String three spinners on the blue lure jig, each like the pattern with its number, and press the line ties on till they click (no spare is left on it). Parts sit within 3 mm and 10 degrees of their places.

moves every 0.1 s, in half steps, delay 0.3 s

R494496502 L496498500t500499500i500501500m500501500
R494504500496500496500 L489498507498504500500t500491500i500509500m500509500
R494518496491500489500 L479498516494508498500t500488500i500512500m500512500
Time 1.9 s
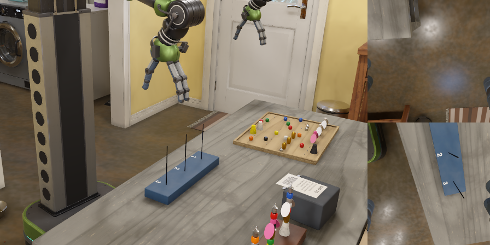C521 R487591551500600500575500433126t500425646i512574647m488574647e436505590 L581592755500600500425500567126t500575645i512426647m488426647e508527732

R482542499486502481500 L462498529490514495500t500489500i500511500m500511500
R463560505480502474500 L447500538488520495500t500489500i500511500m500511500
R438572521478502472500 L438500543487526493500t500489500i500511500m500511500
R419572540480502476500 L434500547487528493500t500489500i500511500m500511500
R405564554482502478500 L430500546487530493500t500489500i500511500m500511500
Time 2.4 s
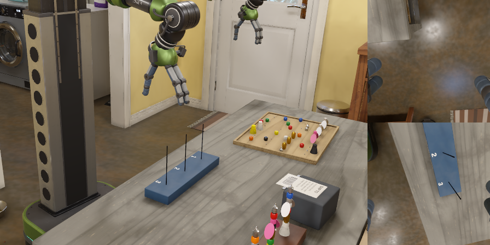C521 R486596550507600494574491433126t500425646i512574647m488574647e432513594 L577592758501600496429504571107t500563646i512439647m488439647e505530733

R396548564484502481500 L430502544489530493500t500489500i500511500m500511500
R392532569484502481500 L430502540491532493500t500489500i500511500m500511500
R390514573485502483500 L431502536493532493500t500489500i500511500m500511500
R390504575487502485500 L429502534495532494500t500489500i500512500m500512500
R389500577489502489500 L427502532497532494500t500488500i500512500m500512500
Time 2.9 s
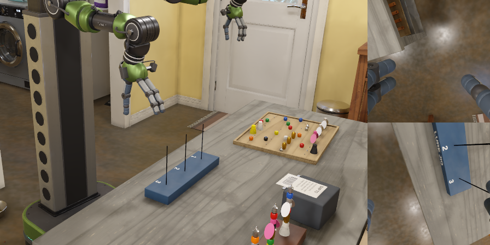C521 R466610562525595479569467435126t500425646i512574647m488574647e399543619 L562593769504599484449516585070t500544646i512457647m488457647e486540736

R391500579493502493500 L425502532498532494500t500488500i500512500m500512500
R393500580494502496500 L425502528500532494500t500487500i500513500m500513500
R395500580 L426502526502532494500t500496499i500503499m500503499
R395502582500502500500 L428502522504532494500t500486495i500511497m500511497
R397502584502502502500 L426502520506532495500t500497499i500502499m500502499
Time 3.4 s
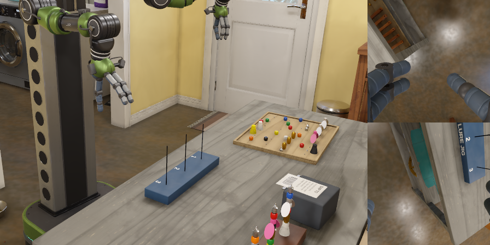C521 R442611579532590471565457437126t500425646i512574647m488574647e372550642 L546593776505598480472520594035t500527646i512474647m488474647e471546734

R397500584502502504500 L426502516506532497500t500487496i500510497m500510497
R397498586504500504500 L427502514508532497500t500502502i500500501m500500501
R399498586505500506500 L427500512510532497500t500496499i500504499m500504499
R400500588507500507500 L429502508512532499500t500488495i500510497m500510497
R402500588507500509500 L429502506514530499500t500500501i500500501m500500501
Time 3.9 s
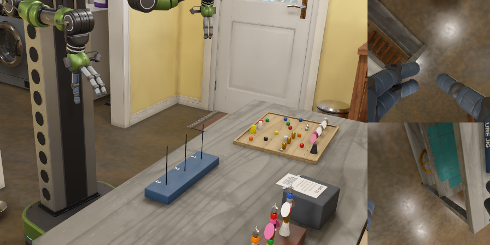C521 R420611597530591471565458436126t500425646i512574647m488574647e352545661 L531594781503599483496517598014t500515643i512483645m488483645e457549729

R402500588509498511500 L431502504516530501500t500507503i500496502m500496502
R404500589509498511500 L432502500518528501500i500493503m500493503
R413502579511498511500 L440502499518524501500
R431502565509500509500 L450502498514520501500
R454502542507500507500 L468500497510514501500
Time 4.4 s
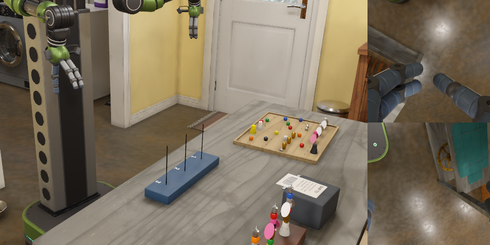C521 R401611615525594476567465435126t500425646i512574647m488574647e339536674 L517594783501600492517508598015t500516644i512484646m488484646e445550722

hold
R493500507
hold
R500500500 L500500500
hold
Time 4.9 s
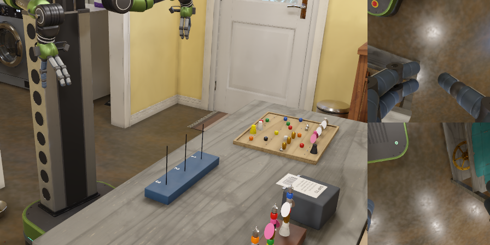C521 R389611626521596481569472433126t500425646i512574647m488574647e331528682 L509595783500600500529500596021t500520645i512481646m488481646e435548714

B500501498
B502504490
B504508479
B506513468
B507517458
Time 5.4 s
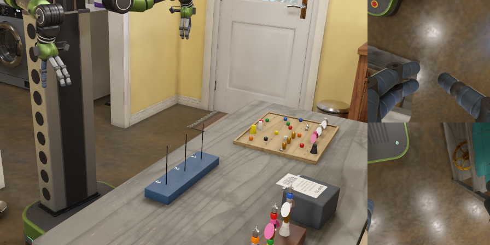C521 R389611627520596481569472433126t500425646i512574647m488574647e331528683 L510594782500600500530500595021t500520645i512481646m488481646e436548714

B509520448
B511523440
B513526433
B514528427
B515530422
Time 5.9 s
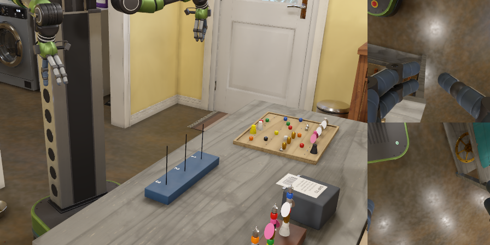C521 R387611632517596478558472424126t500425646i512574647m488574647e337528694 L529595768500600500543500590021t500520645i512481646m488481646e445548712

B515531420
B515531419
B515531419
B515530421
B515529424
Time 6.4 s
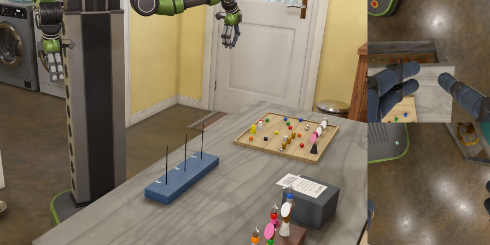C521 R387611642511596474535472411126t500425646i512574647m488574647e355528715 L561595734500600500566500575021t500520645i512481646m488481646e463548703

B514527429
B512524436
B510521444
L496498500 B508518453
B506515463
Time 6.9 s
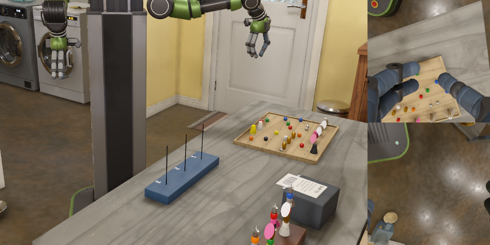C521 R389611652503596472509472404126t500425646i512574647m488574647e379528731 L581595692500600500584500554021t500520645i512481646m488481646e479548689

B504510474
B503506485
hold
hold
hold
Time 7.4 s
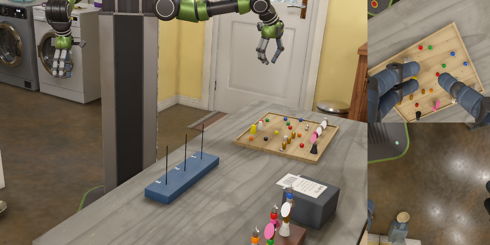C521 R391611656499596472495472404126t500425646i512574647m488574647e394528737 L587595668500600500591500541021t500520645i512481646m488481646e487548679

hold
hold
hold
hold
hold
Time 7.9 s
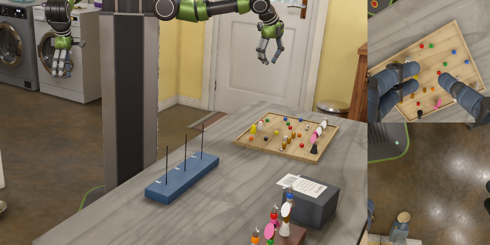C521 R390611656499596472495472404126t500425646i512574647m488574647e394528737 L587595668500600500591500541021t500520645i512481646m488481646e487548679

hold
hold
R498506500e500506500 L498506500e500506500
R500520500e500522500 L500520500e500522500
R500540500e500540500 L500540500e500538500
R500556500e500550498 L500556500e500550500
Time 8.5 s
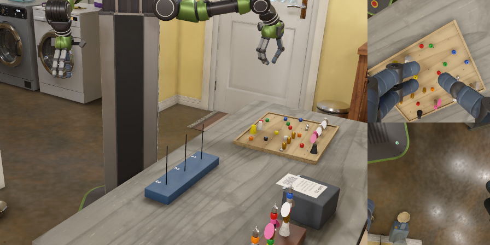C521 R390611656499596472495472404126t500425646i512574647m488574647e394528737 L587595668500600500591500541021t500520645i512481646m488481646e487548679

R500564500e500554498 L500562500e498552500
R498560500e500554498 L498558500e498552500
R498554500e500552500 L498554500e500552500
R498550500e500552500 L498550500e500552500
R500546500e500550502 L500546500e500552500
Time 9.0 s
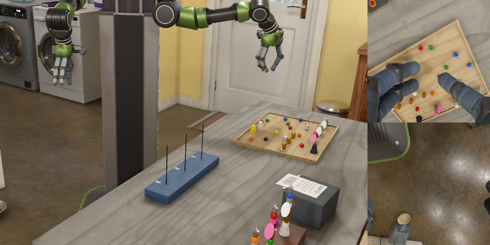C521 R390621656499596472495472404126t500425646i512574647m488574647e394538737 L587605668500600500591500541021t500520645i512481646m488481646e487558679

R500534500e500544504 L500534500e502548500
hold
hold
hold
hold
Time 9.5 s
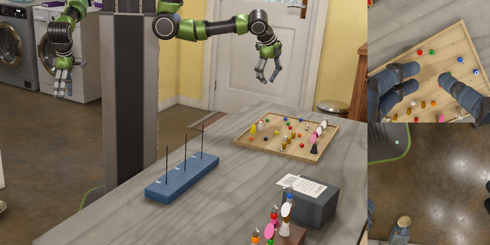C521 R390631656499596472495472404126t500425646i512574647m488574647e395547737 L587614668500600500591500541021t500520645i512481646m488481646e487567679

hold
L495510488t500499500i500502500m500502500
L490522473500502500500t500497499i500503499m500503499
L487536461500514500500t500499500i500501500m500501500
L487544457500526500500t500495499i500504499m500504499
L487548457500536500500t500501500i500499500m500499500
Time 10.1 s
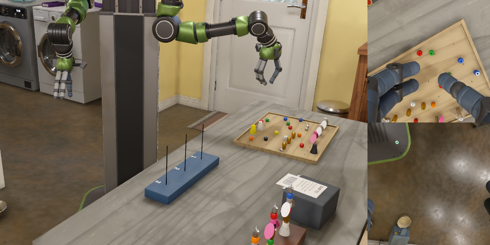C521 R390631656499596472495472404126t500425646i512574647m488574647e395548737 L587615668500600500591500541021t500520645i512482646m488482646e487569679

L487546459500540500500t500496499i500503499m500503499
L487544461500542500500t500502501i500499501m500499501
L487544463498542500500i500499501m500499501
L489544463498542500500
L489544465498540500500
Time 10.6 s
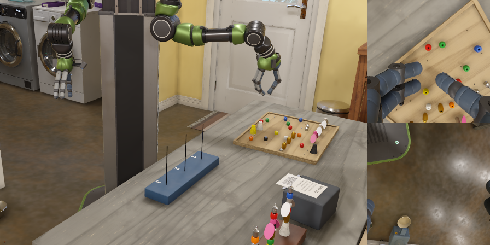C521 R390631656499596472495472404126t500425646i512574647m488574647e395548737 L584625658500600501598500520014t500516644i512485646m488485646e485568681

L489546463500540500500
L489548463500536500500
L491548465498526500500
L492542471
L494526479
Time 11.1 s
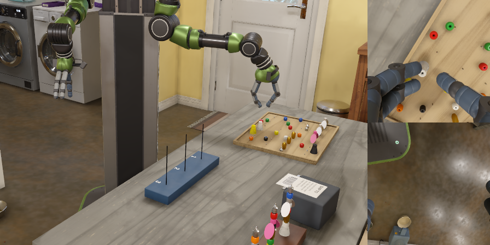C521 R390631656499596472495472404126t500425646i512574647m488574647e395548737 L582634651500600500600500492017t500518646i512483647m488483647e484568682

hold
L498502498
hold
hold
L498518500
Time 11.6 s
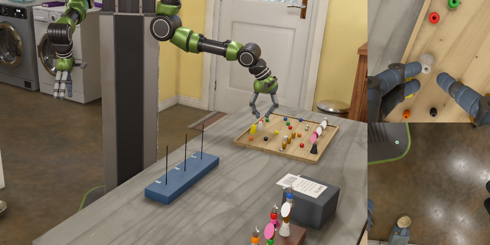C521 R390631656499596472495472404126t500425646i512574647m488574647e395548737 L580642645500600500598500480017t500518646i512483647m488483647e486568682

L498534500
L498540500
L500532500
L500522500
L500514500
hold
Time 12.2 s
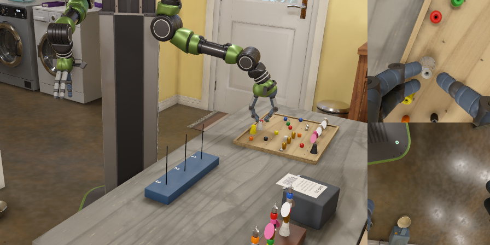C521 R390631656499596472495472404126t500425646i512574647m488574647e395548737 L580647645500600500598500481017t500518646i512483647m488483647e487569682

hold
hold
Lt500496500i500504500m500504500
Lt500495500i500505500m500505500
Lt500495500i500505500m500505500
Lt500495500i500505500m500505500
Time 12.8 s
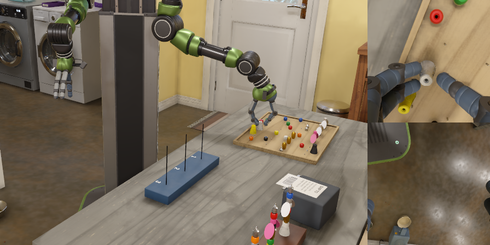C521 R390631656499596472495472404126t500425646i512574647m488574647e395548737 L580650645500600500598500480016t500517646i512484647m488484647e487569682

Lt500499500i500501500m500505500
Lt500498499i500502499m500501499
Lt500495498i500504498m500503498
hold
L498496500
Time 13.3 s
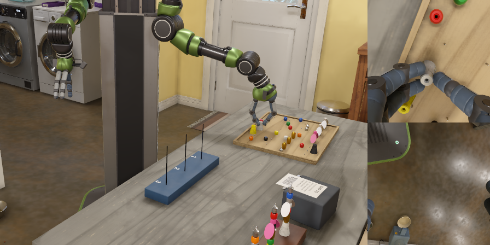C521 R390631656499596472495472404126t500425646i512574647m488574647e395548737 L580650645500600500598500481008t500514646i512488647m488489647e487569682

L498478498502502498500
L493456493
L480434474
L462424455500502500500
L445422431500506502500
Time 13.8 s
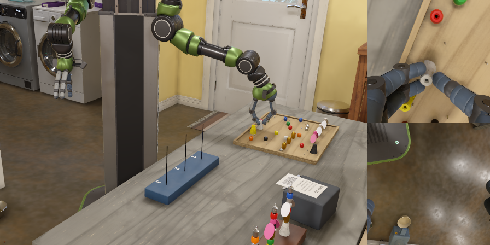C521 R390631656499596472495472404126t500425646i512574647m488574647e395548737 L580647645501600500598500480006t500512646i512488647m488489646e486568682

L434424418500512502500t500495498i500504498
L429432410500514502500i500505498m500503499
L425436406500516502500
L424442401500516502500
L424444399500516502500
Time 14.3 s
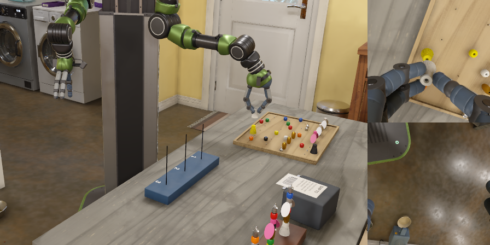C521 R390631656499596472495472404126t500425646i512574647m488574647e394548737 L568630631501600501597500474006t500512645i512488646m488489646e485567689

L422450399500516502500
L422452399500516504500
L420456397498516504500
L420458395500516504500
L418462395500516502500
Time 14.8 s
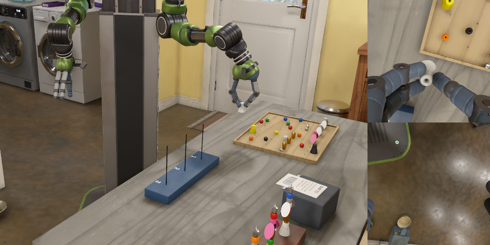C521 R390631656499596472495472404126t500425646i512574647m488574647e395548737 L553619612501600501593500464006t500512645i512488646m488489646e491568691

L418466395500516502500
L416470395500516502500
L416476395500514504500
L420482399500512502500
L427492408500510502500
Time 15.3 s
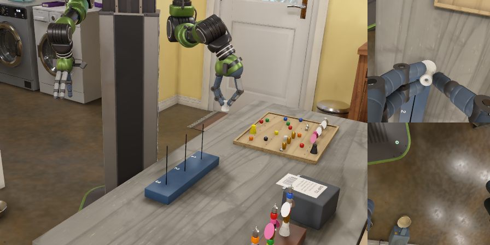C521 R390631656499596472495472404126t500425646i512574647m488574647e394548737 L534610587500600501588501452006t500512645i512488646m488489646e501570678

L440500425
L454504444
L473504468
hold
hold
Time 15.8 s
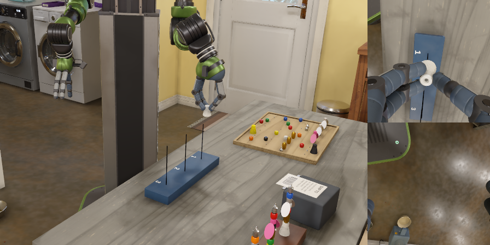C521 R390631656499596472495472404126t500425646i512574647m488574647e394548737 L518609568499600502585502447006t500512645i512488646m488489646e502569661

hold
hold
hold
hold
hold
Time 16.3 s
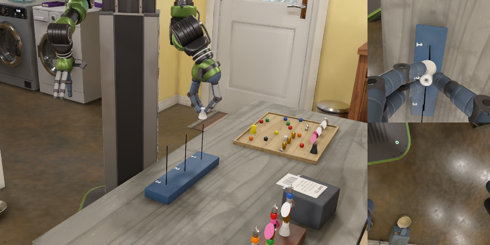C521 R390631656499596472495472404126t500425646i512574647m488574647e395548737 L517609566499600502584502446006t500512645i512488646m488489646e502569659

hold
L502514504
L502528504
L502540504
L502540502
L502550502
L500564500
L500586502
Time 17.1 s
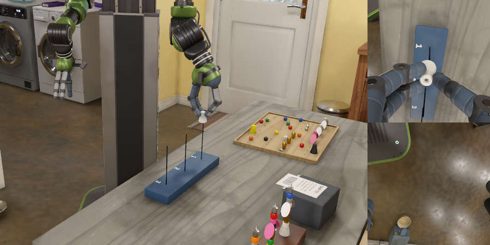C521 R390631656499596472495472404126t500425646i512574647m488574647e395548737 L517614566499600502584502446006t500512645i512488646m488489646e502569661

L498600502
L500602504
L498594502
L498576502
L498556502
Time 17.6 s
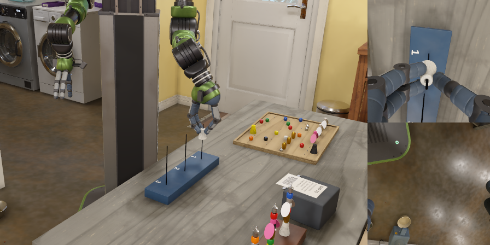C521 R390631656499596472495472404126t500425646i512574647m488574647e395548737 L518631566499600502584502447006t500512645i512489646m488490646e502569661

L500532502
hold
hold
hold
Lt500497499i500502500m500501500
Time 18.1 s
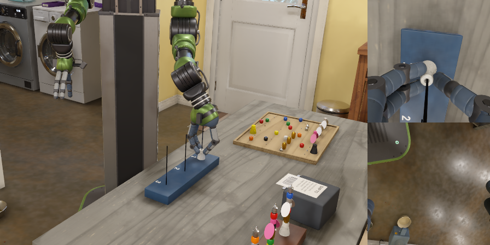C521 R390631656499596472495472404126t500425646i512574647m488574647e395548737 L518645566499600502584502447006t500512645i512489646m488490646e502568659

Lt500499500i500500501m500500501
Lt500502500i500498500m500498500
Lt500503500i500497500m500497500
Lt500504499i500496499m500496499
Lt500503500
Lm500497500
Li500499500
hold
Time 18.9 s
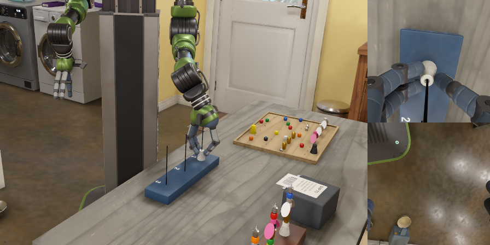C521 R390631656499596472495472404126t500425646i512574647m488574647e395548737 L517645566499600501584502446012t500515645i512486647m488487646e502568659

hold
L500488502
L500468502
L500440502
L498410500
L505398516
L517398543
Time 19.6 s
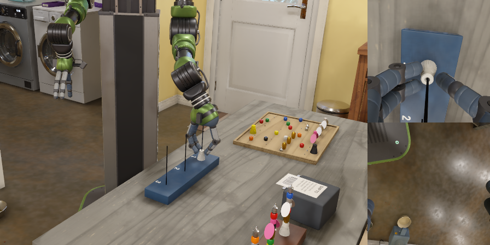C521 R390631656499596472495472404126t500425646i512574647m488574647e395548737 L517643567499600502584502446016t500517645i512484646m488484646e502569659

L534420575500498500500
L554452597500496500500
L574482602
L588506598500496500500
L599520586500494498500
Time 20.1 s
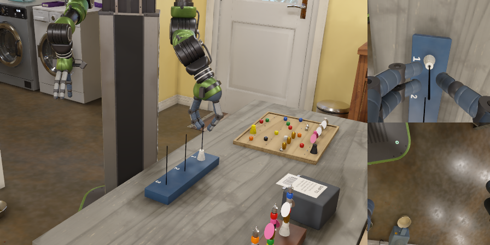C521 R390631656499596472495472404126t500425646i512574647m488574647e395548737 L520623572499600501585501447016t500517645i512484646m488484646e502570667

L606532573
L614538557500494498500
L619542546
L622544534500494498500
L624544524
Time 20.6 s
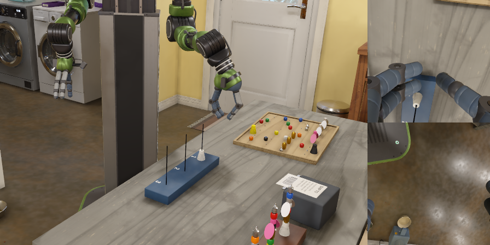C521 R390631656499596472495472404126t500425646i512574647m488574647e395548737 L542625593499600501587501450016t500517645i512484646m488484646e499570683

L625546514500494496500
L626546508
L622546504500496496500
L616542501
L600538504498498498500
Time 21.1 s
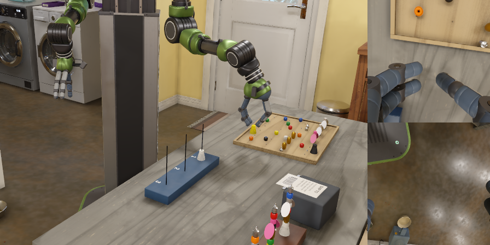C521 R390631656499596472495472404126t500425646i512574647m488574647e395548737 L568634599499600501588501453016t500517645i512484646m488484646e503570674

L578530506498498498500
L552520506
L526508504
L508502503
hold
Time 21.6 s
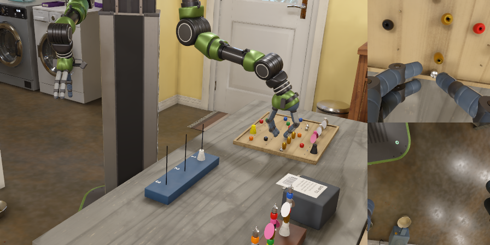C521 R390631656499596472495472404126t500425646i512574647m488574647e395548737 L589643600500600500589501455016t500517645i512484646m488484646e512569666

hold
hold
hold
L498498498
hold
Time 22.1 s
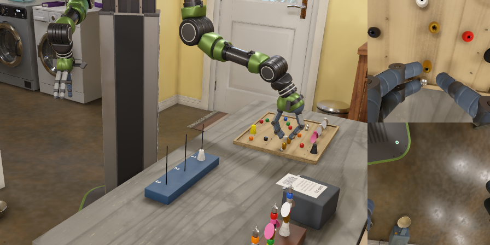C521 R390631656499596472495472404126t500425646i512574647m488574647e395548737 L593644600500600500589500455016t500517645i512484646m488484646e514568664

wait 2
L498518502
L498536502
L498544502
L500538502
L500528502
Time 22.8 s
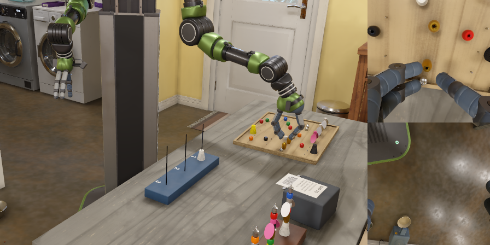C521 R390631656499596472495472404126t500425646i512574647m488574647e395548737 L593645600500600500589500455016t500517645i512484646m488484646e514568664

L500518502
L498508500500500500500
hold
hold
hold
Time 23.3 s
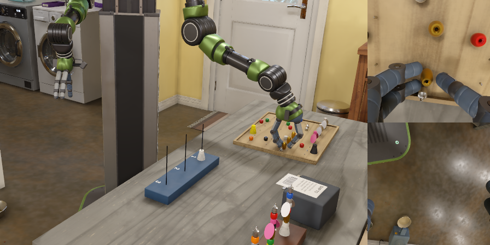C521 R390631656499596472495472404126t500425646i512574647m488574647e395548737 L593653600500600500589500455016t500517645i512484646m488484646e516568662

Lt500496500i500503500m500503500
Lt500495500i500504500m500504500
Lt500495500m500504500
Lt500495500i500504500m500504500
Lt500499500i500504500m500504500
Li500499500m500504500
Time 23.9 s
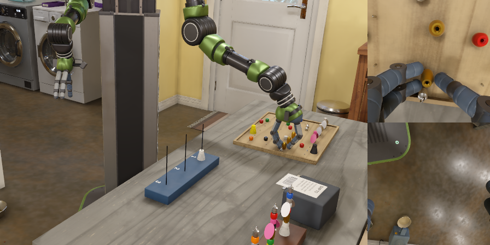C521 R390631656499596472495472404126t500425646i512574647m488574647e395548737 L593653600500600500589500455011t500514645i512486646m488486646e516568662

Lm500505500
Lm500505500
Li500501500m500503500
Lt500495498i500503499m500502499
L500496502t500493497i500505498m500503498
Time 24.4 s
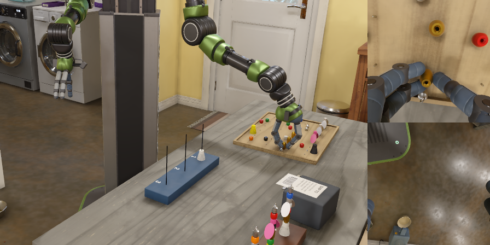C521 R390631656499596472495472404126t500425646i512574647m488574647e395548737 L593653600500600500589500455007t500513646i512487647m488491647e516568662

L500480500
L494458498t500495499
L475436490t500497499i500504499m500502499
L451424480
L428424470500504500500
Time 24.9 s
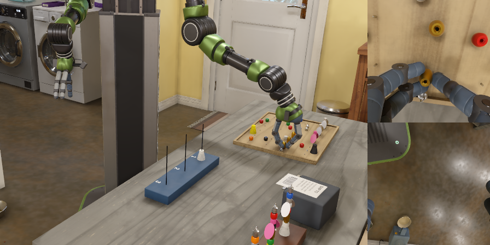C521 R390631656499596472495472404126t500425646i512574647m488574647e395548737 L593651600500600500589500455004t500511645i512487646m488493646e516568663

L411426461500506500500t500496499i500505499
L401434456500508502500
L397438454500508502500t500495498i500506498
L393444453500510502500m500503499
L392448451500510502500
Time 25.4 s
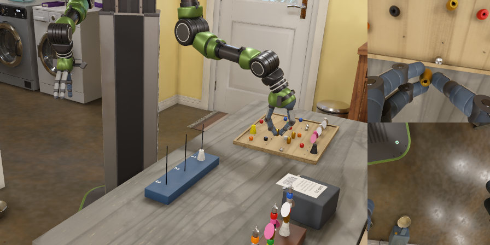C521 R390631656499596472495472404126t500425646i512574647m488574647e394548737 L580636594501600500588499453004t500511645i512487647m488493646e507569668

L390452451502510502500
L390454449502510502500
L390456449500510502500
L390458449500510502500
L388462449500508502500
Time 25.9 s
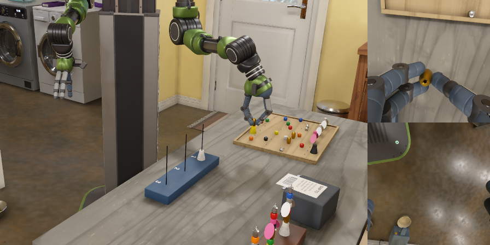C521 R390631656499596472495472404126t500425646i512574647m488574647e394548737 L559625585500600500585500448003t500511645i512487647m488493646e504570671

L388466449500508502500
L393470453500508502500
L403476456
L421484465
L440490473t500497499i500505498m500501499
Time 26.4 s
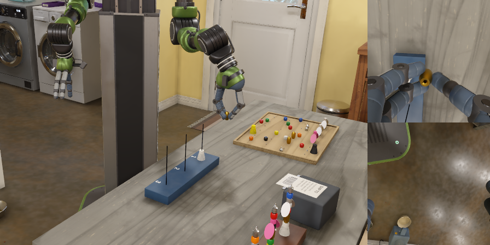C521 R390631656499596472495472404126t500425646i512574647m488574647e394548737 L534616574500600500581500442003t500511645i512487647m488493646e503570668

L465494485
hold
hold
hold
hold
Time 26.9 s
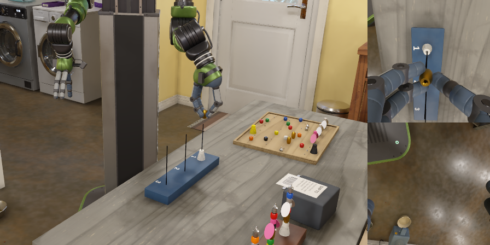C521 R390631656499596472495472404126t500425646i512574647m488574647e394548737 L518613566500600501580501440004t500511645i512487647m488493646e502569662

hold
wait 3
L502510500502500500500
L502522500
L502532500502502500500
L500538500
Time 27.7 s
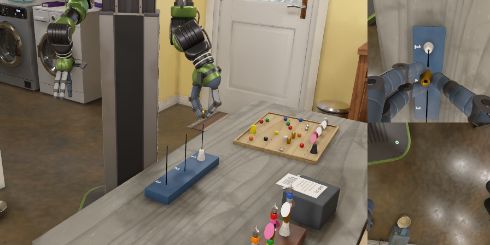C521 R390631656499596472495472404126t500425646i512574647m488574647e395548737 L517613566499600501580501440004t500511645i512487647m488493646e502569662

L500552500
L500568500
L500584500
L500590502
L500580502t500496499i500506498m500501500
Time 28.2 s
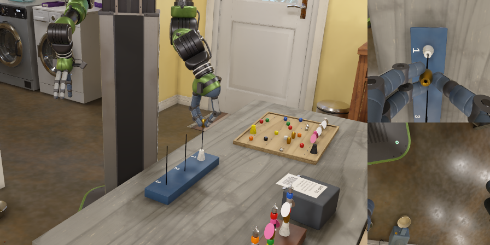C521 R390631656499596472495472404126t500425646i512574647m488574647e395548737 L518622566499600502579502439004t500511645i512487647m488493646e502569662

L500560502t500495499m500502500
L500534502t500495498
L500514502
Lt500497498i500505498m500501499
Lt500497499
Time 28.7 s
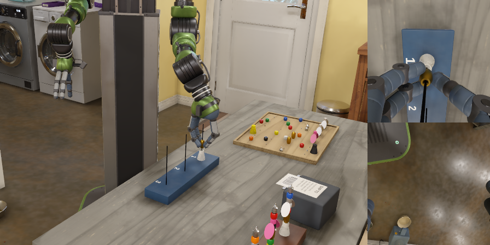C521 R390631656499596472495472404126t500425646i512574647m488574647e395548737 L518639566499600502579502439004t500511646i512488647m488493647e502569661

hold
Lt500497499i500504499m500501500
Lt500499499i500501499
Lt500501500i500499500m500499500
Lt500502500i500498500m500498500
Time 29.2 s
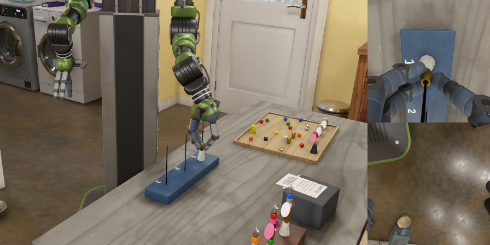C521 R390631656499596472495472404126t500425646i512574647m488574647e395548737 L518640566499600502579502439004t500512646i512488647m488493646e502569661

Lt500503500i500497500m500496500
Lt500504500i500496500m500495500
Lt500503500
Li500499500m500495500
Li500501500
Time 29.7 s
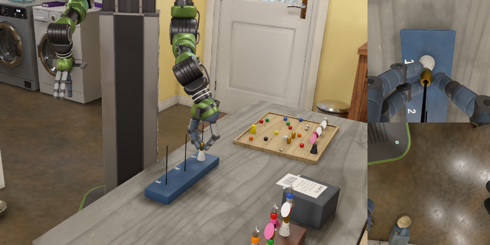C521 R390631656499596472495472404126t500425646i512574647m488574647e395548737 L518640566499600502579502439010t500514645i512485647m488490646e502569661

hold
L500496502
L500478502500498500500
L498454500
L498424500
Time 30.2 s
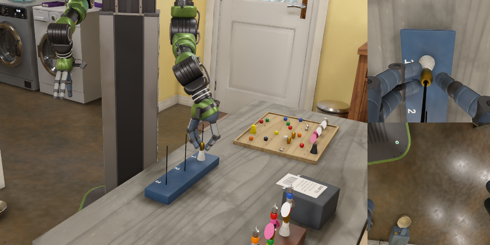C521 R390631656499596472495472404126t500425646i512574647m488574647e395548737 L518639566499600502579502439015t500517646i512484647m488485646e502569661

L498400500
L500382502
L506378504
L535408517
L570448532502496500500
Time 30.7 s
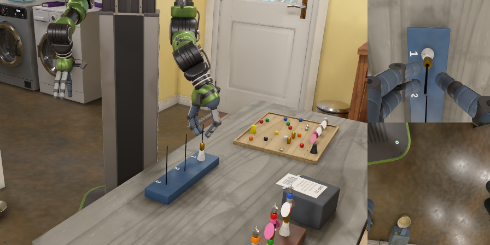C521 R390631656499596472495472404126t500425646i512574647m488574647e395548737 L517623566499600501580501440015t500517646i512484647m488484646e502569662

L599492544502488500500
L612518549500478500500
L616536554500470498500
L616540554500466498500
L614542553500466498500
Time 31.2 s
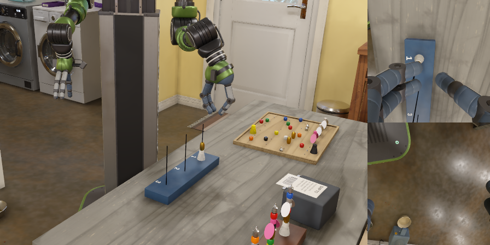C521 R390631656499596472495472404126t500425646i512574647m488574647e395548737 L530612571499600502582502443015t500517646i512484647m488484646e503569664

L614544551498464498500
L614546551498464498500
L614546551498464498500
L614544551500464498500
L614544551500464496500
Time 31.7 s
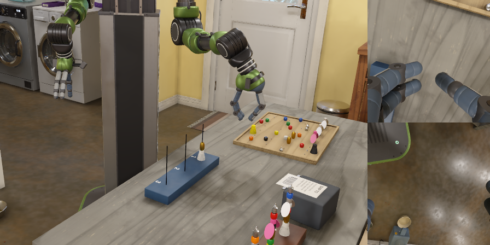C521 R390631656499596472495472404126t500425646i512574647m488574647e395548737 L558622583498600501595502469015t500517646i512484647m488484646e506569666

L614546551500464496500
L612548551500464496500
L612546551500464498500
L612544549500466498500
L606544549500472498500
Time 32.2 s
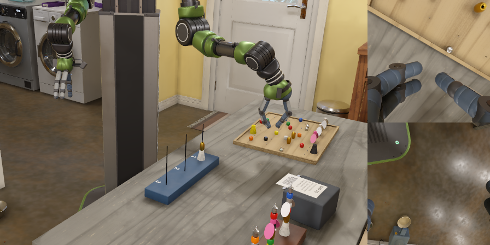C521 R390631656499596472495472404126t500425646i512574647m488574647e395548737 L580631593499600500600501493015t500517646i512484647m488484646e511569663

L599540544500480498500
L579532537
L560522527
L533512517
hold
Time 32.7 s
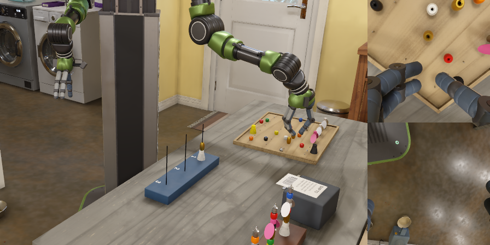C521 R391631656499596472495472404126t500425646i512574647m488574647e395548737 L606642604499600500599501514015t500517646i512484647m488484646e525565655

L502498504
hold
hold
hold
hold
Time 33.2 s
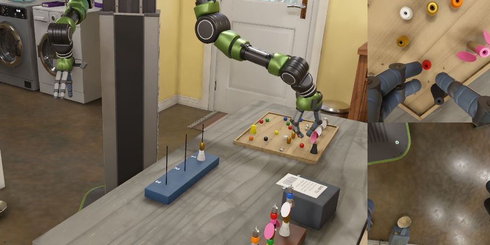C521 R390631656499596472495472404126t500425646i512574647m488574647e395548737 L610644606500600500599500515015t500517646i512484647m488484646e528564655

L498498500
hold
L496498500
hold
L498498500
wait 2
L498522500
L498544500
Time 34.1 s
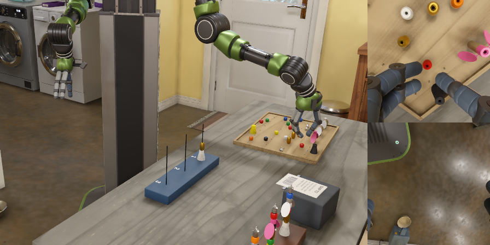C521 R390631656499596472495472404126t500425646i512574647m488574647e395548737 L610644606500600500599500515015t500517646i512484647m488484646e528564655

L498552500
L500542500
L500528502
L500516502
L498508502498498498500
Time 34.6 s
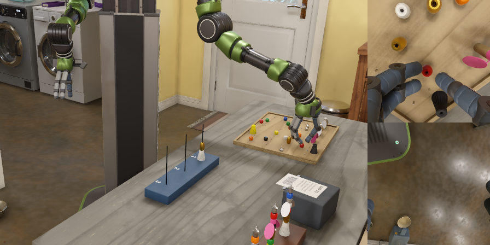C521 R390631656499596472495472404126t500425646i512574647m488574647e395548737 L610651605499600500599500515015t500517646i512484647m488484646e530563653

hold
hold
hold
Lt500501500
hold
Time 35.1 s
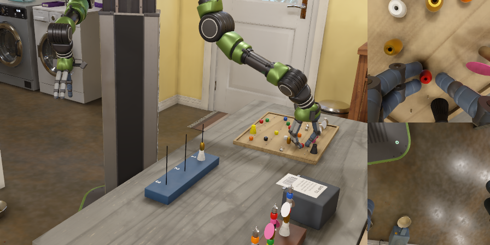C521 R390631656499596472495472404126t500425646i512574647m488574647e395548737 L610654605500600500599500515015t500517645i512484647m488484646e531562652

hold
L498500502502502500500
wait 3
Lt500495500i500505500m500505500
hold
Lt500495500i500505500
Lt500495500i500505500m500505500
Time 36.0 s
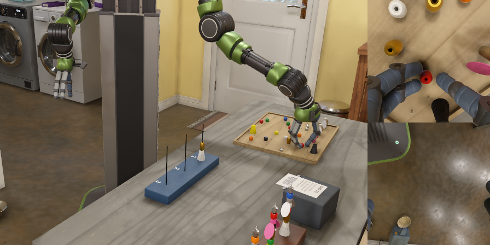C521 R390631656499596472495472404126t500425646i512574647m488574647e395548737 L610654605500600501599500515015t500517645i512485647m488485647e531562652

L498502500t500497500i500505500m500505500
Lt500499500i500501500m500501500
Lt500496498i500503498m500502498
Lt500494497i500504498m500503498
L496492500
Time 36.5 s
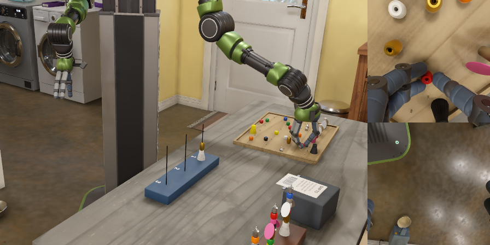C521 R390631656499596472495472404126t500425646i512574647m488574647e395548737 L610654606501600501599499515005t500513646i512490647m488490647e531562652

L492474497498500502500t500494498m500504499
L475454490
L447440480498502500500
L420436467500506500500i500505498m500505498
L401438458500512500500
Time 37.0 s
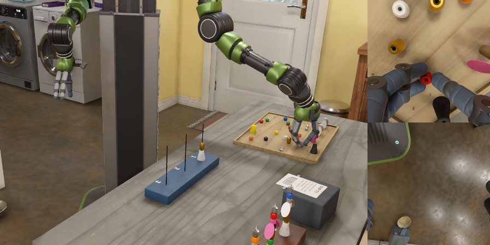C521 R391631656499596472495472404126t500425646i512574647m488574647e395548737 L609652605500600500599500515004t500511645i512490647m488490647e530562652

L391440455500518502500
L387444453500522502500
L387446453500524502500
L387450453500524502500
L385452453500524502500
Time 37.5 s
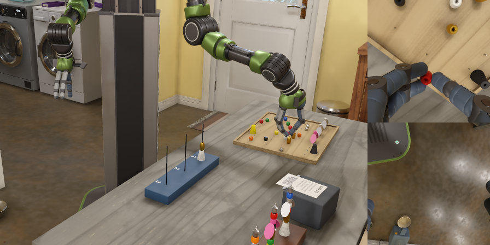C521 R390631656499596472495472404126t500425646i512574647m488574647e394548737 L591639597500600500600500507004t500511645i512490647m488490646e518567658

L386452451500524502500
L384454450500524502500
L386456451500524502500
L384458450500524502500
L384458450500524502500
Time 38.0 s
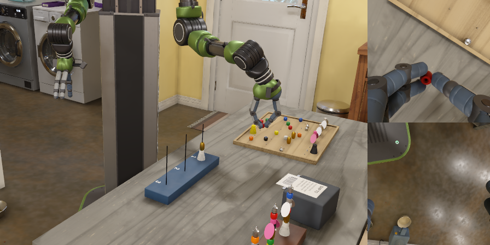C521 R390631656499596472495472404126t500425646i512574647m488574647e394548737 L564627586500600500599500487004t500511645i512490647m488490646e507569665

L384460448500524502500
L384462448500524502500
L386466451500520502500
L391472453500514502500
L405480460500510502500
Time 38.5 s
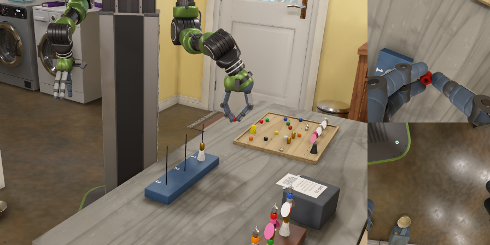C521 R390631656499596472495472404126t500425646i512574647m488574647e394548737 L538618575500600500595500469004t500511645i512490647m488490646e504569664

L424488468
L450492478
L475496490
L490498497
hold
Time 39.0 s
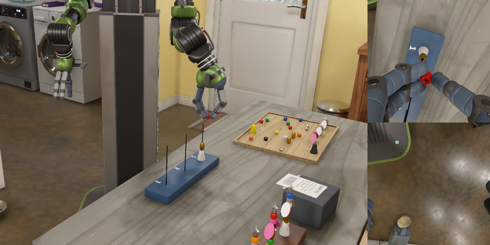C521 R390631656499596472495472404126t500425646i512574647m488574647e394548737 L519614567499600500593501462004t500511645i512490647m488490646e502568659

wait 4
L502498502
hold
hold
L500500502
hold
hold
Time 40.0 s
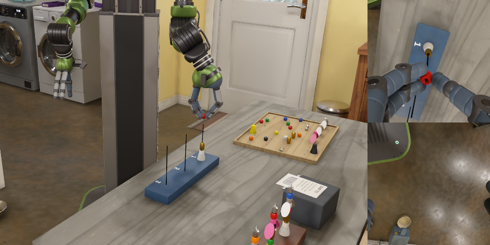C521 R390631656499596472495472404126t500425646i512574647m488574647e395548737 L518614566499600500593501462004t500511645i512490647m488490646e502568658

L500510502
L500522502
L500532502
L500536502
L500544502
L500552502
L502560502
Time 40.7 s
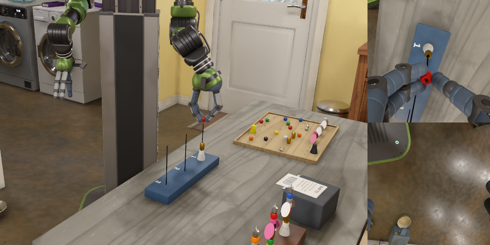C521 R390631656499596472495472404126t500425646i512574647m488574647e395548737 L518617566499600500593501462004t500511645i512490647m488490646e502568659

L502562502
L500554502500500500500
L500540502
L500522502
hold
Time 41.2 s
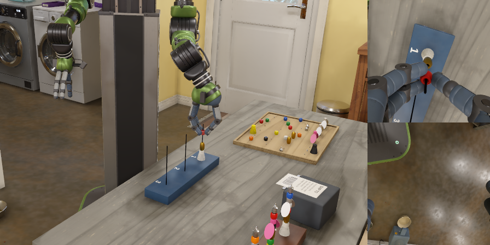C521 R390631656499596472495472404126t500425646i512574647m488574647e395548737 L518629567499600501593501462004t500511645i512490647m488490646e502568659

hold
hold
Lt500497499i500503499m500504499
Lt500499500i500501500m500501500
Lt500501500i500499500m500499500
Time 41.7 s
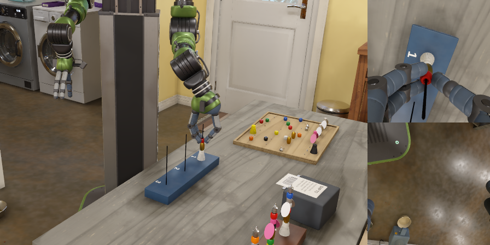C521 R390631656499596472495472404126t500425646i512574647m488574647e395548737 L518634567499600501593501462004t500511645i512490647m488490646e502568659

Lt500502500i500498500m500498500
Lt500503500i500497500m500497500
Lt500504500i500496500m500496500
Lm500496500
Li500497500
hold
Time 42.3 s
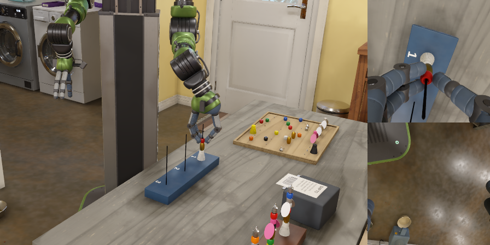C521 R390631656499596472495472404126t500425646i512574647m488574647e395548737 L518634567499600501593501462009t500514646i512488647m488487647e502568659

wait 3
L500494500
L500476500
L500452500
L500420502
L502394502
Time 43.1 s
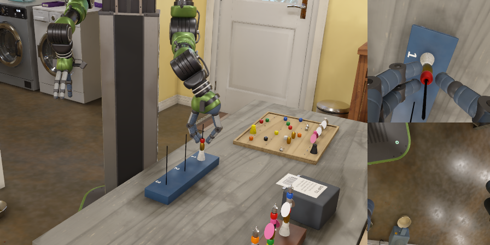C521 R390631656499596472495472404126t500425646i512574647m488574647e395548737 L518634567499600501593501462015t500517646i512484647m488484647e502568659

L511384509
L528392520
L559432543
L587478561
L604516575
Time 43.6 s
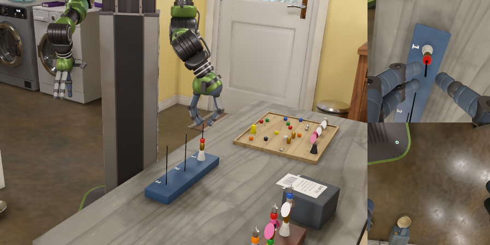C521 R390631656499596472495472404126t500425646i512574647m488574647e395548737 L519617567499600500593501462015t500517646i512484647m488484647e502568659

L608534577
L608544577500498498500
L608548575
L606552575
L604552575
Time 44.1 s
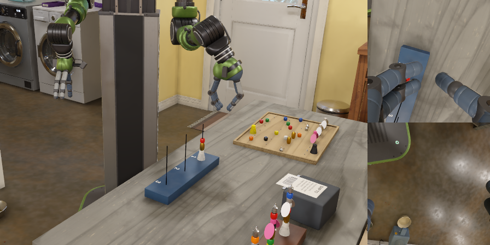C521 R390631656499596472495472404126t500425646i512574647m488574647e395548737 L536611579498600501593502462015t500517646i512484647m488484647e503570668

L604554575
L604556575
L604556573
L604556573
L605556571498500496500
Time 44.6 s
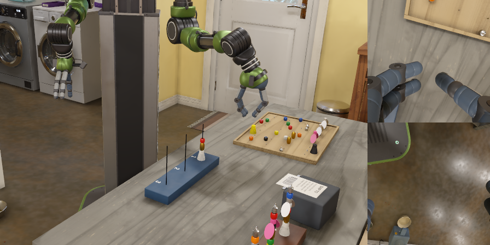C521 R390631656499596472495472404126t500425646i512574647m488574647e395548737 L560623595498600501593502463015t500517646i512484647m488484647e502570676

L602556573
L599554568
L593550564
L576540552
L557528541500498498500
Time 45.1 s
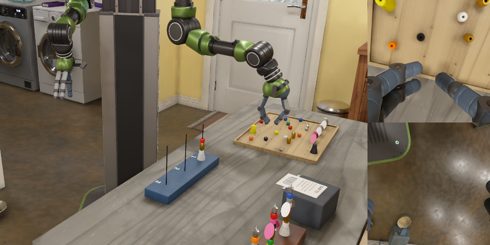C521 R390631656499596472495472404126t500425646i512574647m488574647e395548737 L583635610499600500593501463015t500517646i512484647m488484647e503570674

L532516525
L515506511
hold
hold
hold
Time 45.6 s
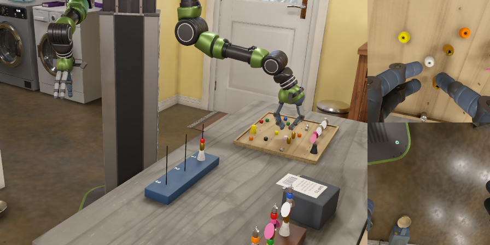C521 R391631656499596472495472404126t500425646i512574647m488574647e395548737 L599644621499600500593500464015t500517646i512484647m488484647e510569671

hold
L498498500
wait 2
L496522498
L496544498
L498552498502502500500
L500542500
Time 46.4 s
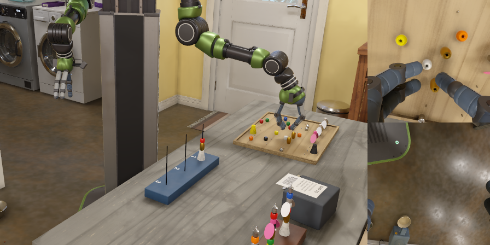C521 R390631656499596472495472404126t500425646i512574647m488574647e395548737 L599644621500600500593500464015t500517646i512484647m488484647e510569670

L500528500
L498518500
L498508500
hold
hold
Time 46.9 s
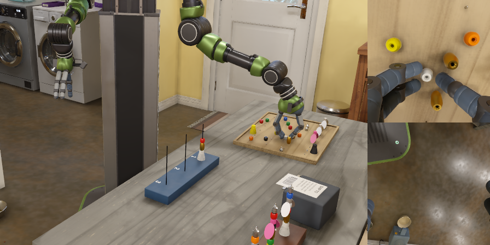C521 R390631656499596472495472404126t500425646i512574647m488574647e395548737 L599653621500600501593501463015t500517646i512484647m488484647e513569669

Lt500496500i500505500m500505500
Lt500495500i500506500m500506500
Lt500495500
Lt500495500i500506500m500506500
Lt500499500i500506500m500506500
Lt500497499i500503499m500503499
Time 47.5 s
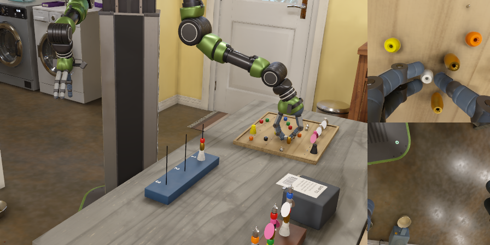C521 R390631656499596472495472404126t500425646i512574647m488574647e395548737 L599654621500600501593500463009t500514646i512487647m488487647e513569669

Lt500494497i500504497m500504497
hold
L500496500t500492497i500505498m500505498
L500478500
L496456498498500500500
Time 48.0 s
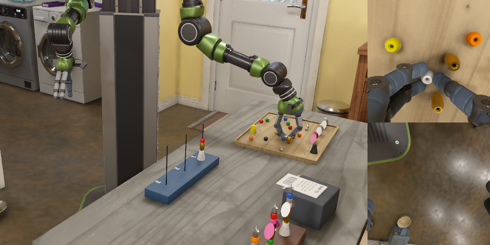C521 R390631656499596472495472404126t500425646i512574647m488574647e395548737 L599654621500600501593500463004t500512646i512491647m488490647e513569669

L481432488
L460416477
L437410459500504500500
L420416449500508500500
L407428438500512500500
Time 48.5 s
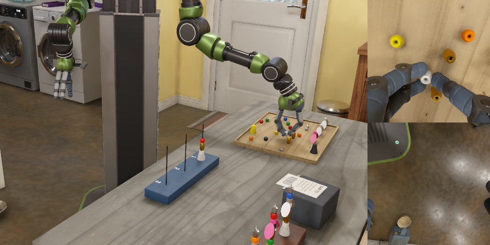C521 R390631656499596472495472404126t500425646i512574647m488574647e395548737 L598648620500600500593500463003t500511645i512490647m488490647e511569670

L401438434500512502500
L397446429502512502500
L395452429502512502500
L394458427500512502500
L392462427500512502500
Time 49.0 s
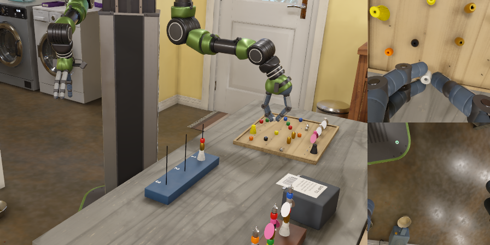C521 R390631656499596472495472404126t500425646i512574647m488574647e394548737 L579629608501600500590500457003t500511645i512490647m488490647e501570676

L392466427500512504500
L392470427500512504500
L392472425500512504500
L390474425500512502500
L390476425500512502500
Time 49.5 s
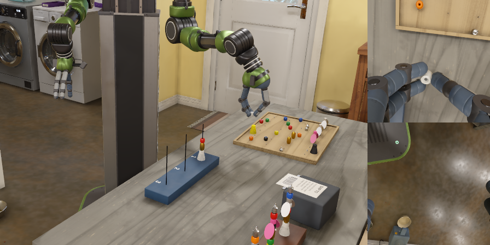C521 R390631656499596472495472404126t500425646i512574647m488574647e394548737 L558621594500600501587500450003t500511645i512490647m488490647e501570677

L390480427500512502500
L395484429500510502500
L403488434
L420492447
L439494459
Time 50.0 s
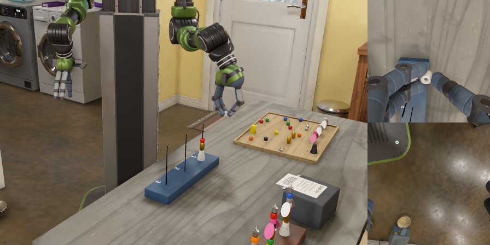C521 R390631656499596472495472404126t500425646i512574647m488574647e394548737 L534616578499600501582501442003t500511645i512490647m488490647e503570671

L464496477
hold
hold
Lt500495498i500507497m500507497
hold
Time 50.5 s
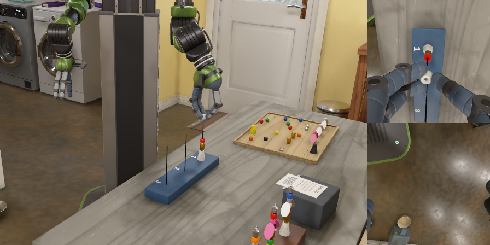C521 R390631656499596472495472404126t500425646i512574647m488574647e395548737 L517614566499600501580502440003t500511645i512490647m488490647e502569662

hold
hold
Lt500494498i500506498m500505498
L502500502
hold
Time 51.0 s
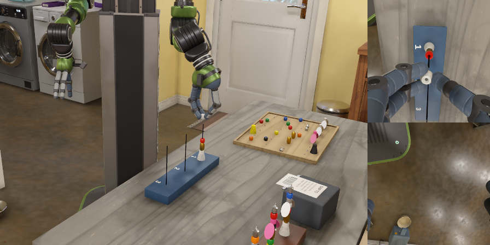C521 R390631656499596472495472404126t500425646i512574647m488574647e395548737 L517614566499600501580502440003t500511645i512491647m488490647e502569662

hold
L500498502
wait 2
L500510502500502500500
L502522502
L502532502
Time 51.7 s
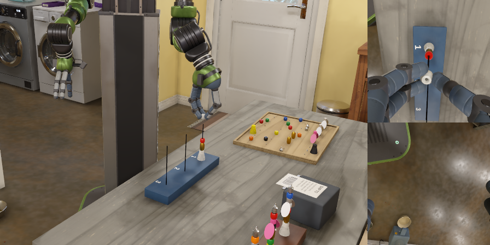C521 R390631656499596472495472404126t500425646i512574647m488574647e395548737 L517614566499600501580502440003t500511645i512491647m488490647e502569662

L502536502
L502548502
L500560502
L500560502
L500550502500500500500
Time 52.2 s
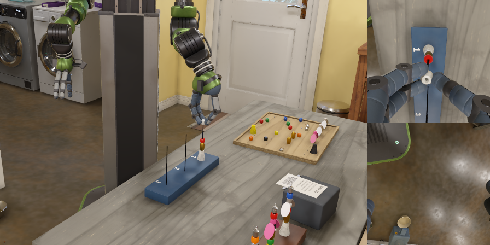C521 R390631656499596472495472404126t500425646i512574647m488574647e395548737 L518620566499600501580502439003t500511645i512491647m488490647e502569662

L500530502
L500514502
hold
hold
hold
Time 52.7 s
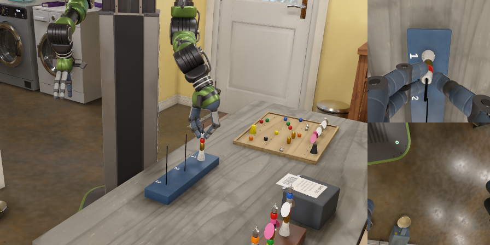C521 R390631656499596472495472404126t500425646i512574647m488574647e395548737 L518630566498600502580502439003t500511645i512491647m488490647e502569662

Lt500497499i500503499m500503499
Lt500499500i500500501m500501500
Lt500501500i500498500m500498500
Lt500503500i500497500m500497500
Lt500504499i500496499m500496499
Lt500508500i500491500m500492500
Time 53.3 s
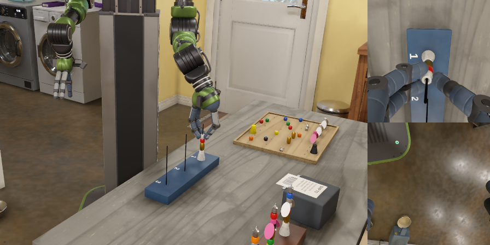C521 R390631656499596472495472404126t500425646i512574647m488574647e395548737 L518631566499600502580502439005t500512646i512490648m488490647e502569662

Lt500506500i500493500
Li500495500
hold
hold
hold
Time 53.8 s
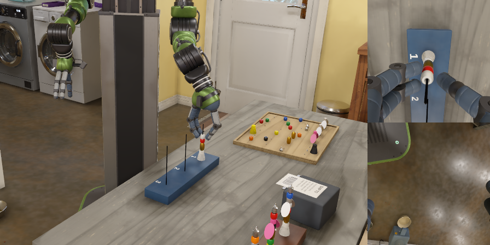C521 R390631656499596472495472404126t500425646i512574647m488574647e395548737 L518631567499600502580502439019t500519646i512483647m488483647e502569662

hold
L503490506
L507474515
L517464536500494500500
L533464563502486502500
L551472584502470504500
L565482594504450504500
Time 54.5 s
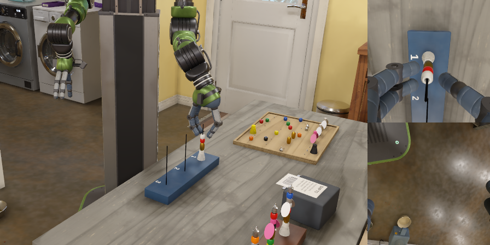C521 R390631656499596472495472404126t500425646i512574647m488574647e395548737 L519627569499600501580502440022t500520646i512481647m488481647e502569665

L569490590504434504500
L570498582503426506500
L568502572502424506500
L571504566502424506500
L573504562502422506500
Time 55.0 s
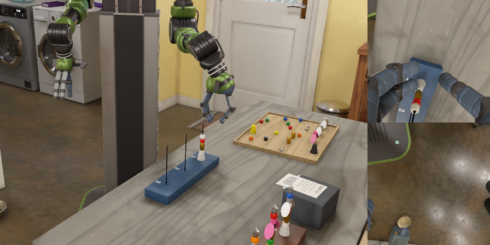C521 R390631656499596472495472404126t500425646i512574647m488574647e395548737 L532623587494600501596506473022t500520646i512481647m488481647e502570675

L575506560502422506500
L576508558500424506500
L578508557500424506500
L580510555498424506500
L580510551498422506500
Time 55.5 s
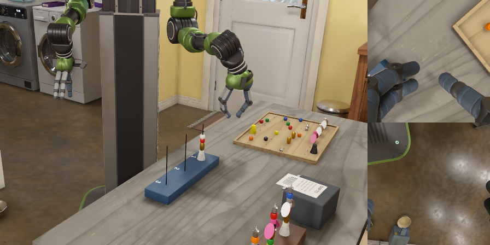C521 R390631656499596472495472404126t500425646i512574647m488574647e395548737 L548625601489599496595512530022t500520646i512481647m488481647e502570676

L580510549498424504500
L583510545496424504500
L583512545496424504500
L585510541494424502500
L585512541494424502500
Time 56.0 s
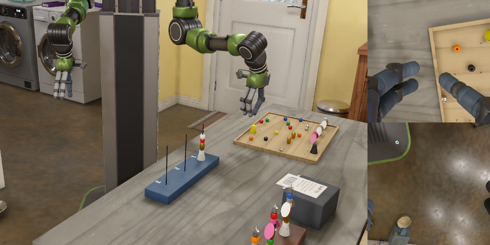C521 R390631656499596472495472404126t500425646i512574647m488574647e395548737 L564627610488599488566517573022t500520646i512481647m488481647e504570672

L585512539494424502500
L585512537494424502500
L586512533494424500500
L586512533494424500500
L586512531494424498500
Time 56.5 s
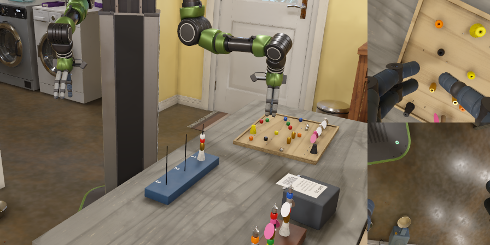C521 R390631656499596472495472404126t500425646i512574647m488574647e395548737 L585630619498597477509523597022t500520646i512481647m488481647e515568666

L586512529494424498500
L586514527494424496500
L590514527494424496500
L594516530494424496500
L600516530496432496500
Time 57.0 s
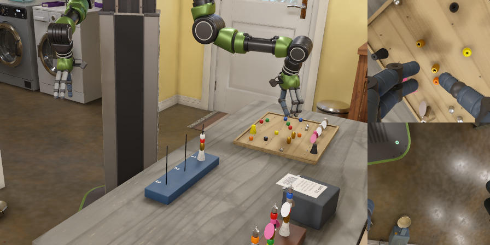C521 R390631656499596472495472404126t500425646i512574647m488574647e395548737 L605633626513596475455528585022t500520646i512481647m488481647e528565662

L602518532496446496500
L592516532498466496500
L574514528498482498500
L548510522
L523504512500498498500
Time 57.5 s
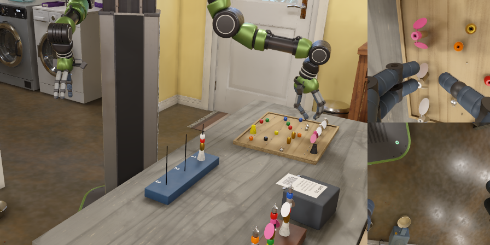C521 R391631656499596472495472404126t500425646i512574647m488574647e395548737 L627638632526595481422532555022t500520646i512481647m488481647e547557660

hold
hold
L498496500
hold
hold
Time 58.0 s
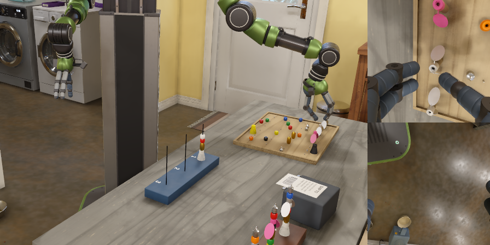C521 R391631656499596472495472404126t500425646i512574647m488574647e395548737 L633639635527595482421533552022t500520646i512481647m488481647e554553660

L500516500
L498534500
L498538500
L498532500
L498520500
L498512500
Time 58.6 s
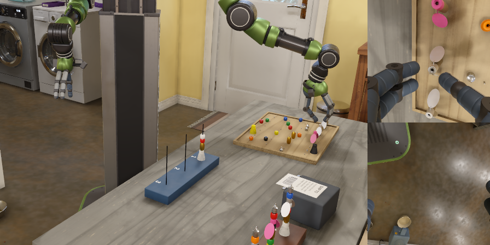C521 R391631656499596472495472404126t500425646i512574647m488574647e395548737 L633643635527595482421533552022t500520646i512481647m488481647e556551659

hold
hold
hold
hold
hold
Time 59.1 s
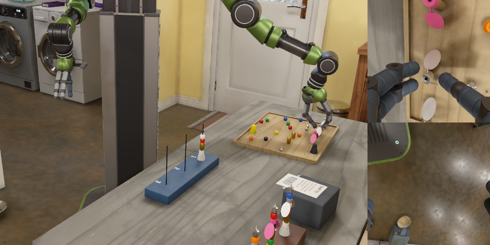C521 R391631656499596472495472404126t500425646i512574647m488574647e395548737 L633647635527595482421532552022t500520646i512481647m488481647e558549658

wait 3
Lt500494500i500506500m500506500
hold
Lt500494500i500506500m500506500
Lt500494500i500506500m500506500
Lt500494500i500506500m500506500
Lt500494500i500506500m500506500
Lt500499499i500501499m500506499
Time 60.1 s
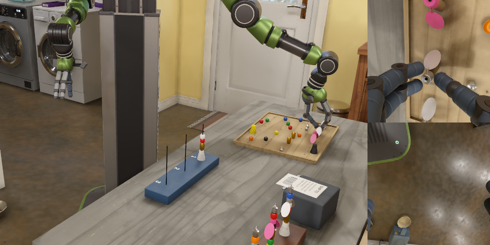C521 R391631656499596472495472404126t500425646i512574647m488574647e395548737 L633647635527595482421533552009t500513646i512488647m488487647e558549658

Lt500496498i500503498m500503498
L498498500t500494497i500505498m500503498
hold
L498486500
L498466500
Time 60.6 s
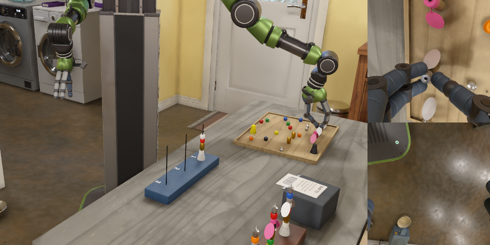C521 R390631656499596472495472404126t500425646i512574647m488574647e395548737 L633647635527595482421533552003t500511646i512490647m488492647e558549658

L496436496
L493408489500502500500
L482394470500514500500
L470394447500530500500
L458408430500548500500
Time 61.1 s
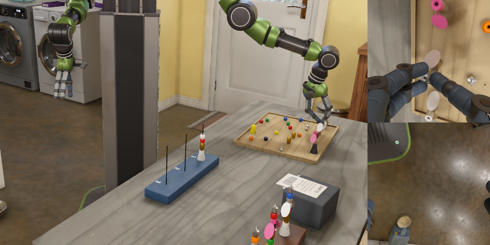C521 R391631656499596472495472404126t500425646i512574647m488574647e395548737 L633640634527595482421533552001t500509645i512491647m488492646e555552659

L448426422498564500500
L442442421498574500500
L436454423498580500500
L432462426498580500500
L427470430500580500500
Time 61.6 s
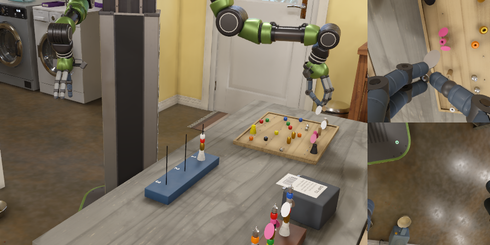C521 R390631656499596472495472404126t500425646i512574647m488574647e395548737 L625620621521594474441533573001t500509645i512491647m488492646e546557657

L425474432498578500500
L421480433498578500500
L419482437498580500500
L415484439498580500500
L412486443498580500500
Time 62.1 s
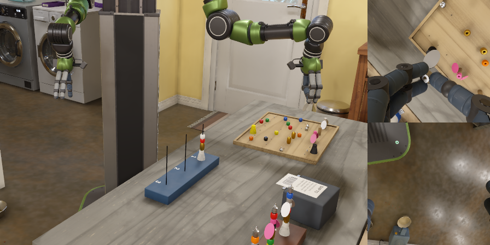C521 R390631656499596472495472404126t500425646i512574647m488574647e395548737 L608612604501594466498534594001t500509645i512491647m488492646e536561653

L410488445498578500500
L408490448498578502500
L408490450498578502500
L405494454500580502500
L405494454498580500500
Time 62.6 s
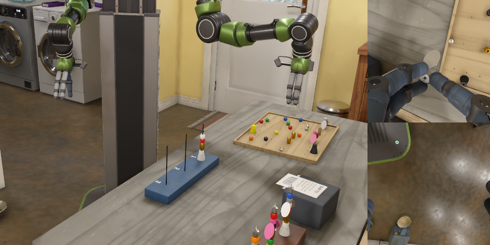C521 R390631656499596472495472404126t500425646i512574647m488574647e394548737 L589609591481594471552535578001t500509645i512491647m488492646e527563652

L403496458498578502500
L401496460498578502500
L401496462498578502500
L399498462498578502500
L398500466500578502500
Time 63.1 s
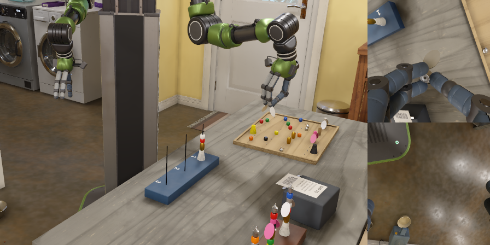C521 R390631656499596472495472404126t500425646i512574647m488574647e394548737 L570609583468593485584536540001t500509645i512491647m488492646e521565651

L398500468500578502500
L394500467500578502500t500497499i500505498
L388500467500578502500
L384500466498568502500
L384500466498552502500
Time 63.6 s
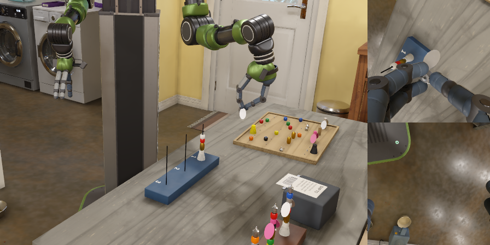C521 R390631656499596472495472404126t500425646i512574647m488574647e394548737 L545609574464593509591537480001t500509645i512491647m488492646e513566650

L396500467498532502500
L416500471500516502500
L443500479
L471500490
L490498497
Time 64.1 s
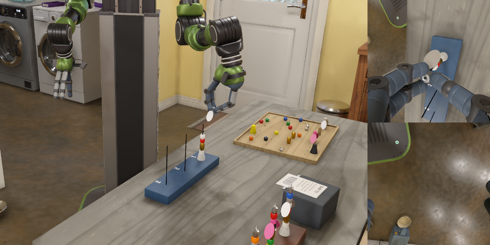C521 R390631656499596472495472404126t500425646i512574647m488574647e394548737 L524609568469593520577537449001t500510645i512492647m488492646e508566649

hold
hold
hold
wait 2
L500500502
hold
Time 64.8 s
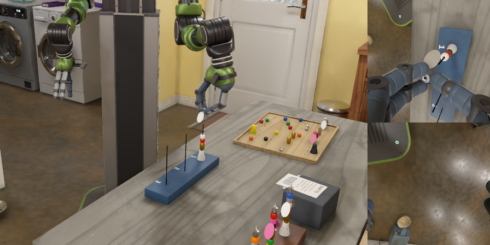C521 R390631656499596472495472404126t500425646i512574647m488574647e395548737 L518609566469593521577538448001t500510645i512492647m488492646e507565647

hold
L502518502500502500500
L502536502
L502544502
L500540502
L500536502
L500536502
L500540502
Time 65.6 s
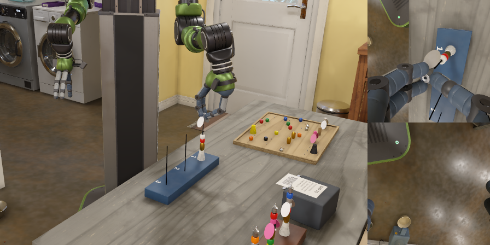C521 R390631656499596472495472404126t500425646i512574647m488574647e395548737 L519614566469593522576538447001t500510645i512492647m488492646e507565647

L500544502
L500540502
L500532502
L500520502
hold
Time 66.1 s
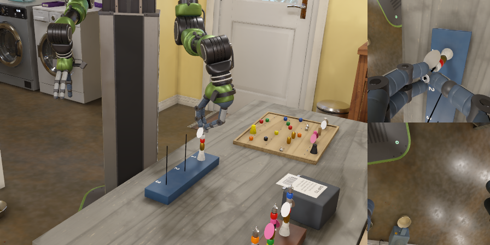C521 R390631656499596472495472404126t500425646i512574647m488574647e395548737 L519623566469592522576538447001t500510645i512492647m488492646e507566648

hold
hold
Lt500497499i500503498m500501500
Lt500499500i500501500
L500498502t500501500i500499500m500499500
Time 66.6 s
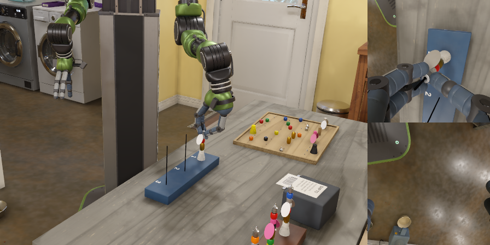C521 R390631656499596472495472404126t500425646i512574647m488574647e395548737 L519628566469593521576538447001t500510645i512492647m488492646e507566648

Lt500502500i500498500m500498500
Lt500504500i500497500m500496500
Lt500505500i500495500m500495500
Lt500505500i500493500m500493500
Li500495500m500495500
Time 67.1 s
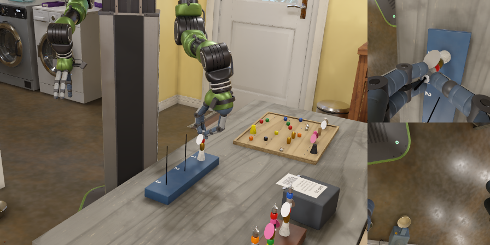C521 R390631656499596472495472404126t500425646i512574647m488574647e395548737 L519628566469593521576538447004t500511645i512490647m488490647e507566648

Lm500497500
Lt500501500
hold
hold
L500496504
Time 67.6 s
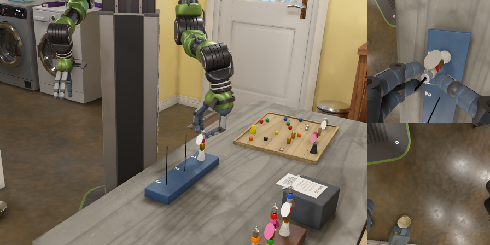C521 R390631656499596472495472404126t500425646i512574647m488574647e395548737 L519627566469593521576538447016t500517645i512484647m488484647e507566648

L501482512
L506468529498500498500
L515464559498498498500
L527470590498494498500
L537480613498488496500
L546488624497482494500
L552494627497476492500
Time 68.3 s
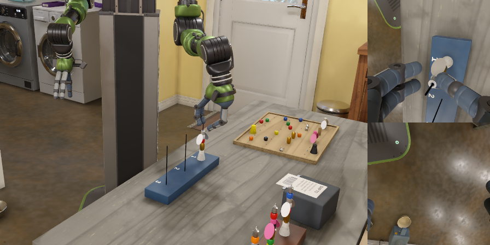C521 R390631656499596473495473404126t500425646i512574647m488574647e395548737 L520623572470593520577537448016t500517645i512484647m488484647e506567653

L558500623497472490500
L562504619497470488500
L567508618497470488500
L573510614497470488500
L577512613497470488500
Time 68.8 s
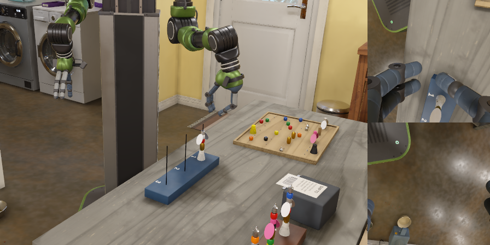C521 R390631656499596472495472404126t500425646i512574647m488574647e395548737 L532621598472595512586531460016t500517645i512484647m488484647e501570676

L581514609497470488500
L584516605499472486500
L588518601499472486500
L590520598501470486500
L595522594501470486500
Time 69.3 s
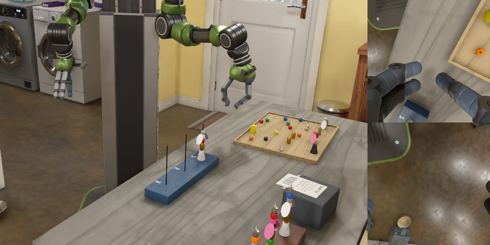C521 R390631656499596472495472404126t500425646i512574647m488574647e395548737 L548623622478597503595522480016t500517645i512484647m488484647e490568690

L599524592501470486500
L601524589501470486500
L605526585503470486500
L606528579503470486500
L610530575505472486500
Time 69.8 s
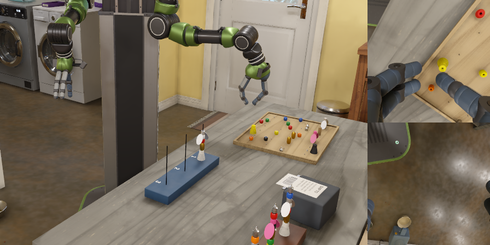C521 R390631656499596472495472404126t500425646i512574647m488574647e395548737 L569628643487599499599513502016t500517645i512484647m488484647e484568686

L610534573505472486500
L613536569505474486500
L607540563503480490500
L598540554503488492500
L577540542502494496500
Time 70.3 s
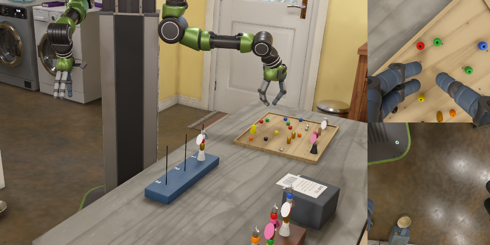C521 R390631656499596472495472404126t500425646i512574647m488574647e395548737 L592634660496600499597504524016t500517645i512484647m488484647e493569678

L556534533
L531522519
hold
hold
L498500500500500498500
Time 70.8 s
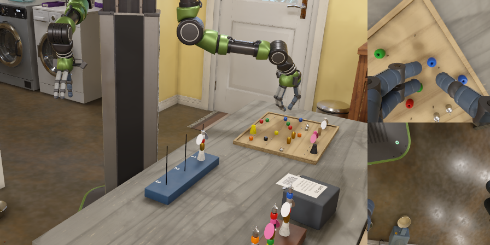C521 R391631656499596472495472404126t500425646i512574647m488574647e395548737 L610643670499600499595501531016t500517645i512484647m488484647e509570675

hold
hold
L500522498
L500544498
L498552498
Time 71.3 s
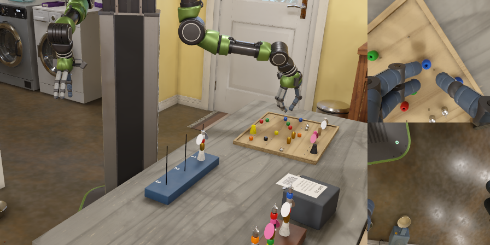C521 R390631656499596472495472404126t500425646i512574647m488574647e395548737 L611644671500600500595500532016t500517645i512484647m488484647e511569675

L498544500
L498528500
L500516500
L500508500
hold
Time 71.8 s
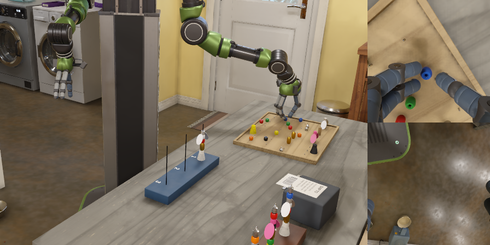C521 R390631656499596472495472404126t500425646i512574647m488574647e395548737 L611653671500600500595500531016t500517645i512484647m488484647e513569674

hold
L498500500i500501500
hold
Lt500496500i500504500m500504500
Lt500495500i500505500m500505500
Li500505500m500505500
Lt500495500i500505500m500505500
Lt500495500i500505500m500505500
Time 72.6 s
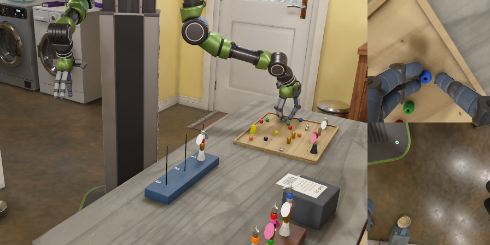C521 R390631656499596472495472404126t500425646i512574647m488574647e395548737 L611654671500600500595500532013t500515645i512485647m488485647e514569674

Lt500500499i500503500m500505500
Lt500497499i500503499m500502499
Lt500494497i500504498m500504498
L498498500m500503498
L494482496i500504498m500504498
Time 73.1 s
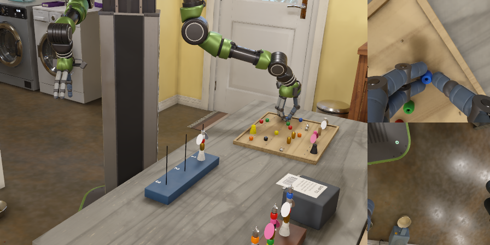C521 R390631656499596472495472404126t500425646i512574647m488574647e395548737 L611654671500600500595500532005t500513646i512490647m488490647e514569674

L489464487t500494498
L469450465i500505498
L449446442500502500500
L428448422500506500500
L421450411500512500500
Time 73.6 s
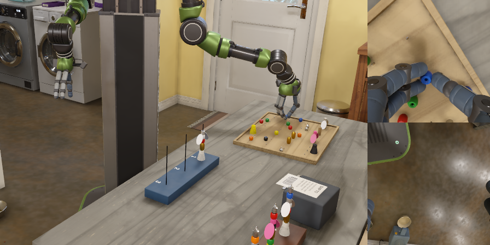C521 R391631656499596472495472404126t500425646i512574647m488574647e395548737 L610650669500600500595500532004t500511645i512490647m488490647e512569674

L415456407500516502500
L415458405500518502500
L414460403500520502500
L414462403498520502500
L414462403498520502500
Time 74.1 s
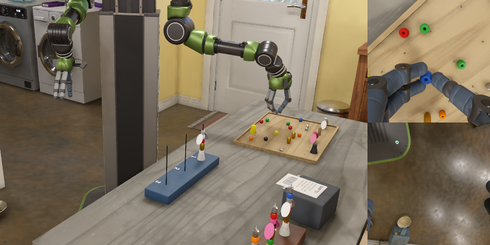C521 R390631656499596472495472404126t500425646i512574647m488574647e394548737 L592639650500600500597499523004t500511645i512490647m488490647e496570678

L416464403498520502500
L416464403500522502500
L414466401500522502500
L414468401500522502500
L414468401498520502500
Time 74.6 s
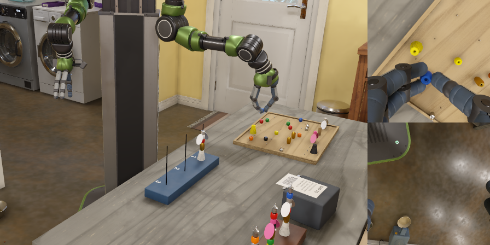C521 R390631656499596472495472404126t500425646i512574647m488574647e394548737 L576631631500600500599500510004t500511645i512490647m488490647e492569683

L414468399498520502500
L414468399498520504500
L414470399500520504500
L414472401500520504500
L412472399500522502500
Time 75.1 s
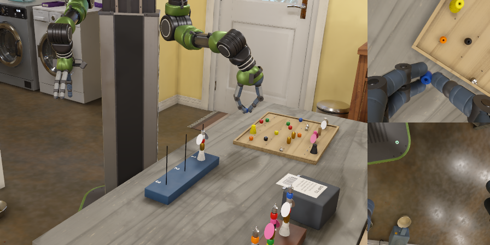C521 R390631656499596472495472404126t500425646i512574647m488574647e394548737 L555623607500600500600500493004t500511645i512490647m488490647e497569685

L412474399500522502500
L412474399500520502500
L414476401500518502500
L415478405500514502500
L423484413
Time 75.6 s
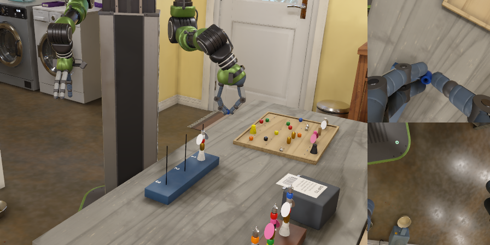C521 R390631656499596472495472404126t500425646i512574647m488574647e394548737 L538618588500600501598500479004t500511645i512490647m488490647e501570677

L436488429498504502500
L452492446
L472496470
L487498487
hold
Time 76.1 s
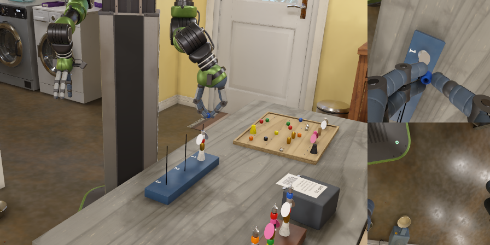C521 R390631656499596472495472404126t500425646i512574647m488574647e394548737 L520614568499600500596501471004t500511645i512490647m488490647e502568659

hold
hold
L500510504
L498522504
L498532504
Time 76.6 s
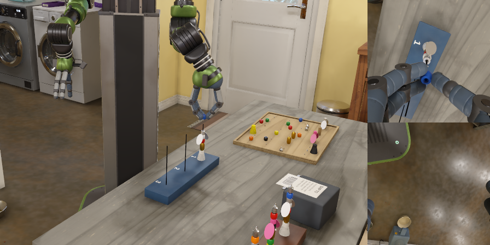C521 R390631656499596472495472404126t500425646i512574647m488574647e395548737 L518614566499600500596501471004t500511645i512490647m488490647e502568657

L500534502
L500532502500502502500
L502530502
L500524502
L502520502
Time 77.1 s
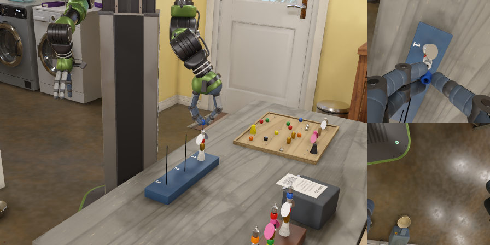C521 R390631656499596472495472404126t500425646i512574647m488574647e395548737 L518620566499600500596501471004t500511645i512490647m488490647e502568657

hold
hold
L500500502
hold
hold
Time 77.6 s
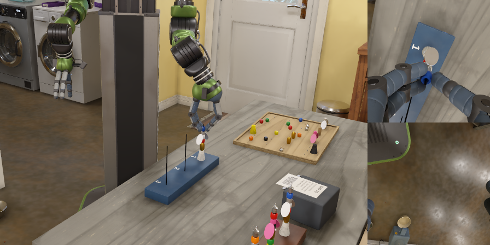C521 R390631656499596472495472404126t500425646i512574647m488574647e395548737 L518624566498600500595502470004t500511645i512490647m488490647e502568658

Lt500498499i500502499m500503499
Lt500499500i500501500m500500501
Lt500502500i500498500m500498500
Lt500503500i500497500m500497500
Lt500504500i500496500m500496500
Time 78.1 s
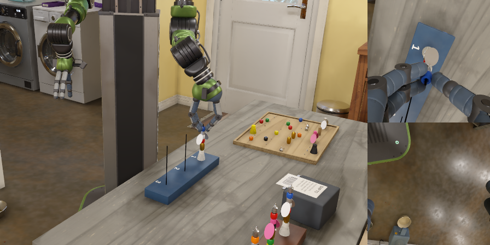C521 R390631656499596472495472404126t500425646i512574647m488574647e395548737 L518624567498600500595502470004t500511645i512490647m488490647e502568658

Lt500505500i500495500m500495500
hold
hold
hold
hold
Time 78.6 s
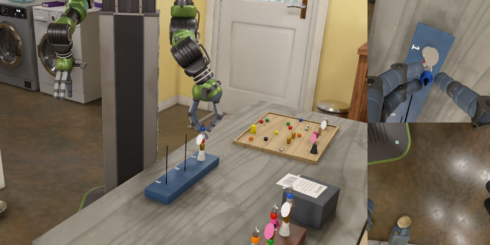C521 R390631656499596472495472404126t500425646i512574647m488574647e395548737 L518624567498600500595502470015t500517645i512484647m488484647e502568658

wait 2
L500488500
L500468502500498498500
L507446513
L523430532
L543440560500502500500
L563466585
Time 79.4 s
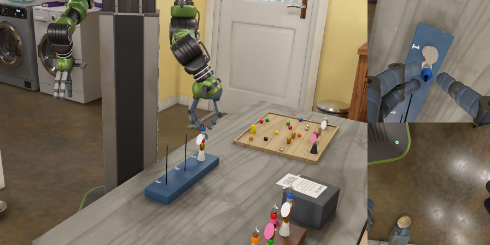C521 R390631656499596472495472404126t500425646i512574647m488574647e395548737 L518620567499600500596501471017t500518645i512483647m488483647e502568658

L574498600500504500500
L580520605500504498500
L578534605500504498500
L576542603500504498500
L576548601500504498500
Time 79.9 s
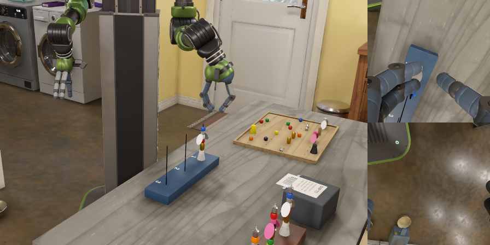C521 R390631656499596472495472404126t500425646i512574647m488574647e395548737 L532614584498600500595501469017t500518645i512483647m488483647e502570673

L576550601
L574554600500504498500
L574556598500504498500
L572558598500504498500
L572558598
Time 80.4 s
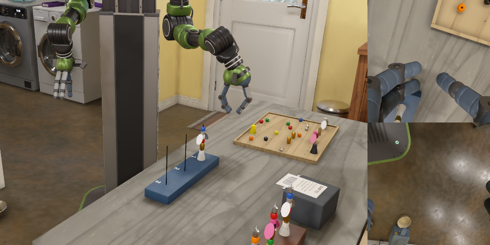C521 R390631656499596472495472404126t500425646i512574647m488574647e395548737 L547623604499600500594501467017t500518645i512483647m488483647e497569687

L571556594500504496500
L567554590
L560546577
L547536562
L533524541
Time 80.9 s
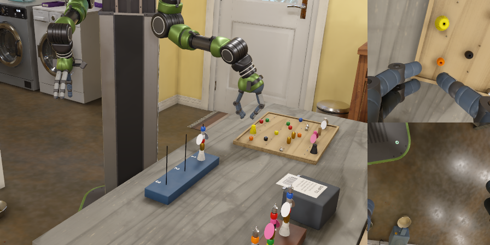C521 R390631656499596472495472404126t500425646i512574647m488574647e395548737 L565637626500600500593500464017t500518645i512483647m488483647e486567690

L516512521
hold
hold
hold
hold
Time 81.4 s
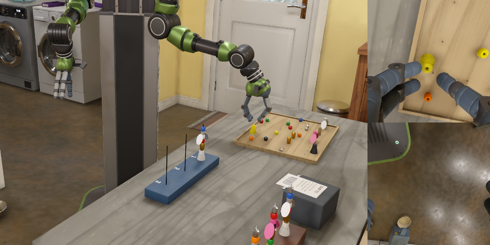C521 R390631656499596472495472404126t500425646i512574647m488574647e395548737 L571642635500600500593500463017t500518645i512483647m488483647e484568687

hold
L500500498
hold
L500500498
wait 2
L500518500
L500534500
L500540500500500502500
L500534500
L500522500
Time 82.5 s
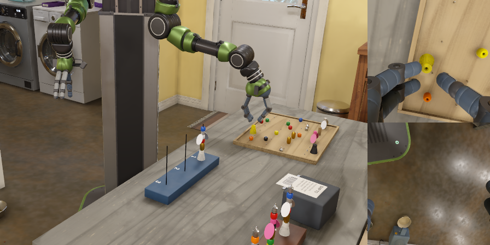C521 R390631656499596472495472404126t500425646i512574647m488574647e395548737 L571643635501600500593500464017t500518645i512483647m488483647e484568687

L498514500
hold
hold
L500500500
hold
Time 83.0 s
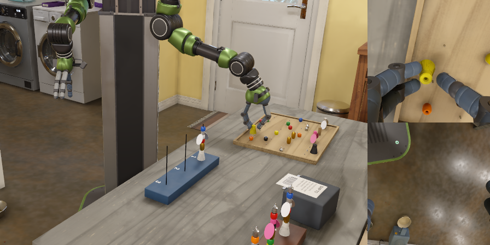C521 R390631656499596472495472404126t500425646i512574647m488574647e395548737 L571650635500600500593500464017t500518645i512483647m488483647e486568686

hold
Lt500495500i500506500m500506500
hold
Lt500495500i500506500m500506500
Lt500495500i500506500m500506500
Lt500499500i500501500m500506500
Lt500497499i500503499m500503499
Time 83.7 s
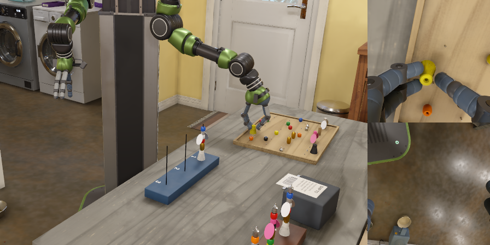C521 R390631656499596472495472404126t500425646i512574647m488574647e395548737 L571650635500600500593500464009t500514646i512487647m488488647e486568686

Lt500494497i500505497m500504497
Li500504498m500503498
L498490498t500496498m500502498
L497470494
L484452479m500503499
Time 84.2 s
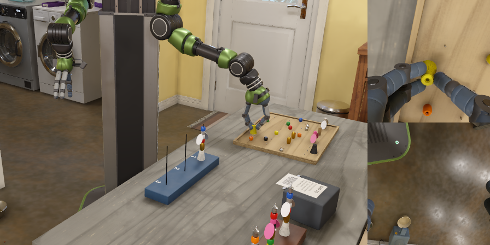C521 R390631656499596472495472404126t500425646i512574647m488574647e395548737 L571650635500600500593500464006t500513646i512489647m488490647e486568686

L466440455500502500500
L447436431500504500500
L437434415500506500500
L431436408500508500500t500496498m500504498
L428440404500510502500t500495498i500505498
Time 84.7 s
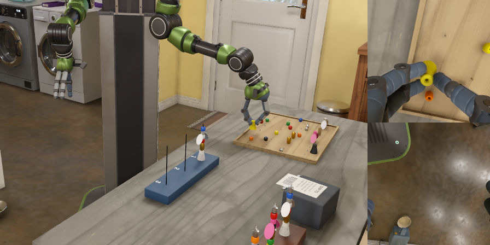C521 R390631656499596472495472404126t500425646i512574647m488574647e395548737 L568642630500600500593500463006t500513645i512489647m488489647e485568689

L428442402500512502500
L426444400500512502500
L426446400500512502500
L424448399500512502500
L424450399500514502500
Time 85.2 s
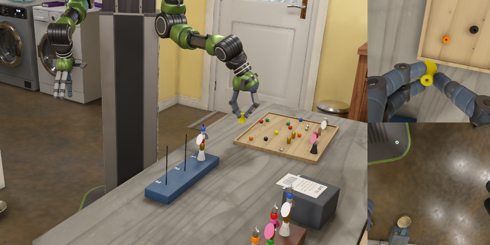C521 R390631656499596472495472404126t500425646i512574647m488574647e395548737 L553628610500600501590500457006t500513645i512489647m488490646e493568691

L424450397500514504500
L424452397500512504500
L424454397500512502500
L422458397500512502500
L422460397500512502500
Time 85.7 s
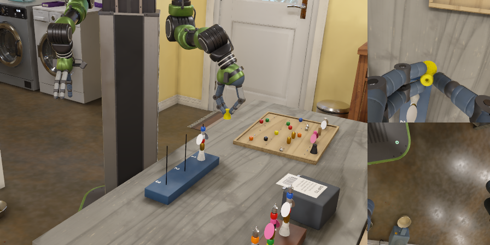C521 R390631656499596472495472404126t500425646i512574647m488574647e395548737 L536617588500600501585500448006t500513645i512489647m488490646e501570678

L422464397500512502500
L422468395500512502500
L424476397500510502500
L426486404500508502500
L436500419
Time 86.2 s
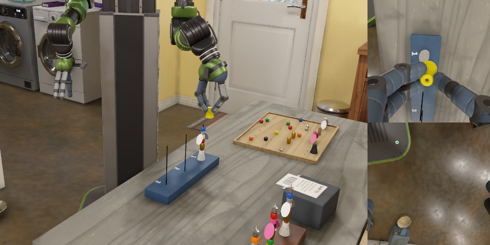C521 R390631656499596472495472404126t500425646i512574647m488574647e394548737 L521609567499600501581501441006t500513645i512489647m488490646e502569662

L453512438
L471516462
hold
hold
hold
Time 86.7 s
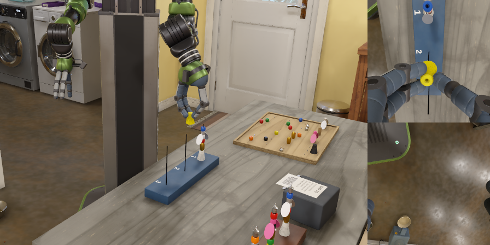C521 R390631656499596472495472404126t500425646i512574647m488574647e394548737 L506607548499600502578502437006t500513645i512489647m488490646e499564643

hold
hold
hold
hold
L500498504
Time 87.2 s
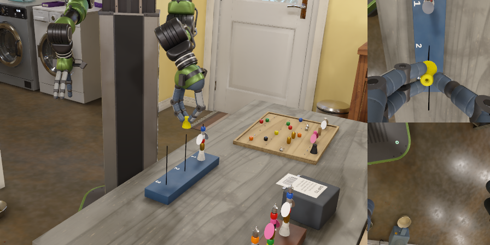C521 R390631656499596472495472404126t500425646i512574647m488574647e395548737 L504609545499600501578502437006t500513645i512489647m488490646e498563641

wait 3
L502514502
L502528502500502500500
L502538504
L502540502
L502550502
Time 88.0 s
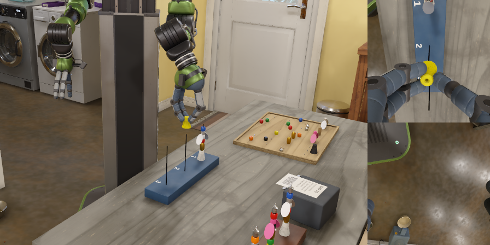C521 R390631656499596472495472404126t500425646i512574647m488574647e395548737 L504609545499600501578502437006t500513645i512489647m488490646e498563641

L500562500
L500584502
L500598502
L502602502
L502594502
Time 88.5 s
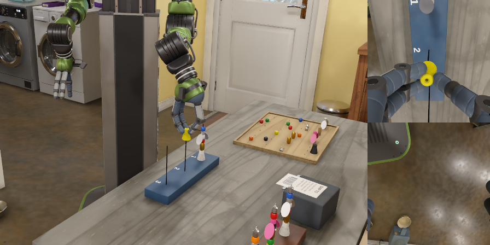C521 R390631656499596472495472404126t500425646i512574647m488574647e395548737 L504620545498600502577502437006t500513645i512489647m488490646e499564642

L500574502
L500554502
L500530502
hold
hold
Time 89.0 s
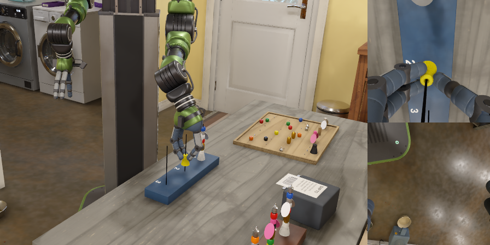C521 R390631656499596472495472404126t500425646i512574647m488574647e395548737 L504640545498600502577502437006t500512645i512489647m488490646e498562639

hold
Lt500497499i500504498m500503499
Lt500499500i500501500m500501500
Lt500501500i500499500m500499500
Lt500502500i500498500m500498500
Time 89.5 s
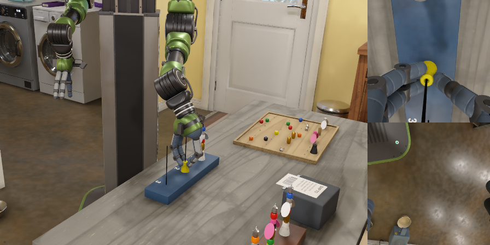C521 R390631656499596472495472404126t500425646i512574647m488574647e395548737 L504644545498600501577502437006t500513645i512489647m488490646e498562638

Lt500503500i500497500m500496500
Lt500503500i500497500
Lt500501500
Li500498500m500498500
Lt500501500
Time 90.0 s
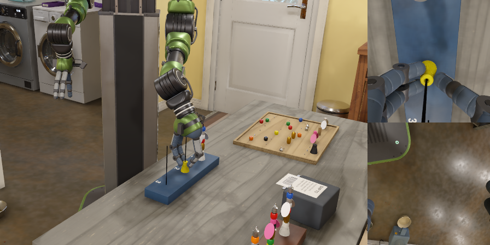C521 R390631656499596472495472404126t500425646i512574647m488574647e395548737 L504644545499600501577502436010t500515645i512487647m488488647e498562638

Lt500501500
L500494502
L500476502
L500454502
L500424502500498500500
L500398502
L500372502
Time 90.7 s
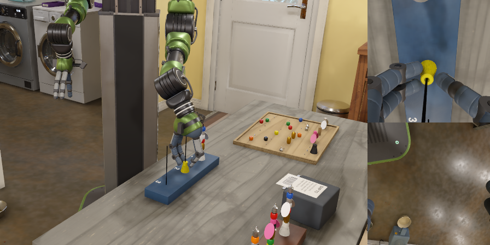C521 R390631656499596472495472404126t500425646i512574647m488574647e395548737 L504643545499600501577502436015t500517645i512484647m488484647e498562638

L505358508
L527366532
L557388563500496500500
L585422593502492500500
L601448611500486500500
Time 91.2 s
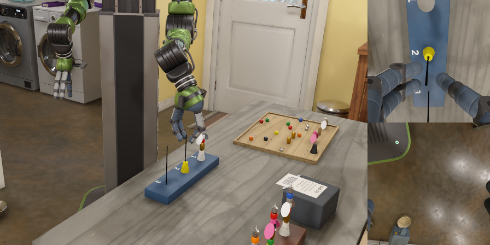C521 R390631656499596472495472404126t500425646i512574647m488574647e395548737 L505618546499600501578502437016t500517645i512484647m488484647e499564643

L609470619502480500500
L610484621500476498500
L611494619502476498500
L611502619502476498500
L611508619502476498500
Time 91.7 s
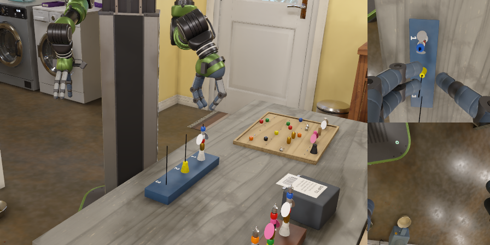C521 R390631656499596472495472404126t500425646i512574647m488574647e395548737 L524603566498600500583502444016t500517645i512484647m488484647e503569661

L610514621500474498500
L610518621500474498500
L609522619500474498500
L609526617500474498500
L609530617500474498500
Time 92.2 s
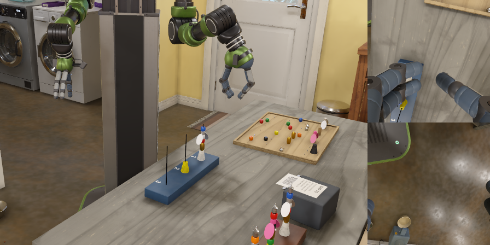C521 R390631656499596472495472404126t500425646i512574647m488574647e395548737 L546604589498600500591502459016t500517645i512484647m488484647e502570675

L609536617502474498500
L609540617502476496500
L607546615502476496500
L605552615500474496500
L603560613500474498500
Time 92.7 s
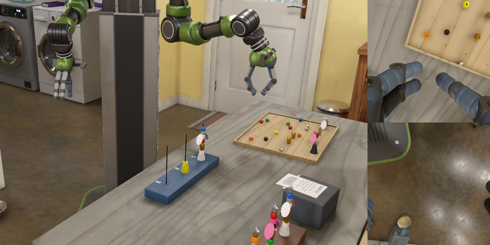C521 R390631656499596472495472404126t500425646i512574647m488574647e395548737 L570609615498600499597502477016t500517645i512484647m488484647e496570681

L601566611500474498500
L598576604502478498500
L590584598502480496500
L578588583502486496500
L561586567502490498500
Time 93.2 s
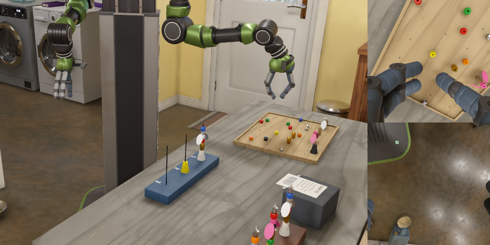C521 R390631656499596472495472404126t500425646i512574647m488574647e395548737 L595622641499600499600501497016t500517645i512484647m488484647e500570676

L542576546
L526562530
L513538515
hold
L500504502
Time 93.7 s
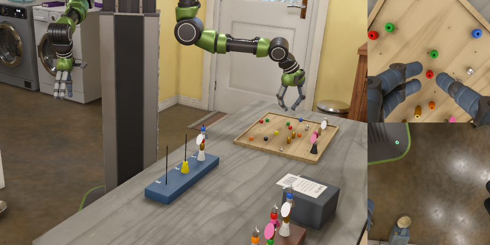C521 R391631656499596472495472404126t500425646i512574647m488574647e395548737 L609640656499600500600501506016t500517645i512484647m488484647e510570674

hold
hold
hold
hold
L498500498
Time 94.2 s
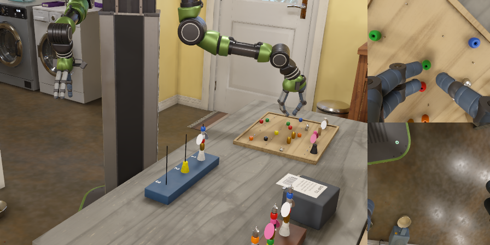C521 R390631656499596472495472404126t500425646i512574647m488574647e395548737 L611644658500600500600500506016t500517645i512484647m488484647e511569674

hold
hold
L498498500
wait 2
L498522500
L498544500498500498500
L498552500
L500544500
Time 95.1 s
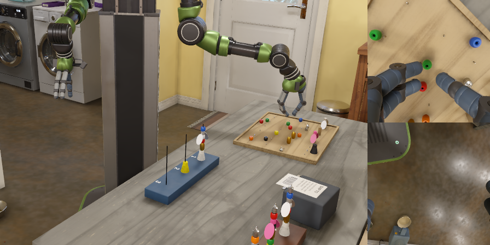C521 R390631656499596472495472404126t500425646i512574647m488574647e395548737 L610644658500600500600500506016t500517645i512484647m488484647e511569674

L500528500
L500518500
hold
hold
hold
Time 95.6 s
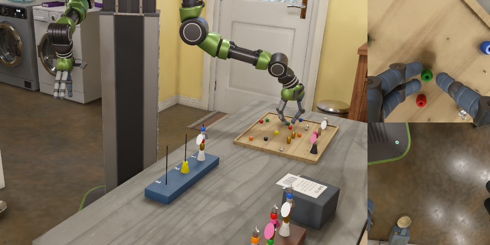C521 R390631656499596472495472404126t500425646i512574647m488574647e395548737 L610653657500600499600500506016t500517645i512484647m488484647e513569673

Lt500496500i500505500m500505500
hold
Lt500496500i500506500m500505500
Lt500496500i500506500m500506500
Lt500496500i500506500m500506500
Lt500499500i500501500m500501500
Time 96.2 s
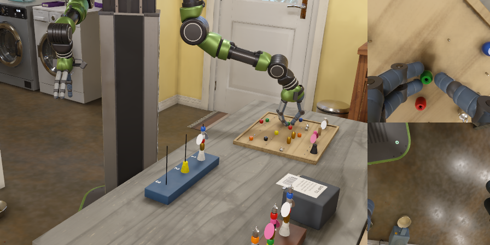C521 R390631656499596472495472404126t500425646i512574647m488574647e395548737 L610654657500600499600500506009t500514645i512488647m488488647e513569673

Lt500497498i500503498m500503498
Lt500494497i500504497m500504497
L498498498i500504498m500504498
L495480494
L487462487502500500500i500504499m500504499
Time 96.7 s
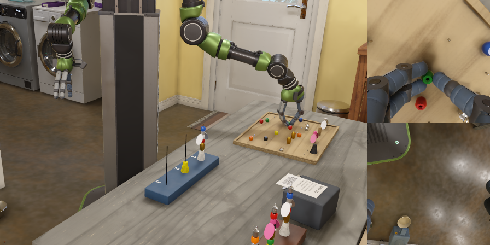C521 R390631656499596472495472404126t500425646i512574647m488574647e395548737 L610654657501600499600500506005t500513646i512490647m488491647e513569673

L467448465
L445446441500502502500
L424448422500504502500
L417448413500508502500
L413452409500512500500
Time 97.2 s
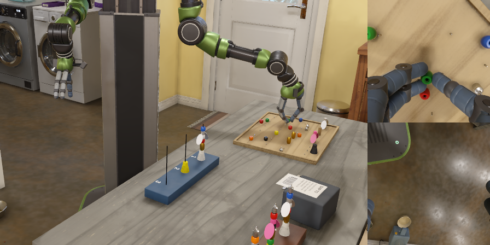C521 R391631656499596472495472404126t500425646i512574647m488574647e395548737 L609649655501600500600499506004t500512645i512491647m488491647e510570674

L411454406500516500500
L411456404498518502500
L411458404498518502500
L409460404498518502500
L410462402500516502500
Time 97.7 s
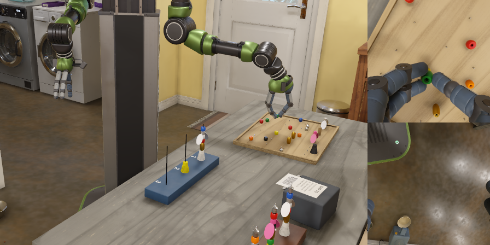C521 R390631656499596472495472404126t500425646i512574647m488574647e394548737 L589637635501600501600499498004t500512645i512491647m488491647e497570679

L410462402500516502500
L410464402500518502500
L410464402500518502500
L408466402498518504500
L410466402498518504500
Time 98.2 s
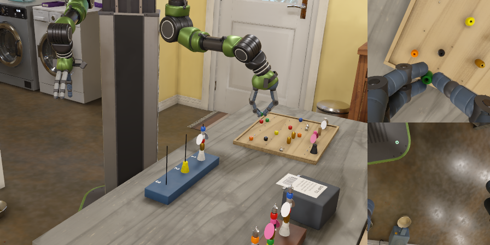C521 R390631656499596472495472404126t500425646i512574647m488574647e394548737 L571629616500600501599500487004t500512645i512491647m488491647e496570682

L410468400498518502500
L410470400500518502500
L408470400500518502500
L408472400500518502500
L408474400500518502500
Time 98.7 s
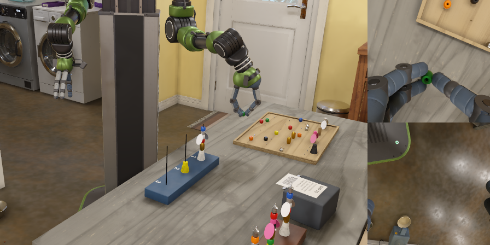C521 R390631656499596472495472404126t500425646i512574647m488574647e394548737 L551622595500600500596500473004t500512645i512491647m488491647e500570679

L408476402500518502500
L408478402500516502500
L406482402500516502500
L408484402500514502500
L411490406498512502500
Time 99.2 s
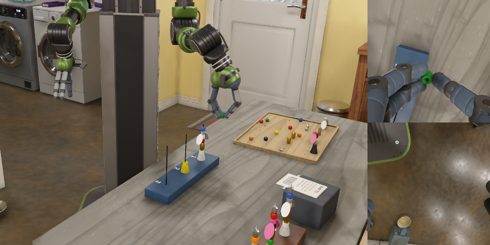C521 R390631656499596472495472404126t500425646i512574647m488574647e394548737 L531616573500600501592500461004t500512645i512491647m488491647e503569665

L419494413
L431500430
L448502448500502502500
L470504471
L487500487
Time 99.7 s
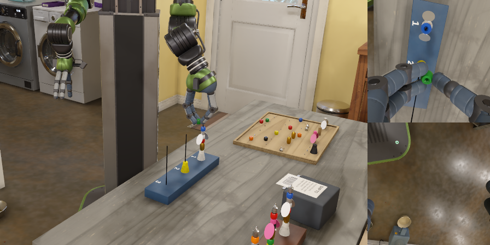C521 R390631656499596472495472404126t500425646i512574647m488574647e394548737 L510613550499600501588501452004t500512645i512491647m488491647e499564643

hold
L500498502
hold
hold
hold
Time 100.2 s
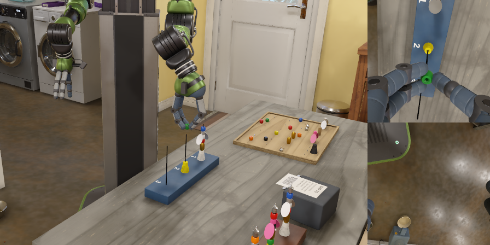C521 R390631656499596472495472404126t500425646i512574647m488574647e395548737 L504614545499600501587502451004t500512645i512491647m488491647e498562639

hold
L502498504
hold
Li500505498m500505498
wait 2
L498510502
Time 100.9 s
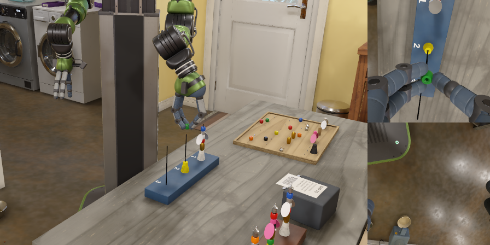C521 R390631656499596472495472404126t500425646i512574647m488574647e395548737 L504614545499600501587502451004t500512645i512491647m488491647e498563639

L498522502
L498532502
L500536502
L500550502
L500568502
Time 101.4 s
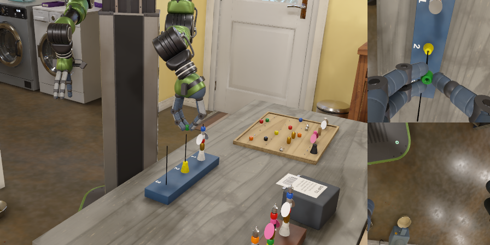C521 R390631656499596472495472404126t500425646i512574647m488574647e395548737 L504616545499600501587502451004t500512645i512491647m488491647e498563639

L500584502
L502590502
L502580502
L502562502
L500534502
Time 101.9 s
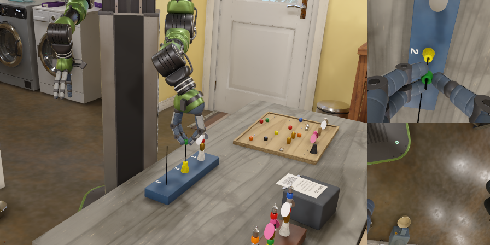C521 R390631656499596472495472404126t500425646i512574647m488574647e395548737 L504630545499600501587502451004t500512645i512491647m488491647e498562638

L500514502
hold
hold
Lt500497499i500504498m500504498
Lt500499500i500501500m500501500
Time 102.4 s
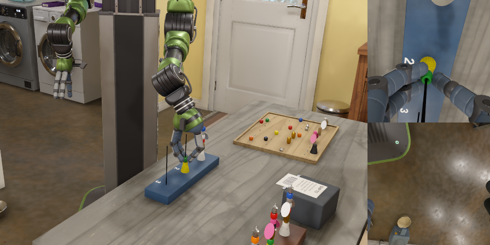C521 R390631656499596472495472404126t500425646i512574647m488574647e395548737 L504641545499600501587502451004t500512645i512491647m488491647e498561636

Lt500501500i500499500m500499500
Lt500502500i500498500m500498500
Lt500503500i500497500m500497500
Lt500504500i500496500m500495500
Lt500503500i500496500
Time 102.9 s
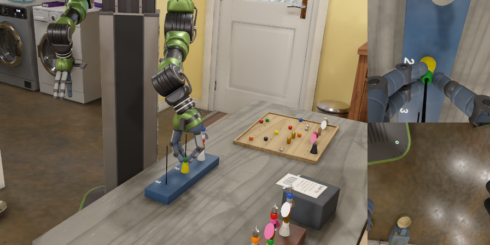C521 R390631656499596472495472404126t500425646i512574647m488574647e395548737 L504641545499600501587502451006t500513645i512490647m488490647e498561636

Li500496500m500496500
hold
hold
Lt500501500
hold
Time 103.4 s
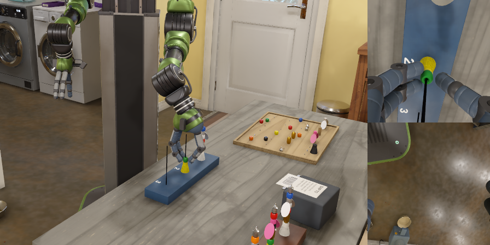C521 R390631656499596472495472404126t500425646i512574647m488574647e395548737 L504641545499600501587502451015t500517645i512485647m488485647e498561636

L500494502
L500476502
L500452502
L500420502
L500396504
L500376504
L505374506500500500500
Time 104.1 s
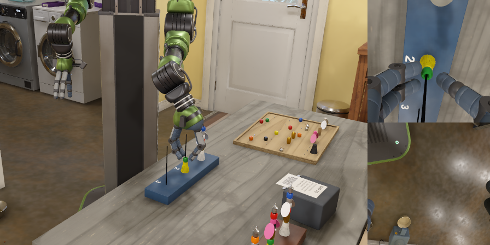C521 R390631656499596472495472404126t500425646i512574647m488574647e395548737 L504637545499600501587501451017t500518645i512484647m488484647e498562637

L532404525
L564446549
L593490568502498500500
L604516577500496500500
L608530579500494500500
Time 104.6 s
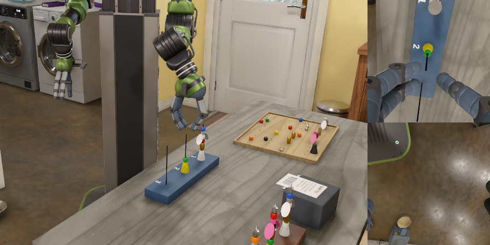C521 R390631656499596472495472404126t500425646i512574647m488574647e395548737 L505613546499600500587501451017t500518645i512484647m488484647e498563641

L608534579
L608536579500494498500
L606540579
L606540577500494498500
L606540577500494498500
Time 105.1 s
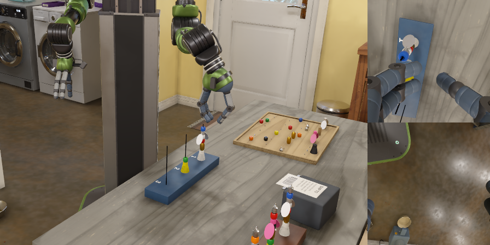C521 R390631656499596472495472404126t500425646i512574647m488574647e395548737 L530616563498600500589502454017t500518645i512484647m488484647e504568658

L606540577
L606542579500494498500
L606542577
L604542577500494498500
L604542575498494498500
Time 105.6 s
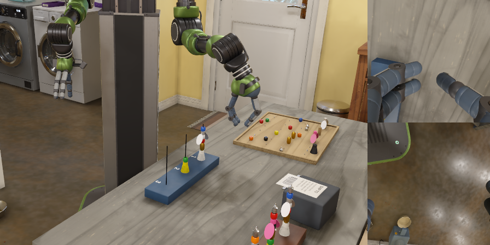C521 R390631656499596472495472404126t500425646i512574647m488574647e395548737 L553625580499600500590501457017t500518645i512484647m488484647e505569667

L604542577498494498500
L606542577500494496500
L604542577
L600540572500496498500
L593536568
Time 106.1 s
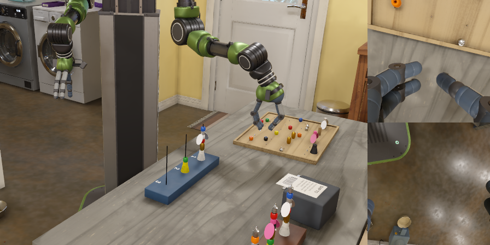C521 R390631656499596472495472404126t500425646i512574647m488574647e395548737 L577635596499600499592501461017t500518645i512484647m488484647e507570669

L576530554500498498500
L557522543
L532512525
hold
hold
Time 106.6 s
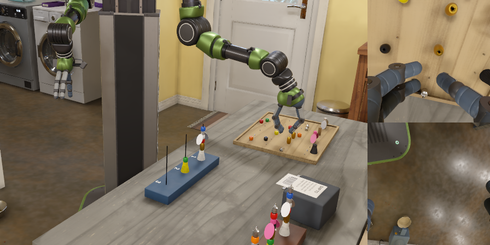C521 R390631656499596472495472404126t500425646i512574647m488574647e395548737 L596642609499600499593501463017t500518645i512484647m488484647e513569667

hold
hold
hold
hold
hold
L498498500
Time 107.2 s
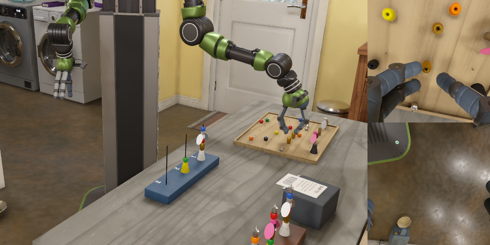C521 R390631656499596472495472404126t500425646i512574647m488574647e395548737 L600644612500600500593500463017t500518645i512484647m488484647e515569667

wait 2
L498518500
L498536500
L498544500
L498538500
L498526500
L498518500
hold
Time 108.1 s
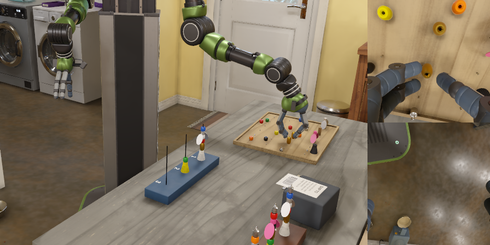C521 R390631656499596472495472404126t500425646i512574647m488574647e395548737 L600649612500600500593500464017t500518645i512484647m488484647e516568666

hold
hold
hold
Lt500496501i500506500m500506500
hold
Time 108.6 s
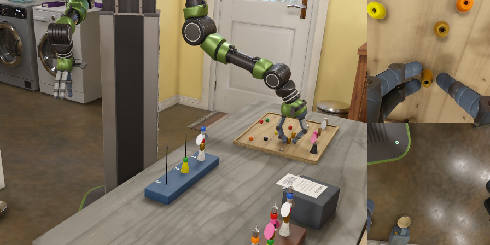C521 R390631656499596472495472404126t500425646i512574647m488574647e395548737 L600653612500600500593500463017t500518645i512484647m488484647e517568665

Lt500495500i500506500m500506500
Lt500494500i500506500m500506500
Lt500494499i500501499m500506499
Lt500498499i500502499m500504499
Lt500496498i500505498m500503498
hold
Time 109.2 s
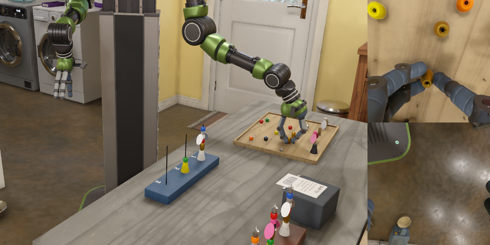C521 R390631656499596472495472404126t500425646i512574647m488574647e395548737 L600653612500600500593500463005t500513646i512489648m488490647e517568665

L498488500
L492468497
L475450484
L451438466
L426436448500504500500
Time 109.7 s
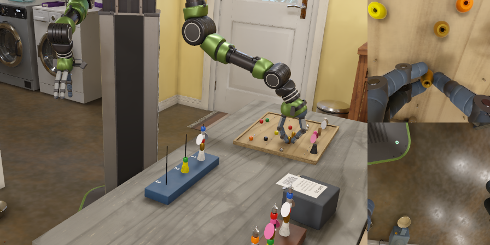C521 R390631656499596472495472404126t500425646i512574647m488574647e395548737 L600652612500600500593500463004t500512646i512490647m488491647e517568665

L409436436500506500500
L399440432500510500500t500495498m500503499
L397442429500510502500t500494497i500505498
L396446427500512502500m500504499
L396448425500512502500
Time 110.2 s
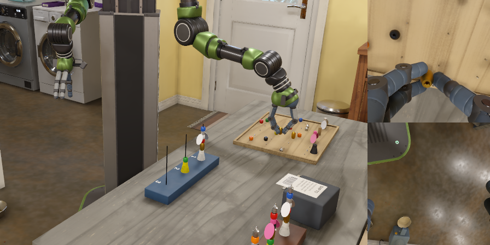C521 R390631656499596472495472404126t500425646i512574647m488574647e394548737 L584638601501600500592499461004t500512646i512490647m488491646e508569669

L396450425500512502500t500495498
L394452425500512502500m500504498
L394454425500512502500
L392456425500512502500
L394458425500512502500
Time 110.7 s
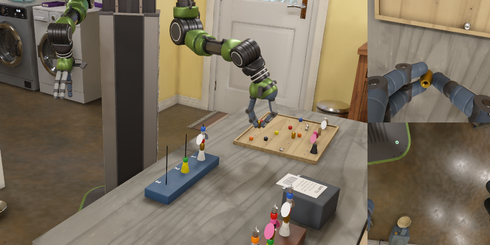C521 R390631656499596472495472404126t500425646i512574647m488574647e394548737 L564628587500600500588500453003t500511645i512490647m488491647e505570670

L392458425500514502500
L392462425500514502500
L392464423500512502500
L392468423500512502500t500496499m500503499
L390472423500512502500
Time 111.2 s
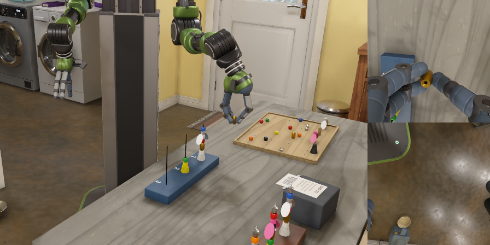C521 R390631656499596472495472404126t500425646i512574647m488574647e394548737 L538618569500600500583500444003t500511645i512490647m488492646e504569662

L392478425500510502500t500497499i500504498m500502499
L395484429500508502500
L409492438t500496498m500503499
L428500450t500495498i500505498
L452504468
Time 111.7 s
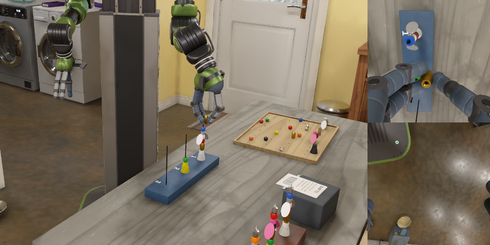C521 R390631656499596472495472404126t500425646i512574647m488574647e394548737 L516613554500600501579501438004t500512645i512490647m488491646e502567652

hold
L492500497
hold
hold
hold
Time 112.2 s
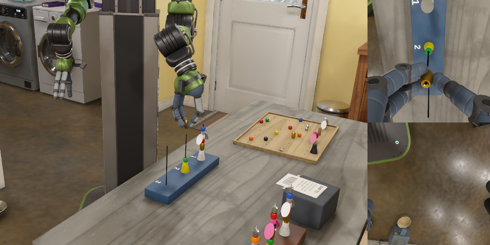C521 R390631656499596473495472404126t500425646i512574647m488574647e394548737 L504613545499600501578501437004t500512645i512490647m488491647e498564642

hold
hold
L502498502
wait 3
L502510504
L502522504500502502500
L502532504
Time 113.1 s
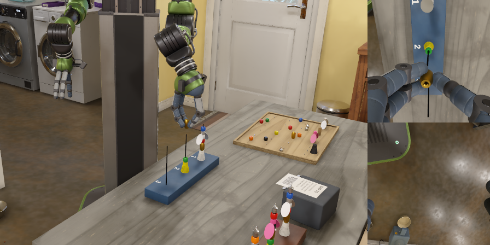C521 R390631656499596472495472404126t500425646i512574647m488574647e395548737 L504613545499600501578501437004t500512645i512490647m488491647e498564642

L502536502
L502548502500500500500
L500560502
L500572502t500496499
L502576502
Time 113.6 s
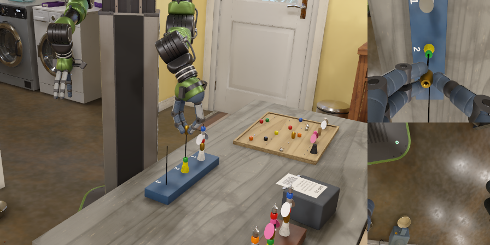C521 R390631656499596472495472404126t500425646i512574647m488574647e395548737 L504620545498600501577502436004t500512645i512490647m488491647e499564642

L502564502t500495498m500504498
L502548502
L500528502i500506498
Lm500504499
Lt500497499i500505498m500503499
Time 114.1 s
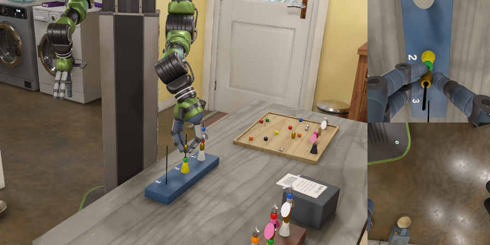C521 R390631656499596472495472404126t500425646i512574647m488574647e395548737 L504634545498600501577502437003t500511645i512490647m488491646e499563641

hold
hold
L502498502t500498499i500502499m500501499
Lt500499500i500500501m500501500
Lt500501500i500498500m500498500
Lt500503500i500497500m500497500
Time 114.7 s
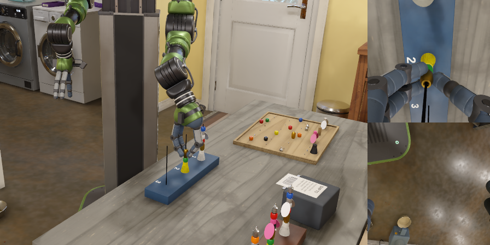C521 R390631656499596472495472404126t500425646i512574647m488574647e395548737 L504636545498600501577502436004t500512645i512490647m488491646e499563640

Lt500504500i500496500m500496500
Lt500504500i500496500m500496500
L500498502t500502500
Lm500497500
hold
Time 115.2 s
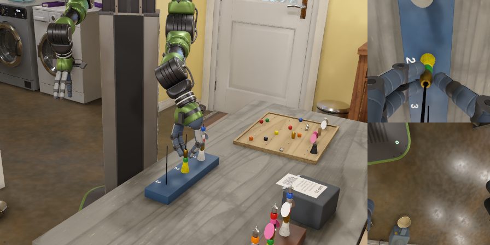C521 R390631656499596472495472404126t500425646i512574647m488574647e395548737 L504636545498600501577502436011t500515645i512486647m488488647e499563640

hold
Lt500501500
hold
L500488502
L500468502
L501442508
L505418516
L513408539502498500500
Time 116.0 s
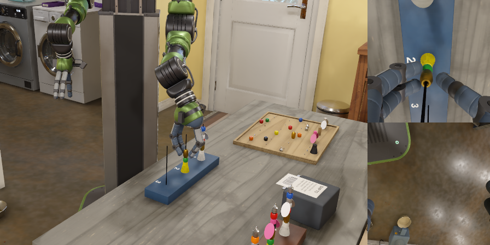C521 R390631656499596472495472404126t500425646i512574647m488574647e395548737 L504635545498600501577502436016t500517645i512484647m488484647e499563641

L525412566502496500500
L537430593502494500500
L547452608500494500500
L555472615500492498500
L563486615500492498500
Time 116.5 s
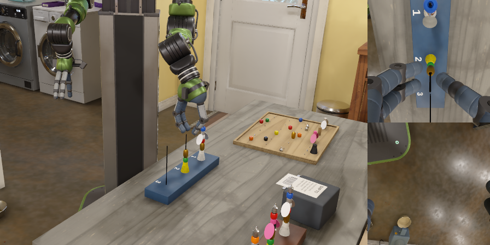C521 R390631656499596473495472404126t500425646i512574647m488574647e395548737 L507618553498600501578502438016t500517645i512484647m488484647e500566647

L569498614500492498500
L573506610502492500500
L578514605502492500500
L582520599500492498500
L587528593500492498500
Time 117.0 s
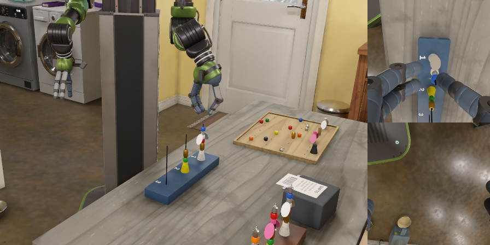C521 R390631656499596472495472404126t500425646i512574647m488574647e395548737 L520613577499600500582501442016t500517645i512484647m488484647e502570670

L589532590500492498500
L594536582500492498500
L596540576500492498500
L599546570500490498500
L603550563500490498500
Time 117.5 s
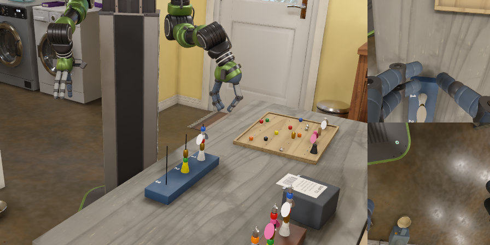C521 R390631656499596472495472404126t500425646i512574647m488574647e395548737 L539619598499600500585501447016t500517645i512484647m488484647e498569687

L604554555500492498500
L607558547500492496500
L603562539500494496500
L596564532
L580558525500498498500
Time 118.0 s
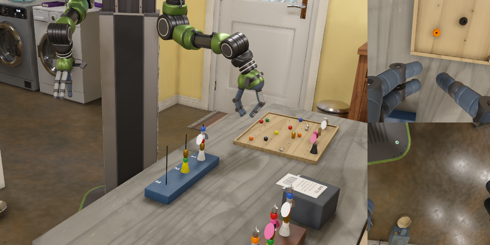C521 R390631656499596472495472404126t500425646i512574647m488574647e395548737 L561629612499600500588501453016t500517645i512484647m488484647e492569688

L558550521500498498500
L535536515
L515520507
hold
L500500500
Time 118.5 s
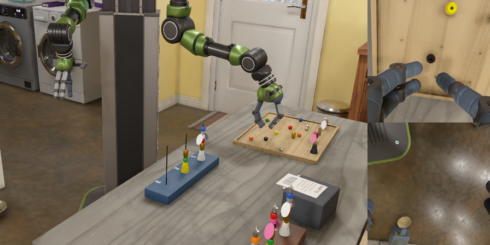C521 R390631656499596472495472404126t500425646i512574647m488574647e395548737 L580643618500600500590500455016t500517645i512484647m488484647e498570678

hold
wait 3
L498500498
hold
hold
hold
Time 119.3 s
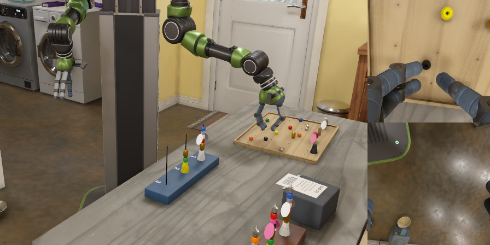C521 R390631656499596472495472404126t500425646i512574647m488574647e395548737 L581644618500600500590500456016t500517645i512484647m488484647e498570678

L498522500
L498544500
L498554502
L500544500
L500530502
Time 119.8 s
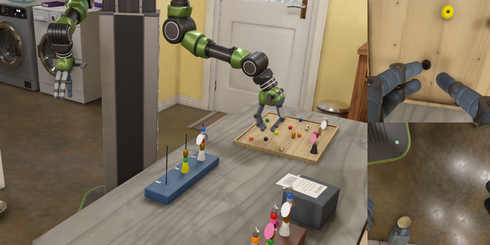C521 R390631656499596472495472404126t500425646i512574647m488574647e395548737 L580646618500600500590500455016t500517645i512484647m488484647e498570678

L500518500
hold
L498502500
hold
Li500500499
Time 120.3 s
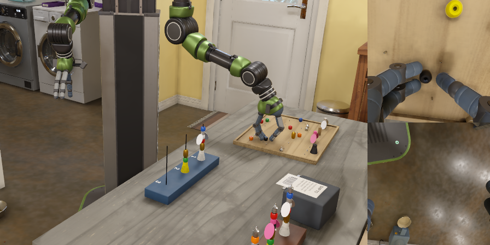C521 R390631656499596472495472404126t500425646i512574647m488574647e395548737 L581654618500600500590500455016t500517645i512484647m488484647e500570676

hold
Lt500496500i500505500m500505500
Lt500495500i500504500
Lt500495500i500504500m500505500
Lt500495500i500505500m500506500
Lt500497500i500505500m500506500
Lt500499499i500501499m500501499
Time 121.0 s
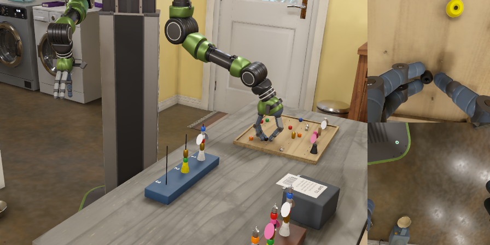C521 R390631656499596472495472404126t500425646i512574647m488574647e395548737 L580654618500600500590500455008t500513646i512488647m488488647e500570676

Lt500495498i500502498m500503498
Lt500494497i500503498
L500496500
L498480500i500504499m500504499
L494460496
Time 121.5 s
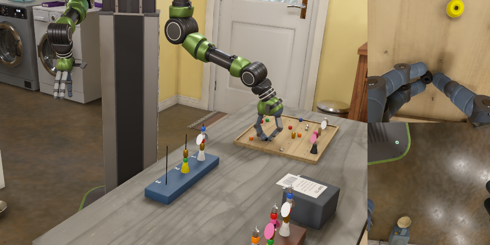C521 R390631656499596472495472404126t500425646i512574647m488574647e395548737 L580654618500600500590500455005t500512645i512489646m488490647e500570676

L477440482
L461428463500502502500
L442426445500504502500
L429428432502508502500
L420436425502510500500
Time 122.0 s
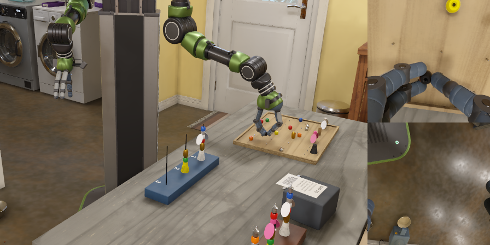C521 R390631656499596472495472404126t500425646i512574647m488574647e395548737 L577645615500600500589500455004t500511645i512489647m488491647e498570679

L418440421500512500500
L416446419500512502500
L416448417500512502500
L414450417500512502500
L414454417500512502500
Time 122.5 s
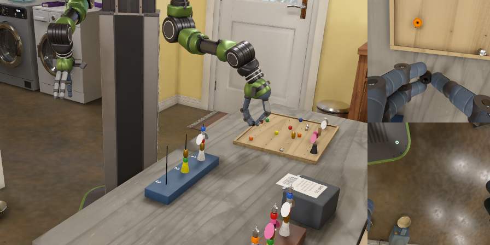C521 R390631656499596472495472404126t500425646i512574647m488574647e394548737 L562632601501600501586500450004t500511645i512489647m488491647e498570680

L413456415500512502500
L413460415500514502500t500496499i500505498m500503498
L411462414500514502500
L411464414500512502500
L411468414500512502500
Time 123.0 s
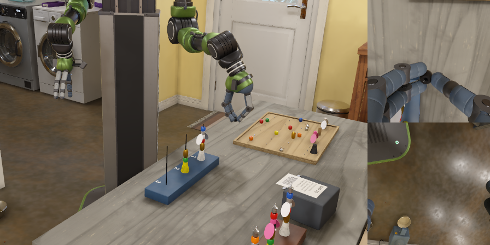C521 R390631656499596472495472404126t500425646i512574647m488574647e394548737 L542621581500600501581500441004t500511645i512489647m488491647e502570673

L411470414500512502500
L409476414500512502500
L409480414500512502500
L414486419
L422492425500506502500
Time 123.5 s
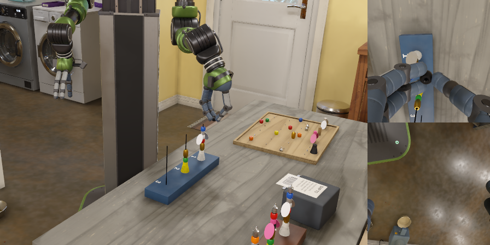C521 R390631656499596472495472404126t500425646i512574647m488574647e394548737 L522614562500600501575501434004t500511645i512489646m488491646e503568658

L437500439
L452506454
L472506476
hold
hold
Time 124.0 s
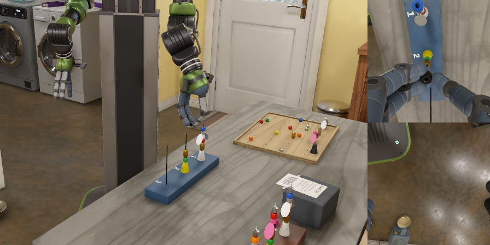C521 R390631656499596472495472404126t500425646i512574647m488574647e394548737 L506613547499600502572502431004t500511645i512489646m488491646e500565646

hold
hold
hold
L500498500
L500504502
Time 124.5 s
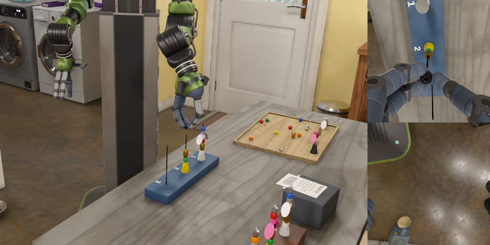C521 R390631656499596472495472404126t500425646i512574647m488574647e395548737 L504614545499600501572502430004t500511645i512489646m488491646e499564642

L502514502
L502526504
L502532504
L500542502
L500556502
L500562502
L500556502
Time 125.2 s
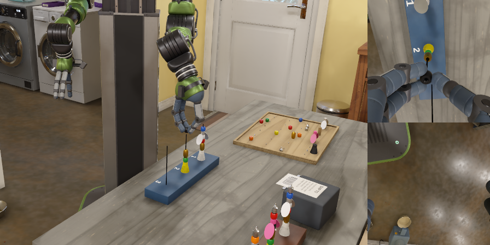C521 R390631656499596472495472404126t500425646i512574647m488574647e395548737 L504618545499600501572502431004t500511645i512489646m488491646e499564643

L500540502498500500500
hold
L500508502
hold
hold
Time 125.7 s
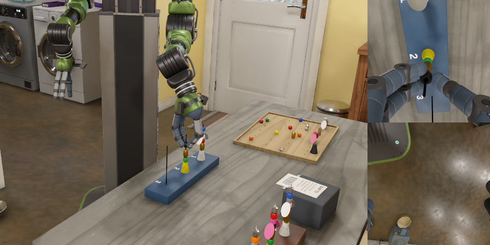C521 R390631656499596472495472404126t500425646i512574647m488574647e395548737 L504630545499600501572502430004t500511645i512489646m488491646e499564642

hold
hold
hold
L502496504
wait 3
Lt500497499m500502500
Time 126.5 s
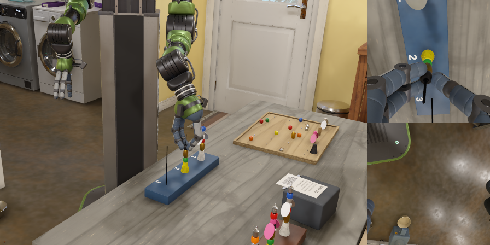C521 R390631656499596472495472404126t500425646i512574647m488574647e395548737 L504631545499600501572501430004t500511645i512489646m488491646e499564642

Lt500499500i500501500m500501500
Lt500501500i500499500m500499500
Lt500502500i500498500m500498500
Lt500503500i500496500m500497500
Lt500504500i500495500m500496500
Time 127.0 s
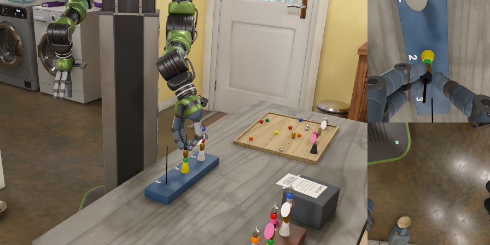C521 R390631656499596472495472404126t500425646i512574647m488574647e395548737 L504630545499600501572501430005t500512645i512489647m488490647e499564643

Lt500506500i500494500m500492499
Lt500505500
Lt500504500i500497500m500495500
Lm500498501
hold
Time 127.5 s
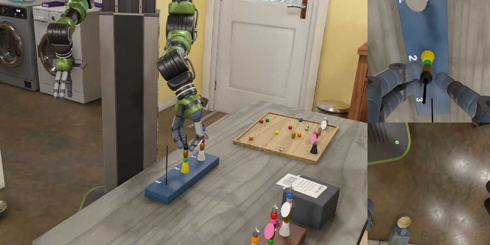C521 R390631656499596472495472404126t500425646i512574647m488574647e395548737 L504630545499600501572501430016t500517645i512483646m488484646e499564643

hold
L500496502m500501500
L500478504
L503458508
L514436527
L526426548502498500500
L544430572504496502500
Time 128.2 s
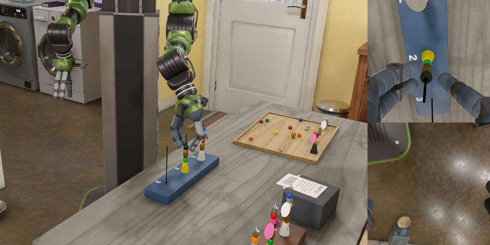C521 R390631656499596472495472404126t500425646i512574647m488574647e395548737 L504630545499600501572501430022t500520646i512481647m488481647e499564643

L561446589504492504500
L576466599505488506500
L584480599505486506500
L591494596507486507500
L595502592507486507500
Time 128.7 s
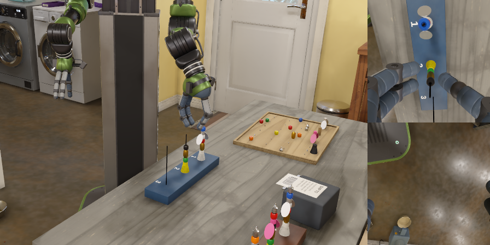C521 R390631656499596472495472404126t500425646i512574647m488574647e395548737 L513615558497600502574503433022t500520645i512481647m488481647e502568657

L597510586507486507500
L602514581507484507500
L604518577505484506500
L608520573505486506500
L611524569505486506500
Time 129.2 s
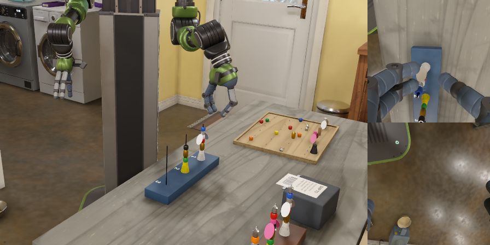C521 R390631656499596472495472404126t500425646i512574647m488574647e395548737 L533615578491599506580511441022t500520645i512481647m488481647e503570669

L613526563505486506500
L614528557505484506500
L614528553505486506500
L616530552505486506500
L619532548503486508500
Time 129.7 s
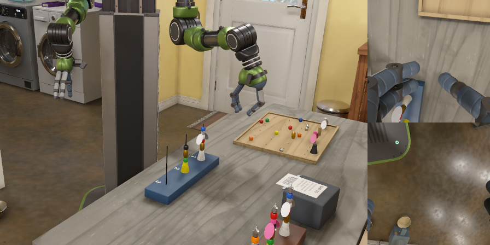C521 R390631656499596472495472404126t500425646i512574647m488574647e395548737 L555619592485598508585518450022t500520645i512481647m488481647e505570670

L621532544503484508500
L621532542503484506500
L621532540503486506500
L619532538503486506500
L619532536503488506500
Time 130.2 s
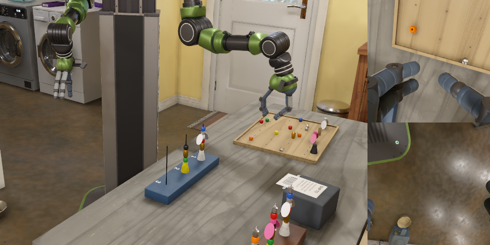C521 R390631656499596472495472404126t500425646i512574647m488574647e395548737 L583627604476597509589526462022t500520645i512481647m488481647e518567661

L620532534504488504500
L614532533502490502500
L604528533500494502500
L582522529
L560516525
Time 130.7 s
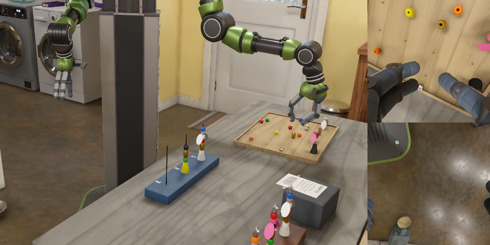C521 R391631656499596472495472404126t500425646i512574647m488574647e395548737 L610635611469595509590532472022t500520645i512481647m488481647e540559653

L533508517
hold
L502498502
hold
hold
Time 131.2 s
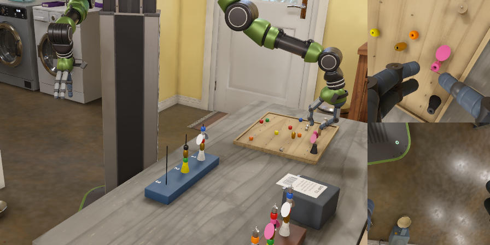C521 R391631656499596472495472404126t500425646i512574647m488574647e395548737 L625639616468594509590533474022t500520645i512481647m488481647e553550651

hold
hold
hold
L496498500
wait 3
L498516500
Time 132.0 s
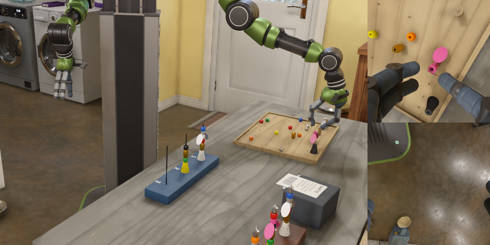C521 R391631656499596472495472404126t500425646i512574647m488574647e395548737 L625639616468594509591533473022t500520645i512481647m488481647e554550651

L498532502502502498500
L498538502
L498532502
L500520500
L498512500
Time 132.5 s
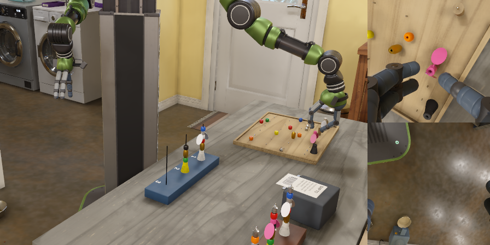C521 R391631656499596472495472404126t500425646i512574647m488574647e395548737 L625643616469594509591533473022t500520645i512481647m488481647e555549650

hold
hold
hold
Lt500496500i500504500m500505500
Lt500495500i500505500
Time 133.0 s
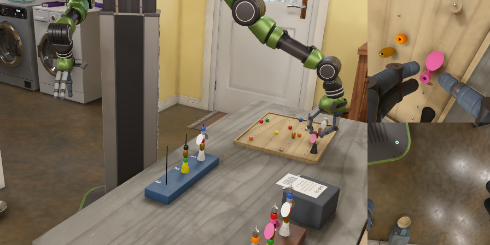C521 R391631656499596472495472404126t500425646i512574647m488574647e395548737 L625647616469595510591532473022t500520645i512481647m488481647e558546648

L498498502t500495500i500505500m500506500
Lt500495500i500505500m500506500
Lt500495500i500505500m500506500
Lt500495500i500505500m500506500
Lt500495500i500505500m500501500
Lt500499500i500501500m500502499
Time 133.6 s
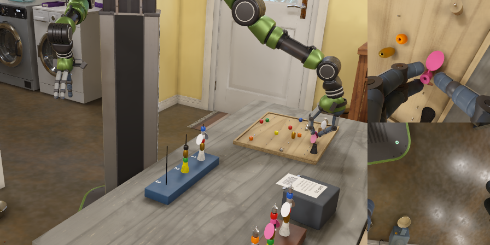C521 R391631656499596472495472404126t500425646i512574647m488574647e395548737 L625647616469595510591532473008t500513646i512488647m488488647e558546648

Lt500497498i500503499m500505498
Lt500496498i500503498
L498496502
L498478502498500500500
L496456502
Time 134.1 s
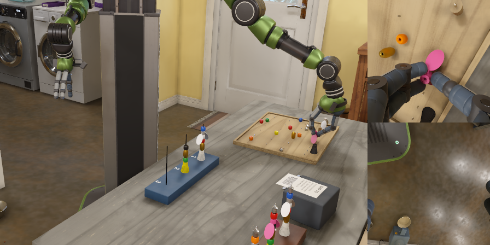C521 R391631656499596472495472404126t500425646i512574647m488574647e395548737 L625647616469595510591532473004t500511645i512490647m488490647e558546648

L486428495
L473410488500502502500
L448406472
L427412458t500496498i500503499
L408426446502502502500m500504498
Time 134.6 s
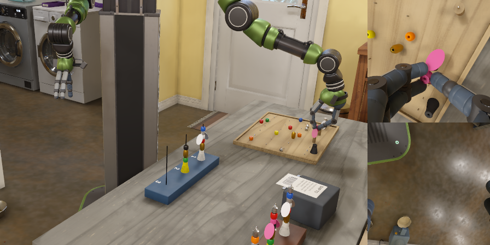C521 R391631656499596472495472404126t500425646i512574647m488574647e395548737 L623637615469595509591532473002t500510645i512491646m488491647e550553652

L398438442502504502500
L393450437t500496499
L391456437500506504500
L391462435
L391464435502506504500
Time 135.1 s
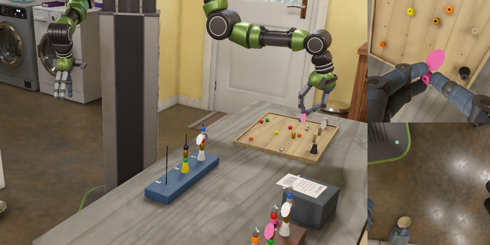C521 R390631656499596472495472404126t500425646i512574647m488574647e395548737 L607622606469595510590532471002t500510645i512491646m488491647e538560653

L389468435
L389472435502504502500
L387474435500504502500
L387476435500506502500
L387478435500506504500
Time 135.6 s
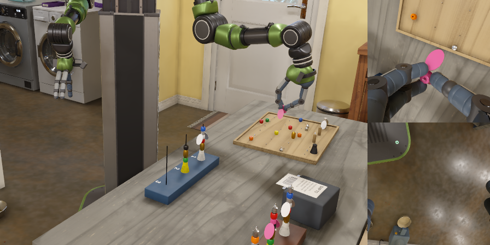C521 R390631656499596472495472404126t500425646i512574647m488574647e394548737 L581613590468594512588534468002t500510645i512491646m488491647e524564652

L389480433
L389484433500504504500
L389486435502504502500
L387488435502506502500
L387488435
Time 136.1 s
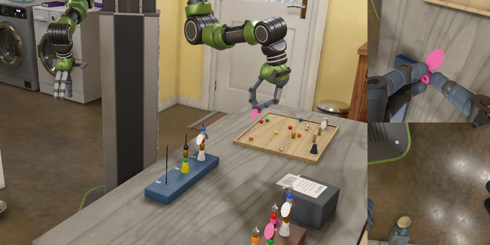C521 R390631656499596472495472404126t500425646i512574647m488574647e394548737 L559609577468594513587535465002t500510645i512491646m488491647e518565649

L387490433500504502500
L387494435500504502500
L387496433500504502500
L389500435500504502500
L395502437
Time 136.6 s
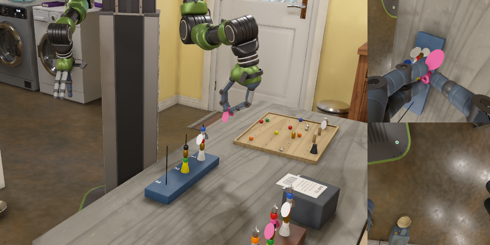C521 R390631656499596472495472404126t500425646i512574647m488574647e394548737 L534607562467593516585536462002t500510645i512491646m488491647e513563643

L402506444500502502500
L419508455
L440508467
L465504483
L484502495
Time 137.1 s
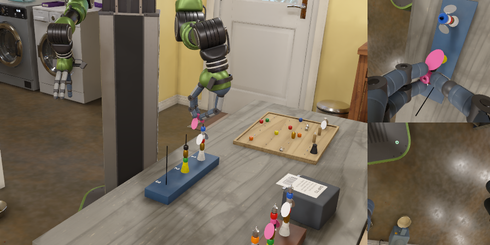C521 R390631656499596472495472404126t500425646i512574647m488574647e394548737 L509608548467593517584537460002t500510645i512491646m488491647e505558631

hold
hold
hold
hold
hold
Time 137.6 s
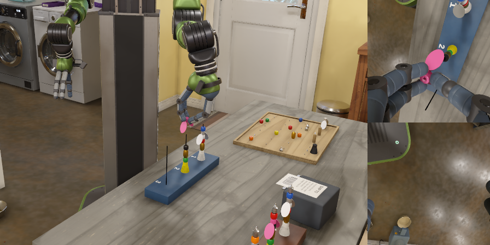C521 R390631656499596472495472404126t500425646i512574647m488574647e395548737 L505609545467593517584537460002t500510645i512491646m488491647e504557629

L502498502
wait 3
L500518502496500502500
L502536502496498504500
L502546502496498504500
L502540502
L500536502
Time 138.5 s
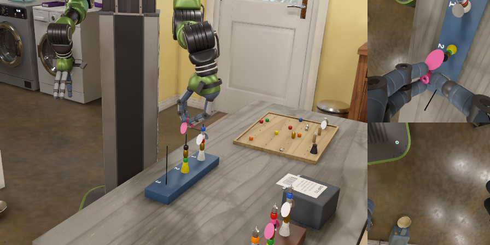C521 R390631656499596472495472404126t500425646i512574647m488574647e395548737 L505611545466593516584537460002t500510645i512491646m488491647e504558629

L500534502
L500540502
L500544502
L500540502
L500532502
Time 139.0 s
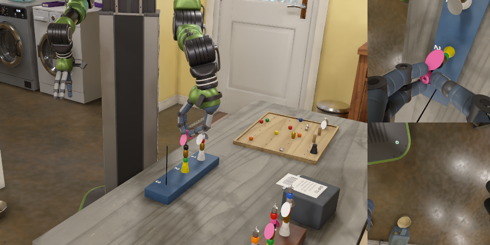C521 R390631656499596472495472404126t500425646i512574647m488574647e395548737 L505621545465592515583538460001t500510645i512491646m488491646e504558630

L500520502t500496498m500503499
hold
hold
hold
Lt500497499m500503499
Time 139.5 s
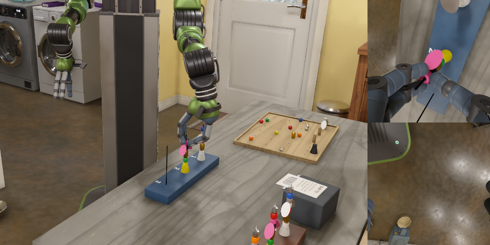C521 R390631656499596472495472404126t500425646i512574647m488574647e395548737 L505627545465592515583538460001t500509645i512491646m488491647e504558630

Lt500499500i500501500m500501500
Lt500501500i500499500m500499500
Lt500502500i500498500m500498500
Lt500504500i500496500m500496500
Lt500505500i500495500m500495500
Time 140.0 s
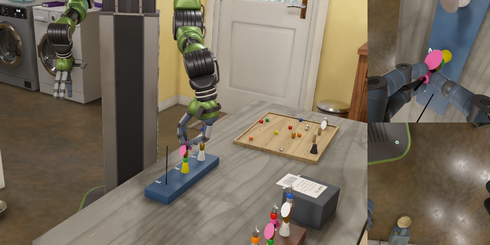C521 R390631656499596472495472404126t500425646i512574647m488574647e395548737 L505628545465592514583538460002t500510645i512491646m488490647e504558630

Lt500505500i500494500m500494500
L500498500i500497500m500496499
Li500498500
Lt500501500
L500498502
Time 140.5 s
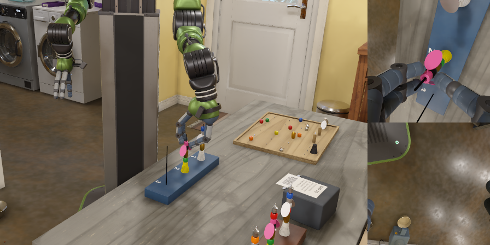C521 R390631656499596472495472404126t500425646i512574647m488574647e395548737 L505628545465592514583538460013t500515645i512485646m488485647e504558630

hold
L500494502
L500476502
L502454504
L507428511
L520414522
L546432548500496498500
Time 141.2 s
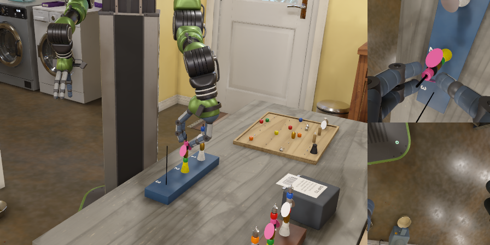C521 R390631656499596472495472404126t500425646i512574647m488574647e395548737 L505625545465593514583538460016t500517645i512484646m488483646e504558630

L572462574500492496500
L589494594498484494500
L596508598498478494500
L596518600499470492500
L594522598499466490500
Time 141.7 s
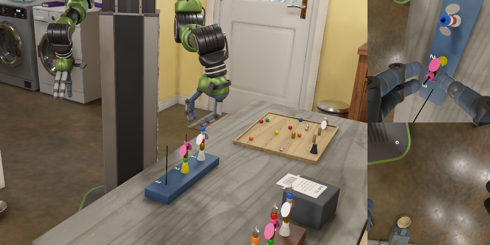C521 R390631656499596472495472404126t500425646i512574647m488574647e395548737 L516613556466593512586536464016t500517645i512484646m488483646e507563640

L592526598499466488500
L592526598499466486500
L593528596499464486500
L593530596501464486500
L593530596501464486500
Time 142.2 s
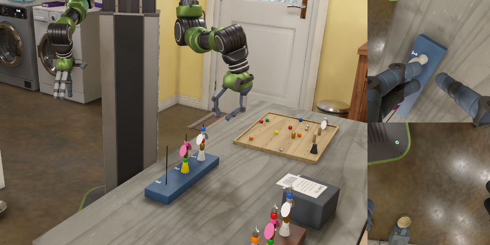C521 R390631656499596472495472404126t500425646i512574647m488574647e395548737 L535617574470595503594530483016t500517645i512484646m488483646e508567655

L593532596501466486500
L591532594503466486500
L591534594503464486500
L591534594505464486500
L593534596505464486500
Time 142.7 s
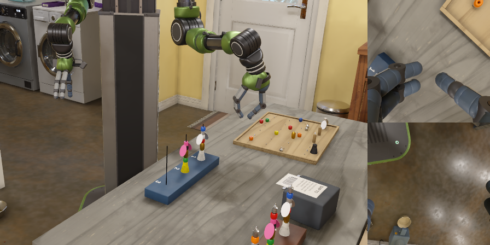C521 R390631656499596472495472404126t500425646i512574647m488574647e395548737 L558624597481598496597520511016t500517645i512484646m488483646e505570670

L593534594505466486500
L593536594505464488500
L593536592507464489500
L593536592507464489500
L593536592507468489500
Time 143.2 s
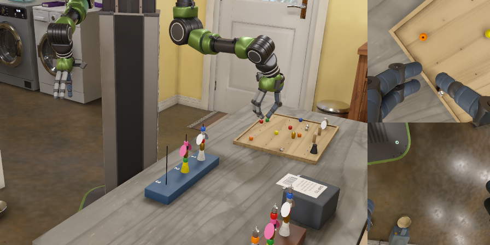C521 R390631656499596472495472404126t500425646i512574647m488574647e395548737 L577631615490599495593511535016t500517645i512484646m488483646e505570672

L591536592507470489500
L589532586507476491500
L582530581506484495500
L569524566504492496500
L552518550
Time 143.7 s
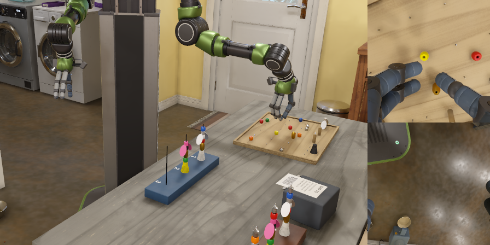C521 R390631656499596472495472404126t500425646i512574647m488574647e395548737 L599640637498600498581503559016t500517645i512484646m488483646e512569670

L530510531
hold
hold
hold
hold
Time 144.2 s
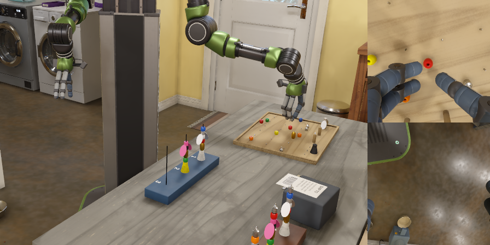C521 R391631656499596472495472404126t500425646i512574647m488574647e395548737 L610644648500600500578501562016t500517645i512484646m488483646e519568668

hold
hold
L498500498
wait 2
L498498500
hold
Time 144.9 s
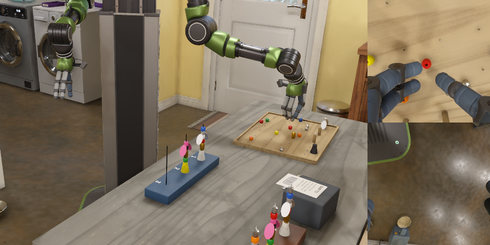C521 R390631656499596472495472404126t500425646i512574647m488574647e395548737 L610644647500600500579500562016t500517645i512484646m488483646e519568668

hold
L498522502
L498542502
L498550502500498500500
L498542500
L500528500
L498518500
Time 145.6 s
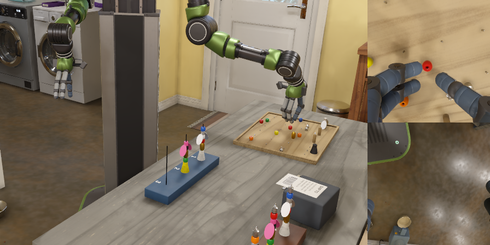C521 R390631656499596472495472404126t500425646i512574647m488574647e395548737 L610648647500600500578500562016t500517645i512484646m488483646e520568668

hold
hold
Lm500501501
Lt500501501
hold
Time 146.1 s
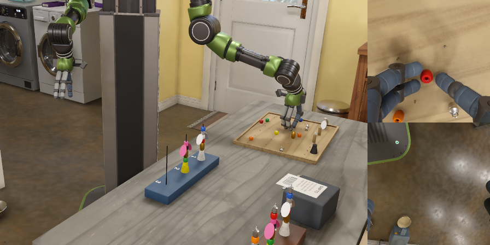C521 R390631656499596472495472404126t500425646i512574647m488574647e395548737 L610654647500600500578500563016t500517645i512484646m488483646e522567667

Lt500497500i500504500m500504500
Lt500495500m500506500
Lt500495500i500504500
Lt500495500i500504500m500506500
Lt500495500i500504500m500506500
Lt500499500i500505500m500503500
Lt500497498i500502499m500503498
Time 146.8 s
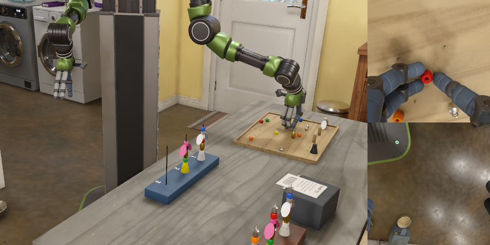C521 R390631656499596472495472404126t500425646i512574647m488574647e395548737 L610654647500600500578500563008t500513645i512487646m488488647e522567667

Lt500494497i500503498m500504497
L498498500
L496482498t500494498i500504499m500504499
L489464491i500504499
L468450471500502500500
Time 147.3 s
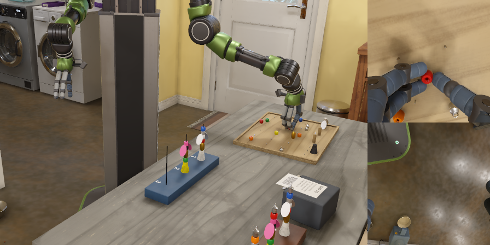C521 R390631656499596472495472404126t500425646i512574647m488574647e395548737 L610654647500600500578500563004t500511645i512489646m488491646e522567667

L444444449500504500500
L425444430500508500500
L416448419498514500500
L413452415498520500500
L411454414500524502500
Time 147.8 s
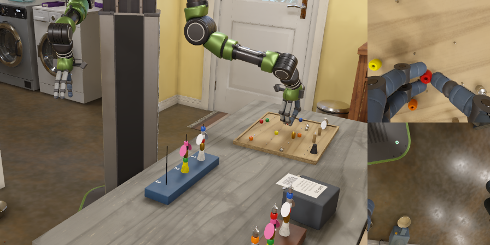C521 R391631656499596472495472404126t500425646i512574647m488574647e394548737 L606647643500600500579500562004t500511645i512489647m488491647e517568668

L411456414500528502500
L411458412500528502500
L409460412498528502500
L411460410498528502500
L409462412498528502500i500505498m500505498
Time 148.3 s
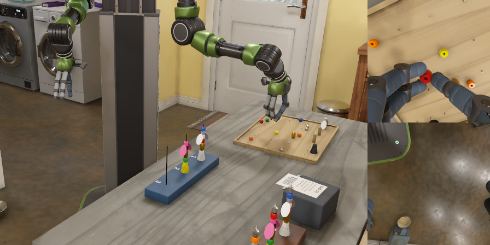C521 R390631656499596472495472404126t500425646i512574647m488574647e394548737 L585635623500600500588500548004t500511645i512489647m488491647e505570672

L409462410500528502500
L409464410500528502500
L409464410500528502500
L409466410500528502500
L409468410500530502500
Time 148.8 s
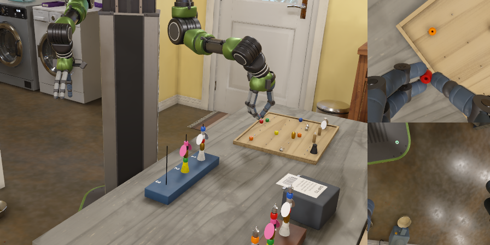C521 R390631656499596472495472404126t500425646i512574647m488574647e394548737 L565627604500600500596500529003t500511645i512489647m488491647e503570672

L409468408498530502500
L407470410498528502500
L407472410498528502500
L407474410500528502500
L407476410500528502500
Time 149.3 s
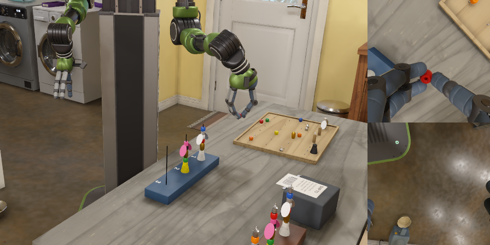C521 R390631656499596472495472404126t500425646i512574647m488574647e394548737 L545620585500600500600500507003t500511645i512489647m488491647e504569665

L407476408500528502500
L407480410500526502500
L407484410500522502500
L412490417500516502500
L418496423500512502500
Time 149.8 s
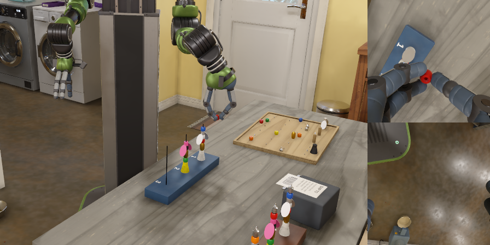C521 R390631656499596472495472404126t500425646i512574647m488574647e394548737 L527615567500600500599500488003t500511645i512489647m488491647e503567654

L433500436
L450504452
L472502474
hold
hold
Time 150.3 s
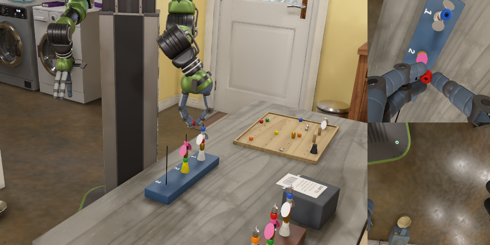C521 R390631656499596472495472404126t500425646i512574647m488574647e394548737 L506613548499600501597501476003t500511645i512489647m488491647e498561636

L500498502
hold
hold
hold
hold
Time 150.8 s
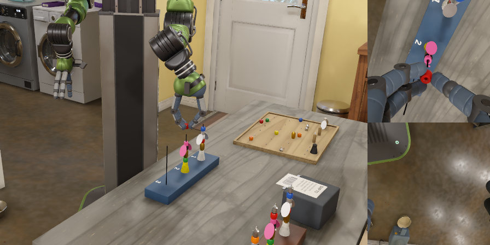C521 R390631656499596472495472404126t500425646i512574647m488574647e395548737 L504614545498600501597502476003t500511645i512489647m488491647e497561635

L502500504
hold
hold
hold
hold
L500510502
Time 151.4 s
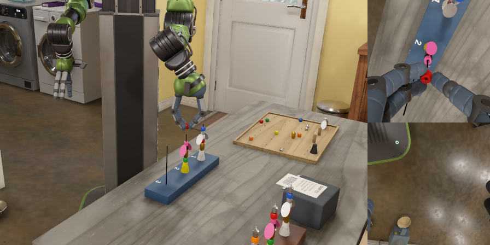C521 R390631656499596472495472404126t500425646i512574647m488574647e395548737 L504614545498600501597502476003t500511645i512489647m488491647e497561635

L500522502t500496499i500506497
L502532502
L502534502
L502532502
L500530502i500504499m500503499
L500524502
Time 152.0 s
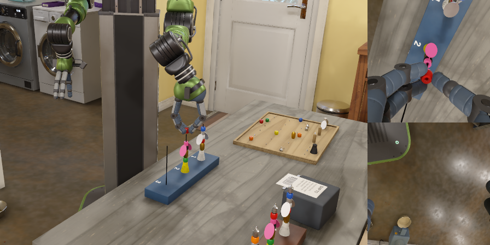C521 R390631656499596472495472404126t500425646i512574647m488574647e395548737 L504618545498600501597502476004t500511646i512490646m488492647e497561635

L500518502
L500510502
hold
hold
hold
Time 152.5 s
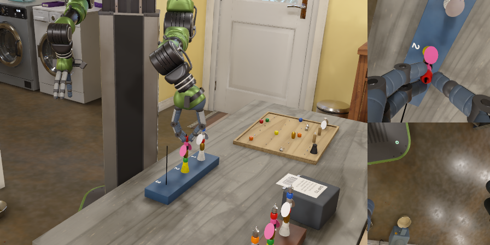C521 R390631656499596472495472404126t500425646i512574647m488574647e395548737 L504624545498600501597502476004t500511646i512489646m488491647e497560635

Lt500498499i500502499m500502499
Lt500499500i500499500m500501500
Lt500502500i500498500m500498500
Lt500503500i500497500m500497500
Lt500504500i500496500m500496500
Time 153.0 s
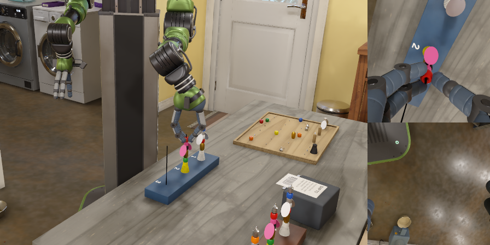C521 R390631656499596472495472404126t500425646i512574647m488574647e395548737 L504624545498600501597502476004t500512646i512489646m488491647e497560635

Lt500505500i500494500m500492500
Li500496500m500494500
Li500498500
hold
hold
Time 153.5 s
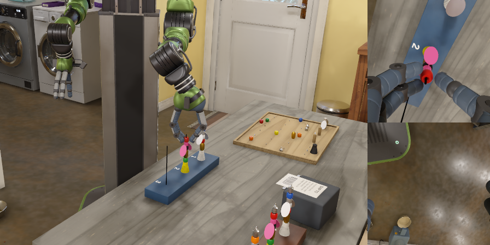C521 R390631656499596472495472404126t500425646i512574647m488574647e395548737 L504624545498600501597502476015t500517646i512484646m488485647e497560635

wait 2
L502486502
L502466502498502502500
L509440507
L521416512
L548418524
L583442539500502500500
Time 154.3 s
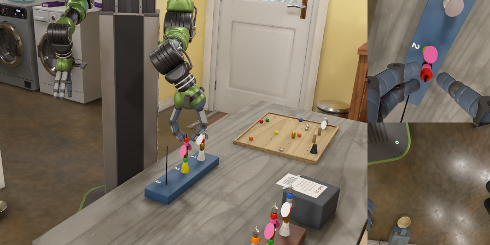C521 R390631656499596472495472404126t500425646i512574647m488574647e395548737 L504622545498600500597502475018t500518646i512483646m488483647e497561635

L610476551502504498500
L624500556500506498500
L626516556500506498500
L624526556500508498500
L622532556500508498500
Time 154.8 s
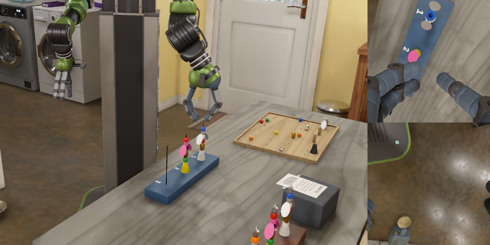C521 R390631656499596472495472404126t500425646i512574647m488574647e395548737 L520609552498600500596502473018t500518646i512483646m488483647e503564643

L622534556500508498500
L620538556498508498500
L620540554498508498500
L620542554498508498500
L620544554500508498500
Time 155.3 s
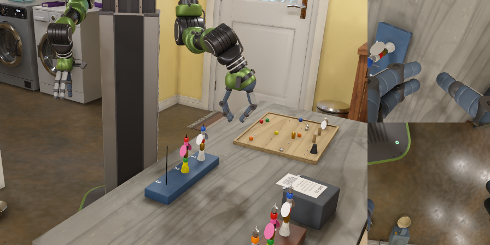C521 R390631656499596472495472404126t500425646i512574647m488574647e395548737 L544614562498600500595502468018t500518646i512483646m488483647e508566651

L618544554500508498500
L618546554500506498500
L618546554498506498500
L618546554498508498500
L616546554498508498500
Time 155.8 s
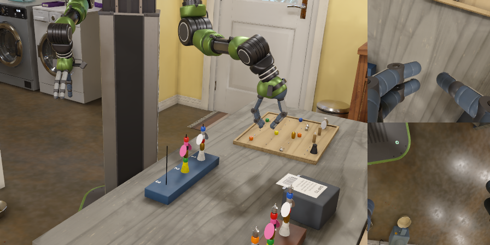C521 R390631656499596472495472404126t500425646i512574647m488574647e395548737 L571624574498600500593502463018t500518646i512483646m488483647e513567655

L618546554498508498500
L614546553500506498500
L608542549500504498500
L595536542
L575526534
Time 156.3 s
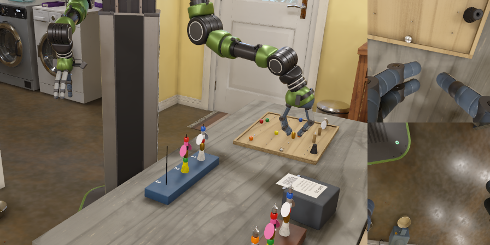C521 R390631656499596472495472404126t500425646i512574647m488574647e395548737 L600636586499600499590501457018t500518646i512483646m488483647e525564653

L550516524
L525506514
hold
hold
hold
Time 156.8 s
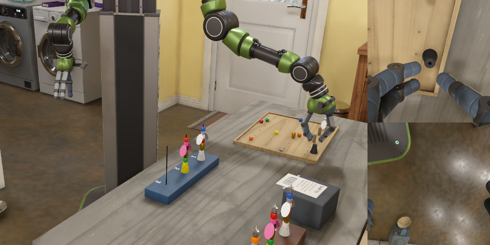C521 R391631656499596472495472404126t500425646i512574647m488574647e395548737 L618643593499600500590501456018t500518646i512483646m488483647e536559650

hold
hold
L498498500
L496498500
hold
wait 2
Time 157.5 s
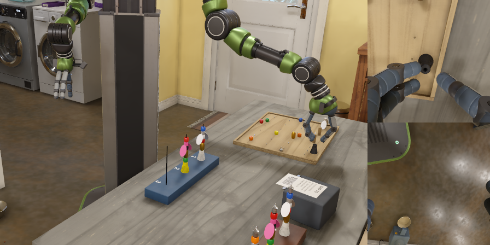C521 R391631656499596472495472404126t500425646i512574647m488574647e395548737 L618643594499600500590500456018t500518646i512483646m488483647e536559650

L498514502500502498500
L498528502
L496534502
L496528502
L498520502
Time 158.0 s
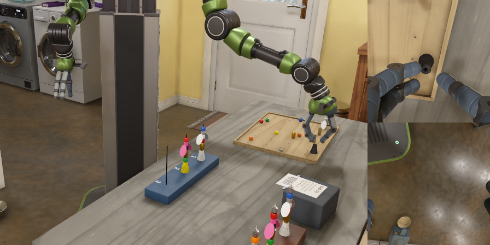C521 R390631656499596472495472404126t500425646i512574647m488574647e395548737 L618644594500600500589500455018t500518646i512483646m488483647e536559650

L500512502
hold
hold
hold
Lt500495500i500504500m500505500
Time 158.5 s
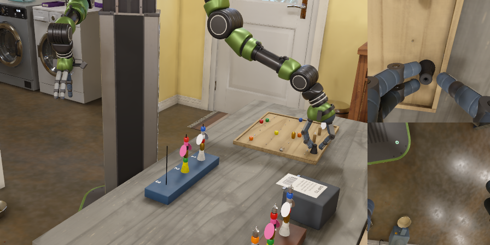C521 R391631656499596472495472404126t500425646i512574647m488574647e395548737 L618650594500600500589500455018t500518646i512483646m488483647e538558649

Lt500494500i500505500m500506500
L498498500t500494500m500506500
Lt500494500i500505500m500506500
Lt500499499i500505500m500501499
Lt500497499i500501500m500503499
Lt500494497i500503498m500505497
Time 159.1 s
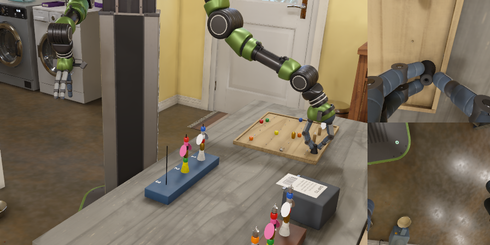C521 R391631656499596472495472404126t500425646i512574647m488574647e395548737 L618650594500600500589500455008t500513646i512487647m488488647e539558648

Li500502498m500505498
L498494502t500495498m500504499
L496478502i500502499
L490456499
L473432488m500505498
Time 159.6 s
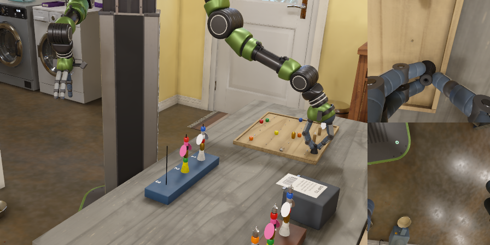C521 R391631656499596472495472404126t500425646i512574647m488574647e395548737 L618650594500600500589500455006t500512645i512488646m488489647e539558648

L452420476500502500500
L427420462500508500500i500503499
L410428452500512500500t500495498
L398438446500518502500t500494498i500504499m500505498
L392446441500522502500
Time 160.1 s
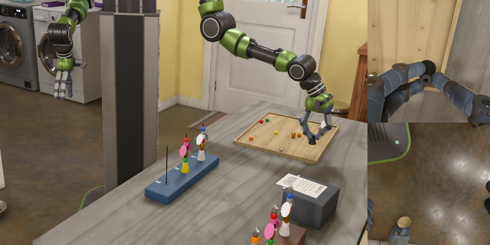C521 R391631656499596472495472404126t500425646i512574647m488574647e395548737 L613638591500600500589499454006t500512645i512488646m488489647e532561651

L390454441502524502500
L388458441500526502500
L389462439500526502500
L387466439500526502500
L387468439500526500500
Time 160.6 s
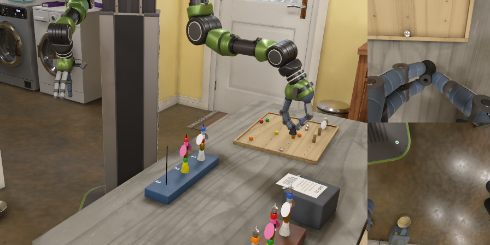C521 R390631656499596472495472404126t500425646i512574647m488574647e394548737 L588625578500600500580500440006t500511645i512488646m488488647e519566655

L387470439500526500500
L385472438500524502500
L385474438500524502500
L385476438500524502500
L385478438500526502500
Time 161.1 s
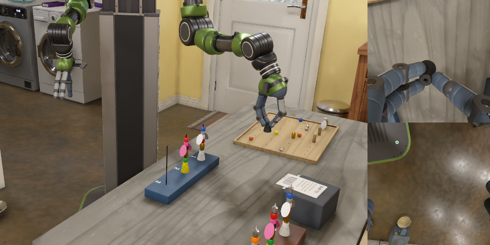C521 R390631656499596472495472404126t500425646i512574647m488574647e394548737 L563618564501600500567500426006t500511645i512488646m488488647e512567654

L385478436500526502500
L385480436500526502500
L385480436500526502500
L385482438500526502500
L385482438500526502500
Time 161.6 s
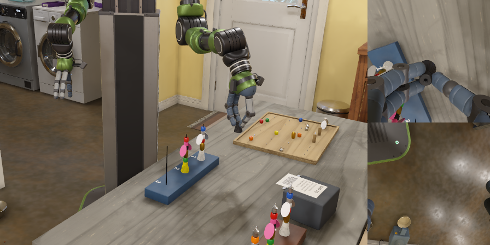C521 R390631656499596472495472404126t500425646i512574647m488574647e394548737 L538614550500600501551500414006t500511645i512488646m488488647e508566648

L385484438500524500500
L385486438500522500500
L385486438500520500500
L390488441500516502500
L400490446500512502500
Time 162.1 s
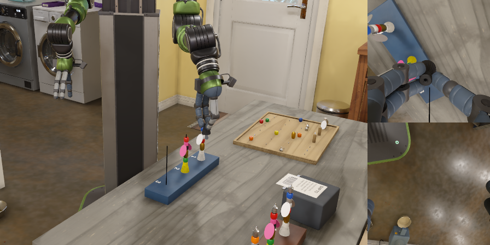C521 R390631656499596472495472404126t500425646i512574647m488574647e394548737 L515611538500600501536501407006t500511645i512488646m488488647e504563641

L419492457
L438494467
L463496483
L483498493
hold
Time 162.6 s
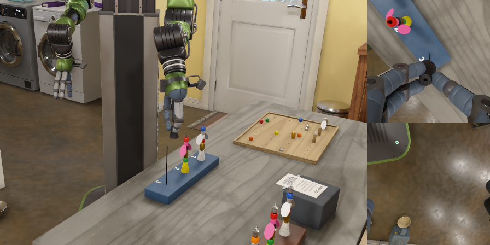C521 R390631656499596472495472404126t500425646i512574647m488574647e394548737 L492609525500600502527502404006t500511645i512488646m488488647e496556627

hold
hold
hold
L502498502
L504498502
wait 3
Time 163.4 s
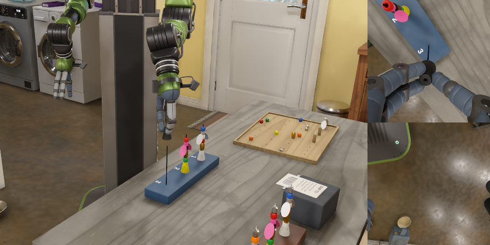C521 R390631656499596472495472404126t500425646i512574647m488574647e395548737 L490609524500600501527502404006t500511645i512488646m488488647e495556626

L500514502
L500530502
L500540504
L500540502
L500550502
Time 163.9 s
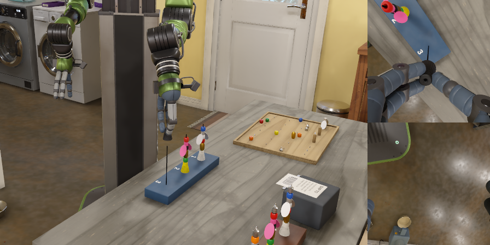C521 R390631656499596472495472404126t500425646i512574647m488574647e395548737 L490611524500600502527502404006t500511645i512488646m488488647e496556626

L500562500
L500584500
L502598500
L502602502
L502594502
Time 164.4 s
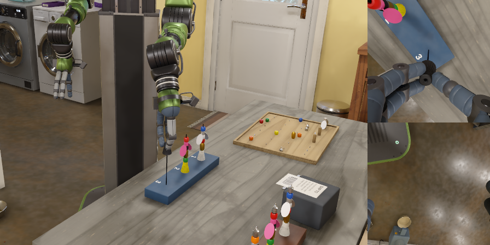C521 R390631656499596472495472404126t500425646i512574647m488574647e395548737 L490622524500600502527502404006t500511645i512488646m488488647e496555626

L500574504
L500554504
L500530504t500496499i500505498m500506498
hold
hold
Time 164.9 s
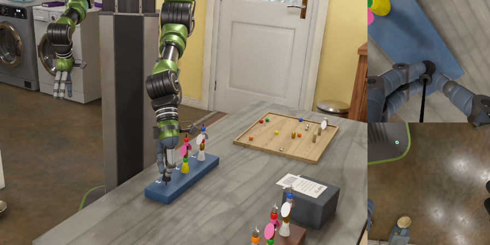C521 R390631656499596472495472404126t500425646i512574647m488574647e395548737 L490642524500600502527502404006t500511645i512488646m488488647e495551619

hold
hold
Lt500497499i500502499m500502499
Lt500499500i500499500m500499500
L500498500t500502500i500498500m500498500
Lt500503500i500497500m500498500
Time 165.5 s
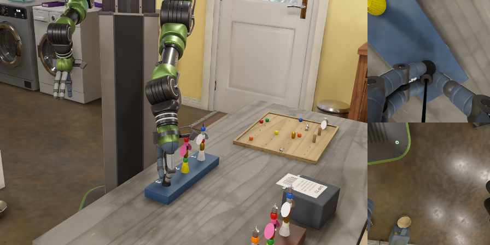C521 R390631656499596472495472404126t500425646i512574647m488574647e395548737 L490645524500600501527502404006t500512646i512489646m488489647e495549617

Lt500504500i500496500m500497500
Lt500504500m500497500
Li500499500
hold
Lt500500499
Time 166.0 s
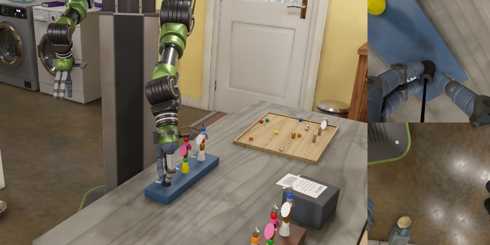C521 R390631656499596472495472404126t500425646i512574647m488574647e395548737 L490645524500600502527502404012t500515646i512485646m488486647e495549616

hold
L500486502
L500466502
L500438502
L500410504
L502388504
L503374506
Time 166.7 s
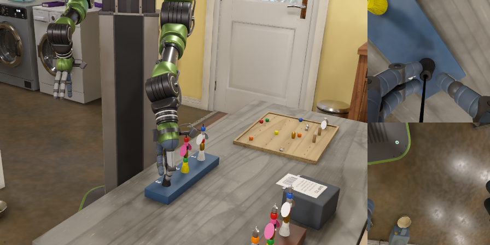C521 R390631656499596472495472404126t500425646i512574647m488574647e395548737 L490641524500600501527501404016t500517645i512484646m488484647e495550618

L513372517500494500500
L525376532500486500500
L540396551500474500500
L554422571502466500500
L563452583502458500500
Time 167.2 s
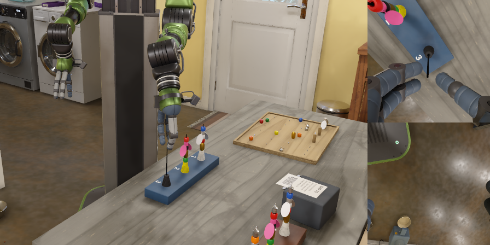C521 R390631656499596472495472404126t500425646i512574647m488574647e395548737 L491616525499600500528501404016t500517645i512484646m488484647e496556627

L569478588502456500500
L571498588502454498500
L569512588502454498500
L569522588502454498500
L567528588500454500500
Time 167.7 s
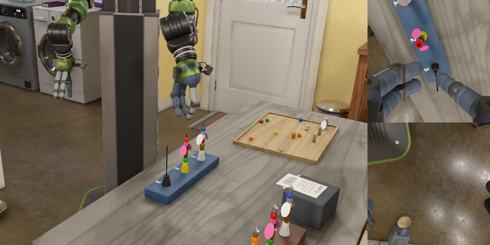C521 R390631656499596472495472404126t500425646i512574647m488574647e395548737 L503603541499600500553501415016t500517645i512484646m488484647e499562639

L567532586500454500500
L567536586500456498500
L565538584500456498500
L566542582500456498500
L564542581500454500500
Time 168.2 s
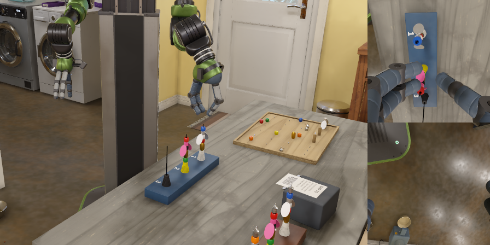C521 R390631656499596472495472404126t500425646i512574647m488574647e395548737 L520609561499600500581501441016t500517645i512484646m488484647e502568657

L564546581502456500500
L562546581502456498500
L562548579502456498500
L562548579500454498500
L562550579500454498500
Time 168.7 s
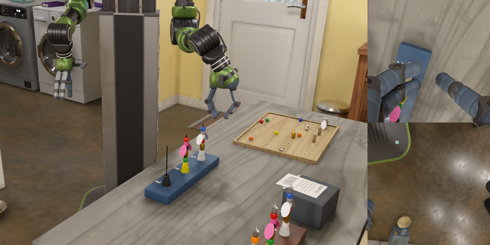C521 R390631656499596472495472404126t500425646i512574647m488574647e395548737 L534619579499600500596501471016t500517645i512484646m488484647e503570669

L562550579500456498500
L562550577500456498500
L562552581500456500500
L565552584500456500500
L565552586500462498500
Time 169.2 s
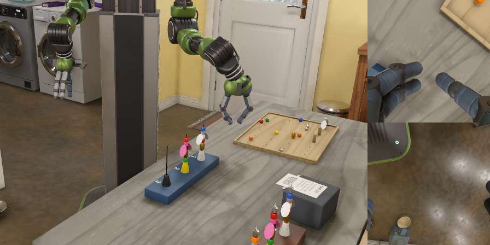C521 R390631656499596472495472404126t500425646i512574647m488574647e395548737 L547629594500600499600500502016t500517645i512484646m488484647e502570675

L565550584502472498500
L558544575502482498500
L547532560
L533522543
hold
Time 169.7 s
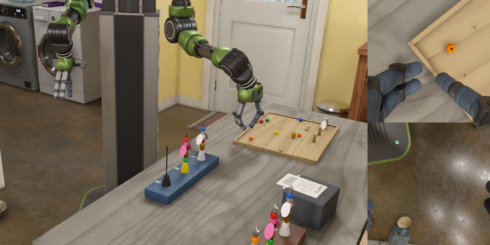C521 R390631656499596472495472404126t500425646i512574647m488574647e395548737 L561640612499600499595501530016t500517645i512484646m488484647e500570679

hold
L500500502
hold
hold
hold
hold
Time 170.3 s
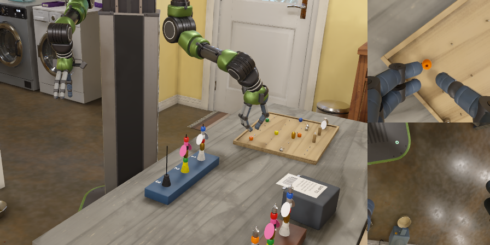C521 R390631656499596472495472404126t500425646i512574647m488574647e395548737 L567644619500600500595500532016t500517645i512484646m488484647e498570680

L498500500
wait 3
L500522500
L500544498
L500550498
L500542500
L500528500
L500518500
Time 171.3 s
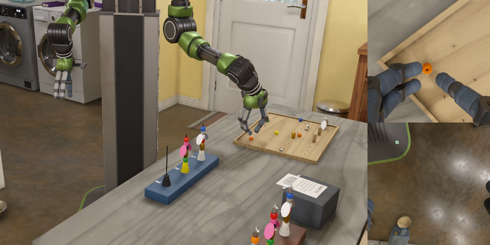C521 R390631656499596472495472404126t500425646i512574647m488574647e395548737 L567650619500600500595500532016t500517645i512484646m488484647e499570678

hold
hold
hold
hold
Lt500496500i500503500m500504500
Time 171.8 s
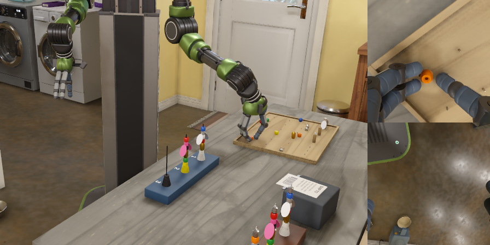C521 R390631656499596472495472404126t500425646i512574647m488574647e395548737 L567654618500600500595500532015t500517645i512484646m488484647e500570677

Li500504500m500505500
Lt500496500m500505500
Lt500496500i500504500m500506500
Lt500496500i500504500m500505500
Lt500501500i500504500m500506500
Lt500498499i500501499m500502499
Lt500494497i500503498m500504497
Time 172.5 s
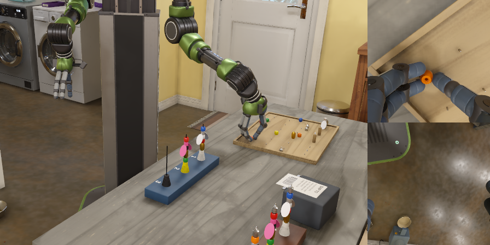C521 R390631656499596472495472404126t500425646i512574647m488574647e395548737 L567654618500600500595500532006t500512645i512488646m488489647e500570677

L500498502i500502499m500502498
L498480500i500503499m500503499
L494456496m500504499
L484430481500504500500t500496499
L467416461500508500500
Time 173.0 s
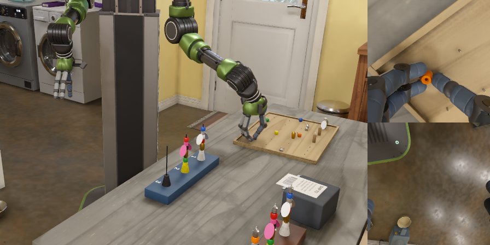C521 R390631656499596472495472404126t500425646i512574647m488574647e395548737 L567653619500600500595500532004t500511645i512489646m488490646e500570678

L451412440500518500500
L438418423500528502500
L431428414500536502500
L425436408500542502500
L423442405500544502500
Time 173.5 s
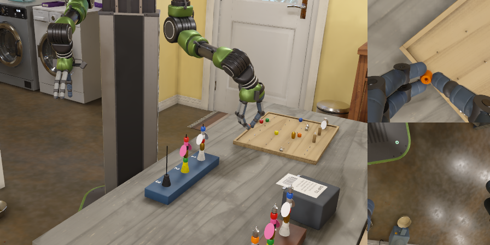C521 R390631656499596472495472404126t500425646i512574647m488574647e394548737 L559636610501600500597500523004t500511645i512489646m488491647e499570680

L422446401500546502500
L422450401500546502500
L420454399500546502500
L420458401500546502500
L418460401500544502500
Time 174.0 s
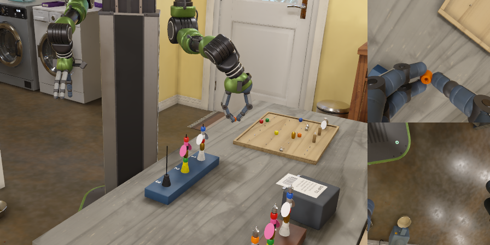C521 R390631656499596472495472404126t500425646i512574647m488574647e394548737 L544625591500600500600500494004t500511645i512489646m488491647e502570676

L418464399500544502500
L418466397500546502500
L418470397500546502500
L416472399498546502500
L416476399498544502500
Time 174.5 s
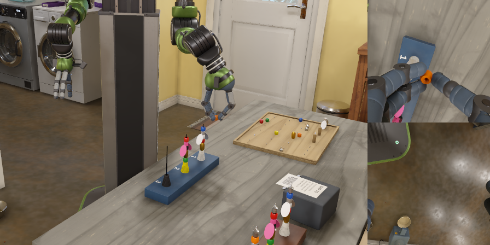C521 R390631656499596472495472404126t500425646i512574647m488574647e394548737 L524615567500600501590501457004t500511645i512489646m488491647e503568659

L416478397498544502500
L416484397500544502500
L416490397500540502500
L420500403500532502500
L427508410498522502500
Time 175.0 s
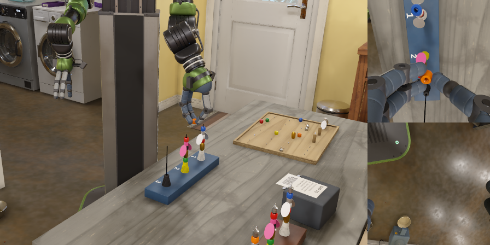C521 R390631656499596472495472404126t500425646i512574647m488574647e394548737 L508611546499600501573501432004t500511645i512489646m488491647e500565645

L441516431498512502500
L460522451
L478518476
L493508491498500500500
hold
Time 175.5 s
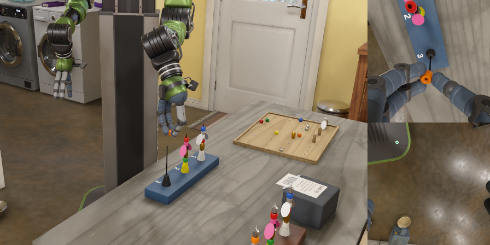C521 R390631656499596473495472404126t500425646i512574647m488574647e395548737 L491613526499600502558502419004t500511645i512489646m488491647e494554624

hold
hold
hold
hold
L500510500
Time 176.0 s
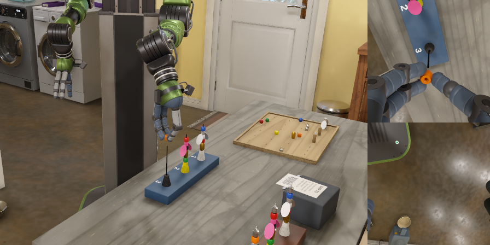C521 R390631656499596472495472404126t500425646i512574647m488574647e395548737 L490614524499600501558502419004t500511645i512489646m488491647e493554623

L502522500
L502532500
L502538502
L502552502i500505498
L502566502
L500584502
L500590500
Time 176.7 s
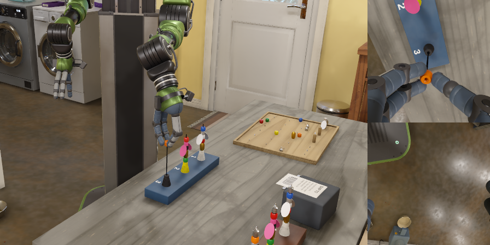C521 R390631656499596472495472404126t500425646i512574647m488574647e395548737 L490620524499600502558502419004t500511645i512489646m488491647e493553622

L500580502
L500560502
L500534502
hold
hold
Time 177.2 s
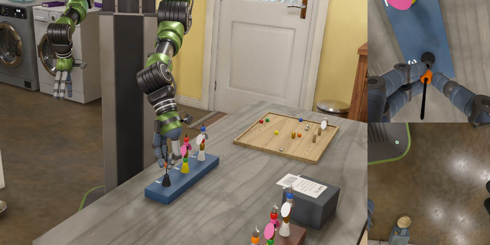C521 R390631656499596472495472404126t500425646i512574647m488574647e395548737 L490638524499600502558502419004t500511645i512489646m488491647e492548615

hold
hold
Lt500497499i500503499m500502499
Lt500499500i500501500m500501500
Lt500501500i500499500m500499500
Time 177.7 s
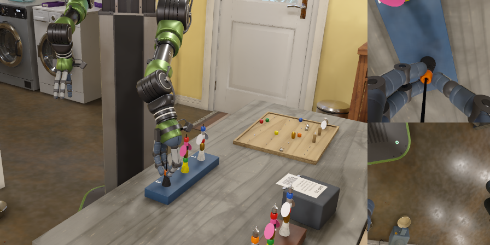C521 R390631656499596472495472404126t500425646i512574647m488574647e395548737 L490641524499600501558502419004t500511645i512489646m488491647e492546614

Lt500502500i500498500m500498500
Lt500504500i500497500m500496500
Lt500504500i500496500m500496500
hold
Li500499500m500496500
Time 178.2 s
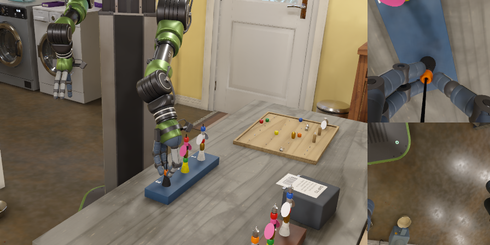C521 R390631656499596472495472404126t500425646i512574647m488574647e395548737 L490641524499600501558502419007t500513645i512488646m488490647e492546614

hold
Li500499500
L500494502i500499500
L502476502t500501500
L502452502
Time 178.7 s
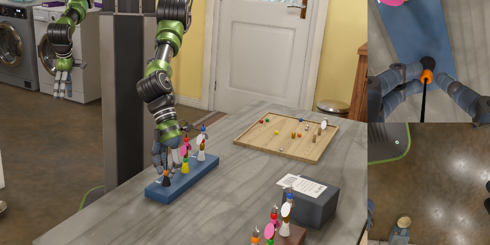C521 R390631656499596472495472404126t500425646i512574647m488574647e395548737 L490641524499600501558502419015t500516645i512485646m488485647e492546614

L504420504
L505396510500496500500
L518378530498482500500
L532376551494466498500
L544398570490446497500
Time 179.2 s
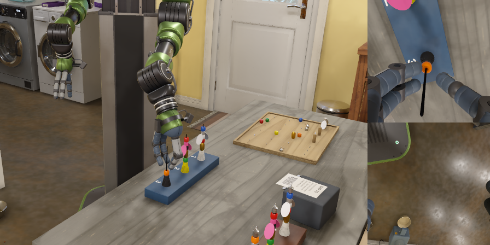C521 R390631656499596472495472404126t500425646i512574647m488574647e395548737 L490629524499600501559501419016t500517645i512484646m488484647e493552621

L550428576488432497500
L550456574486424499500
L547474568486422499500
L545486564486422501500
L543492564486422501500
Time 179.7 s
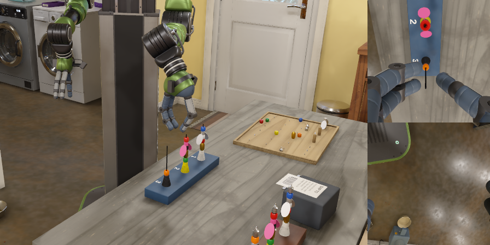C521 R390631656499596472495472404126t500425646i512574647m488574647e395548737 L499609537501600493585495447016t500517645i512484646m488484647e496561635

L543496564486422503500
L543498564484424505500
L543500564479424506500
L543504566475424508500
L543508566473424512500
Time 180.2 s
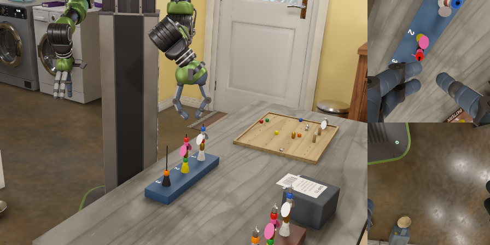C521 R390631656499596472495472404126t500425646i512574647m488574647e395548737 L508607549505599484600494497016t500517645i512484646m488484647e497564643

L543508566469426514500
L543510564467428515500
L541510564466428517500
L541512564468428519500
L541514564470430522500
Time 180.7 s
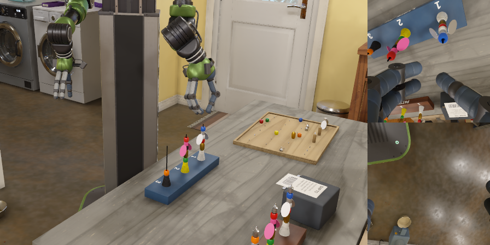C521 R390631656499596472495472404126t500425646i512574647m488574647e395548737 L518608564511593466582511556016t500517645i512484646m488484647e501568658

L541516564472432524500
L541516562474432526500
L539516561476432528500
L539516559479432530500
L539516559483434531500
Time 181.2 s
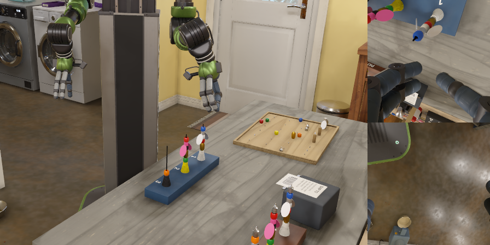C521 R390631656499596472495472404126t500425646i512574647m488574647e395548737 L527611576517587454545535582016t500517645i512484646m488484647e502570670

L538516555485438531500
L527510540490458521500
L514506521495478512500
hold
hold
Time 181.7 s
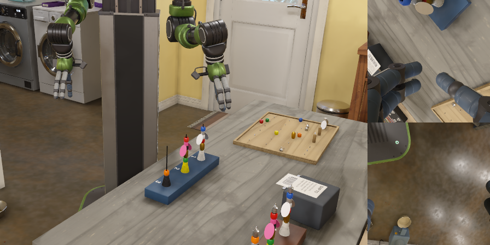C521 R390631656499596472495472404126t500425646i512574647m488574647e395548737 L536615589521585451488552585016t500517645i512484646m488484647e499570682

hold
L512506519495478510500
L525512538490456521500
L538516555489438531500
L539518559491434533500
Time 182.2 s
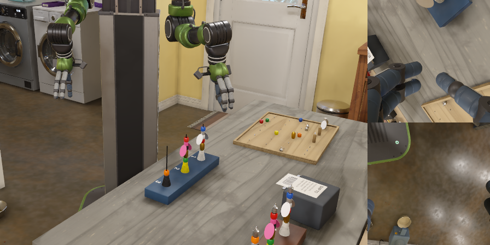C521 R390631656499596472495472404126t500425646i512574647m488574647e395548737 L537615590522585451482553583016t500517645i512484646m488484647e499570683

L541518560493434536500
L539520557491434533500
L542520556493432534500
L540520555497432534500
L541520558499430536500
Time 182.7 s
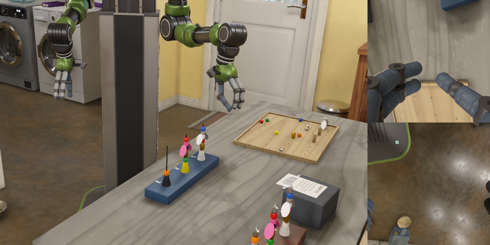C521 R390631656499596472495472404126t500425646i512574647m488574647e395548737 L545619601523587456438548562016t500517645i512484646m488484647e495569686

L541522558501430536500
L542522556503430534500
L542522556505430535500
L540520555505428533500
L539522557506426531500
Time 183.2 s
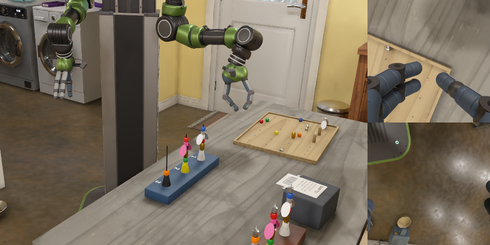C521 R390631656499596472495472404126t500425646i512574647m488574647e395548737 L555624615519592467404525514016t500517645i512484646m488484647e492569683

L540522555508426529500
L542522556510426529500
L542522556508426525500
L539522557508424521500
L540522555507424517500
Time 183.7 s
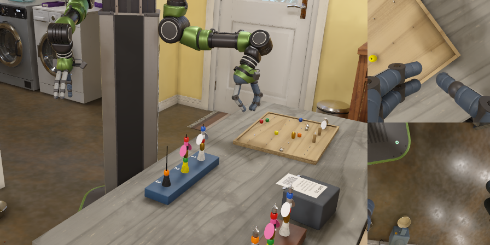C521 R390631656499596472495472404126t500425646i512574647m488574647e395548737 L564629627511597480408502461016t500517645i512484646m488484647e495570678

L540522555507424515500
L541522558509424513500
L543524562509424513500
L548528570511424511500
L556532579511426509500
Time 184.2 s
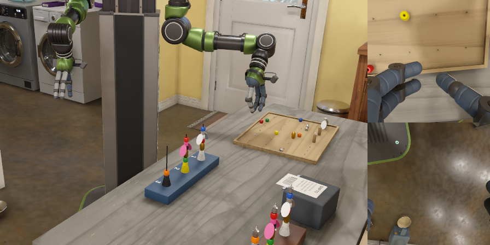C521 R390631656499596472495472404126t500425646i512574647m488574647e395548737 L573634640505599490445494417016t500517645i512484646m488484647e496570677

L561532585510440505500
L563532587508454503500
L554526577506474500500
L541518560504488500500
L523510536
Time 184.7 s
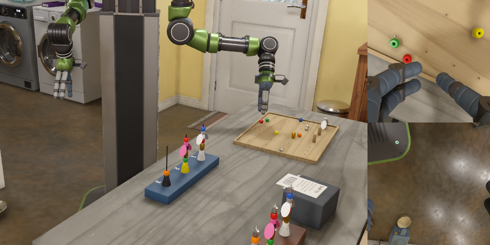C521 R390631656499596472495472404126t500425646i512574647m488574647e395548737 L584640655501600498489498401016t500517645i512484646m488484647e500570676

hold
hold
hold
hold
hold
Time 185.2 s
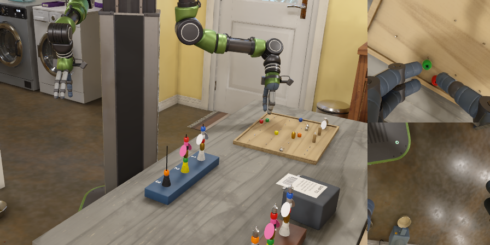C521 R391631656499596472495472404126t500425646i512574647m488574647e395548737 L591644665500600500498500400016t500517645i512484646m488484647e507570676

L498522500
L498544500
L498552500
L498544500
L498530500
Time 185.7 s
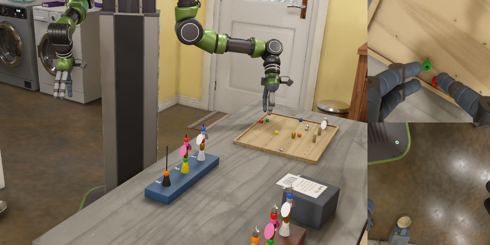C521 R390631656499596472495472404126t500425646i512574647m488574647e395548737 L590646665500600500497500400016t500517645i512484646m488484647e507570676

L498518500
hold
hold
hold
Lt500495500i500504500m500505500
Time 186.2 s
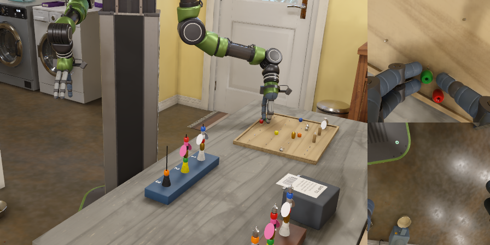C521 R390631656499596472495472404126t500425646i512574647m488574647e395548737 L590654665500600500497500400016t500517645i512484646m488484647e510570676

hold
Lt500495500i500504500m500505500
Lt500495500i500505500m500505500
Lt500499500i500505500m500506500
Li500501500m500501500
Lt500496498i500502499m500503498
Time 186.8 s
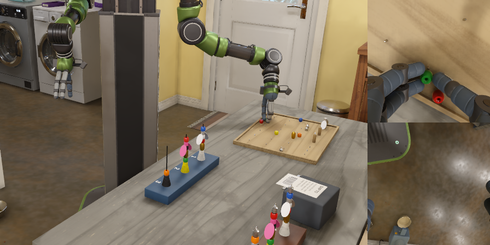C521 R390631656499596472495472404126t500425646i512574647m488574647e395548737 L590654665500600500497500400008t500513646i512487647m488488647e510570676

Lt500494497i500503498m500504497
L498490496t500494498m500504498
L499472490t500496499i500503499m500503499
L497456468500504500500
L493450437498510498500
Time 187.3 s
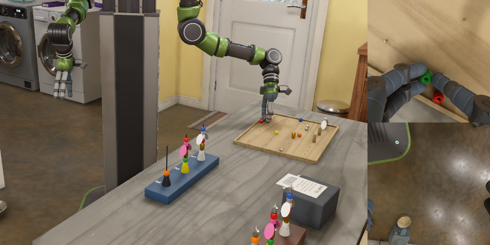C521 R390631656499596472495472404126t500425646i512574647m488574647e395548737 L590654665500600500497500400004t500511645i512489646m488491646e510570676

L490452407494526498500i500503499
L487456393490546495500
L487462395489562491500
L484470406489572489500t500495498
L485476418487576487500i500504499m500504499
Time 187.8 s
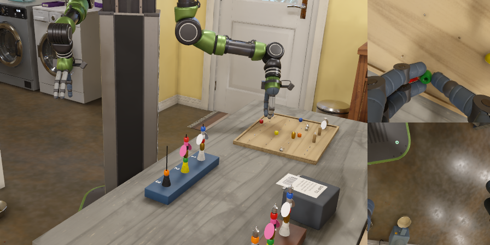C521 R390631656499596472495472404126t500425646i512574647m488574647e394548737 L589645653501600498488499401004t500511645i512489647m488491646e507570675

L484480428489576487500i500504498
L483482434489576485500
L483482436491576483500
L483482436491576483500
L481482436493574481500
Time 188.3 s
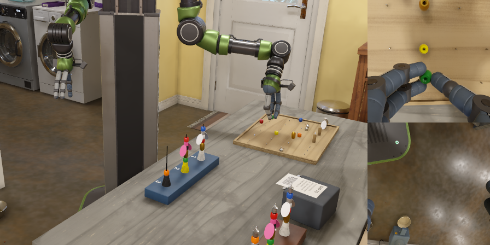C521 R390631656499596472495472404126t500425646i512574647m488574647e395548737 L586639634507599488438495422004t500511645i512489647m488491646e510570674

L481482436494574479500
L479484438496574478500
L479484438498574478500
L477484438498572476500
L477482438500572476500
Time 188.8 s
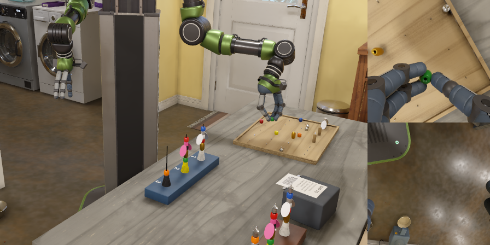C521 R390631656499596472495472404126t500425646i512574647m488574647e395548737 L582635618512597477404506473004t500511645i512489646m488491646e514569670

L475482438500572474500
L475482438502572474500m500503499
L473484440504572474500t500496499i500503499
L473484440504572472500
L471484439504570472500t500497499m500502499
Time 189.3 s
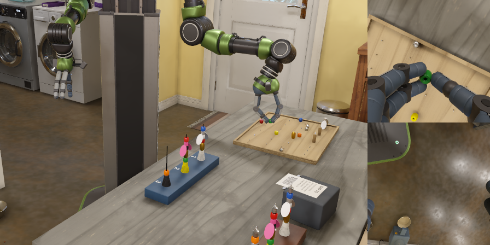C521 R390631656499596472495472404126t500425646i512574647m488574647e395548737 L577632604515594469407524528004t500511645i512489646m488491646e515569666

L471484439506570470500
L469484441508570471500
L467484443508570471500
L465484443510570471500
L472486454508558477500
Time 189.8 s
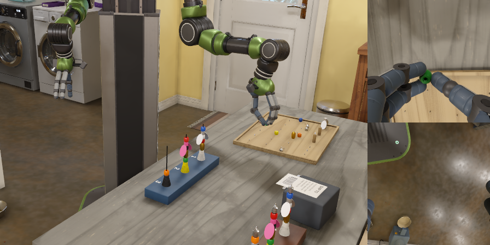C521 R390631656499596472495472404126t500425646i512574647m488574647e394548737 L572629592517592465437538568004t500511645i512488646m488491647e514568663

L482490472505534486500
hold
L498498498
hold
hold
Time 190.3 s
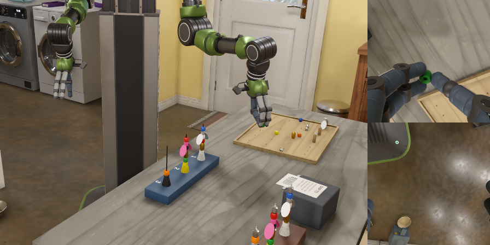C521 R390631656499596472495472404126t500425646i512574647m488574647e395548737 L566626582517591463477540589004t500511645i512488646m488491646e512568659

L487494483503524490500
L475488464508548481500
L464484449512566473500
L460484447514570471500
L458484446516570473500
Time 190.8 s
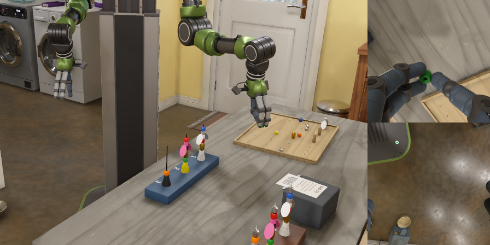C521 R390631656499596472495472404126t500425646i512574647m488574647e395548737 L565626581517591462484540590004t500511645i512488646m488491646e512568659

L456484448516570473500
L456484448516570475500
L456484450516570475500
L454484450516570477500
L452486452518570477500
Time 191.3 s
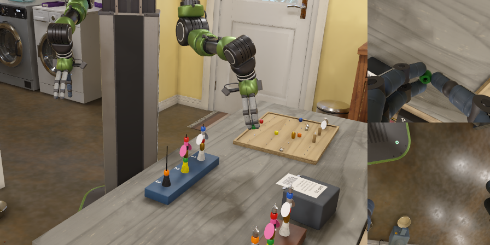C521 R390631656499596472495472404126t500425646i512574647m488574647e394548737 L556622569516592464540527587004t500511645i512488646m488491646e510567655

L452486454518572479500
L449486456518572479500
L449484456518572481500
L447484458520572482500
L447486460519572484500
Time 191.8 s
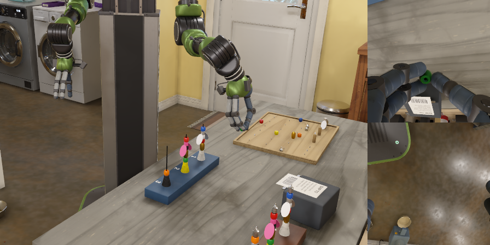C521 R390631656499596472495472404126t500425646i512574647m488574647e394548737 L546620558513594468583507555004t500511645i512488646m488491646e507566651

L445488461519574486500
L445488461519574488500
L443486463519574490500
L443486465519574491500
L441488465519574493500
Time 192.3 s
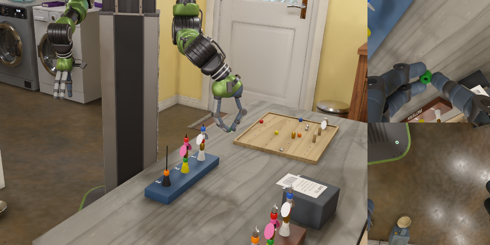C521 R390631656499596472495472404126t500425646i512574647m488574647e395548737 L534617549510597476599490503004t500511645i512488646m488491646e504566648

L442490467518574495500
L440490469518576495500
L438490469516576497500
L434490469516576499500
L423492466516576501500
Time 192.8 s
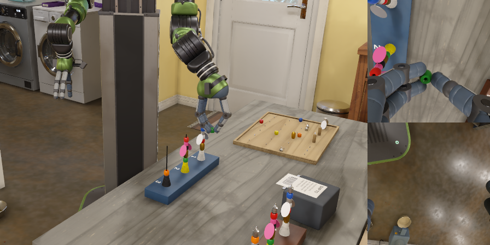C521 R390631656499596472495472404126t500425646i512574647m488574647e395548737 L521615541506599487584488448004t500511645i512488646m488491646e502565644

L411492459516574503500t500496498m500503499
L403496454514562505500t500495498i500504499
L404498448510546505500m500504499
L420502451506528502500
L439504459
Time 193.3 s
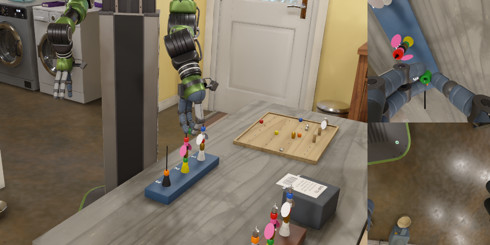C521 R390631656499596472495472404126t500425646i512574647m488574647e395548737 L502613532501600499538499408004t500510645i512488646m488491646e499561635

L466504475500504502500
Lt500496499m500503499
Lt500497499i500503499m500502499
hold
hold
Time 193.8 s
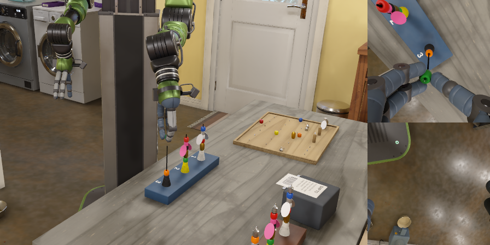C521 R390631656499596472495472404126t500425646i512574647m488574647e395548737 L490614524500600502527502404004t500510645i512488647m488491647e495556626

hold
hold
L500508500
L502520500
L502530500
L502536500
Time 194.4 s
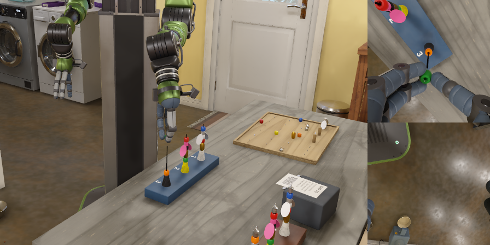C521 R390631656499596472495472404126t500425646i512574647m488574647e395548737 L490615524500600502527502404004t500511645i512488647m488491647e495556626

L500546500
L500558500
L500570502
L500576502
L500566502
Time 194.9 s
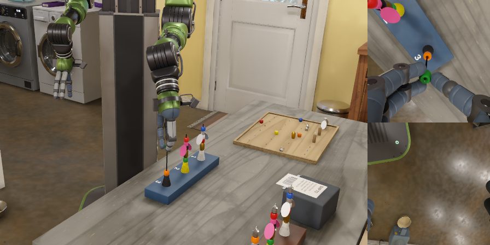C521 R390631656499596472495472404126t500425646i512574647m488574647e395548737 L490624524500600502527502404004t500511645i512488647m488491647e495555624

L500550502
L500528502t500496499i500504499m500503499
hold
hold
Lt500496498
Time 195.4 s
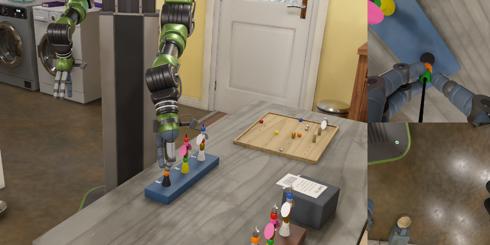C521 R390631656499596472495472404126t500425646i512574647m488574647e395548737 L490637524500600502527502404004t500511645i512488647m488491647e495552621

hold
hold
hold
Lt500497499i500503499m500502499
Lt500501500i500500499m500499499
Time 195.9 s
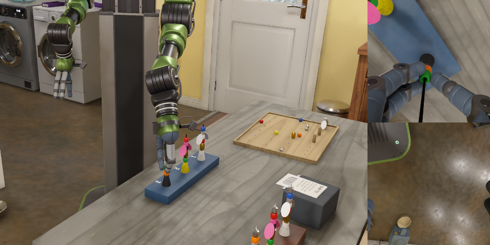C521 R390631656499596472495472404126t500425646i512574647m488574647e395548737 L490637524500600502527502404004t500510645i512488647m488491647e495552620

Lt500506501i500497500m500494500
Lt500507500i500496500m500493500
Lt500506500i500496500m500493500
Lm500496500
Lt500501500m500499500
hold
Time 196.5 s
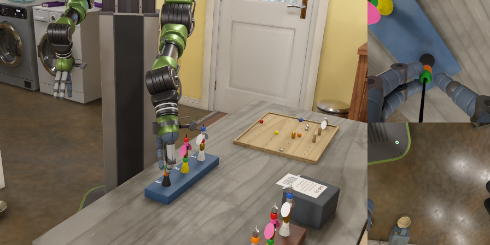C521 R390631656499596472495472404126t500425646i512574647m488574647e395548737 L490637524500600502527502404013t500516645i512485647m488485646e495552620

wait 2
L502486502
L502466502
L502438502
L500410502
L502384504
L505360506
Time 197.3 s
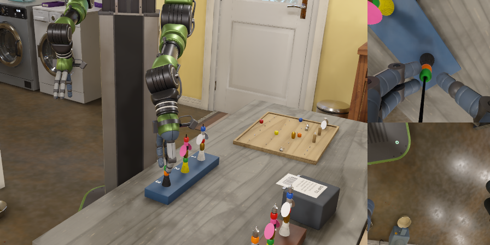C521 R390631656499596472495472404126t500425646i512574647m488574647e395548737 L490635524500600502527502404017t500518645i512483647m488483646e495553621

L522354522500498500500
L547362542500492500500
L575388568502486500500
L597418588502478500500
L614450602502472500500
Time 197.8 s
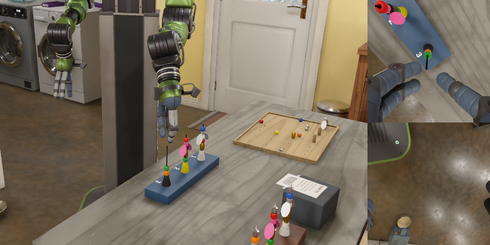C521 R390631656499596472495472404126t500425646i512574647m488574647e395548737 L491610525500600501527501404017t500518645i512483647m488484646e496556627

L622476606502468500500
L624496608502468500500
L624510608502468498500
L623520610502468498500
L624528608500466498500
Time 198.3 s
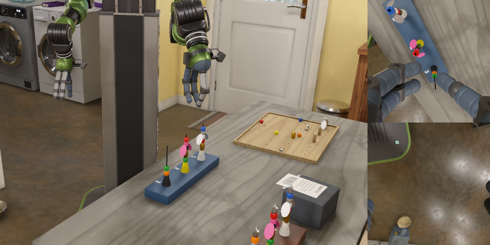C521 R390631656499596472495472404126t500425646i512574647m488574647e395548737 L512593542499600500542501409017t500518645i512483647m488484646e502563640

L622536608500466498500
L620542606500468498500
L618546604500468498500
L616550604500468498500
L614554602500468498500
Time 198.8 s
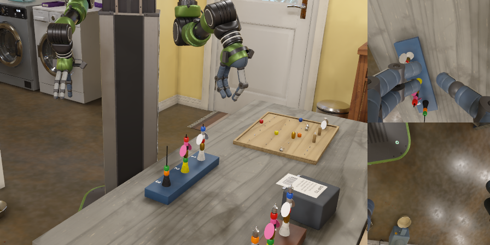C521 R390631656499596472495472404126t500425646i512574647m488574647e395548737 L541598568499600500565501424017t500518645i512483647m488484646e506569661

L614558602500468498500
L612562599502468498500
L612566599502468498500
L610570597500468498500
L610574597500466498500
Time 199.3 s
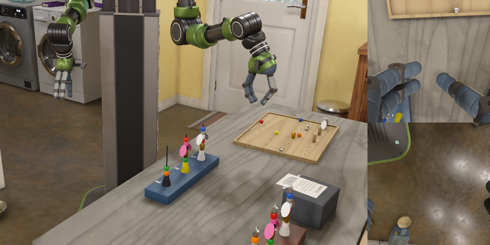C521 R390631656499596472495472404126t500425646i512574647m488574647e395548737 L567610589499600500581501442017t500518645i512483647m488484646e505570670

L607578595500468498500
L603584591500472496500
L594584582500478496500
L583580571500486496500
L564572555500492498500
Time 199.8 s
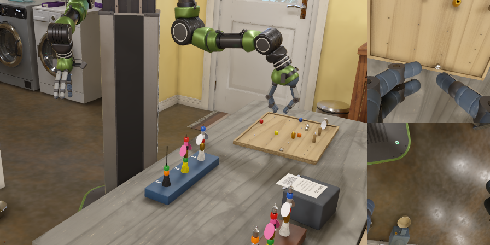C521 R390631656499596472495472404126t500425646i512574647m488574647e395548737 L589624608499600500592501461017t500518645i512483647m488484646e507570671

L545560540
L526544524
hold
L504508504
hold
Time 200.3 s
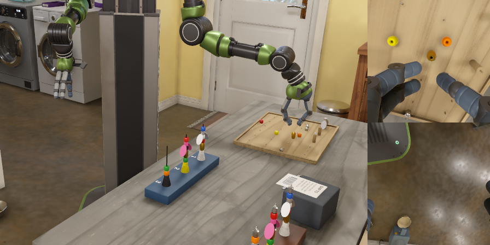C521 R391631656499596472495472404126t500425646i512574647m488574647e395548737 L606641623499600499596501471017t500518645i512483647m488484646e515569668

hold
hold
L498518500502500500500
L496536500
L496544500
L498538500
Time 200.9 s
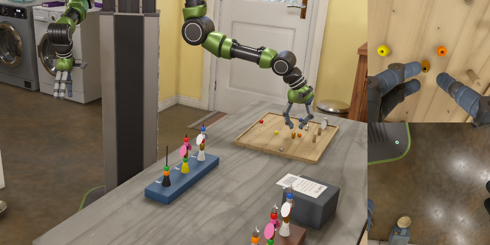C521 R390631656499596472495472404126t500425646i512574647m488574647e395548737 L608644624500600499596500471017t500518645i512483647m488484646e516568668

L498526500
L498518502
hold
hold
hold
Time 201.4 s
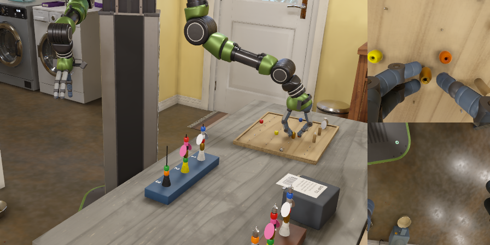C521 R390631656499596472495472404126t500425646i512574647m488574647e395548737 L608652624500600500596500471017t500518645i512483647m488484646e518568667

Lt500496500i500504500m500503500
Lt500495500i500505500m500504500
Lt500495500i500505500m500504500
Lt500495500i500505500m500504500
Lt500495500i500505500m500504500
Lt500499500i500503500m500504500
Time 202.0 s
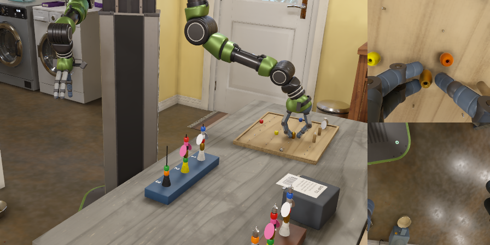C521 R390631656499596472495472404126t500425646i512574647m488574647e395548737 L607653624500600500596500471011t500514645i512487647m488486646e518568667

Lt500498499i500502499m500501500
Lt500495498i500504498m500503499
L498496500t500494497m500503498
L494480496t500493497i500505498m500504498
L485462489t500494498
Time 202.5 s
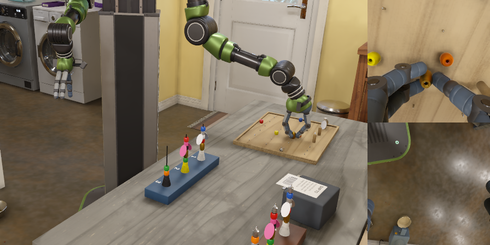C521 R390631656499596472495472404126t500425646i512574647m488574647e395548737 L607653624500600500596500471005t500512646i512489647m488489647e518568667

L462448469m500505498
L438444449
L417444429500504500500
L406448420500506500500
L402450418500510500500
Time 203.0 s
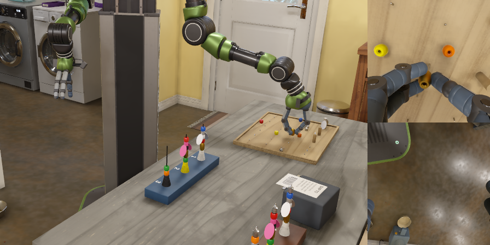C521 R391631656499596472495472404126t500425646i512574647m488574647e394548737 L604647621500600500596500471003t500510645i512490647m488489646e514569668

L403452416500510500500
L403454416500512502500
L401456414500512502500
L401458416500512502500
L401460416500512502500
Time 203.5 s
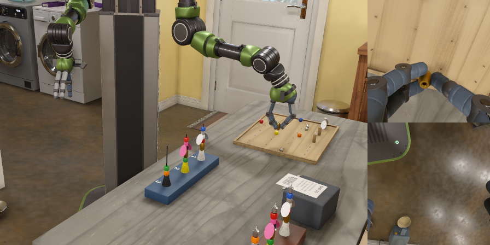C521 R390631656499596472495472404126t500425646i512574647m488574647e394548737 L586637606501600501594499467003t500510645i512490647m488489646e507570670

L401460414498512502500
L399460413498512502500
L399460413500512502500
L399462413500512502500
L399464413500512502500
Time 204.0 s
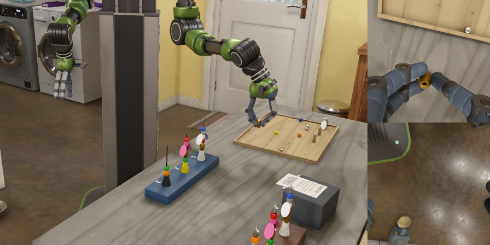C521 R390631656499596472495472404126t500425646i512574647m488574647e394548737 L564627587501600501591500459003t500510645i512490647m488489646e505570669

L399466413500512502500
L399466413500514502500
L399466411500514502500
L399468413500512502500
L399470413500512502500
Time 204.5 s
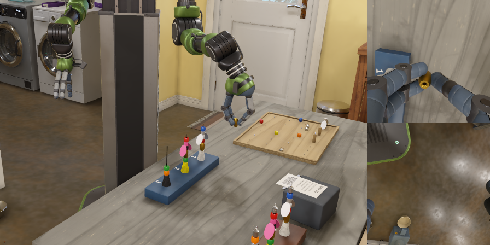C521 R390631656499596472495472404126t500425646i512574647m488574647e394548737 L542620568500600501587500450003t500510645i512490647m488489646e505569660

L399474413500512502500
L399476413500512502500
L397480411500512502500
L397482413498510502500
L401490416498508500500
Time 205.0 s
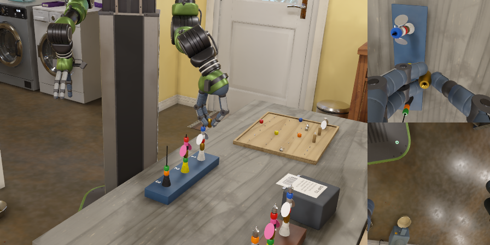C521 R390631656499596472495472404126t500425646i512574647m488574647e394548737 L519613549500600501582501442003t500510645i512490647m488489646e502565644

L410500424
L429510440
L447516458
L472512478
hold
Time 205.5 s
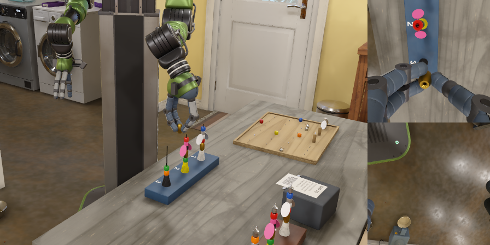C521 R390631656499596472495472404126t500425646i512574647m488574647e394548737 L495611528500600501577501437003t500510645i512490647m488489646e493554623

hold
hold
hold
hold
hold
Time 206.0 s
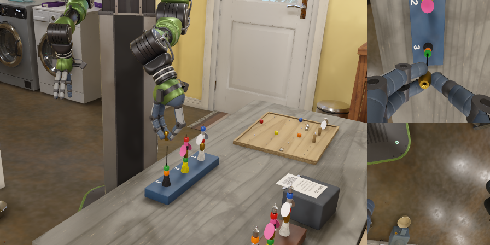C521 R390631656499596472495472404126t500425646i512574647m488574647e395548737 L490613524500600501577501437003t500510645i512490647m488489646e492551620

hold
L502498502
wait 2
L502510502502502502500
L502522504
L502532502
L502536502
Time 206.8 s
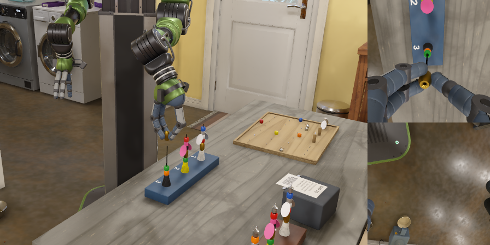C521 R390631656499596472495472404126t500425646i512574647m488574647e395548737 L490613524500600501577501437003t500510645i512490647m488489646e492551620

L502542502
L502548502
L500556502
L500558502t500497499i500504499
L500552502i500503499
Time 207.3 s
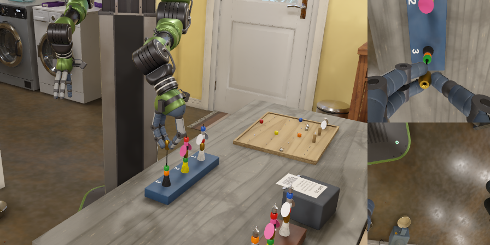C521 R390631656499596472495472404126t500425646i512574647m488574647e395548737 L491621524499600502577502436003t500510645i512490647m488489646e492550619

L500538502
L500520502t500496498
Lt500497499m500504499
hold
hold
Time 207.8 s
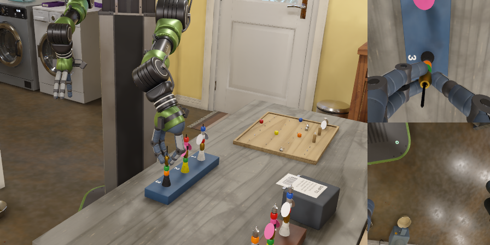C521 R390631656499596472495472404126t500425646i512574647m488574647e395548737 L491633524499600502577502436004t500510645i512490647m488489646e491547615

Lt500498499i500501499m500502499
Lt500499500i500499500m500500499
Lt500501500i500498500m500498500
Lt500503500i500497500m500497500
Lt500504500i500496500m500496500
Lt500508500i500492500m500492500
Lm500494500
Li500496500m500497500
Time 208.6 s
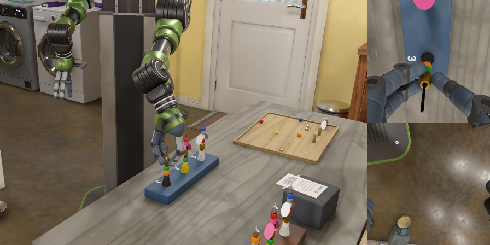C521 R390631656499596472495472404126t500425646i512574647m488574647e395548737 L491633524499600502577502436008t500513646i512488647m488487646e491547615

hold
hold
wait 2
L500486500
L500466502
L500440502
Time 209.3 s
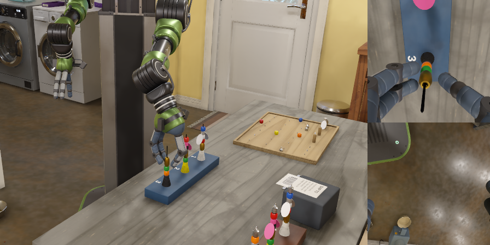C521 R390631656499596472495472404126t500425646i512574647m488574647e395548737 L491633524499600502577502436022t500520646i512481647m488481646e491547615

L500416504
L506402504500498502500
L517402507500496502500
L543430516500492500500
L574470526500486500500
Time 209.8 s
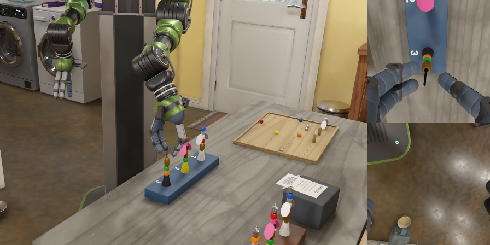C521 R390631656499596472495472404126t500425646i512574647m488574647e395548737 L491620524499600501577502436022t500520646i512481647m488481646e492551619

L599506536502480500500
L613520545500478500500
L614524551500476500500
L612524557500476500500
L607522561500476500500
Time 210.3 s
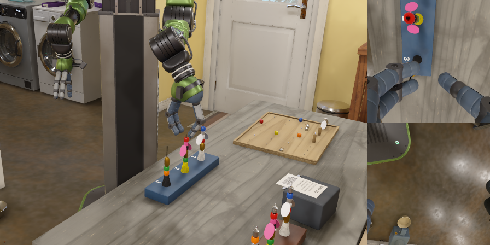C521 R390631656499596472495472404126t500425646i512574647m488574647e395548737 L507613529498600501583502445022t500520646i512481647m488481646e498555625

L603522567500476498500
L600522572500476498500
L598520576500476498500
L596518580500476500500
L591516584500476500500
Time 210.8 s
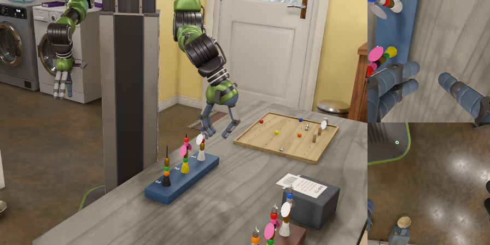C521 R390631656499596472495472404126t500425646i512574647m488574647e395548737 L530618543498600500592502461022t500520646i512481647m488481646e506561635

L587516589502476500500
L583516595502474498500
L578514599502474498500
L574514600500474498500
L568510604500474500500
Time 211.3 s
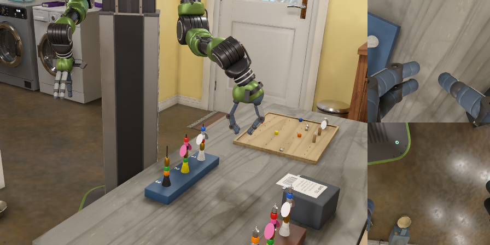C521 R390631656499596472495472404126t500425646i512574647m488574647e395548737 L549622559497600500597503477022t500520646i512481647m488481646e510564645

L563510608500474500500
L550522594500478500500
L533548567500484498500
L517566538
L505568514502496498500
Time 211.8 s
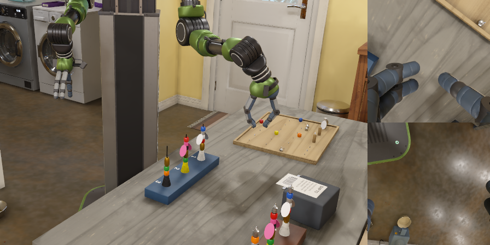C521 R390631656499596472495472404126t500425646i512574647m488574647e395548737 L566626583497600500600503498022t500520646i512481647m488481646e510568660

L502552506
hold
hold
L498500500
hold
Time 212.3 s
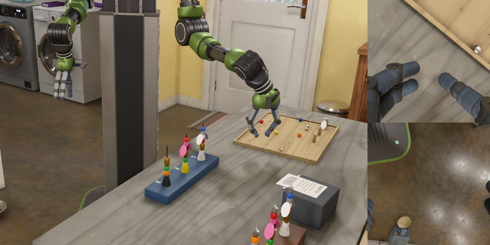C521 R390631656499596472495472404126t500425646i512574647m488574647e395548737 L568638587498600500600502502022t500520646i512481647m488481646e510568661

hold
R500502500 L500498502
R500510500e500510500 L500496502e500510502
R500520500e500522500 Le498522504
R498530502e502532500 Le498534504
R498534502e500536500 Le498538504
R500536502e500536500 L500500500e498538502
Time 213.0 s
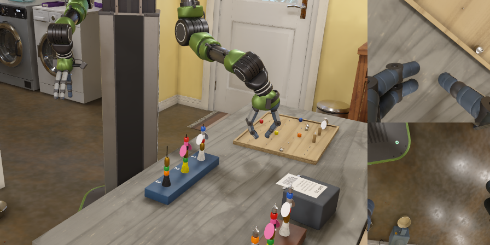C521 R390632656499596472495472404126t500425646i512574647m488574647e394550737 L568638587498600500600502502022t500520646i512481647m488481646e509570661

R500532502e500532500 Le500532502
R500522502e500524500
hold
hold
hold
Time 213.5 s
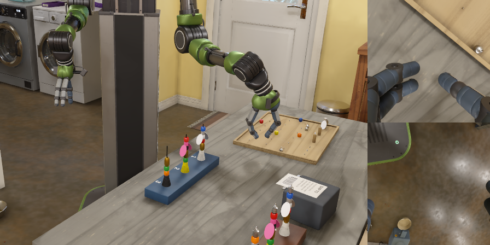C521 R390640656499596472495472404126t500425646i512574647m488574647e394557737 L568638587498600500600502502022t500520646i512481647m488481646e509577662

L511490513
L526480524500496500500
L549476544500484502500
L564478557500468504500
L571484564498450506500
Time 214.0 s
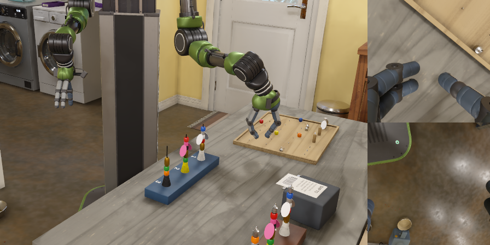C521 R390640656499596472495472404126t500425646i512574647m488574647e394558737 L569637588498600500600502502022t500520646i512481647m488481646e509578663

R500500500 L569490562497436508500
L566494558497428508500
L562494555497426508500
L560496555497426508500
L560496555495426508500
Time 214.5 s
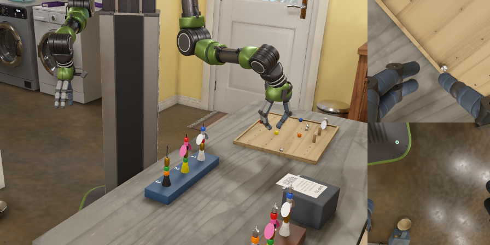C521 R390640656499596472495472404126t500425646i512574647m488574647e394558737 L583634600494600497594507533022t500520646i512481647m488481646e515577661

L562498555494426505500
L562498557494426505500
L560500557494426505500
L558500555494426503500
L558500555494426503500
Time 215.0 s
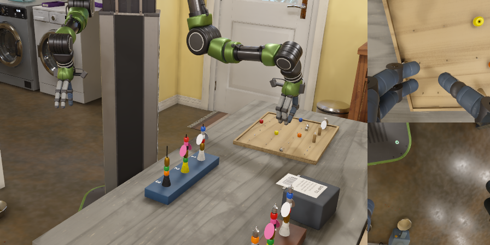C521 R391640656499596472495472404126t500425646i512574647m488574647e394558737 L597633612492599489561514578022t500520646i512481647m488481646e524575658

L560500555492426501500
L558502557492426501500
L558504557492426499500
L558504555492426499500
L558504555492426497500
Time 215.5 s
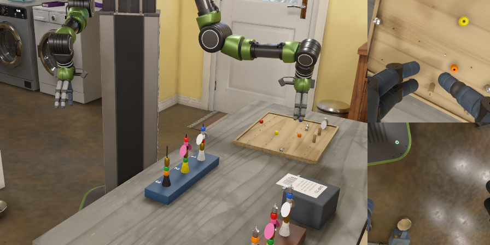C521 R391640656499596472495472404126t500425646i512574647m488574647e394558737 L609633622497598481515520597022t500520646i512481647m488481646e533572658

L556504555492428497500
L556506555492428495500
L558506555492426495500
L560508555493428493500
L563512559495436494500
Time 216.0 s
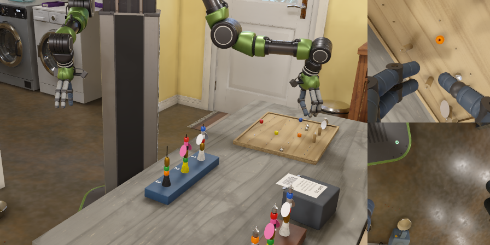C521 R391640656499596472495472404126t500425646i512574647m488574647e394558737 L622635634510597476461526588022t500520646i512481647m488481646e543568661

L567514562496448496500
L560516555498468498500
L547514544
L526508524500496498500
hold
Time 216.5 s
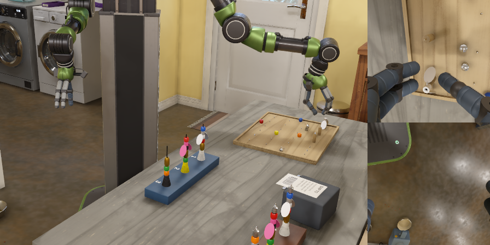C521 R391640656499596472495472404126t500425646i512574647m488574647e394558737 L638638648526595481423532555022t500520646i512481647m488481646e556561665

L500498502
hold
hold
hold
hold
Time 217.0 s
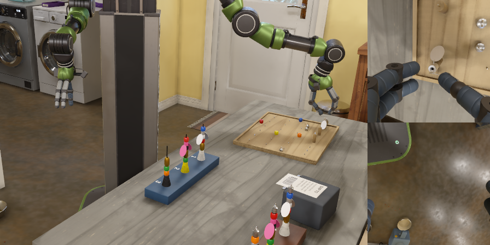C521 R391640656499596472495472404126t500425646i512574647m488574647e395558737 L643639652527595482421533552022t500520646i512481647m488481646e559559666

hold
L496498498
hold
hold
hold
hold
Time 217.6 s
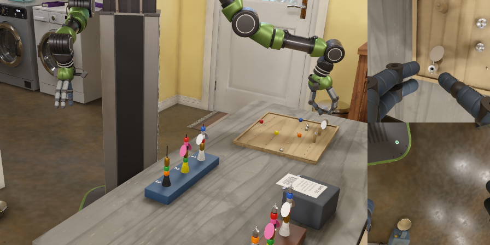C521 R391640656499596472495472404126t500425646i512574647m488574647e394558737 L643640652527595482421533552022t500520646i512481647m488481646e559559666

L500514500
L500530500
L500536500
L498530500
L498520500
L498512502
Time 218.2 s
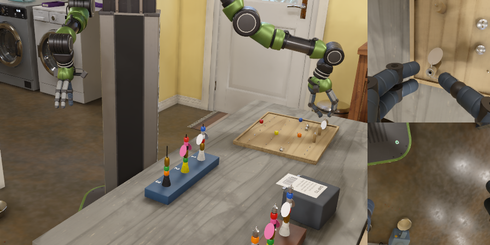C521 R391640656499596472495472404126t500425646i512574647m488574647e394558737 L643644652527595482421533552022t500520646i512481647m488481646e561557666

hold
hold
L498498500
hold
hold
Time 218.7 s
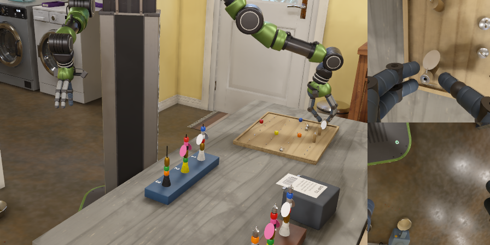C521 R391640656499596472495472404126t500425646i512574647m488574647e395558737 L643647652527595482421533552022t500520646i512481647m488481646e563556666

Lt500494500i500505500m500505500
hold
Lt500494500i500505500
Lt500494500i500505500m500505500
Lt500494500i500505500m500505500
Lt500494500i500505500m500505500
Lt500499500i500503500m500505500
Lt500497498i500502499m500501499
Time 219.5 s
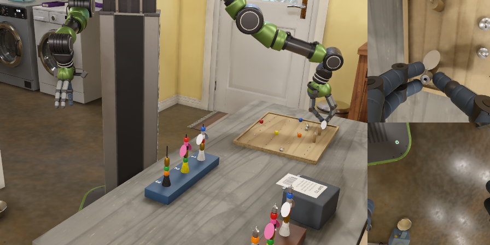C521 R391640656499596472495472404126t500425646i512574647m488574647e394558737 L643647652527595482421533552006t500511646i512488647m488488647e563556666

Lt500494497i500504498m500503499
hold
L498488500m500503499
L498468500
L499440492
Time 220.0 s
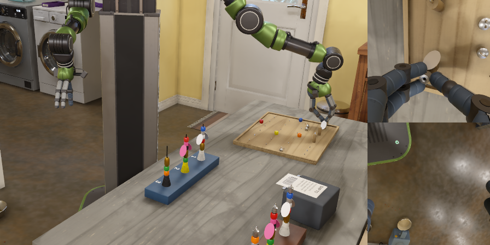C521 R391640656499596472495472404126t500425646i512574647m488574647e394558737 L643647652527595482421533552003t500510645i512490647m488489647e563556666

L498416480
L490404453498500498500
L481404418494500496500
L469416387491500493500
L457430366485500491500
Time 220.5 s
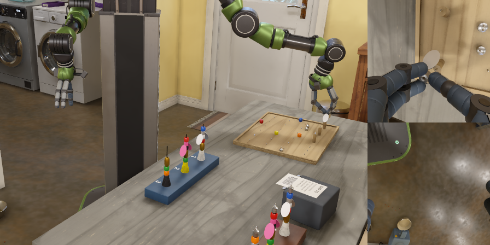C521 R391640656499596472495472404126t500425646i512574647m488574647e394558737 L643636650527594482421533552001t500508645i512490646m488490647e559559666

L447444359479502486500
L437454358475502482500
L429462360475500482500
L423466363475500482500
L415472367477500484500t500497499m500504498
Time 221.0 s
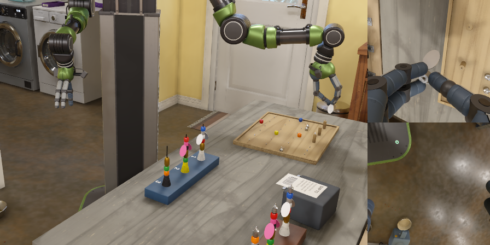C521 R391640656499596472495472404126t500425646i512574647m488574647e394558737 L634619621535589471425545548001t500508645i512490646m488490647e547566659

L408476370477502484500
L400478373481502486500
L393482379483502489500
L387484384487500491500
L381486390489500493500
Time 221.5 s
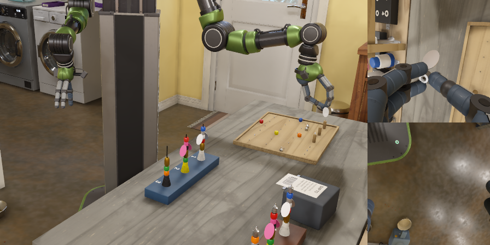C521 R391640656499596472495472404126t500425646i512574647m488574647e394558737 L616613591546578458431561539001t500508645i512490646m488491646e531572655

L376488398
L371488403496502498500
L367492409500502500500
L362492415502502502500
L360492420506502504500
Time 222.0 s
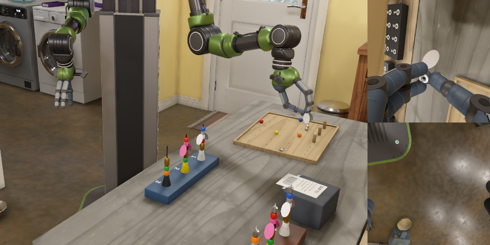C521 R391640656499596472495472404126t500425646i512574647m488574647e394558737 L590610567550573453435567535001t500508645i512490646m488491646e520574653

L358492426509502507500
L353496432513500511500
L351496436515500513500
L348498441517500513500
L348496445519502516500
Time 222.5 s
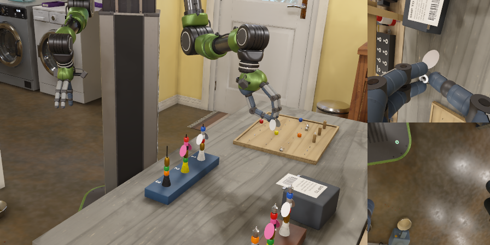C521 R390640656499596472495472404126t500425646i512574647m488574647e394558737 L559609549547577457433563538001t500508645i512490646m488491646e513573645

L348498449521502516500
L345496453523502518500
L347498455523500518500
L347498457519500516500
L357500460515500511500
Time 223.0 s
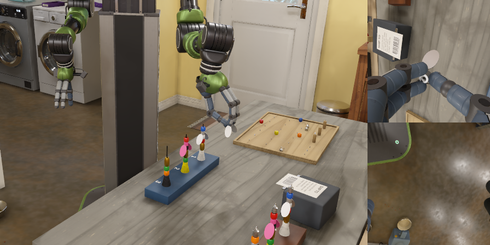C521 R390640656499596472495472404126t500425646i512574647m488574647e394558737 L525609538538587469427549547001t500508645i512490646m488491646e507568631

L371498461509502509500
L397498463
R500500502 L422498468
L450498476
L475498486
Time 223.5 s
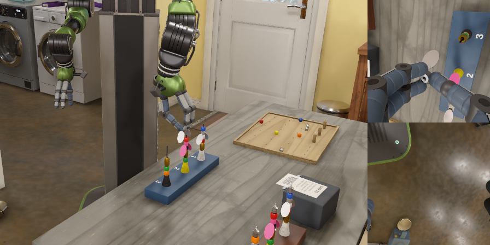C521 R390640656499596472495472404126t500425646i512574647m488574647e394558737 L497609529532592479424538552001t500508645i512490646m488491646e499560619

hold
hold
hold
hold
hold
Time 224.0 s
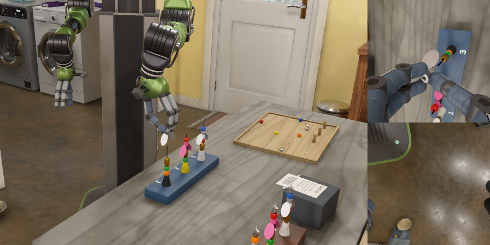C521 R390641656499596472495472404126t500425646i512574647m488574647e394558737 L488609525531593479423538552001t500508645i512490646m488491646e494556614

L502498504
hold
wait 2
L500518504500502500500
L498536506500506500500
L498544506
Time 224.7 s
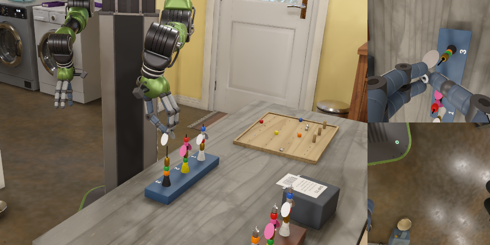C521 R390641656499596472495472404126t500425646i512574647m488574647e394558737 L489609525531593478423538552001t500508645i512490646m488491646e495556614

L498538504
L500536502
L500536502
L502540502
L502542502
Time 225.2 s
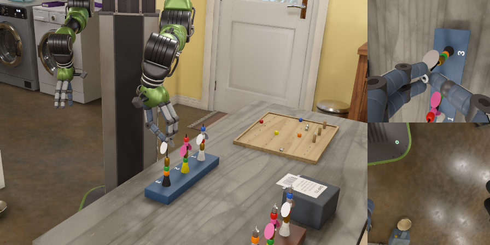C521 R390641656499596472495472404126t500425646i512574647m488574647e394558737 L488617526530593478425538554001t500508645i512490646m488491646e494556615

L502540502
L500532502
L500518502
L500508502
hold
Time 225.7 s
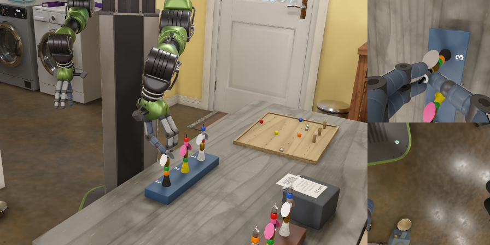C521 R390641656499596472495472404126t500425646i512574647m488574647e394558737 L488626526530593478425537554001t500508645i512490646m488491646e494556614

hold
hold
Lt500499500i500502500m500501500
Lt500499500i500501500m500501500
Lt500501500i500498500m500498500
Lt500503500i500497500m500497500
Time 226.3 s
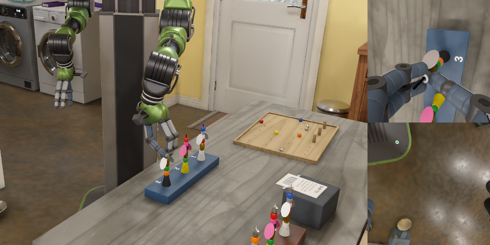C521 R390641656499596472495472404126t500425646i512574647m488574647e394558737 L488628526530593478425538554001t500509645i512490646m488491646e494556614

Lt500504500i500495500m500496500
Lt500507500i500494500m500494500
Lm500495500
Li500498500m500497500
Lm500500501
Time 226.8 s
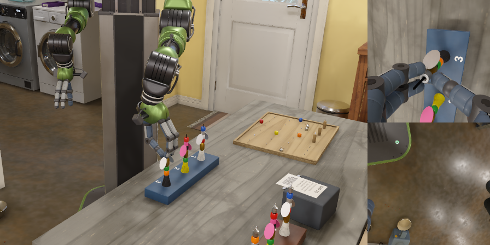C521 R390641656499596472495472404126t500425646i512574647m488574647e394558737 L488628526530593478425538554008t500512646i512487647m488487646e494556614

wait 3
L500486502
L500464502
L500434502
L502404502
L530404498500502500500m500499500
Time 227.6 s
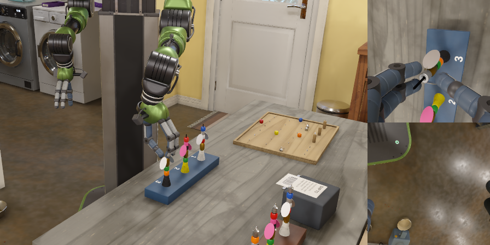C521 R390641656499596472495472404126t500425646i512574647m488574647e394558737 L488627526530593478425538554016t500517646i512484647m488485647e494556614

L585428493498506500500
L633464493494520498500
L661490499489536493500
L663504513487552489500
L654508527485564485500
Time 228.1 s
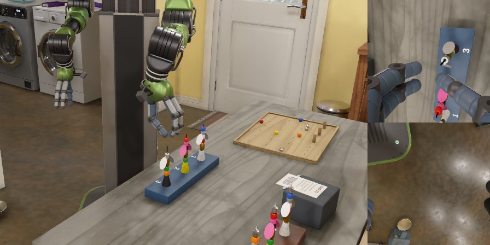C521 R390641656499596472495472404126t500425646i512574647m488574647e394558737 L493611525530593477426538555016t500517646i512484647m488484647e497557615

L643510540486570481500
L635512547488572477500
L630514557492570473500
L627516563498570472500
L623518570502568470500
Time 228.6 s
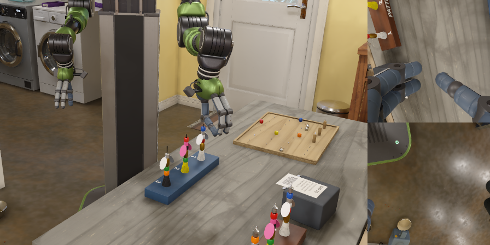C521 R391641656499596472495472404126t500425646i512574647m488574647e394558737 L527610527523587457454549574016t500517646i512484647m488484647e509563623

L618518578507568468500
L611518585511566467500
L607520591515566467500
L602522597519566467500
L598522600521564468500
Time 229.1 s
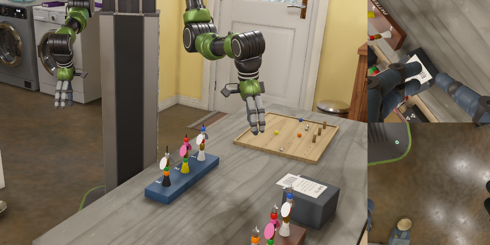C521 R390641656499596472495472404126t500425646i512574647m488574647e394558737 L555614540514583445507554584016t500517646i512484647m488484647e516569636

L592522604525564470500
L586524607528564472500
L581526611532564475500
L575526614534566475500
L571528618534566479500
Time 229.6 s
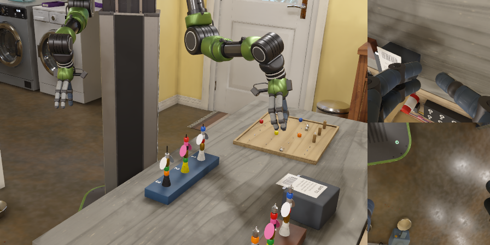C521 R390641656499596472495472404126t500425646i512574647m488574647e394558737 L580620563507588453563533571016t500517646i512484647m488484647e519574650

L567528618536568481500
L562530621535568485500
L558532621535570487500
L556538627535568493500
L556544631533566495500
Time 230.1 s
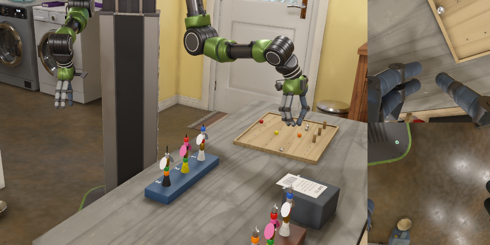C521 R390640656499596472495472404126t500425646i512574647m488574647e394558737 L595625586503596472591509539016t500517646i512484647m488484647e518576658

L552550631526556498500
L546552620518540499500
L538550597510524499500
L529546569
L517536541
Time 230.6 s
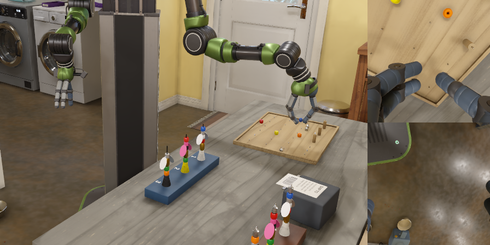C521 R391640656499596472495472404126t500425646i512574647m488574647e394558737 L609636617499600497599500488016t500517646i512484647m488484647e518577666

L508520521
hold
hold
hold
hold
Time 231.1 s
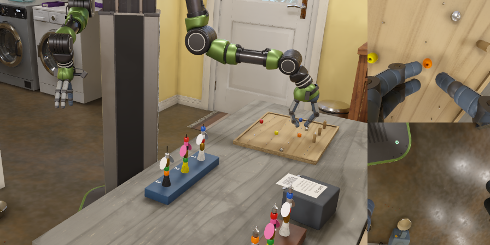C521 R391640656499596472495472404126t500425646i512574647m488574647e394558737 L614644629500600500598500480016t500517646i512484647m488484647e519577668

hold
L496498500
L496498498
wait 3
L498522502
L498544500
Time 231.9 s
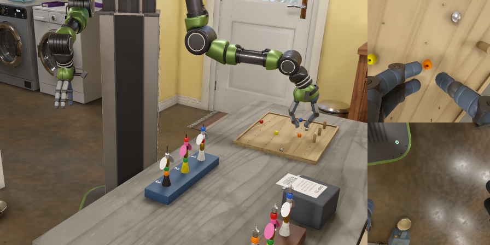C521 R391640656499596472495472404126t500425646i512574647m488574647e394558737 L614644628500600500598500481016t500517646i512484647m488484647e519577668

L498554502
L500544500500502500500
L500528500
L500516500
hold
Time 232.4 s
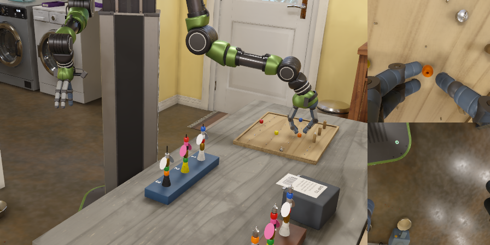C521 R391640656499596472495472404126t500425646i512574647m488574647e394558737 L614652628500600500598500480016t500517646i512484647m488484647e520577667

L498502502
hold
hold
Lm500500499
Lt500496500i500504500m500505500
Lt500495500i500505500
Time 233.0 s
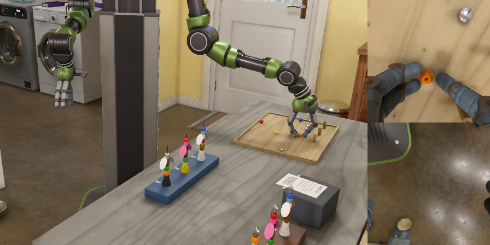C521 R390640656499596472495472404126t500425646i512574647m488574647e394558737 L614654628500600500598500480016t500517646i512484647m488484647e521577667

Lt500495500i500505500m500505500
Lt500495500i500505500m500506500
Lt500495500i500505500m500506500
Lt500499500i500501500m500501500
Lt500496498i500503498m500503498
Lt500494497i500504498m500504498
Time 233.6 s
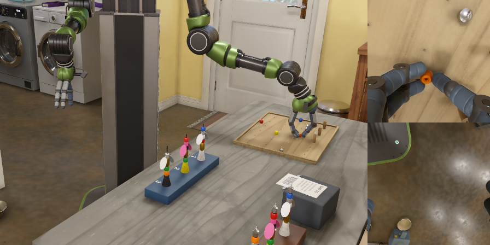C521 R390640656499596472495472404126t500425646i512574647m488574647e394558737 L614654629500600500598500480006t500512646i512489647m488489647e521577667

L498498500m500504498
L494482496t500494498i500505499m500505498
L487464489
L464450471i500505498
L440446451
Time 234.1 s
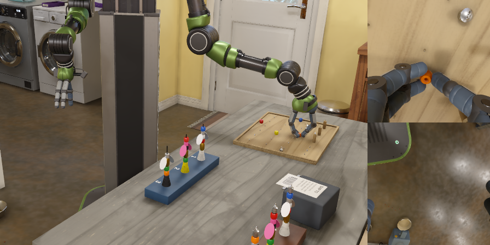C521 R391640656499596472495472404126t500425646i512574647m488574647e394558737 L614654629500600500598500480004t500511645i512490647m488490647e521577667

L419448433500504500500
L410450424500506500500
L404454420500510500500
L402456418500512502500
L402458418500514502500
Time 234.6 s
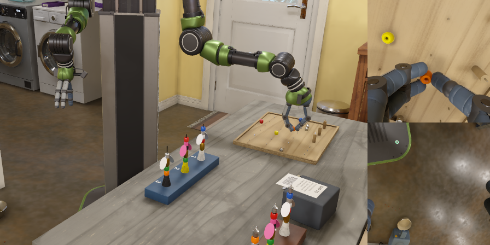C521 R390640656499596472495472404126t500425646i512574647m488574647e394558737 L601643618500600500598500478004t500511645i512490647m488490647e512578669

L402460418500514502500
L402462418500514502500
L402462418500514502500
L402464418500514502500
L402464418500514502500
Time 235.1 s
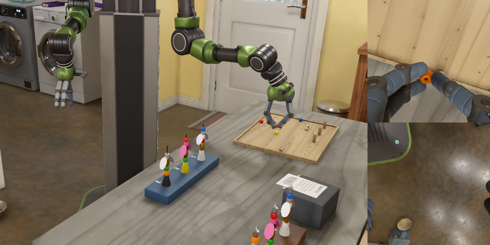C521 R390640656499596472495472404126t500425646i512574647m488574647e394558737 L582634602500600500595500470004t500511645i512490647m488490647e507579670

L403466416500514502500
L403466416500514502500
L401468416500514502500
L400468418500514502500
L400470418500512502500
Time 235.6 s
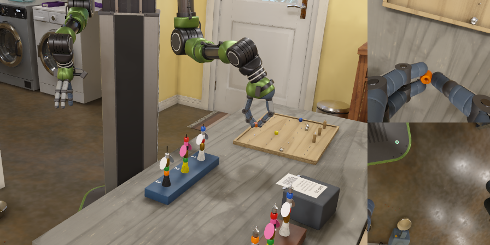C521 R390641656499596472495472404126t500425646i512574647m488574647e394558737 L561627584500600501592500460004t500511645i512490647m488490647e506579668

L400470418500512502500
L400472418500514502500
L401472416500514502500
L401474416500514502500
L399476415500514502500
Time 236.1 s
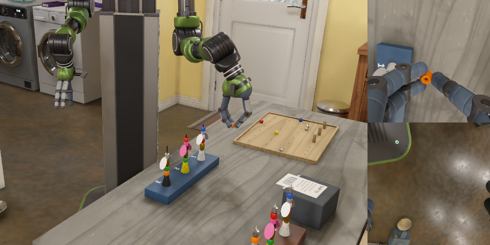C521 R390641656499596472495472404126t500425646i512574647m488574647e394558737 L539620565500600501587501451004t500511645i512490647m488490647e506577658

L398478417500514502500
L398480417498514502500
L401482416498512502500
L401486416498510502500
L404490420500508502500
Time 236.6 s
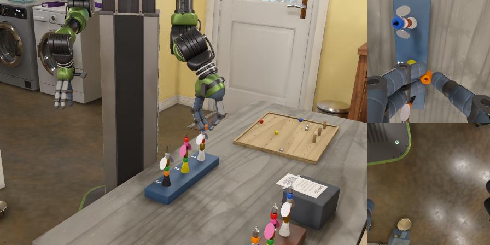C521 R390641656499596472495472404126t500425646i512574647m488574647e394558737 L514615545499600502581502441004t500511645i512490647m488490647e501572640

L412496429500506502500
L426500442
L445504457
L468502475
hold
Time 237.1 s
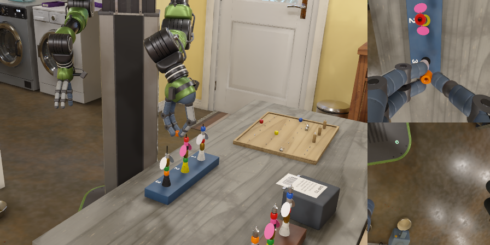C521 R390641656499596472495472404126t500425646i512574647m488574647e394558737 L494614528498600502577503436004t500511645i512490647m488490647e494563623

hold
hold
hold
hold
L502500502
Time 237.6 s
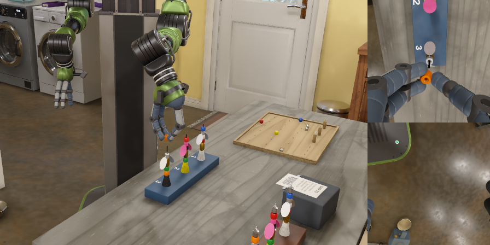C521 R390641656499596472495472404126t500425646i512574647m488574647e394558737 L490614525498600502577503436004t500511645i512490647m488490647e492560620

L504500504
hold
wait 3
L500510500
L500522500
L500530500
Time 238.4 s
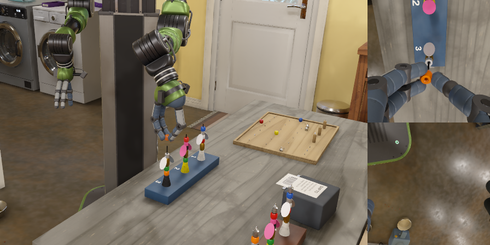C521 R390641656499596472495472404126t500425646i512574647m488574647e394558737 L490614525498600502577503436004t500511645i512490647m488490647e492561620

L500534500
L500532500
L500530502
L502524502
L502518502
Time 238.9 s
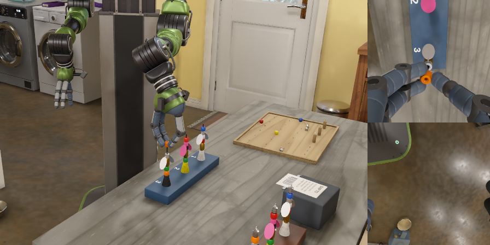C521 R390641656499596472495472404126t500425646i512574647m488574647e394558737 L490621524498600502577503436004t500511645i512490647m488490647e492560620

hold
L500504502
hold
hold
Lt500496499i500503499m500504499
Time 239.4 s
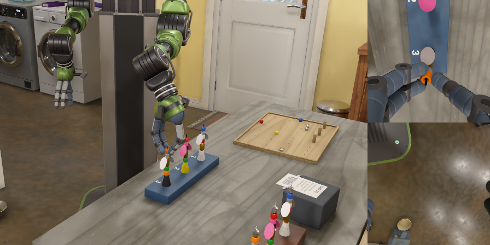C521 R390641656499596472495472404126t500425646i512574647m488574647e394558737 L490624524498600502577503436004t500511646i512490647m488490647e492560620

Lt500499500i500501500m500501500
Lt500501500i500499500m500499500
Lt500502500i500498500m500498500
Lt500503500i500496500m500496500
Lt500504500i500495500m500495500
hold
Li500498500
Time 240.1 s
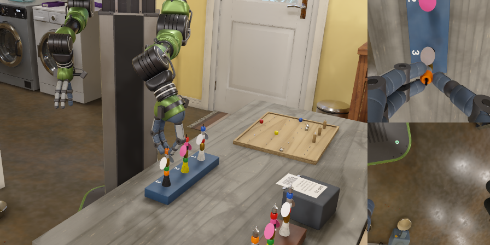C521 R390641656499596472495472404126t500425646i512574647m488574647e394558737 L490624524498600502577503436007t500513646i512488647m488489647e492560620

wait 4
L502494502
L504476504
L507454509
L524434526500498498500
L544422546500494498500
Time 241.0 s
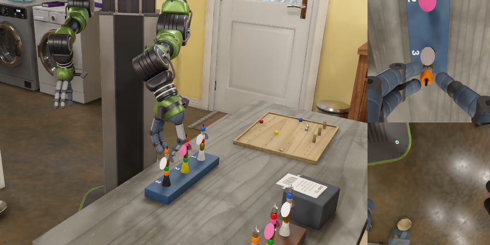C521 R390641656499596472495472404126t500425646i512574647m488574647e394558737 L490624524498600502577502436015t500516646i512484647m488484647e492560620

L572424572500484500500
L595432594500476500500
L607450609500466500500
L613464614500460500500
L615476614502456500500
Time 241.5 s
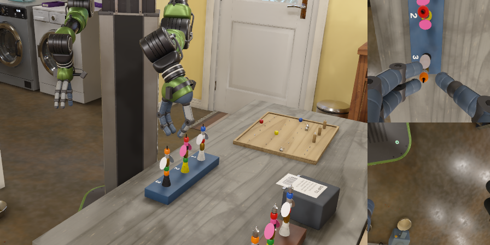C521 R390641656499596472495472404126t500425646i512574647m488574647e394558737 L499610533498600501581502441015t500516646i512484647m488484647e497567629

L615484612502454498500
L613492612502454498500
L613498614502454498500
L615504616502454498500
L615508616502454498500
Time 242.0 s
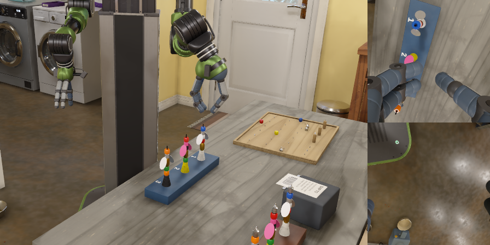C521 R390641656499596472495472404126t500425646i512574647m488574647e394558737 L524603556498600500595502468015t500516646i512484647m488484647e504574646

L615512614500454498500
L613514612500454498500
L613518612502454498500
L611522613502454498500
L611526611502454498500
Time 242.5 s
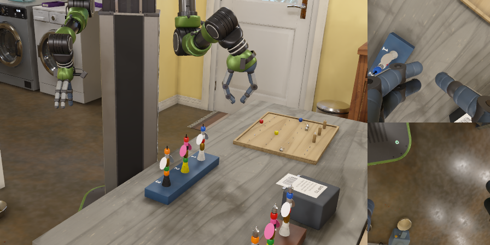C521 R390641656499596472495472404126t500425646i512574647m488574647e394558737 L546604578498600499600502498015t500516646i512484647m488484647e507577657

L611530611502454498500
L611536609502454498500
L611540611502454498500
L609544609500454498500
L610548607500454496500
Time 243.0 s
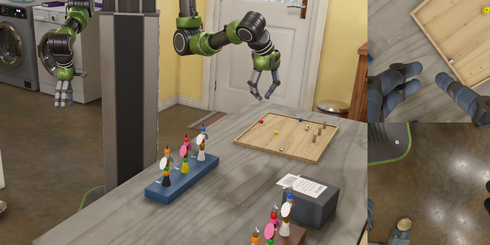C521 R390641656499596472495472404126t500425646i512574647m488574647e394558737 L573609604499600499594502535015t500516646i512484647m488484647e509578666

L608554605502454496500
L606560605502454498500
L604570603502458498500
L600580598502464498500
L587586585502474496500
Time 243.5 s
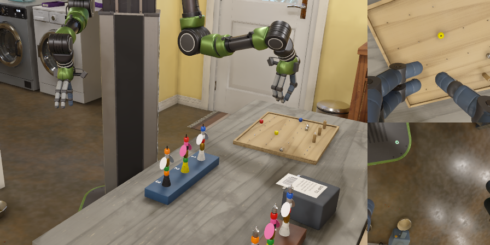C521 R390640656499596472495472404126t500425646i512574647m488574647e394558737 L595619625499600499578501562015t500516646i512484647m488484647e514578666

L570584572500482498500
L548574550
L531560533
L515538517
hold
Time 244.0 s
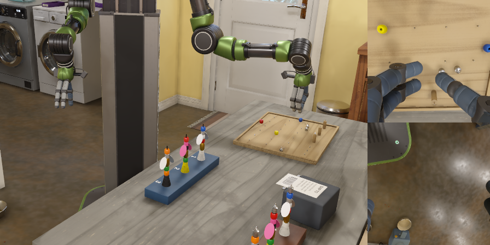C521 R391640656499596472495472404126t500425646i512574647m488574647e394558737 L617637646499600500560501580015t500516646i512484647m488484647e528575665

hold
hold
hold
hold
hold
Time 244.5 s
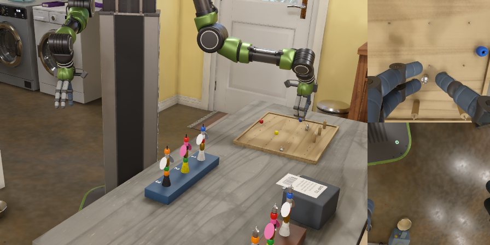C521 R391640656499596472495472404126t500425646i512574647m488574647e394558737 L620644649500600500560501580015t500516646i512484647m488484647e530574665

L498498498
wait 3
L504480496
L513460489
L528438480502500498500
L536430473
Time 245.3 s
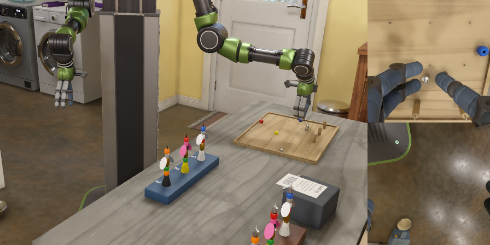C521 R391640656499596472495472404126t500425646i512574647m488574647e394558737 L620643649500600500560500580015t500516646i512484647m488484647e530574665

L538434471
L534450475
L521472484
hold
L500496498
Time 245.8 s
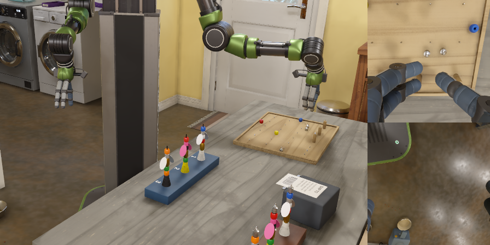C521 R391640656499596472495472404126t500425646i512574647m488574647e394558737 L627630643501600501560499580015t500516646i512484647m488484647e536571661

hold
hold
L494512503498502500500
L489526507498504500500
L487532509500516502500
L491526507500528500500
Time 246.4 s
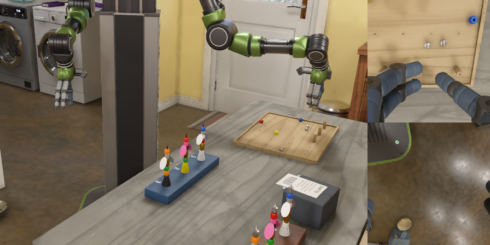C521 R391640656499596472495472404126t500425646i512574647m488574647e394558737 L629629642501600501560499580015t500516646i512484647m488484647e538571661

L494522505500536500500
L494518503500540498500
L494520503500540500500
L494518503500540500500
L494518503498540500500
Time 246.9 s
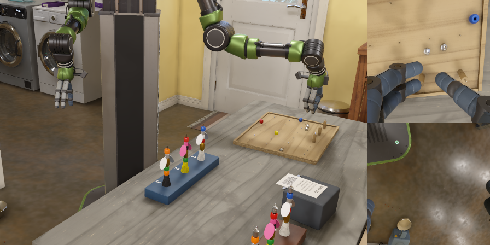C521 R391640656499596472495472404126t500425646i512574647m488574647e394558737 L627635644500600500572500569015t500516646i512484647m488484647e534573663

L494520503498538498500
L494528503498528498500
L492532505500518498500
L494526503500508500500
L496512502
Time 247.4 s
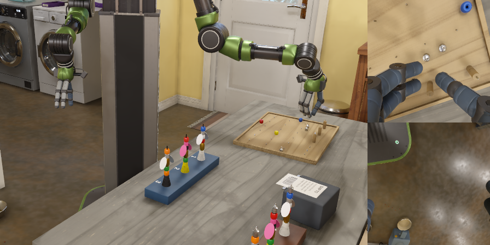C521 R391640656499596472495472404126t500425646i512574647m488574647e394558737 L626640644500600500589500545015t500516646i512484647m488484647e529574666

hold
hold
L500522500
L500544500
L500552500
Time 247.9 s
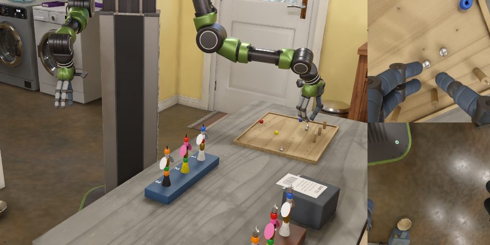C521 R391640656499596472495472404126t500425646i512574647m488574647e394558737 L625644645500600500592500540015t500516646i512484647m488484647e529575666

L498544502
L498528502
L498516500
L500506500
hold
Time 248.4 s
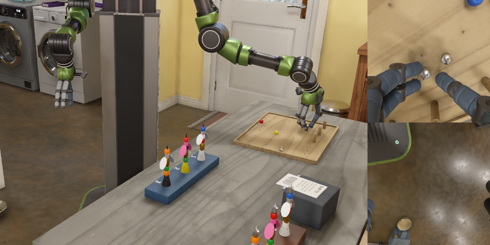C521 R391640656499596472495472404126t500425646i512574647m488574647e394558737 L626653645500600500592500540015t500516646i512484647m488484647e531574665

hold
Lt500501500
hold
Lt500495500i500505500m500505500
Lm500506500
Lt500495500i500506500
Lt500494500i500506500m500506500
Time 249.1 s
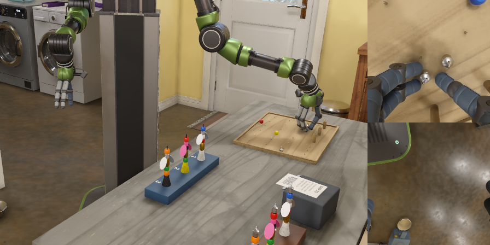C521 R391640656499596472495472404126t500425646i512574647m488574647e394558737 L626654645500600500592500540015t500516646i512484647m488484647e531574665

Lt500494500i500506500m500506500
Lt500499500i500501500m500504500
Lt500497498i500503498m500503498
Lt500494497i500505497m500504497
L496498500t500494497
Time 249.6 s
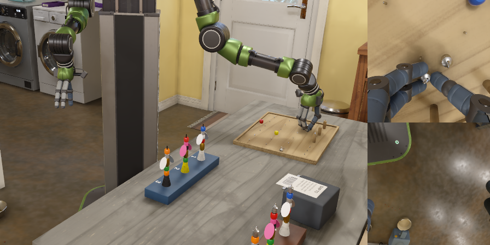C521 R391640656499596472495472404126t500425646i512574647m488574647e394558737 L626654645500600500592500540002t500510647i512491648m488491648e531574665

L492482495t500493497i500505498m500505498
L483462489
L460446471
L432444452500504500500
L409446434500510500500
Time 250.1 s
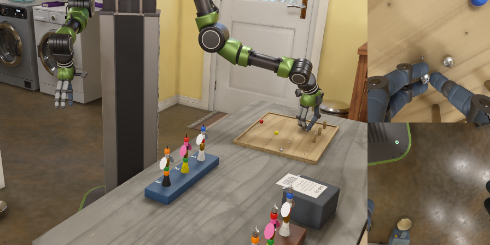C521 R391640656499596472495472404126t500425646i512574647m488574647e394558737 L625653644500600500592500540000t500509645i512492647m488492646e531574665

L400450426500516500500
L394452423500520502500
L394454421500522502500
L392456421500524504500
L392458421500526502500
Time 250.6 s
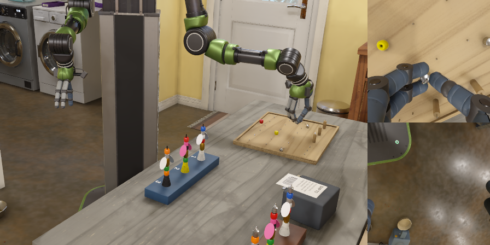C521 R390640656499596472495472404126t500425646i512574647m488574647e394558737 L607640631501600500595499533000t500509645i512492647m488492646e515578668

L392460421498526504500
L392462421498526504500
L392462419498526504500
L392462419500526502500
L390464419500526502500
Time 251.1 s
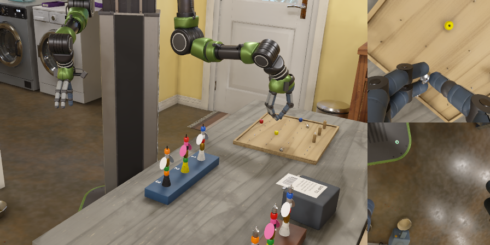C521 R390640656499596472495472404126t500425646i512574647m488574647e394558737 L586632616500600500599500516000t500509645i512492647m488492646e506579671

L390466419500526504500
L390468419500526504500
L392468417500524504500
L390468417500524502500
L390468417500526502500
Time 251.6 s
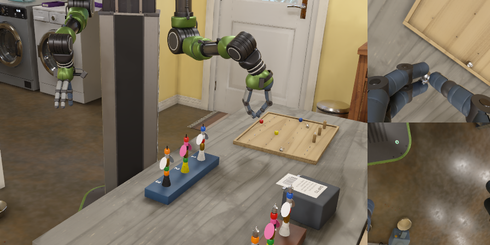C521 R390641656499596472495472404126t500425646i512574647m488574647e394558737 L559623597498600501600502495000t500509645i512492647m488492646e503579673

L390470417500526504500
L390474417500524504500
L394478421500518504500
L402482428500512502500
L419486441
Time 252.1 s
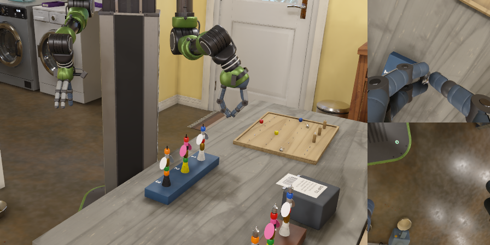C521 R390641656499596472495472404126t500425646i512574647m488574647e394558737 L538617581498600501598503478000t500509645i512492647m488492646e504579667

L437492455
L464496473498502502500
hold
L496498498
L500498502
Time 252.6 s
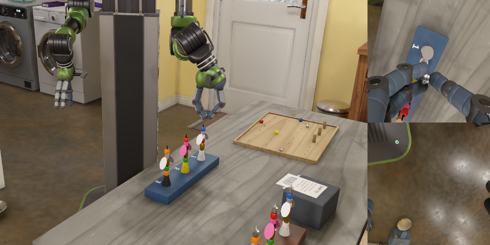C521 R390641656499596472495472404126t500425646i512574647m488574647e394558737 L519614567497600502596503471000t500509645i512492647m488492646e502577656

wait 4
L502500502
hold
hold
hold
L498510504
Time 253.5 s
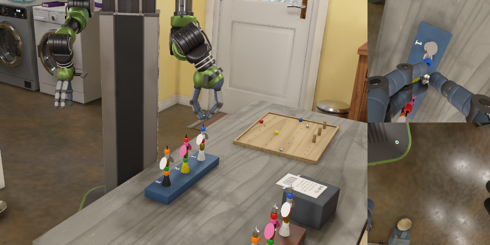C521 R390641656499596472495472404126t500425646i512574647m488574647e394558737 L518614566497600501596504471000t500509645i512492647m488492646e502577655

L498520506
L500526506
L500524502
L500518502
L500514502
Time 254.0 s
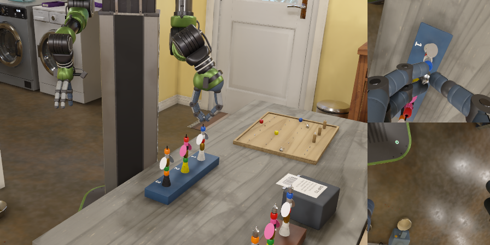C521 R390641656499596472495472404126t500425646i512574647m488574647e394558737 L518617567497600501596504471000t500509645i512492647m488492646e502577656

hold
hold
L500500502t500495499m500504499
Lt500496499i500504499m500503499
hold
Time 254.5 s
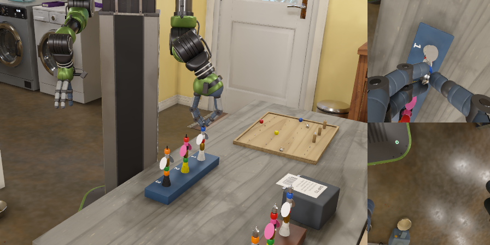C521 R390641656499596472495472404126t500425646i512574647m488574647e394558737 L518620566497600501596504471000t500509645i512492647m488492646e502577656

hold
Lt500499499i500500499m500500499
Lt500506500i500494500m500493500
Lt500510500i500490500m500489500
Lt500511500i500489500m500489500
Lt500507500i500493500
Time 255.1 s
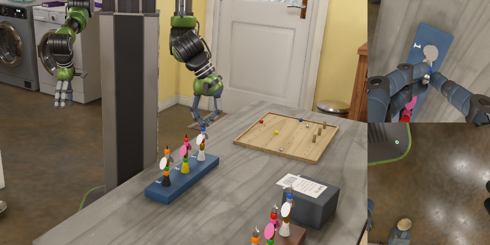C521 R390641656499596472495472404126t500425646i512574647m488574647e394558737 L518620567497600501596504471000t500509646i512492647m488492647e502577656

Lt500503500m500497500
hold
hold
hold
L500496502
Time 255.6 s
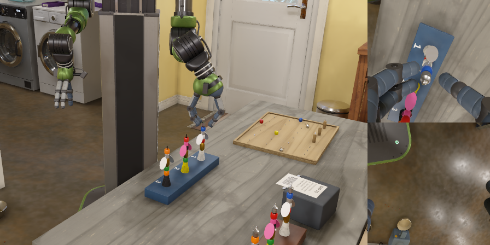C521 R390641656499596472495472404126t500425646i512574647m488574647e394558737 L518620567497600501596504471023t500520645i512481647m488481646e502577656

L498482502500500498500
L496468502
L490460503498500496500
L483462507498500496500
L473472510498500496500
L467486511500500496500
L475502508
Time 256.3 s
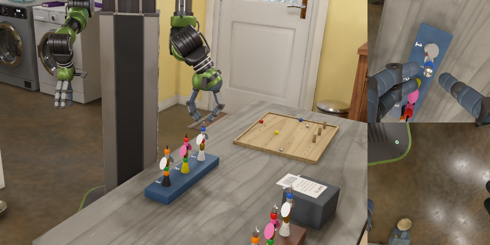C521 R390641656499596472495472404126t500425646i512574647m488574647e394558737 L517614567499600500596501471023t500520645i512481647m488481646e501577656

L488512505
L498518502
L500520502
L500518502
L500518502
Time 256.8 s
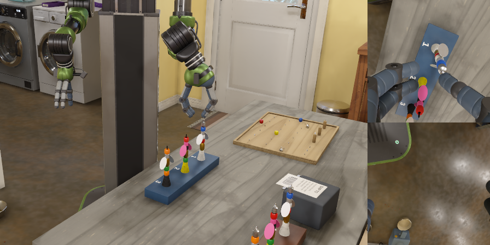C521 R390641656499596472495472404126t500425646i512574647m488574647e394558737 L512614568500600500596500471023t500520645i512481647m488481646e500577657

L498520502
L498522502
L498522504
Lt500502502
hold
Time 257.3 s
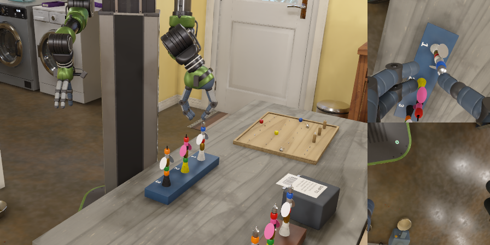C521 R390641656499596472495472404126t500425646i512574647m488574647e394558737 L513616568502600499596498471021t500519644i512481647m488481646e500577657

Lt500502503
hold
L502520504t500499502i500504500m500504500
L511512511t500500501i500502500m500502500
L526504524t500496499i500505499m500504499
L553502544t500496499i500504499m500504499
L579502563502498502500i500504499
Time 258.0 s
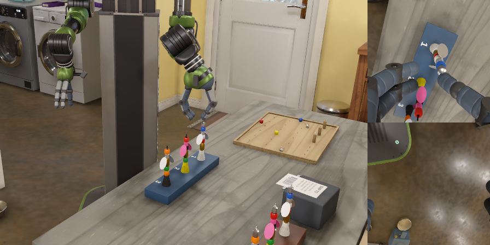C521 R390641656499596472495472404126t500425646i512574647m488574647e394558737 L513615568502600499596498471021t500519645i512481647m488481646e500577658

L596502574500496502500t500498499i500503499
L604504581500494500500t500498500m500502500
L606508581500492500500t500503502i500498501m500498501
L608512581500490500500m500498501
L606514579500490500500
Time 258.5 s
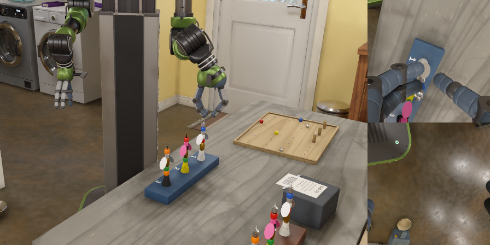C521 R390640656499596472495472404126t500425646i512574647m488574647e394558737 L527616579500600500596500472010t500514644i512487645m488486645e502579669

L606516579500490498500
L606518581500492498500
L608518581500492498500
L608520581500492498500
L606520579500490498500
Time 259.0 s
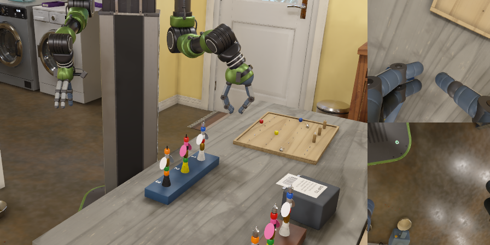C521 R390640656499596472495472404126t500425646i512574647m488574647e394558737 L548619594499600500598501478014t500517646i512485646m488485646e501579677

L606522579500490498500
L606522579500492498500
L606524579500492498500
L606524577500492498500
L606528577500490498500
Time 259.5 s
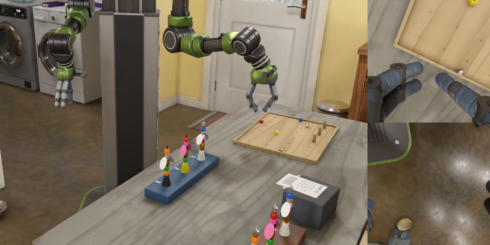C521 R390640656499596472495472404126t500425646i512574647m488574647e394558737 L574624613499600500599501485015t500517646i512485646m488485646e499579678

L606528579502490498500
L606530579502492496500
L606530577500492496500
L604534577500492498500
L602538577500492498500
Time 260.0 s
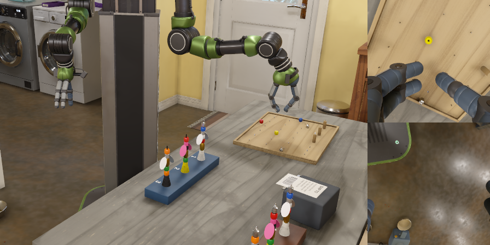C521 R390640656499596472495472404126t500425646i512574647m488574647e394558737 L595629628499600500600501491015t500517646i512485646m488485646e504579674

L595540570
L585542563502496498500
L568540550
L549534536
L526520520
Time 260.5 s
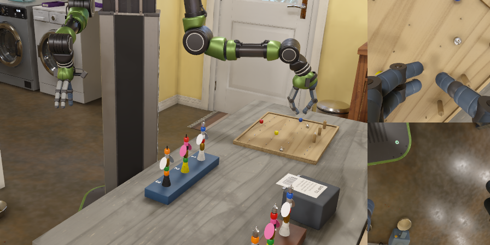C521 R391640656499596472495472404126t500425646i512574647m488574647e394558737 L620638646500600500600500497015t500517646i512485646m488485646e521577670

L509508509
hold
hold
hold
hold
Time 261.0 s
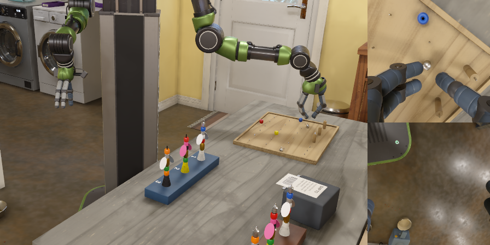C521 R391640656499596472495472404126t500425646i512574647m488574647e394558737 L629644652500600500600500498015t500517646i512485646m488485646e527575670

hold
L498498498
hold
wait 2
L498522500498500500500
L498544498
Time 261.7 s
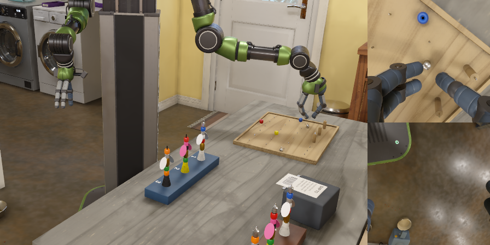C521 R391640656499596472495472404126t500425646i512574647m488574647e394558737 L629644652500600500600500498015t500517646i512485646m488485646e527575670

L498552498
L500542498
L500528500
L498518500
hold
hold
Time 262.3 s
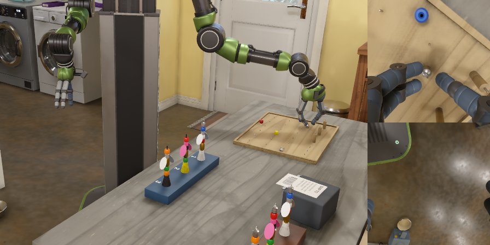C521 R391640656499596472495472404126t500425646i512574647m488574647e394558737 L629652652500600500600500498015t500517646i512485646m488485646e529575670

hold
Lt500495500i500505500m500504500
hold
Lt500494500i500505500m500505500
Lt500494500i500505500m500505500
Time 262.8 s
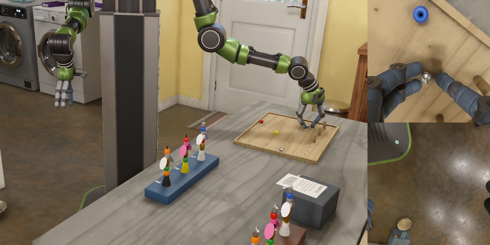C521 R391640656499596472495472404126t500425646i512574647m488574647e394558737 L629654652500600500600500498014t500516646i512486647m488485646e530575670

Lt500494500i500505500m500505500
Lt500499500i500501500m500505500
Lt500497498i500502499m500502499
Lt500494497i500504498m500504498
L500490502m500503498
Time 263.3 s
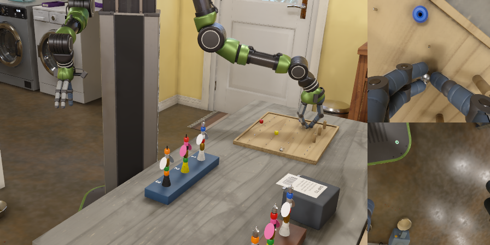C521 R391640656499596472495472404126t500425646i512574647m488574647e394558737 L629654652500600500600500498002t500510647i512491647m488490647e530575670

L500468502t500493497i500505498m500504498
L498440500
L492412495
L481388484502502500500
L464370471502504500500
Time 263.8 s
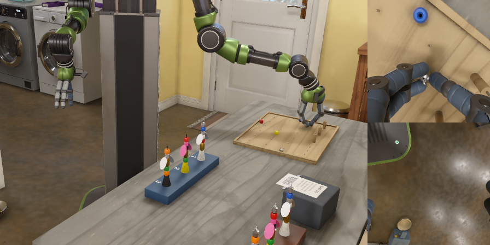C521 R391640656499596472495472404126t500425646i512574647m488574647e394558737 L629649652500600500600500498000t500509645i512492647m488490647e528575670

L446368453500506502500
L425374438500510502500
L412388425500512502500
L401400416500514502500
L393414409500514504500
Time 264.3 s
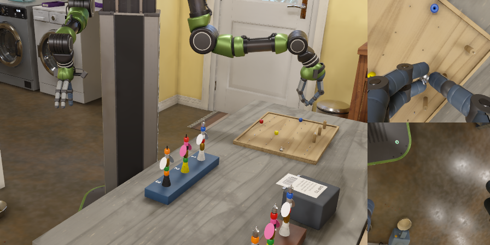C521 R391640656499596472495472404126t500425646i512574647m488574647e394558737 L621623645501600500600499495000t500508645i512492647m488490647e520577670

L387424405500514504500
L386432402500514504500
L384442400500514502500
L382450398500514502500
L378456396500516502500
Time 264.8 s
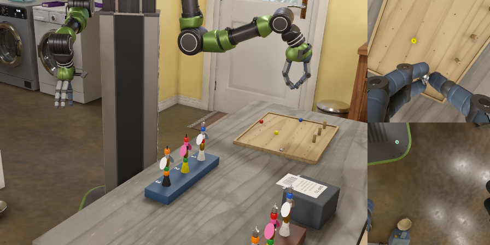C521 R390640656499596472495472404126t500425646i512574647m488574647e394558737 L598604625500600500599500484000t500508645i512492647m488491647e511579670

L376462394500516504500
L376468394500514504500
L376476394500514504500
L376482394500514504500
L376488392500516502500
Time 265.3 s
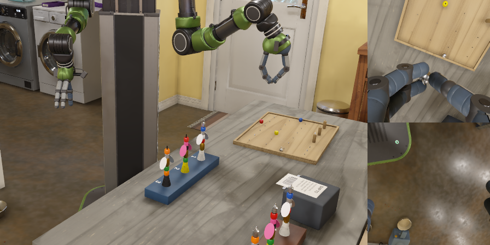C521 R390640656499596472495472404126t500425646i512574647m488574647e394558737 L572595603499600501596501473000t500508645i512492647m488491647e508579668

L374492391500514502500
L374500391500514502500
L374506393500514504500
L376514394500516504500
L376524394500516502500
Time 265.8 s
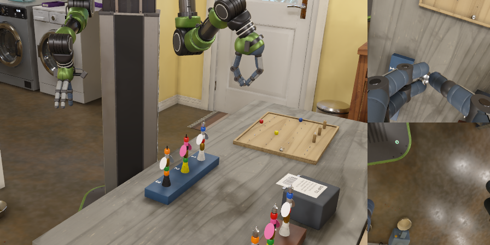C521 R390640656499596472495472404126t500425646i512574647m488574647e394558737 L547592582499600501593502464000t500508645i512492647m488491647e507578661

L380536398500514502500
L384550400498512502500
L395562411498508502500
L412570427498506502500
L436570447
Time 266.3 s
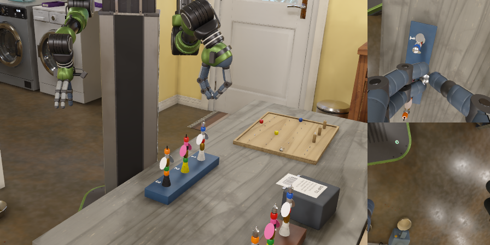C521 R390641656499596472495472404126t500425646i512574647m488574647e394558737 L518598557498600502589503454000t500508645i512492647m488491647e502574644

L459564467
L475548482
L489526493
hold
hold
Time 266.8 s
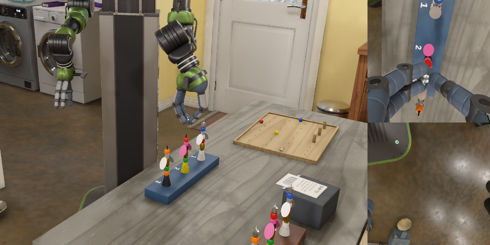C521 R390641656499596472495472404126t500425646i512574647m488574647e394558737 L505612546497600502587503451000t500508645i512492647m488491647e498571638

hold
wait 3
L502498504
hold
hold
hold
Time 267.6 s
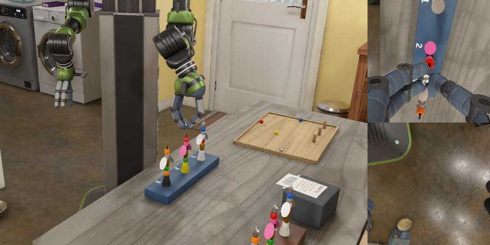C521 R390641656499596472495472404126t500425646i512574647m488574647e394558737 L504614545497600502587503451000t500508645i512492647m488491647e498571638

L504510502
L506522502
L504528502
L502524502
L500518500
L500514502
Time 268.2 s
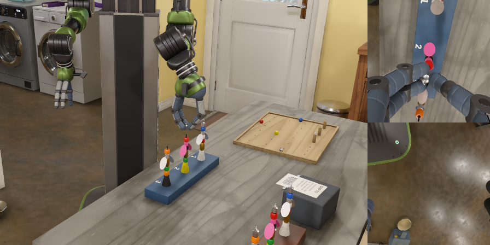C521 R390641656499596472495472404126t500425646i512574647m488574647e394558737 L504616546497600502587503451000t500508645i512492647m488491647e498572638

hold
hold
hold
hold
Lt500496499i500503499m500503499
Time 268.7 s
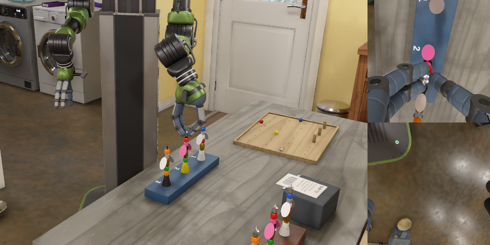C521 R390641656499596472495472404126t500425646i512574647m488574647e394558737 L504620545497600502587503451000t500508645i512492646m488491647e498572639

Lt500502500i500497500m500498500
Lt500509500i500491500m500492500
Lt500511500i500489500m500491500
Lt500510500m500491500
Lt500505500m500495500
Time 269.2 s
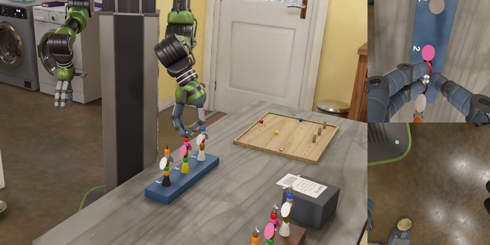C521 R390641656499596472495472404126t500425646i512574647m488574647e394558737 L504620546497600501587503451001t500509645i512492647m488490647e498572639

Lm500498500
hold
hold
hold
L500490502
L500476502
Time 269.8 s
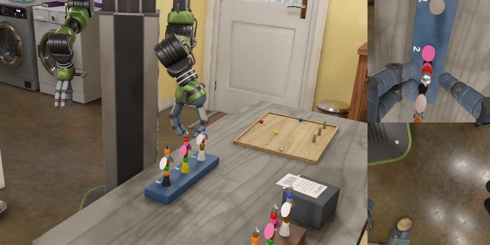C521 R390641656499596472495472404126t500425646i512574647m488574647e394558737 L504620546497600502587503451023t500520645i512481647m488480647e498572639

L494464503498500498500
L487458509498500496500
L479466512498500494500
L470480518498500496500
L473496516
L483508513
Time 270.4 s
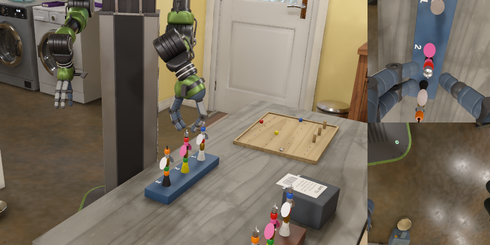C521 R390641656499596472495472404126t500425646i512574647m488574647e394558737 L504615546498600501587502451023t500520645i512481647m488480647e498572639

L494514505
L500518502
L500518502
L500516502
L500516502
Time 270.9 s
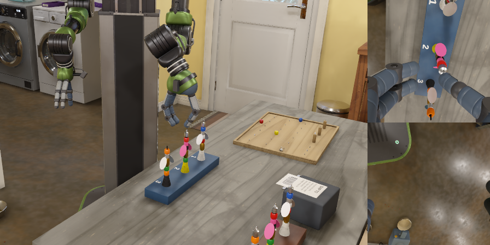C521 R390641656499596472495472404126t500425646i512574647m488574647e394558737 L499614548500600500587500451023t500520645i512481647m488480647e496573641

L500518502t500501501
L500518502t500502502
hold
L502514504t500505503
Lt500506503
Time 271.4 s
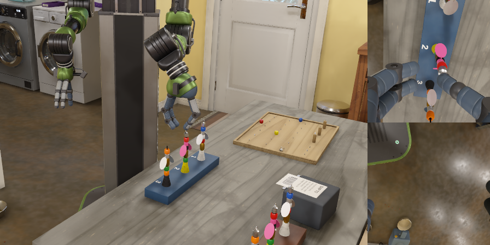C521 R390641656499596472495472404126t500425646i512574647m488574647e394558737 L499616548500600499587499451019t500517644i512481647m488480647e496573641

Lt500507503
Lt500508503
L502518502t500508504
L502520502t500509504
L502522502t500510504
Lt500511504
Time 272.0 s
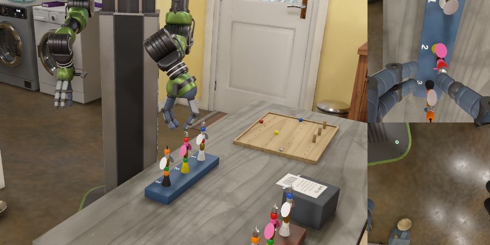C521 R390641656499596472495472404126t500425646i512574647m488574647e394558737 L499616548501600499587499451019t500517644i512481647m488480647e496573641

Lt500512504
hold
Lt500513504
Lt500514504
L502526504
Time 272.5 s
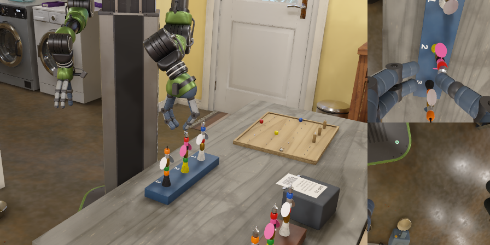C521 R390641657499596472495472404126t500425646i512574647m488574647e394558737 L499616548501600499587498451019t500517645i512481647m488480647e496573641

L502528502t500515504
L504530502
L504530502t500515504
Lt500515504
Lt500516505
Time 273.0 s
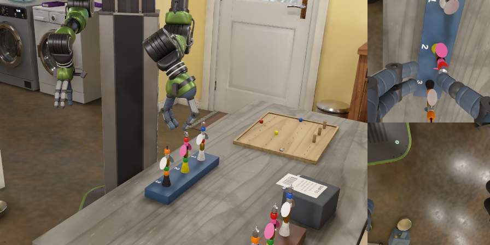C521 R390641657499596472495472404126t500425646i512574647m488574647e394558737 L499616548501600498587498451020t500518645i512481647m488480647e496573641

hold
Lt500517505
L506526502
L506522500t500517505
L508516501t500518505
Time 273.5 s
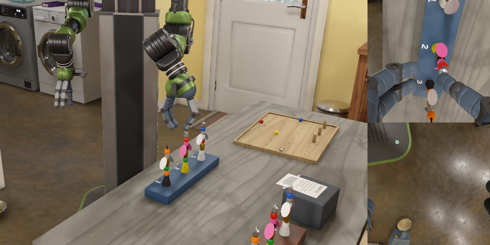C521 R390641657499596472495472404126t500425646i512574647m488574647e394558737 L499616548501600498587498451020t500518645i512481647m488480647e496573642

L508512499
L506496497t500503500
L504490500t500490497
Lt500486496
Lt500488497
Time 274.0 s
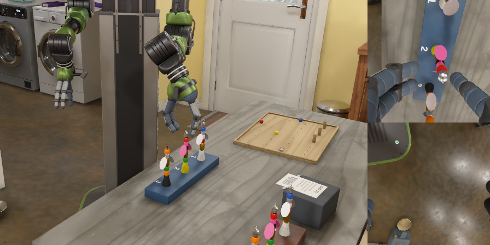C521 R391640656499596473495473404126t500425646i512574647m488574647e394558737 L500618548500600500587500451038t500535650i512481647m488480647e497573641

hold
Lt500497499
hold
hold
hold
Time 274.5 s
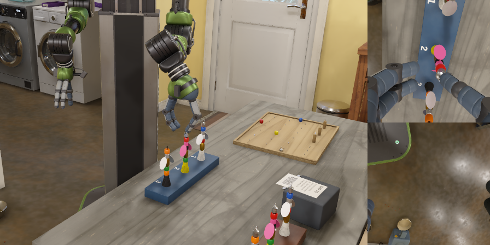C521 R390640656499596472495472404126t500425646i512574647m488574647e394558737 L500617548500600500587500451024t500521646i512481647m488480647e497573641

L504498498
L510498495
L517502491
L519508491
L519510493
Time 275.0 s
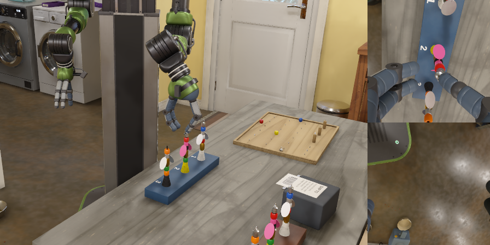C521 R390640656499596472495472404126t500425646i512574647m488574647e394558737 L500617548500600500587500451023t500520645i512481647m488480647e497573641

L514510495
L510510497
hold
L502504500
hold
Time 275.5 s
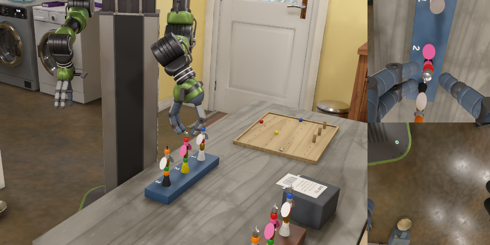C521 R390641656499596472495472404126t500425646i512574647m488574647e394558737 L504619546500600500587500451023t500520645i512481647m488480647e498572639

hold
hold
Lt500496500i500504500m500504500
L500498502t500495500i500505500m500505500
Lt500495500i500505500m500505500
Lt500495500i500505500m500505500
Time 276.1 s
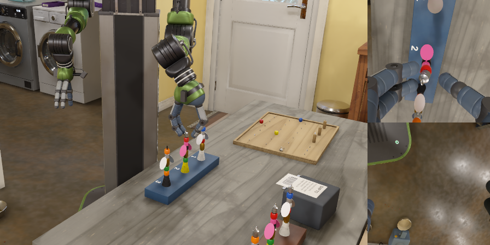C521 R390641656499596472495472404126t500425646i512574647m488574647e394558737 L504620545500600500587500451022t500520645i512481647m488480647e498572639

Lt500495500i500505500m500505500
Lt500495500i500505500m500505500
Lt500495500i500505500m500501500
Lt500495500i500505500m500499500
Lt500499500i500501500m500501500
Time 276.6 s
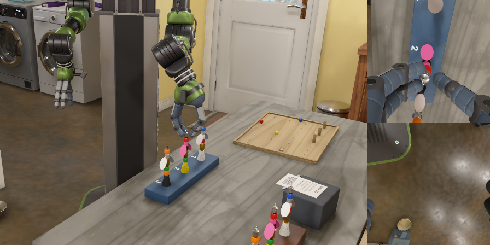C521 R390641656499596472495472404126t500425646i512574647m488574647e394558737 L504620545500600500587500451006t500512645i512489647m488488647e498572639

Lt500497498i500503498m500504499
Lt500495497i500504498m500506498
L500498502502502502500m500505498
Lt500497499i500502499m500504499
L500498502502500504500
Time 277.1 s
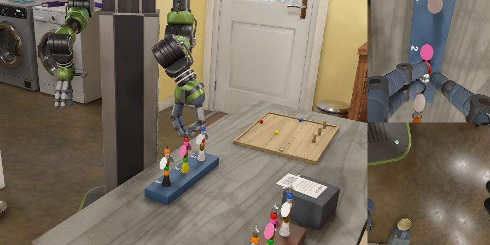C521 R390641656499596472495472404126t500425646i512574647m488574647e394558737 L504620545500600500587500451001t500509645i512492646m488489647e498572639

hold
hold
hold
Lt500498500i500501500m500502500
Lt500500499i500500501m500501500
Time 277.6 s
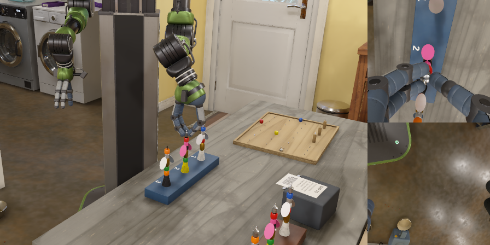C521 R390641656499596472495472404126t500425646i512574647m488574647e394558737 L504620545498600501587502451001t500509645i512492646m488490647e498572639

Lt500502500i500498500m500498500
Lt500503500i500497500m500497500
Lt500504500i500496499m500496499
Lt500508500i500491500m500492500
Lt500508500i500492500
hold
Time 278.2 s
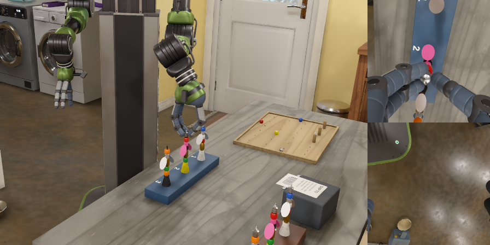C521 R390641656499596472495472404126t500425646i512574647m488574647e394558737 L504620545498600501587503451006t500512645i512490646m488488647e498572639

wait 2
Lm500500499
hold
L500490502
L500476504500500498500
L496464506498500498500
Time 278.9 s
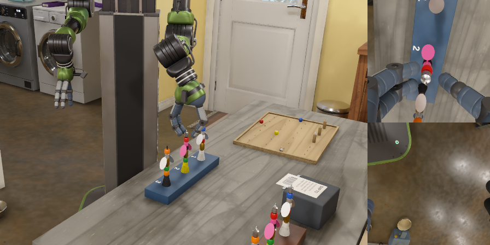C521 R390641656499596472495472404126t500425646i512574647m488574647e394558737 L504620545498600501587503451022t500520645i512482646m488481646e498572639

L487458509498500496500
L479466514
L470480518498500498500
L475494516
L483504511
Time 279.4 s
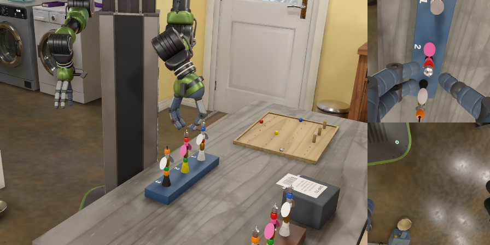C521 R390641656499596472495472404126t500425646i512574647m488574647e394558737 L503614546499600500587501451022t500520645i512482646m488481646e498572639

L494504505
hold
hold
hold
L500504502
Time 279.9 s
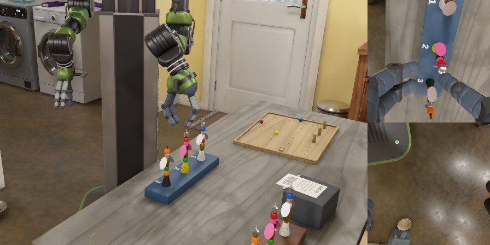C521 R390641656499596472495472404126t500425646i512574647m488574647e394558737 L499613548500600500587500451022t500520645i512482646m488481646e496572641

L500508502
L502514502
L502514502
L502514500
L502516502
L502520502502500500500
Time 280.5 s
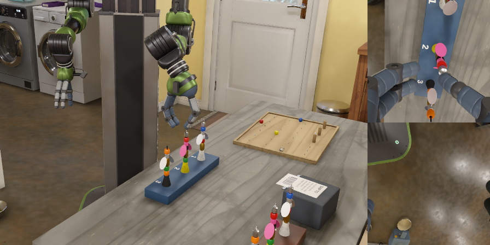C521 R390641656499596472495472404126t500425646i512574647m488574647e394558737 L499615548500600500587500451021t500520645i512482646m488481646e496573641

L502522502
Lt500503502
Lt500504503
Lt500505503
L500520504
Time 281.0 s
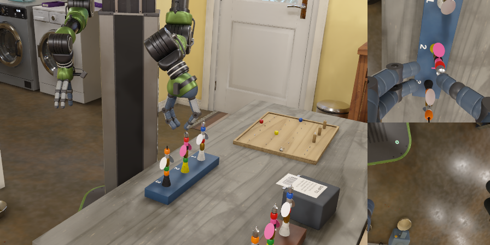C521 R390641656499596472495472404126t500425646i512574647m488574647e394558737 L500616548501600499587498451019t500517644i512482646m488481646e496572641

Lt500506503
L502518504t500501503i500503501m500503501
L507502509t500502501i500501500m500501500
L521488516t500498500i500504499m500504499
L550478528t500496499i500505498m500504498
L577472540i500504499m500504499
L600480556
L611492563500502500500t500502501i500498501m500498501
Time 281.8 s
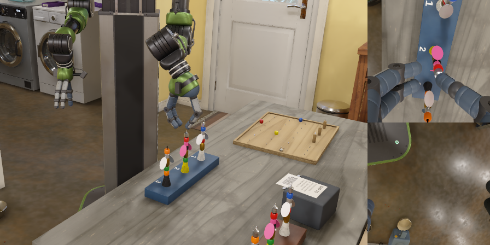C521 R390641656499596473495473404126t500425646i512574647m488574647e394558737 L503614549501600500587499451014t500516644i512485646m488484646e498573643

L617504564t500504501m500498501
L617512562
L617518562t500502501m500500501
L617522562500502500500
L615526564
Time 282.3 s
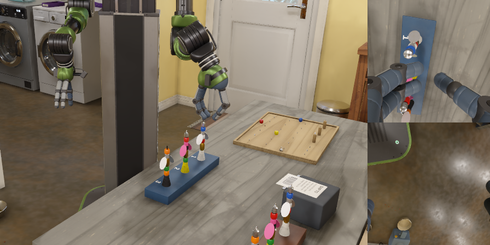C521 R390640656499596472495472404126t500425646i512574647m488574647e394558737 L527613562500600500587500450014t500516645i512485646m488484646e504577654

L615530564
L613534561500502498500
L613538561
L612544559
L610548559
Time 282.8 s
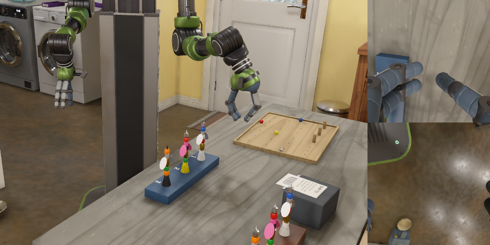C521 R390640656499596472495472404126t500425646i512574647m488574647e394558737 L550618574499600500586501449015t500517645i512485646m488485647e506578661

L606556557500502498500
L602560554
L590568550
L579570543
L556566531
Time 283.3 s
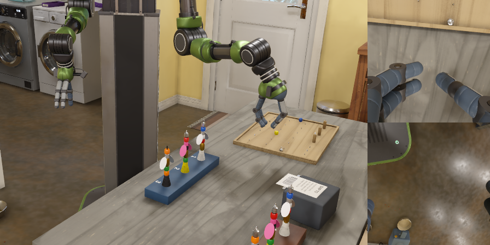C521 R390640656499596472495472404126t500425646i512574647m488574647e394558737 L577630587499600501585501448015t500517645i512485646m488485647e510578665

L536554521
L517534511
hold
hold
hold
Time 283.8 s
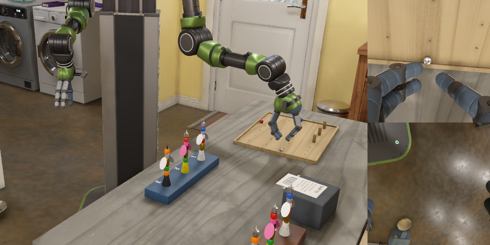C521 R391640656499596472495472404126t500425646i512574647m488574647e394558737 L589643594500600501585501448015t500517645i512485646m488485647e514578663

hold
hold
L498498500
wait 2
L480516494498500500500
L465532491
L466542493
L480538498
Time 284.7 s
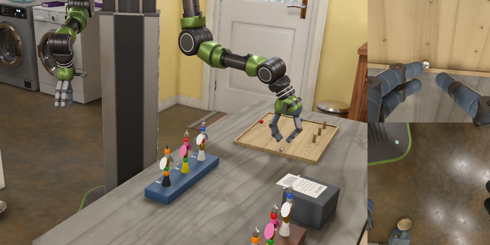C521 R390640656499596472495472404126t500425646i512574647m488574647e394558737 L589644594500600501585500448015t500517645i512485646m488485647e514578663

L494526500
L498516502
L499506508
L499502516
L498500520
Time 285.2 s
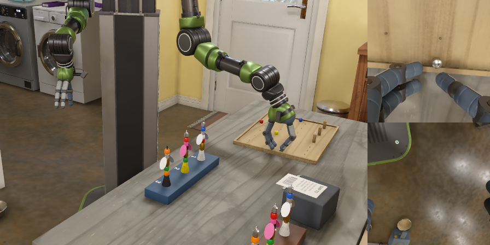C521 R390641656499596472495472404126t500425646i512574647m488574647e394558737 L584651592500600500585500448015t500517645i512485646m488485647e512578664

L500498522
L500498520
L501498518
L499500514
L499500508
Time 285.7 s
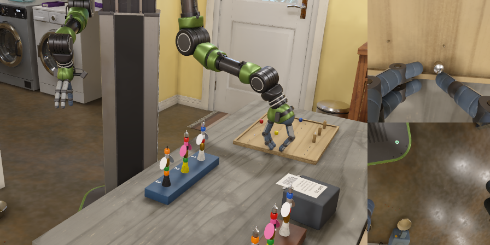C521 R390640656499596472495472404126t500425646i512574647m488574647e394558737 L584652596500600500585500448015t500517645i512485646m488485647e511578666

L508496503
L516490501
L524482502
L524478504
L518480503
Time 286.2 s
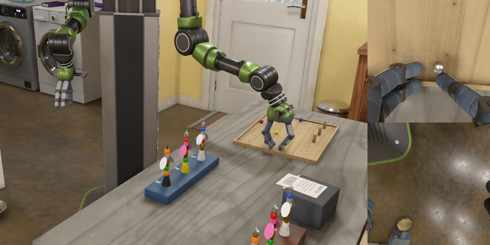C521 R390640656499596472495472404126t500425646i512574647m488574647e394558737 L585652598500600500585500448015t500517645i512485646m488485647e510578667

L508488501
hold
hold
hold
L498512500
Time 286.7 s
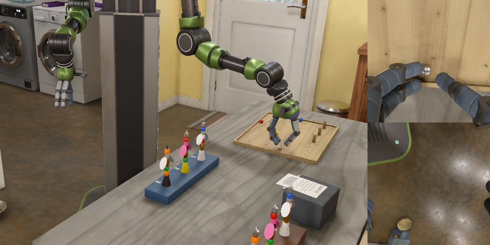C521 R391640656499596472495472404126t500425646i512574647m488574647e394558737 L589649598500600500585500448015t500517645i512485646m488485647e512578666

L498524500
L498530500
L498526500
L498516500500502500500
hold
hold
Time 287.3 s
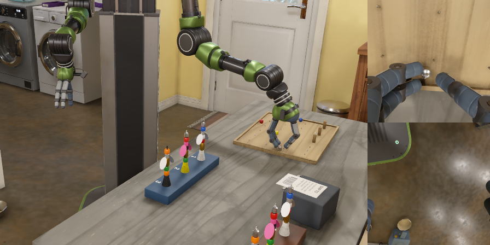C521 R390640656499596472495472404126t500425646i512574647m488574647e394558737 L589652598500600500585500448015t500517645i512485646m488485647e513578665

hold
hold
L500500502
L500502502
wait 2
Lt500496500i500503500m500504500
Lt500495500i500504500m500505500
Li500504500m500505500
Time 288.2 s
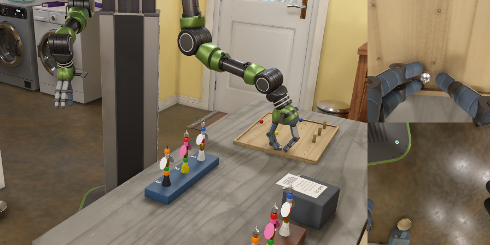C521 R390641656499596472495472404126t500425646i512574647m488574647e394558737 L589654598500600500585500447015t500517645i512485646m488485647e513578665

Lt500495500i500504500m500505500
Lt500495500i500504500m500505500
Lt500495500i500504500m500505500
Lt500499500i500501500m500501500
Lt500496498i500502499m500503498
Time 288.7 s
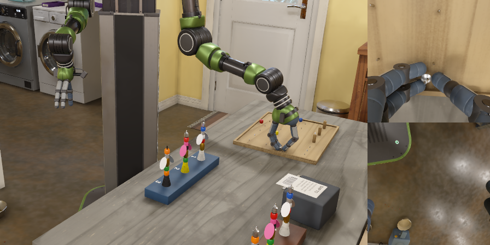C521 R390641656499596472495472404126t500425646i512574647m488574647e394558737 L589654598500600500585500447005t500512646i512489646m488490647e513578665

L498500502t500495497i500504498m500504497
L496480502m500504498
L492456497t500494498m500505499
L477428484i500504499
L458414469
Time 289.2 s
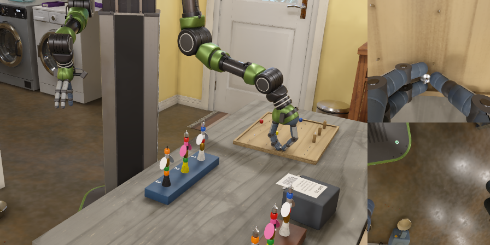C521 R390641656499596472495472404126t500425646i512574647m488574647e394558737 L589654598500600500585500447001t500509645i512490646m488492646e513578665

L436412453500502500500
L421418441502504502500
L409426432502506502500
L404432428502508502500
L400440426500508502500
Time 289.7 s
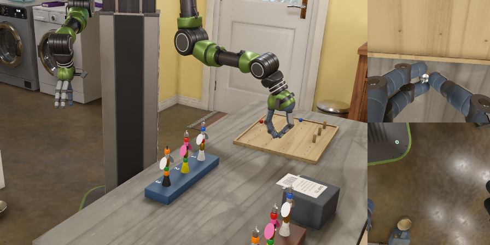C521 R390640656499596472495472404126t500425646i512574647m488574647e394558737 L581638592500600500585499447000t500508645i512490647m488495646e510578666

L398446425500508502500
L398452423500508502500
L396454423500508502500
L396458421500508502500
L394460421502508502500
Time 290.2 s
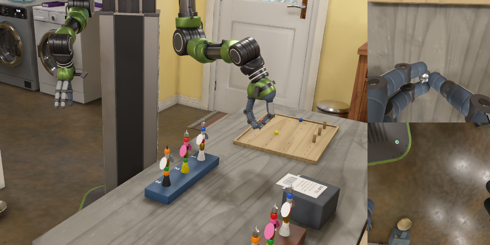C521 R390641656499596472495472404126t500425646i512574647m488574647e394558737 L557624575500600501581500441000t500508645i512489647m488495646e508578662

L394462421502508502500
L394466421500508504500
L394470421500508502500
L392472421500508502500
L390474421500510502500
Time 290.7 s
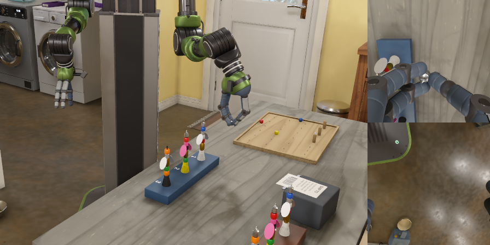C521 R390641656499596472495472404126t500425646i512574647m488574647e394558737 L537616559499600502578502437000t500508645i512489647m488495646e507576653

L390478421500510502500
L390484421500508502500
L392490421500506502500
L398500423500506502500
L407508432
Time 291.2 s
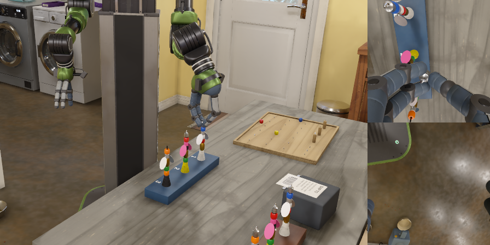C521 R390641656499596472495472404126t500425646i512574647m488574647e394558737 L513611541498600502573503432000t500508645i512489647m488495646e502572639

L426518448
L447522464
L470518479
L489508493
hold
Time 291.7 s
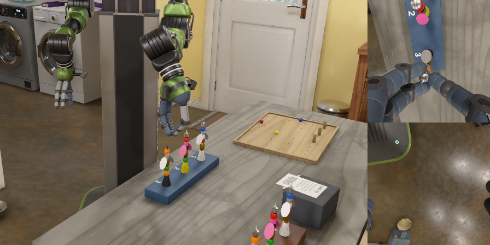C521 R390641656499596472495472404126t500425646i512574647m488574647e394558737 L491613526498600503571503430000t500508645i512489647m488495646e493562622

hold
hold
hold
L502498502
hold
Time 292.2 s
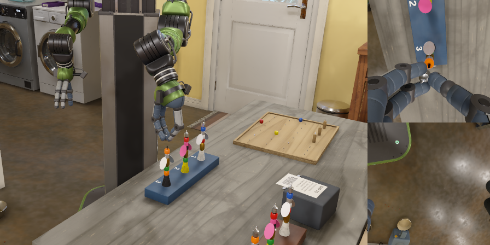C521 R390641656499596472495472404126t500425646i512574647m488574647e394558737 L490614524498600502571503430000t500508645i512489647m488495646e493561621

hold
L504508498
L506520497
L506526497
L502524500
L500518502
L500514502
hold
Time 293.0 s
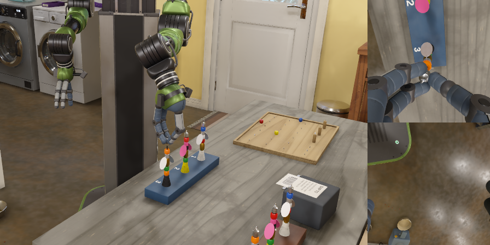C521 R390641656499596472495472404126t500425646i512574647m488574647e394558737 L491618524498600502571503430000t500508645i512489647m488495646e493561620

hold
hold
Li500506498m500502499
Lt500500499i500502498m500498499
Lt500507500i500496499m500491500
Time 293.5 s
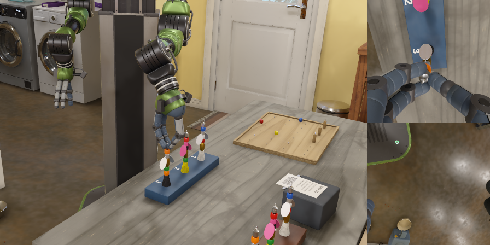C521 R390641656499596472495472404126t500425646i512574647m488574647e394558737 L491620524498600502571503430000t500508645i512489647m488495646e493561620

Lt500511501i500492500m500486501
Lt500511501i500492500m500486501
Li500493500m500489501
Li500497500m500496500
Li500499500
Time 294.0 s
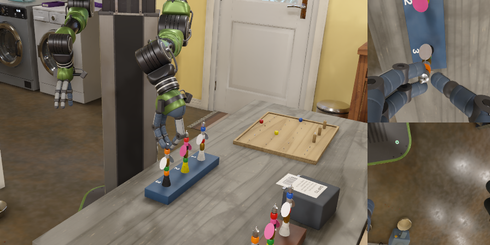C521 R390641656499596472495472404126t500425646i512574647m488574647e394558737 L491620524498600502571503430013t500515645i512485647m488486646e493561620

Lm500501500
hold
L500496502
L500484502
L498470504
L493460509498500498500
L487460517496500496500
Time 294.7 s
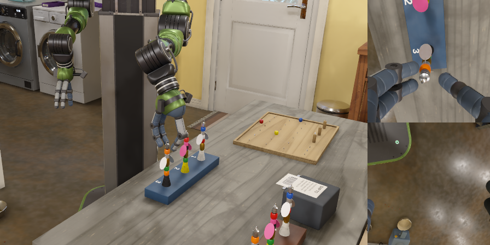C521 R390641656499596472495472404126t500425646i512574647m488574647e394558737 L491620524498600502571503430023t500520646i512480647m488481646e493561620

L480470524
L476484528
L482502523
L489512511
L498518504
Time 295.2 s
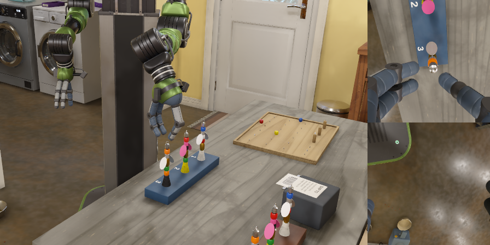C521 R390641656499596472495472404126t500425646i512574647m488574647e394558737 L488613526499600500571501430023t500520646i512480647m488481646e492562623

L500518500
L502516500
L502516500
L502520502500500500500
L502522502
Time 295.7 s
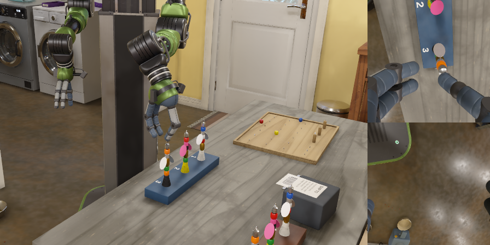C521 R390641656499596472495472404126t500425646i512574647m488574647e394558737 L486615528500600500571501430022t500519645i512480647m488481646e491564625

Lt500503502
hold
Lt500505503
Lt500506503
L500520504t500507503
L500516504t500508503
L500500504t500509504
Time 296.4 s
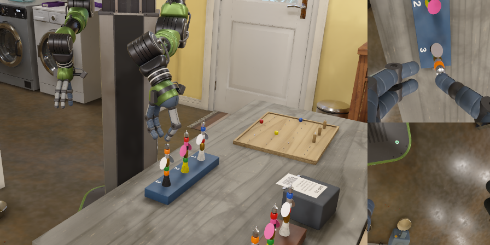C521 R390641656499596472495472404126t500425646i512574647m488574647e394558737 L487616528501600499571499430019t500517644i512480647m488481646e491564625

L503478506
L522458520t500508503
L547442540t500503501
L571444564t500497498
L586454579t500495498
L588470581
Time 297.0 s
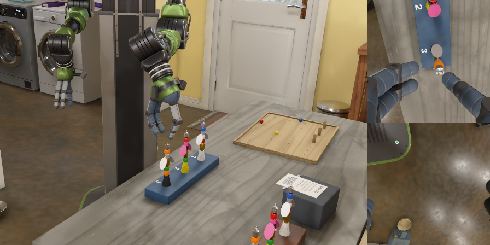C521 R390641656499596473495473404126t500425646i512574647m488574647e394558737 L490610530500600500571500430027t500525648i512480647m488481646e493565627

L582482575
L567490560
L551494544
L528498526
hold
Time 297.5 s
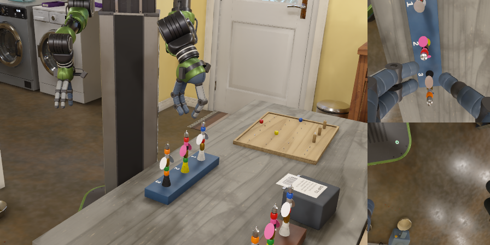C521 R390640656499596472495472404126t500425646i512574647m488574647e394558737 L508603546499600500571500430023t500521646i512480647m488481646e500573641

L503498506
hold
hold
L500500502
hold
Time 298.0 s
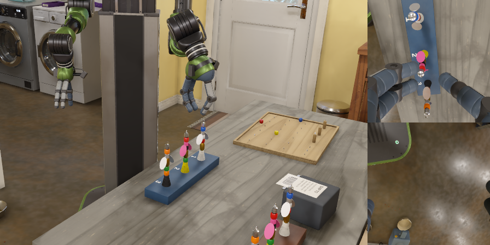C521 R390641656499596472495472404126t500425646i512574647m488574647e394558737 L511603549500600500571500430023t500520646i512480647m488481646e501574644

hold
hold
hold
hold
hold
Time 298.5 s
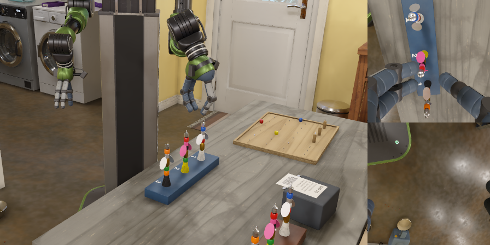C521 R390641656499596472495472404126t500425646i512574647m488574647e394558737 L511603549500600500571500430023t500520646i512480647m488481646e501574644

hold
hold
hold
hold
hold
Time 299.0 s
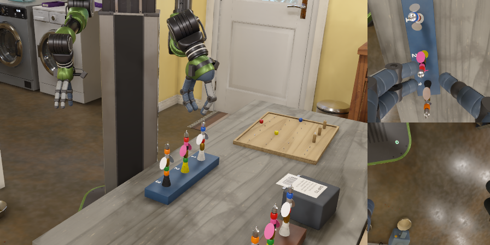C521 R390641656499596472495472404126t500425646i512574647m488574647e394558737 L511603549500600500571500430023t500520646i512480647m488481646e501574644

done
